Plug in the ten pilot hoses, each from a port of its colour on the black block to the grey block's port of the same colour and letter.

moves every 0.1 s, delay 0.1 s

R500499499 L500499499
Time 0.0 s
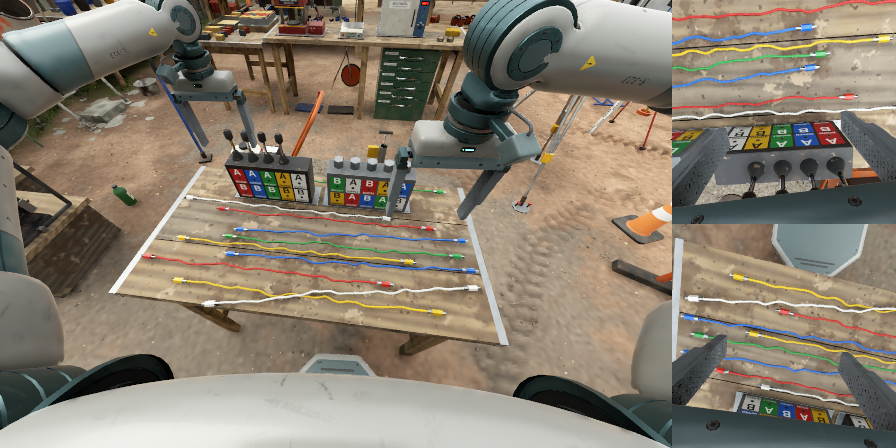C554 R543585317500600500400500505128e627529312 L426594387500600500400500505128e374536319

B501503499
B502512498
L500499499 B504525496
R496499499 B507537494
R493499499 B509547493
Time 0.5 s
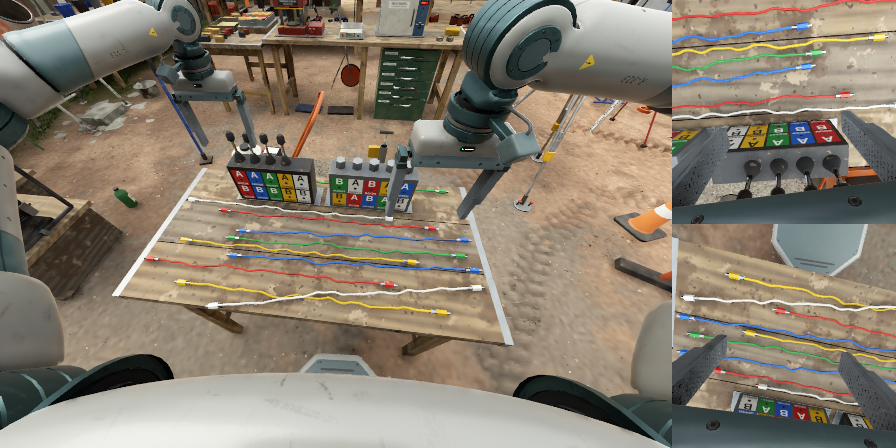C553 R542585317499600500400499505128e624529313 L425593387499600500400499505128e371536320

B511555492
B512560491
B512563490
B512563490
B512560490
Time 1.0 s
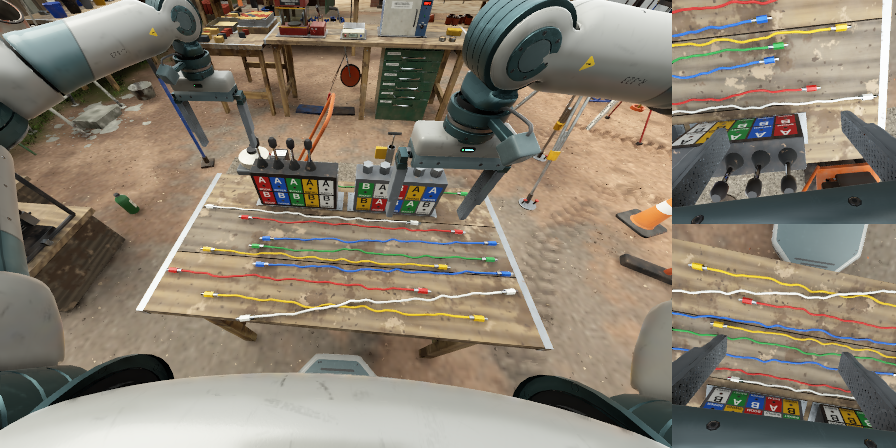C554 R544585317500600500400500505128e627530312 L426594387500600500400500505128e374536319

B511555491
B509549492
B508540494
B506529495
B503517497
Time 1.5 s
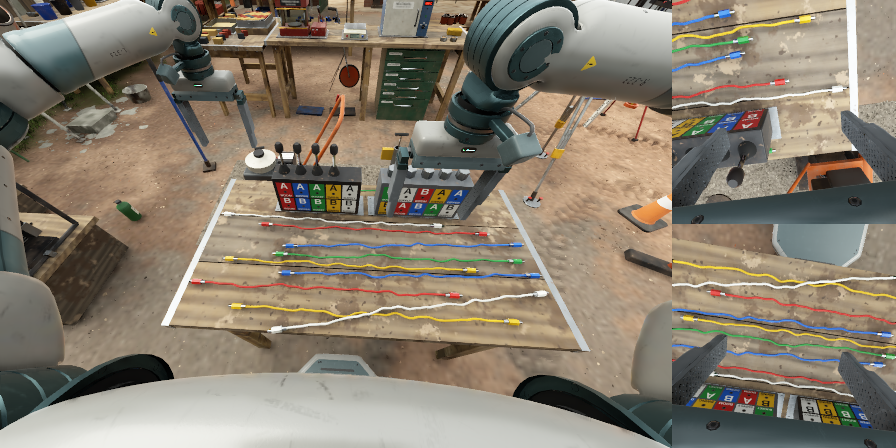C554 R544585317500600500400500505128e629530311 L426594387501600500400501505128e376536319

hold
hold
hold
hold
hold
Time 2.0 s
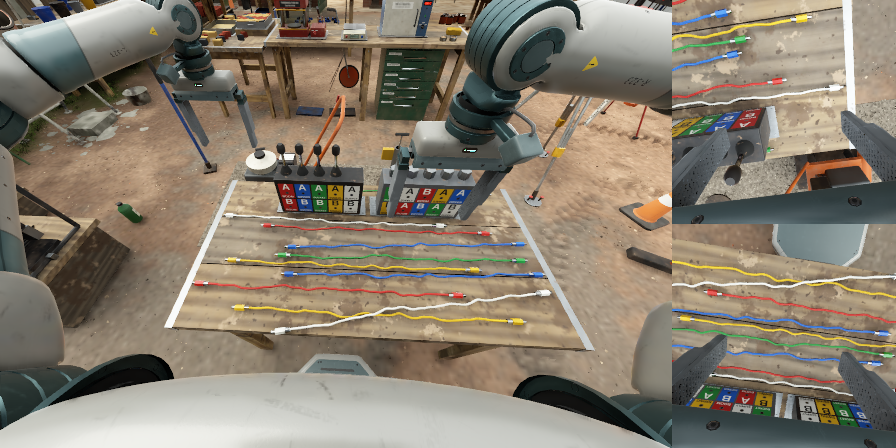C553 R543585317500600500400500505128e626530312 L425593387500600500400500505128e373536320

hold
hold
hold
hold
hold
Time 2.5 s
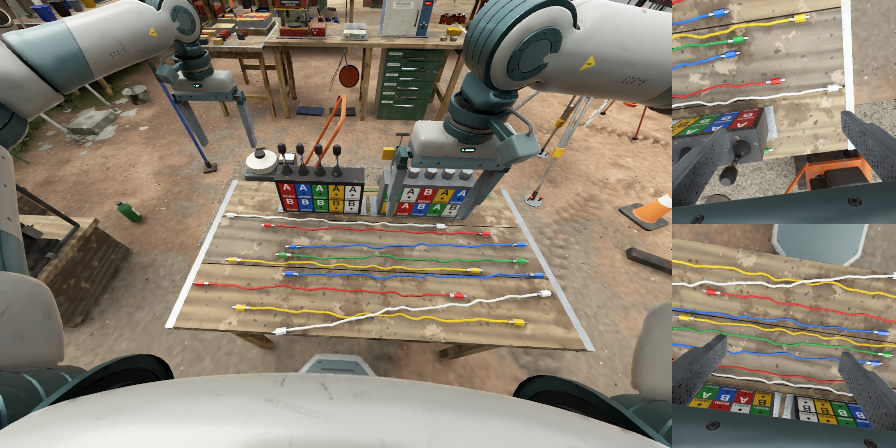C554 R543585317500600500400500505128e627529312 L426594387500600500400500505128e374536319

hold
hold
R507509505501505501460 L496507500501495500460
R515518512502511501460 L492515501502490500460
R523529520503517502460 L487525502503484500460
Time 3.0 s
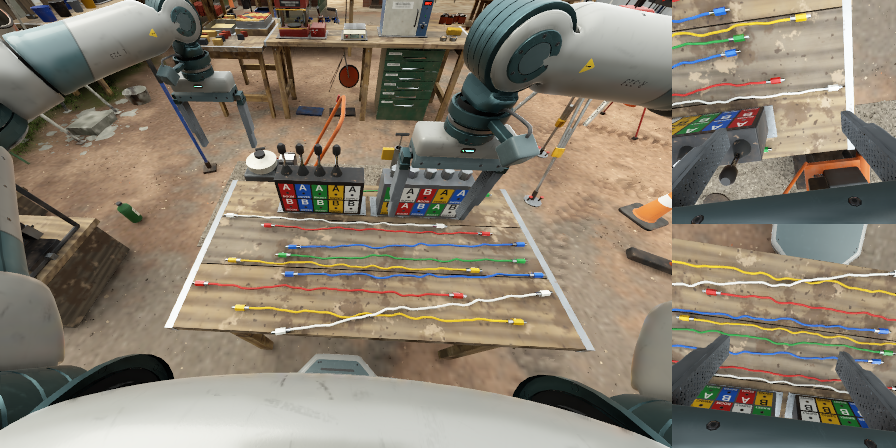C554 R546587319499600501400499510092e630532310 L425596387500600501400500500128e374537319

R528535524504521503460 L485530502503481500500
R530539527505523503460 L483533503504479501500
R532540527506523502472 L483534503504478501500
R531539527506523501500e521524479 L482534503504478501460
R531539527506523501500 L482534503504478501460
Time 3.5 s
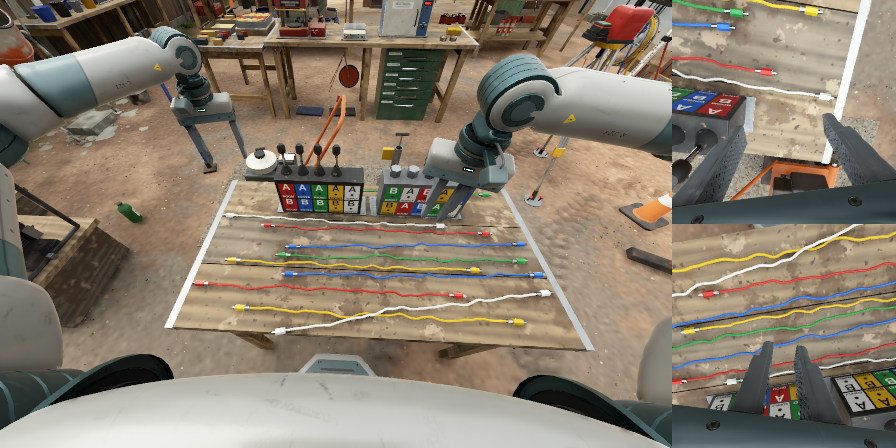C554 R557604330497600507409494541025e640544301 L417610389498600505405500470064e369544316

R530539528506524501500 L482534503504478502460
R531539527506524500500 L482534504504478502500e497513498
R531539527506524500500 L482535504504478502500
R531539527506523500500 L482535503504478502500
R531539527506523499500 L482535503504478503500
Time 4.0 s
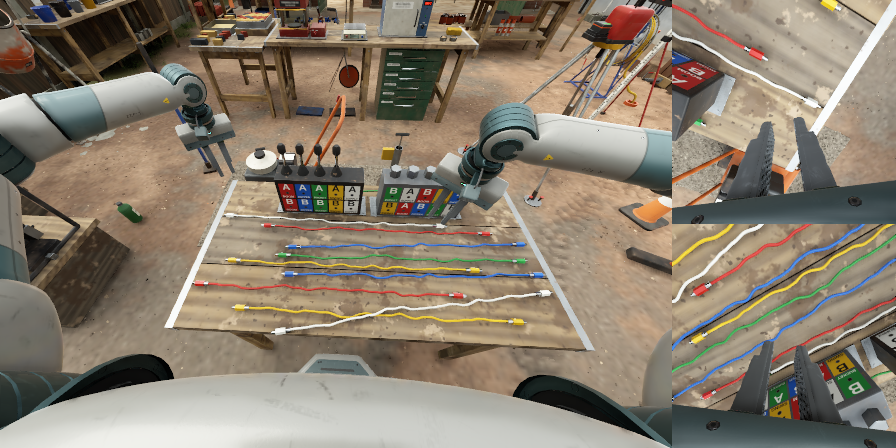C554 R571621342500599516428489569025e646553294 L410625391493599509419500441024e367550314

R530539527506523499500 L482534503504478503500
R530538527506523498500 L482534504503478503500
R530539527506523498500 L482534503503479503500
R531539527506524498500 L482534504503479503500
R530538527506524498500 L482534503503478503500
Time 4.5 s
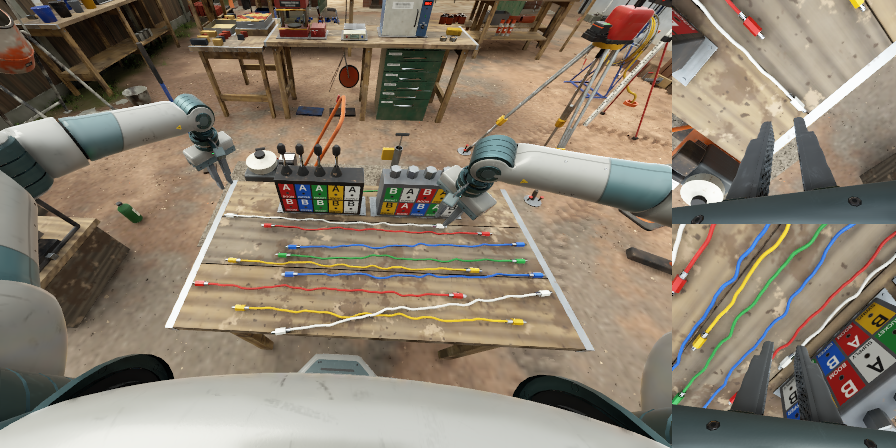C554 R584638354509597521456485588025e647562292 L402640393485598510442500418024e368557315

R530538527506523498500 L482534503502478503500
R530538527505523497500 L482534503502478504500
R530539527505523497500 L482534503502478504500
R529539527505523496500e485519514 L482535504502478504500
R528540528505522496500 L482537503501479504500
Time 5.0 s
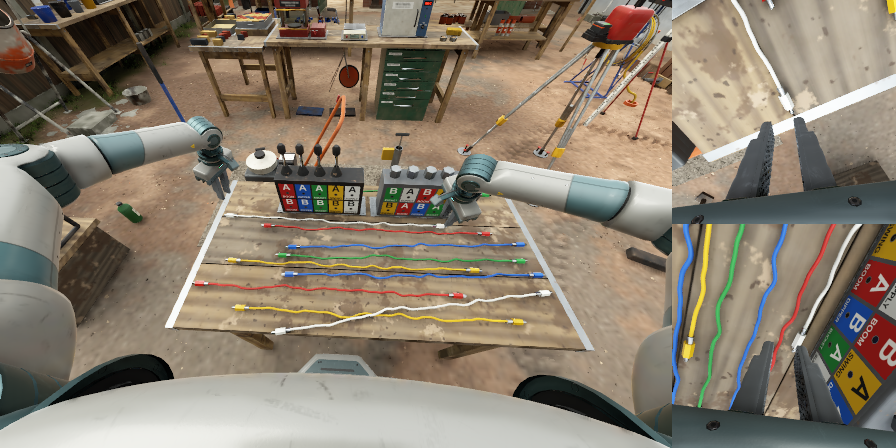C554 R596655366521595523488480597025e643571295 L394656395478597506472500404024e372565317

R525540529504520496500 L484538503501481504500
R519538528503515497500 L487538502501485503500
R513533524502509498500 L491535501501489502500
R506521515 L495523500
R502509507501502500500 L498511498
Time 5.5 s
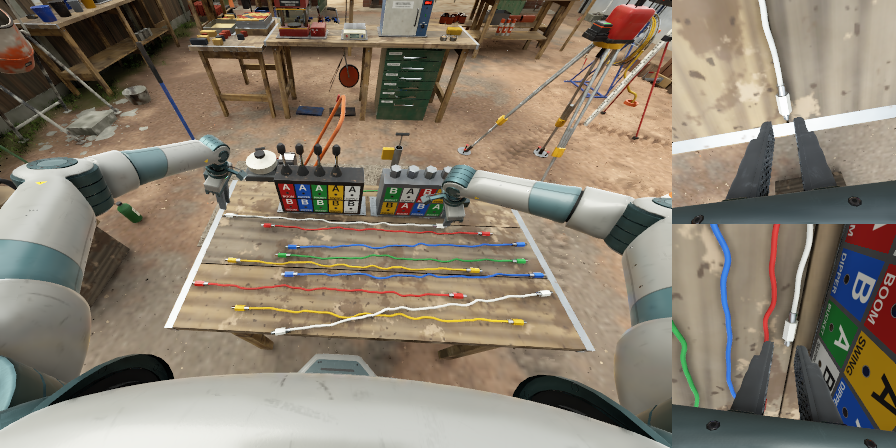C554 R604670377529593521507477597025e636578300 L389671396473596502493500400024e379573320

hold
hold
hold
hold
hold
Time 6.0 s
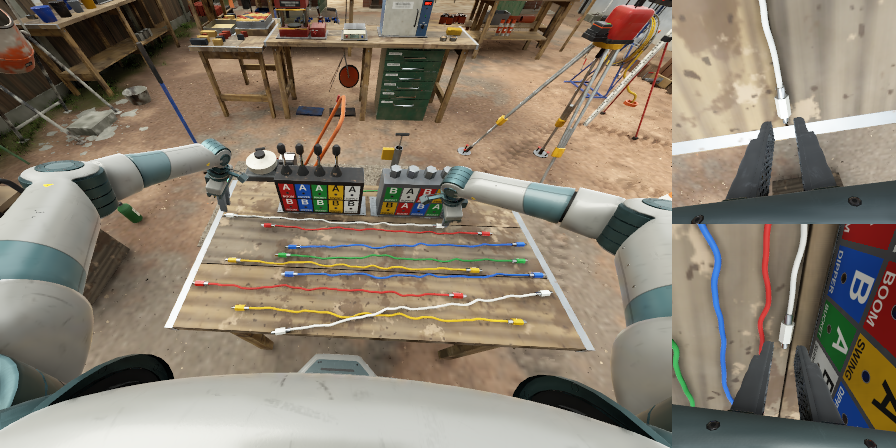C554 R604671378529593521508476597025e635579301 L389672396473596502493500400024e379574321

hold
R500498498 L501498498
hold
hold
hold
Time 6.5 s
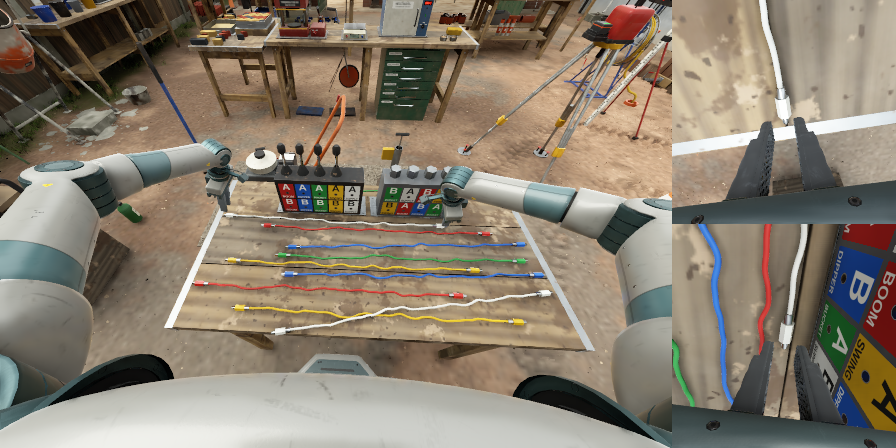C554 R604671378529593521508476597025e635579301 L389672396473596502493500400024e379574320

hold
R500509502501501500500 L501509499
R501518504503501499500 L502519498500500501500
R502527506503502499500 L502528498
R502529507 L502529499
R502526507502501500500 L501527499
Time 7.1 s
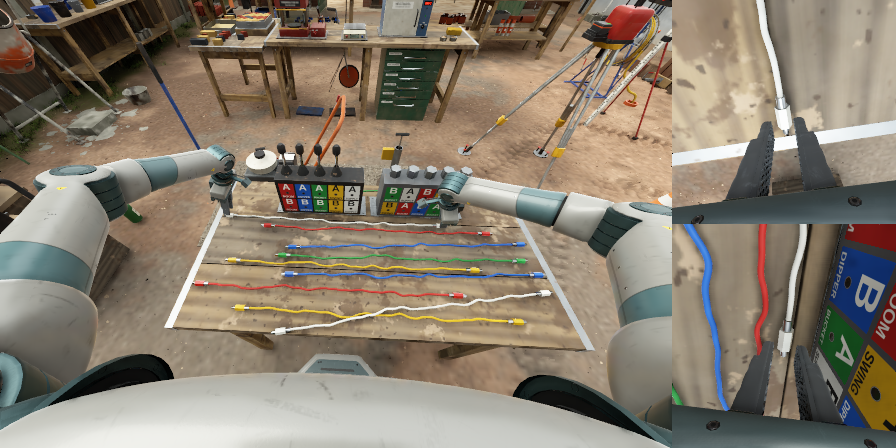C554 R605678380530593523509473596025e633583302 L390679396472596502493500400024e382578321

R501522505 L501522498
R501513503 L499514498
hold
hold
R500500499500500500476 L500499499500501500476
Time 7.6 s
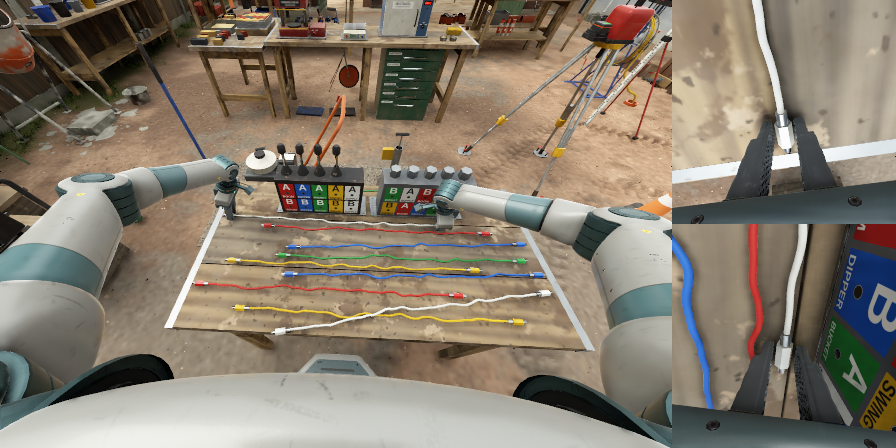C554 R605684382530592524509472596025e630586303 L390686396472596502493500400024e385582322

hold
R500500500
hold
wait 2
R499488495 L501485499e498490502
R499473491 L501469497
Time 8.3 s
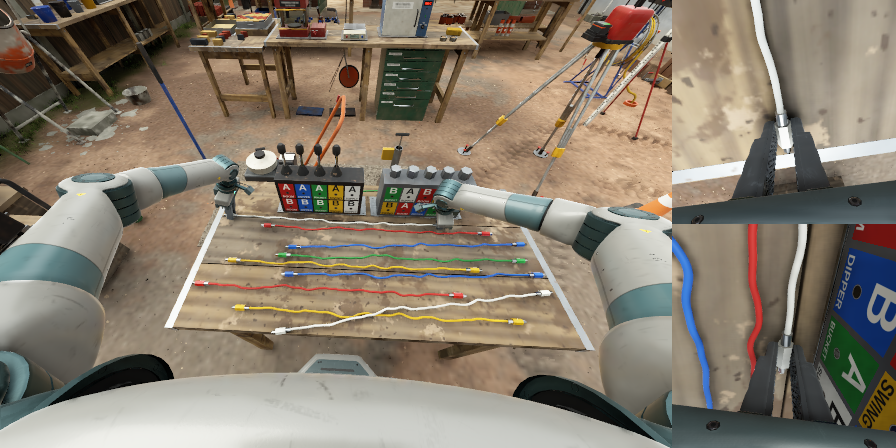C554 R605684382530592524509472596015e631586303 L390686396472596502493500400017e384581322

R498456487500497500500 L502451492500502500500
R497446483499495500500 L502443484500505500500
R495440481498490500500 L506439477500509500500
R495438480497487500500e521466489 L511439473500513500500
R496443482496483500500e520466488 L522444472499517500500
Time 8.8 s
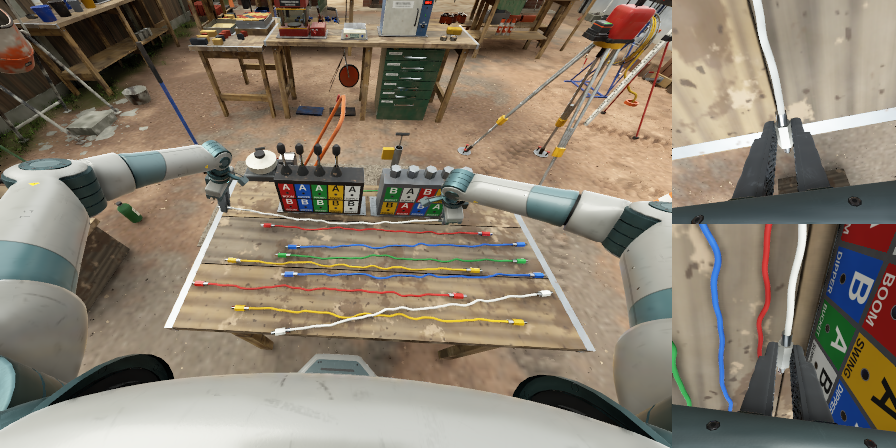C554 R604665376528593525502473596015e640575298 L391665391472596505486501401017e371567316

R498451484496480500500 L532450473499519500500
R500464488496478499500 L545461477499521500500
R502475491496477499500 L555472482499523500500
R504485494496478499500 L563485487499523500500
R506493497496478499500 L567495492499523500500
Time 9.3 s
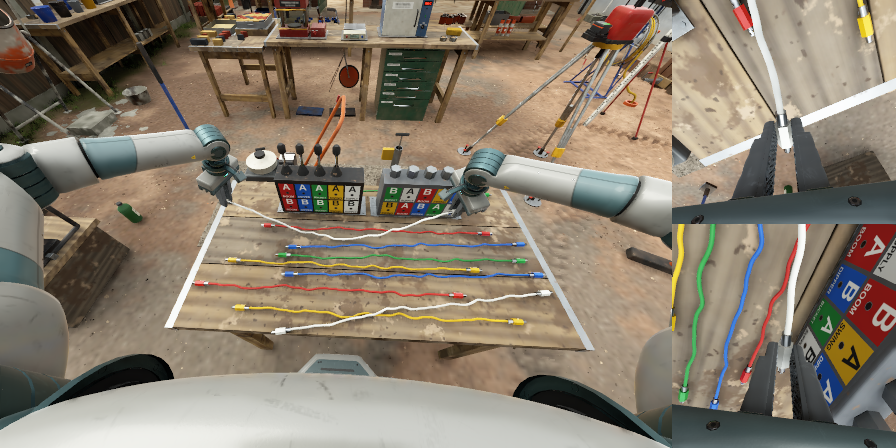C553 R603648371521594528473479594015e647565292 L408647382474596513457501410017e368560315

R506500499496478499500 L569501495499522500500e530502525
R507504500496478498500 L570505496499522500500e535504527
R506506500497478498500 L570506497500522499500e536504526
R506506500497478498500 L570507497500522499500
R507506499497478498500 L569507497500522499500
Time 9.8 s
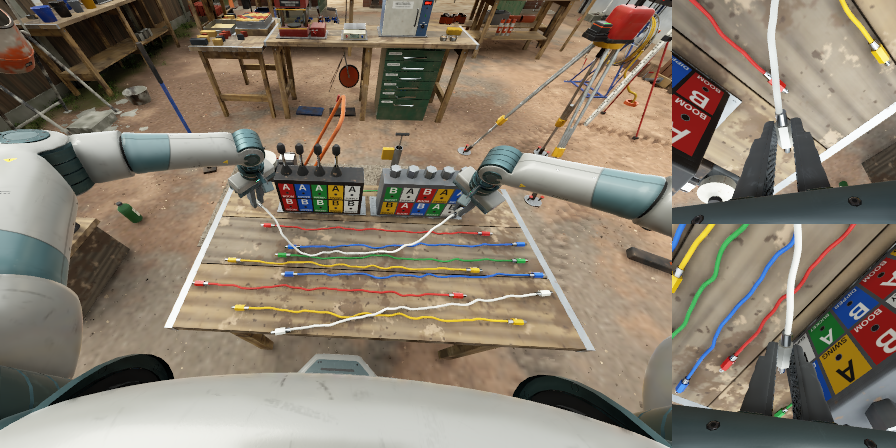C554 R606649371515595528443485581015e649563288 L437649380479596519430499428017e382561325

R507506499497478498500 L569507497500522499500
R507507500498477497500 L569507497500521499500
R506507501498477497500 L569508497500521499500
R506507500498478497500 L569508497500522499500
R506506500498478497500 L569507497501522499500
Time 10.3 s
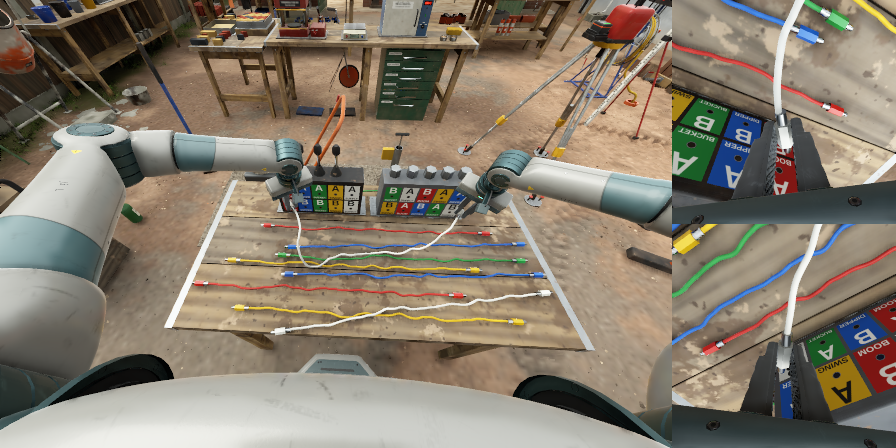C554 R609652371509596528419490558015e651563285 L466652379487596524411500454017e400564335

R506506500498478496500 L569506497501522500500
R506506500499478496500 L569506497501521500500
R506506500499478496500e499498502 L569508498500521500500
R507508501499478496500 L567510499500521499500
R506514505499478496500 L560518503500519499500
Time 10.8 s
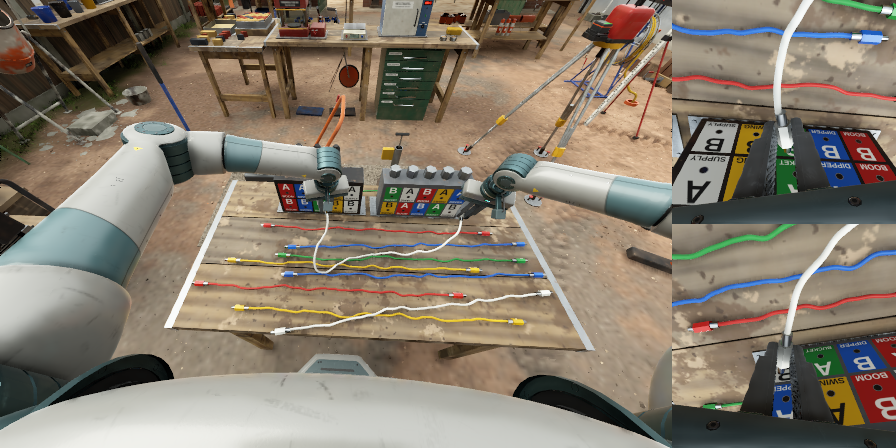C554 R612656372505596528405496530015e651563284 L496656379495596528401499484017e422568340

R506523509499480497500 L551526507501516499500
R504532515500485497500 L536535513501512499500
R503538518500490498500 L523540516501508499500
R501538518 L510540517
R500533515 L503535516
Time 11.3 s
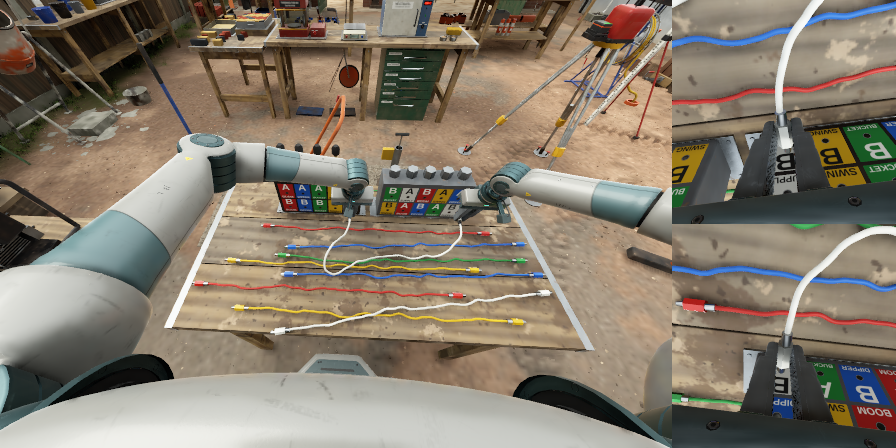C554 R614668377501596527400500506015e647569290 L514669383501596528400500505017e437577340

R499521509 L499522511
hold
hold
R499498499
hold
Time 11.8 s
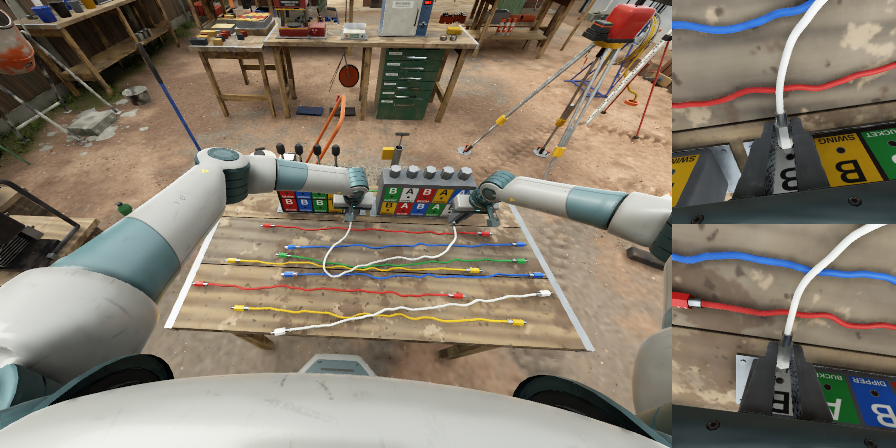C554 R614675381502596528400500505015e644572292 L515677387502596528400500505017e439580339

L498500499
hold
hold
R498498499 L497499498
hold
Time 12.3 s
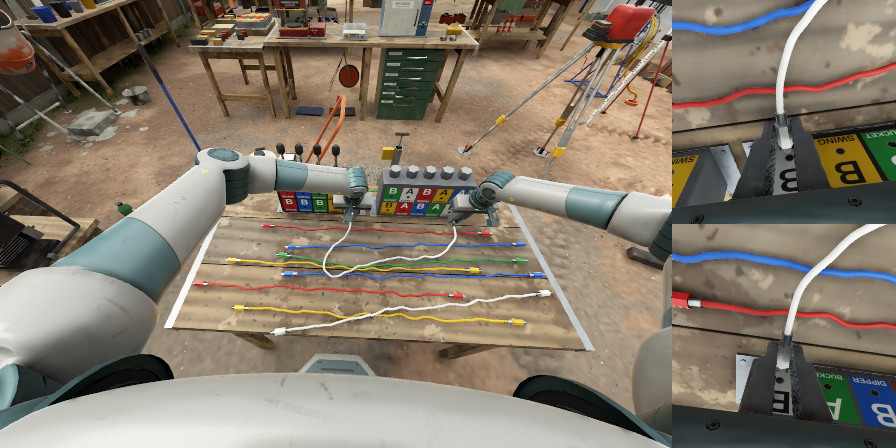C554 R614675381502596528400500505015e644572292 L514677387502596528400500505017e439580339

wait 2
L499499499
R499498498
hold
R499498500499500500500
R500498503496500500500
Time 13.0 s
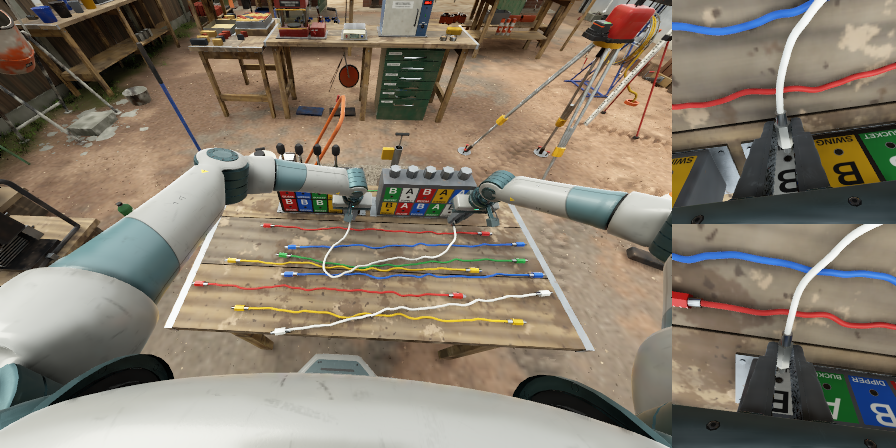C554 R614675381502596528400500505015e644572292 L514677387502596528400500505017e439581339

R500497506494500500500 L499498502
R500497508 L500498508
R500497509 L500497514
R499498509 L501497518501499500500
R500498508 L500497521503500500500
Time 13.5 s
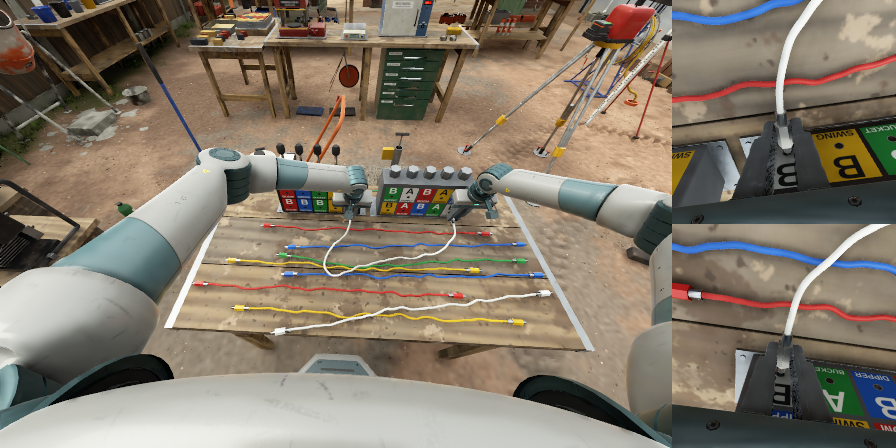C554 R615675384501597522400500505015e641572297 L515677390501596528400500505017e441580339

R500499509501500500500 L500499525505500500500
R500500509 L500499527506500500500
hold
L499499519505500499500
L498499504502500499500
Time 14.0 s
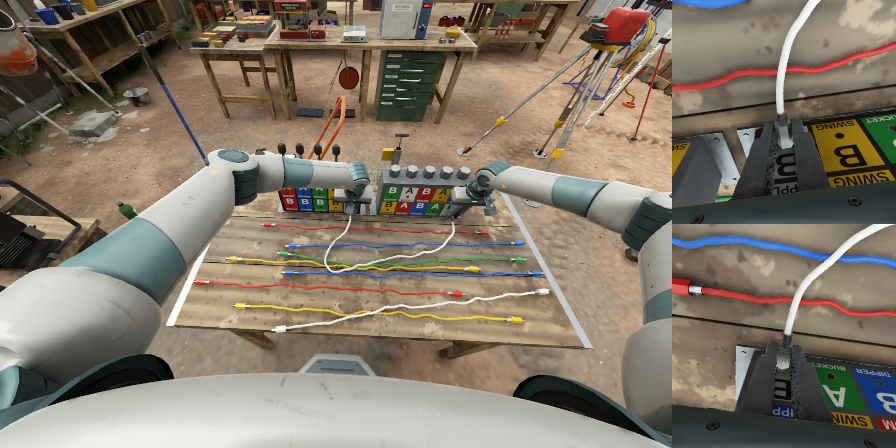C553 R615675388501598522400500505015e639573302 L515677395500596528400499505018e445581341

L498498497500500499500
L498498496
hold
hold
hold
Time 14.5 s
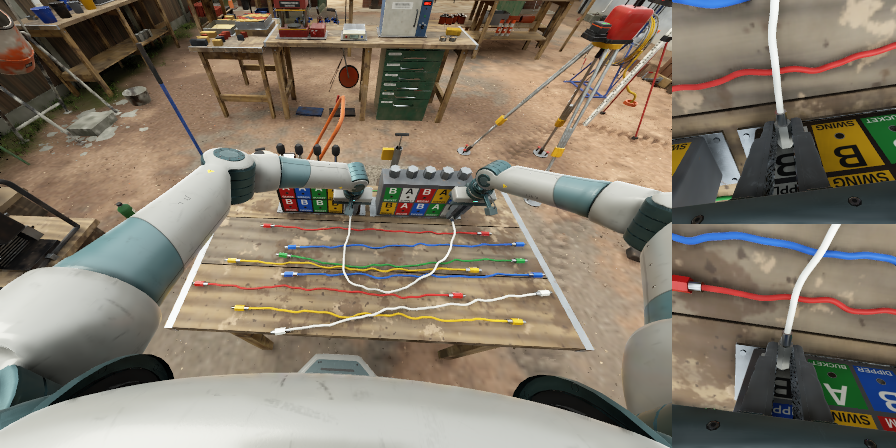C553 R615675386501598521400500505015e639572299 L515677393501596528400500505017e442580339

L499499497500500500510
L499499497500500500507
hold
hold
hold
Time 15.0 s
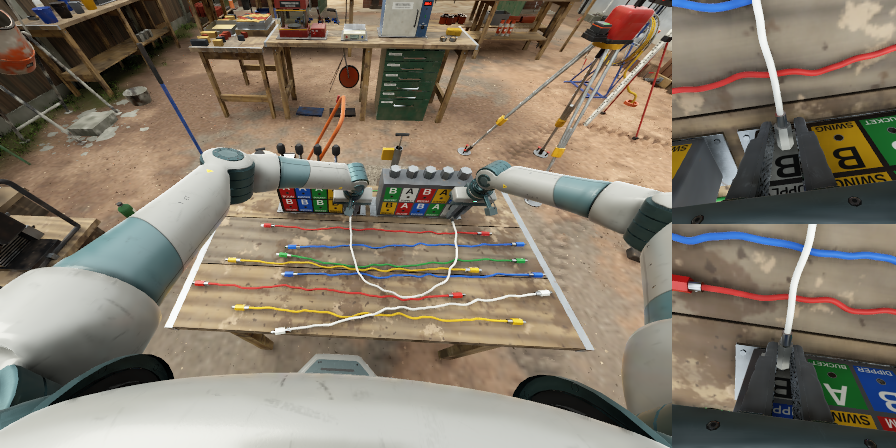C553 R615675387501598521400500505015e639573299 L515677392501596528400500505024e442580339

R499498509503500500500
R500498514505500500500 L499499500
R500498519506500499500
R500498523507500499500
R501498523507500499500
hold
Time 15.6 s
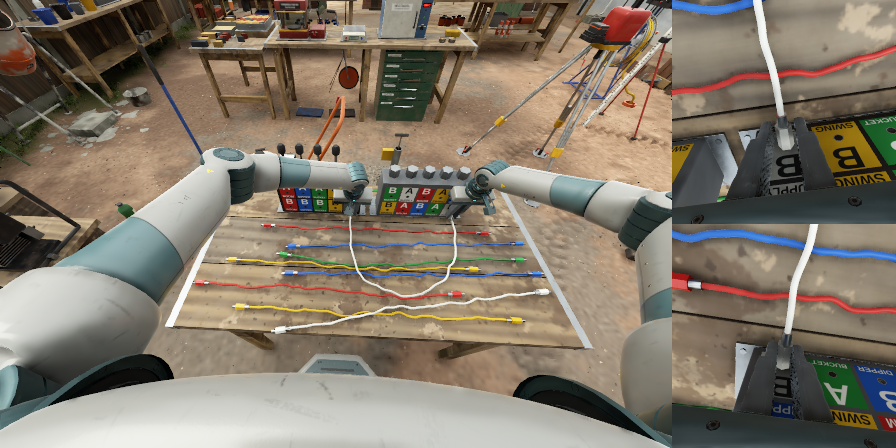C553 R615675390501597523400500504015e638574302 L515676394501596529400500505024e443581341

R500497512504501500500
R500497502502500500500
R500497500501500500500
hold
hold
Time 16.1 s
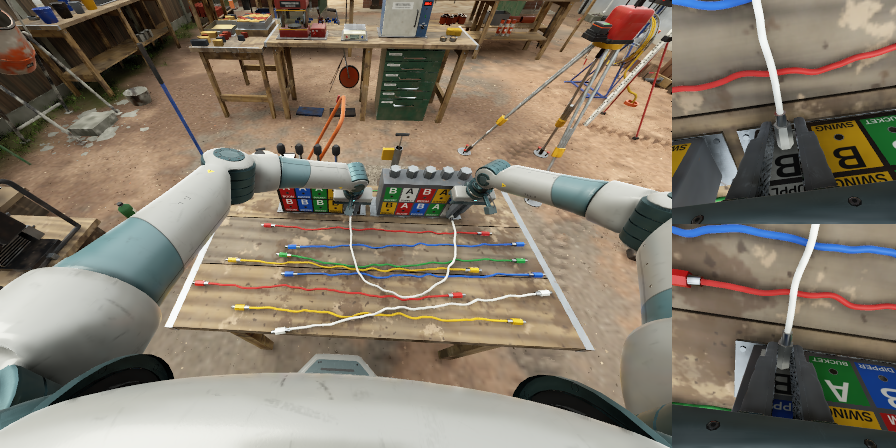C554 R615675388501598522400500505015e638573299 L515677393501596528400500505024e442580339

hold
hold
hold
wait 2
R499497501 L500499498
hold
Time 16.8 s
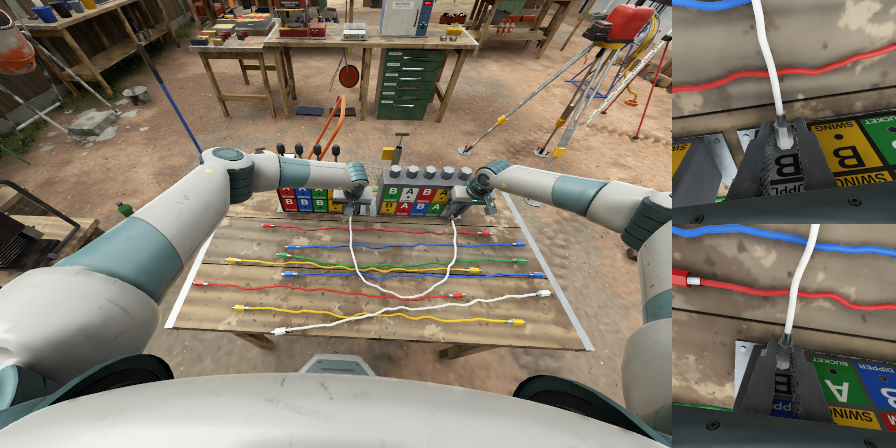C554 R615675388501598522400500505015e639573299 L514676392501596528400500505024e442580339

hold
hold
R499497501502500500510 L499498499
R499497501502500500509
hold
hold
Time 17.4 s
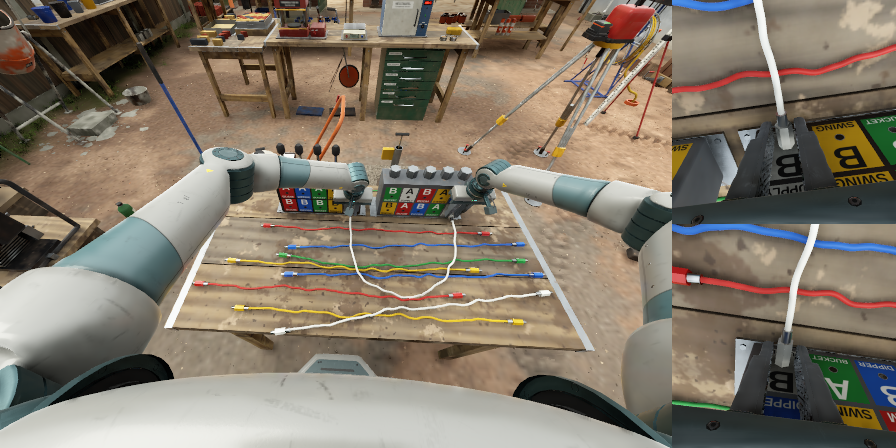C554 R615675388501597523400500505024e639573299 L515676392501596528400500505024e442580339

R499498498 L499498498
R500489491500501499500e503491500 L498489492500499500500
R502477483500503499500e511486492 L495477483500498500500
R509469476500508500500e518481484 L488469475500492500500
R517469471500514500500 L480468470500486500500
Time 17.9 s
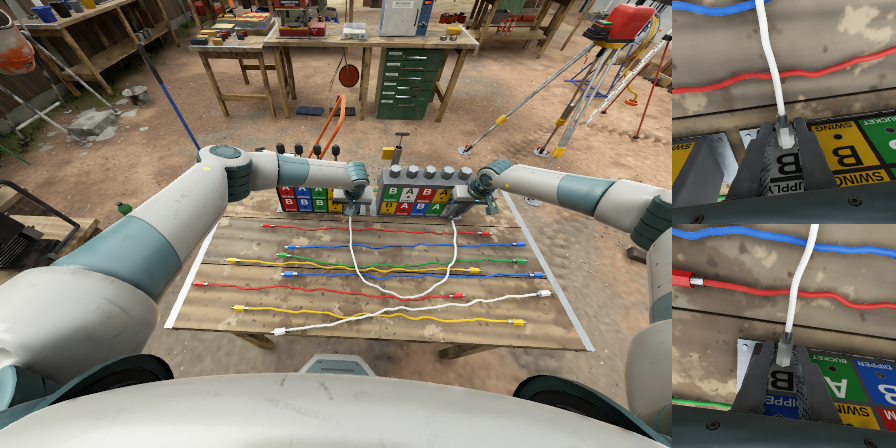C554 R615671385502597523400500507024e643568295 L514672389501596528400500503024e438576339

R524477474500519500500 L475477472500481500500
R528487480501521500500 L471487478500478500500
R529496486500522500500 L470497482499477500500
R530500488500523500500 L470500485499476500500
R530500489500523500500 L470500485499476500500
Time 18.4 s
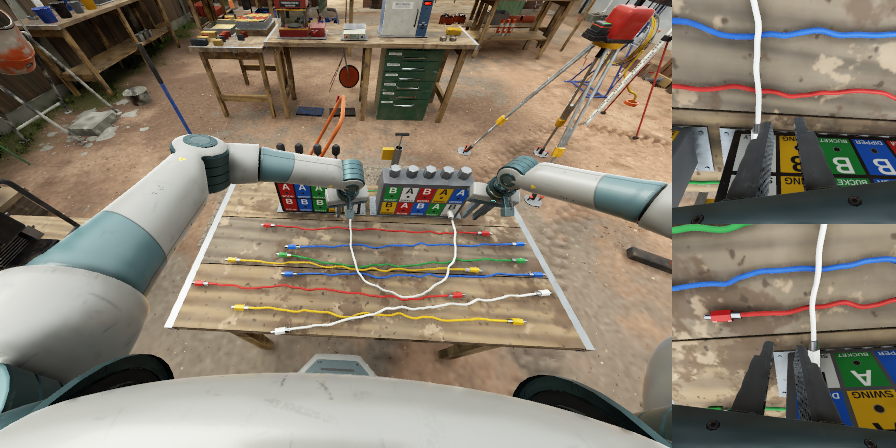C553 R626664377508597523406500534024e649565287 L504665379493596528403500475024e429574340

R531500487501523499500 L470499485500476500500
R531499487501523499500 L470499484500477500500
R530499487501523499500 L470499484500477500500
R531499488501523499500 L470500485500477500500
R531500488500523499500 L470500485500477500500
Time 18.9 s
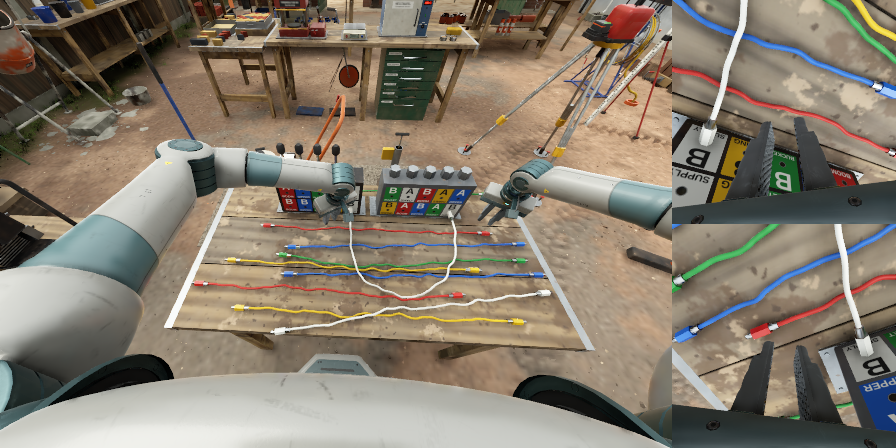C554 R640664372516597519423500564024e652565283 L491665373484596523418500443024e421576339

R530500489500523499500 L470500485500477500500
R530499488501523499500 L470500485500477500500
R530499488501523499500 L471500485500476500500
R530499487501523499500 L470499485499476500500
R530500488500523499500 L471499485500477500500
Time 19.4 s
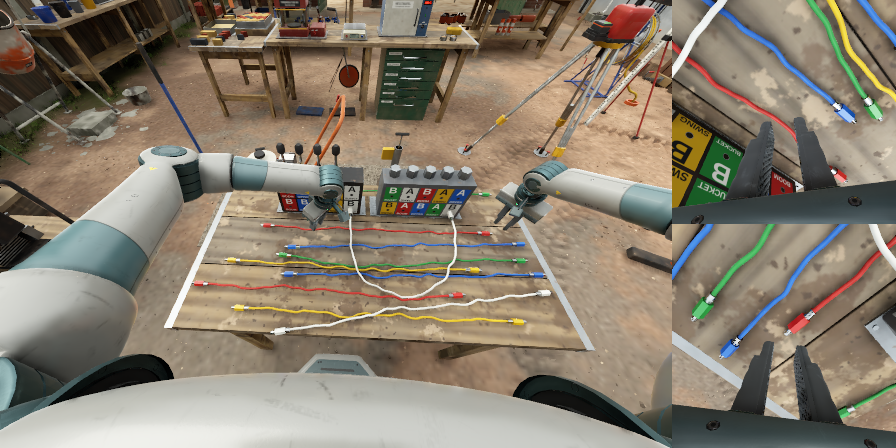C554 R653664367522597513449500586024e653565280 L479665367478596517442500419024e413578336

R530500488500523499500 L470499485500477500500
R530500488500523499500 L471500484500477500500
R530499488500523499500 L470500485499476500500
R530501488500522499500 L471502485500477500500
R529504489501521499500 L472504486500478500500
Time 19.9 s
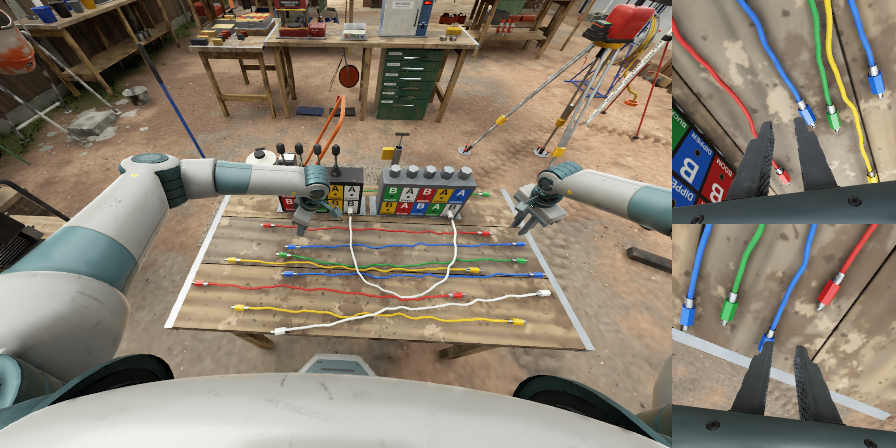C554 R666665362526596505481500598024e653566280 L467665361473596508473500404024e404580333

R524512490501518499500e494506509 L476512487500481500500
R519519491500514499500 L481519490500485500500
R511517494500509499500 L487518493
L493511496500496500500
hold
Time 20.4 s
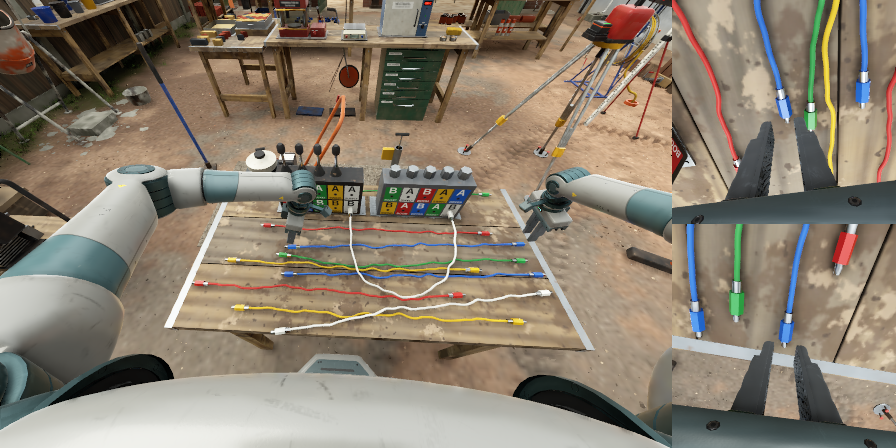C554 R675671359528596499503500600024e651569283 L459671357472596501496500400024e399584329

L499499499
hold
hold
hold
hold
hold
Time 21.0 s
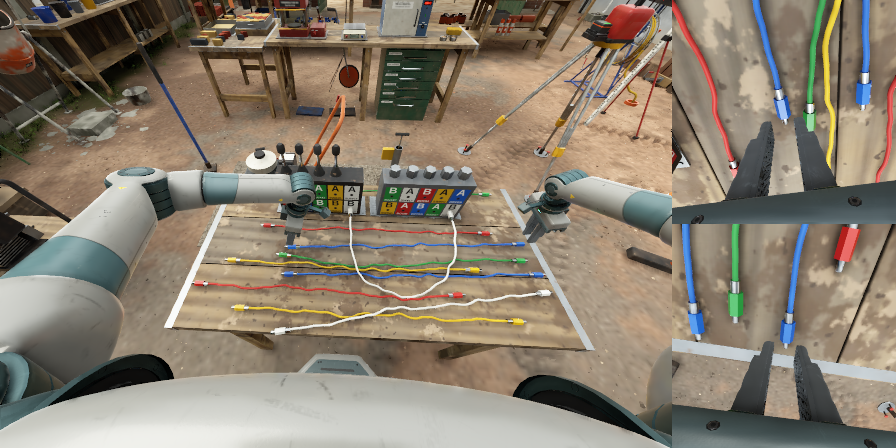C554 R676672359528596499504500600024e651569283 L458672357472596501496500400024e399584329

L499499500
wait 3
R498509500500498500500 L500510499500499500500
R497519501500496501500 L501520499500497500500
R497528501500496501500 L501528498
R498529501500496500500 L501530499500497500500
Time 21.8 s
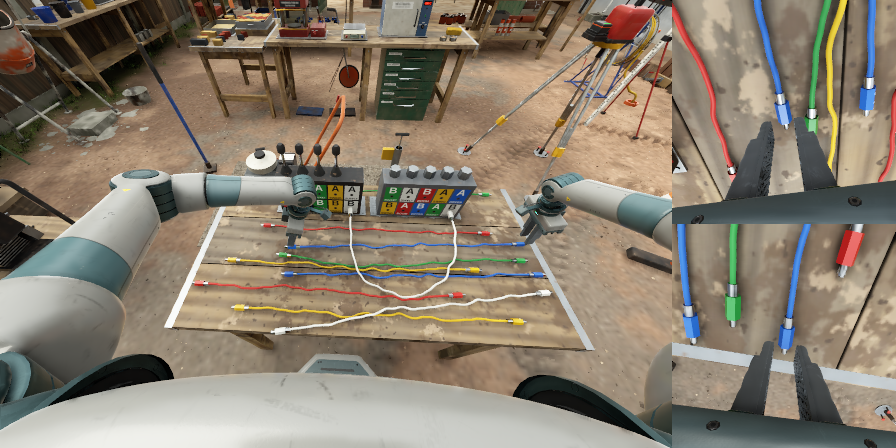C554 R675677360527596500501500600024e650572284 L459677358472596500499500400024e401587329

R497526500 L500527499
R498521499 L499523499
R498513499 L499514499
hold
R499500499
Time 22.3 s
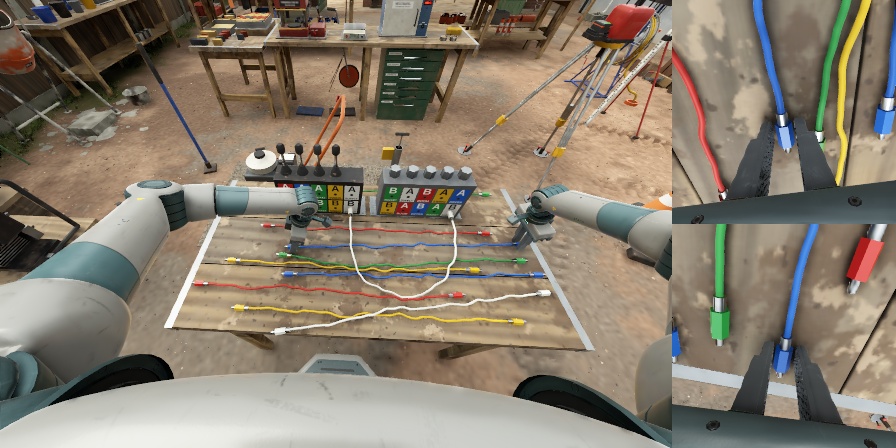C554 R675686360527596500499500600024e647577286 L459686357472596500500500400024e403592328

R500499499500500500476 L499500499500500500476
hold
hold
hold
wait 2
R499486498 L499486499
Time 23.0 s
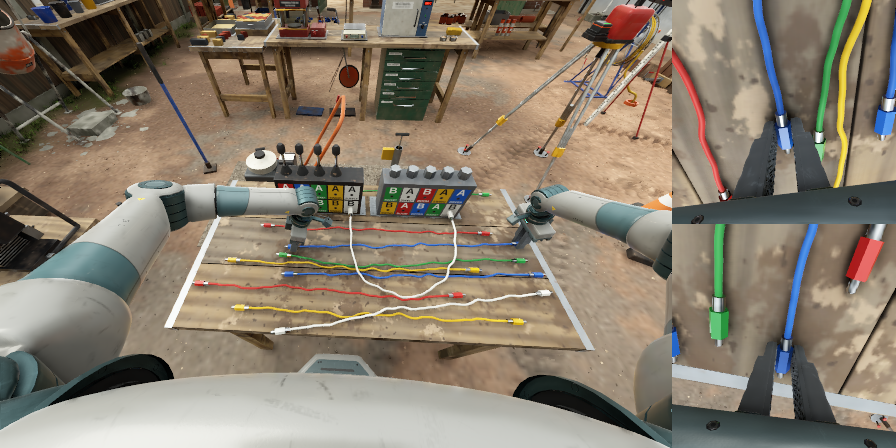C553 R675686360527596500499500600017e647577287 L459686358472596500500500400017e403592328

R499472499 L499471500500501500500
R498455501501498500500 L501454505500503500500
R496446503501496500500 L502445509500505500500
R494440505500492500500 L504441515500509500500
R490439508500488500500 L505440521500513500500
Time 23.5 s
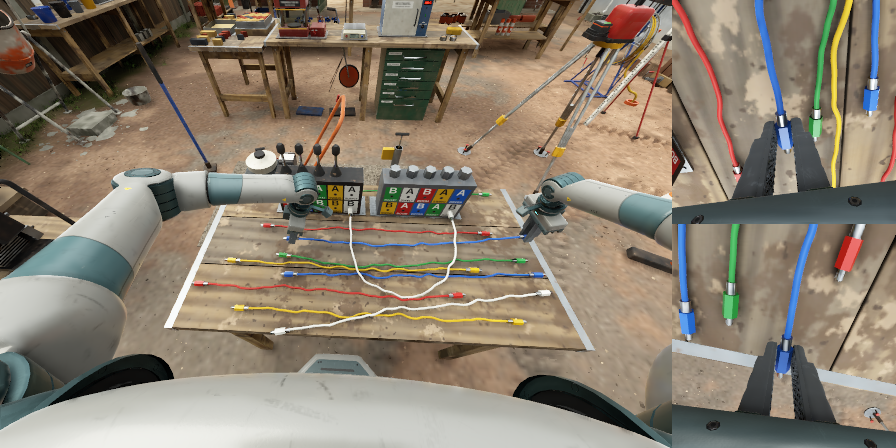C554 R674669361527596502494499600017e652568282 L460668360472596502495500400017e401583331

R483442511499484500500 L506443525500517500500
R475448511500481500500 L505449525500520501500
R467458511500480500500 L505460521500522501500
R461469508500479500500 L504471517500522500500
R455480507500478500500e499490505 L503483512500523500500
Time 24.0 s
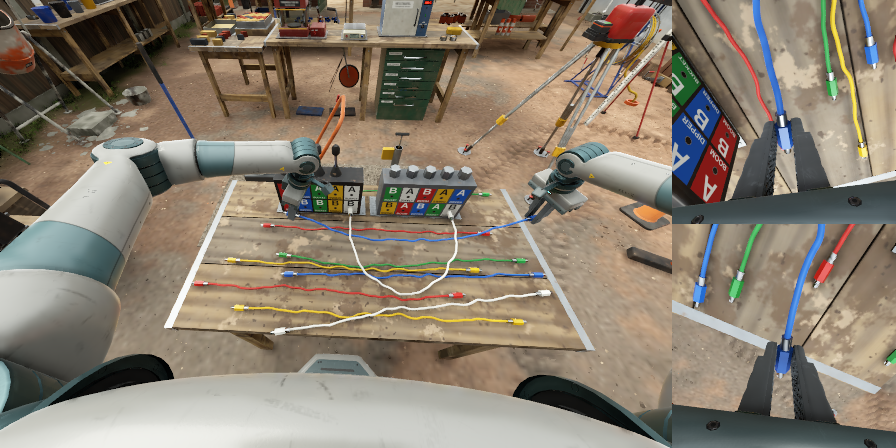C554 R664649366526596509468500595017e655559277 L463649370473596509466500406017e402570334

R451490506500478500500e498494505 L502492510500523500500
R449497505500478500500 L502499507500523500500
R448503505499478500500 L502504506500522500500
R447506504499478501500 L502506505500522499500
R446507504500478501500 L502507504500523499500
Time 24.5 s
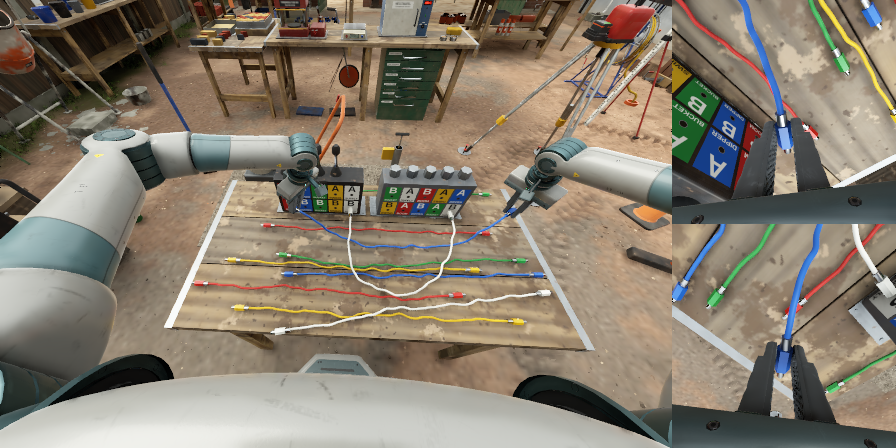C554 R643648368522596516440500580017e654558280 L464648374478596517437499422017e400567334

R446506503500478501500 L502507504500523499500e494497498
R446506503500478501500 L502507503500523500500
R446506503500478501500 L502506504500523500500
R446507503500478500500 L502507504500523500500
R446507504500478500500 L502507504500523499500
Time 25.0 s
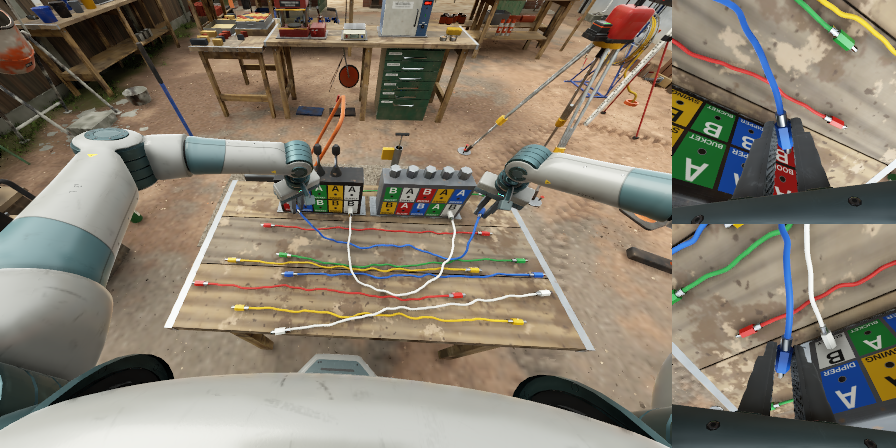C554 R621651370515596523417500556017e652560285 L466651376485596523415499448017e397566333

R446507504500478500500e486505521 L502507504500523499500
R447506504500479501500e485503522 L502507504500523500500
R446506503500479501500 L502507504500523500500
R447508504500479501500 L502507504500522500500
R449512505500479500500 L502509505500522500500
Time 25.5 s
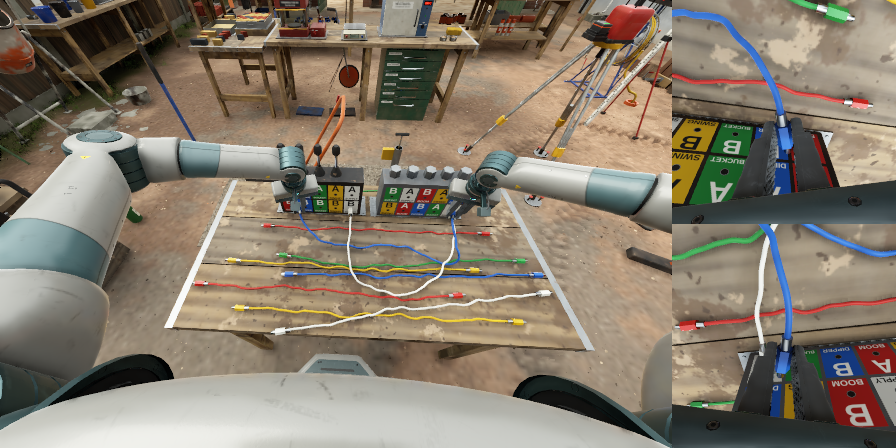C554 R598655372507596526404500527017e646563293 L467655378494596527402500479017e394566332

R454520510501481500500 L502518509500521500500
R462529514501484500500 L501528513500519500500
R474536517501489500500 L501537517500514499500
R484539518 L501541519
R493537516 L501540518501504500500
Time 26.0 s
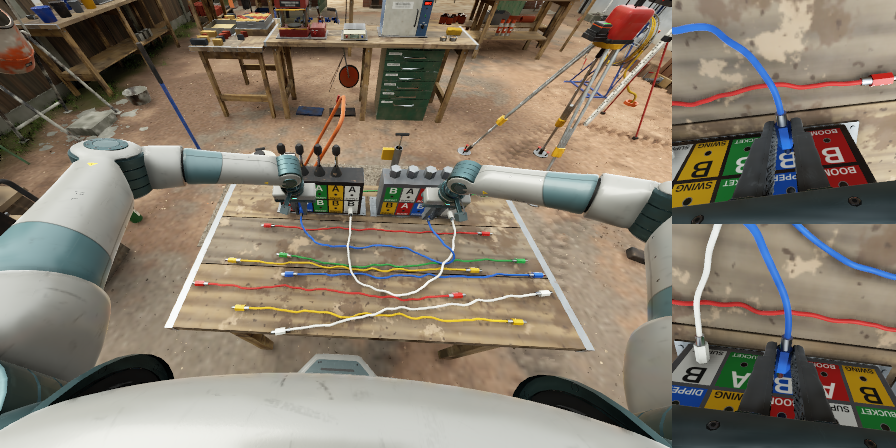C554 R584668379501596527400500506017e637570302 L468667384501596527400500503017e396572331

R498531513500499500500 L500534515
R500520508 L500521509
hold
L500501500
hold
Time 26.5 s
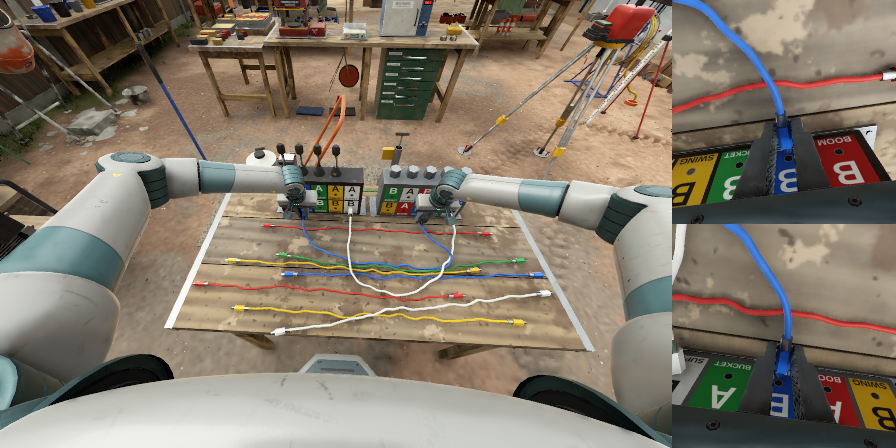C554 R583677382501596527400500505017e633575305 L468677388501596528400499505017e399577331

hold
hold
hold
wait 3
R501499504 L500498504
R501499509 L500498509
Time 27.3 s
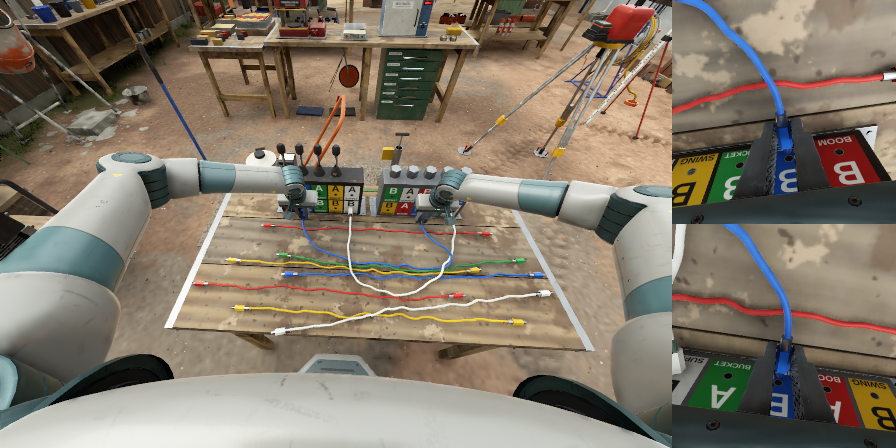C554 R584676383501596527400500505017e633575305 L468677389501596528400499505017e400577331

R501499514 L500498514
R501498516501501500500 L500499516
R501498518503500500500 L500499518502500500500
R501498520504500500500 L500499521504500500500
R501498526506501500500 L501499525506500499500
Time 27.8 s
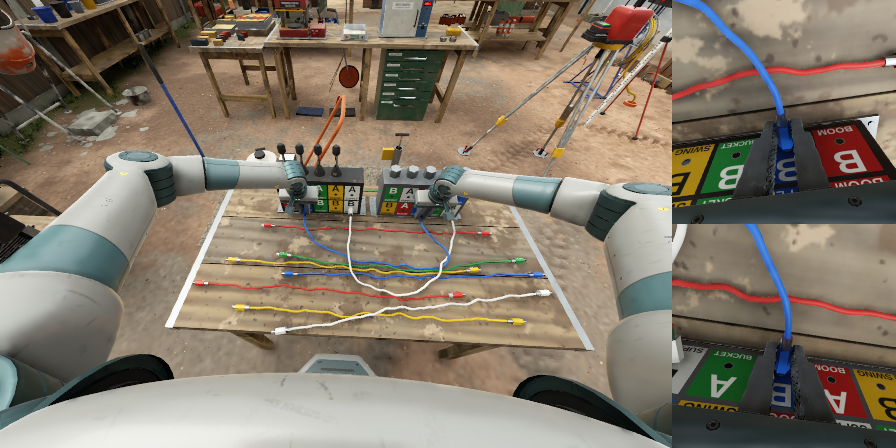C553 R584677389501596527400500504017e630576309 L469677395501596527400499505017e403578334

R501498529507501499500 L501499529507500499500
R501498528 L501499529507500499500
R501498521 L500498523
R501498509503500500500 L500498510503500500500
R500498497500500500500e508493495 L500498498500500500500
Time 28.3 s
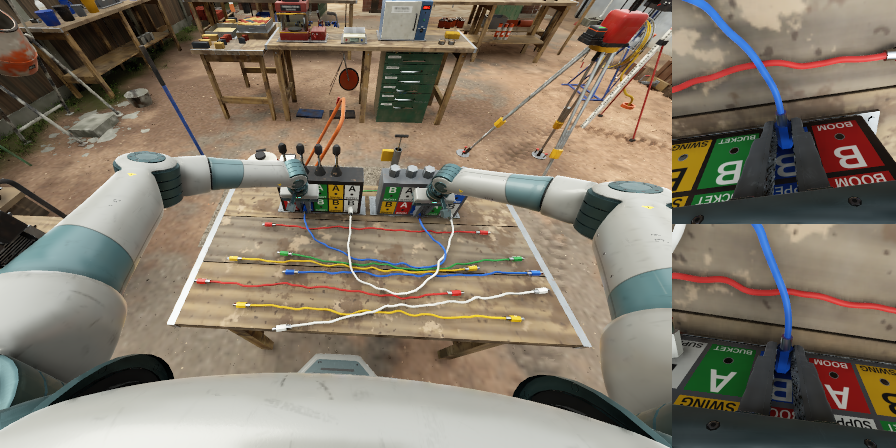C553 R584677393502596528400500505017e628577313 L469677399501596528400499505017e405579337

R500498495 L499498495
R500498495500500500500
hold
hold
hold
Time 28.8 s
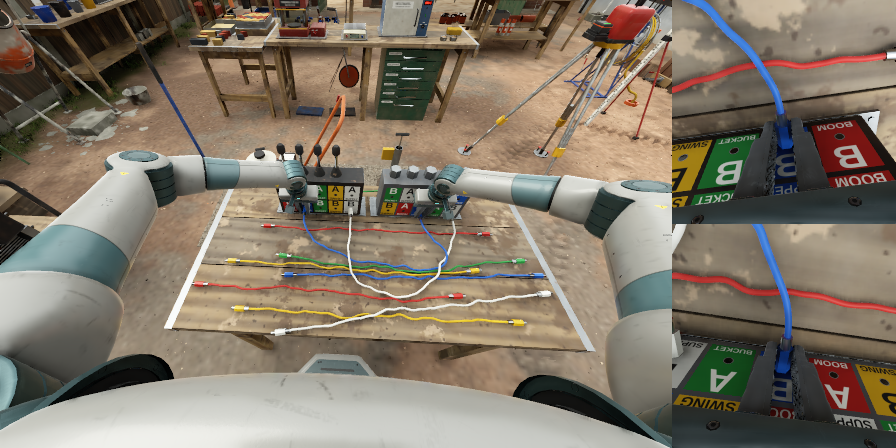C554 R584676388501596527400500505017e629575308 L469676394501596528400499505017e402577332

hold
R500498497500500500510 L499499497500500500510
R500498497500500500507 L499499497500500500507
hold
hold
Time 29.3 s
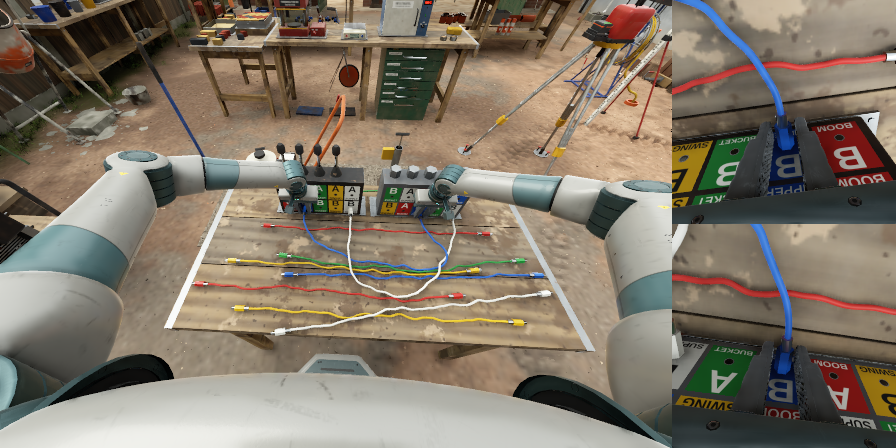C554 R584676388501596528400500505024e630574308 L469676394501596528400499505024e402577332

R500498497 L500497498
R501488490500501500500 L499487490500499500500
R505476480500503500500 L498475480500497500500
R515468470500508500500 L497468467500491500500
R527468463500514500500 L496469460500485500500
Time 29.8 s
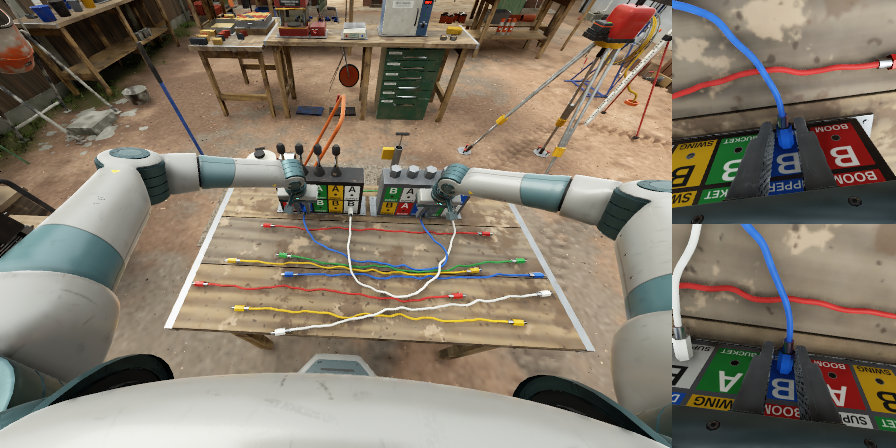C554 R586670383502596528400500509024e635571303 L468670388500596528400499501024e398574331

R538478463500519500500 L495479459500480500500
R544488466500521500500 L495489464500478500500
R547496470500523500500 L495497468499477500500
R547499472499523500500 L495500470499476500500
R548500472499523500500 L494500470500476500500e503506500
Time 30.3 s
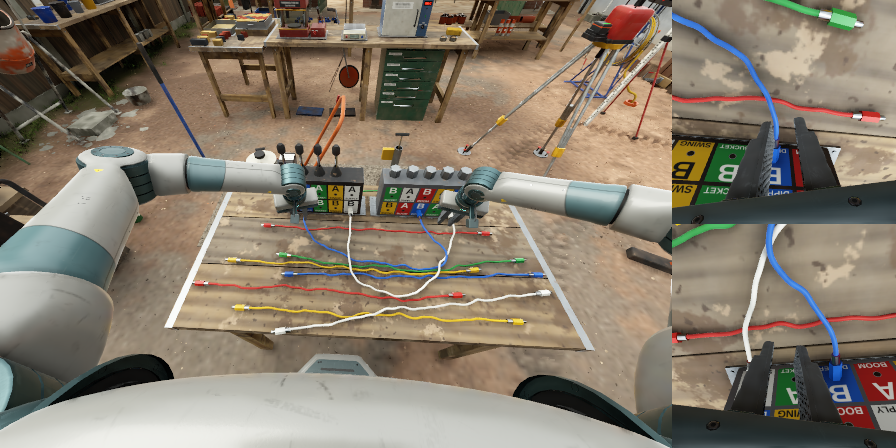C554 R604665369510596526408500538024e647568290 L466665374491596526405500470024e395574330

R547499471500523500500 L494500469500476500500
R548499471500523500500e517495473 L494500469500476500500
R548499471500524500500e515494475 L495500469500476500500
R547499472500523500500 L495500470500476500500
R547499472500523499500 L495500470500477500500
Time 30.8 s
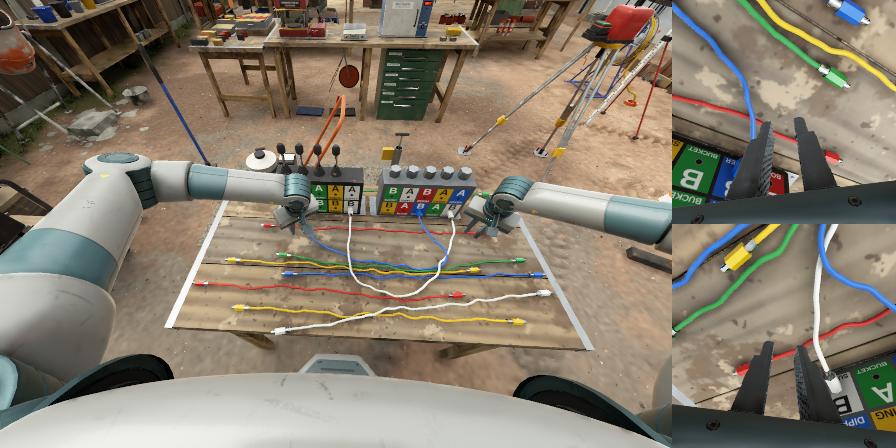C553 R625665358518596521426499567024e655565278 L464665362483596522421500438024e396577330

R547499472500523499500 L494500470499477500500
R547499471500523500500 L494499469500477500500
R547499471500524500500 L494499470500476500500
R547499471500524500500 L495500469500476500500
R547499472500524499500 L495500470500476500500
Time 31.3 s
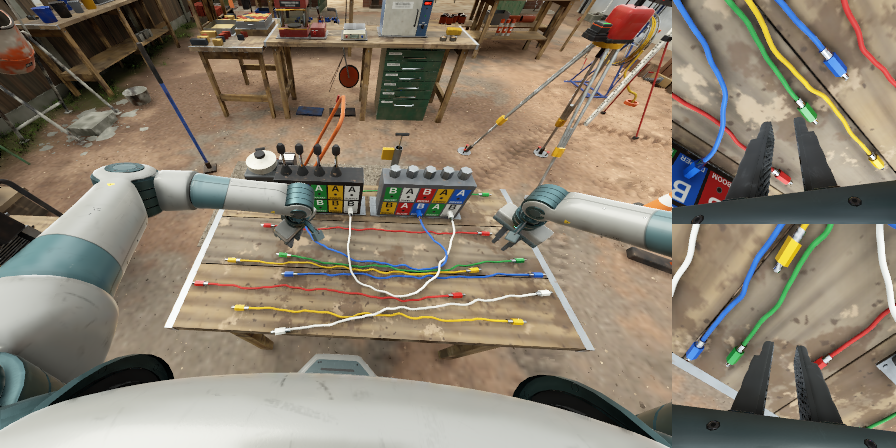C553 R645665346524596513453499588024e660564266 L462665349476596515447500415024e396582328

R547499472499523500500 L494500469500476500500
R547499472499523500500 L494500470500476500500
R547499472500523500500 L494500470500477500500
R545501472500522499500 L494502470499477500500
R543505473500521499500 L495505472500478500500
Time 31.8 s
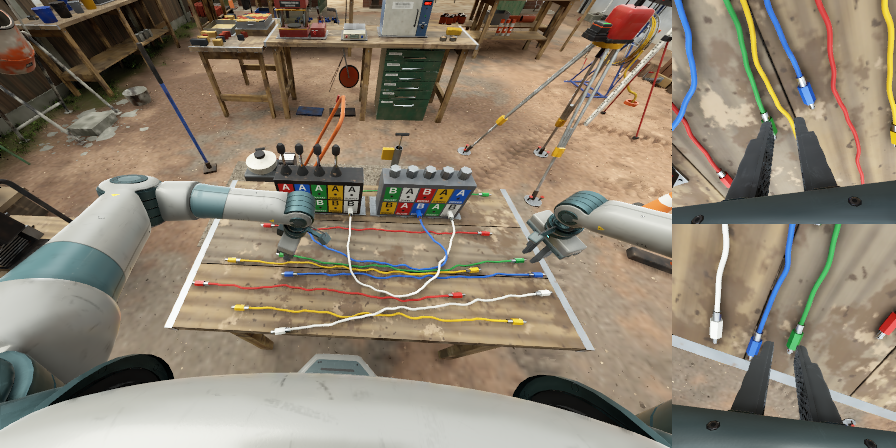C553 R665666334527596504486500599024e663562257 L460666337473596506479500402024e395588326

R535513478500518499500 L495514476500482500500
R527518484500513500500e499503502 L496520481500486500500
R515515490500508500500 L497517489
L498509495500496500500
hold
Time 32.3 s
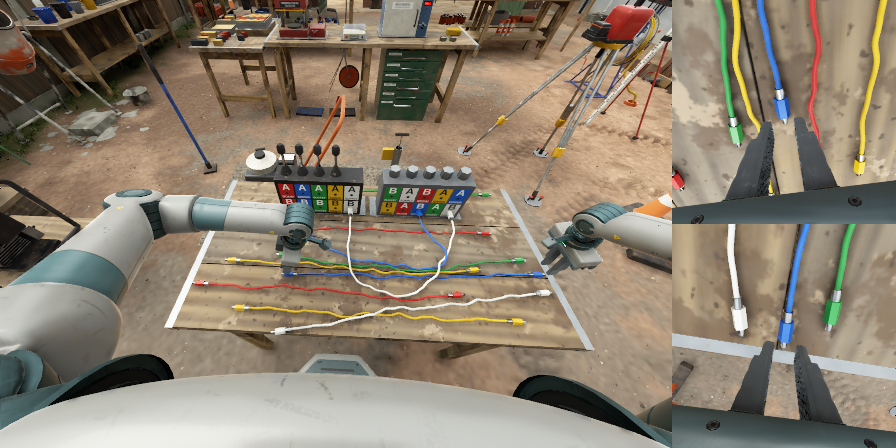C553 R676672328527596499504500600024e663563256 L459672330472596501498500400024e394594323

R499499499
hold
hold
R497509500500498499500 L500509499
R496518501500496499500 L500520500500500499500
R496527500500495499500 L500528500
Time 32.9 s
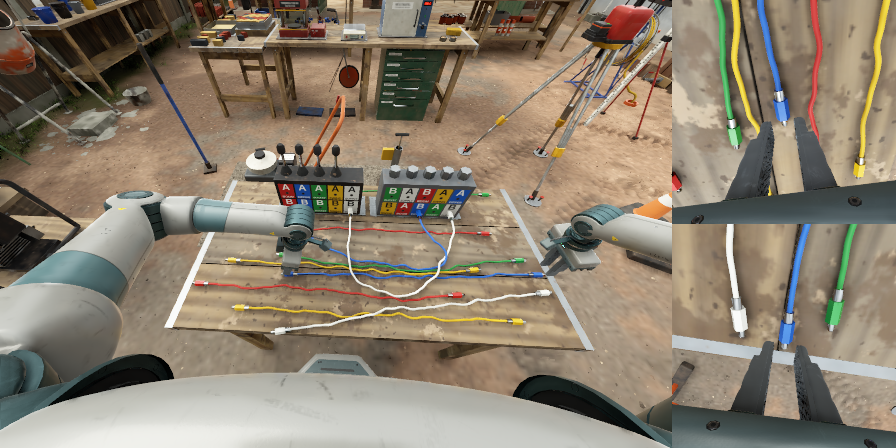C553 R676675328528596499502500600024e663564257 L459675330472596500499500400024e394595322

R497528500500496500500 L500530500
R497527500 L500527499
R498522499 L499522499
R499514499 L499514499
hold
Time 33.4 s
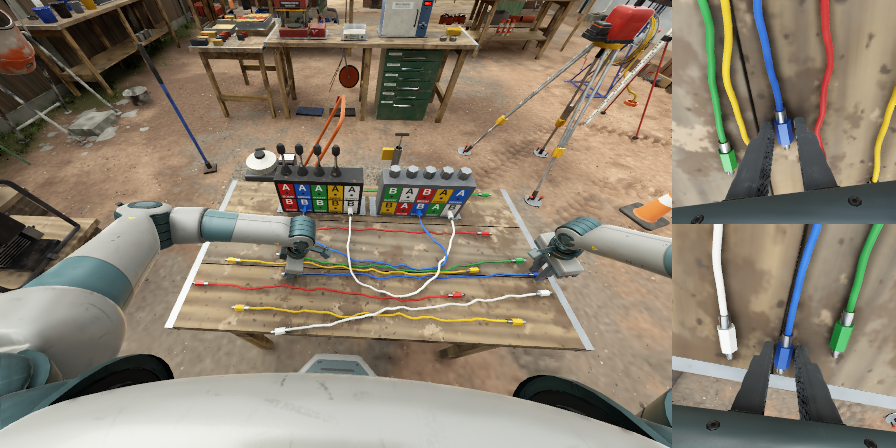C553 R675686329527596500499500600024e661569261 L459686330473596500499500400024e395600320

hold
R499500499500500499476 L499500499500500500476
hold
hold
hold
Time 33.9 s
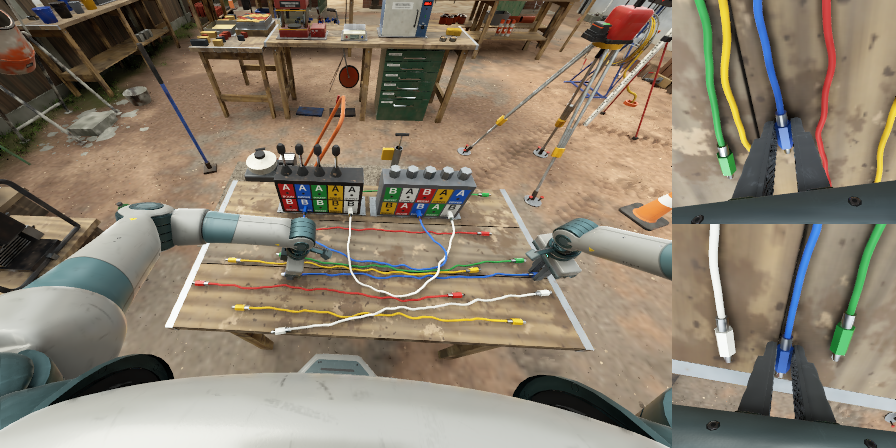C553 R675686329528596500499500600017e661569261 L459686330473596500499500400017e396601320

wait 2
R499486499 L499486500
R499472501500499500500 L500470502
R499455508500498500500 L501454511500502500500
R498448515500496500500 L502447520500504500500
R496445525500493500500 L503446532500507500500
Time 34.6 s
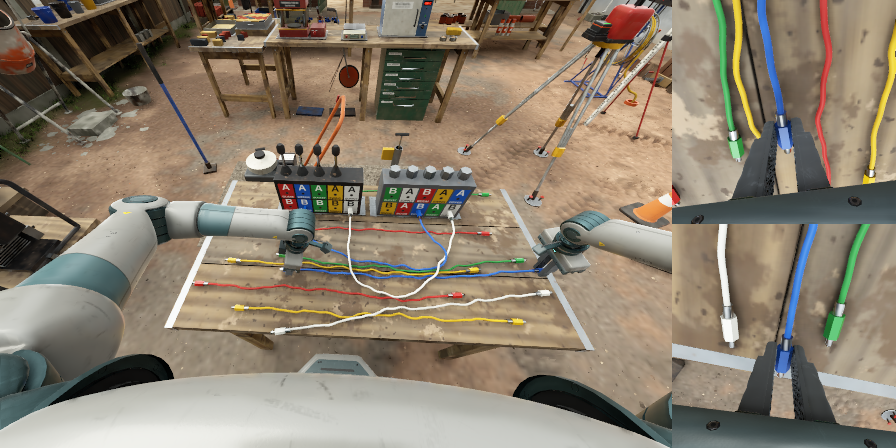C553 R675674331528596501497500600017e662564258 L460674333473596501497500400017e395594323

R495447533500491500500 L504448541500509500500
R492448539500488500500e497486516 L506451547500512500500
R489451540500486500500 L506452549500515500500
R483455539500483499500 L506456547500518500500
R477461536500480499500 L505462543501521500500
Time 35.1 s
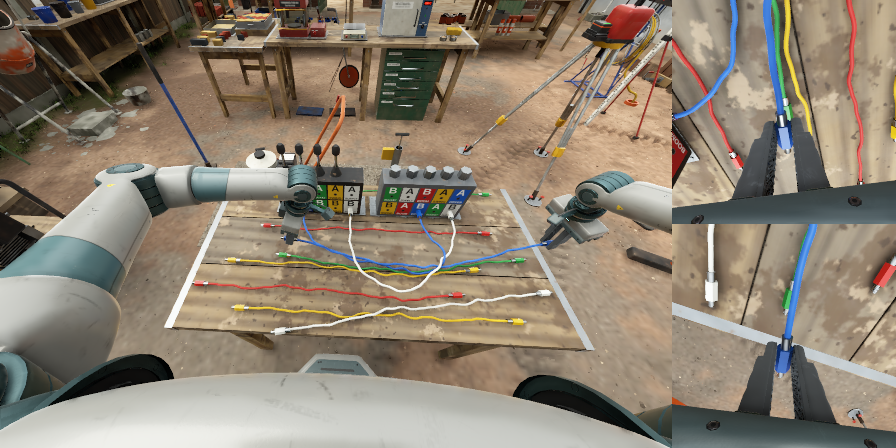C554 R672653346527596506479500598017e661559262 L463653352474596505478499402017e397579330

R472471531500478500500 L505472535501523500500
R469480525500478500500 L503482529501524500500
R466490519500478500500 L503491521500524500500
R464495515501478500500 L502497517500523500500
R463500512501478500500 L501501513500523500500
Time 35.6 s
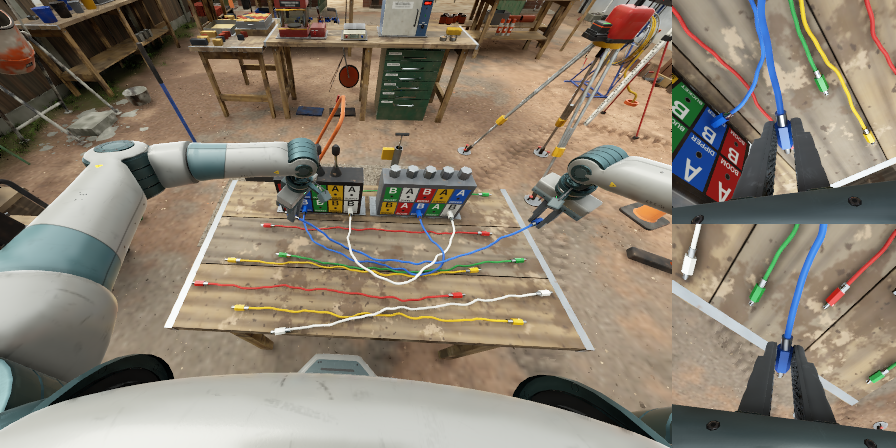C554 R659646358524596514449500586017e660557267 L465645364477596514447499415017e398571333

R464501511500478500500 L501502512501523500500
R464502510500477500500 L501503511501524499500
R463502511500477500500 L501503511500524499500
R463503510500478500500 L501503511500524500500
R462502511500478500500 L502503511500524500500
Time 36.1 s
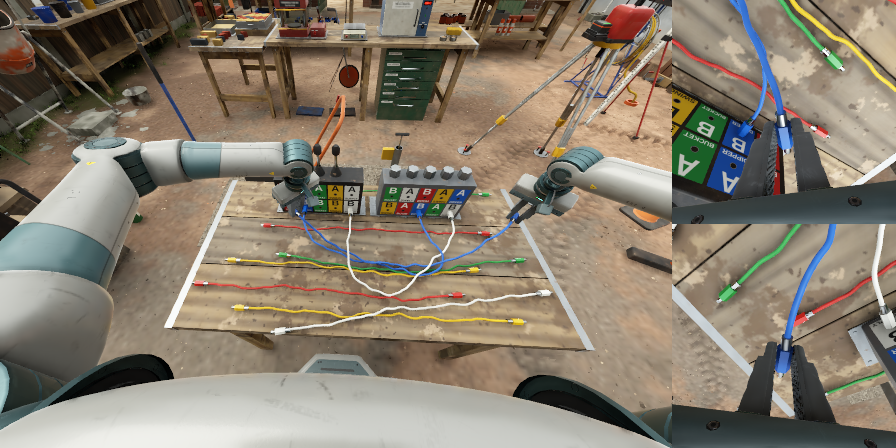C554 R644647363519596521424500565017e659558271 L466647370483596521421500439017e396570332

R463502510500478500500 L502503511500524500500
R463502510500478501500e493500516 L501502511500523499500
R463503510500478501500 L501502510500523499500
R464502510500478501500 L501502510501523500500
R463503510500477500500 L501503510501524500500
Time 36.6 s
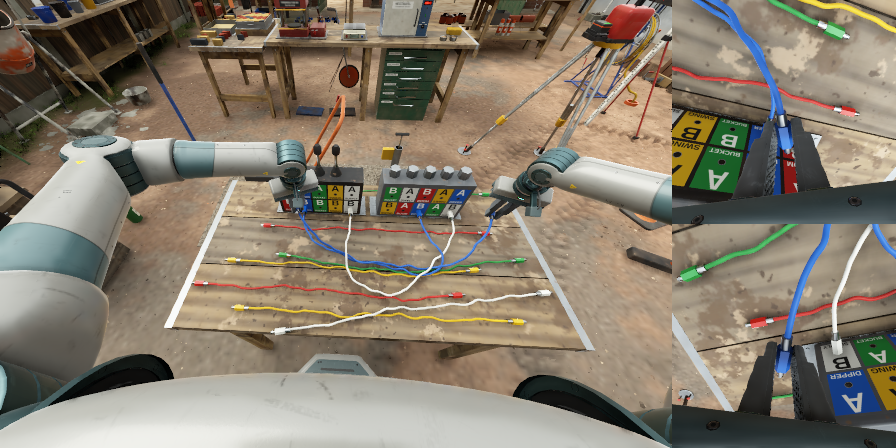C554 R629649368510596526407500537017e656559276 L467648375492596526405500470017e393568331

R464504512500478500500 L501504512500524500500
R466508518500479500500 L501508517500523500500
R469512524501481500500 L501513524500521500500
R478516528501486500500 L502517528500515500500
R486517527501492500500 L502518529500510499500
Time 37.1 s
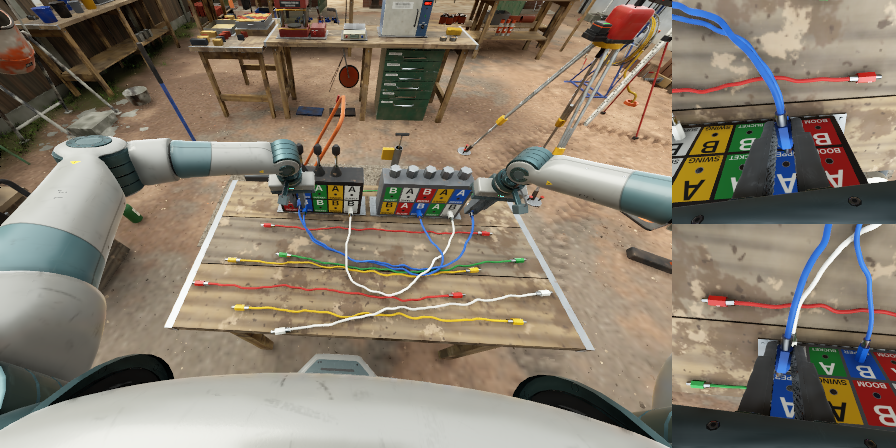C554 R616653376502596528400500508017e651562285 L468653383500596527400500501017e392568331

R494512519 L501513520
R497505509500499500500
hold
R499498498
hold
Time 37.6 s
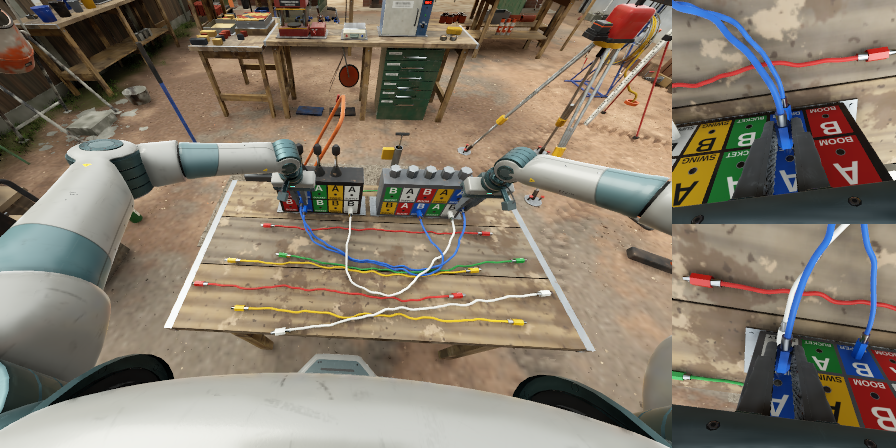C554 R614656381501596528400500505017e648564289 L468656388502596527400500505017e394570331

hold
R500499505 L499500505
R500499510 L499500510
R500498515 L499499514
R500498516 L499499516501500500500
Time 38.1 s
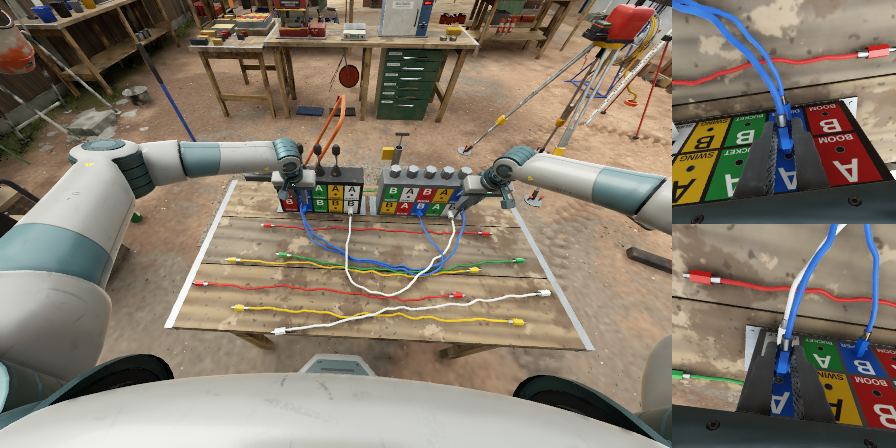C554 R614657384501596528400500505017e647564291 L468657391502596527400500505017e395570331

R500498518502500499500 L499498518503500500500
R500498521504500499500 L500499521504500500500
R500499526506500499500 L500499527506500500500
R501498529507500500500 L500499530507500500500
R501498529507500500500 L500499530
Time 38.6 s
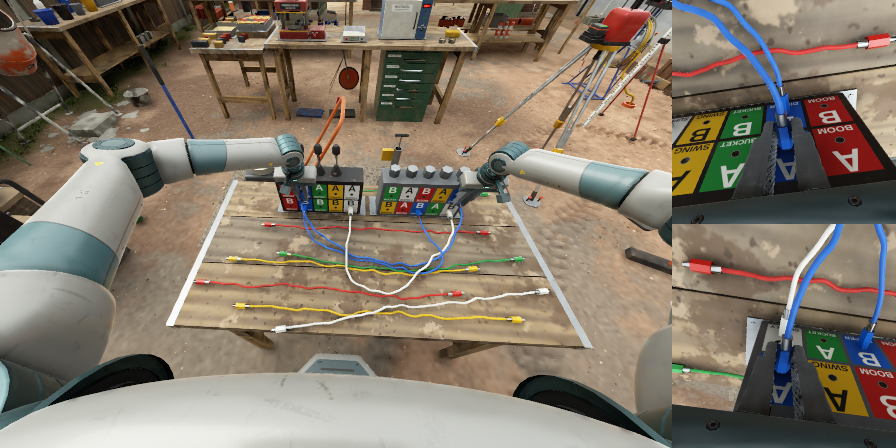C553 R615657391502596529400500505017e644566299 L469657398501596528400500505017e399571337

R500498523 L500499525
R500498510503500500500 L500499510503500499500
R499498498501500500500 L499499498500500499500
R499498496500500500500 L499499496e494494499
L499499496500500500500e496495499
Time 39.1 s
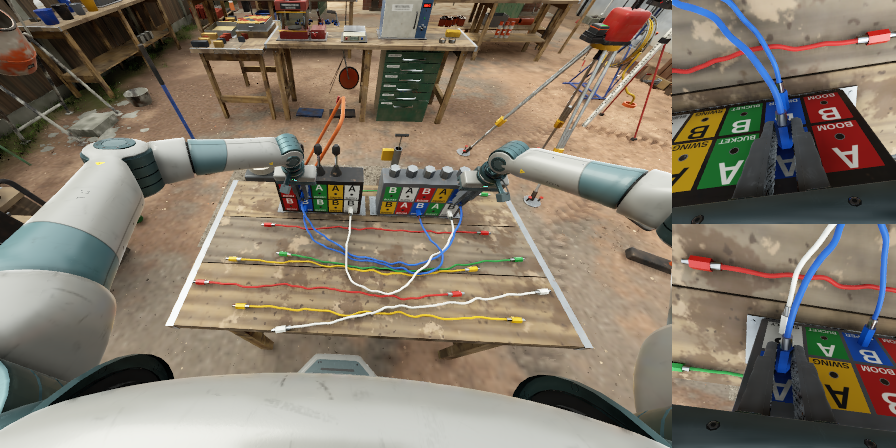C553 R615657388502596528400500505017e645565295 L468657396501596527400500505017e398570333

hold
hold
hold
R499499499501500500510 L498499498500500500510
R499499498501500500507 L498499498500500500507
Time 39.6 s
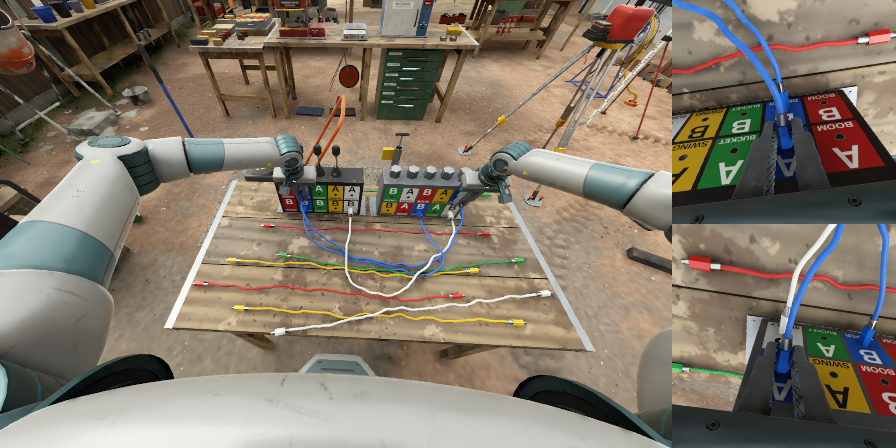C554 R615657387502596528400500505023e645565293 L468657395501596527400500505026e397569332

hold
hold
R499492493 L499492493
R499481485500501500500 L497481485500498500500
R499473475500506500500e512484486 L491473475500494500500
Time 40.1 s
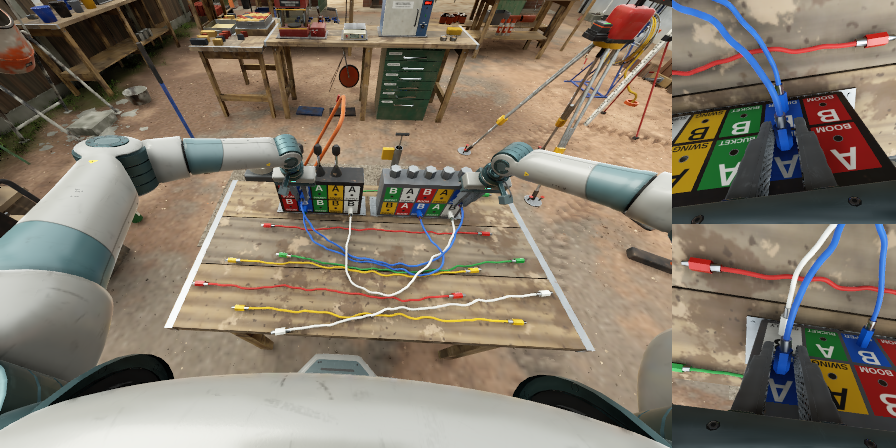C554 R615655385502596529400500506024e647564291 L468655392501596527400500505024e396568332

R500472466500512500500 L481472466500488500500
R501480463500518500500 L473481464500482500500
R502492466499521500500 L469493468500478500500
R502503471499522500500 L468504473500477500500
R503509475499523500500 L467510476499477500500
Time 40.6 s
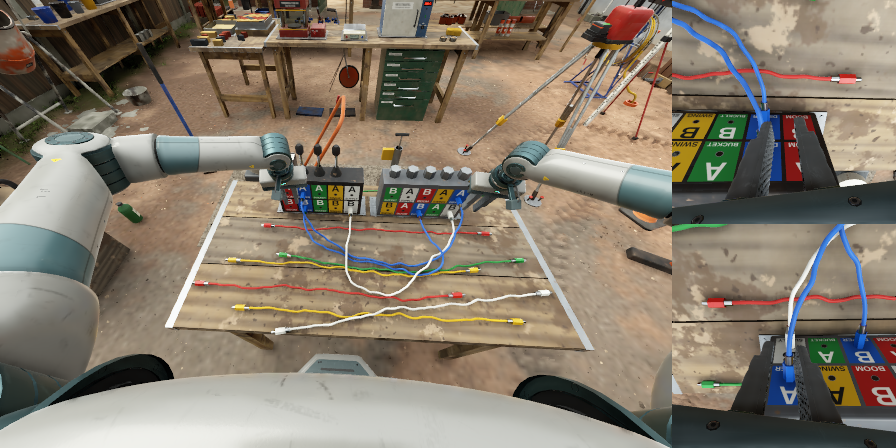C553 R616648372508596527404500529024e653560284 L458648380495596527402500480024e386566328

R503510476500523500500 L466511477499476500500
R503509475500523500500 L467510476499476500500
R503509474500523500500 L467510475500476500500
R503509474500523500500 L467509475500477500500
R503509474500523500500 L467510476500477500500
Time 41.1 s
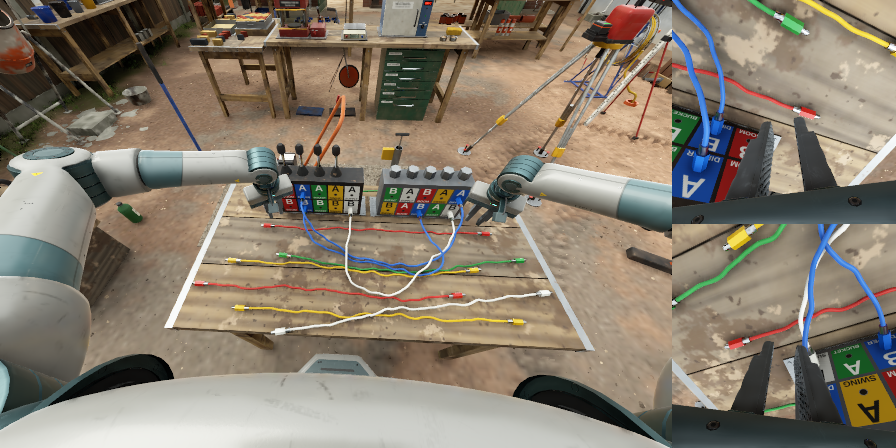C553 R617653362517596523420500560024e654562281 L444653370486596524415500447024e378569321

R503509475500523500500 L467510476500477500500
R503510475499523500500 L468510477500476500500
R504510475500523500500 L467510476500476500500
R504510475500523500500 L468510477500476500500
R504510474500523500500 L467510476500477500500
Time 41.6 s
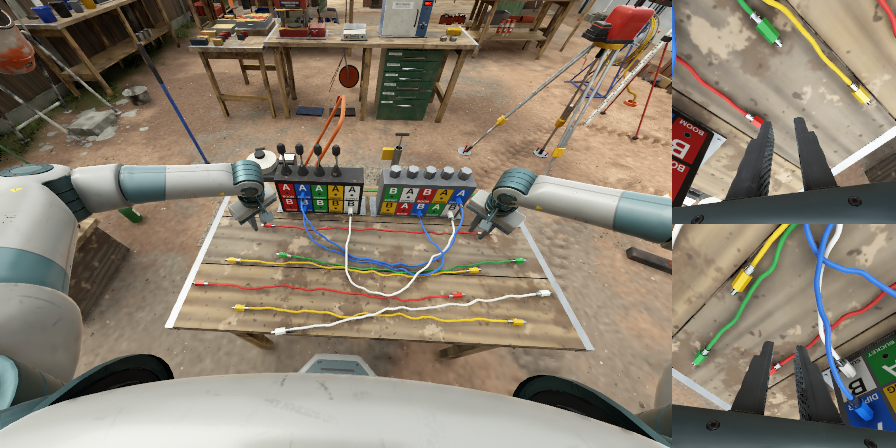C554 R619658352523596516445500583024e655565278 L431657361479596517438501421024e370572314

R503509475500523500500 L468510476500477500500
R503510475500523500500e500504499 L467510476500477500500
R503509475500523500500e500503499 L467510476499476501500
R504510475500523500500 L467510476499476501500
R504511475499523500500 L468511477500477500500
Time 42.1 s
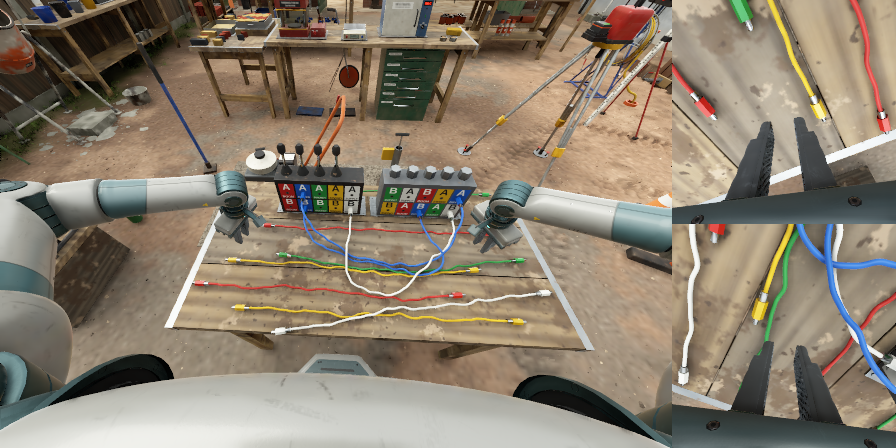C553 R621662341527596507476500597024e655567277 L417662351474596508469500405024e363574306

R503514476499522500500 L469514477500477500500
R503518478500520500500 L473518480500480500500e488502485
R502524483500515500500 L478524483500484500500e493506489
R502523488500510500500 L486523489500490500500
R501515494 L493515493
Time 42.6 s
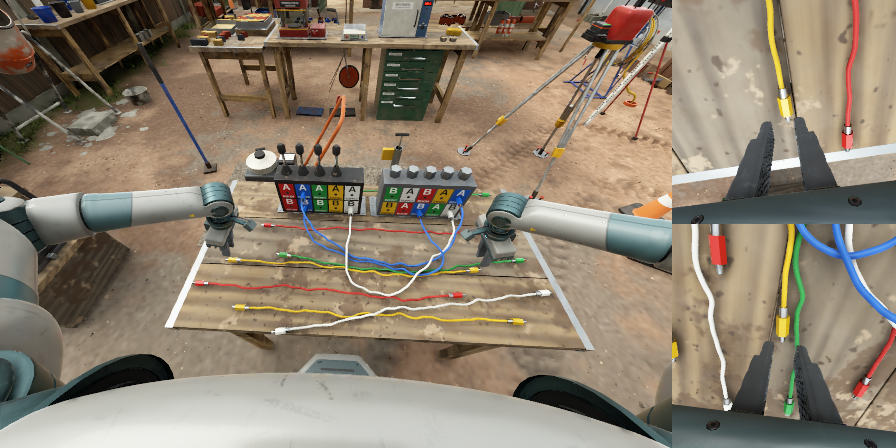C553 R622670334528596499502500600024e655571276 L406670344473596501496500400024e358576299

L497506497
hold
R499499498
hold
R498500499500500501500
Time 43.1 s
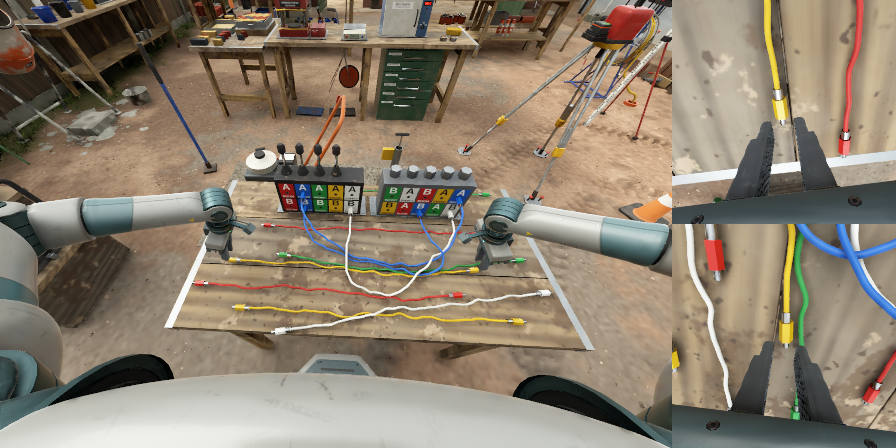C553 R622672333528596499504500600024e655572276 L406672343473596501497500400024e357577299

R493503498500497505500 L500502500
R485507496501494509500 L501505500
R478512494500491513500 L501509500
R474516493500489515500 L501512500
R479523495500491512500 L501515500500501500500
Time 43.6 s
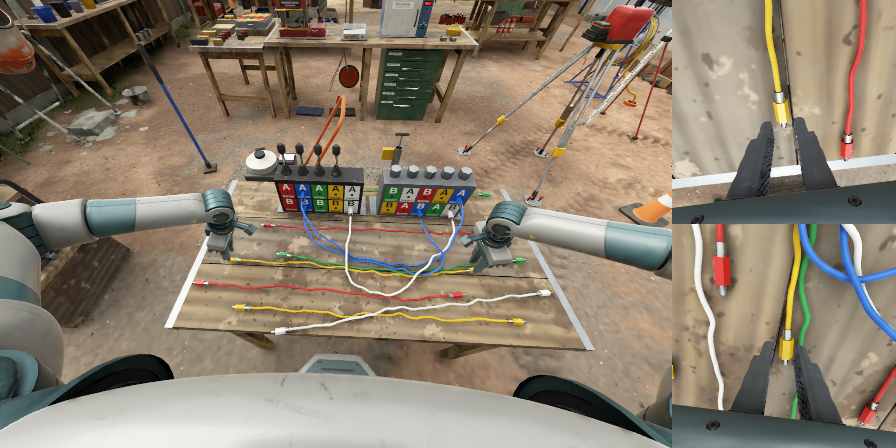C553 R616676332515599501495500600024e656572273 L406674343473596501497500400024e358578299

R487528497500494508500 L501516500
R498527500 L501515500
R509520503 L501513500501501500500
R518511505 L500512499
R524504504500500499500e502496498 L500511499
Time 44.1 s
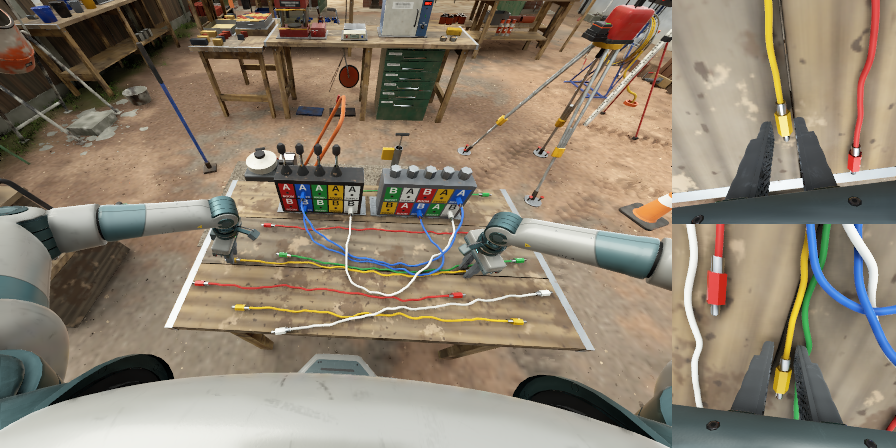C553 R615685332508600501489500599024e655576273 L406681344473596501496500400024e360582300

R524503502501501494500e499497504 L500510499
R519503501501501488500e495502510 L501509500
R512502501501501484500 L501508500
R508502500501500484500 L500507499
R505501499 L500504499
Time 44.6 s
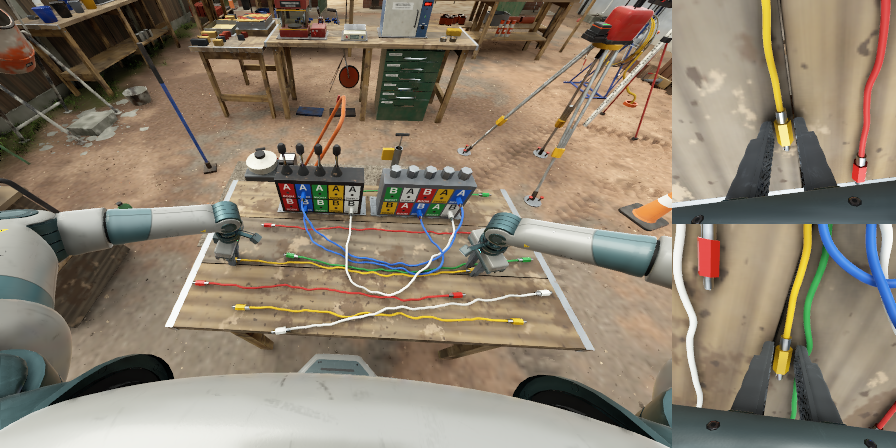C553 R621685333522598503490499599024e654576276 L407685344473596502496500400024e361584300

hold
R503501498500501497476 L501500499500500500476
hold
hold
hold
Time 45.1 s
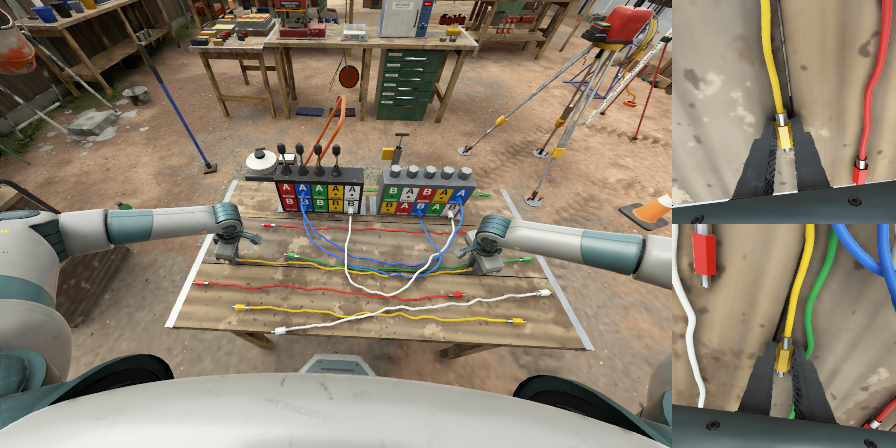C553 R622685334527596503490499599017e653577277 L406686344472596501496500400017e361584300

hold
hold
R501488499 L500485501
R501474500 L501470503500501500500
R500457507500498500500 L502453509500503500500
R499448514500496500500 L503445516500505500500
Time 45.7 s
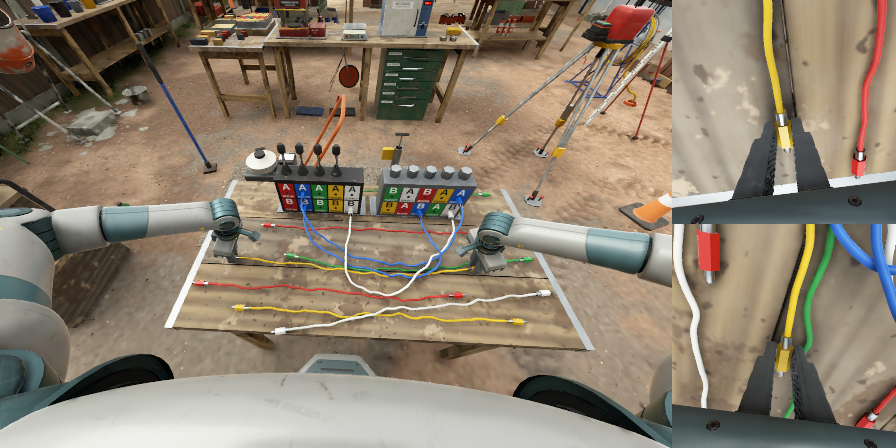C554 R622679334527596503490500599017e654574275 L407678345473596502494500400017e359580300

R498445524500493500500 L505443527500508500500
R496447532500492500500 L508444535500510501500
R492449538500489500500 L515447540500514501500e513475524
R488451540500486499500 L522449540500517501500
R481454538500483499500e488482527 L530456536500520500500
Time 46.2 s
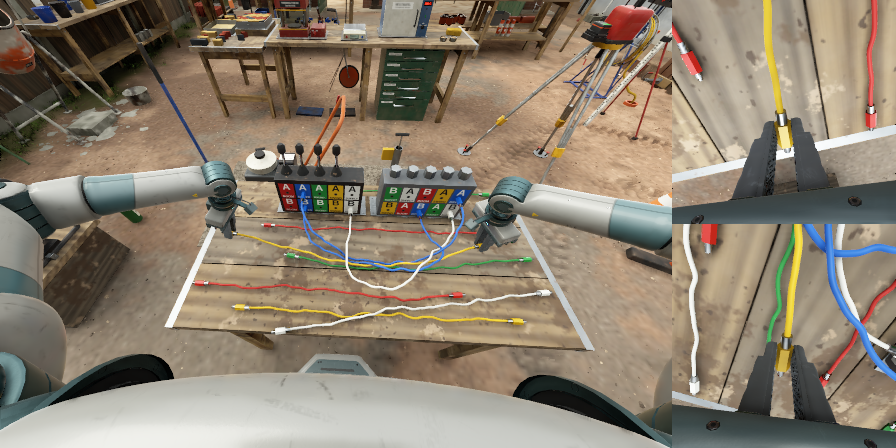C553 R619657347526596507476500597017e654566280 L412655359473596506478500402017e362570307

R474460535500481500500 L538463530500522500500
R467469530500479500500 L544474523500523500500
R463478525500478500500 L548483518500524500500
R460487520500478500500 L550491513500524500500
R459493516501478500500 L552496509501524500500
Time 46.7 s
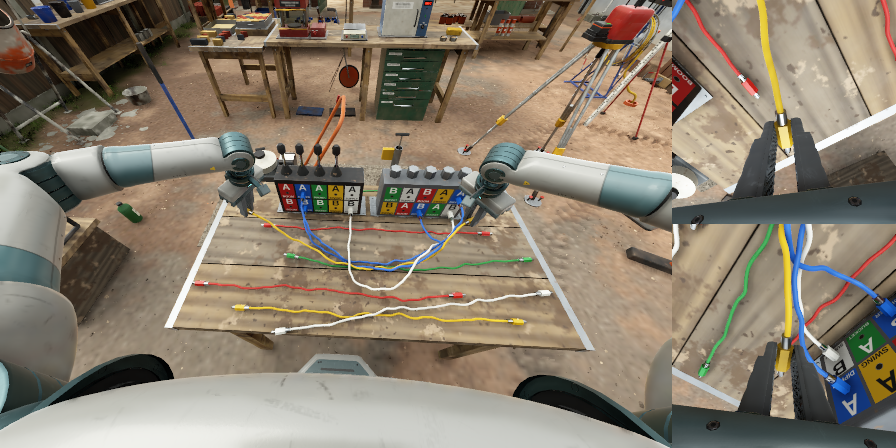C554 R606645360524596514448500585017e648561290 L430644369476596514447499415017e373566318

R457496513501478501500 L553498507501523499500
R457498511501478501500 L554499505500523499500
R456499511500478501500 L554500506500524499500
R456500511500478500500 L554500506500524499500
R456500511500478500500 L554500506500524500500
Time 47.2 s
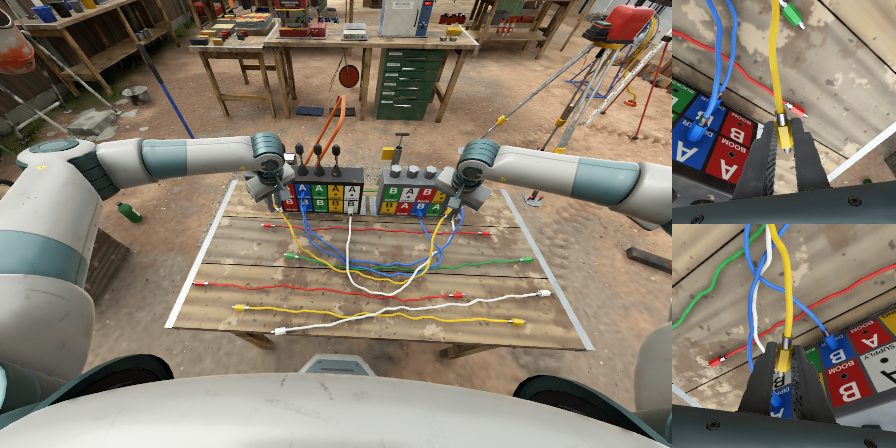C554 R588644366517596521423500564017e642562299 L453644373483596522421500439017e386567327

R456500511500478500500 L554500506500524500500
R456500511500478501500e478499523 L554500505500524500500
R457499511500478500500 L553500505500523499500
R457499510500478500500 L554499505501523499500
R456500510500478500500 L553500506501523499500
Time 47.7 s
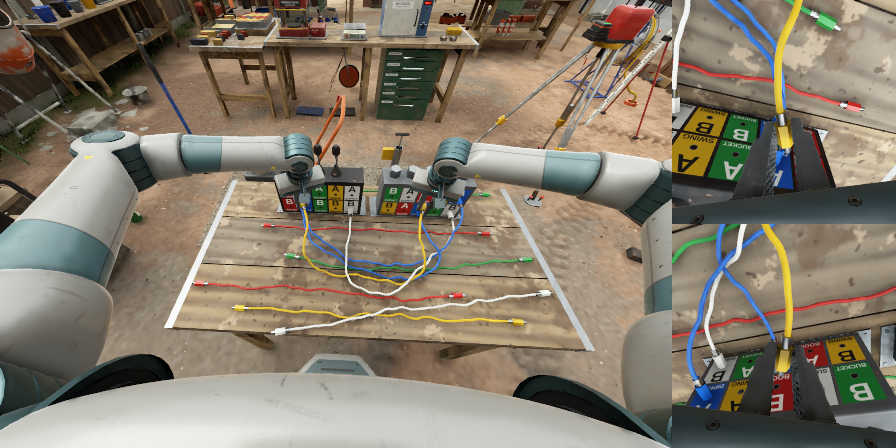C554 R570645371510596525407500536017e633562308 L476645375491596526405500470017e400567334

R457505512500478500500 L553503507501524499500
R459511514500479501500 L551508508500523500500
R467523515500483501500 L544519510500520500500
R475534516501488501500 L535531512500515500500
R485541514501493500500 L522541513501509499500
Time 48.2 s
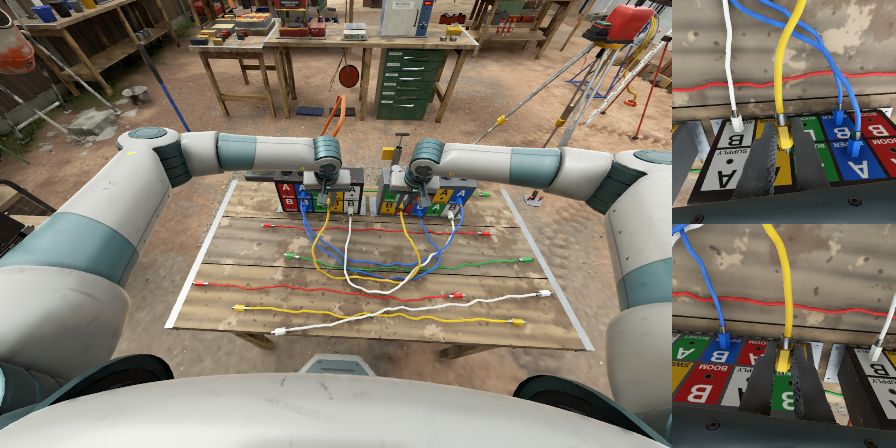C554 R554652377502596527400500509017e623566315 L496651380500596527400500501017e416570338

R492543513501496500500 L511545513501505499500
R497542512 L503546512
R499542511 L500546511
R500538510 L500543510
R501534508 L499537510
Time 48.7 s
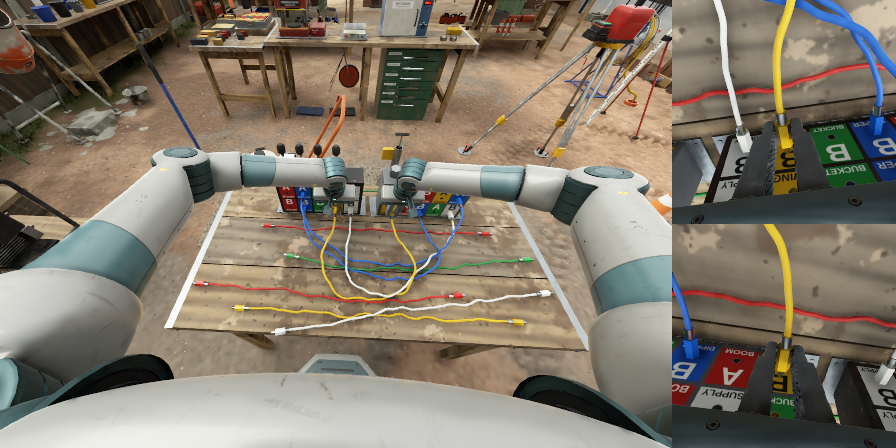C554 R553670383501596527400500505017e617577317 L499670385502596527400500505017e422581337

R500522505 L499524506
L499511502
hold
hold
hold
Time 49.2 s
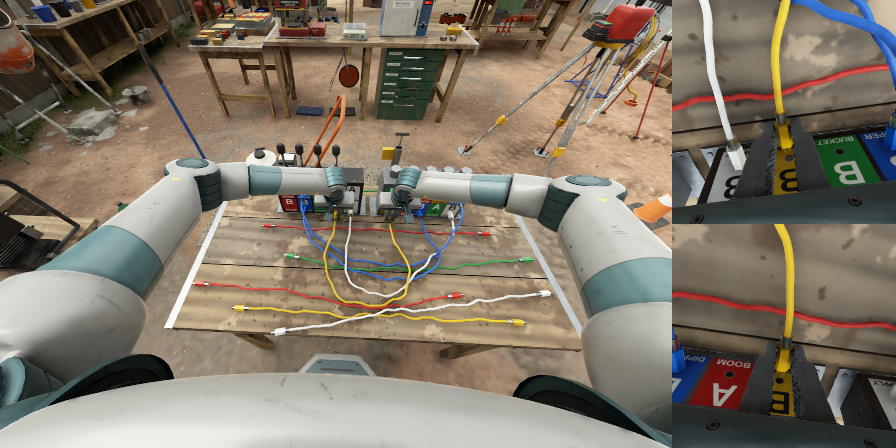C554 R553676384501596527400500505017e615580317 L499677387502596528400500505017e424584336

hold
R499499504 L499499505
R499499510 L499499510
R499499514 L500498515
R500499516501500499500 L500498516
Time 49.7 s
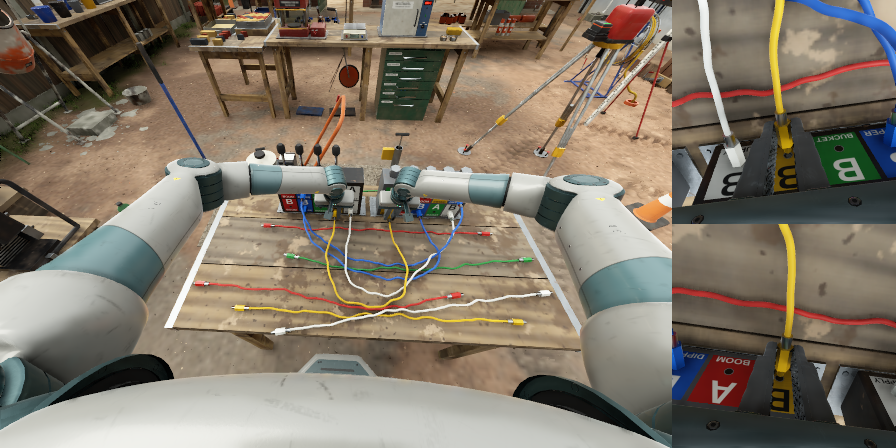C554 R553676387501596527400499505017e613580318 L499677390502596528400500505017e425584336

R500499517502500499500 L501498518502500500500
R500498521504500499500 L500498522504500500500
R501498526506500500500 L500499527507500500500
R501498529507500500500 L501498530508500499500
R501498529 L501498530
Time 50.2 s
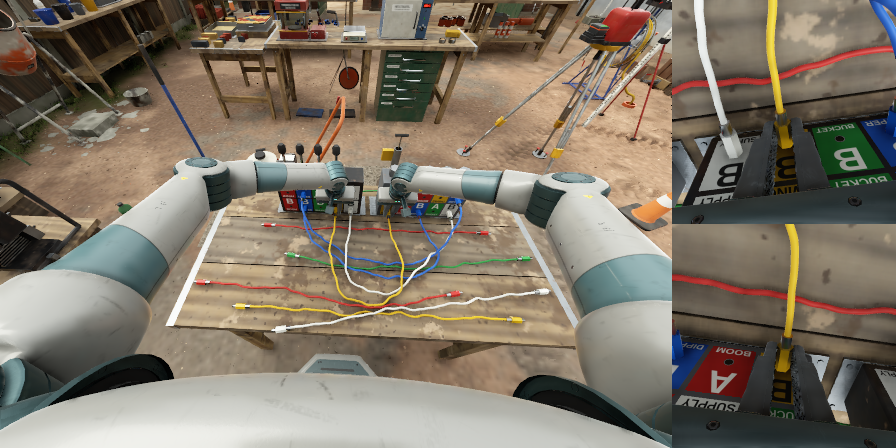C553 R553677394502596528400500505017e610581323 L500677397501596529400500505017e429585340

R500498522 L500498524506500499500
R500498510504500501500 L500498510503500499500
R499498498501500501500 L499498499500500499500
R499498495500500501500 L499498496
L499498496500500500500
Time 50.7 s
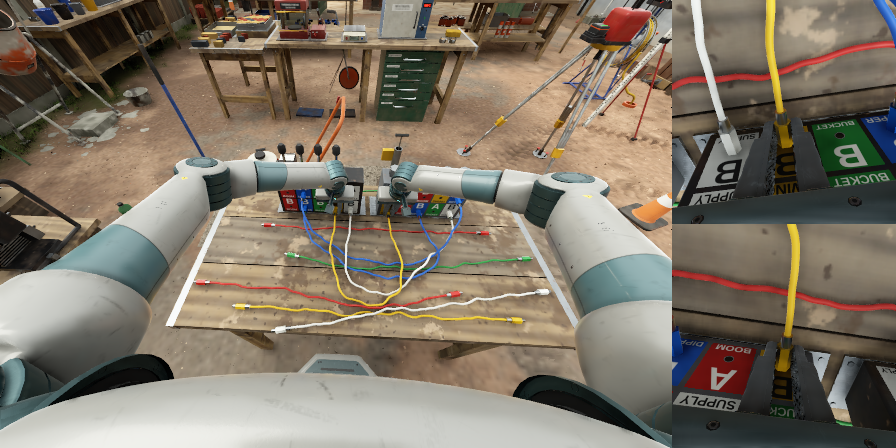C553 R553676391502596527400500505017e611580320 L500677394501596527400500505017e428584338

hold
hold
hold
R499498498500500500510 L499499499501500500510
R499498497500500500507 L499499498501500500507
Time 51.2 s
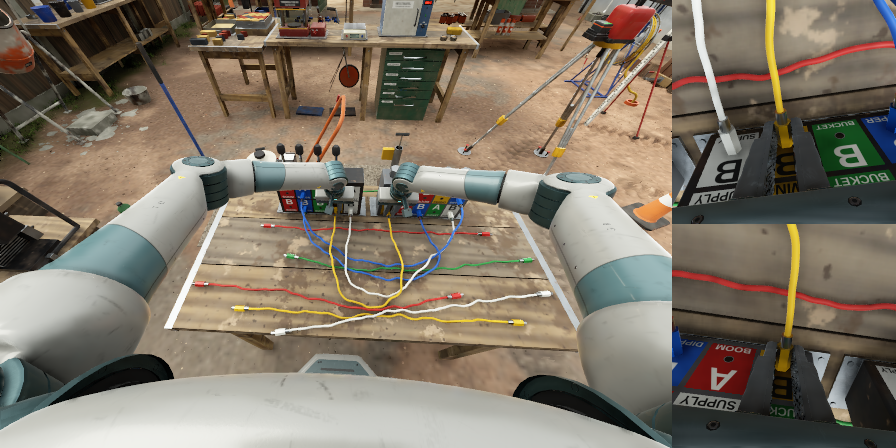C554 R553676390501596527400500505027e612580319 L499677393501596527400500505026e427584336

hold
L499499498500500500500
R499492497 L499491496
R499479492 L499477492
R499462487 L499459486
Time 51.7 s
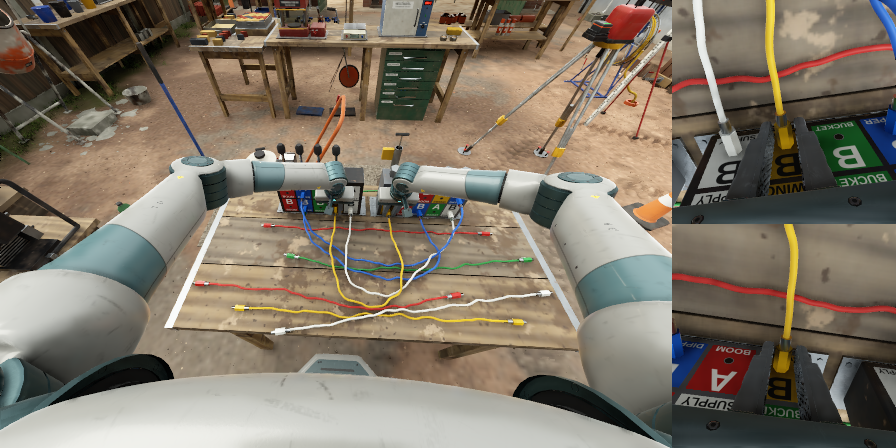C554 R553674389501596527400500505024e613579319 L499674392501596528400500505024e426582337

R499448481 L499446480
R503441477500501500500 L496438475500498500500
R510441474500504500500 L493437472500495500500
R523451473500509500500e527471487 L488446471499490500500
R539467474500515500500 L483462472499484500500
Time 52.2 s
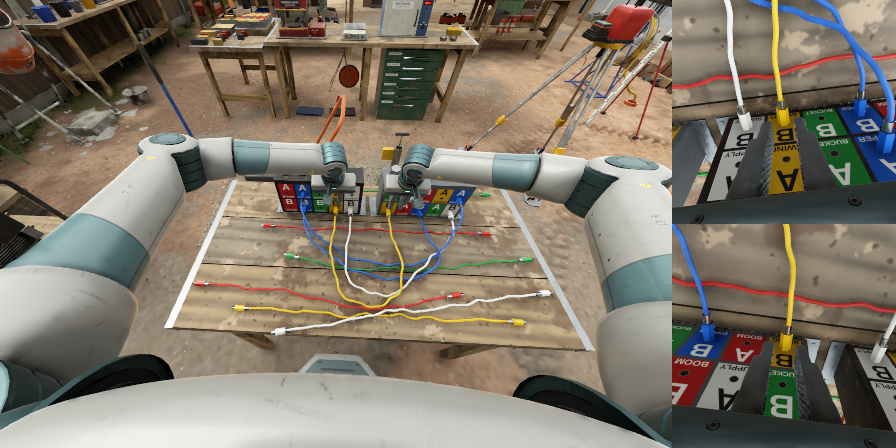C554 R556651380502596528400500509024e623567315 L498650383500596528400500500024e417569339

R552484475499519500500 L478478474499479500500
R559498478499522500500 L476490476499476500500
R561506480499523500500 L475496478500476501500
R561509480500523500500 L475499478500476501500
R561509481500523500500 L476500478500476500500
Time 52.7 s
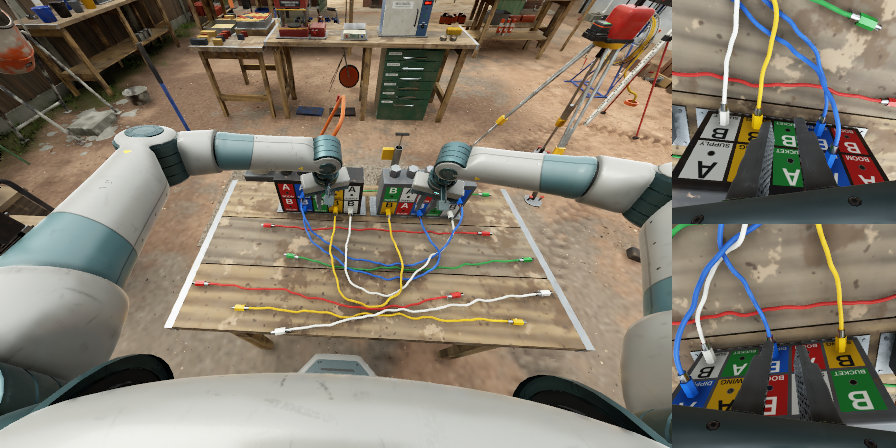C554 R579649371510596525408499539024e638564303 L488645373491596527405500468024e411568338

R561509481500523499500 L475499478499476500500
R561510481500523499500 L475500479499476500500
R561510481500523499500 L475499479499476500500
R562509481500523500500 L475500479500476500500
R562509481500523500500e518497473 L475499479500476500500
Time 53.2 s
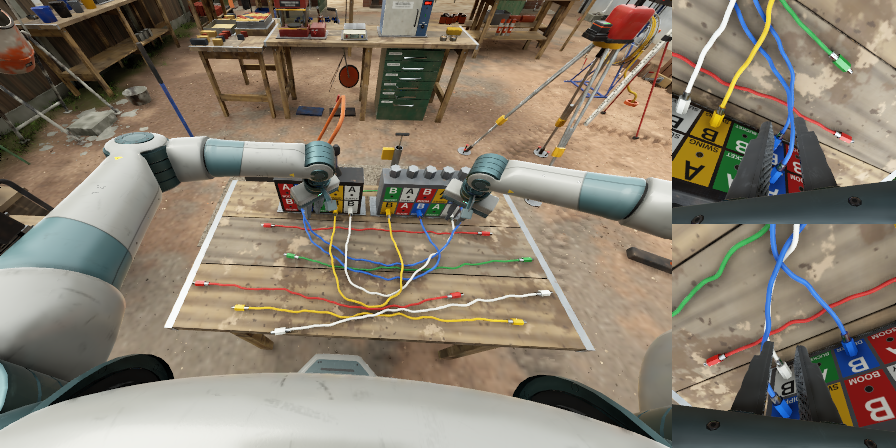C554 R606654364518596521426499568024e648565289 L478645364483596521423500437024e406570336

R561509481500523500500 L475499478500476500500
R561509481500523499500 L475499478500476500500
R561509481500523499500 L475500479500476500500
R561509481500523499500 L476500479500476501500e488502495
R560509481500523500500 L475502479500477501500e488494496
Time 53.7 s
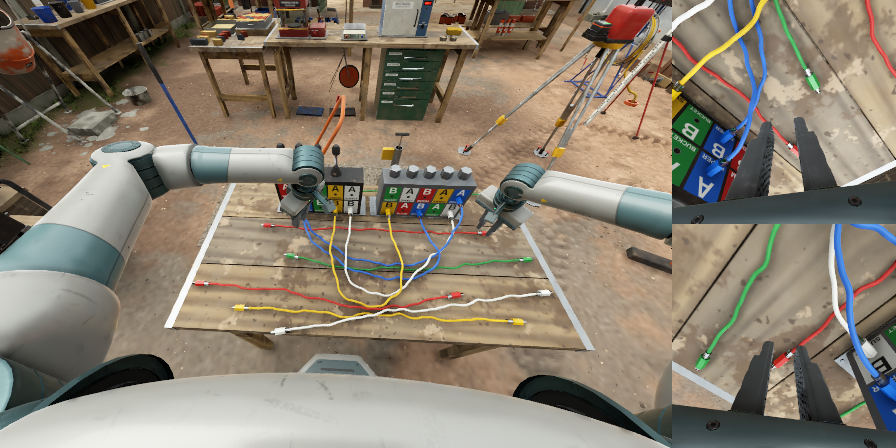C554 R632658356524596513453500588024e655564277 L468645356477596515450501414024e400573333

R561509480500523500500 L476507479499477500500e488493496
R561508480500523500500 L478518481499479500500
R560509481500523499500 L482533484500483500500
R559510481500522499500 L487545488500488500500
R557513483500521499500 L492550493500493500500
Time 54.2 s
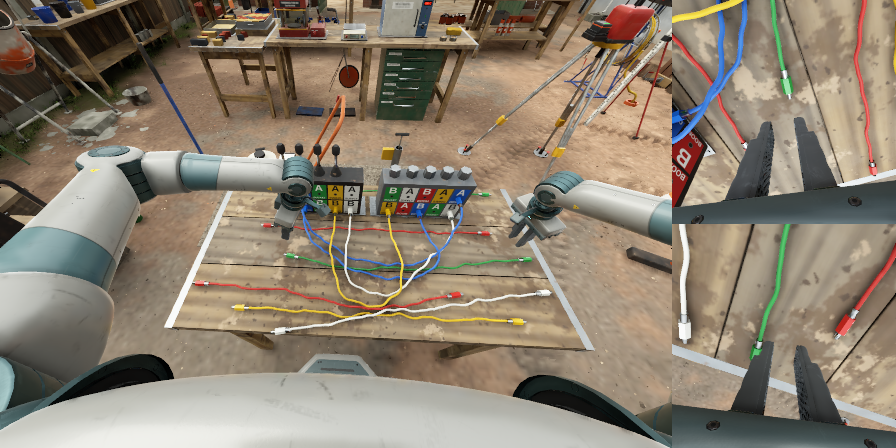C553 R658663349527596504485500599024e659564269 L460654349473596507476500403024e395576330

R550518484500518500500 L496548497
R537523488500514500500 L498543499
R523520492500509499500 L499533499
R511512496
R503504497501502499500 L499507499
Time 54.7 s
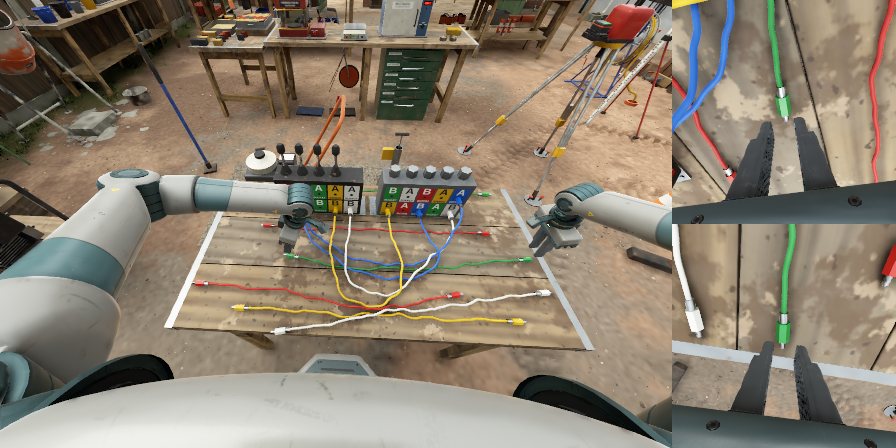C554 R674671344527596498505500600024e658567269 L458671348473596506479500402024e396585327

hold
hold
hold
R498507499500496500500 L500509499
R497516499500493500500 L500519498
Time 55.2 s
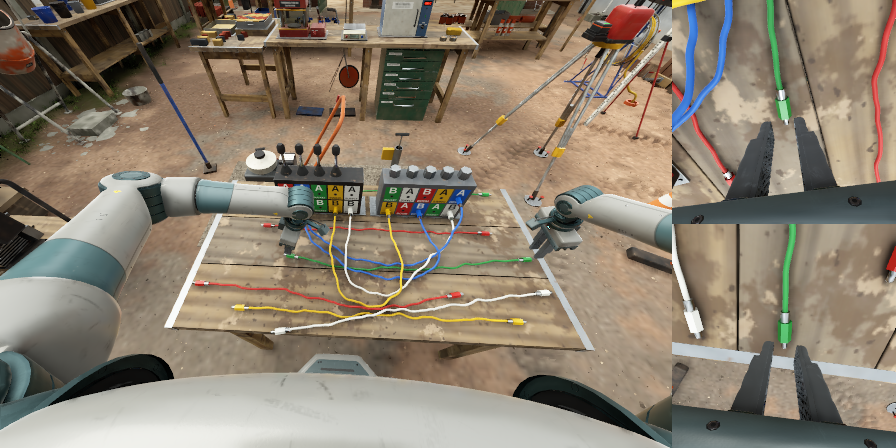C553 R674672344527596499505500600024e658568268 L459672348473596506479500402024e396586327

R497526498499491500500 L500528498
R497529498500492500500 L500529498
R498528498500494500500e493511512 L499527498
R498523499e493510512 L499522499
R499513499 L499514499
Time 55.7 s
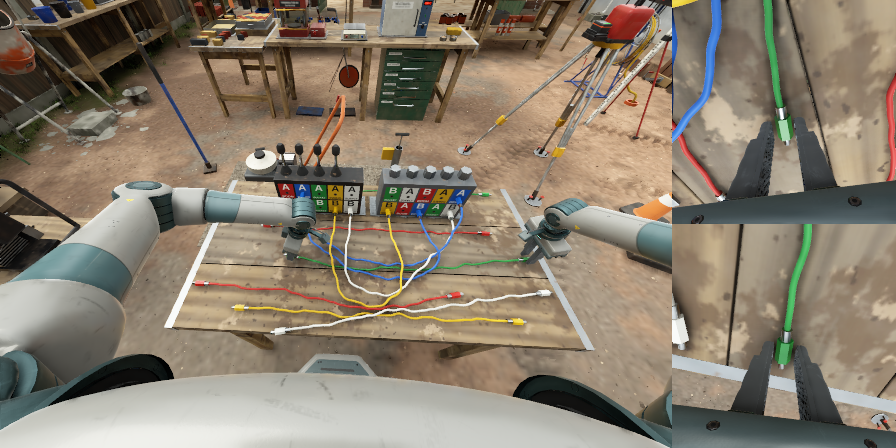C554 R673684343527596501495500600024e656572271 L459684348473596506479500402024e398592326

hold
R499500499
R499499499500500499476 L499500499500500499476
hold
hold
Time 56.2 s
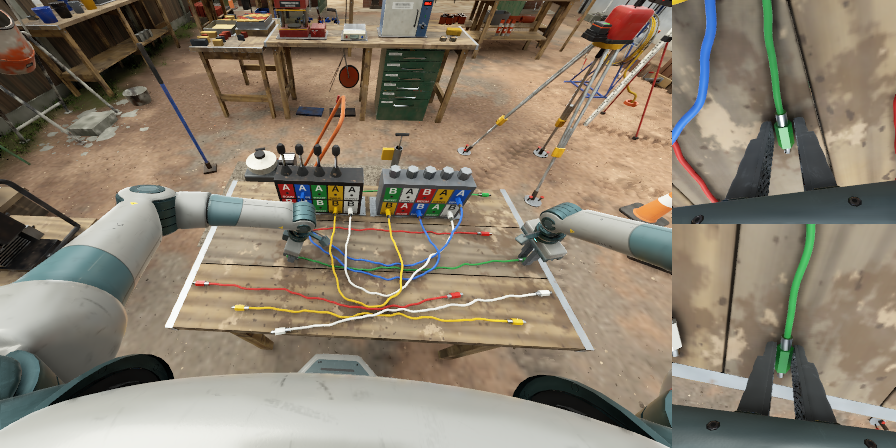C553 R673686344528596502494500600017e656573272 L459686348473596506479500402018e399593325

hold
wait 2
R499486499 L499486500
R499471501 L500470501500501500500
R499455505500498500500 L501454507500502500500
R497446510500496500500 L502446513500504500500
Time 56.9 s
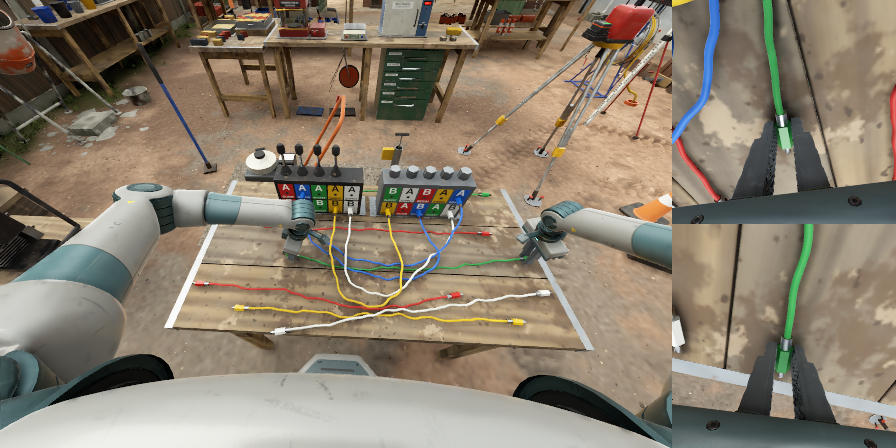C554 R673681344528596502494500600017e657570269 L459680348474596506478500402017e397589326

R495442517500493500500 L503442523500507500500
R491442524500490500500 L505442530500511500500
R484444528500487500500 L508444535500514500500
R475447529500484500500 L510447535500518501500
R464454527500481500500 L511454532500520500500
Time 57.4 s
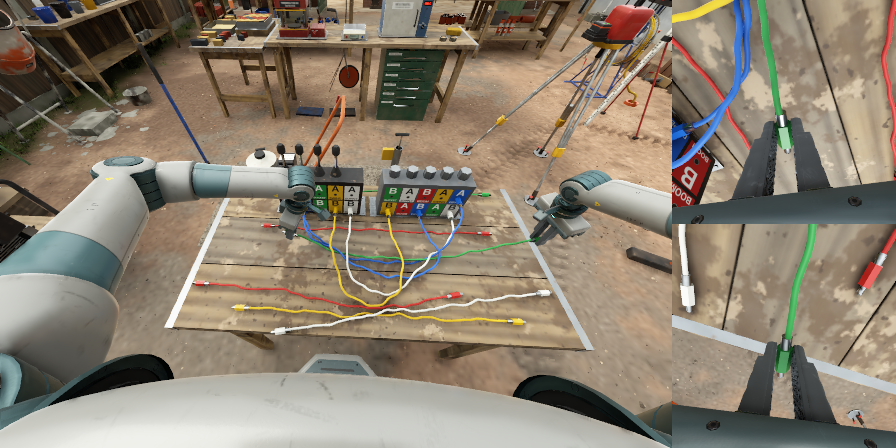C554 R670658352527596505481500598017e659562269 L462657359475596510465500406017e398574332

R454461524500480500500 L512463527501522500500
R446472519500479500500 L512475521501523500500
R440481516500479500500e493494518 L513484516501523500500
R436490512500479500500 L513492511500523500500
R434495510500480500500 L513496509500523500500
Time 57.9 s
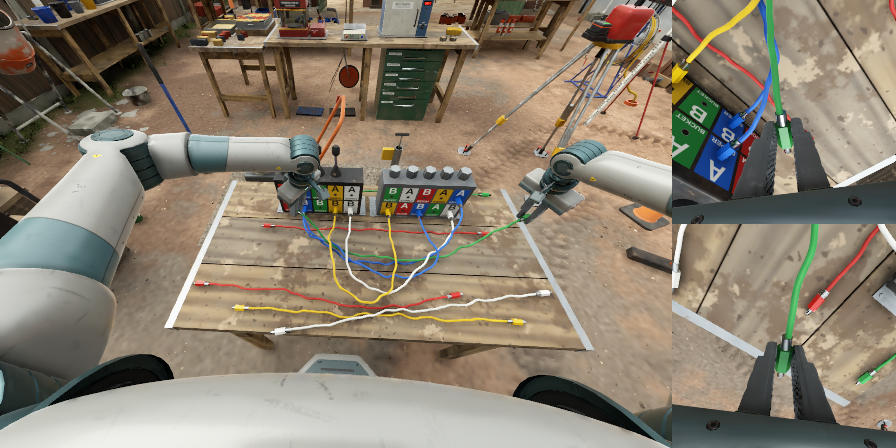C553 R649644362525596513453500588017e657558275 L467644370479596518436500423017e401566335

R434498508500480500500 L512499508500523500500
R434499508500480500500 L512500507500523499500
R434500508500480500500 L513500507500523499500
R433500508500480501500 L513499506500523499500
R433500508500481501500 L512500507500523500500
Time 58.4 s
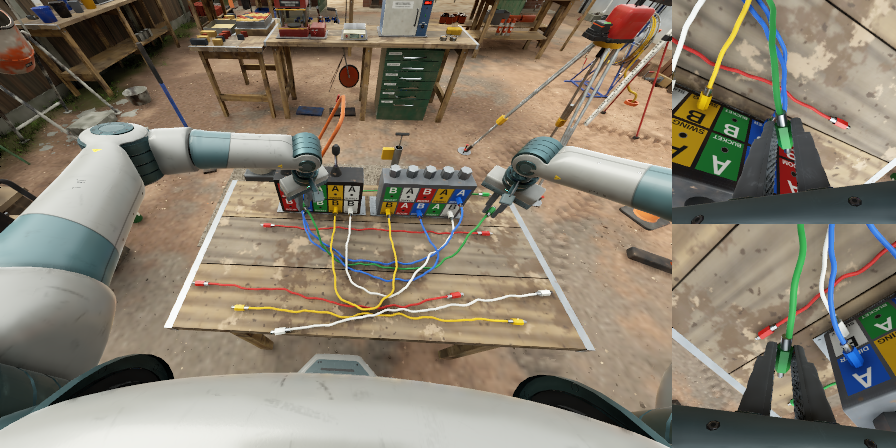C554 R622644366520596520429500571017e652560284 L473644373486596524414500449017e402564335

R434499507500481501500e479503532 L512500507500523500500
R434499507500480500500 L513500507500523500500
R433499508500480500500 L513500507500523499500
R433499507500480501500 L513502507500523499500
R433499508500480501500 L512508509500522499500
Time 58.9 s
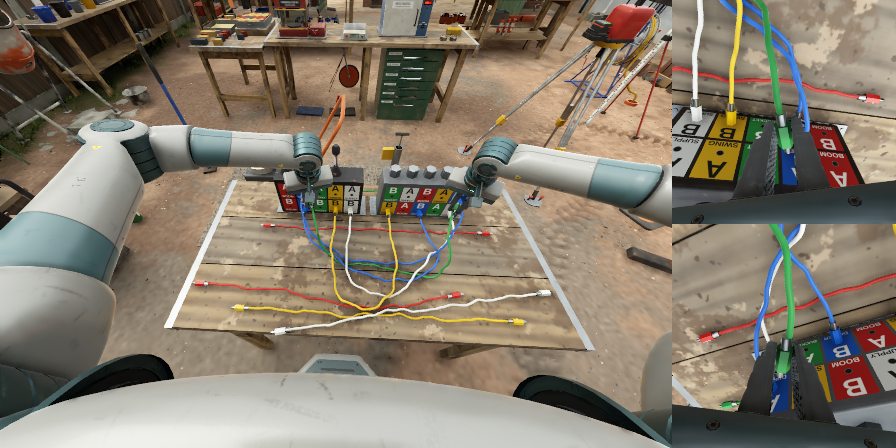C554 R594644370514596525412500547017e643561297 L479644377495596527402500481017e402563336

R434499508500480501500 L510521511500519500500
R433500508500480500500 L508534513500515500500
R435502509500481500500e463505535 L505543514500510500500
R438506512500482500500e463505533 L503545514
R448514517501485501500e464508529 L501545512
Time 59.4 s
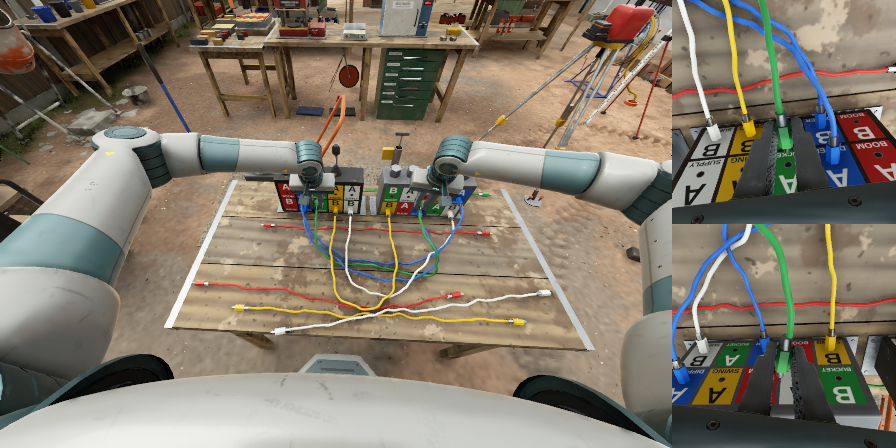C554 R566645374506596527402500520017e630563310 L483657382501596527400500504017e406570336

R459522522501488501500e465514525 L500544511
R474527523501492501500 L500541510
R486526521500495500500 L500535509
R495517514 L500523505
hold
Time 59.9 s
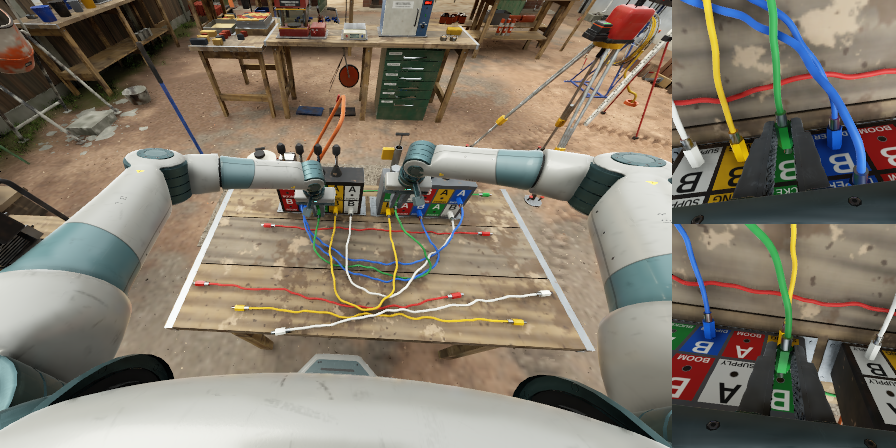C554 R553655383501596527400500505017e619569317 L484674387501596527400500505017e411580334

R500501501501500500500 L500502499
hold
hold
hold
R500499504 L500500505
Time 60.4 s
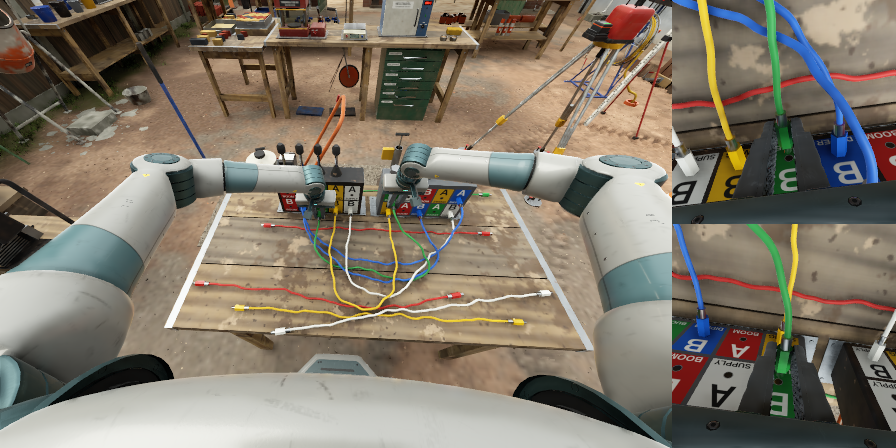C554 R553656384501596528400500505017e619569318 L484676388502596527400500505017e411580335

R501499509 L500500510
R501499514 L500500514501500500500
R501499516 L500499515
R500499518502500500500 L501498518503500500500
R501498521505501499500 L500499521504500500500
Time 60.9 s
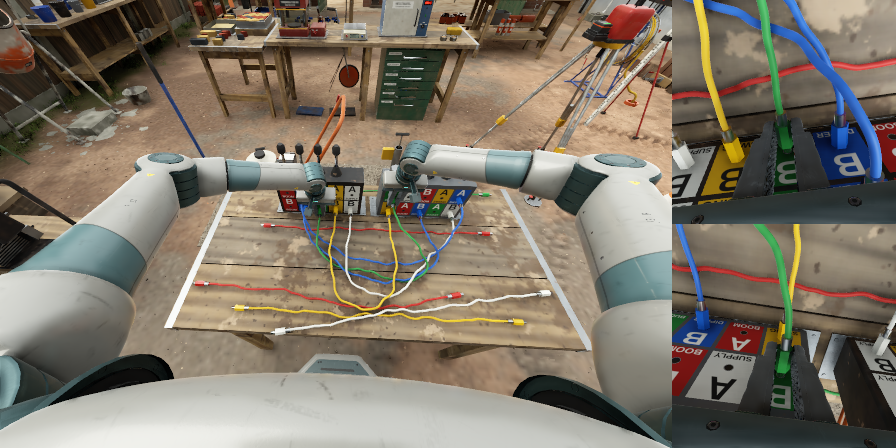C553 R553656389501596527400500505017e617570319 L484676392501596527400500505017e414580336

R501498525506501499500 L500499525506500499500
R502498529507500500500 L501499528507500499500
R502498528507500500500 L501499526
R501498522 L500499523
R501498510504500500500 L500499511503500500500
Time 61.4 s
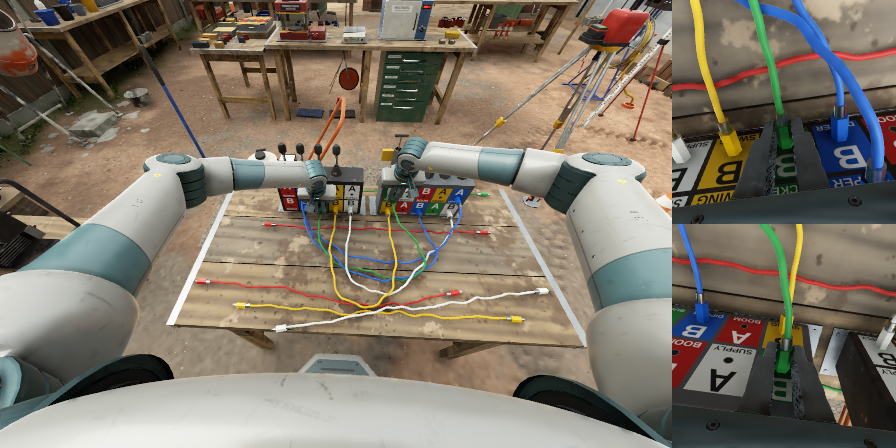C553 R553657395502596528400500505017e614571325 L485677399501596528400500505017e417582340

R500498498500500500500 L499499499500500500500
R500498495 L499499496
R500498496500500500500
hold
hold
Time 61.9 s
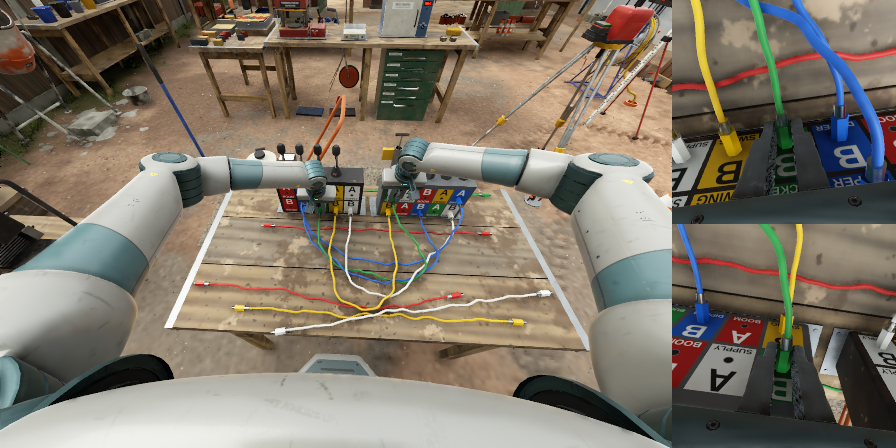C554 R553656390502596528400500505017e616570320 L484676394501596527400500505017e414580336

hold
R500499498500500500510 L499499499500500500510
R500499497500500500507 L499499498500500500507
hold
hold
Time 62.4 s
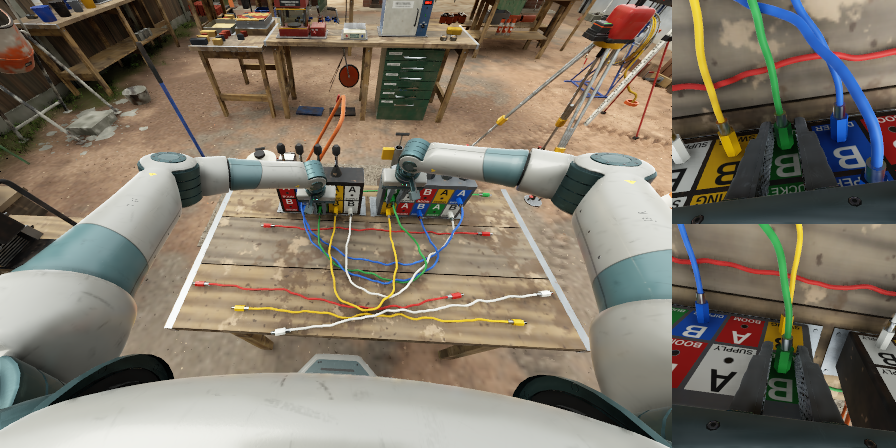C554 R553656390502596528400500505024e617569319 L484676393501596527400500505024e414580335

R499494495 L500491496
R500486490500501500500 L499478492
R502478480500503500500 L499462486
R506473469500507500500 L498448481
R511477461500511500500 L496441476500498500500
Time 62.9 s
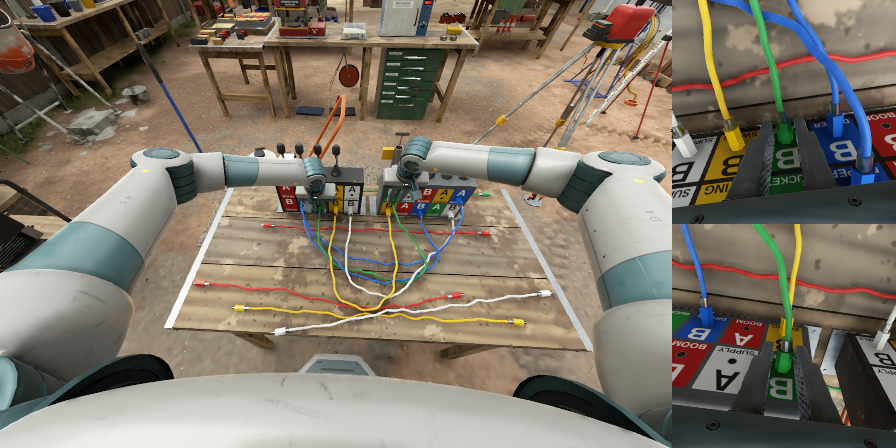C554 R554652386502596528400500507024e620567317 L484669390501596528400500505024e410574335

R517485459500515500500 L491440472500496500500e478464500
R520496461499517500500 L481451468499492500500
R521503463499518500500 L468466466499486500500
R521507465499518500500 L456484464499481500500
R521509466500519500500 L450497465499478500500
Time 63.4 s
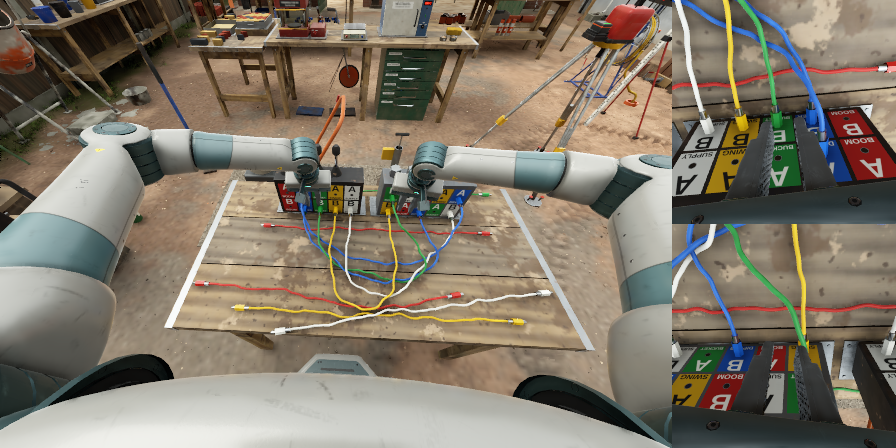C554 R561648370508596527404500529024e629566311 L477648379499596528400500494024e397563333

R521509466500519500500 L448505466499477500500
R521509466500519500500 L448509467499477500500
R522508466499518500500 L448510467500477500500
R521509466499518500500 L449511467500477500500
R521508466500519500500 L448510467500476501500
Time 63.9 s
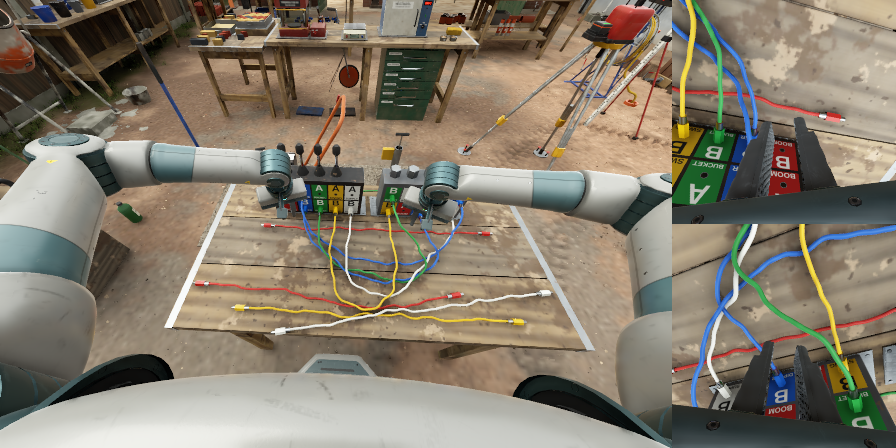C554 R570652356515596524416500554024e636570303 L455651365490596526408501462024e381566324

R521509466500519500500 L449510467499476501500
R522508466500519500500 L449510467499477501500
R522509466499518500500 L449510468500477500500
R522509466499518499500e512504484 L449510467500477500500
R521508466500518499500e513503483 L449510467500477500500
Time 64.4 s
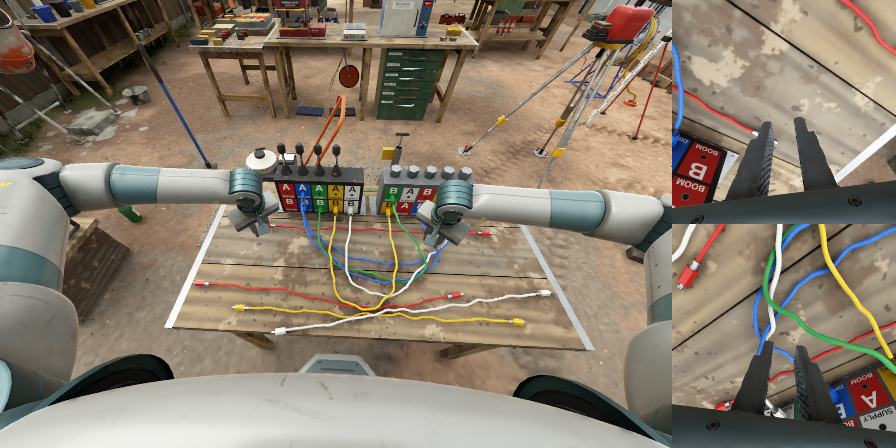C554 R580656342520596519434499575024e642573295 L433655352482596521426500433024e366569311

R521508466500519499500 L449510467500477500500
R522508466500519500500 L449510468500477500500
R522509465500519500500 L449510467500477500500e472496464
R522509465500519500500 L449509468500477501500
R521509466500518500500 L449509467499477501500
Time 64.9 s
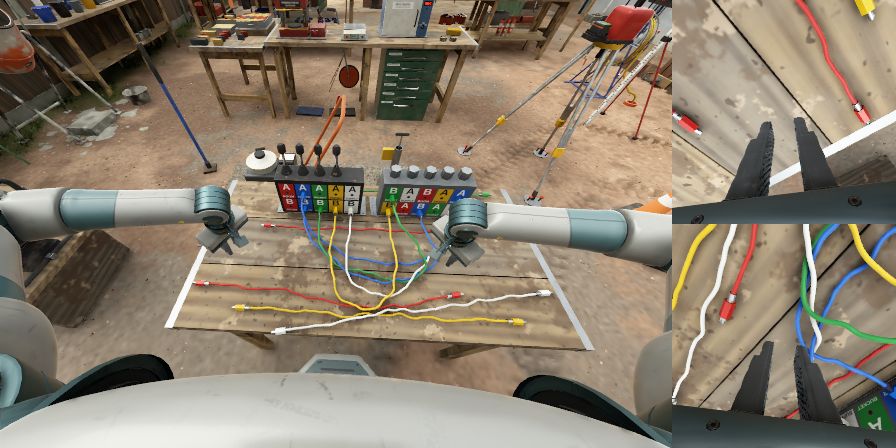C553 R589660328525596512457500590024e648575286 L412660338476596514453501412024e352568295

R522510467499518500500 L450510468499477500500
R521512468499518500500 L450512468500477500500
R520515469500517500500 L451514469500478500500
R517518473500515500500 L458518472500481500500
R513521479500511500500 L468523479500485500500
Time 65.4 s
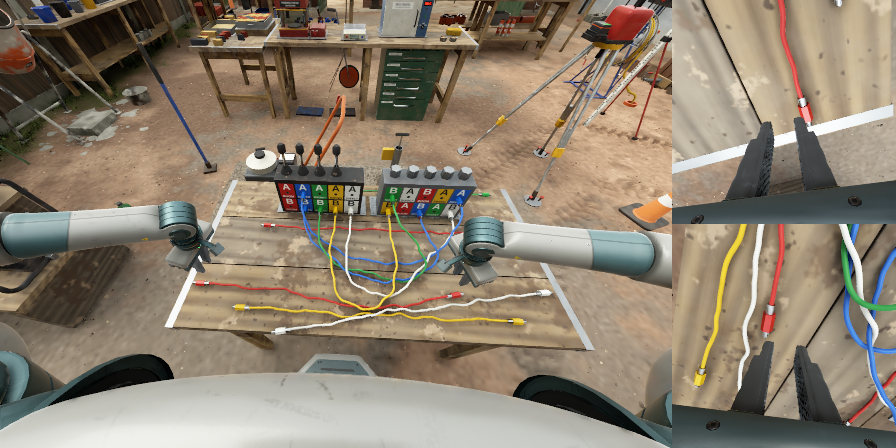C553 R598665315527596505482500598024e654576276 L390665326473596504485500401024e343566278

R508519487500507500500 L480522486500491501500
R504512494 L490514493
hold
hold
hold
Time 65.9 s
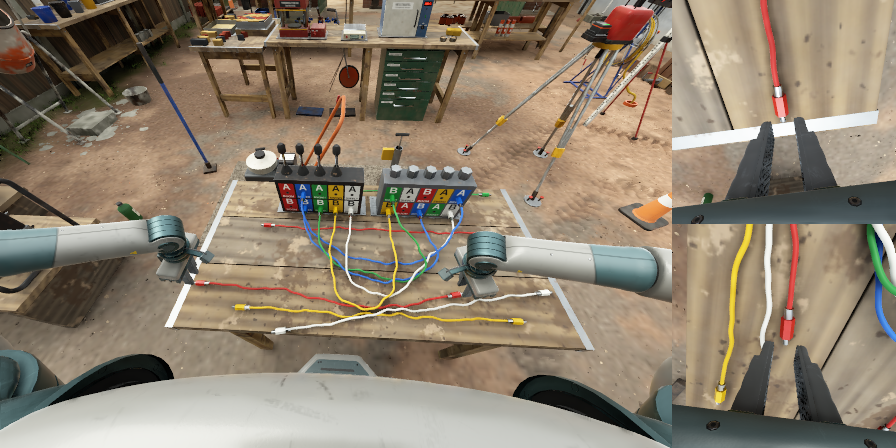C553 R600671311528596503490500600024e654578274 L383672321472596501496500400024e342567275

hold
hold
R501500499
L501499499
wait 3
R498509499500498500500 L503509500500499499500
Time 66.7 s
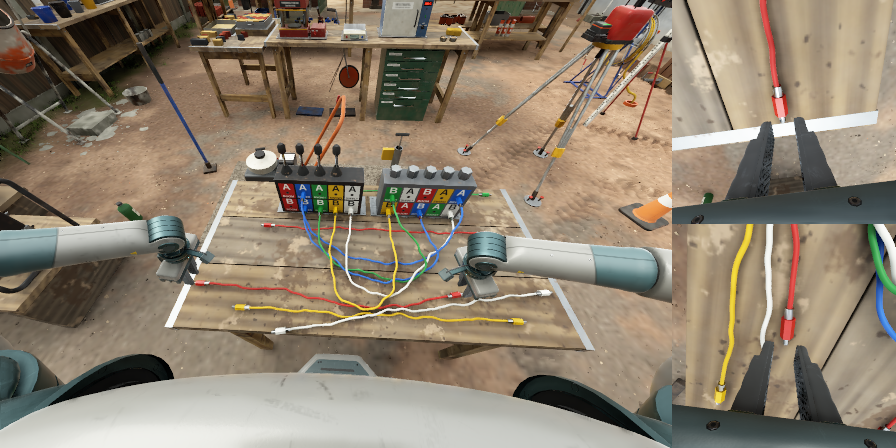C553 R601671311528596503490500600024e654578274 L384672321472596501495500400024e342567275

R495519500500496500500 L504519501
R494528500500495500500e492513508 L505528501
R495531500500495500500e492513508 L504530501
R497528500 L503527500
R498524499 L501522499
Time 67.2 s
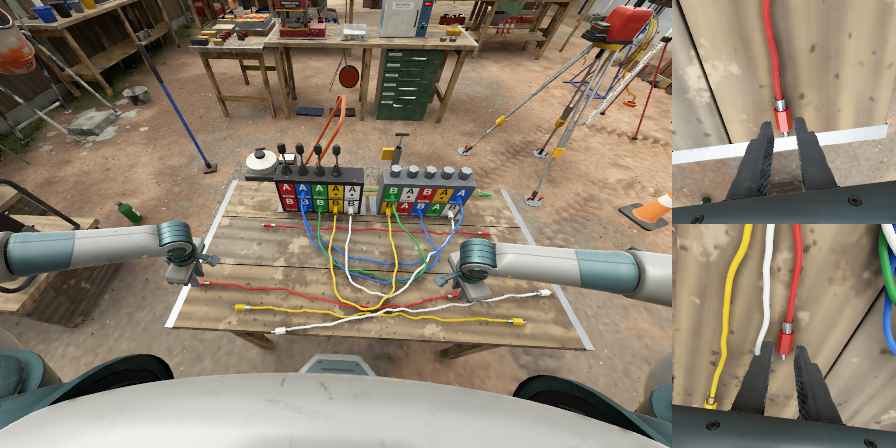C553 R599681311528596504485500599024e651583276 L385681322473596501496500400024e345573279

R499514499 L501514498
hold
R500501499
R500500499500500501476 L500500499500500500476
hold
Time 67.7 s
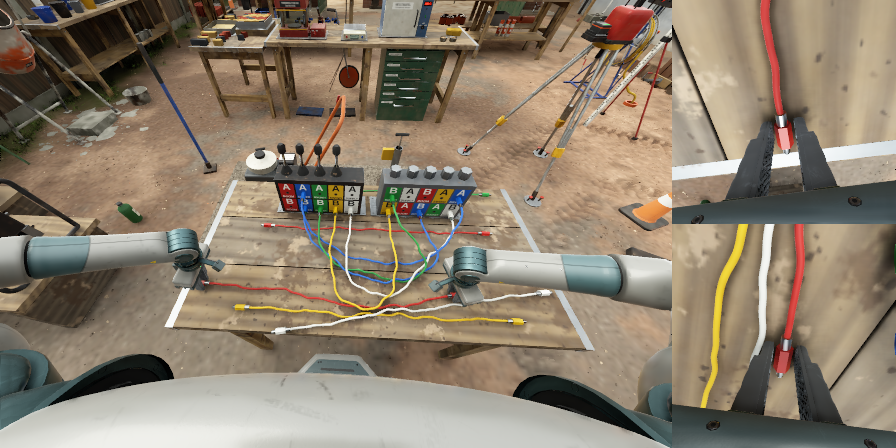C553 R599686311527596504484500599024e650585277 L385686322473596501496500400024e345574280

hold
hold
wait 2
R500489499 L500486500
R500478500 L501471503500501500500e495484498
R500465505500499500500 L502456512500502500500
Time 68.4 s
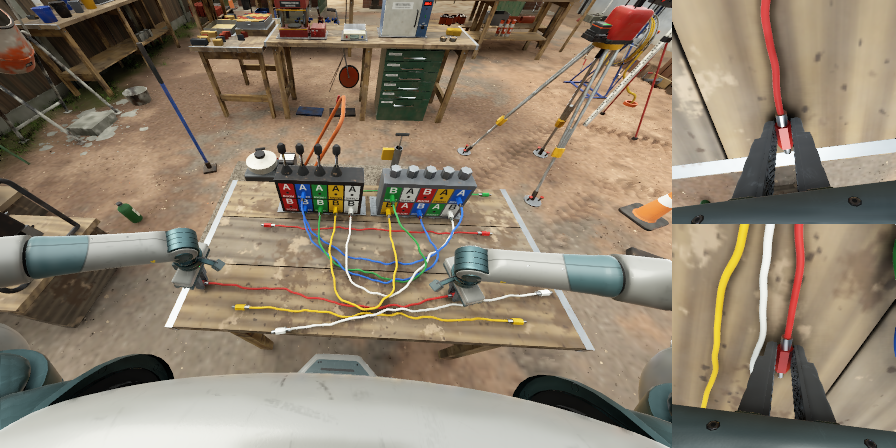C553 R598683311527596504484500599017e651584276 L385682322473596501496500400017e345572279

R501459511501498500500 L503450522500504500500
R500459521500497500500 L505450535500506500500
R500461531500496499500 L505452545500508501500
R499463538500495499500 L507455550500509501500
R499464541500494500500 L509457552500510500500
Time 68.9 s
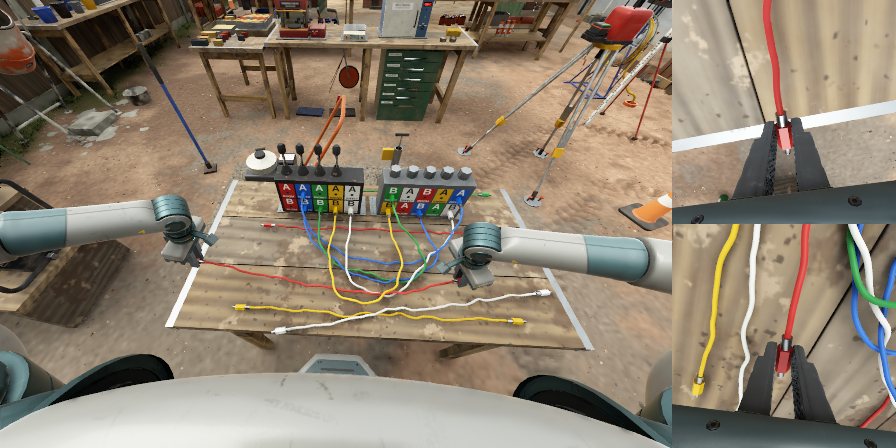C553 R598667321527596506479500598017e652576280 L387662337473596503487500401017e345565284

R499465542500493500500 L514458551500513500500
R499465541500492500500 L519460550500516500500e516488531
R498466541501490500500 L525465545501519500500e518489532
R497467542501488500500e491482521 L530472540501521500500e519491531
R495471542501486500500 L534481532501523500500e518494528
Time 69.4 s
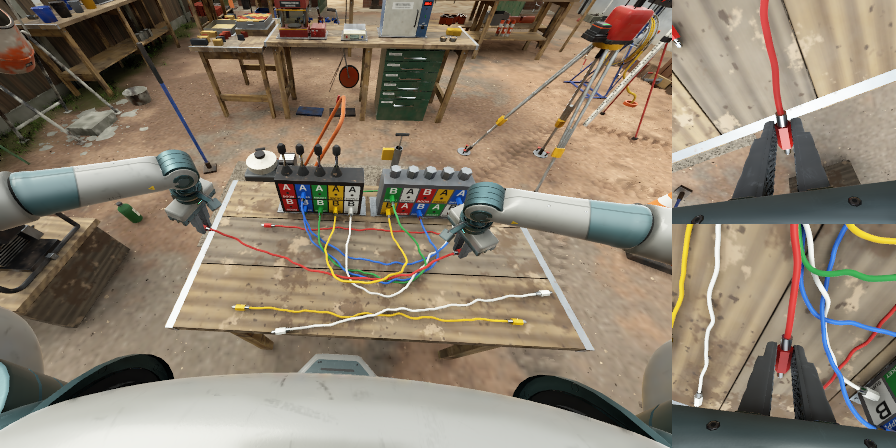C553 R597653338526596509467500594017e650569287 L396647357475596509464500407017e351561295

R494474540501484500500 L535488525501524500500
R493480534500482500500 L536494519501524500500
R493485528500481500500 L537498514500523500500
R493491522501481500500 L538499512500523500500
R492495518501482500500 L538499512500523500500
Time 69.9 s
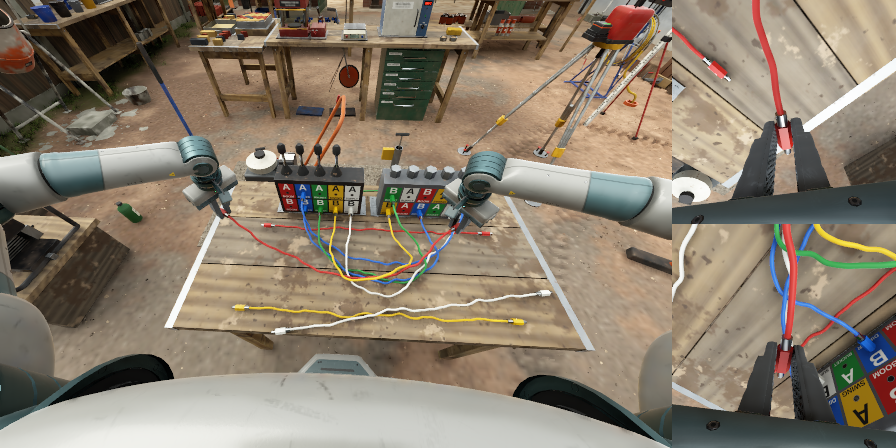C554 R595644353522596515444500583017e647564292 L411644366479596518434500425017e358560304

R492498516501482500500 L538499512500523500500
R492499514500482500500 L537500512500523500500
R492499514500481500500 L537500512500523499500
R492499513500481500500 L537500512501524499500
R493499513500481500500 L537499512501524499500
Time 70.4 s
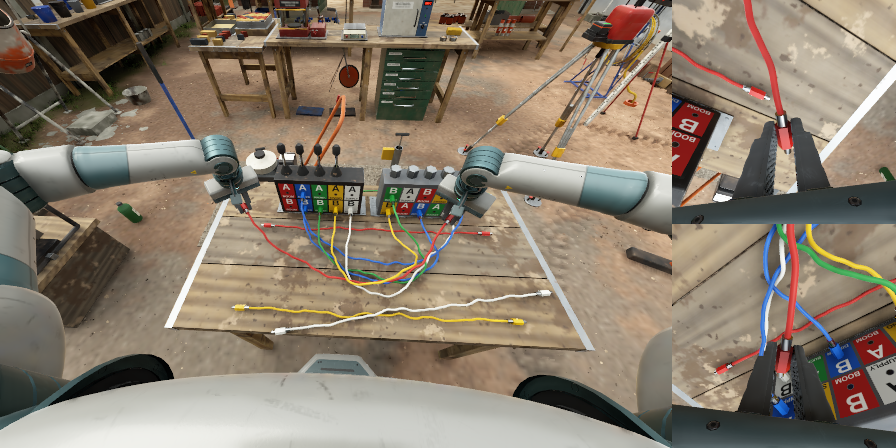C554 R591644360517596521424500564017e645564294 L427644372487596523413500451017e365561312

R492499513501482500500 L537499512501523500500
R492499513501482500500 L538499512500523500500
R492500513500482500500 L538500513500523500500e523498520
R492500513500481500500 L537503513500523500500
R492500513500481500500 L535508514500522500500
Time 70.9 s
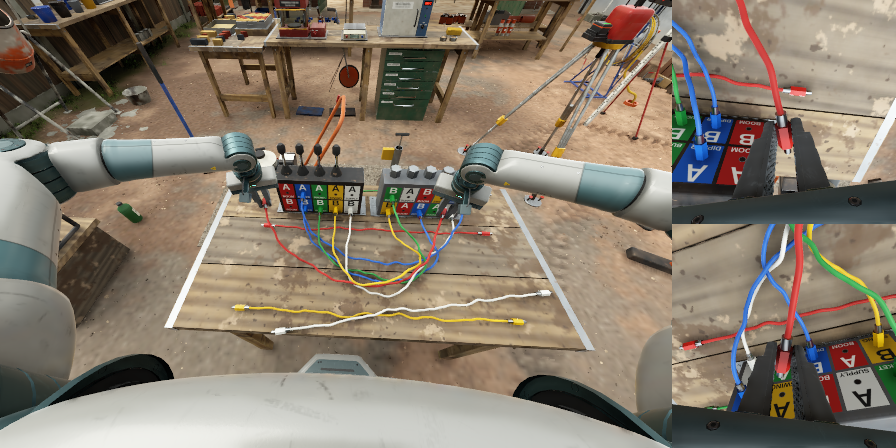C554 R588645366511596525409500541017e645563295 L443645378496596527401500484017e373561319

R492500513500481500500 L530521515500519500500
R492500514500482500500 L524533516500515499500
R492504517500482500500 L516542516501510499500
R493509520501483500500 L508545515
R494518524501486500500 L503545513501502500500
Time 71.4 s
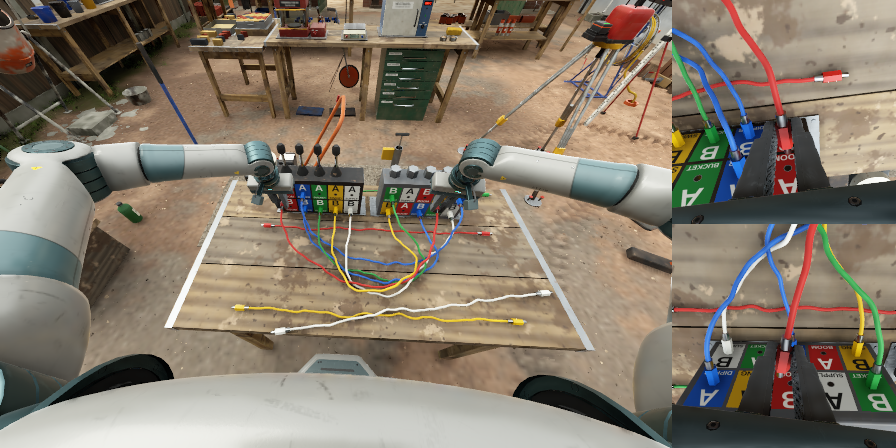C554 R585646373504596527401500515017e643564297 L452658385501596527400500504017e382568324

R496524526501490500500 L500544511
R498525524500494500500 L500541510
R499522519 L500536509
R499514511501498500500 L500523506
R500506505501499500500 L499511502
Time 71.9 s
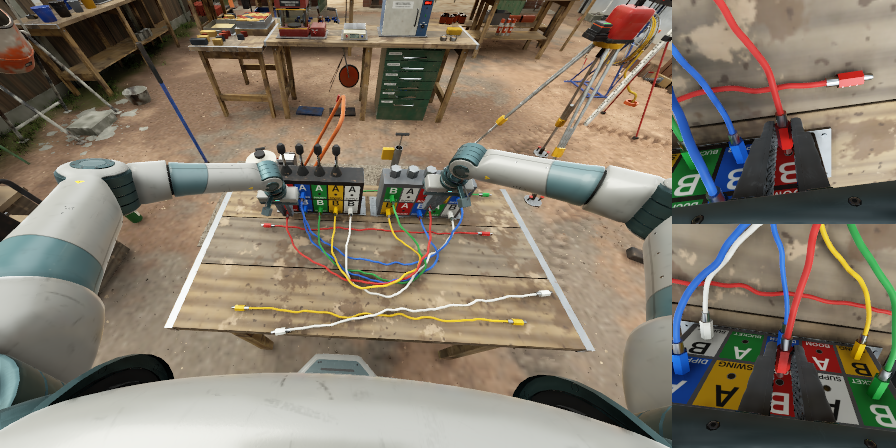C554 R584656382501596527400500505017e638568302 L453676389501596527400500504017e387578325

R500500500
L500499498
hold
hold
hold
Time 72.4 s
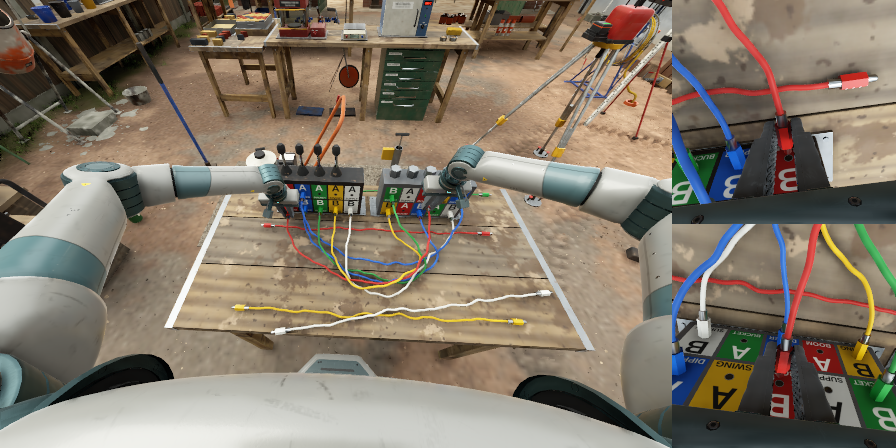C554 R584657383501596528400500505017e637569302 L453676389501596527400500504017e388578325

hold
R499498500
hold
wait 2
R499499504 L500499504
R500499509 L500500509
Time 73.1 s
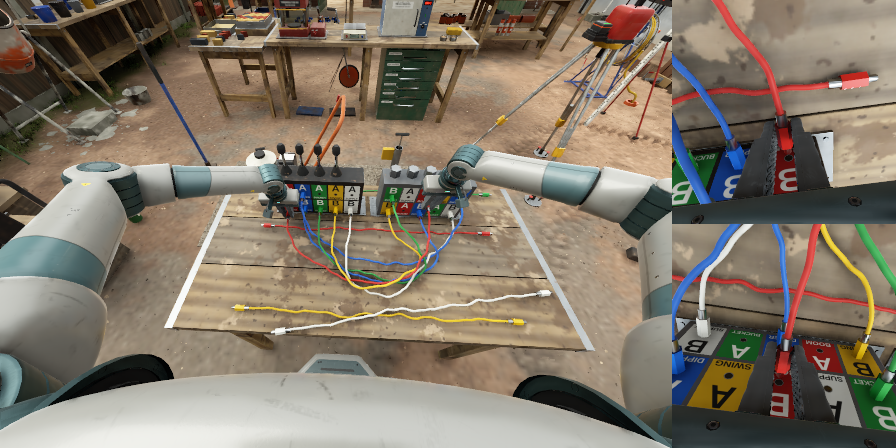C554 R584657383501596527400500505017e637569302 L453676390501596527400500504017e388578325

R500499514e489498512 L500500514
R500499516 L500500516501500500500
R500498518502500500500 L500499518502500500500
R500499521504500499500 L500499521504500500500
R501499526506500499500 L500499527506500500500
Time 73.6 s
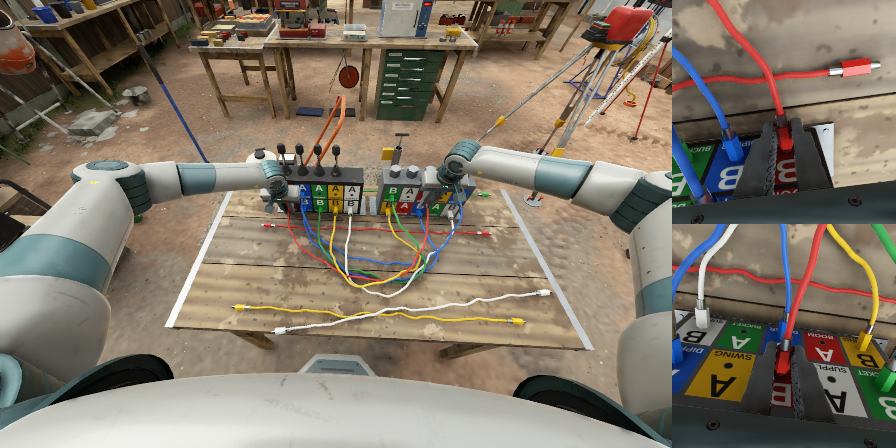C553 R584657389501596527400500505017e634568308 L453677396501596527400500504017e392579329

R501499530507500500500 L500499530507500499500
R501499530507500500500 L500499530507500499500
R500499523 L500498523
R500498510503500500500 L500498510503500500500
R499498498500500500500 L499498498500500500500
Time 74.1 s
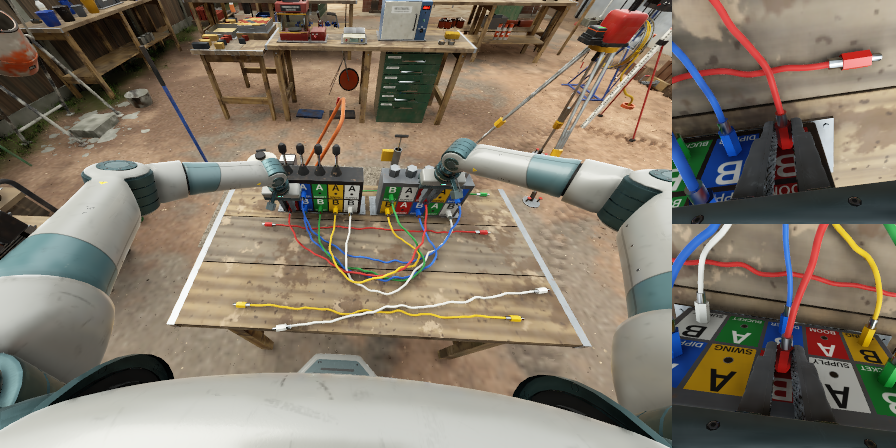C553 R584657393502596528400500505017e632569311 L453677400502596528400500505017e393580332

R499498495 L499498496
L499499496500500500500
hold
hold
hold
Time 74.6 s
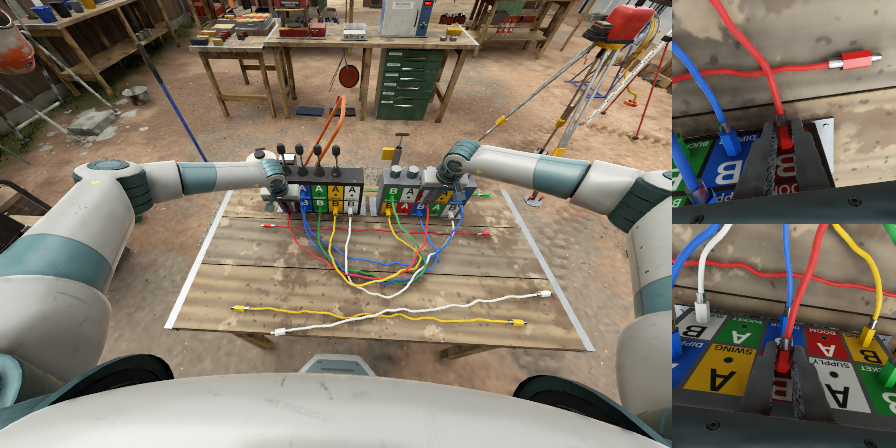C554 R584657389502596527400500505017e634568306 L453677395501596527400500505017e391578327

R499499498500500501510 L499499498500500500510
R499499498500500501507 L499499498500500500507
hold
hold
hold
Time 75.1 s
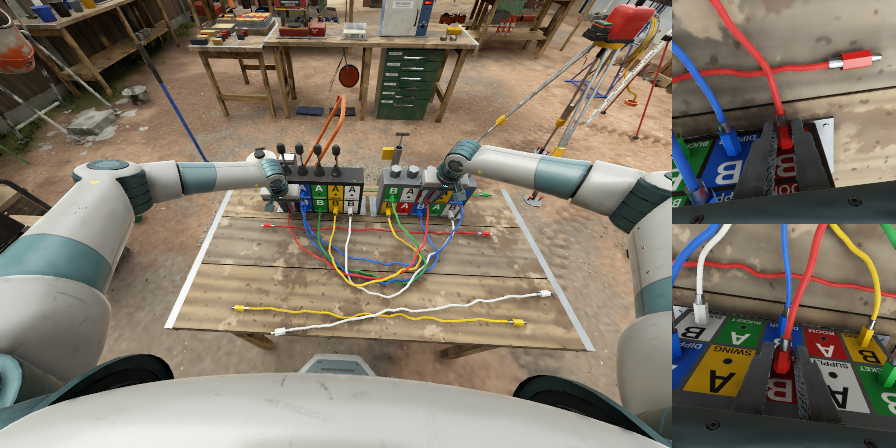C554 R584657389501596527400499505024e634568305 L453677395501596527400500505024e391578327

hold
R500494495 L500491496
R501484489500501499500 L500478492
R505475482500504499500 L499461486
R512471476500509500500 L498448481
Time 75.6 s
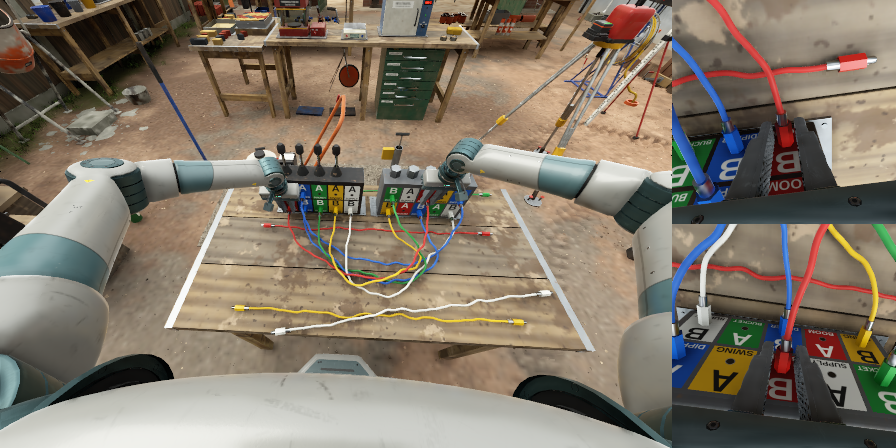C554 R584653386502596527400500507024e636566303 L453671393501596527400500505024e388575326

R519477477500514500500 L497441477500498500500e482467497
R525488482500518500500 L496438476500495500500
R527500489500519500500 L495448479500490500500
R528506493500520500500 L492467485499484500500
R528508495500520500500 L490486491499480500500
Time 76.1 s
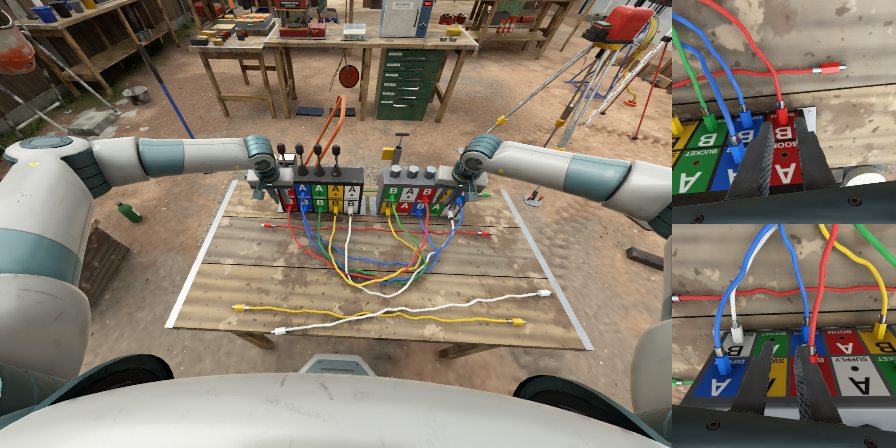C553 R594648380508596526405500531024e642564298 L451648385499596528400500495024e380563324

R528508495500520500500 L488499495499478500500
R528508495500520500500 L488506497500477500500
R528508495500520500500 L489509498500477500500
R528508494500520500500 L489510498500477500500
R528508494500520500500 L489509498500477500500
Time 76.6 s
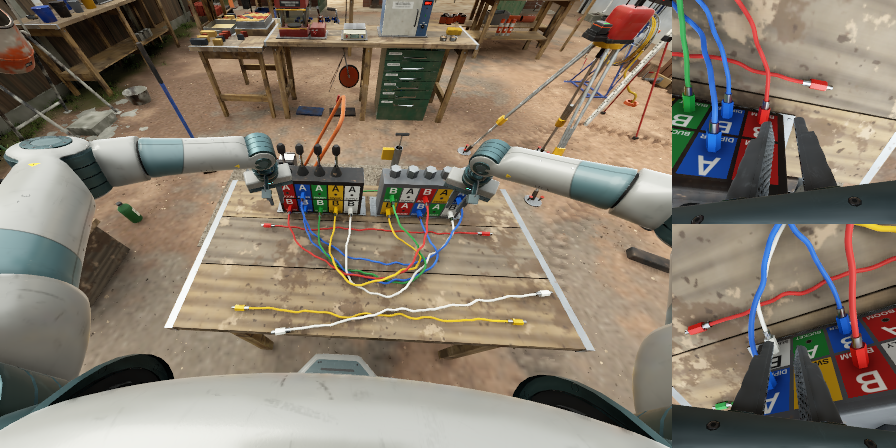C554 R606652378515596523418500557024e644566295 L447650384490596525407500462024e382565325

R529508495500520500500 L489509498500477500500
R528508495500520500500 L489509498500477500500
R528508495500520499500 L489510498500477500500
R528508494500520499500 L489510498500477500500
R531510494500520499500 L488510498500477500500
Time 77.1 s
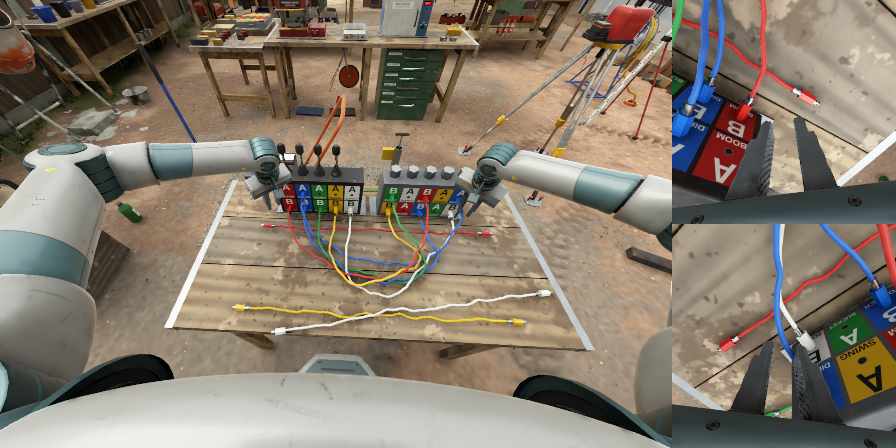C553 R617655376520596518438499578025e646568293 L442655383482596520425500433024e384569326

R537514494499521499500 L490510499500477500500
R542517494499522498500e499504500 L492509500500477501500
R543519495499522499500 L494509500500477501500
R548517493499523496500 L493508500500477501500
R555519492498524495500 L492509498500477501500
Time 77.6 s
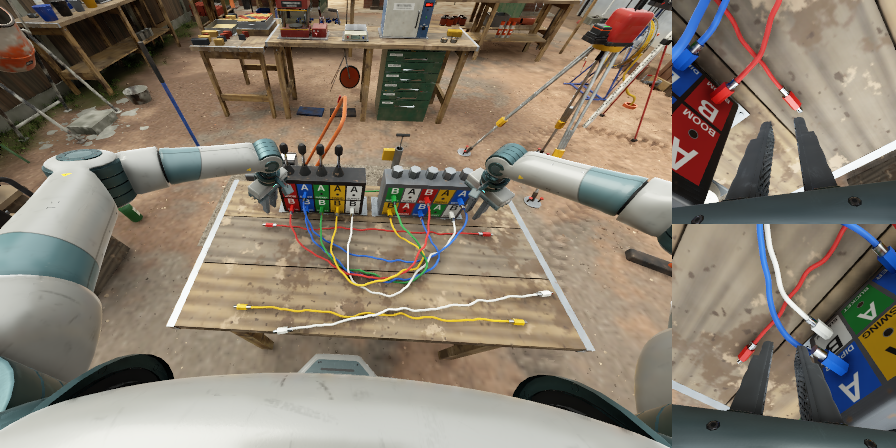C553 R625657376519597513460496591026e649568293 L439659384477596513452500412024e389573327

R561522492498525493500 L494509499500477501500
R569525491497527492500 L496509500500477501500
R507505501500499500500 L510496501500505501500 B500500500
hold
hold
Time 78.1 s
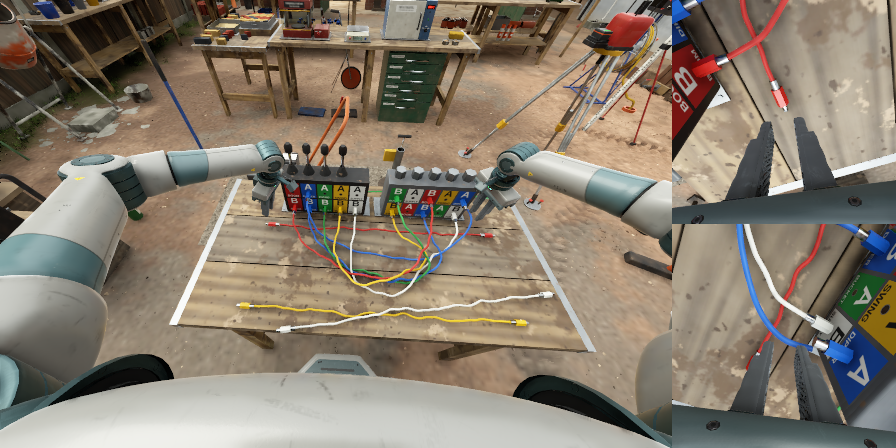C553 R630657375513598511468494595024e651569290 L438661384475596510464500407024e392574328

hold
hold
hold
R501495496500505497500
R516502496499510496500
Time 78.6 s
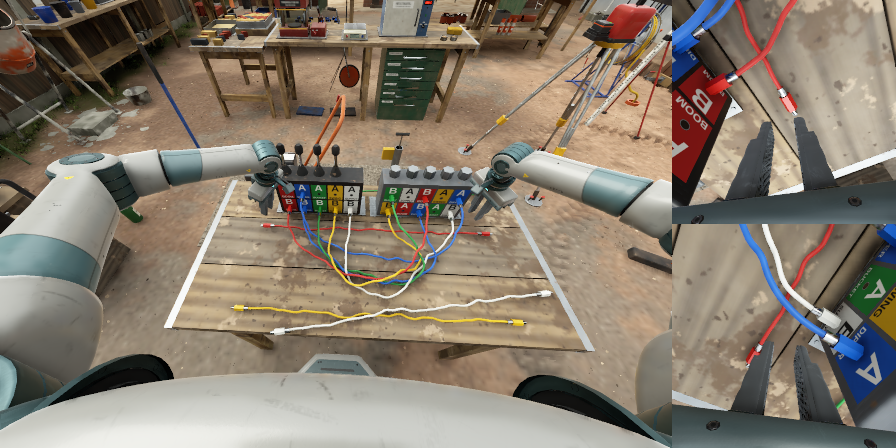C553 R626658375517598511468495595024e647569291 L436660383475596511461500408024e387574326

R529508495499515496500
R533509495499517495500
R534508494499518494500
R531506493499518494500
R527504493498516494500
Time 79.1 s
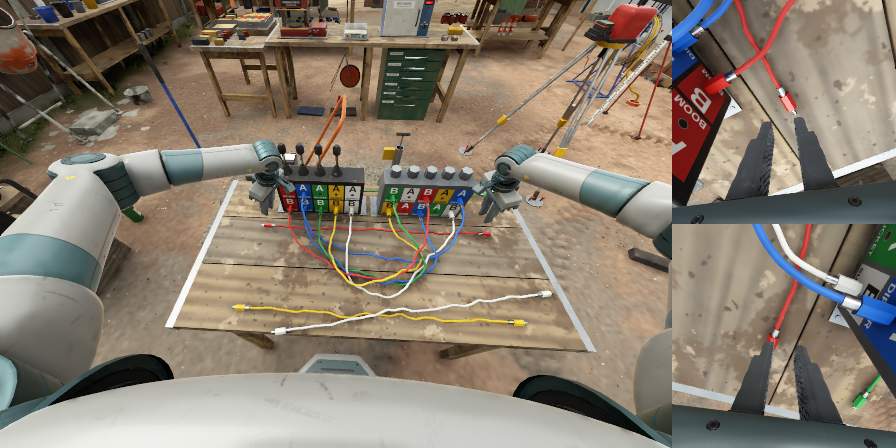C554 R638662373526597504492498600024e644570292 L436660382475596511461500408024e386574326

R523504494498514495500
R515502496499509497500
R508501497
hold
hold
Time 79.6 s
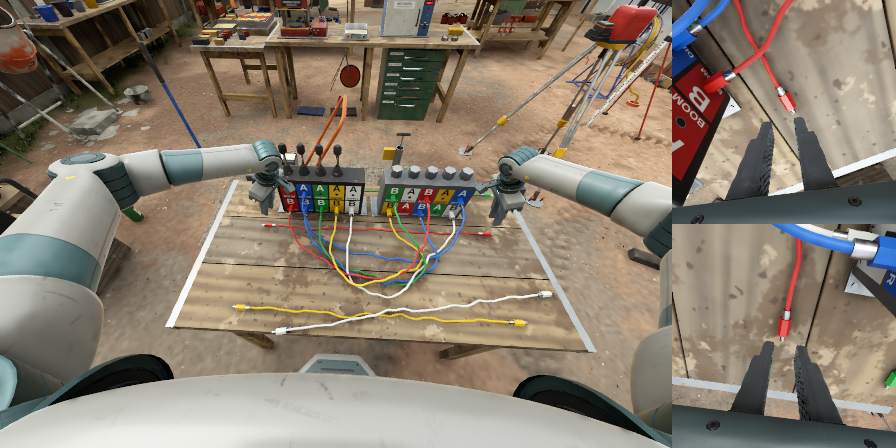C554 R645663371530595499505500600024e644571293 L436660382475596510461500408024e386574326

hold
hold
hold
R500507499 L498508500500496500500
R502515499 L498516500500492500500
R504525499500501501500 L497525500500487500500
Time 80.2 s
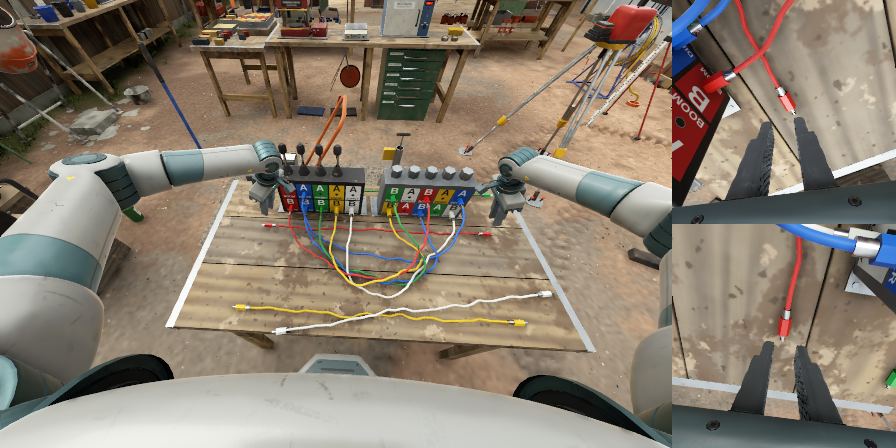C554 R646665372530595499505500600024e644572294 L436663383474596509464500407024e387575326

R505530499 L497530500500485500500
R505533499500500502500 L497532500500484500500
R505533499 L496533500500484500500
R504529498 L497533500501486500500
R503525498 L497533499501489500500
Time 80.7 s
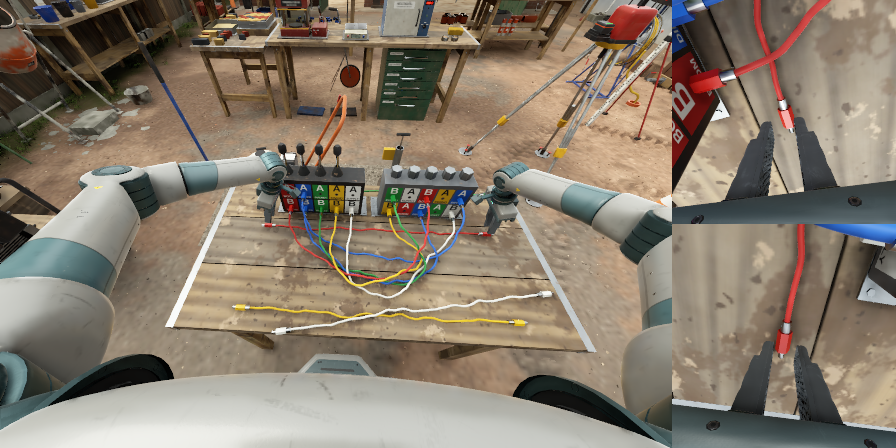C554 R648679371528596498505501600024e640579295 L434676383473596503486499401024e393583326

R500521499 L498530499501493500500
R499517499 L499525499
R499510499 L499516499
hold
hold
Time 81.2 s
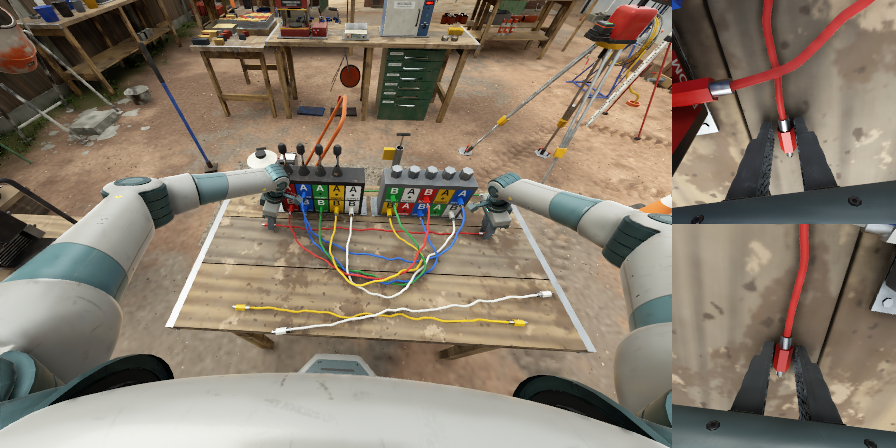C554 R648686371528596498505500600024e638583296 L434686383472596502493500400024e396589326

R499500499500501500476 L500501499500500500476
hold
hold
hold
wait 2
R499485499 L499489499
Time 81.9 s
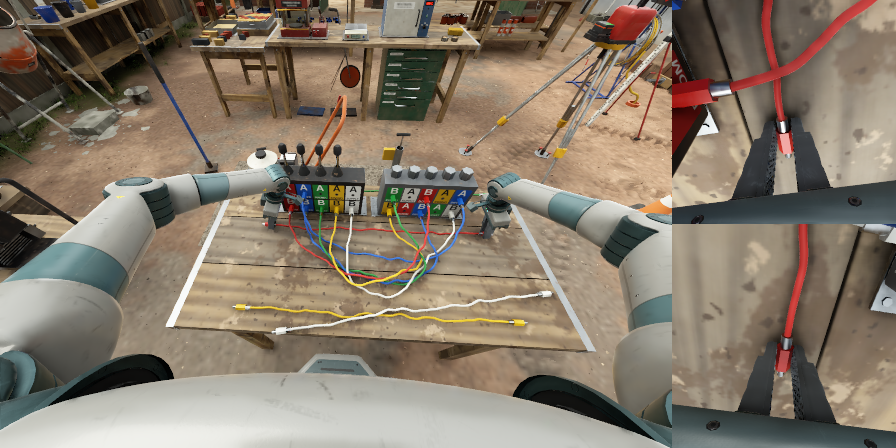C553 R648686372528596498506500600017e638583297 L434686384472596502493500400017e397589326

R498470498500499500500 L499477498
R497452498500497500500e514473495 L500461498500502500500
R495442495500495500500 L500452495500503500500
R492436493500491500500 L501447493500506500500
R488435492499488500500 L502446491500509500500
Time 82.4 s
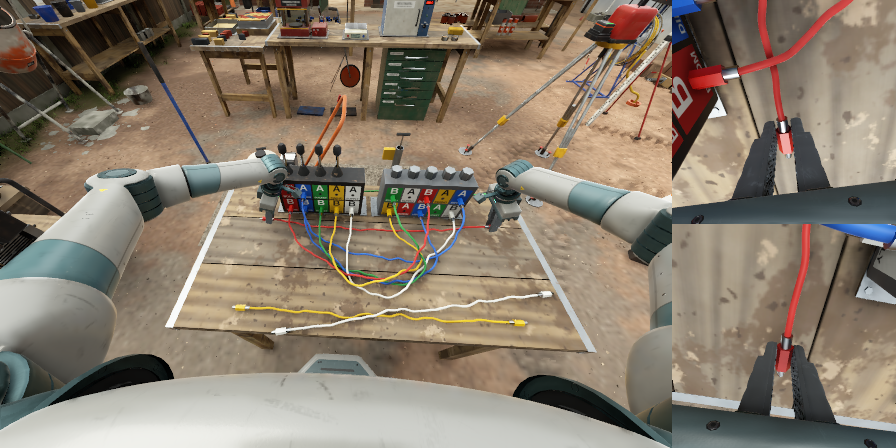C554 R647668371528596500500500600017e644573292 L435671382473596503489500401017e391581326

R482437492499484500500 L503445490500513500500
R476440493499481500500 L503445490500515500500
R471449494499478499500 L502449490499517500500
R465459496499477499500 L502456491500518500500
R460472499499477499500 L502465494500519501500
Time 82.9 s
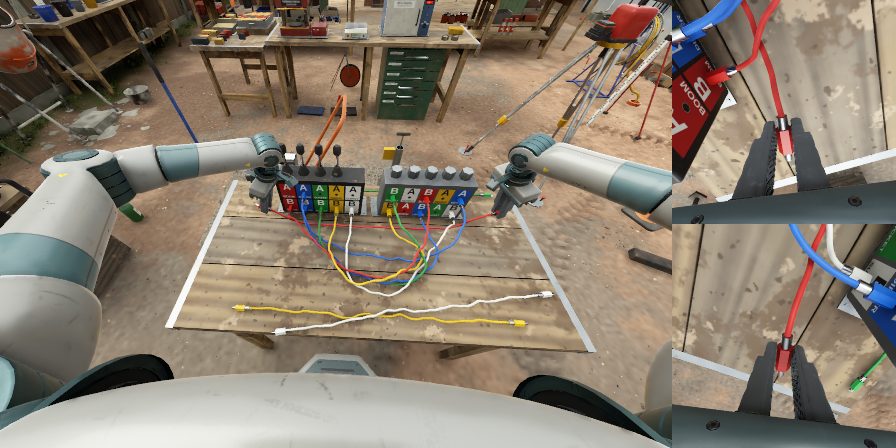C554 R636646368528596507472501596017e650563286 L437651378475596509468500405017e384570325

R456482502499477500500 L503475496500520501500
R453491504499477500500 L504483499500520501500
R452496504499476500500 L504490500500520500500
R451499504499476500500 L505494500500520500500
R451500504500476500500 L505497500500520500500
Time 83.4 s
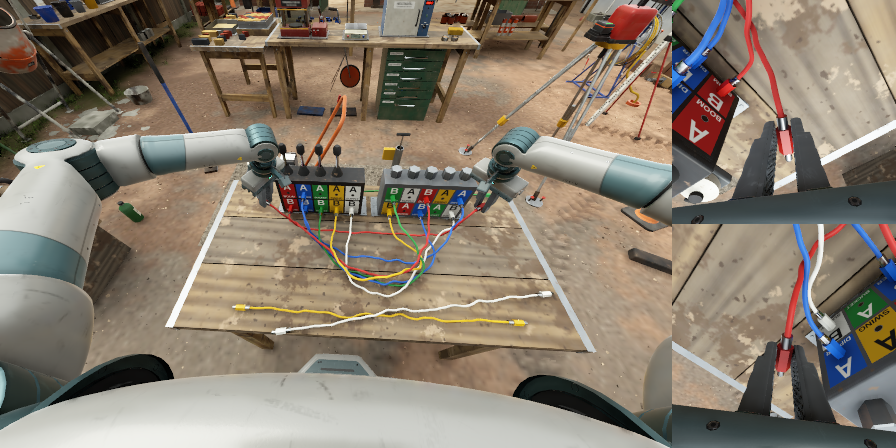C554 R617643370525596515442502581017e648562290 L440644378478596516442500419017e382566324

R450501503500477501500e487500518 L505498500500520500500
R451501503499477501500 L506499501500520500500
R451500503499477500500 L506499500500520499500
R451500504499477500500 L506499500500520499500
R451501503500477500500 L506499500500519499500
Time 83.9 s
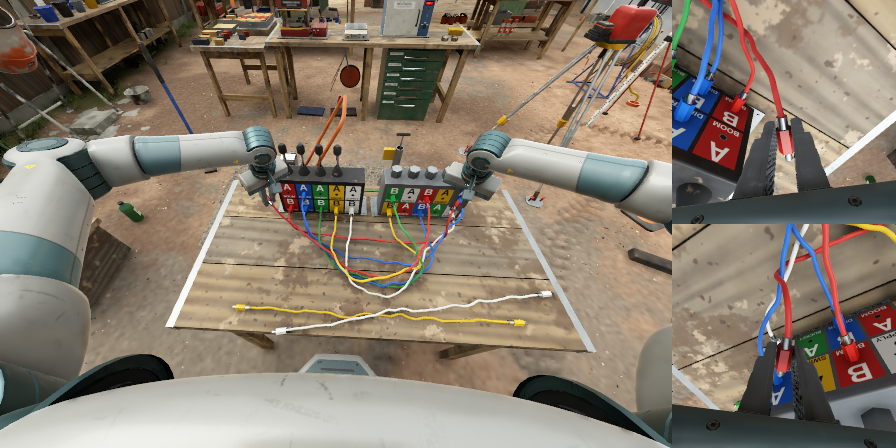C554 R597643372519596522418503557017e643562297 L443644379484596522421501439017e380565323

R451500503500477501500 L506499500500519500500
R452501503500477501500 L506499500500519500500
R452501504499477501500 L506499500500520500500
R453504504499478501500 L506500500500520500500
R454509506500479501500 L506500500500520500500
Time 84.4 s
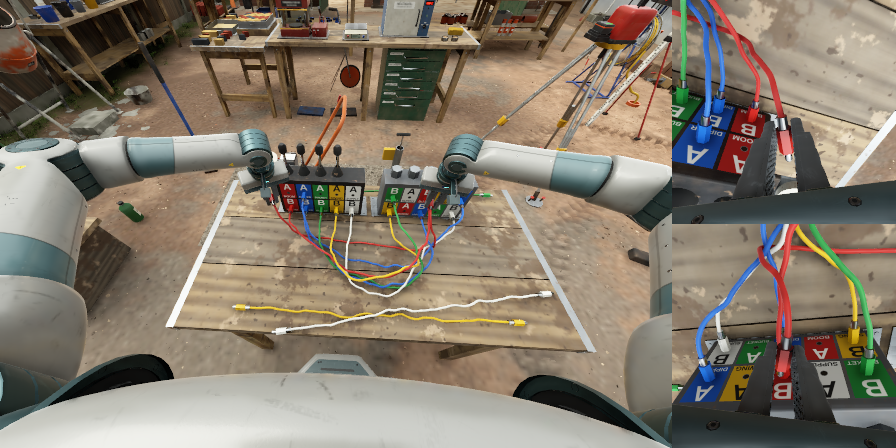C554 R577645375510596527403503526017e636564305 L446645379491596526407501464017e378564322

R462522508500482500500 L506500500500520500500
R471534511500486500500 L506499500500519500500
R482542512500491500500 L507502502500519500500
R492544513 L507507506500518500500
R498545512 L507516513500516500500e506503504
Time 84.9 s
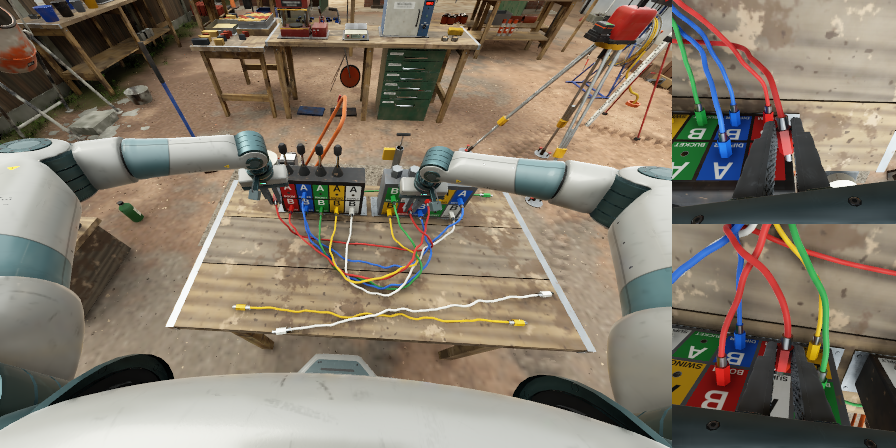C554 R566659379505596527400503506017e628571311 L449646381498596528400500492017e377564321

R501544512 L506524518500513500500e512509507
R502541511 L504527520500509500500
R501536509 L502524519
R501523506 L501515512
R500511502 L500507505
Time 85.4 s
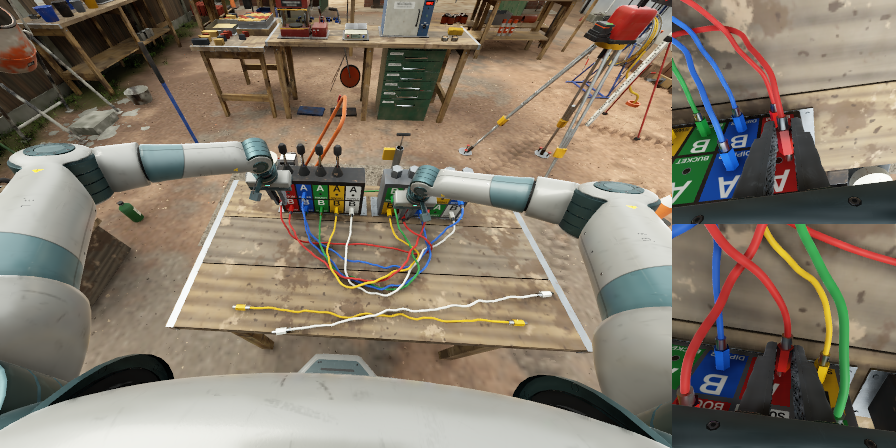C554 R566675384504596527400503506017e622580312 L450656388502596527400501505017e381568323

hold
hold
hold
hold
R506501499501500502500 L507499501500501500500
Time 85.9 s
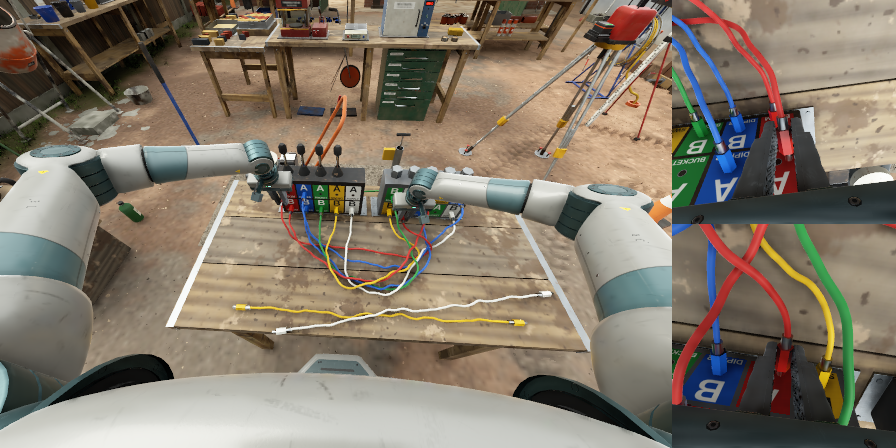C554 R566676384504596528400503506017e622581312 L450657389502596528400501505017e381568324

R511502497501499503500 L513499502
R511501497 L513499501
R507500498501500502500
R502499499
hold
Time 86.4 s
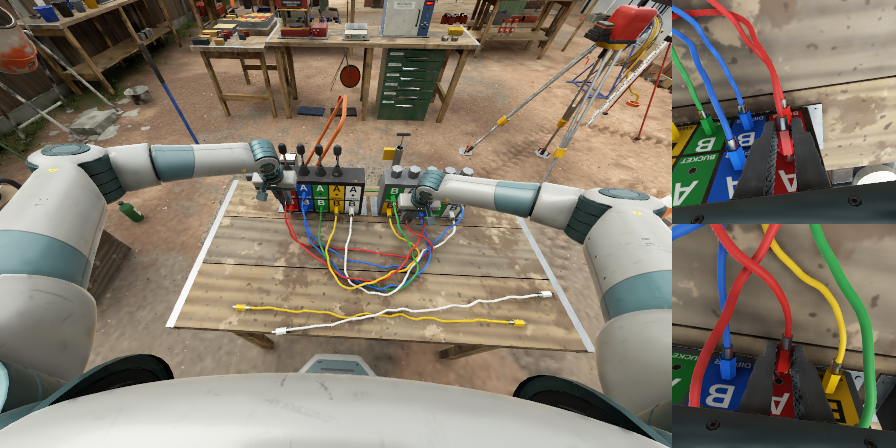C554 R569677384501596528400500505017e625581309 L454657389502596528400500505017e384569325

L499499499
hold
L500499499498500500500
L500498498495500501500
L500498498493500501500
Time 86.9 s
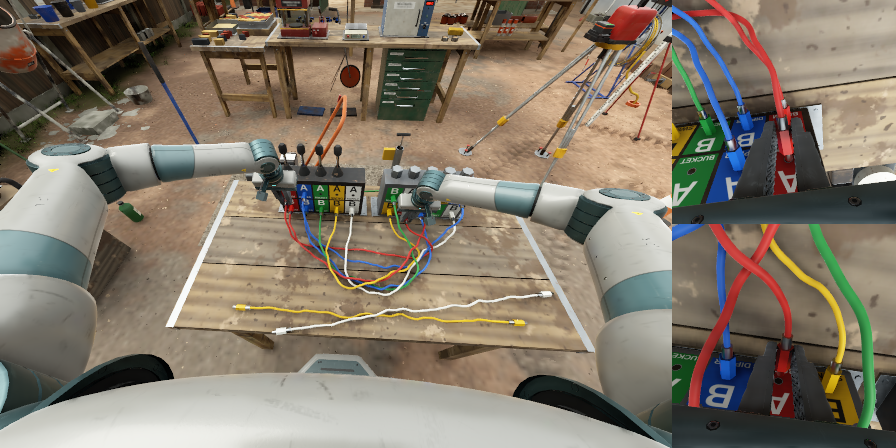C554 R569677384501596528400500505017e626581309 L454657389502597526400501505017e385568326

L500497497491500501500
L500498497490500500500
L500497497490500500500
L499498496490500500500
L499498496491500501500
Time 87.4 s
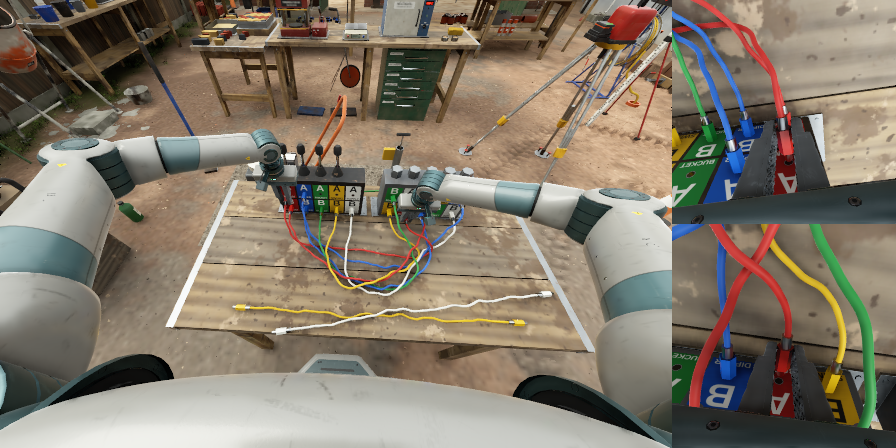C554 R569677384501596528400500505017e626581309 L454656389501599512400501505017e389567328

R500499502 L499498499493500501500
R500499508 L500498503
R500499515 L501498507
R500499520502500500500 L501499508
R501499523503500500500 L500499509
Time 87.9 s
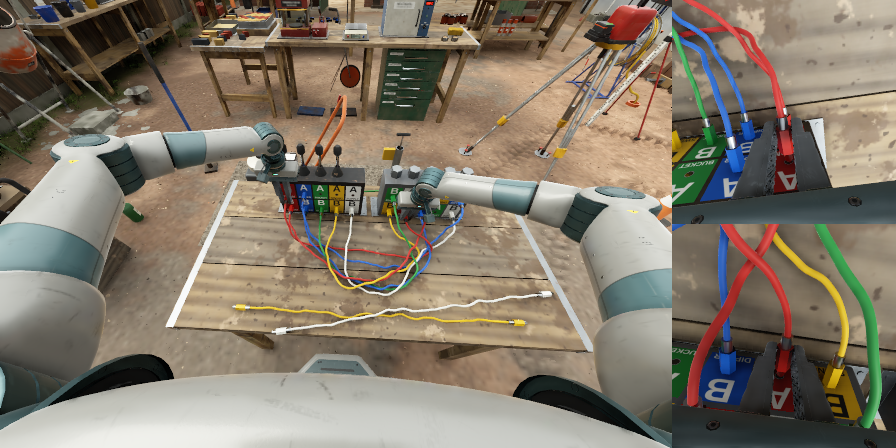C554 R569677388501596528400500505017e623581311 L454656391501600506400500505017e392567330

R501499525505500500500 L500499509
R501499525506500500500 L500499509
R501499525
R501499514504501500500
R500499502502501500500
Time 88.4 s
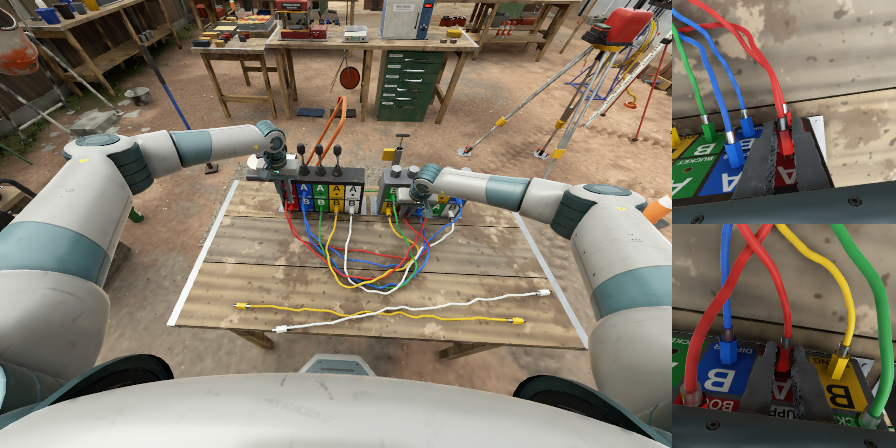C553 R570677393501596528400500505017e621582315 L454656394500600505400500505017e395568334

R499499496500500501500
R499499496
hold
R498499497
R498499497500500500500
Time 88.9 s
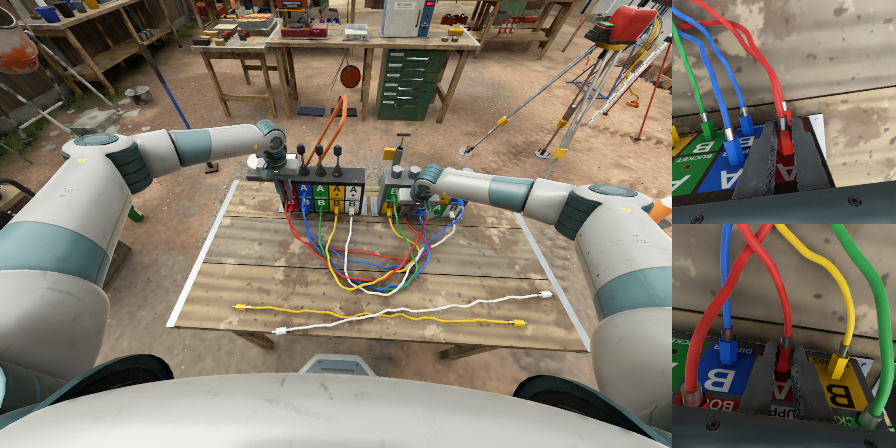C553 R570677390501596528400500505017e622581312 L454656393500600505400500505017e394568332

hold
hold
R498499497500500500510
R499499497500500500507
hold
hold
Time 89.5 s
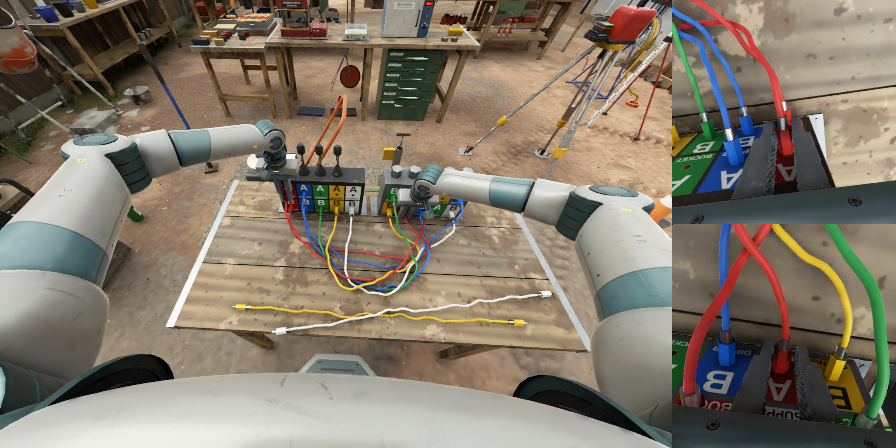C553 R569677390501596528400500505024e623581312 L454656393500600505400500505017e394568332

L499499504502500500500
L500499509503500500500
L500499515505500500500
L501499520506500499500
L501499524507500499500
L501498522
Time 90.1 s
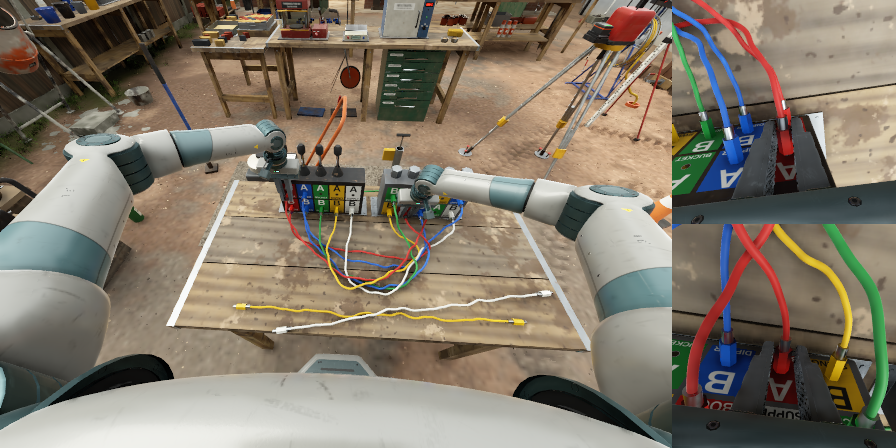C553 R570676390501596529400500505024e623581313 L454656395501600506400500506018e396568333

L500497519
L500497509504500500500
L499497501501500499500
L499497499
L500497499
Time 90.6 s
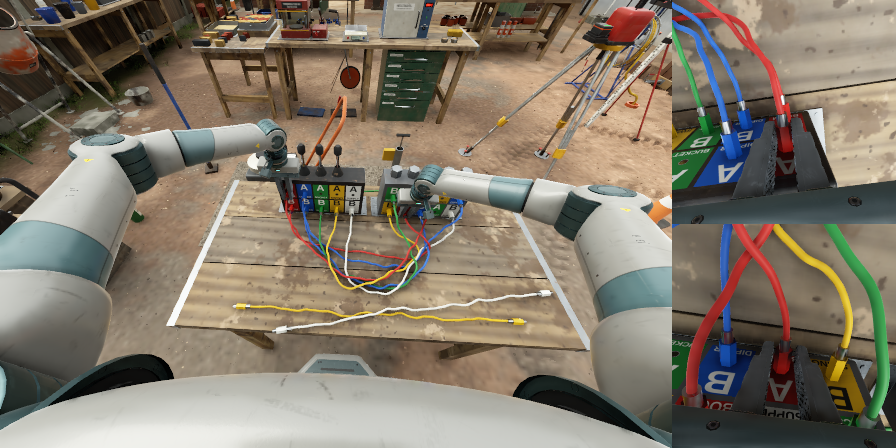C553 R570677390501596528400500505024e622581313 L454656395500600506400500506017e396568333

L500497500501500500500
hold
hold
hold
hold
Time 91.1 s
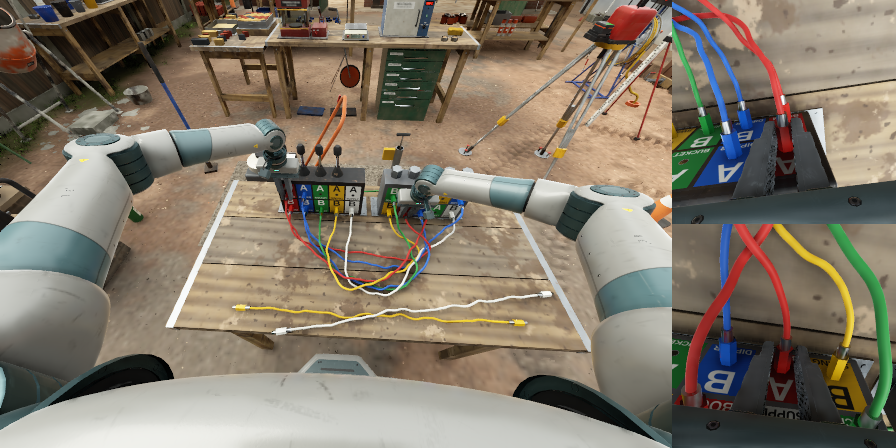C554 R570677389501596528400500505024e623581311 L454656394501600506400500506017e395568332

hold
R499499498
hold
hold
hold
L500498499501500500510
L500498499500500500507
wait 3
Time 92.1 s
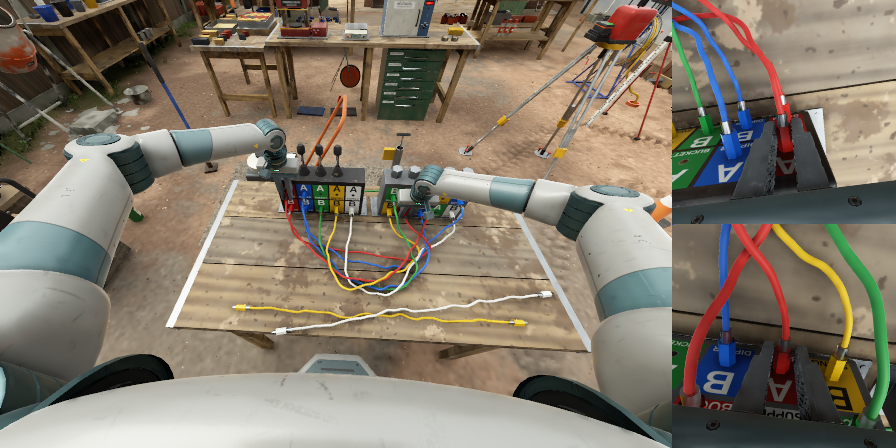C554 R569677389501596528400500505024e623581311 L454656394500600506400500506017e395568331

hold
L500498499
R500499499
R500497498 L499497498
R500485494 L499489492
R500470489 L499478485501498500500
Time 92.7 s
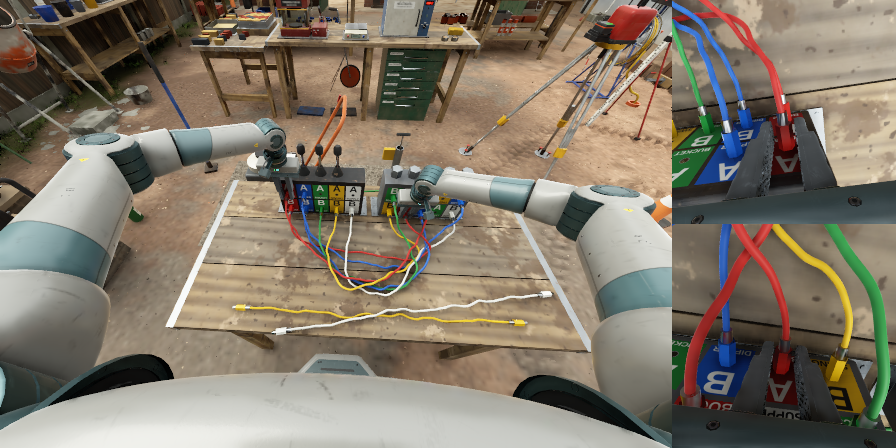C554 R569676388501596528400500505024e623580311 L454655394500600506400500506024e395567331

R499454483e515474497 L499465478501495500500
R499444479 L498455474502491500500
R502439477500502500500 L497454475502487501500e485475495
R508438477500504500500 L498457479502483501500e490475497
R519441478499509500500 L498462483501481502500
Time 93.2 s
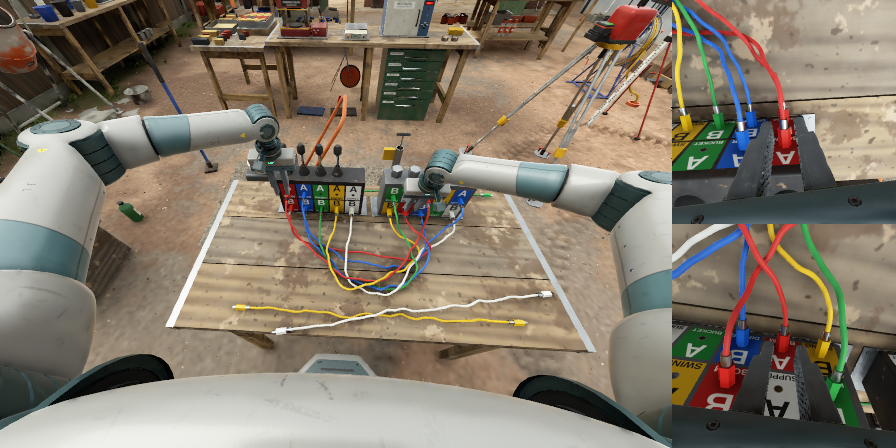C554 R570654381502596529400500507024e632568308 L454639385499600509400500492024e387558329

R528445480499513500500 L498465486501480502500
R538451481499518500500 L499466487502480502500
R544455483499521500500 L499467487502480502500
R548459484500522500500 L498467487502480502500
R549461484500523500500 L498467487501480502500
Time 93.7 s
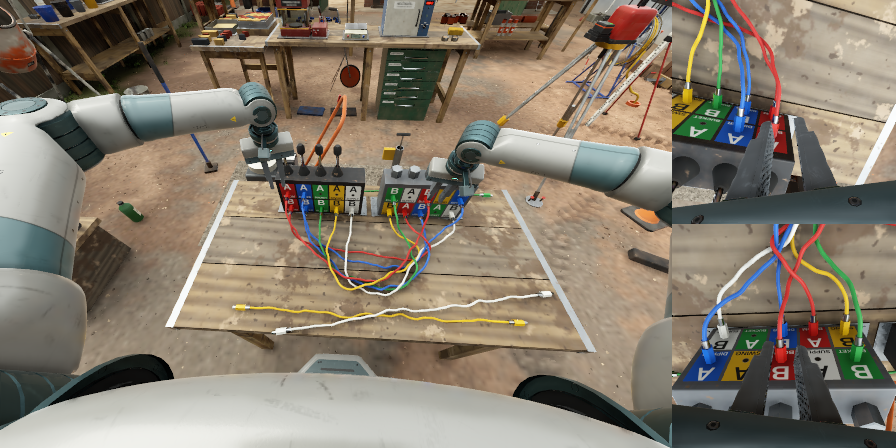C554 R585633373508596527405499531024e643557298 L453624380493599511407498463024e385550328

R549462485500523500500 L498468488501480502500
R549463485499523500500 L498468488501480503500
R549462486499523499500 L498468487501480503500
R549462485499523499500 L497468488501481503500
R548462486500523500500 L494470489501481503500
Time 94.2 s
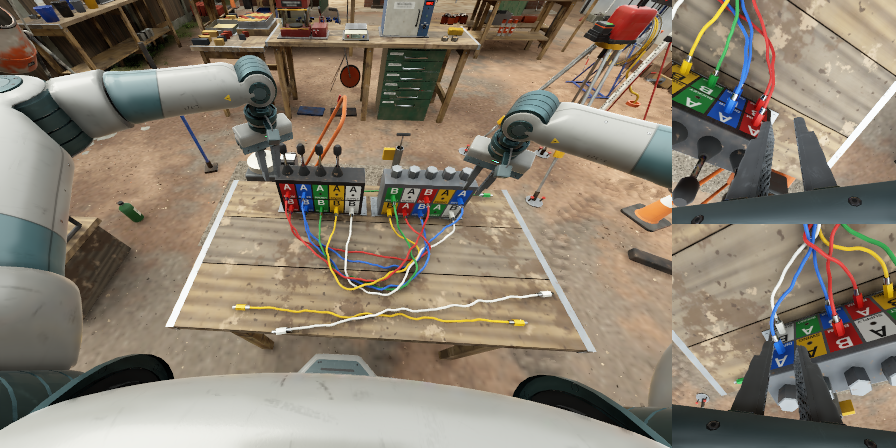C554 R607617368517596523421500561024e651551287 L452611375486599510422495437024e386542328

R547463486500523500500 L490473492501480502500
R543466488500523500500e507486487 L484477496502480502500
R537471491500523499500e503488494 L477482500502480502500
R528477496500523499500e499489501 L470487505502480502500
R520483500500522500500 L464493509502480502500
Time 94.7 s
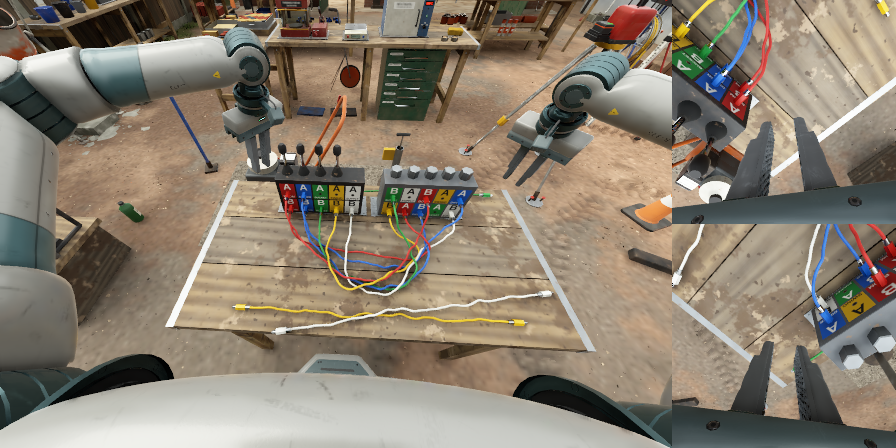C553 R624604364523596516446499584024e654546281 L445602374481598507444495417024e384537327

R512489505499522500500 L460496512502480502500
R506492509500523500500 L457497513503480502500
R502495510500523499500 L457497513503480502500
R501497510500523499500 L456498513503480502500
R500497511500523500500 L456498513503481502500e490499493
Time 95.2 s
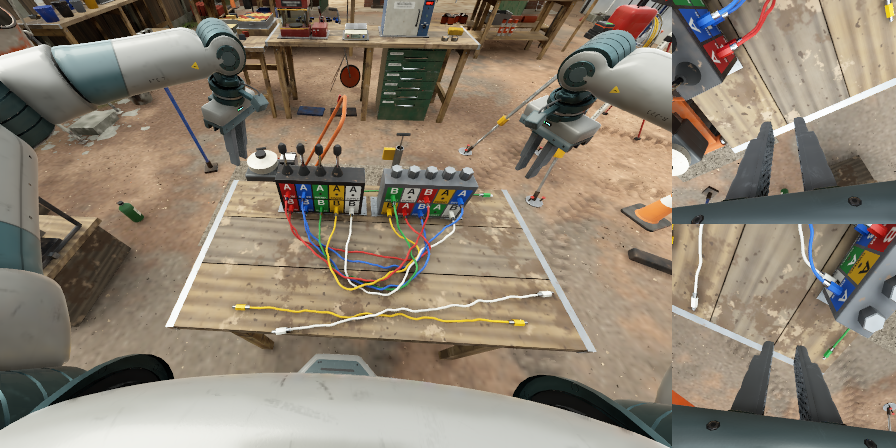C554 R628601367527596507477500597024e651544287 L428600380476597504471497404024e378537323

R501497511500522500500 L458498513503481502500e492498494
R501497510500520500500 L463498511503484502500
R500498507500516500500 L471498509502487502500
R500499504501510500500 L482499505501492502500
hold
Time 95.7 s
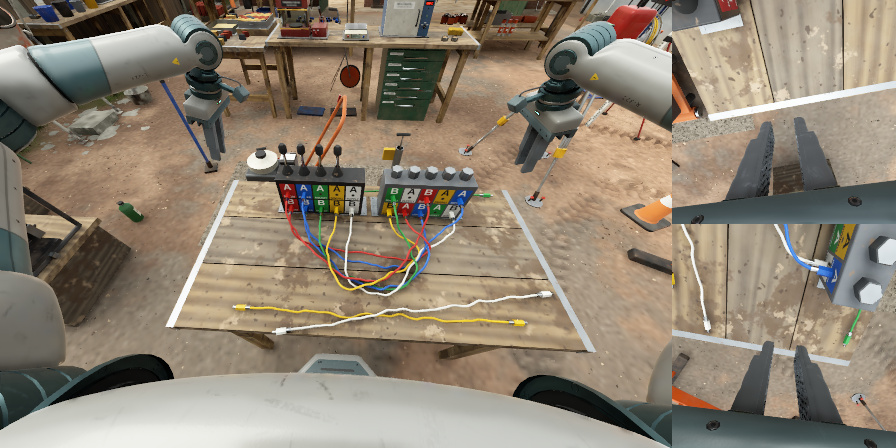C554 R629601371527596499504500600024e646544294 L414600385473596501493499400024e375537320

L498499499
hold
hold
hold
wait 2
L499500498
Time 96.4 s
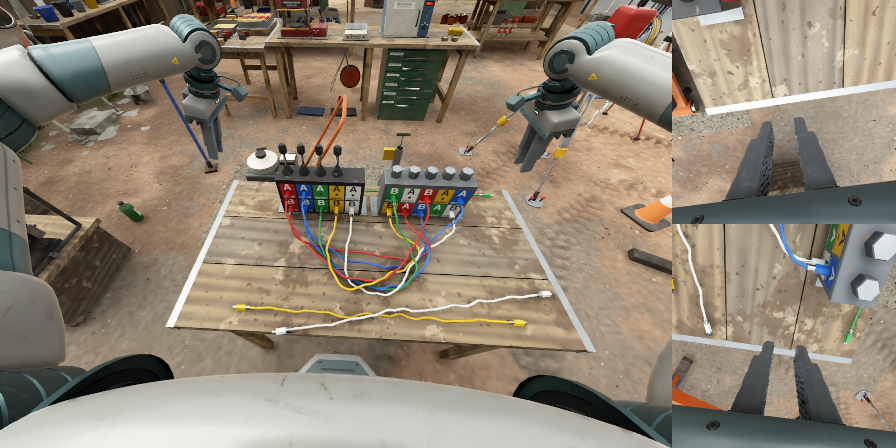C554 R629601371527596499505499600024e646544294 L413600385473596501494500400024e375537320

hold
hold
L499499499
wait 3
B502499500
B508494500
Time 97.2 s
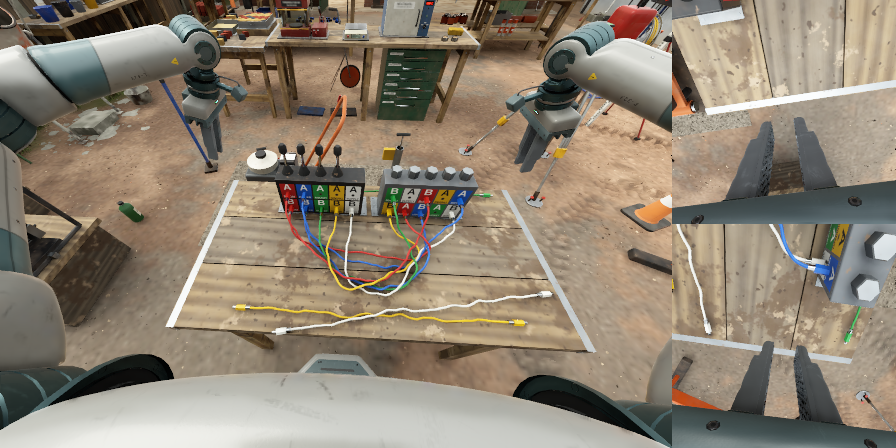C554 R629601371527596499505499600024e646544294 L413600385473596501494500400024e375537320

R500499499 B517488500
B525482499
R504503503499500500500 B533477499
B541472499
B545468499
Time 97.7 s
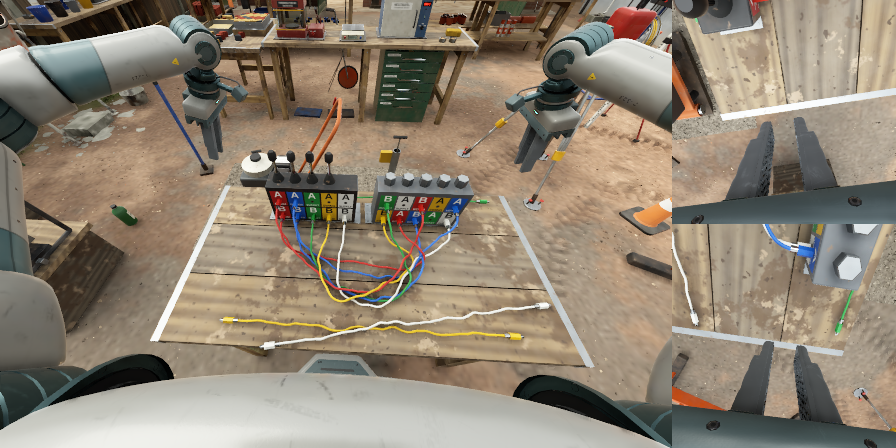C554 R629601371528596499505500600024e646544294 L413601385473596501494499400024e375537320

B546466498
B547466498
B548466499
B546468499
B543470499
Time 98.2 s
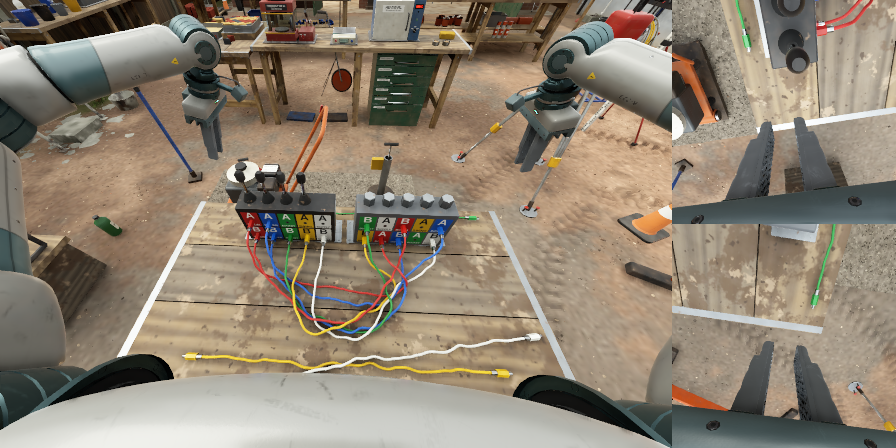C554 R629601372527596499505500600024e645544294 L413601385473596501494499400024e374537320

B537474499
B531478499
B523484499
B514489499
B506495500
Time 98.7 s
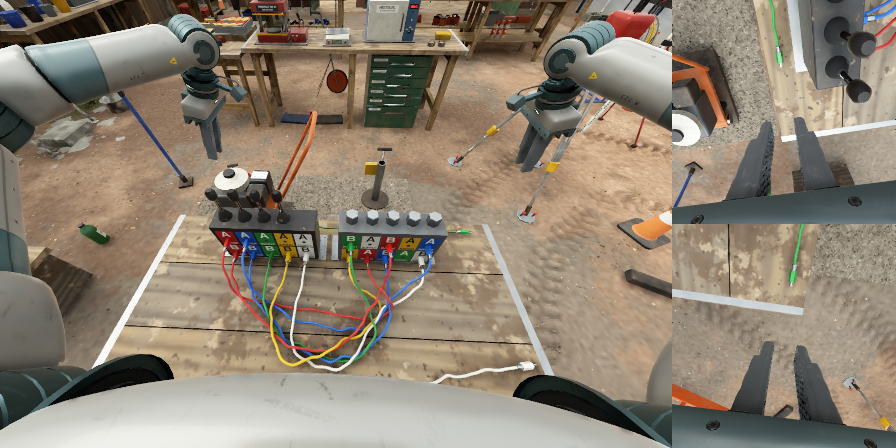C554 R628601371527596499505500600024e645543293 L413600384472596501494499400024e373537318

hold
hold
hold
hold
hold
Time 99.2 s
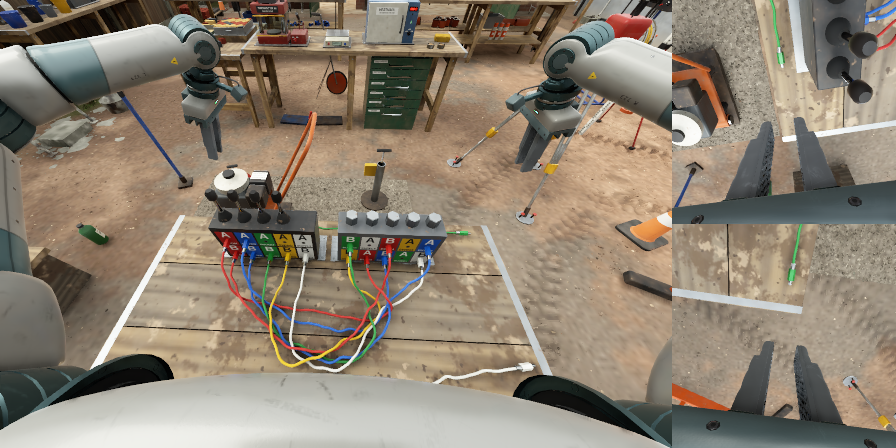C553 R629600372528596499505500600024e646544295 L413600385473596501494500400024e375537321

hold
hold
hold
hold
hold
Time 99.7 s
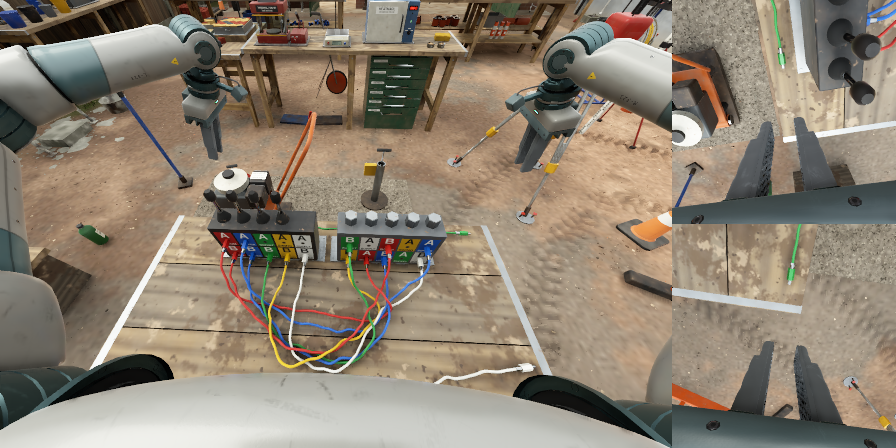C554 R629600371528596499505500600024e646544295 L413600385473596501494500400024e375537320

hold
hold
Le503497502
Le504487501
Le506476500
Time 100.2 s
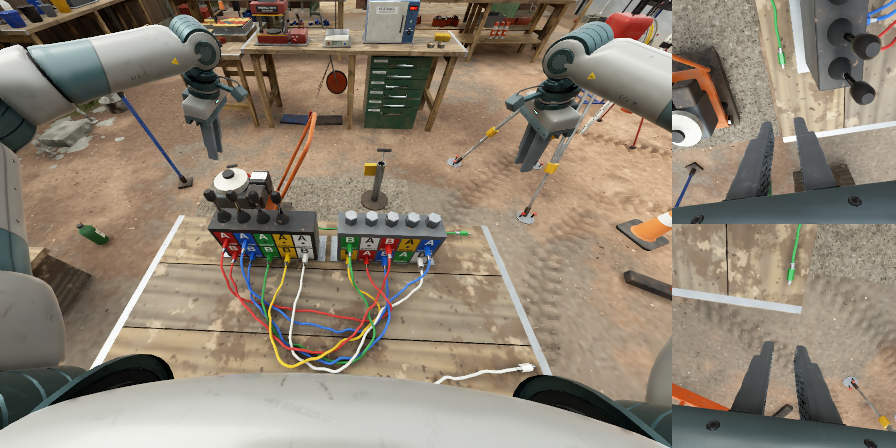C554 R629601371528596499505500600024e646544294 L413601385473596501494499400024e375536320

Le508471500
Le509471500
Le511469500
Le512470500
Le513470500
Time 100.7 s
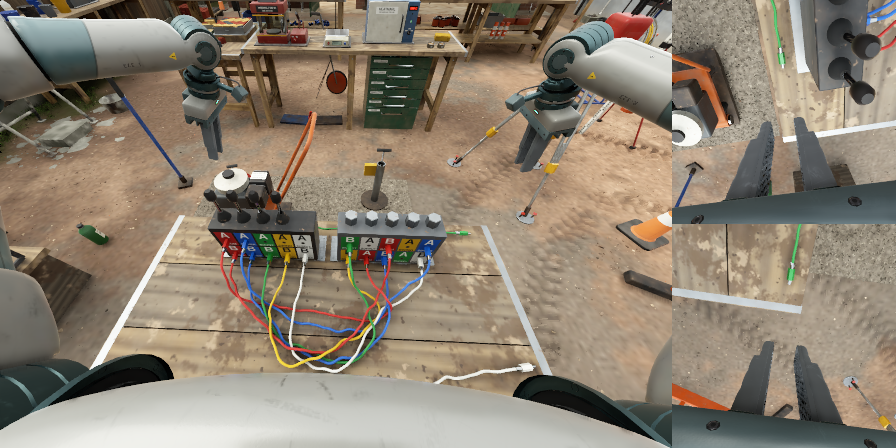C554 R629601371528596499505500600024e646544295 L413601385472596501494499400024e378523319

Le515471500
Le517470500
Le518472500
hold
Le509490502
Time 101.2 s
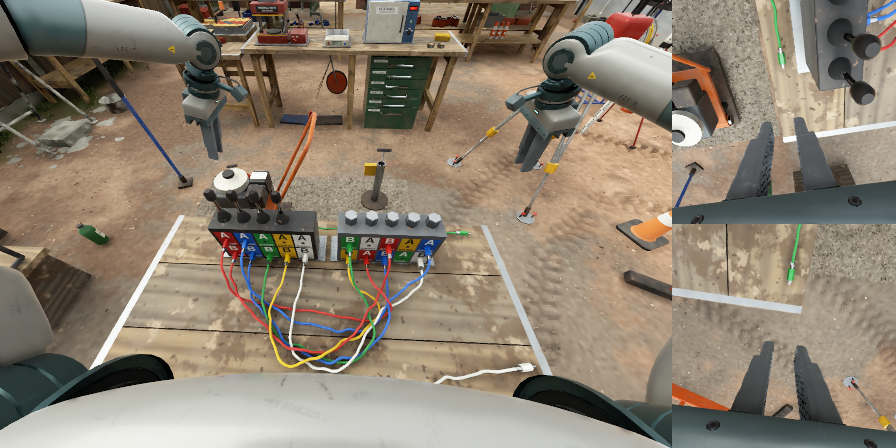C554 R629600371528596499505500600024e646543295 L413600385473596501494500400024e383510318

hold
hold
hold
hold
R499514499 L498514499499500500500e499518507
R498530500 L497530500498499500500e495536512
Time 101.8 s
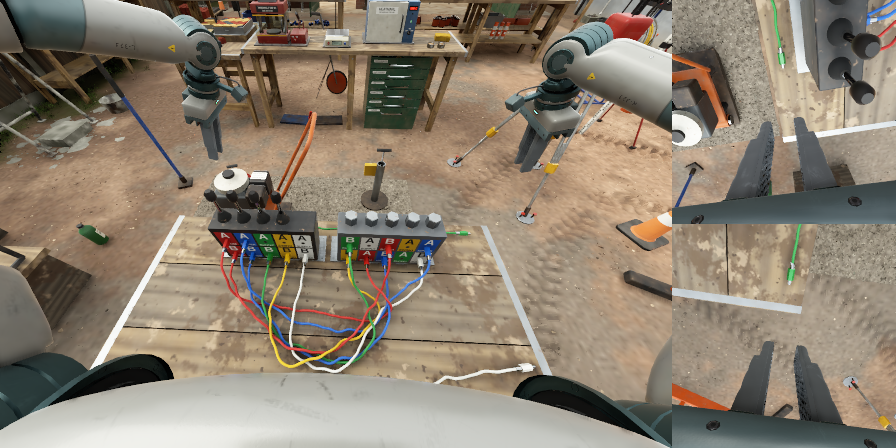C554 R629601372528596499505500600024e646544295 L413601385473596501494500400024e384510318

R497549501 L495549502497499500500e496550517
R495559503 L494559504497499500500e501548518
R495563502 L494564503497499500500e504548517
R496563501 L495563501498499500500e504549515
R497560500 L497560499498499500500
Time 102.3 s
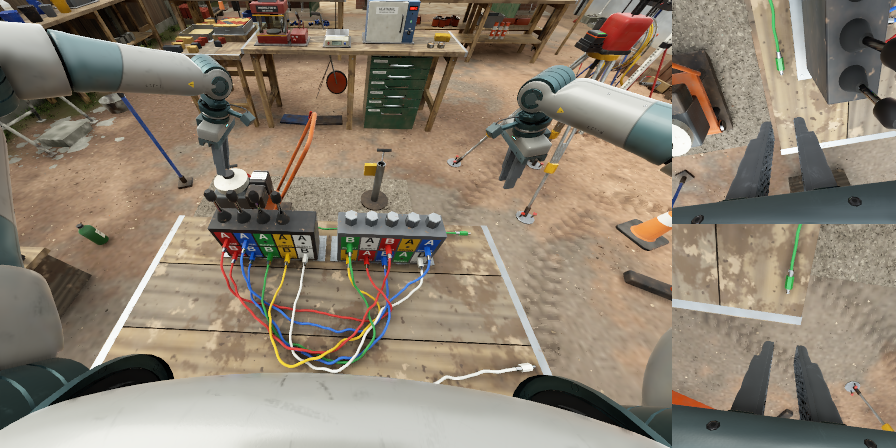C554 R628623372528596498505500600024e645554296 L411623386473596496496495400024e383530324

R497557500 L497558497
R498554499500499500500 L498555497
R499553499 L498553497500500500500
R499551499 L499550497
R499549499 L500548496
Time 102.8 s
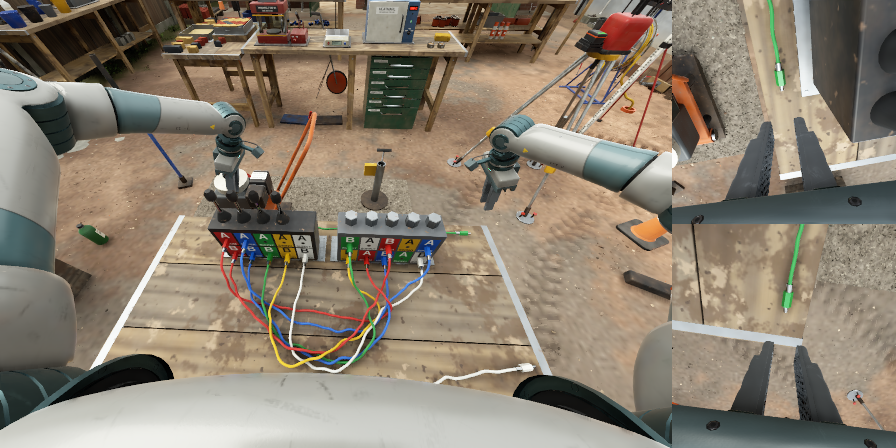C554 R627647373528596498504501600024e642565298 L410647386472596494497493400024e385545328

R499547499 L499547496
R499546499 L499546495
R499542499 L499543496
R499537499 L500538496e513524506
R500524498501500500500 L500525497
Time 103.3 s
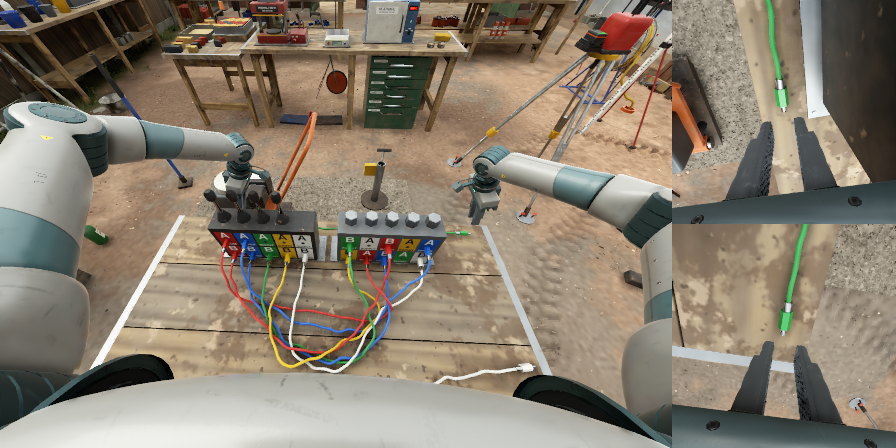C554 R627667373528596498504501600024e638574300 L410667385472596494497493400024e388557330

R500512499
hold
hold
hold
hold
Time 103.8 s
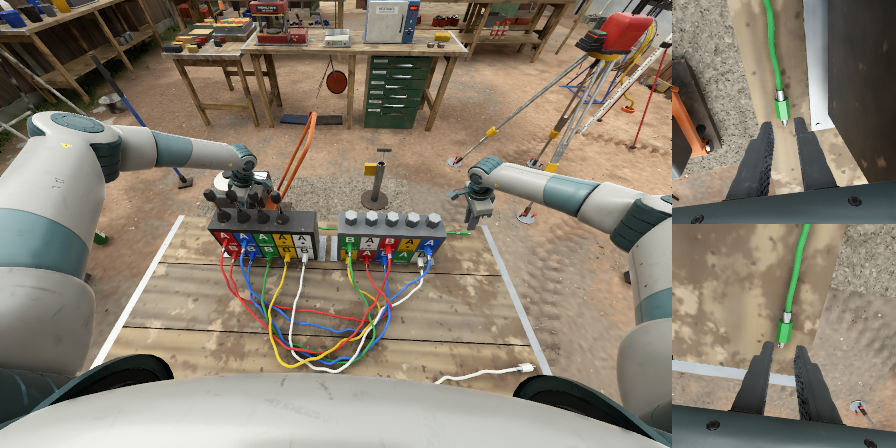C554 R627672373528596499504500600024e638575300 L410672384472596494497493400024e389558330

hold
R498509498 L500509499
R497519498 L500519498
R497527497 L500528497500501501500
R498529498 L500530497
R499526499 L500527497
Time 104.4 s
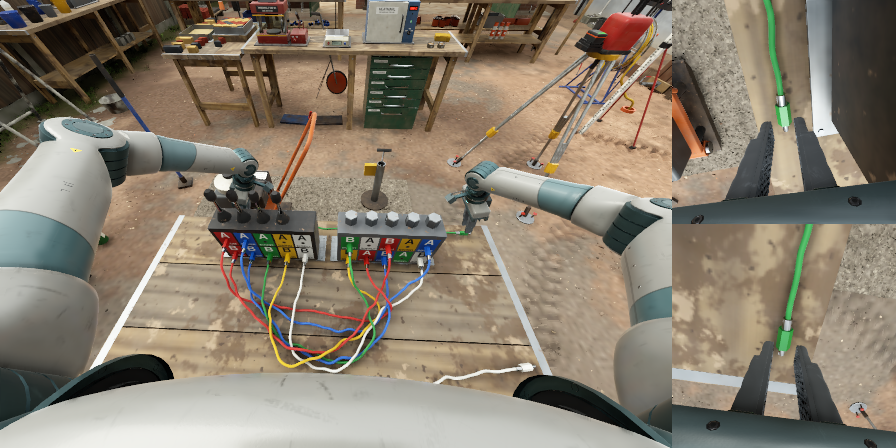C554 R626679373528596499504500600024e635580301 L410678384472596494496493400024e392563331

R499522499 L500522497
R499513499 L500513497
hold
L499501499
R500500499500500501476 L499500499500500500476
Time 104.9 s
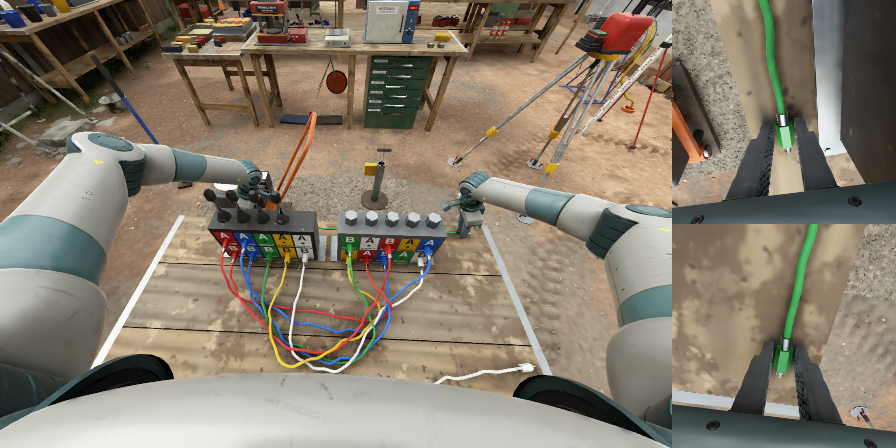C554 R626686373528596499504500600024e633583301 L410686384472596494496493400024e393567331

hold
hold
hold
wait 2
R500485499 L500485500
R500469499 L500469501
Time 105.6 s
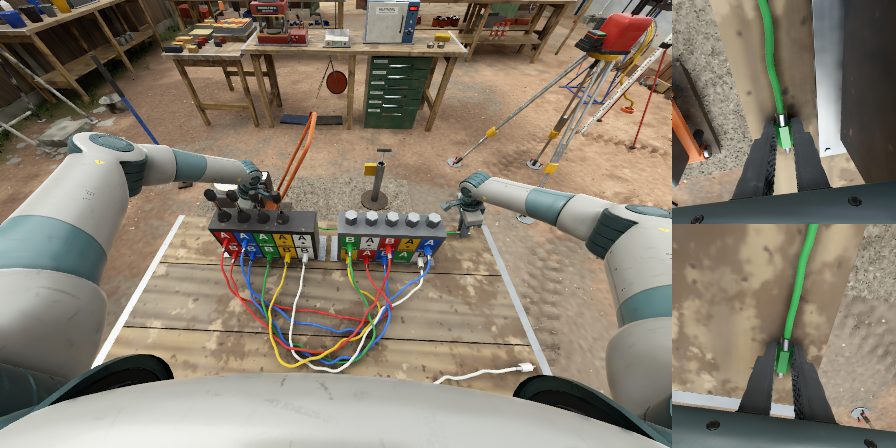C554 R626686373527596499504500600017e634583301 L410685384472596494496493400017e393567331

R500449500 L500449503
R500438498 L500439502
R500433498e512466498 L499433502e489460499
R500432498 L499432502e491461498
R500432499 L499433503
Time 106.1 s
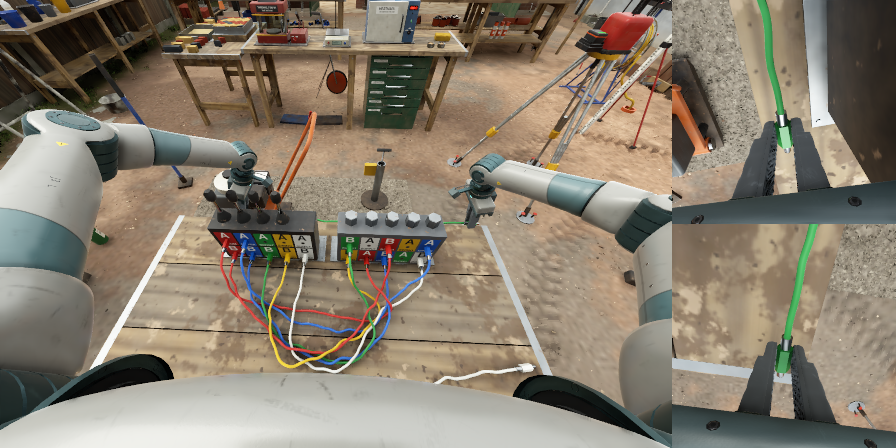C554 R626664373527596499504499600017e640570298 L411664385472596495496493400017e387551329

R500432499 L499433502500499500500
R500432498 L499433500501500500500
R500431498 L499432498502500500500e491461490
R500431498 L499432496502500500500
R501431498 L499432495502500500500
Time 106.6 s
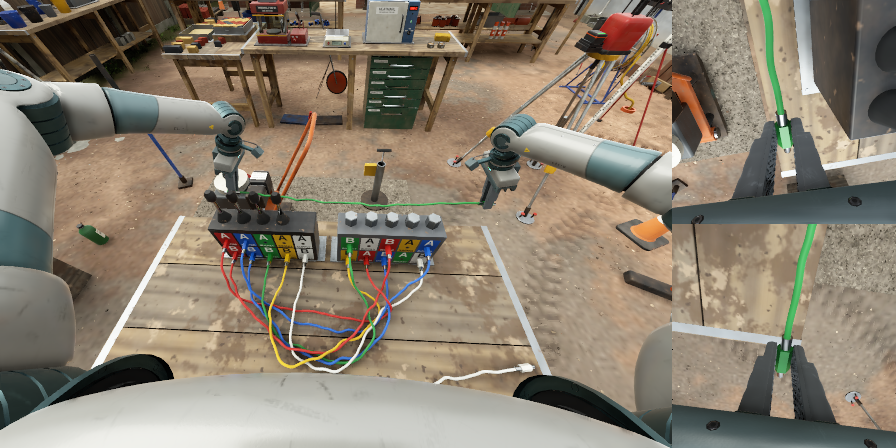C554 R626636373527596499504500600017e644557296 L411636386472596496496495400017e382535324

R501432499 L499432495502500500500
R500432499 L499433496502500500500
R500433499500500499500 L498433496
R500433498 L499434496502500500500e499469489
R500441498e494470505 L499441496e501472491
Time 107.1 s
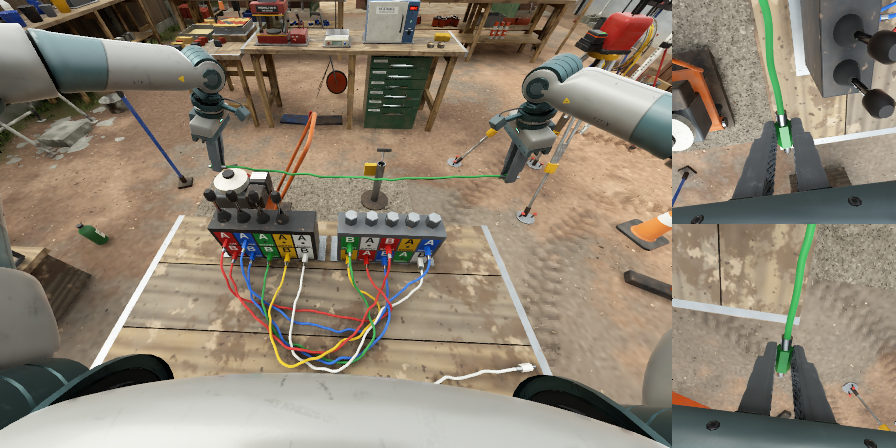C554 R626607373527596499504500600017e645546296 L410607385473596499496498400017e378521318

R501451498e494468504 L499452496e502477493
R501469498e494477505 L498470497501499500500
Re496487503 L499485498
hold
hold
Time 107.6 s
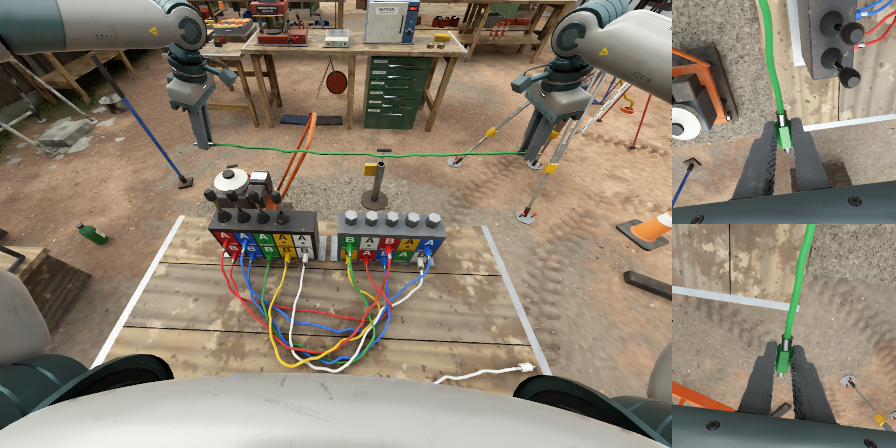C554 R627592373527596499504500600017e644537296 L410591384473596501496500400017e377514316

R500499499
hold
hold
B495502500
B486507500
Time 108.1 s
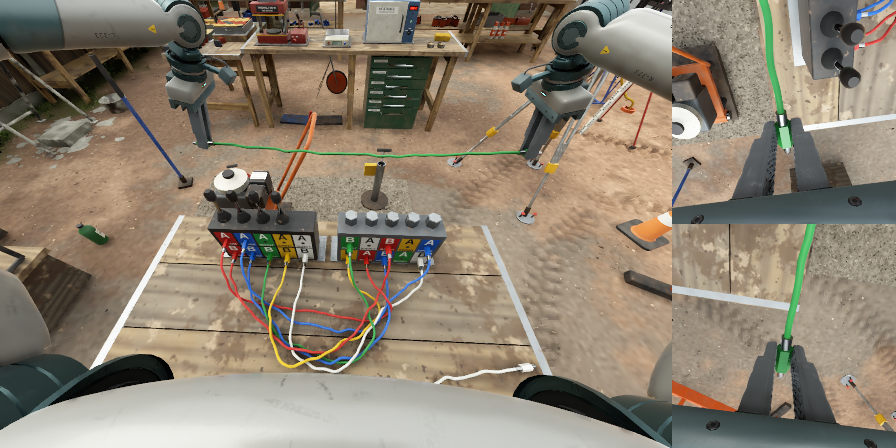C554 R626592373527596499504500600017e644537295 L410591384473596501496500400017e377514315

L498499497 B475513500
B466517500
B457521500
B450525500
B445527499
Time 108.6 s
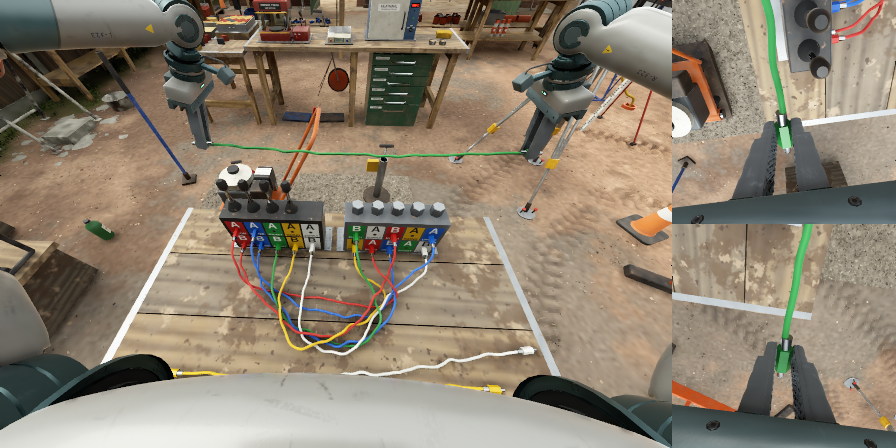C554 R626591372527596499504500600017e642537292 L410591383473596501496500400017e374514311

B442529499
B440530500
B440530500
B441529500
B444527500
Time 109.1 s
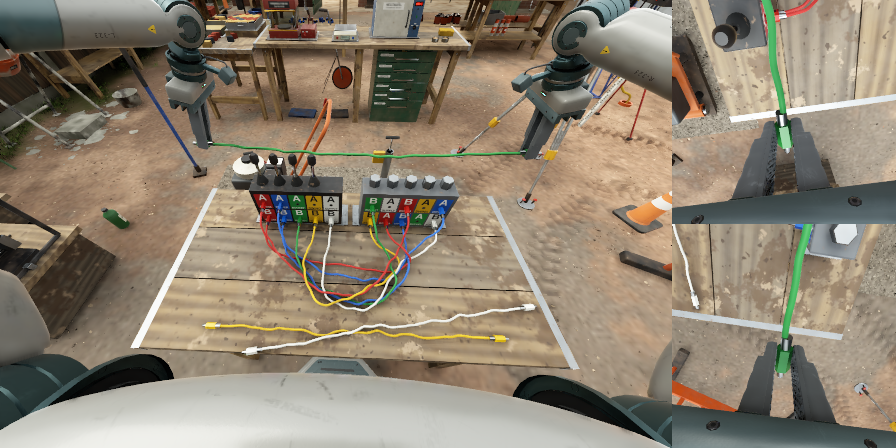C554 R627592372527596499504500600017e642537292 L410591384473596501496500400017e375514312

B449525500
B457521500
B465517499
B475513500
B485508500
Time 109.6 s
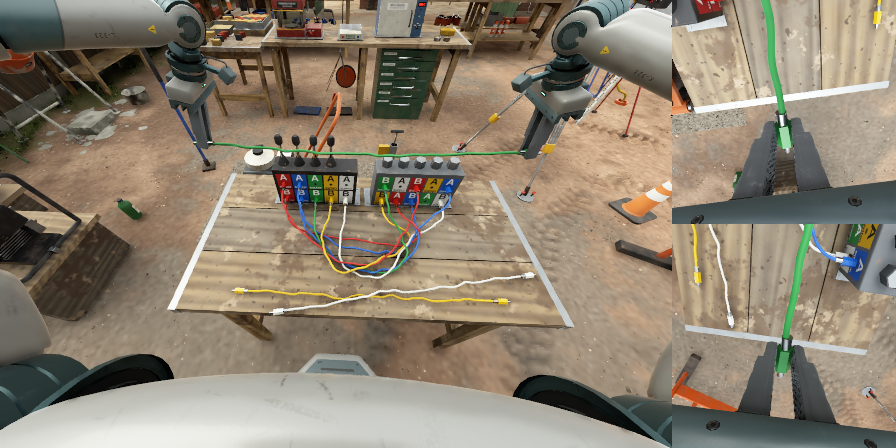C553 R627591374528596499504499600017e644537298 L410591385473596501496500400017e378515317

hold
hold
hold
hold
hold
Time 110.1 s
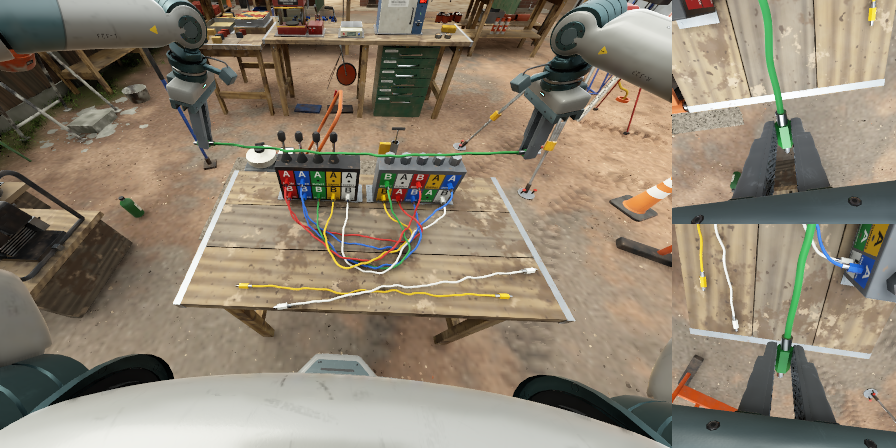C554 R626592373527596499504500600017e643537295 L410592384472596501496500400017e377514315

hold
hold
hold
hold
hold
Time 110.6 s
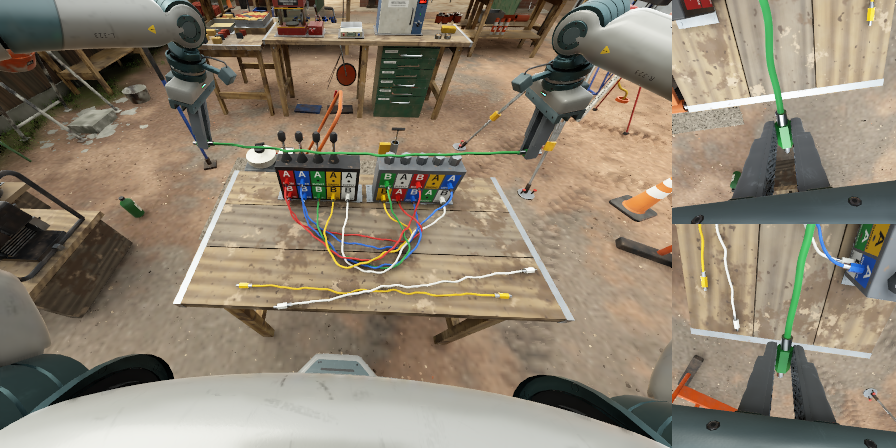C554 R627591373527596499504500600017e644537296 L410591384473596501496500400017e377515316

hold
hold
hold
hold
R499500499500499500500 L501500499500501500500
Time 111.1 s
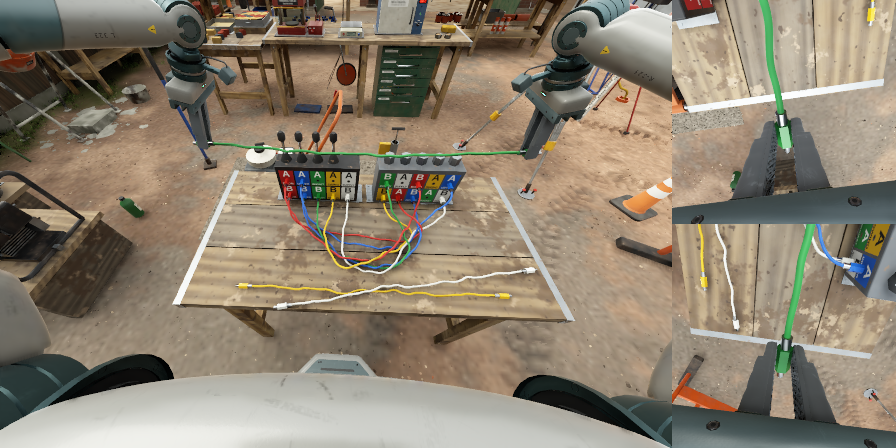C554 R626591373527596499504500600017e644537296 L410591384473596501496500400017e377514315

R496506502500495500500 L507505500500504500500
R492512504500489500500 L514510502500509500500
R488519506500483500500 L522516503500514500500
R486523508500479500500 L527519504500518500500
R484526509500477500500 L531522504500520500500
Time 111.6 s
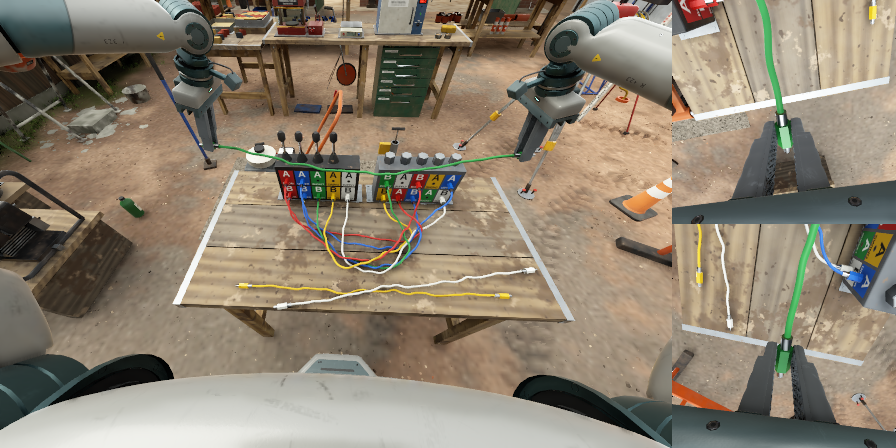C554 R624596374527596503491500600017e644539296 L415595385473596504485500401017e380516318

R484527509500476500500 L531523505500520500500
R483527509500476500500 L532523505501520499500
R483527509500476501500 L531523505501520499500
R483526510501476501500 L532523505501520499500
R483526509501476501500 L532523504500521500500e518509514
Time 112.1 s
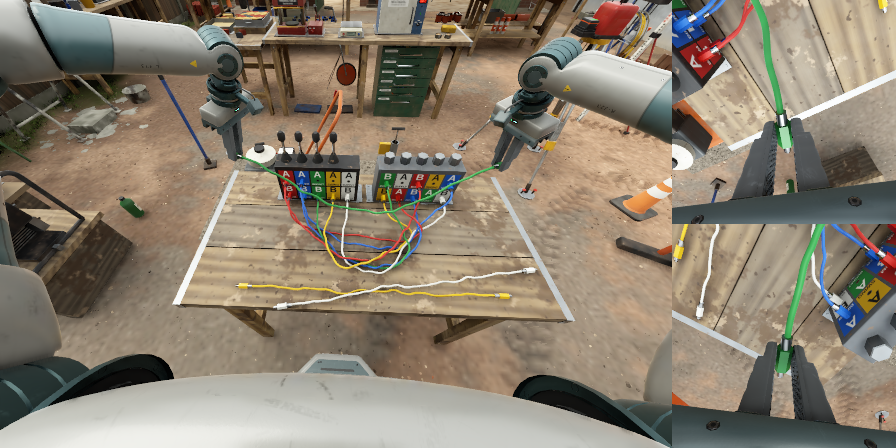C554 R617608379525596511457501590017e644545297 L428605388475596512457500410017e385521323

R484526509501476500500 L532523505500521500500
R484527509500477500500 L531523505500520500500
R483527509500477500500 L532523505500520500500
R483527509500476500500 L531523505500520500500
R483527509500476500500 L531523504500521499500
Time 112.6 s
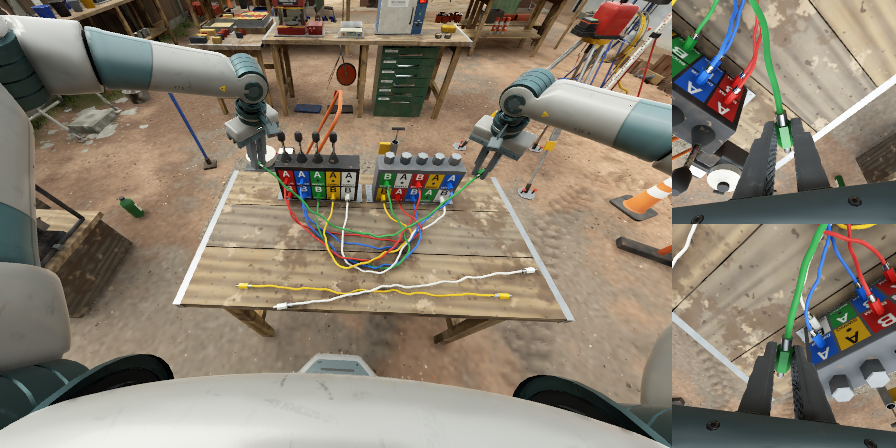C554 R610620383519596519429500570017e643550298 L442616390479596519432499427017e392525329

R483527509500476500500 L531523505501521499500
R483526509500476500500 L532523504501521499500
R483526509500476500500 L531523505501520500500
R484526510500476500500 L531523505500520500500
R484528510500477500500e492510508 L531522505500520500500
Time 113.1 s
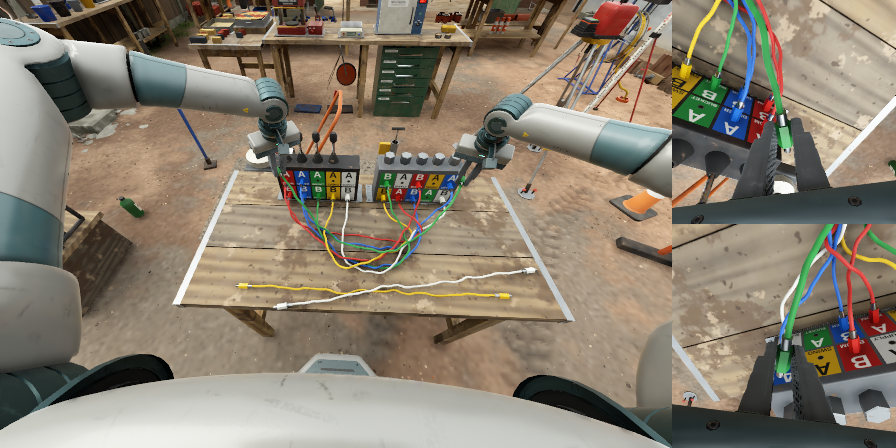C554 R604632388511596525409500541017e641556300 L456626393486596525413500451017e399532333

R484531510501477500500e491513509 L531523505500520500500
R484534511501478500500 L532522505500521499500
R486541512500481501500 L531523504500521499500e521517510
R490546514500486500500 L531523505501520499500
R493549514500491500500 L530527508501519500500
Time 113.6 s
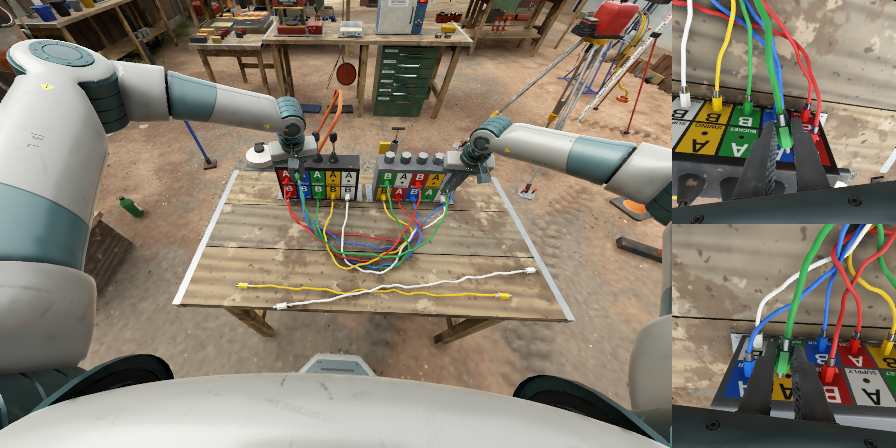C554 R598647393503596527400500510017e637562304 L469636396494596527402500479017e406538337

R496549513 L529531511501518500500
R498547512 L524534516500515500500
R500545511 L518534520500512499500
R500541510 L511532521
R499536509 L505527519501504499500
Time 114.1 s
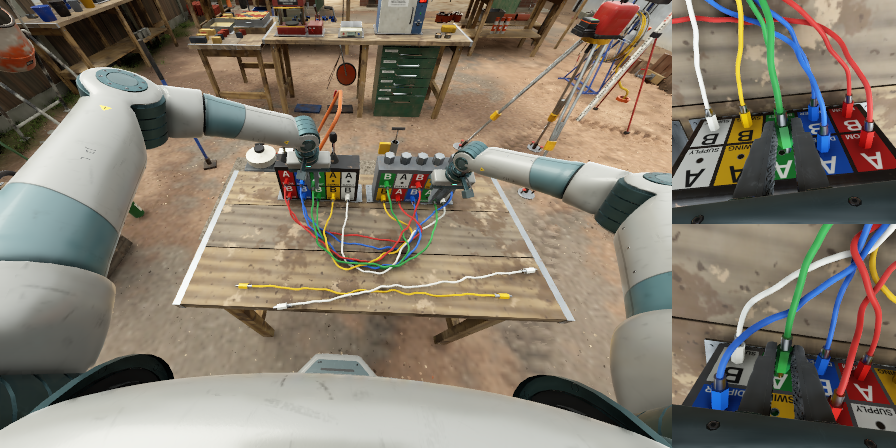C554 R596668399501596527400500504017e629574309 L480650402500596527400500502017e416550340

R499524506 L501517512
L500507505501501500500
hold
hold
hold
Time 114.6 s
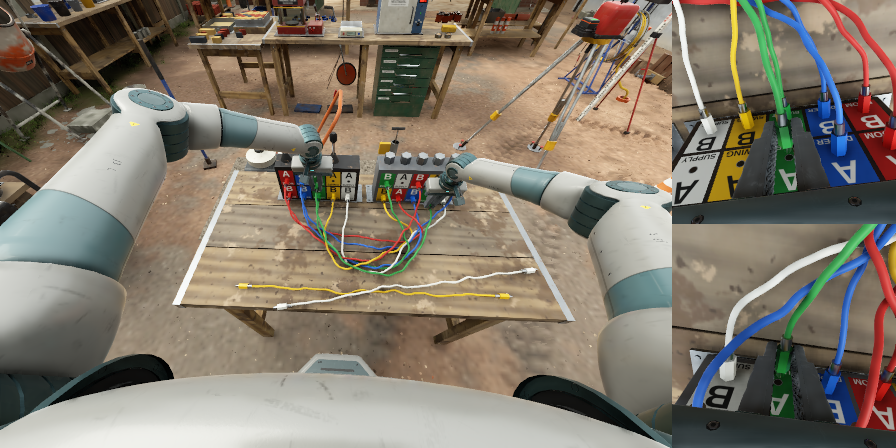C554 R597676401501596527400500505017e626577310 L482656406501596528400500504017e419554341

hold
R500500504 L499499505
R500500510 L498500510
R500500514 L499499514
R500500516501500500500 L499499516501500500500
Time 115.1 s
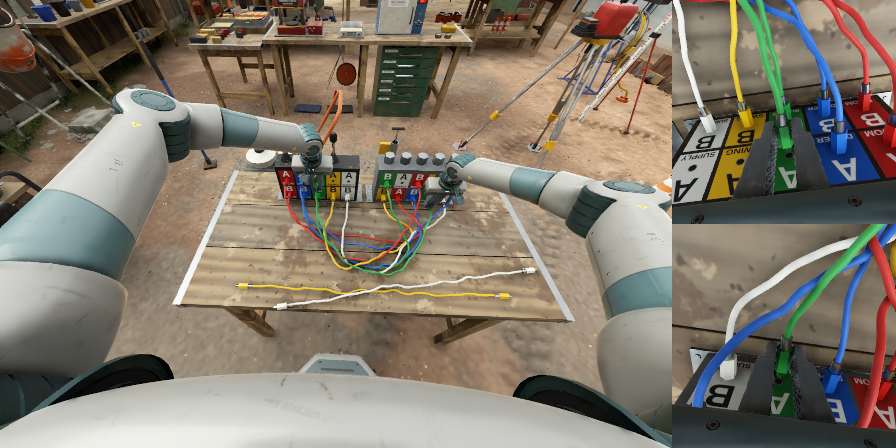C554 R597677404501596527400500504017e623578312 L481656408501596528400500504017e420555341

R500499518503500500500 L500499518502500500500
R500499521504500500500 L500498521504500500500
R500499525506500500500 L500499527506500500500
R500499529507500499500 L500498530508500499500
R500499528 L500498530
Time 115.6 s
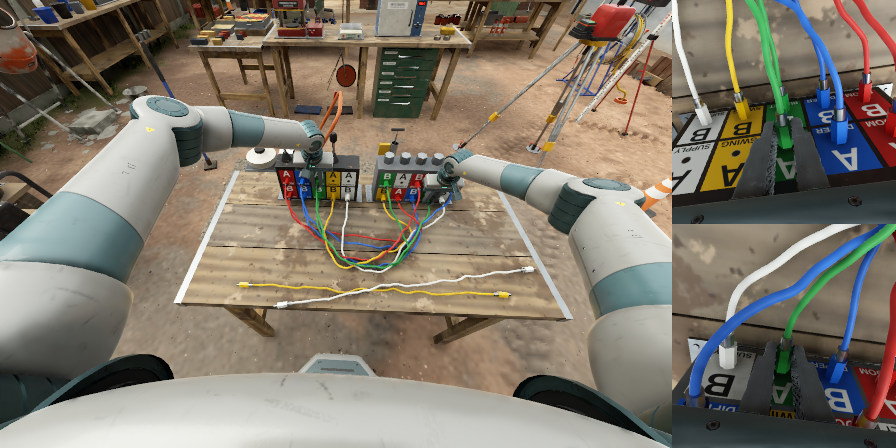C553 R597677411501596528400500504017e618581318 L482657415501596528400499504017e425558345

R500499523 L500498525507500499500
R499499509503500500500 L500498510503500500500
R499499497500500500500 L499498498500500500500
R499499495 L499498496
L499498496
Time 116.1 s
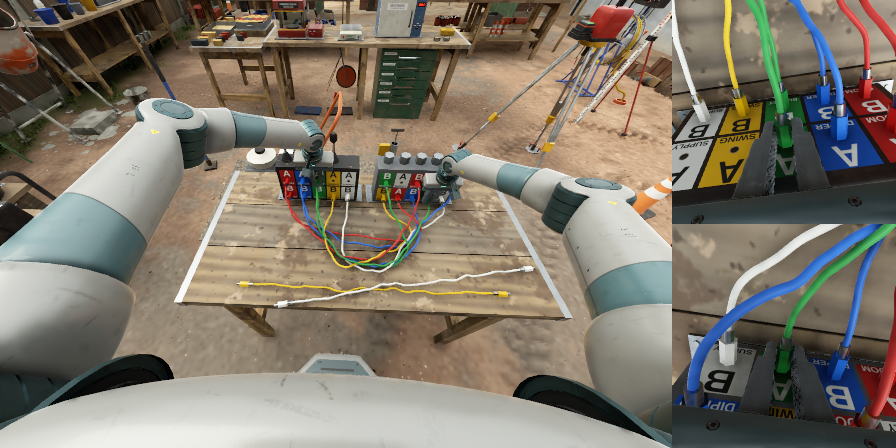C553 R597677410502596528400501505017e620579316 L482657414501596528400500504017e423557343

R498499497500499501500
hold
hold
hold
hold
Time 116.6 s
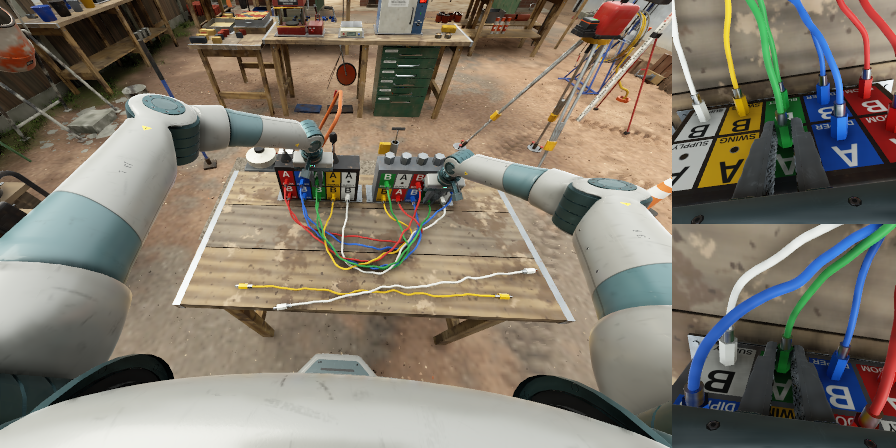C554 R597677408501596528400500504017e621579313 L482656412501596528400500504017e422556341

R498499497500500500510 L499499497500500500510
R498499497500500500507 L499499497500500500507
hold
R499498498
R500496498 L499497497
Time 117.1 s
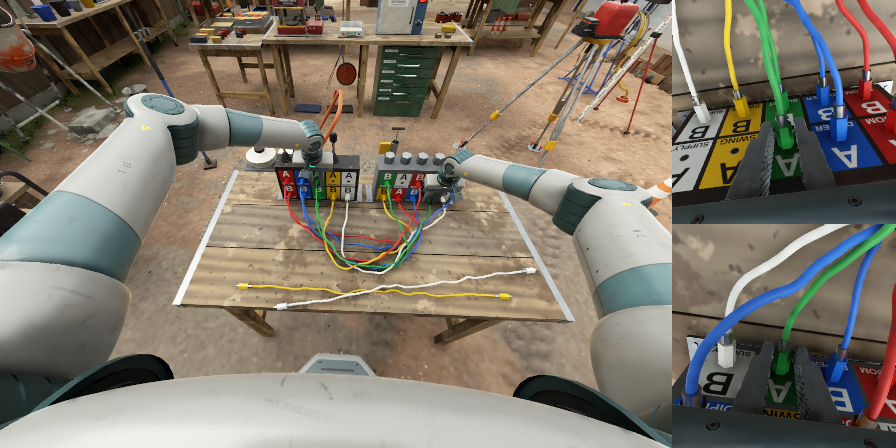C554 R597677407501596528400500504024e621579313 L482656412501596528400500504024e422556341

R499485494 L498487488500499499500
R499470489 L497476477500497499500e487478499
R499454483 L494472461500491500500
R499444479 L491475449500485500500
R502441475500502500500e525467486 L489487444499480500500
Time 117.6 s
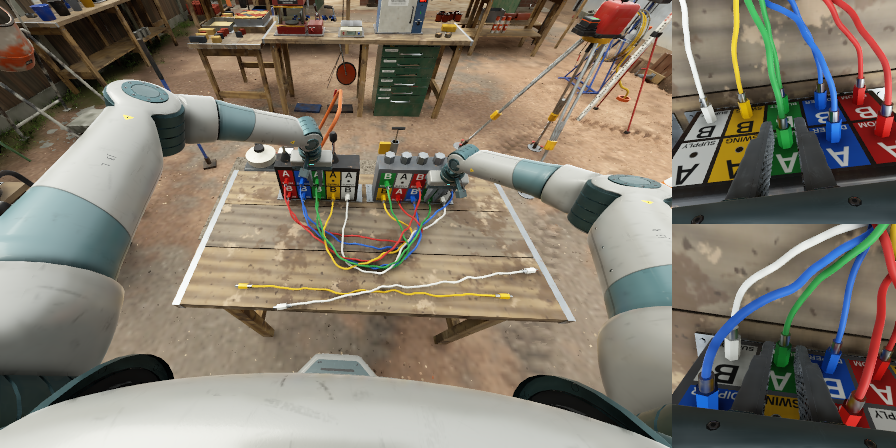C554 R597666404501596528400500504024e629571309 L481649404500596529400500498024e416546340

R507444471499504500500 L487497446499477500500
R518457466499510500500 L487506449499476500500
R529472462499516500500 L486510450499476500500
R537489460499520500500 L487510450499476500500
R540500461500522501500 L488509450500476500500
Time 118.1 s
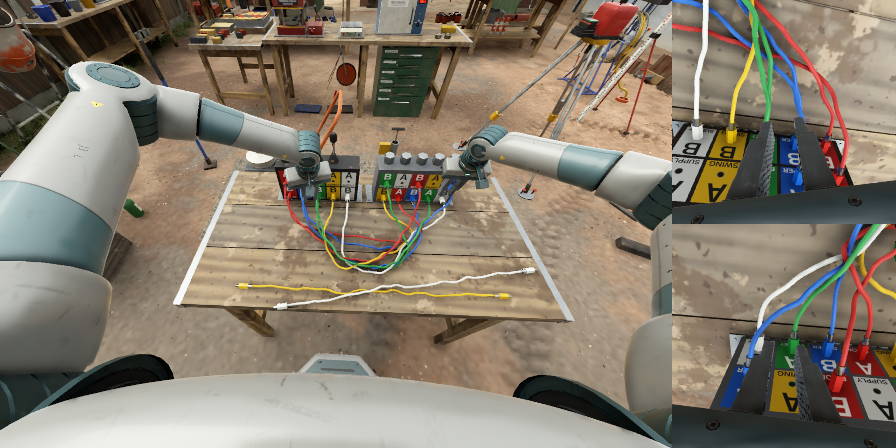C554 R604649391505596527402500517024e642562298 L476650382491596527406500466024e411545339

R541508462500522501500 L488509450500476500500
R542510463500522500500 L487509450500476500500
R541511463500522500500 L487509450499476500500
R541510463500522500500 L487510450499476500500
R541511463499522500500 L487510450499476500500
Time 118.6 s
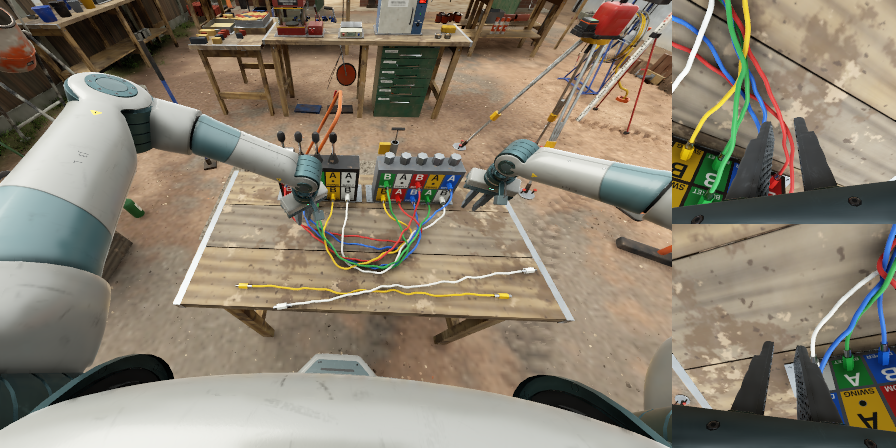C554 R621652375513596525412499548024e651563285 L470654361482596522424500435024e408549338

R542510464499522500500 L487509450500476500500e497514499
R541510464500523500500 L487509450500475500500e498514499
R541510463500523499500 L487509451500475500500e498514499
R542510463500523499500e511498476 L487509450499476500500
R542511463500522500500 L487510450499476500500
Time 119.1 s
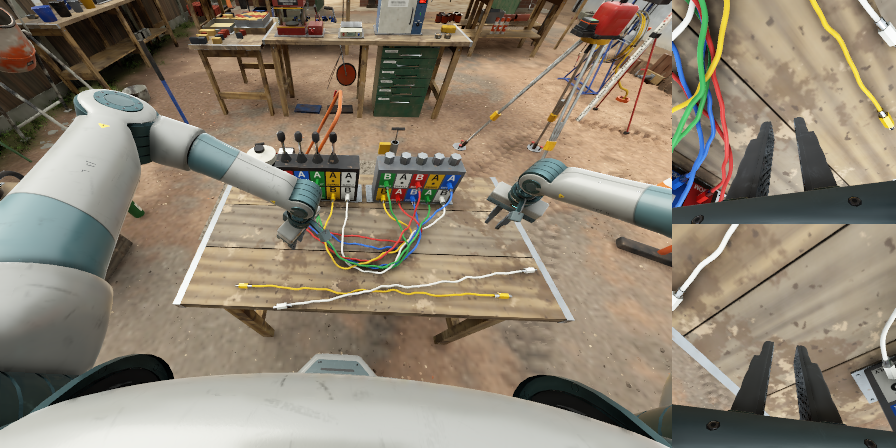C554 R639657360520596519433499574024e657562272 L465658341476596514451501413024e406555338

R542510463500522500500 L487509450499476500500
R541511463500522500500 L487510450500476500500
R541510464500522500500 L488509451500476500500
R541511464500522499500 L488510451500476500500
R540513465500522499500 L488512452500476500500
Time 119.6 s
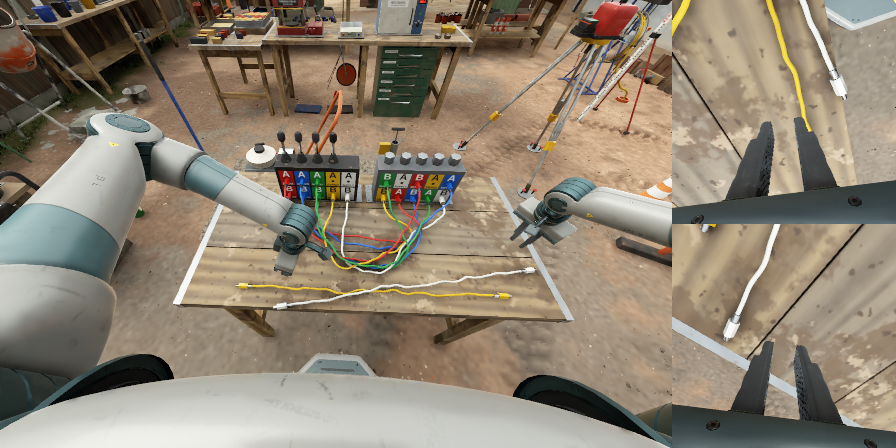C553 R658662345525596511460499592024e662562261 L460662320473596505485501401024e403565336

R537516467499520500500 L488515454500478500500
R530521473500517500500 L489521461499482500500e493529491
R521523480500512500500 L492525471499486500500e496526492
R511518488 L495520483
R505509495 L497510492500496500500
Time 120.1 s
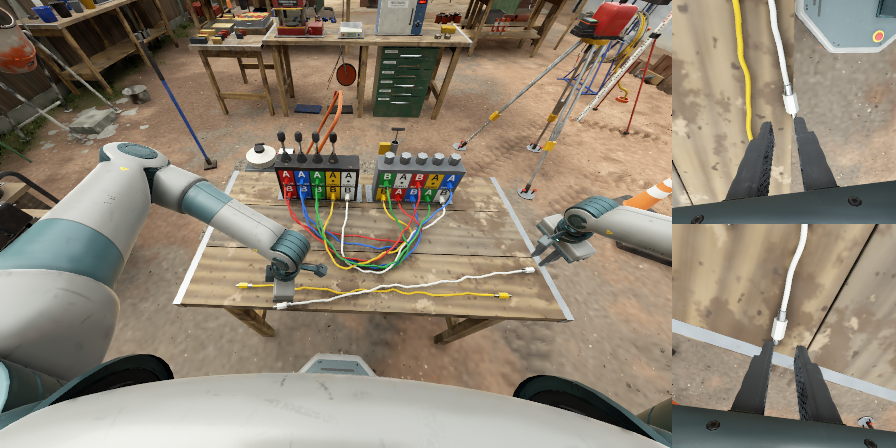C553 R671671334527596504485500599024e663563257 L456670304472596497513500401024e400576333

hold
L499500498
hold
hold
hold
hold
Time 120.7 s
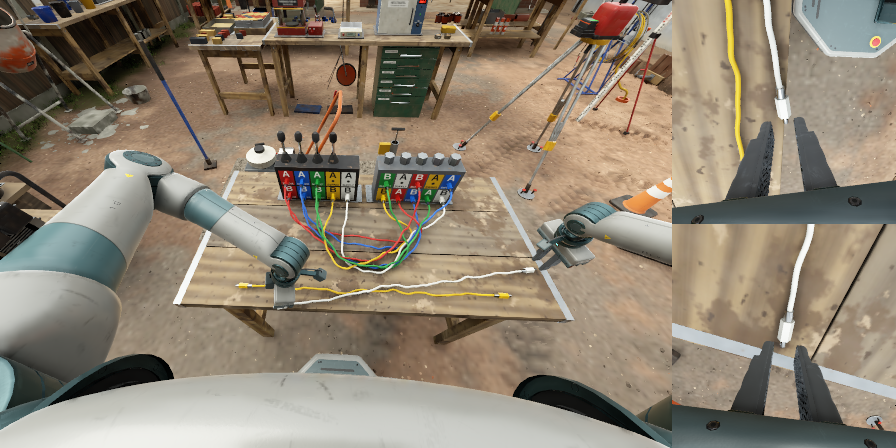C553 R672672333527596504486500599024e662564257 L456672303472596496515500401024e400577332

R498498500
R498497500
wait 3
R498509499500501500500 L500510499
R496519498 L501520499500499499500
R495528498500502500500 L501529499
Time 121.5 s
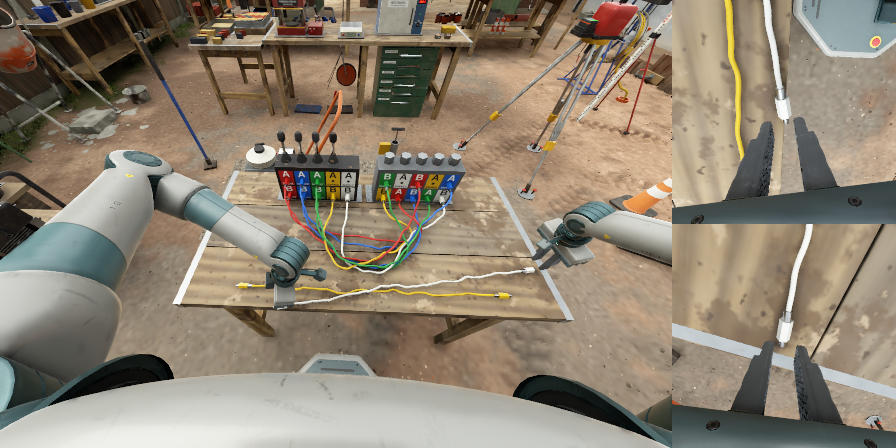C553 R672674334527596504486500599024e662565259 L456674303472596496515500401024e400579332

R496529498 L501530500
R497527498 L500528499
R498522498e494511515 L500523499
R499513498500500499500 L499514498
R499506499
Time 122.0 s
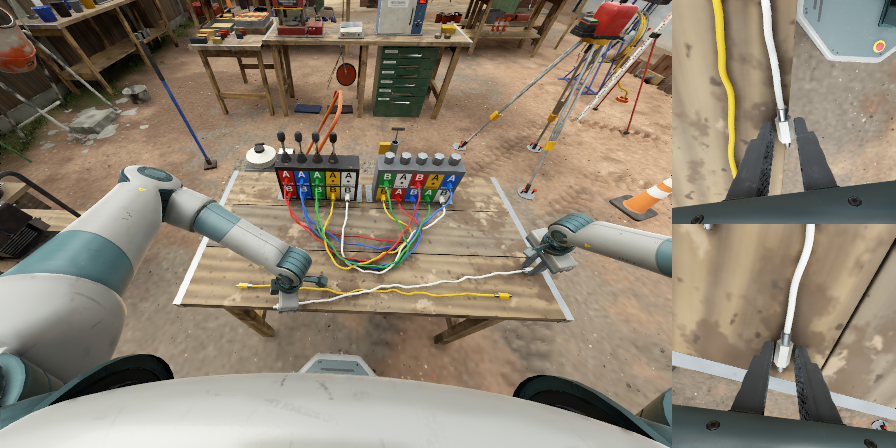C553 R671685333527596503488500599024e660569263 L457685303473596496515500401024e401586330

L499502499
R499500499500500500476 L499500499500500500476
hold
hold
hold
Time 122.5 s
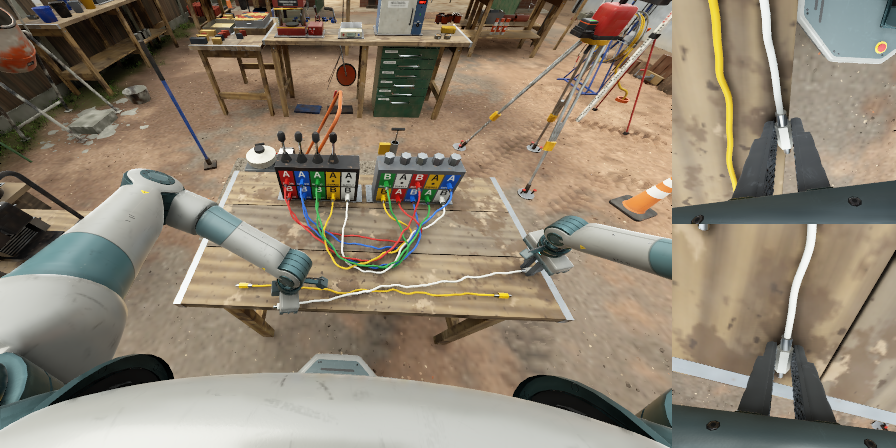C553 R671686333528596503488500599017e660570263 L457686303473596496515500401017e402587330

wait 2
R499488499 L499486500e500488505
R499476501 L499471503
R499462507500499500500 L501458515500502500500
R499455513500498500500 L502454529500504500500
R498454523500496500500 L503457544500506500500
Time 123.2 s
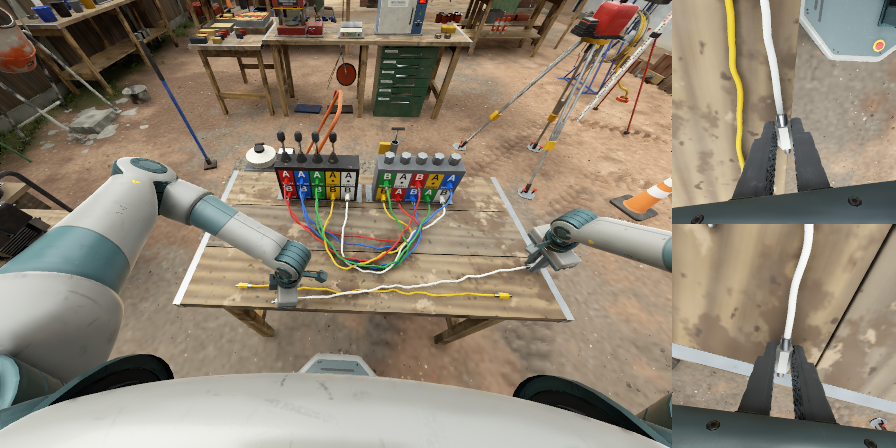C553 R670676335527596504487500599017e661566261 L457675307473596496513500401017e400577332

R498456532500494500500 L503461554500507500500
R497459539500493500500 L504465559500507500500e500459508
R496460542500493500500 L504466560500507500500e503462507
R492461542500492499500 L505467560501508500500e504465506
R487462541500490499500 L506467559501508500500e507468506
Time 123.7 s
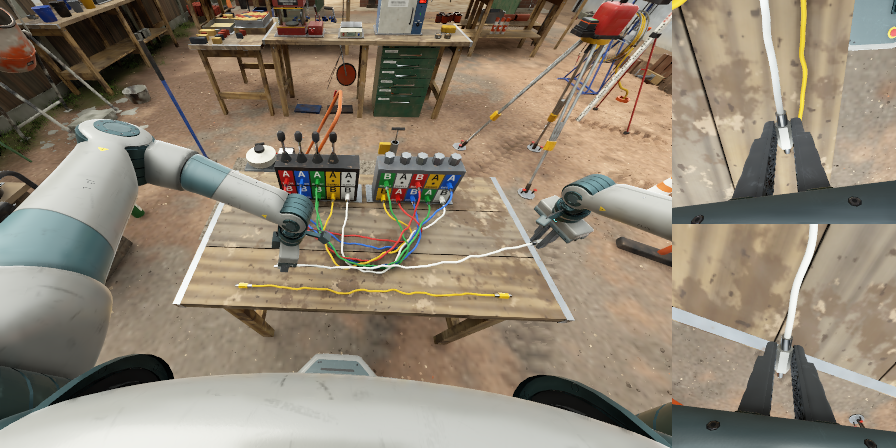C554 R669659351527596506478500597017e659562267 L459660331473596499503499400017e400560335

R479464540500488499500 L508467560501510500500
R472468539500486500500e488493529 L510469560500513500500
R464473536500484500500 L515471559500517500500
R458478532500483500500 L519476555501520500500
R452485527500482500500 L522482547501522500500
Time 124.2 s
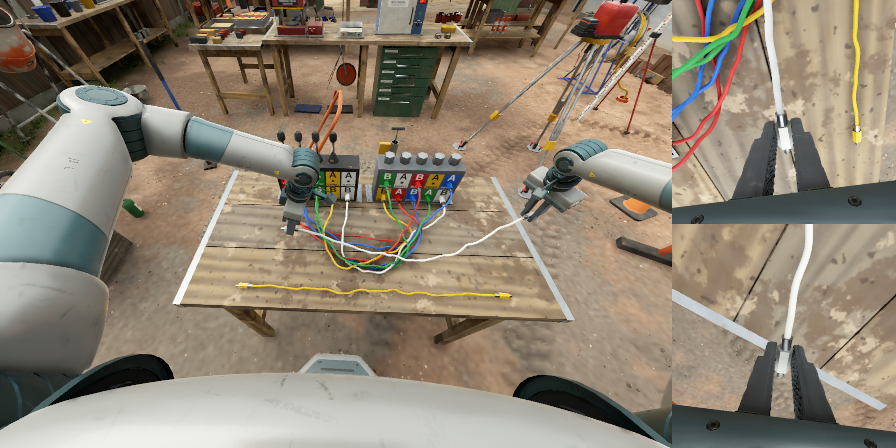C554 R658647367525596511458501591017e655559278 L465647357473596504483499401017e406550338

R448489523501481500500 L525488538501523499500
R445494518501481500500 L526493529501524499500
R443497516500481500500 L526497523501524499500
R442498514500481500500 L525498520501524500500
R442499514500481501500 L525499520501524500500
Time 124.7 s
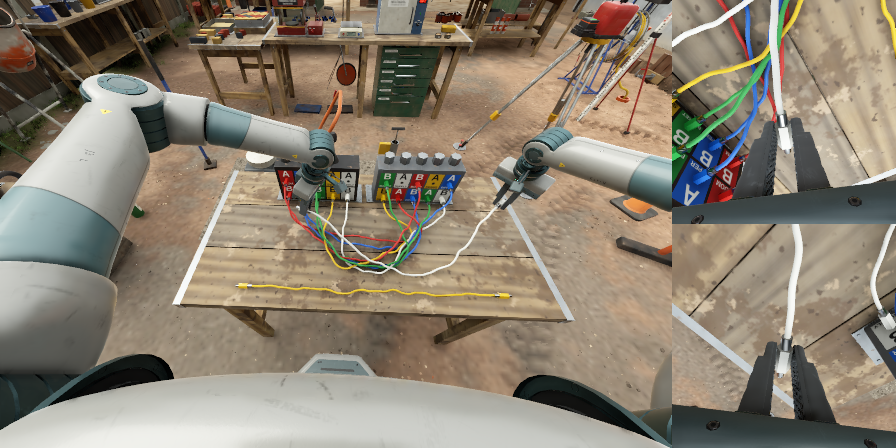C554 R635644376522596518434500575017e651559286 L476644370476596513450500413017e415548340

R442500514500481501500 L526500519500524500500
R442500513500481501500e482501526 L526500519500524499500
R442499513500482500500 L527500519500524499500
R442499513500482500500 L526500519501524499500
R442499514500481500500 L526500519501524500500
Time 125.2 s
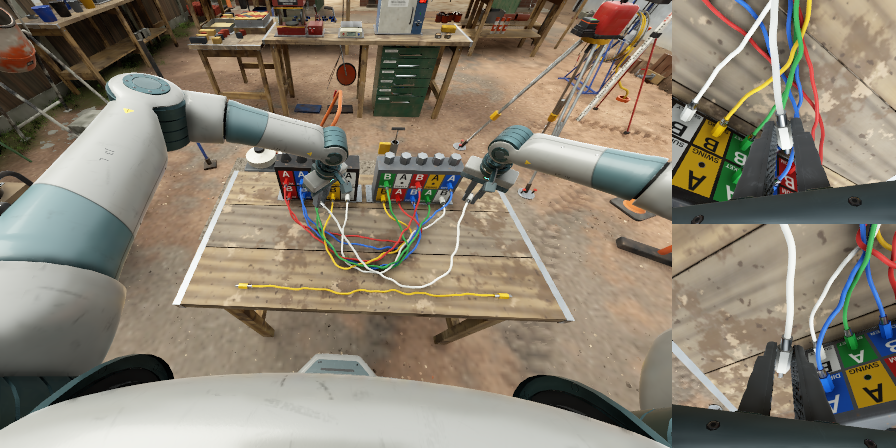C554 R611645382515596523416500555017e644560296 L488645379483596520423500436017e423549342

R442499514500481501500 L526499519501524500500
R442499514500481501500 L526499519500523500500
R442499513500481500500 L526499518500523499500
R442499513500481500500 L526499518500524499500
R443500514501481500500 L526499519501524499500
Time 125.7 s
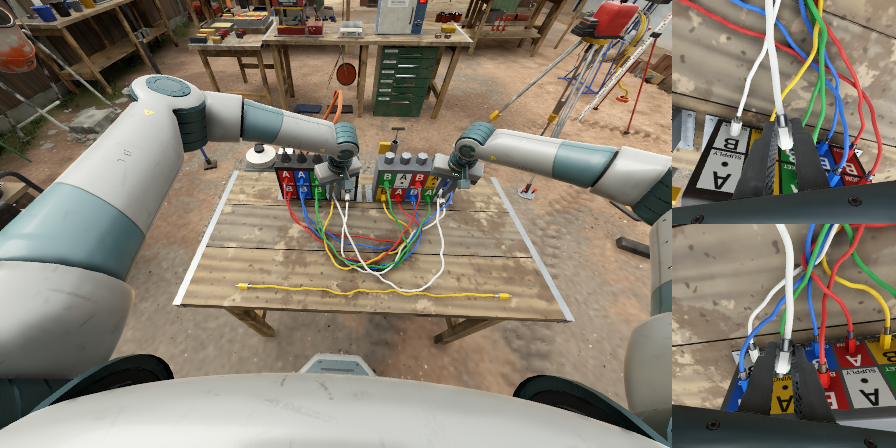C554 R587645389508596526404500529017e634562306 L499645387491596525406500466017e430550343

R446504516501483500500 L525500520501524500500
R451509519501484500500 L525503521501523500500
R460517522500487500500 L523513526501521500500
R471523524500490500500 L520522531500517499500
R482525523 L514529531500512499500
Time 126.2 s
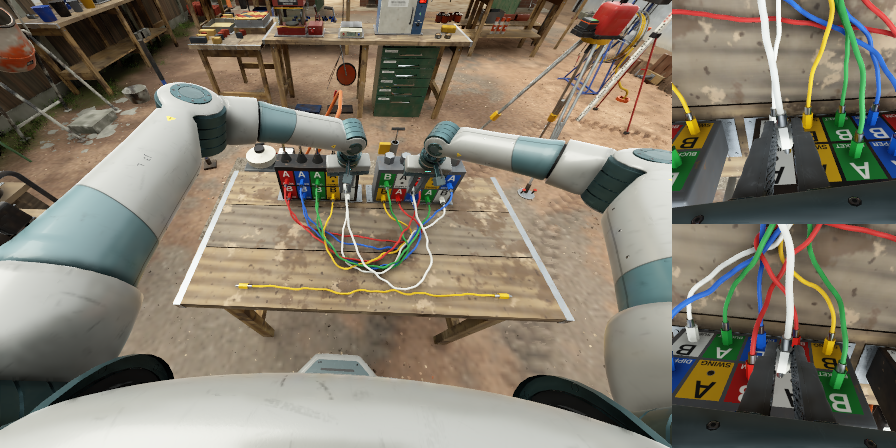C554 R568651398502596527400500507017e621566317 L510649398499596527400500498017e439555343

R490522520501497500500 L508528527
R495514512 L502519516
R498506505 L500509506501501500500
hold
hold
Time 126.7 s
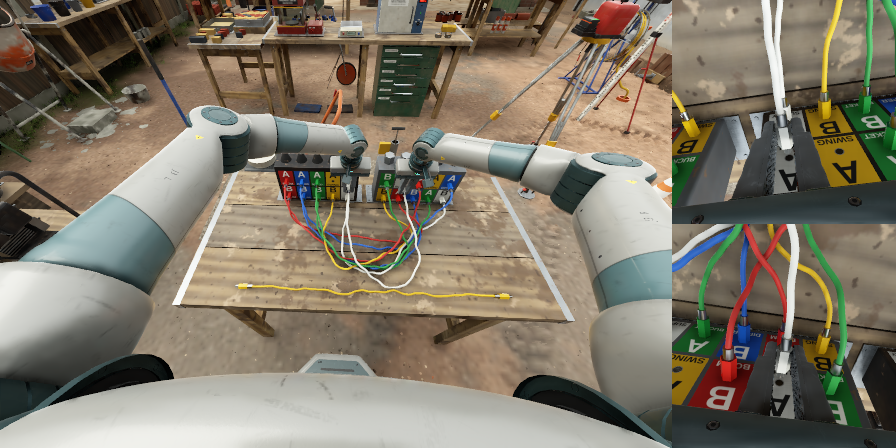C554 R566657403501596528400500505017e616569319 L512657405501596527400500504017e444562342

hold
R499499499
hold
hold
R499499498
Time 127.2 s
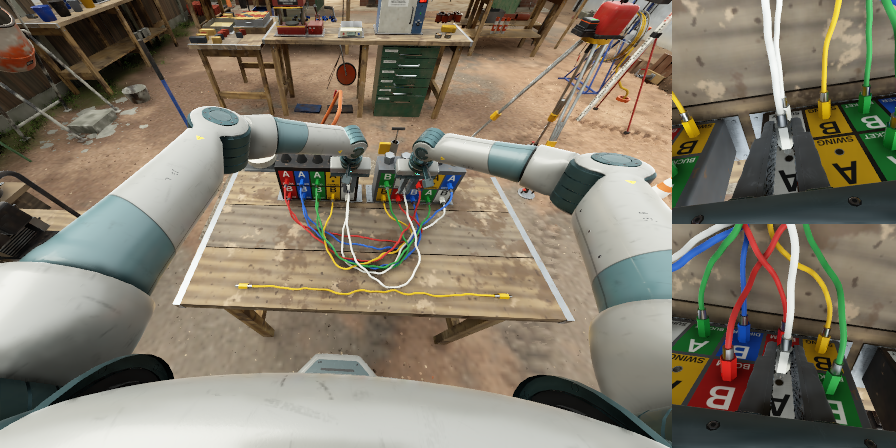C554 R566657403501596528400500505017e616570319 L512657405501596527400500504017e444562342

hold
hold
R499498503 L498499504
R499498509 L498499510
R499498513 L499499514
R500498516 L500499515501500500500
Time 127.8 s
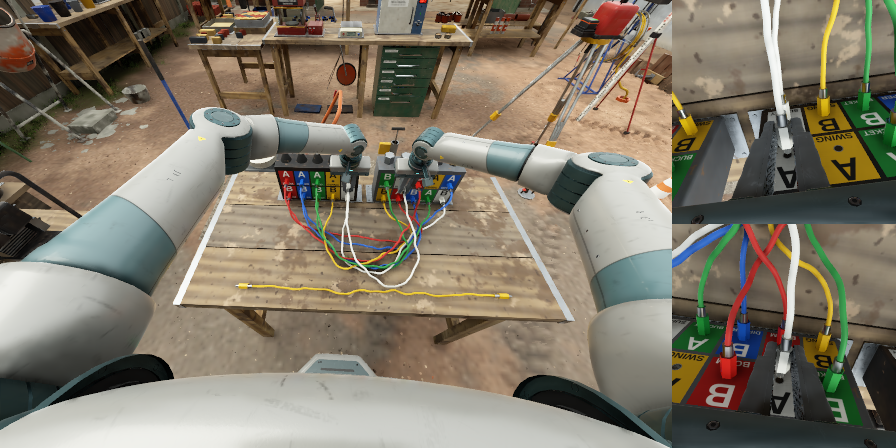C554 R566657406501596528400500505017e614570320 L512657408501596527400500504017e446563342

R500498517502500500500 L500498517503500500500
R500499520504500500500 L499498521505500500500
R501499524506500499500 L499498526506500499500
R501499527507500499500 L500498529507500499500
R501498526 L500498529
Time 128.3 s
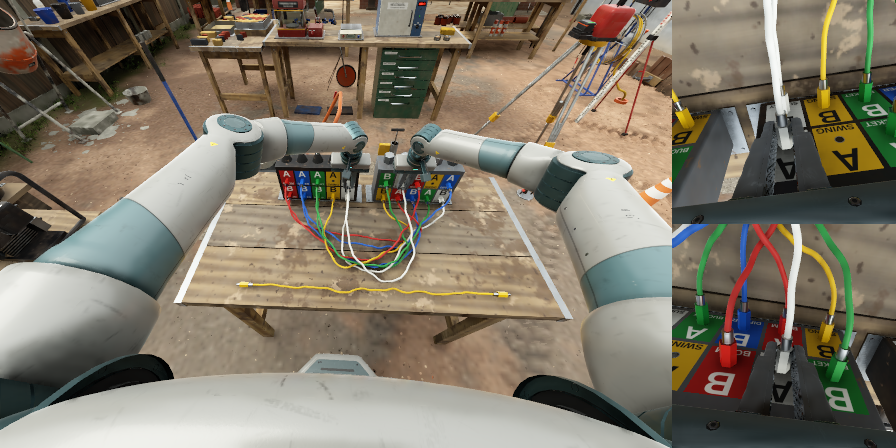C553 R566657413502596529400500504017e610571326 L513657415501596528400500504017e452566345

R501498521 L500498523
R500499509503500500500 L499498510504500499500
R500499497500500500500 L499498498501500499500
R499499494 L498498495500500499500
hold
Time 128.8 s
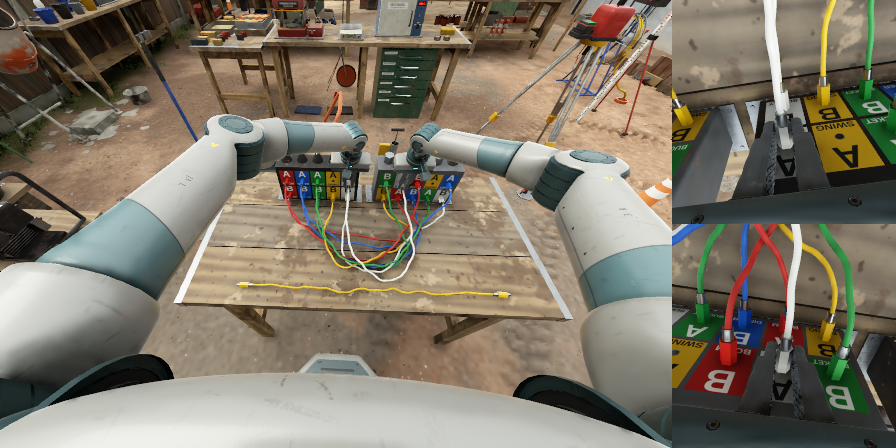C553 R566657410502596528400501504017e611570323 L513657412501596527400500504017e449564343

R499499496
R499499497500500500500
hold
hold
hold
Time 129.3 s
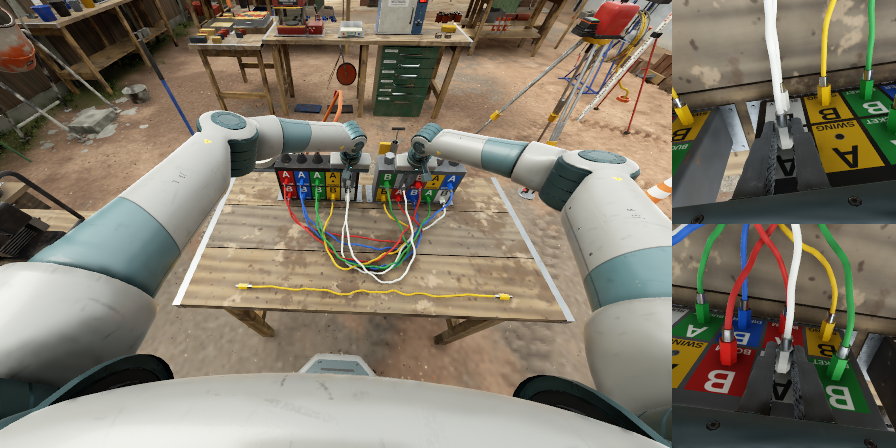C554 R566657409502596528400500504017e612570321 L512657411502596527400500504017e448563341

R499499496500500500510 L498498497500500500510
R499499496500500500507 L498498497500500500507
hold
hold
R500493494 L498493494500499500500
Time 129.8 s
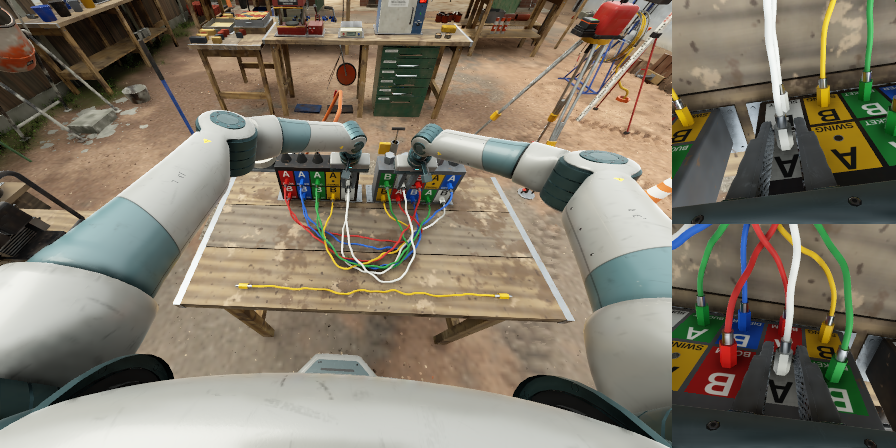C554 R566657408502596528400500504024e612570321 L512657411502596527400500504024e448563342

R501484486500501500500e509490497 L496482485500498500500
R506475473500505500500e520484491 L488473472500494500500
R513472460500509500500e530482484 L478471459500489500500
R521478452500514500500 L467480452500484500500e461475501
R528489450500518500500 L460492452499480500500e462482499
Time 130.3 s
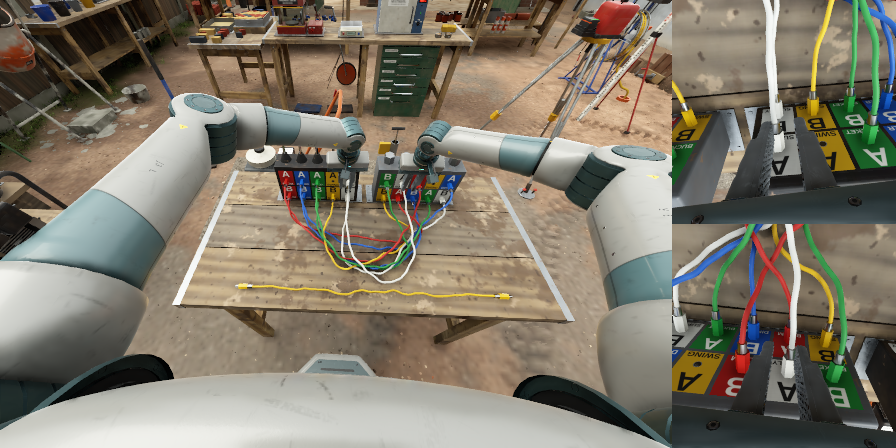C554 R570649397504596528401500513024e623564316 L507648399499596528400500494024e436554343

R532500451499521500500 L457502455499477500500
R534507454499522500500 L456508458499476500500
R534509455499522500500 L455510458499476500500
R535510455499522500500 L455510458499476500500
R534509454499522500500 L455510457499476500500
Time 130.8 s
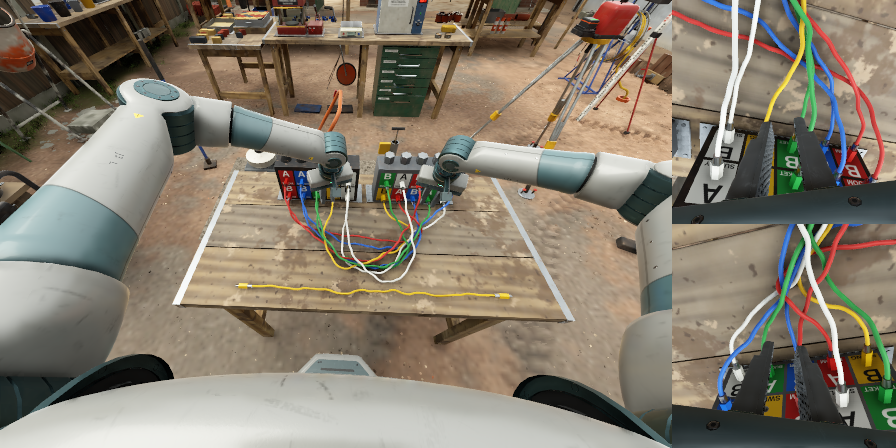C554 R584651377512596525410500543024e636564304 L488650382490596526408501461024e420551341

R534508454500522500500 L455510457499476500500
R534509454500522500500 L456510458499476500500
R535509454500522500500 L456510459499476501500
R534509455499522500500 L456510459499476501500
R534509455499522500500 L456509459500476501500
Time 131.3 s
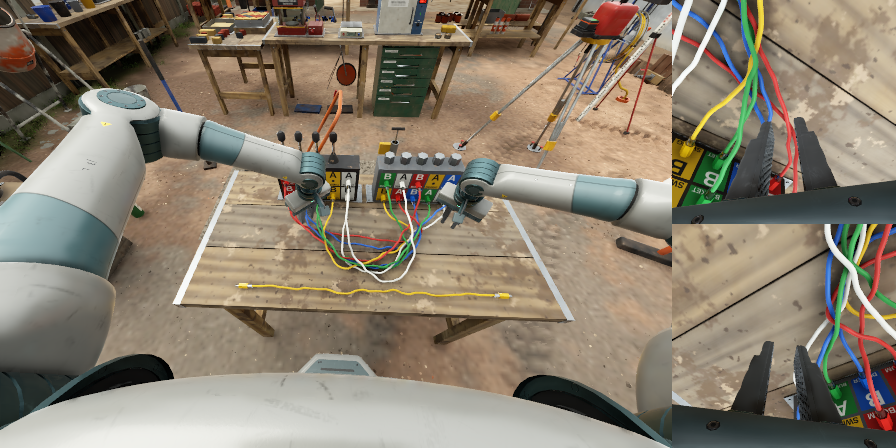C554 R600655359519596520429500570024e647566290 L470655365482596520427501431024e406554338

R534509455499522500500 L455509458500476500500
R534509455500522500500 L455509458500476500500e468509486
R534509454500522500500 L456510458499476500500e468508485
R534509454500522500500 L456510458499477500500
R535509455499522500500 L456509459499477500500
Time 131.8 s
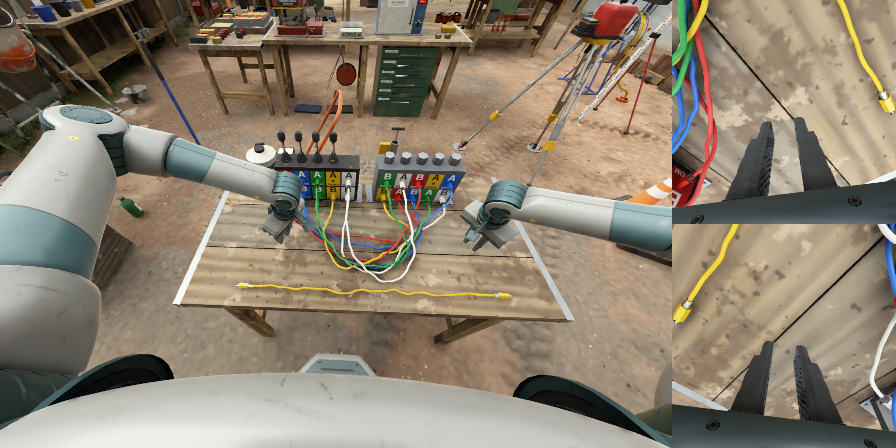C553 R614659340524596513455499589024e656566275 L452659347476596513456501410024e392557332

R535509455499522500500 L456509459500477500500
R534508455500522499500 L456509459500476500500
R534509455500522499500 L456510458500476501500
R533510456500521500500 L457511459499476500500
R533514457500521500500 L458514460499477500500e466509471
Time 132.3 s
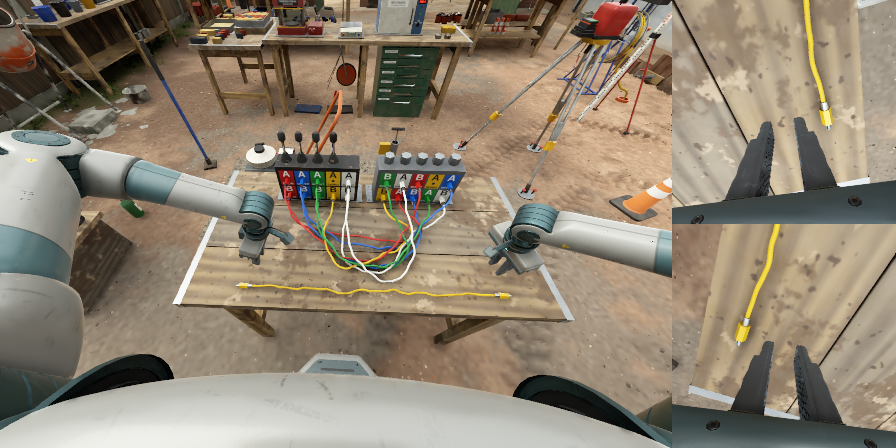C553 R629664321527596504486500599024e662565259 L433663330473596503489500401024e375562321

R528518462500518500500 L463518466500480500500
R521523471500514500500 L471524472500485501500
R513521482499509500500 L482523482500490500500
R506513491 L490515491
L496506497
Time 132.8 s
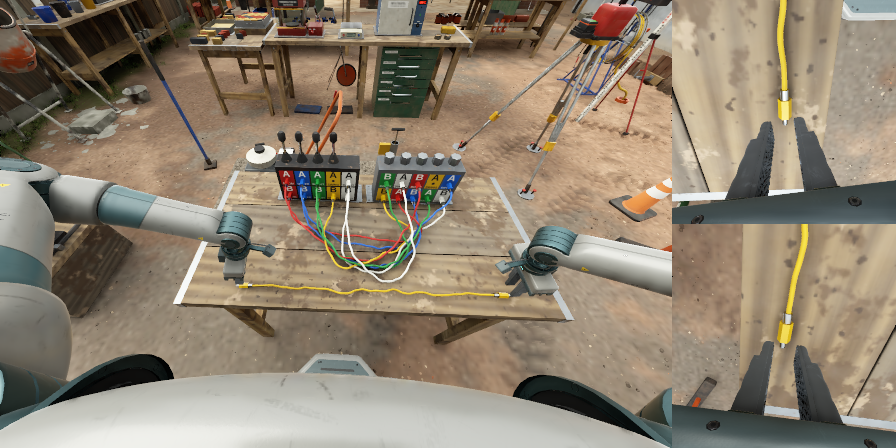C553 R638672310527596498505500600024e664565253 L422672320473596497511500401024e366567312

hold
hold
hold
R499508500501499500500 L500506498500504501500
R499518501e497506510 L500515498500508501500
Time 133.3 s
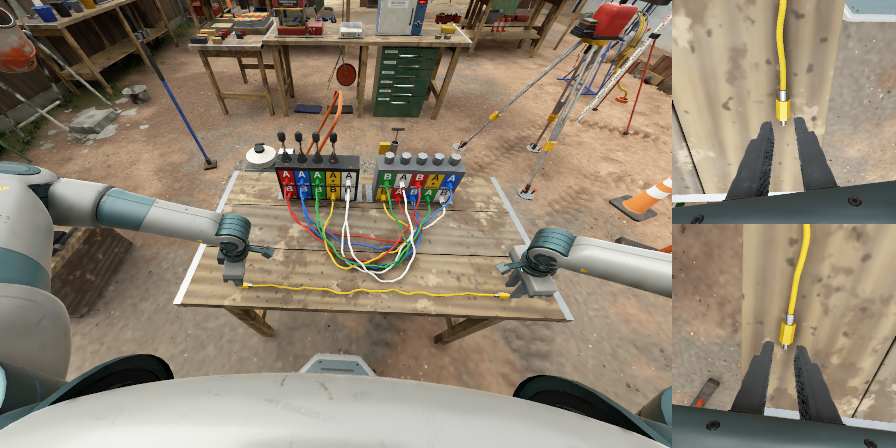C553 R638673310527596498505500600024e664565253 L422673320473596498510500400024e366568312

R498527501501498499500 L500524498499511501500
R498529501 L500529499500511500500
R498526500 L500529499500508500500
R499521499 L499526498
R499513498 L500517498
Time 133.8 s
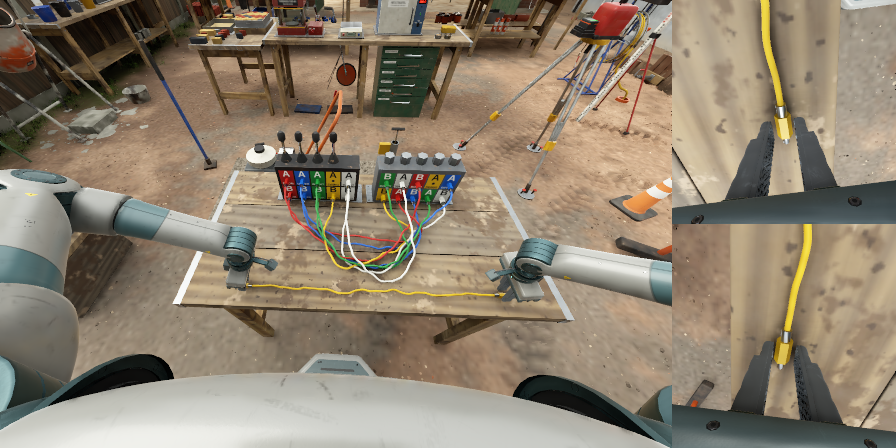C553 R638684311528596499503500600024e662569257 L422684319472596500497499400024e369574313

hold
hold
R500500499500500500476 L499500499500500499476
hold
L499500499
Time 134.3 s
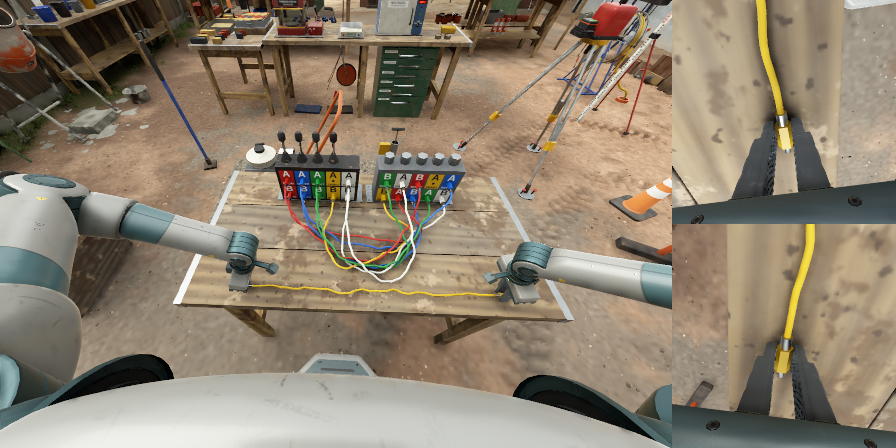C553 R638686311528596500503499600017e662570258 L422686320472596501497500400018e370575313

L499500499500500500500
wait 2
R499484500 L500485500e499490502
R499469503 L500470503500501500500e495479502
R499455515500498500500 L501456515500502500500e496469505
R499452528500496500500 L502452529500504500500
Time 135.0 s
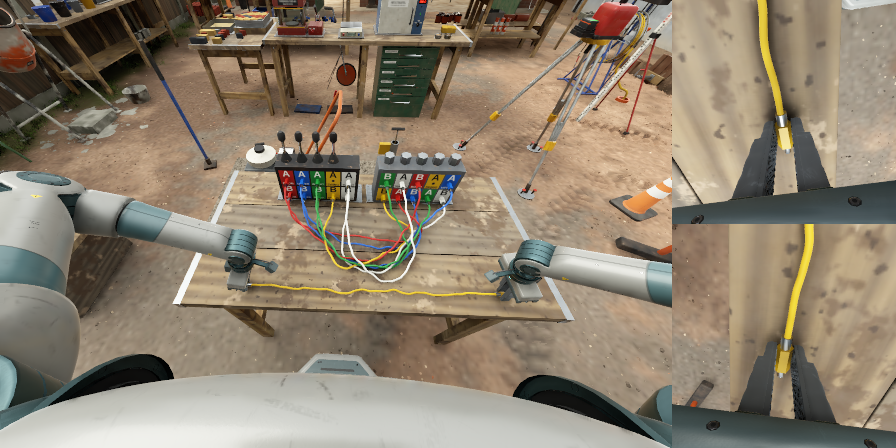C553 R638680311528596500503499600017e663567255 L422680320472596501496500400017e368570313

R498454543500494500500 L504454543500506500500
R498458552500493500500 L505457553500507500500
R498460557500493500500 L505460557500508500500
R498461558500492500500e490492535 L506461559500508500500e515471514
R496461558500491500500 L508462558500509500500e517473516
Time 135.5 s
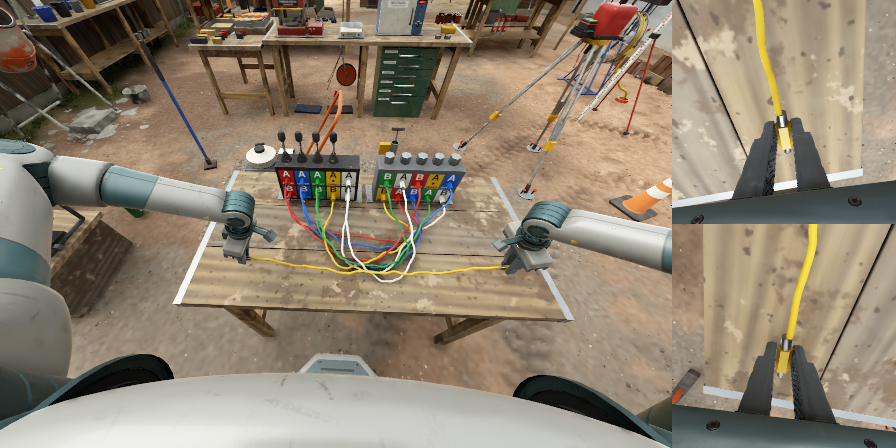C553 R637662331527596502494500600017e661564264 L424662340473596503487499401017e370557318

R494462558500489499500 L513463558501511500500e521475518
R490465558501486499500 L519466557501515500500e524480520
R485468557501482499500 L526470555501518500500e529482521
R481475552501479500500 L532477549501521500500e534487523
R478482544501477500500 L537483540501523500500
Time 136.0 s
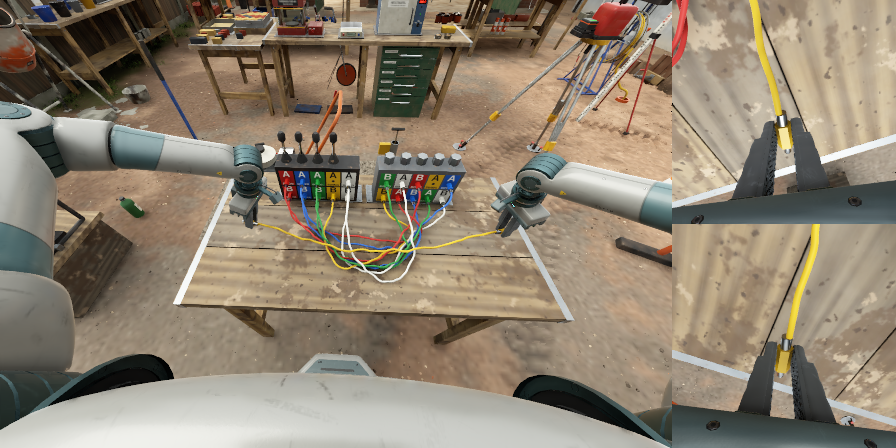C554 R634648356527596507475500597017e655560280 L432648364474596508468499405017e381548326

R476489535500476500500 L540489531501524500500
R475494527501476500500 L541495524501525500500
R475496523501476500500 L542498520501525499500
R474498521501476500500 L542499518500524499500
R474499520500476500500 L543499517500524499500
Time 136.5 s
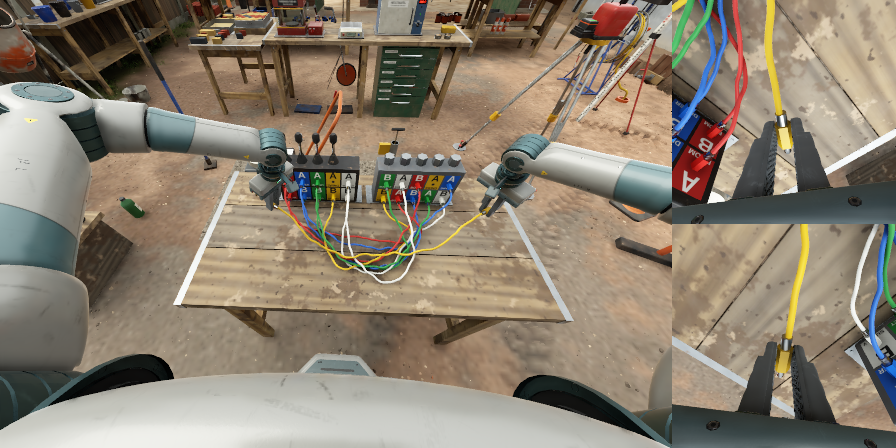C554 R624645370523596516443500582017e650560287 L449646377478596517436499423017e394547333

R473500520500476500500 L543500517500524500500
R474500520500476500500 L542500517501524500500
R474499520500476500500 L542500517501524500500
R474499520500476500500 L542499517501524499500
R473499519500476500500 L542500517500524499500
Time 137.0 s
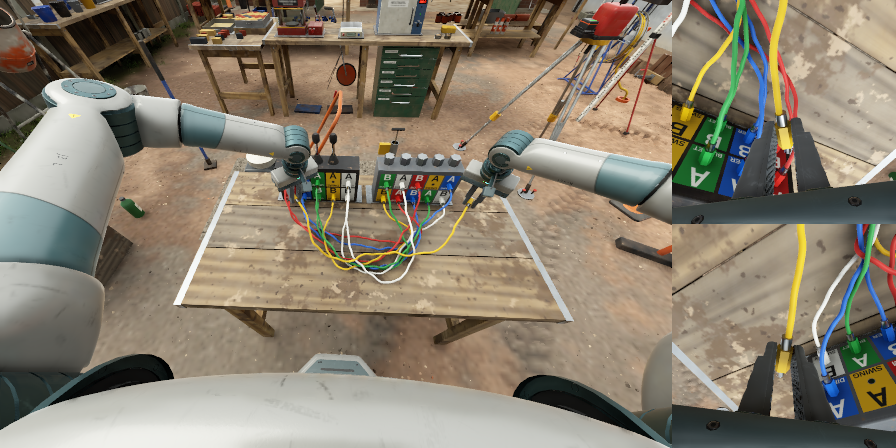C554 R613646379516596523418500557017e646561293 L468646385485596524413499450017e406548338

R473499520501476500500 L542500517500524499500e531503509
R474499520501476500500 L542500517500524499500
R474500521501476500500 L542500518501524500500
R475503522500477500500 L541503520501523500500
R477512527500479500500 L537512524500521500500
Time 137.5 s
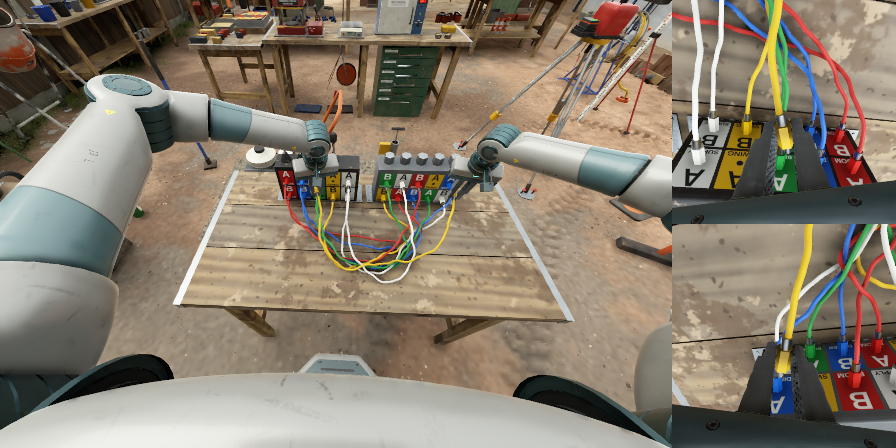C554 R603645388507596528403500525017e641561299 L486646393495596527401499483017e419549341

R480522532500483500500 L531522529500518499500
R487528532501488500500 L521528530500512499500
R492527528 L511529527501507499500
R497519517501497499500 L504520517
hold
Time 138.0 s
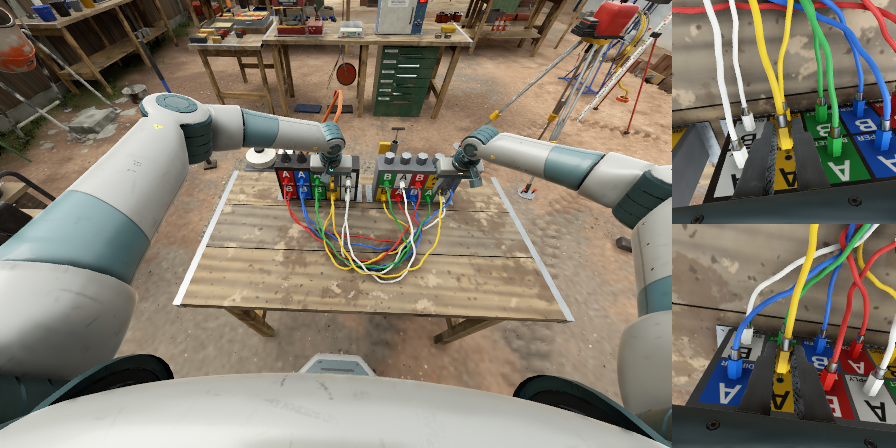C554 R597655400501596528400499505017e632568307 L497656404501596527400500504017e430559342

hold
hold
hold
R499499499
hold
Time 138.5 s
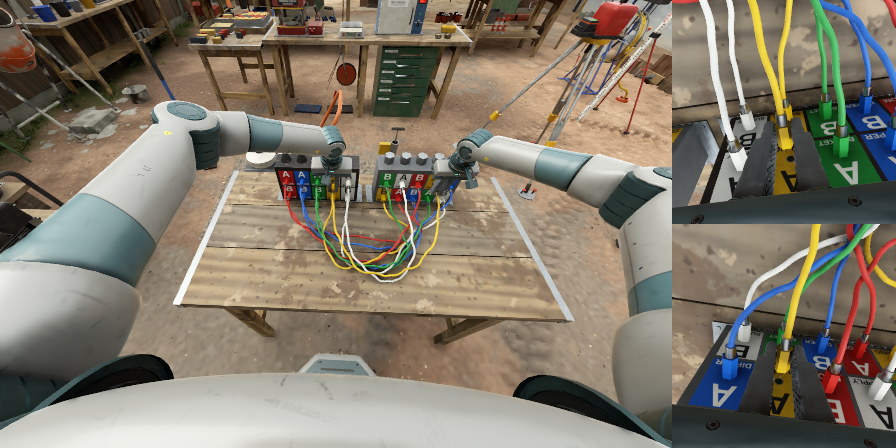C554 R597657402501596529400500504017e631568308 L497657406501596528400500504017e431559342

R499499500 L499499500
R499499504 L498499504
R499500508 L497498509
R499500513 L498499513
R499499515 L499499516
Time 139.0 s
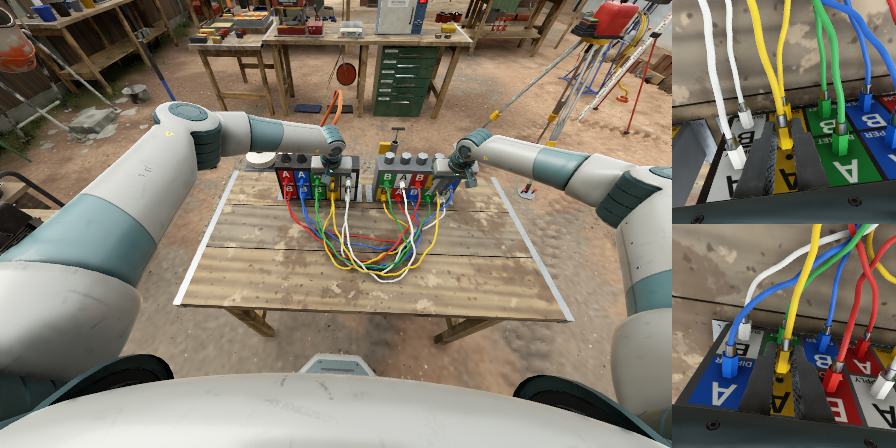C554 R597657404501596528400500504017e629569310 L497657408501596527400500504017e432560342

R500498518502500500500 L500499518502500500500
R500499521504500500500 L500499521504500500500
R500499525506500500500 L500499524506500500500
R500499529507500499500 L500499528507500499500
R500499529507500499500 L500499525
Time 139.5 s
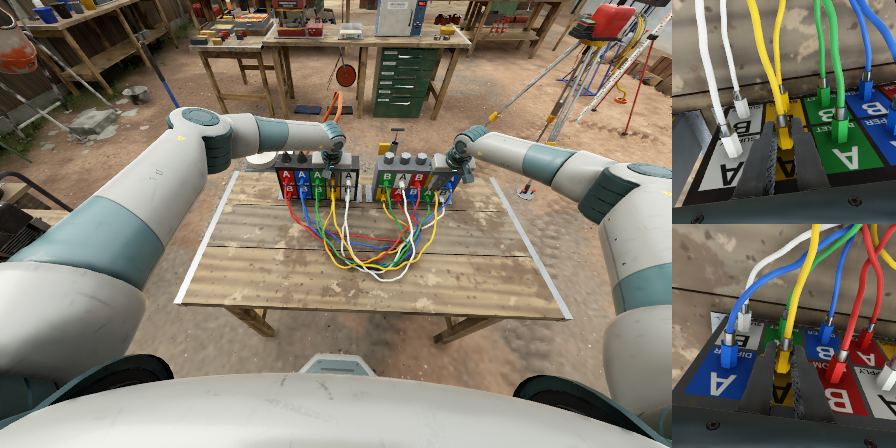C553 R597657411501596529400500504017e624571316 L497657415501596528400499504017e437563345

R500499522 L500499523
R499499510503500500500 L500499511503500499500
R499499498500500500500 L499499499500500499500
R499499495 L499499496
hold
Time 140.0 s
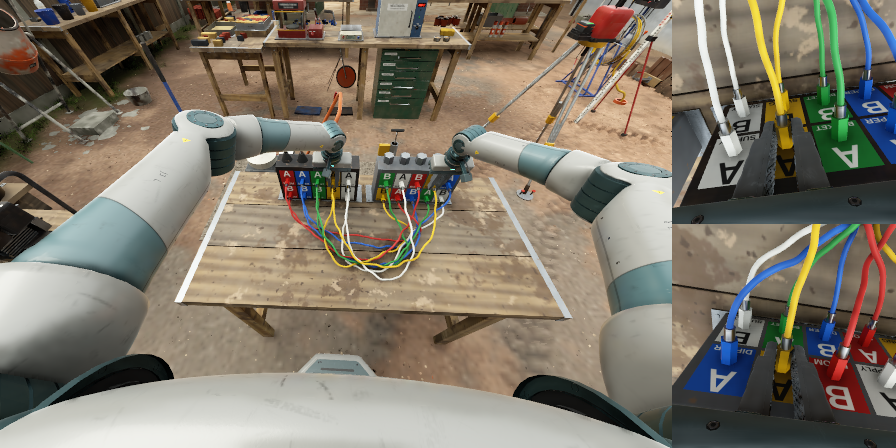C553 R597657410502596528400501504017e625570315 L497657414501596528400500504017e435562344

L498499498500500500500
hold
hold
hold
R498499498500500500510 L498499498500500500510
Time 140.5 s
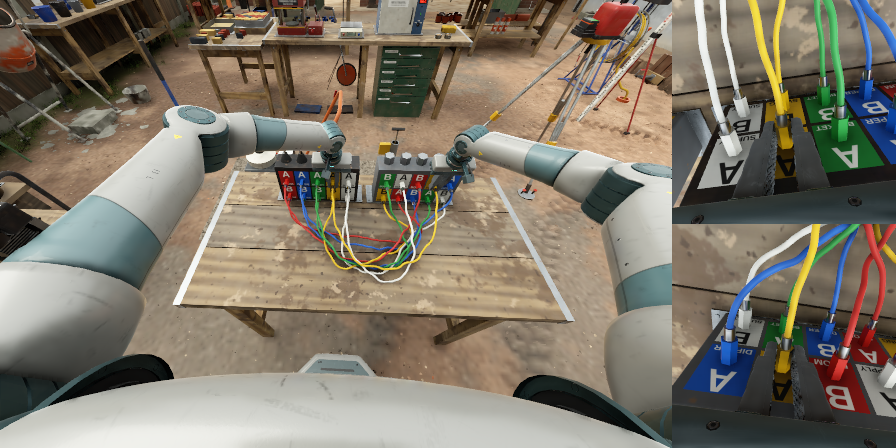C554 R597657408502596528400501504017e626569312 L497657412501596528400500504017e434561342

R498499498500500500507 L499499498500500500507
L499499498
R499498498
R500494495 L498492493
R500486489 L495481485
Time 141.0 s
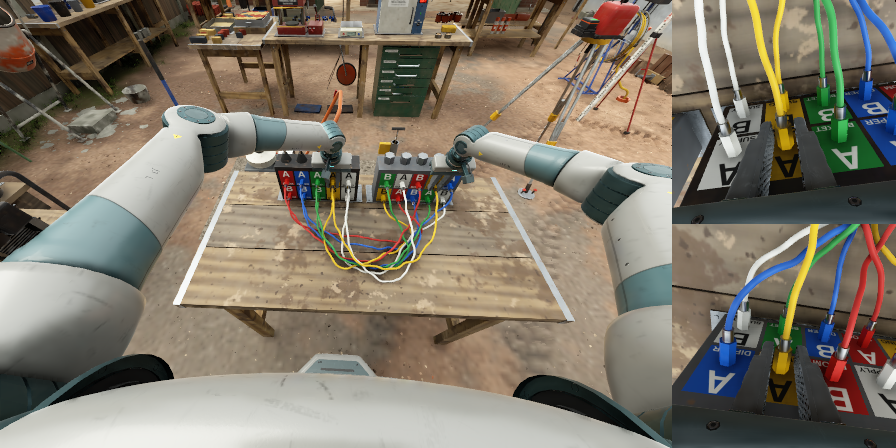C554 R597657407502596528400500504024e627569311 L497657412501596527400500504024e434561342

R500476481 L487469474
R501468471 L477463464
R503465463 L464465458
R505467458 L454472457
R508472455499500500540 L448479458499500500540e443477485
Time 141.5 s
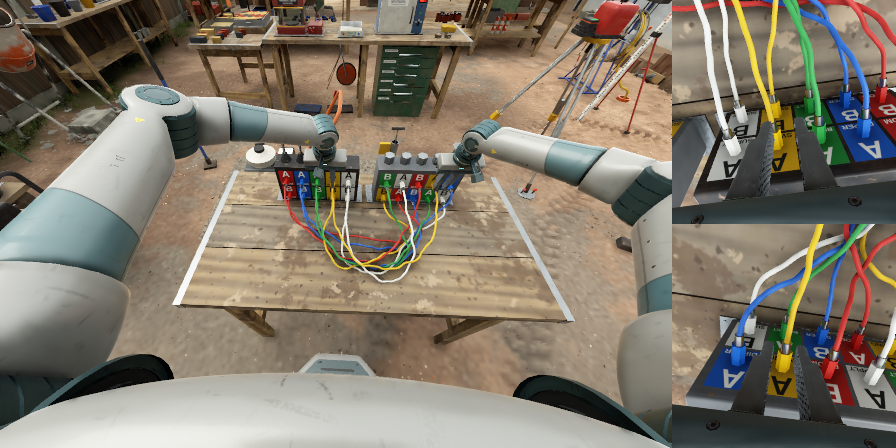C554 R598647397502596529400501504024e637562303 L489645400501596528400500504024e415549340

R510477453499500501540e529485468 L444484460499500500540
R512481451499500501540 L443486460499500500540
R512482451499500500540 L442486460499500500540
R511485454499500500540 L446487462499500500540
R509487462499500500524 L453489467499500500528
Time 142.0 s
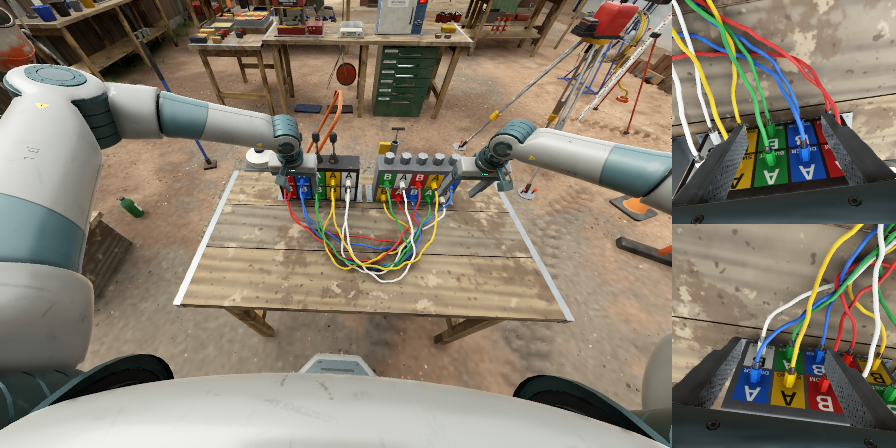C554 R603638378502596529400500504118e650557288 L466638383502596528400500505110e390541330

R506491474 L466492476
R503495486 L481496486
hold
hold
hold
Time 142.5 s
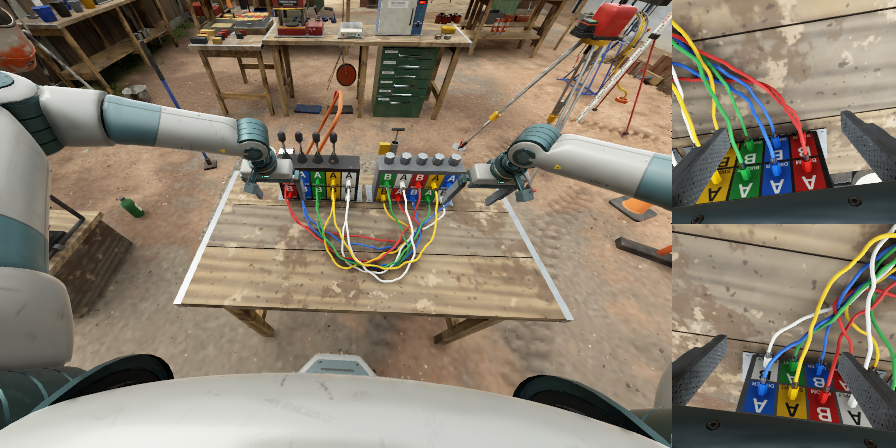C553 R605635370501596528400500504128e653556283 L455636376502596528400500505128e381540326

hold
hold
hold
R499498498
L499499499
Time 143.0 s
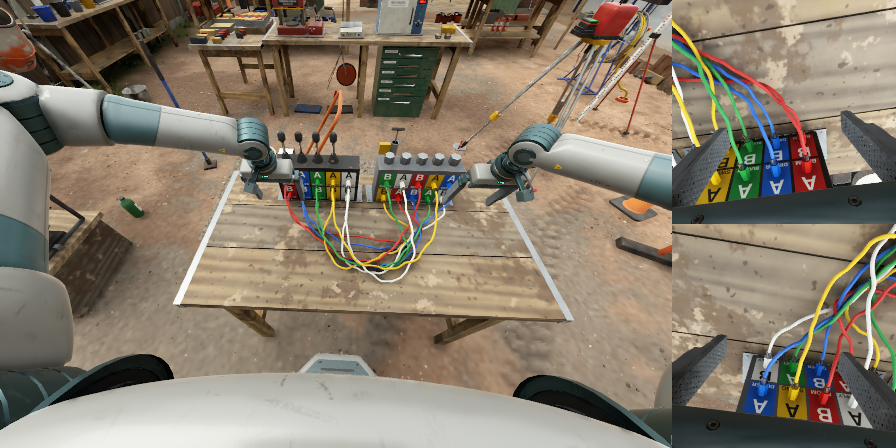C554 R605635370501596528400500504128e653556283 L455636376502596527400500505128e381540325

hold
hold
R502500512500500500460 L503500512500500500460
R505503526500500500460 L507503526500500500460
R509505542500500500460 L513505541500500500460
R511508551500500500460 L516507550500499500460
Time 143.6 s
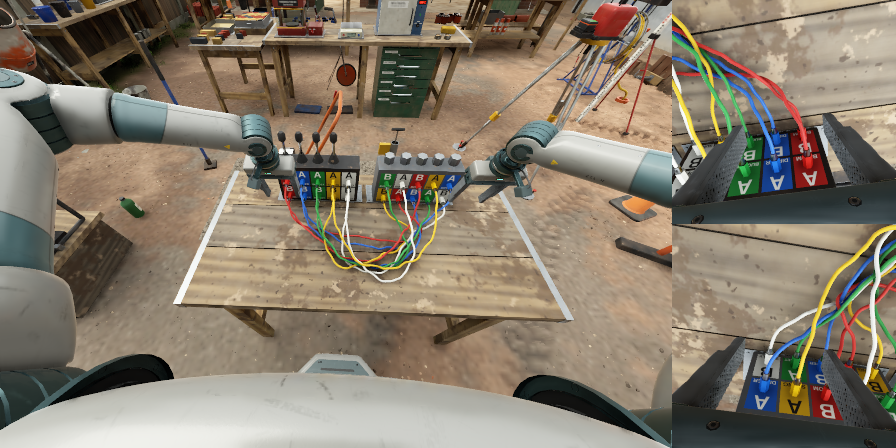C553 R607636377501596527400500504070e651557288 L457636384501596527400500505076e386541329

R512508555500500500460 L518508554500499500460e539510521
R511509555e470506539 L517508554501500500482e542511521
R510513549e469508537 L514513549
R508519543 L512519543
R506525532 L507525532
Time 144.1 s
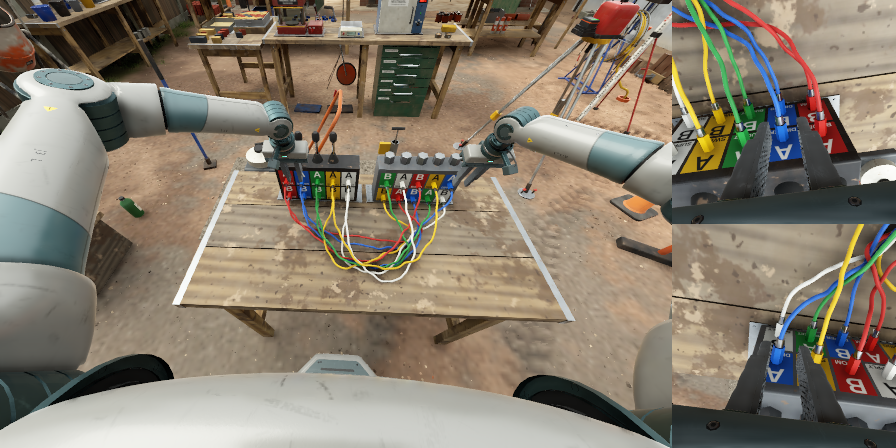C554 R611641399501596527400499504030e639560301 L464641405501596527400500504030e401546336

R503527522 L504527522
R501519512 L501520511
L500510504
hold
R500498498501500499500
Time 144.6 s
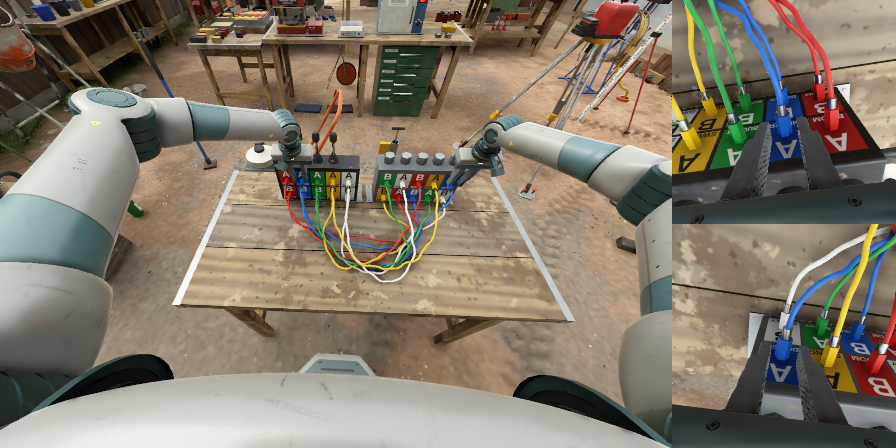C554 R612649405501596527400500504030e634564306 L466649411501596527400500504030e407552337

hold
hold
R499499499
hold
R499500499 L499500499
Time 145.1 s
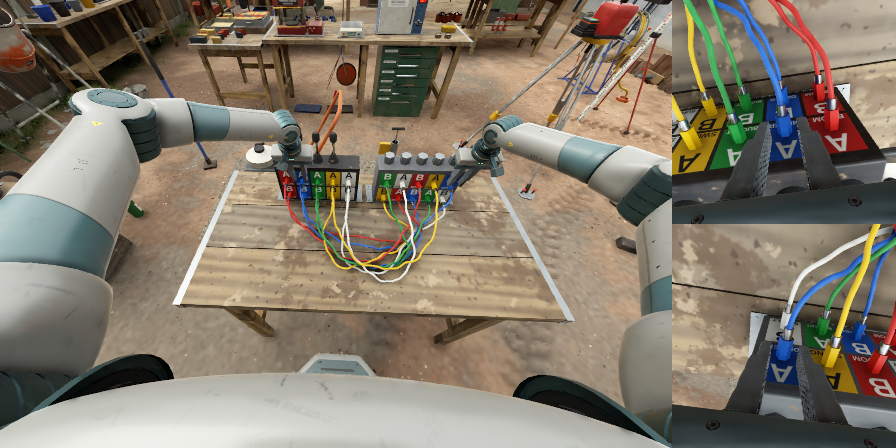C554 R612649405501596528400500504030e634564306 L466649411501596528400500504030e407552338

R499506500 L499506500
R498514503 L499514503
R498519505 L500519504
R498520505 L500520505
R498514503 L500514503
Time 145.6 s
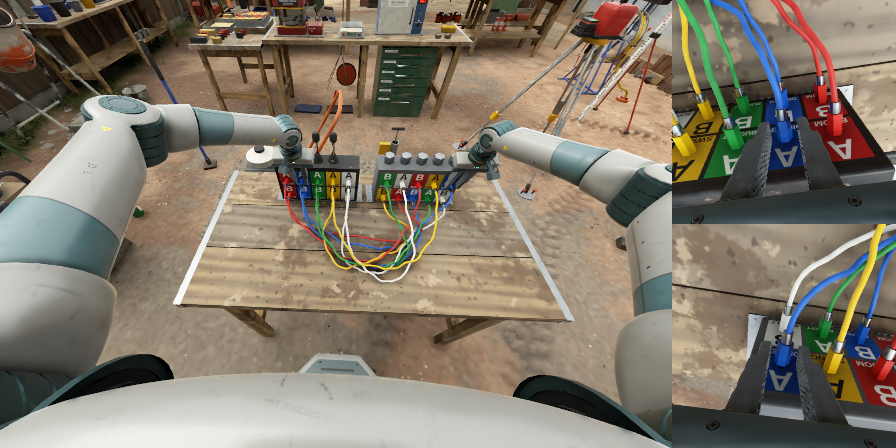C554 R612655407501596527400500504030e632567308 L466655413501596527400500504030e409556338

hold
hold
R499498498500500500470 L499498498500499500470
hold
L499499499
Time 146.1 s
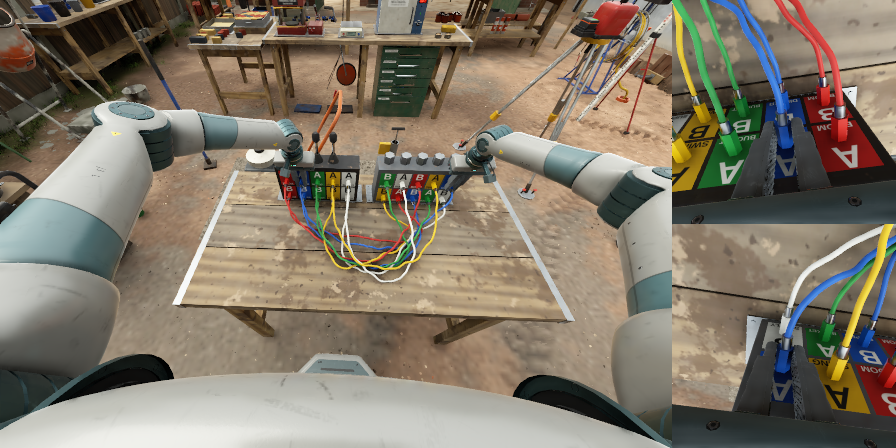C554 R612657407501596528400500504017e631568308 L466657413501596527400500504018e410558339

hold
R498499500 L499499500
R498498506502499500500 L499499506502500500500
R499498513504499500500 L500499513504500500500
R499498520505499500500 L500499520506500500500
R499498525507500500500 L500499526507500500500
R499498526 L500499526
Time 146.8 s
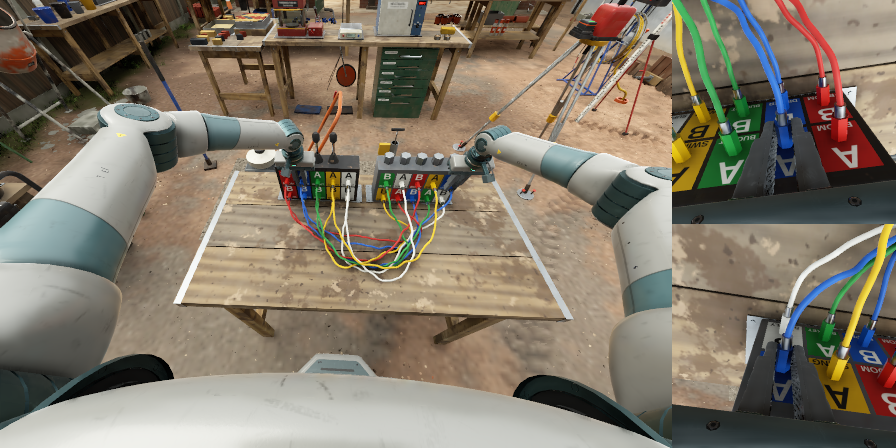C553 R613657411501596528400500504017e628570313 L466657416501596528400500504017e413560342

R499498523506500500500 L500499524
R499498513503499500500 L500499514503500499500
R499498504500499500500 L500499505500500499500
R498498502 L500499503
L499499503
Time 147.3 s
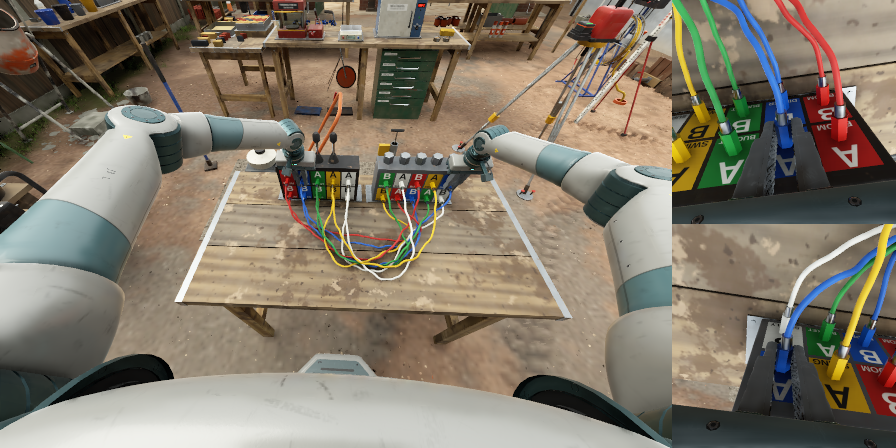C553 R613657410502596527400500504017e629569313 L466657416500596527400499504017e412559342

R498499504
hold
hold
R498499502 L499499502
R498499500501499500510 L499499500501500500510
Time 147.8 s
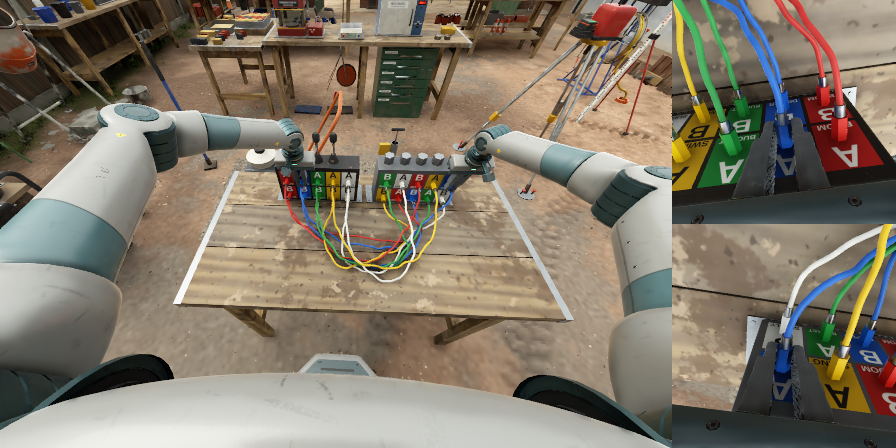C553 R612657409502596527400501504017e630569311 L466657414501596527400500504017e411559340

R498499499501499500507 L499499500501500500507
L499500498
hold
R499494495 L499495495
R498486489 L498487489
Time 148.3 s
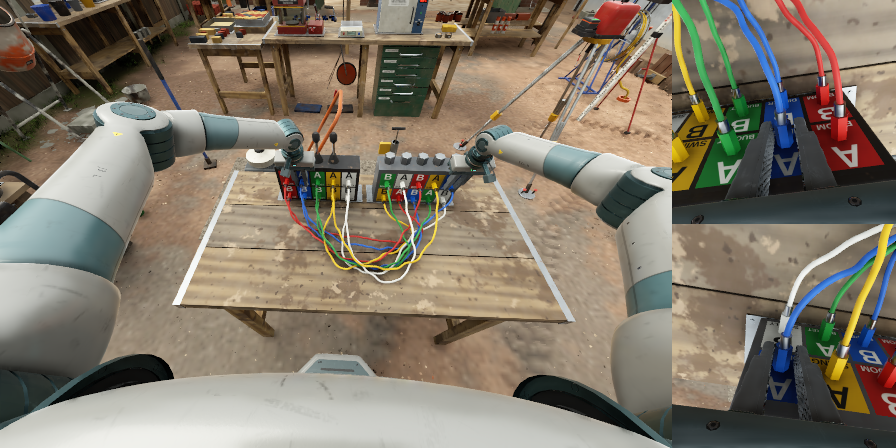C554 R612657407502596528400501504024e631568308 L466657413501596527400500504024e410558338

R498477481 L497477481
R498468469 L494468469
R498464459500500500540 L490464458500500500540
R498465450500500501540 L486466449500500500540
R497469444500500501540 L482470444500500500540e462476483
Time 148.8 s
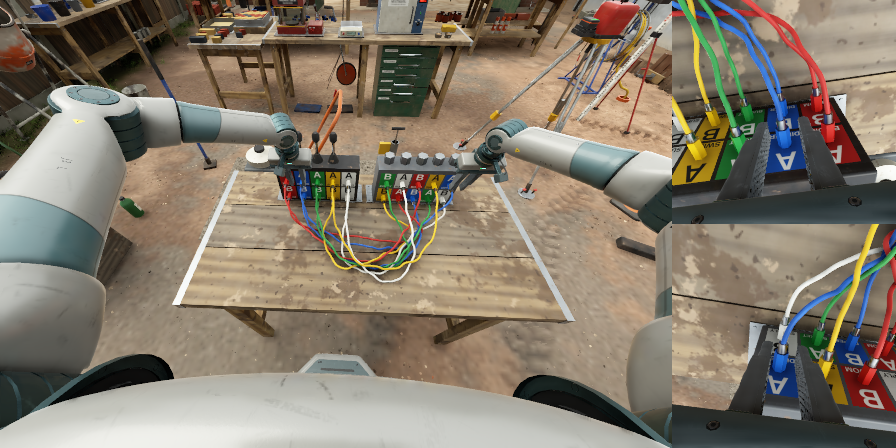C554 R612645395502596528400501504058e642561298 L463645400501596528400500504063e398548335

R497473442500500500540 L480475442499500500540e463477481
R497478442499500500540e527486462 L480479443499500500540
R497482449499500500532 L482483450499500500526
R497486458 L485487459
R497491473 L490492474
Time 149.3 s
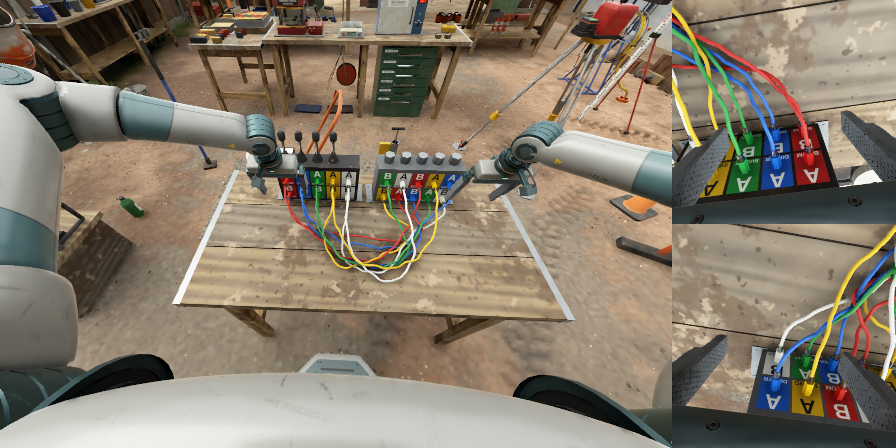C553 R611635373502596529400500504128e654555282 L456635379501596529400500504128e383539327

L495496487
hold
L499500499
hold
hold
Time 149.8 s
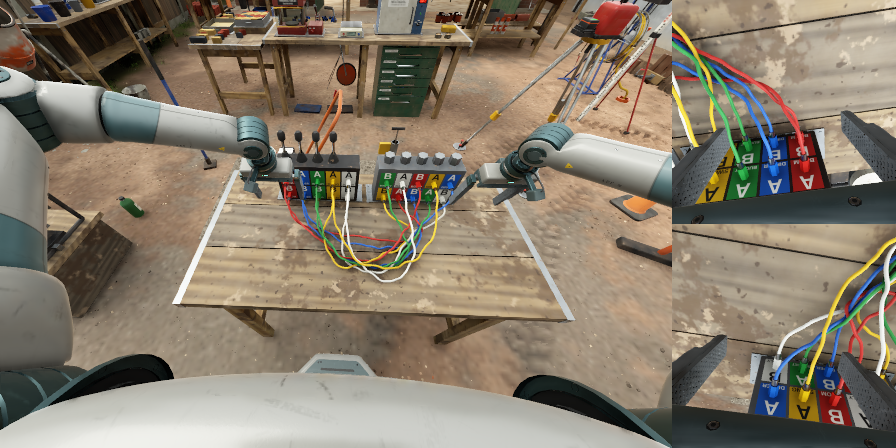C554 R611635370501596528400500504128e655555280 L455635376501596528400499504128e382539325

hold
hold
hold
hold
hold
hold
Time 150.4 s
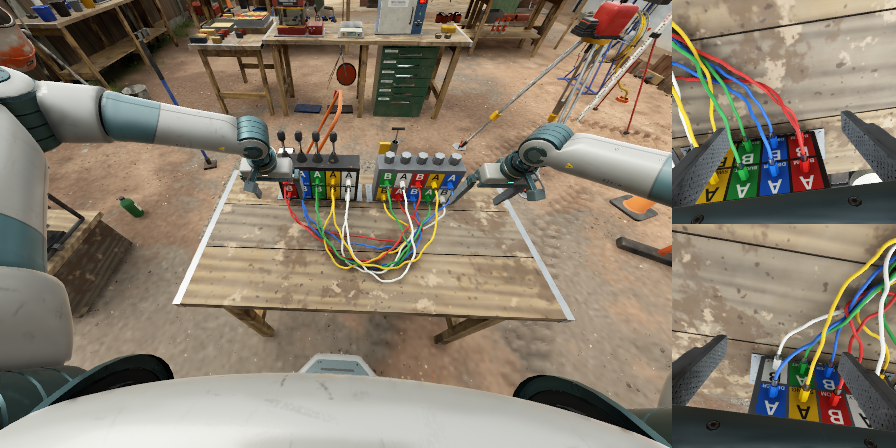C554 R611635370501596528400500504128e655555280 L455635376501596528400499504128e382539325

hold
hold
hold
hold
hold
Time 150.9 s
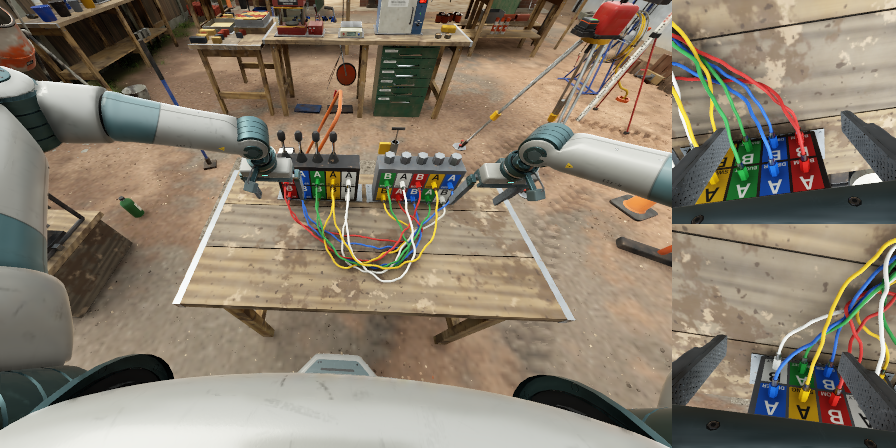C554 R611635370501596528400500504128e655555280 L455635376501596528400499504128e382539326

hold
hold
hold
hold
hold
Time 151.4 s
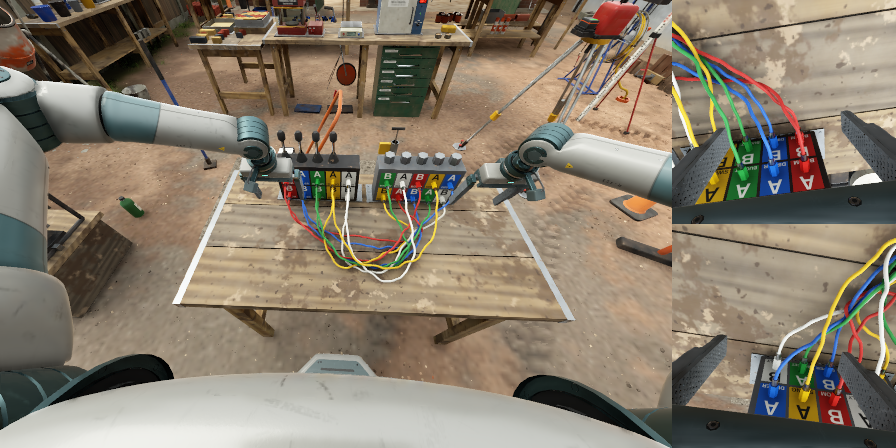C554 R611635370501596528400500504128e655555280 L455635376501596528400499504128e382539325

done
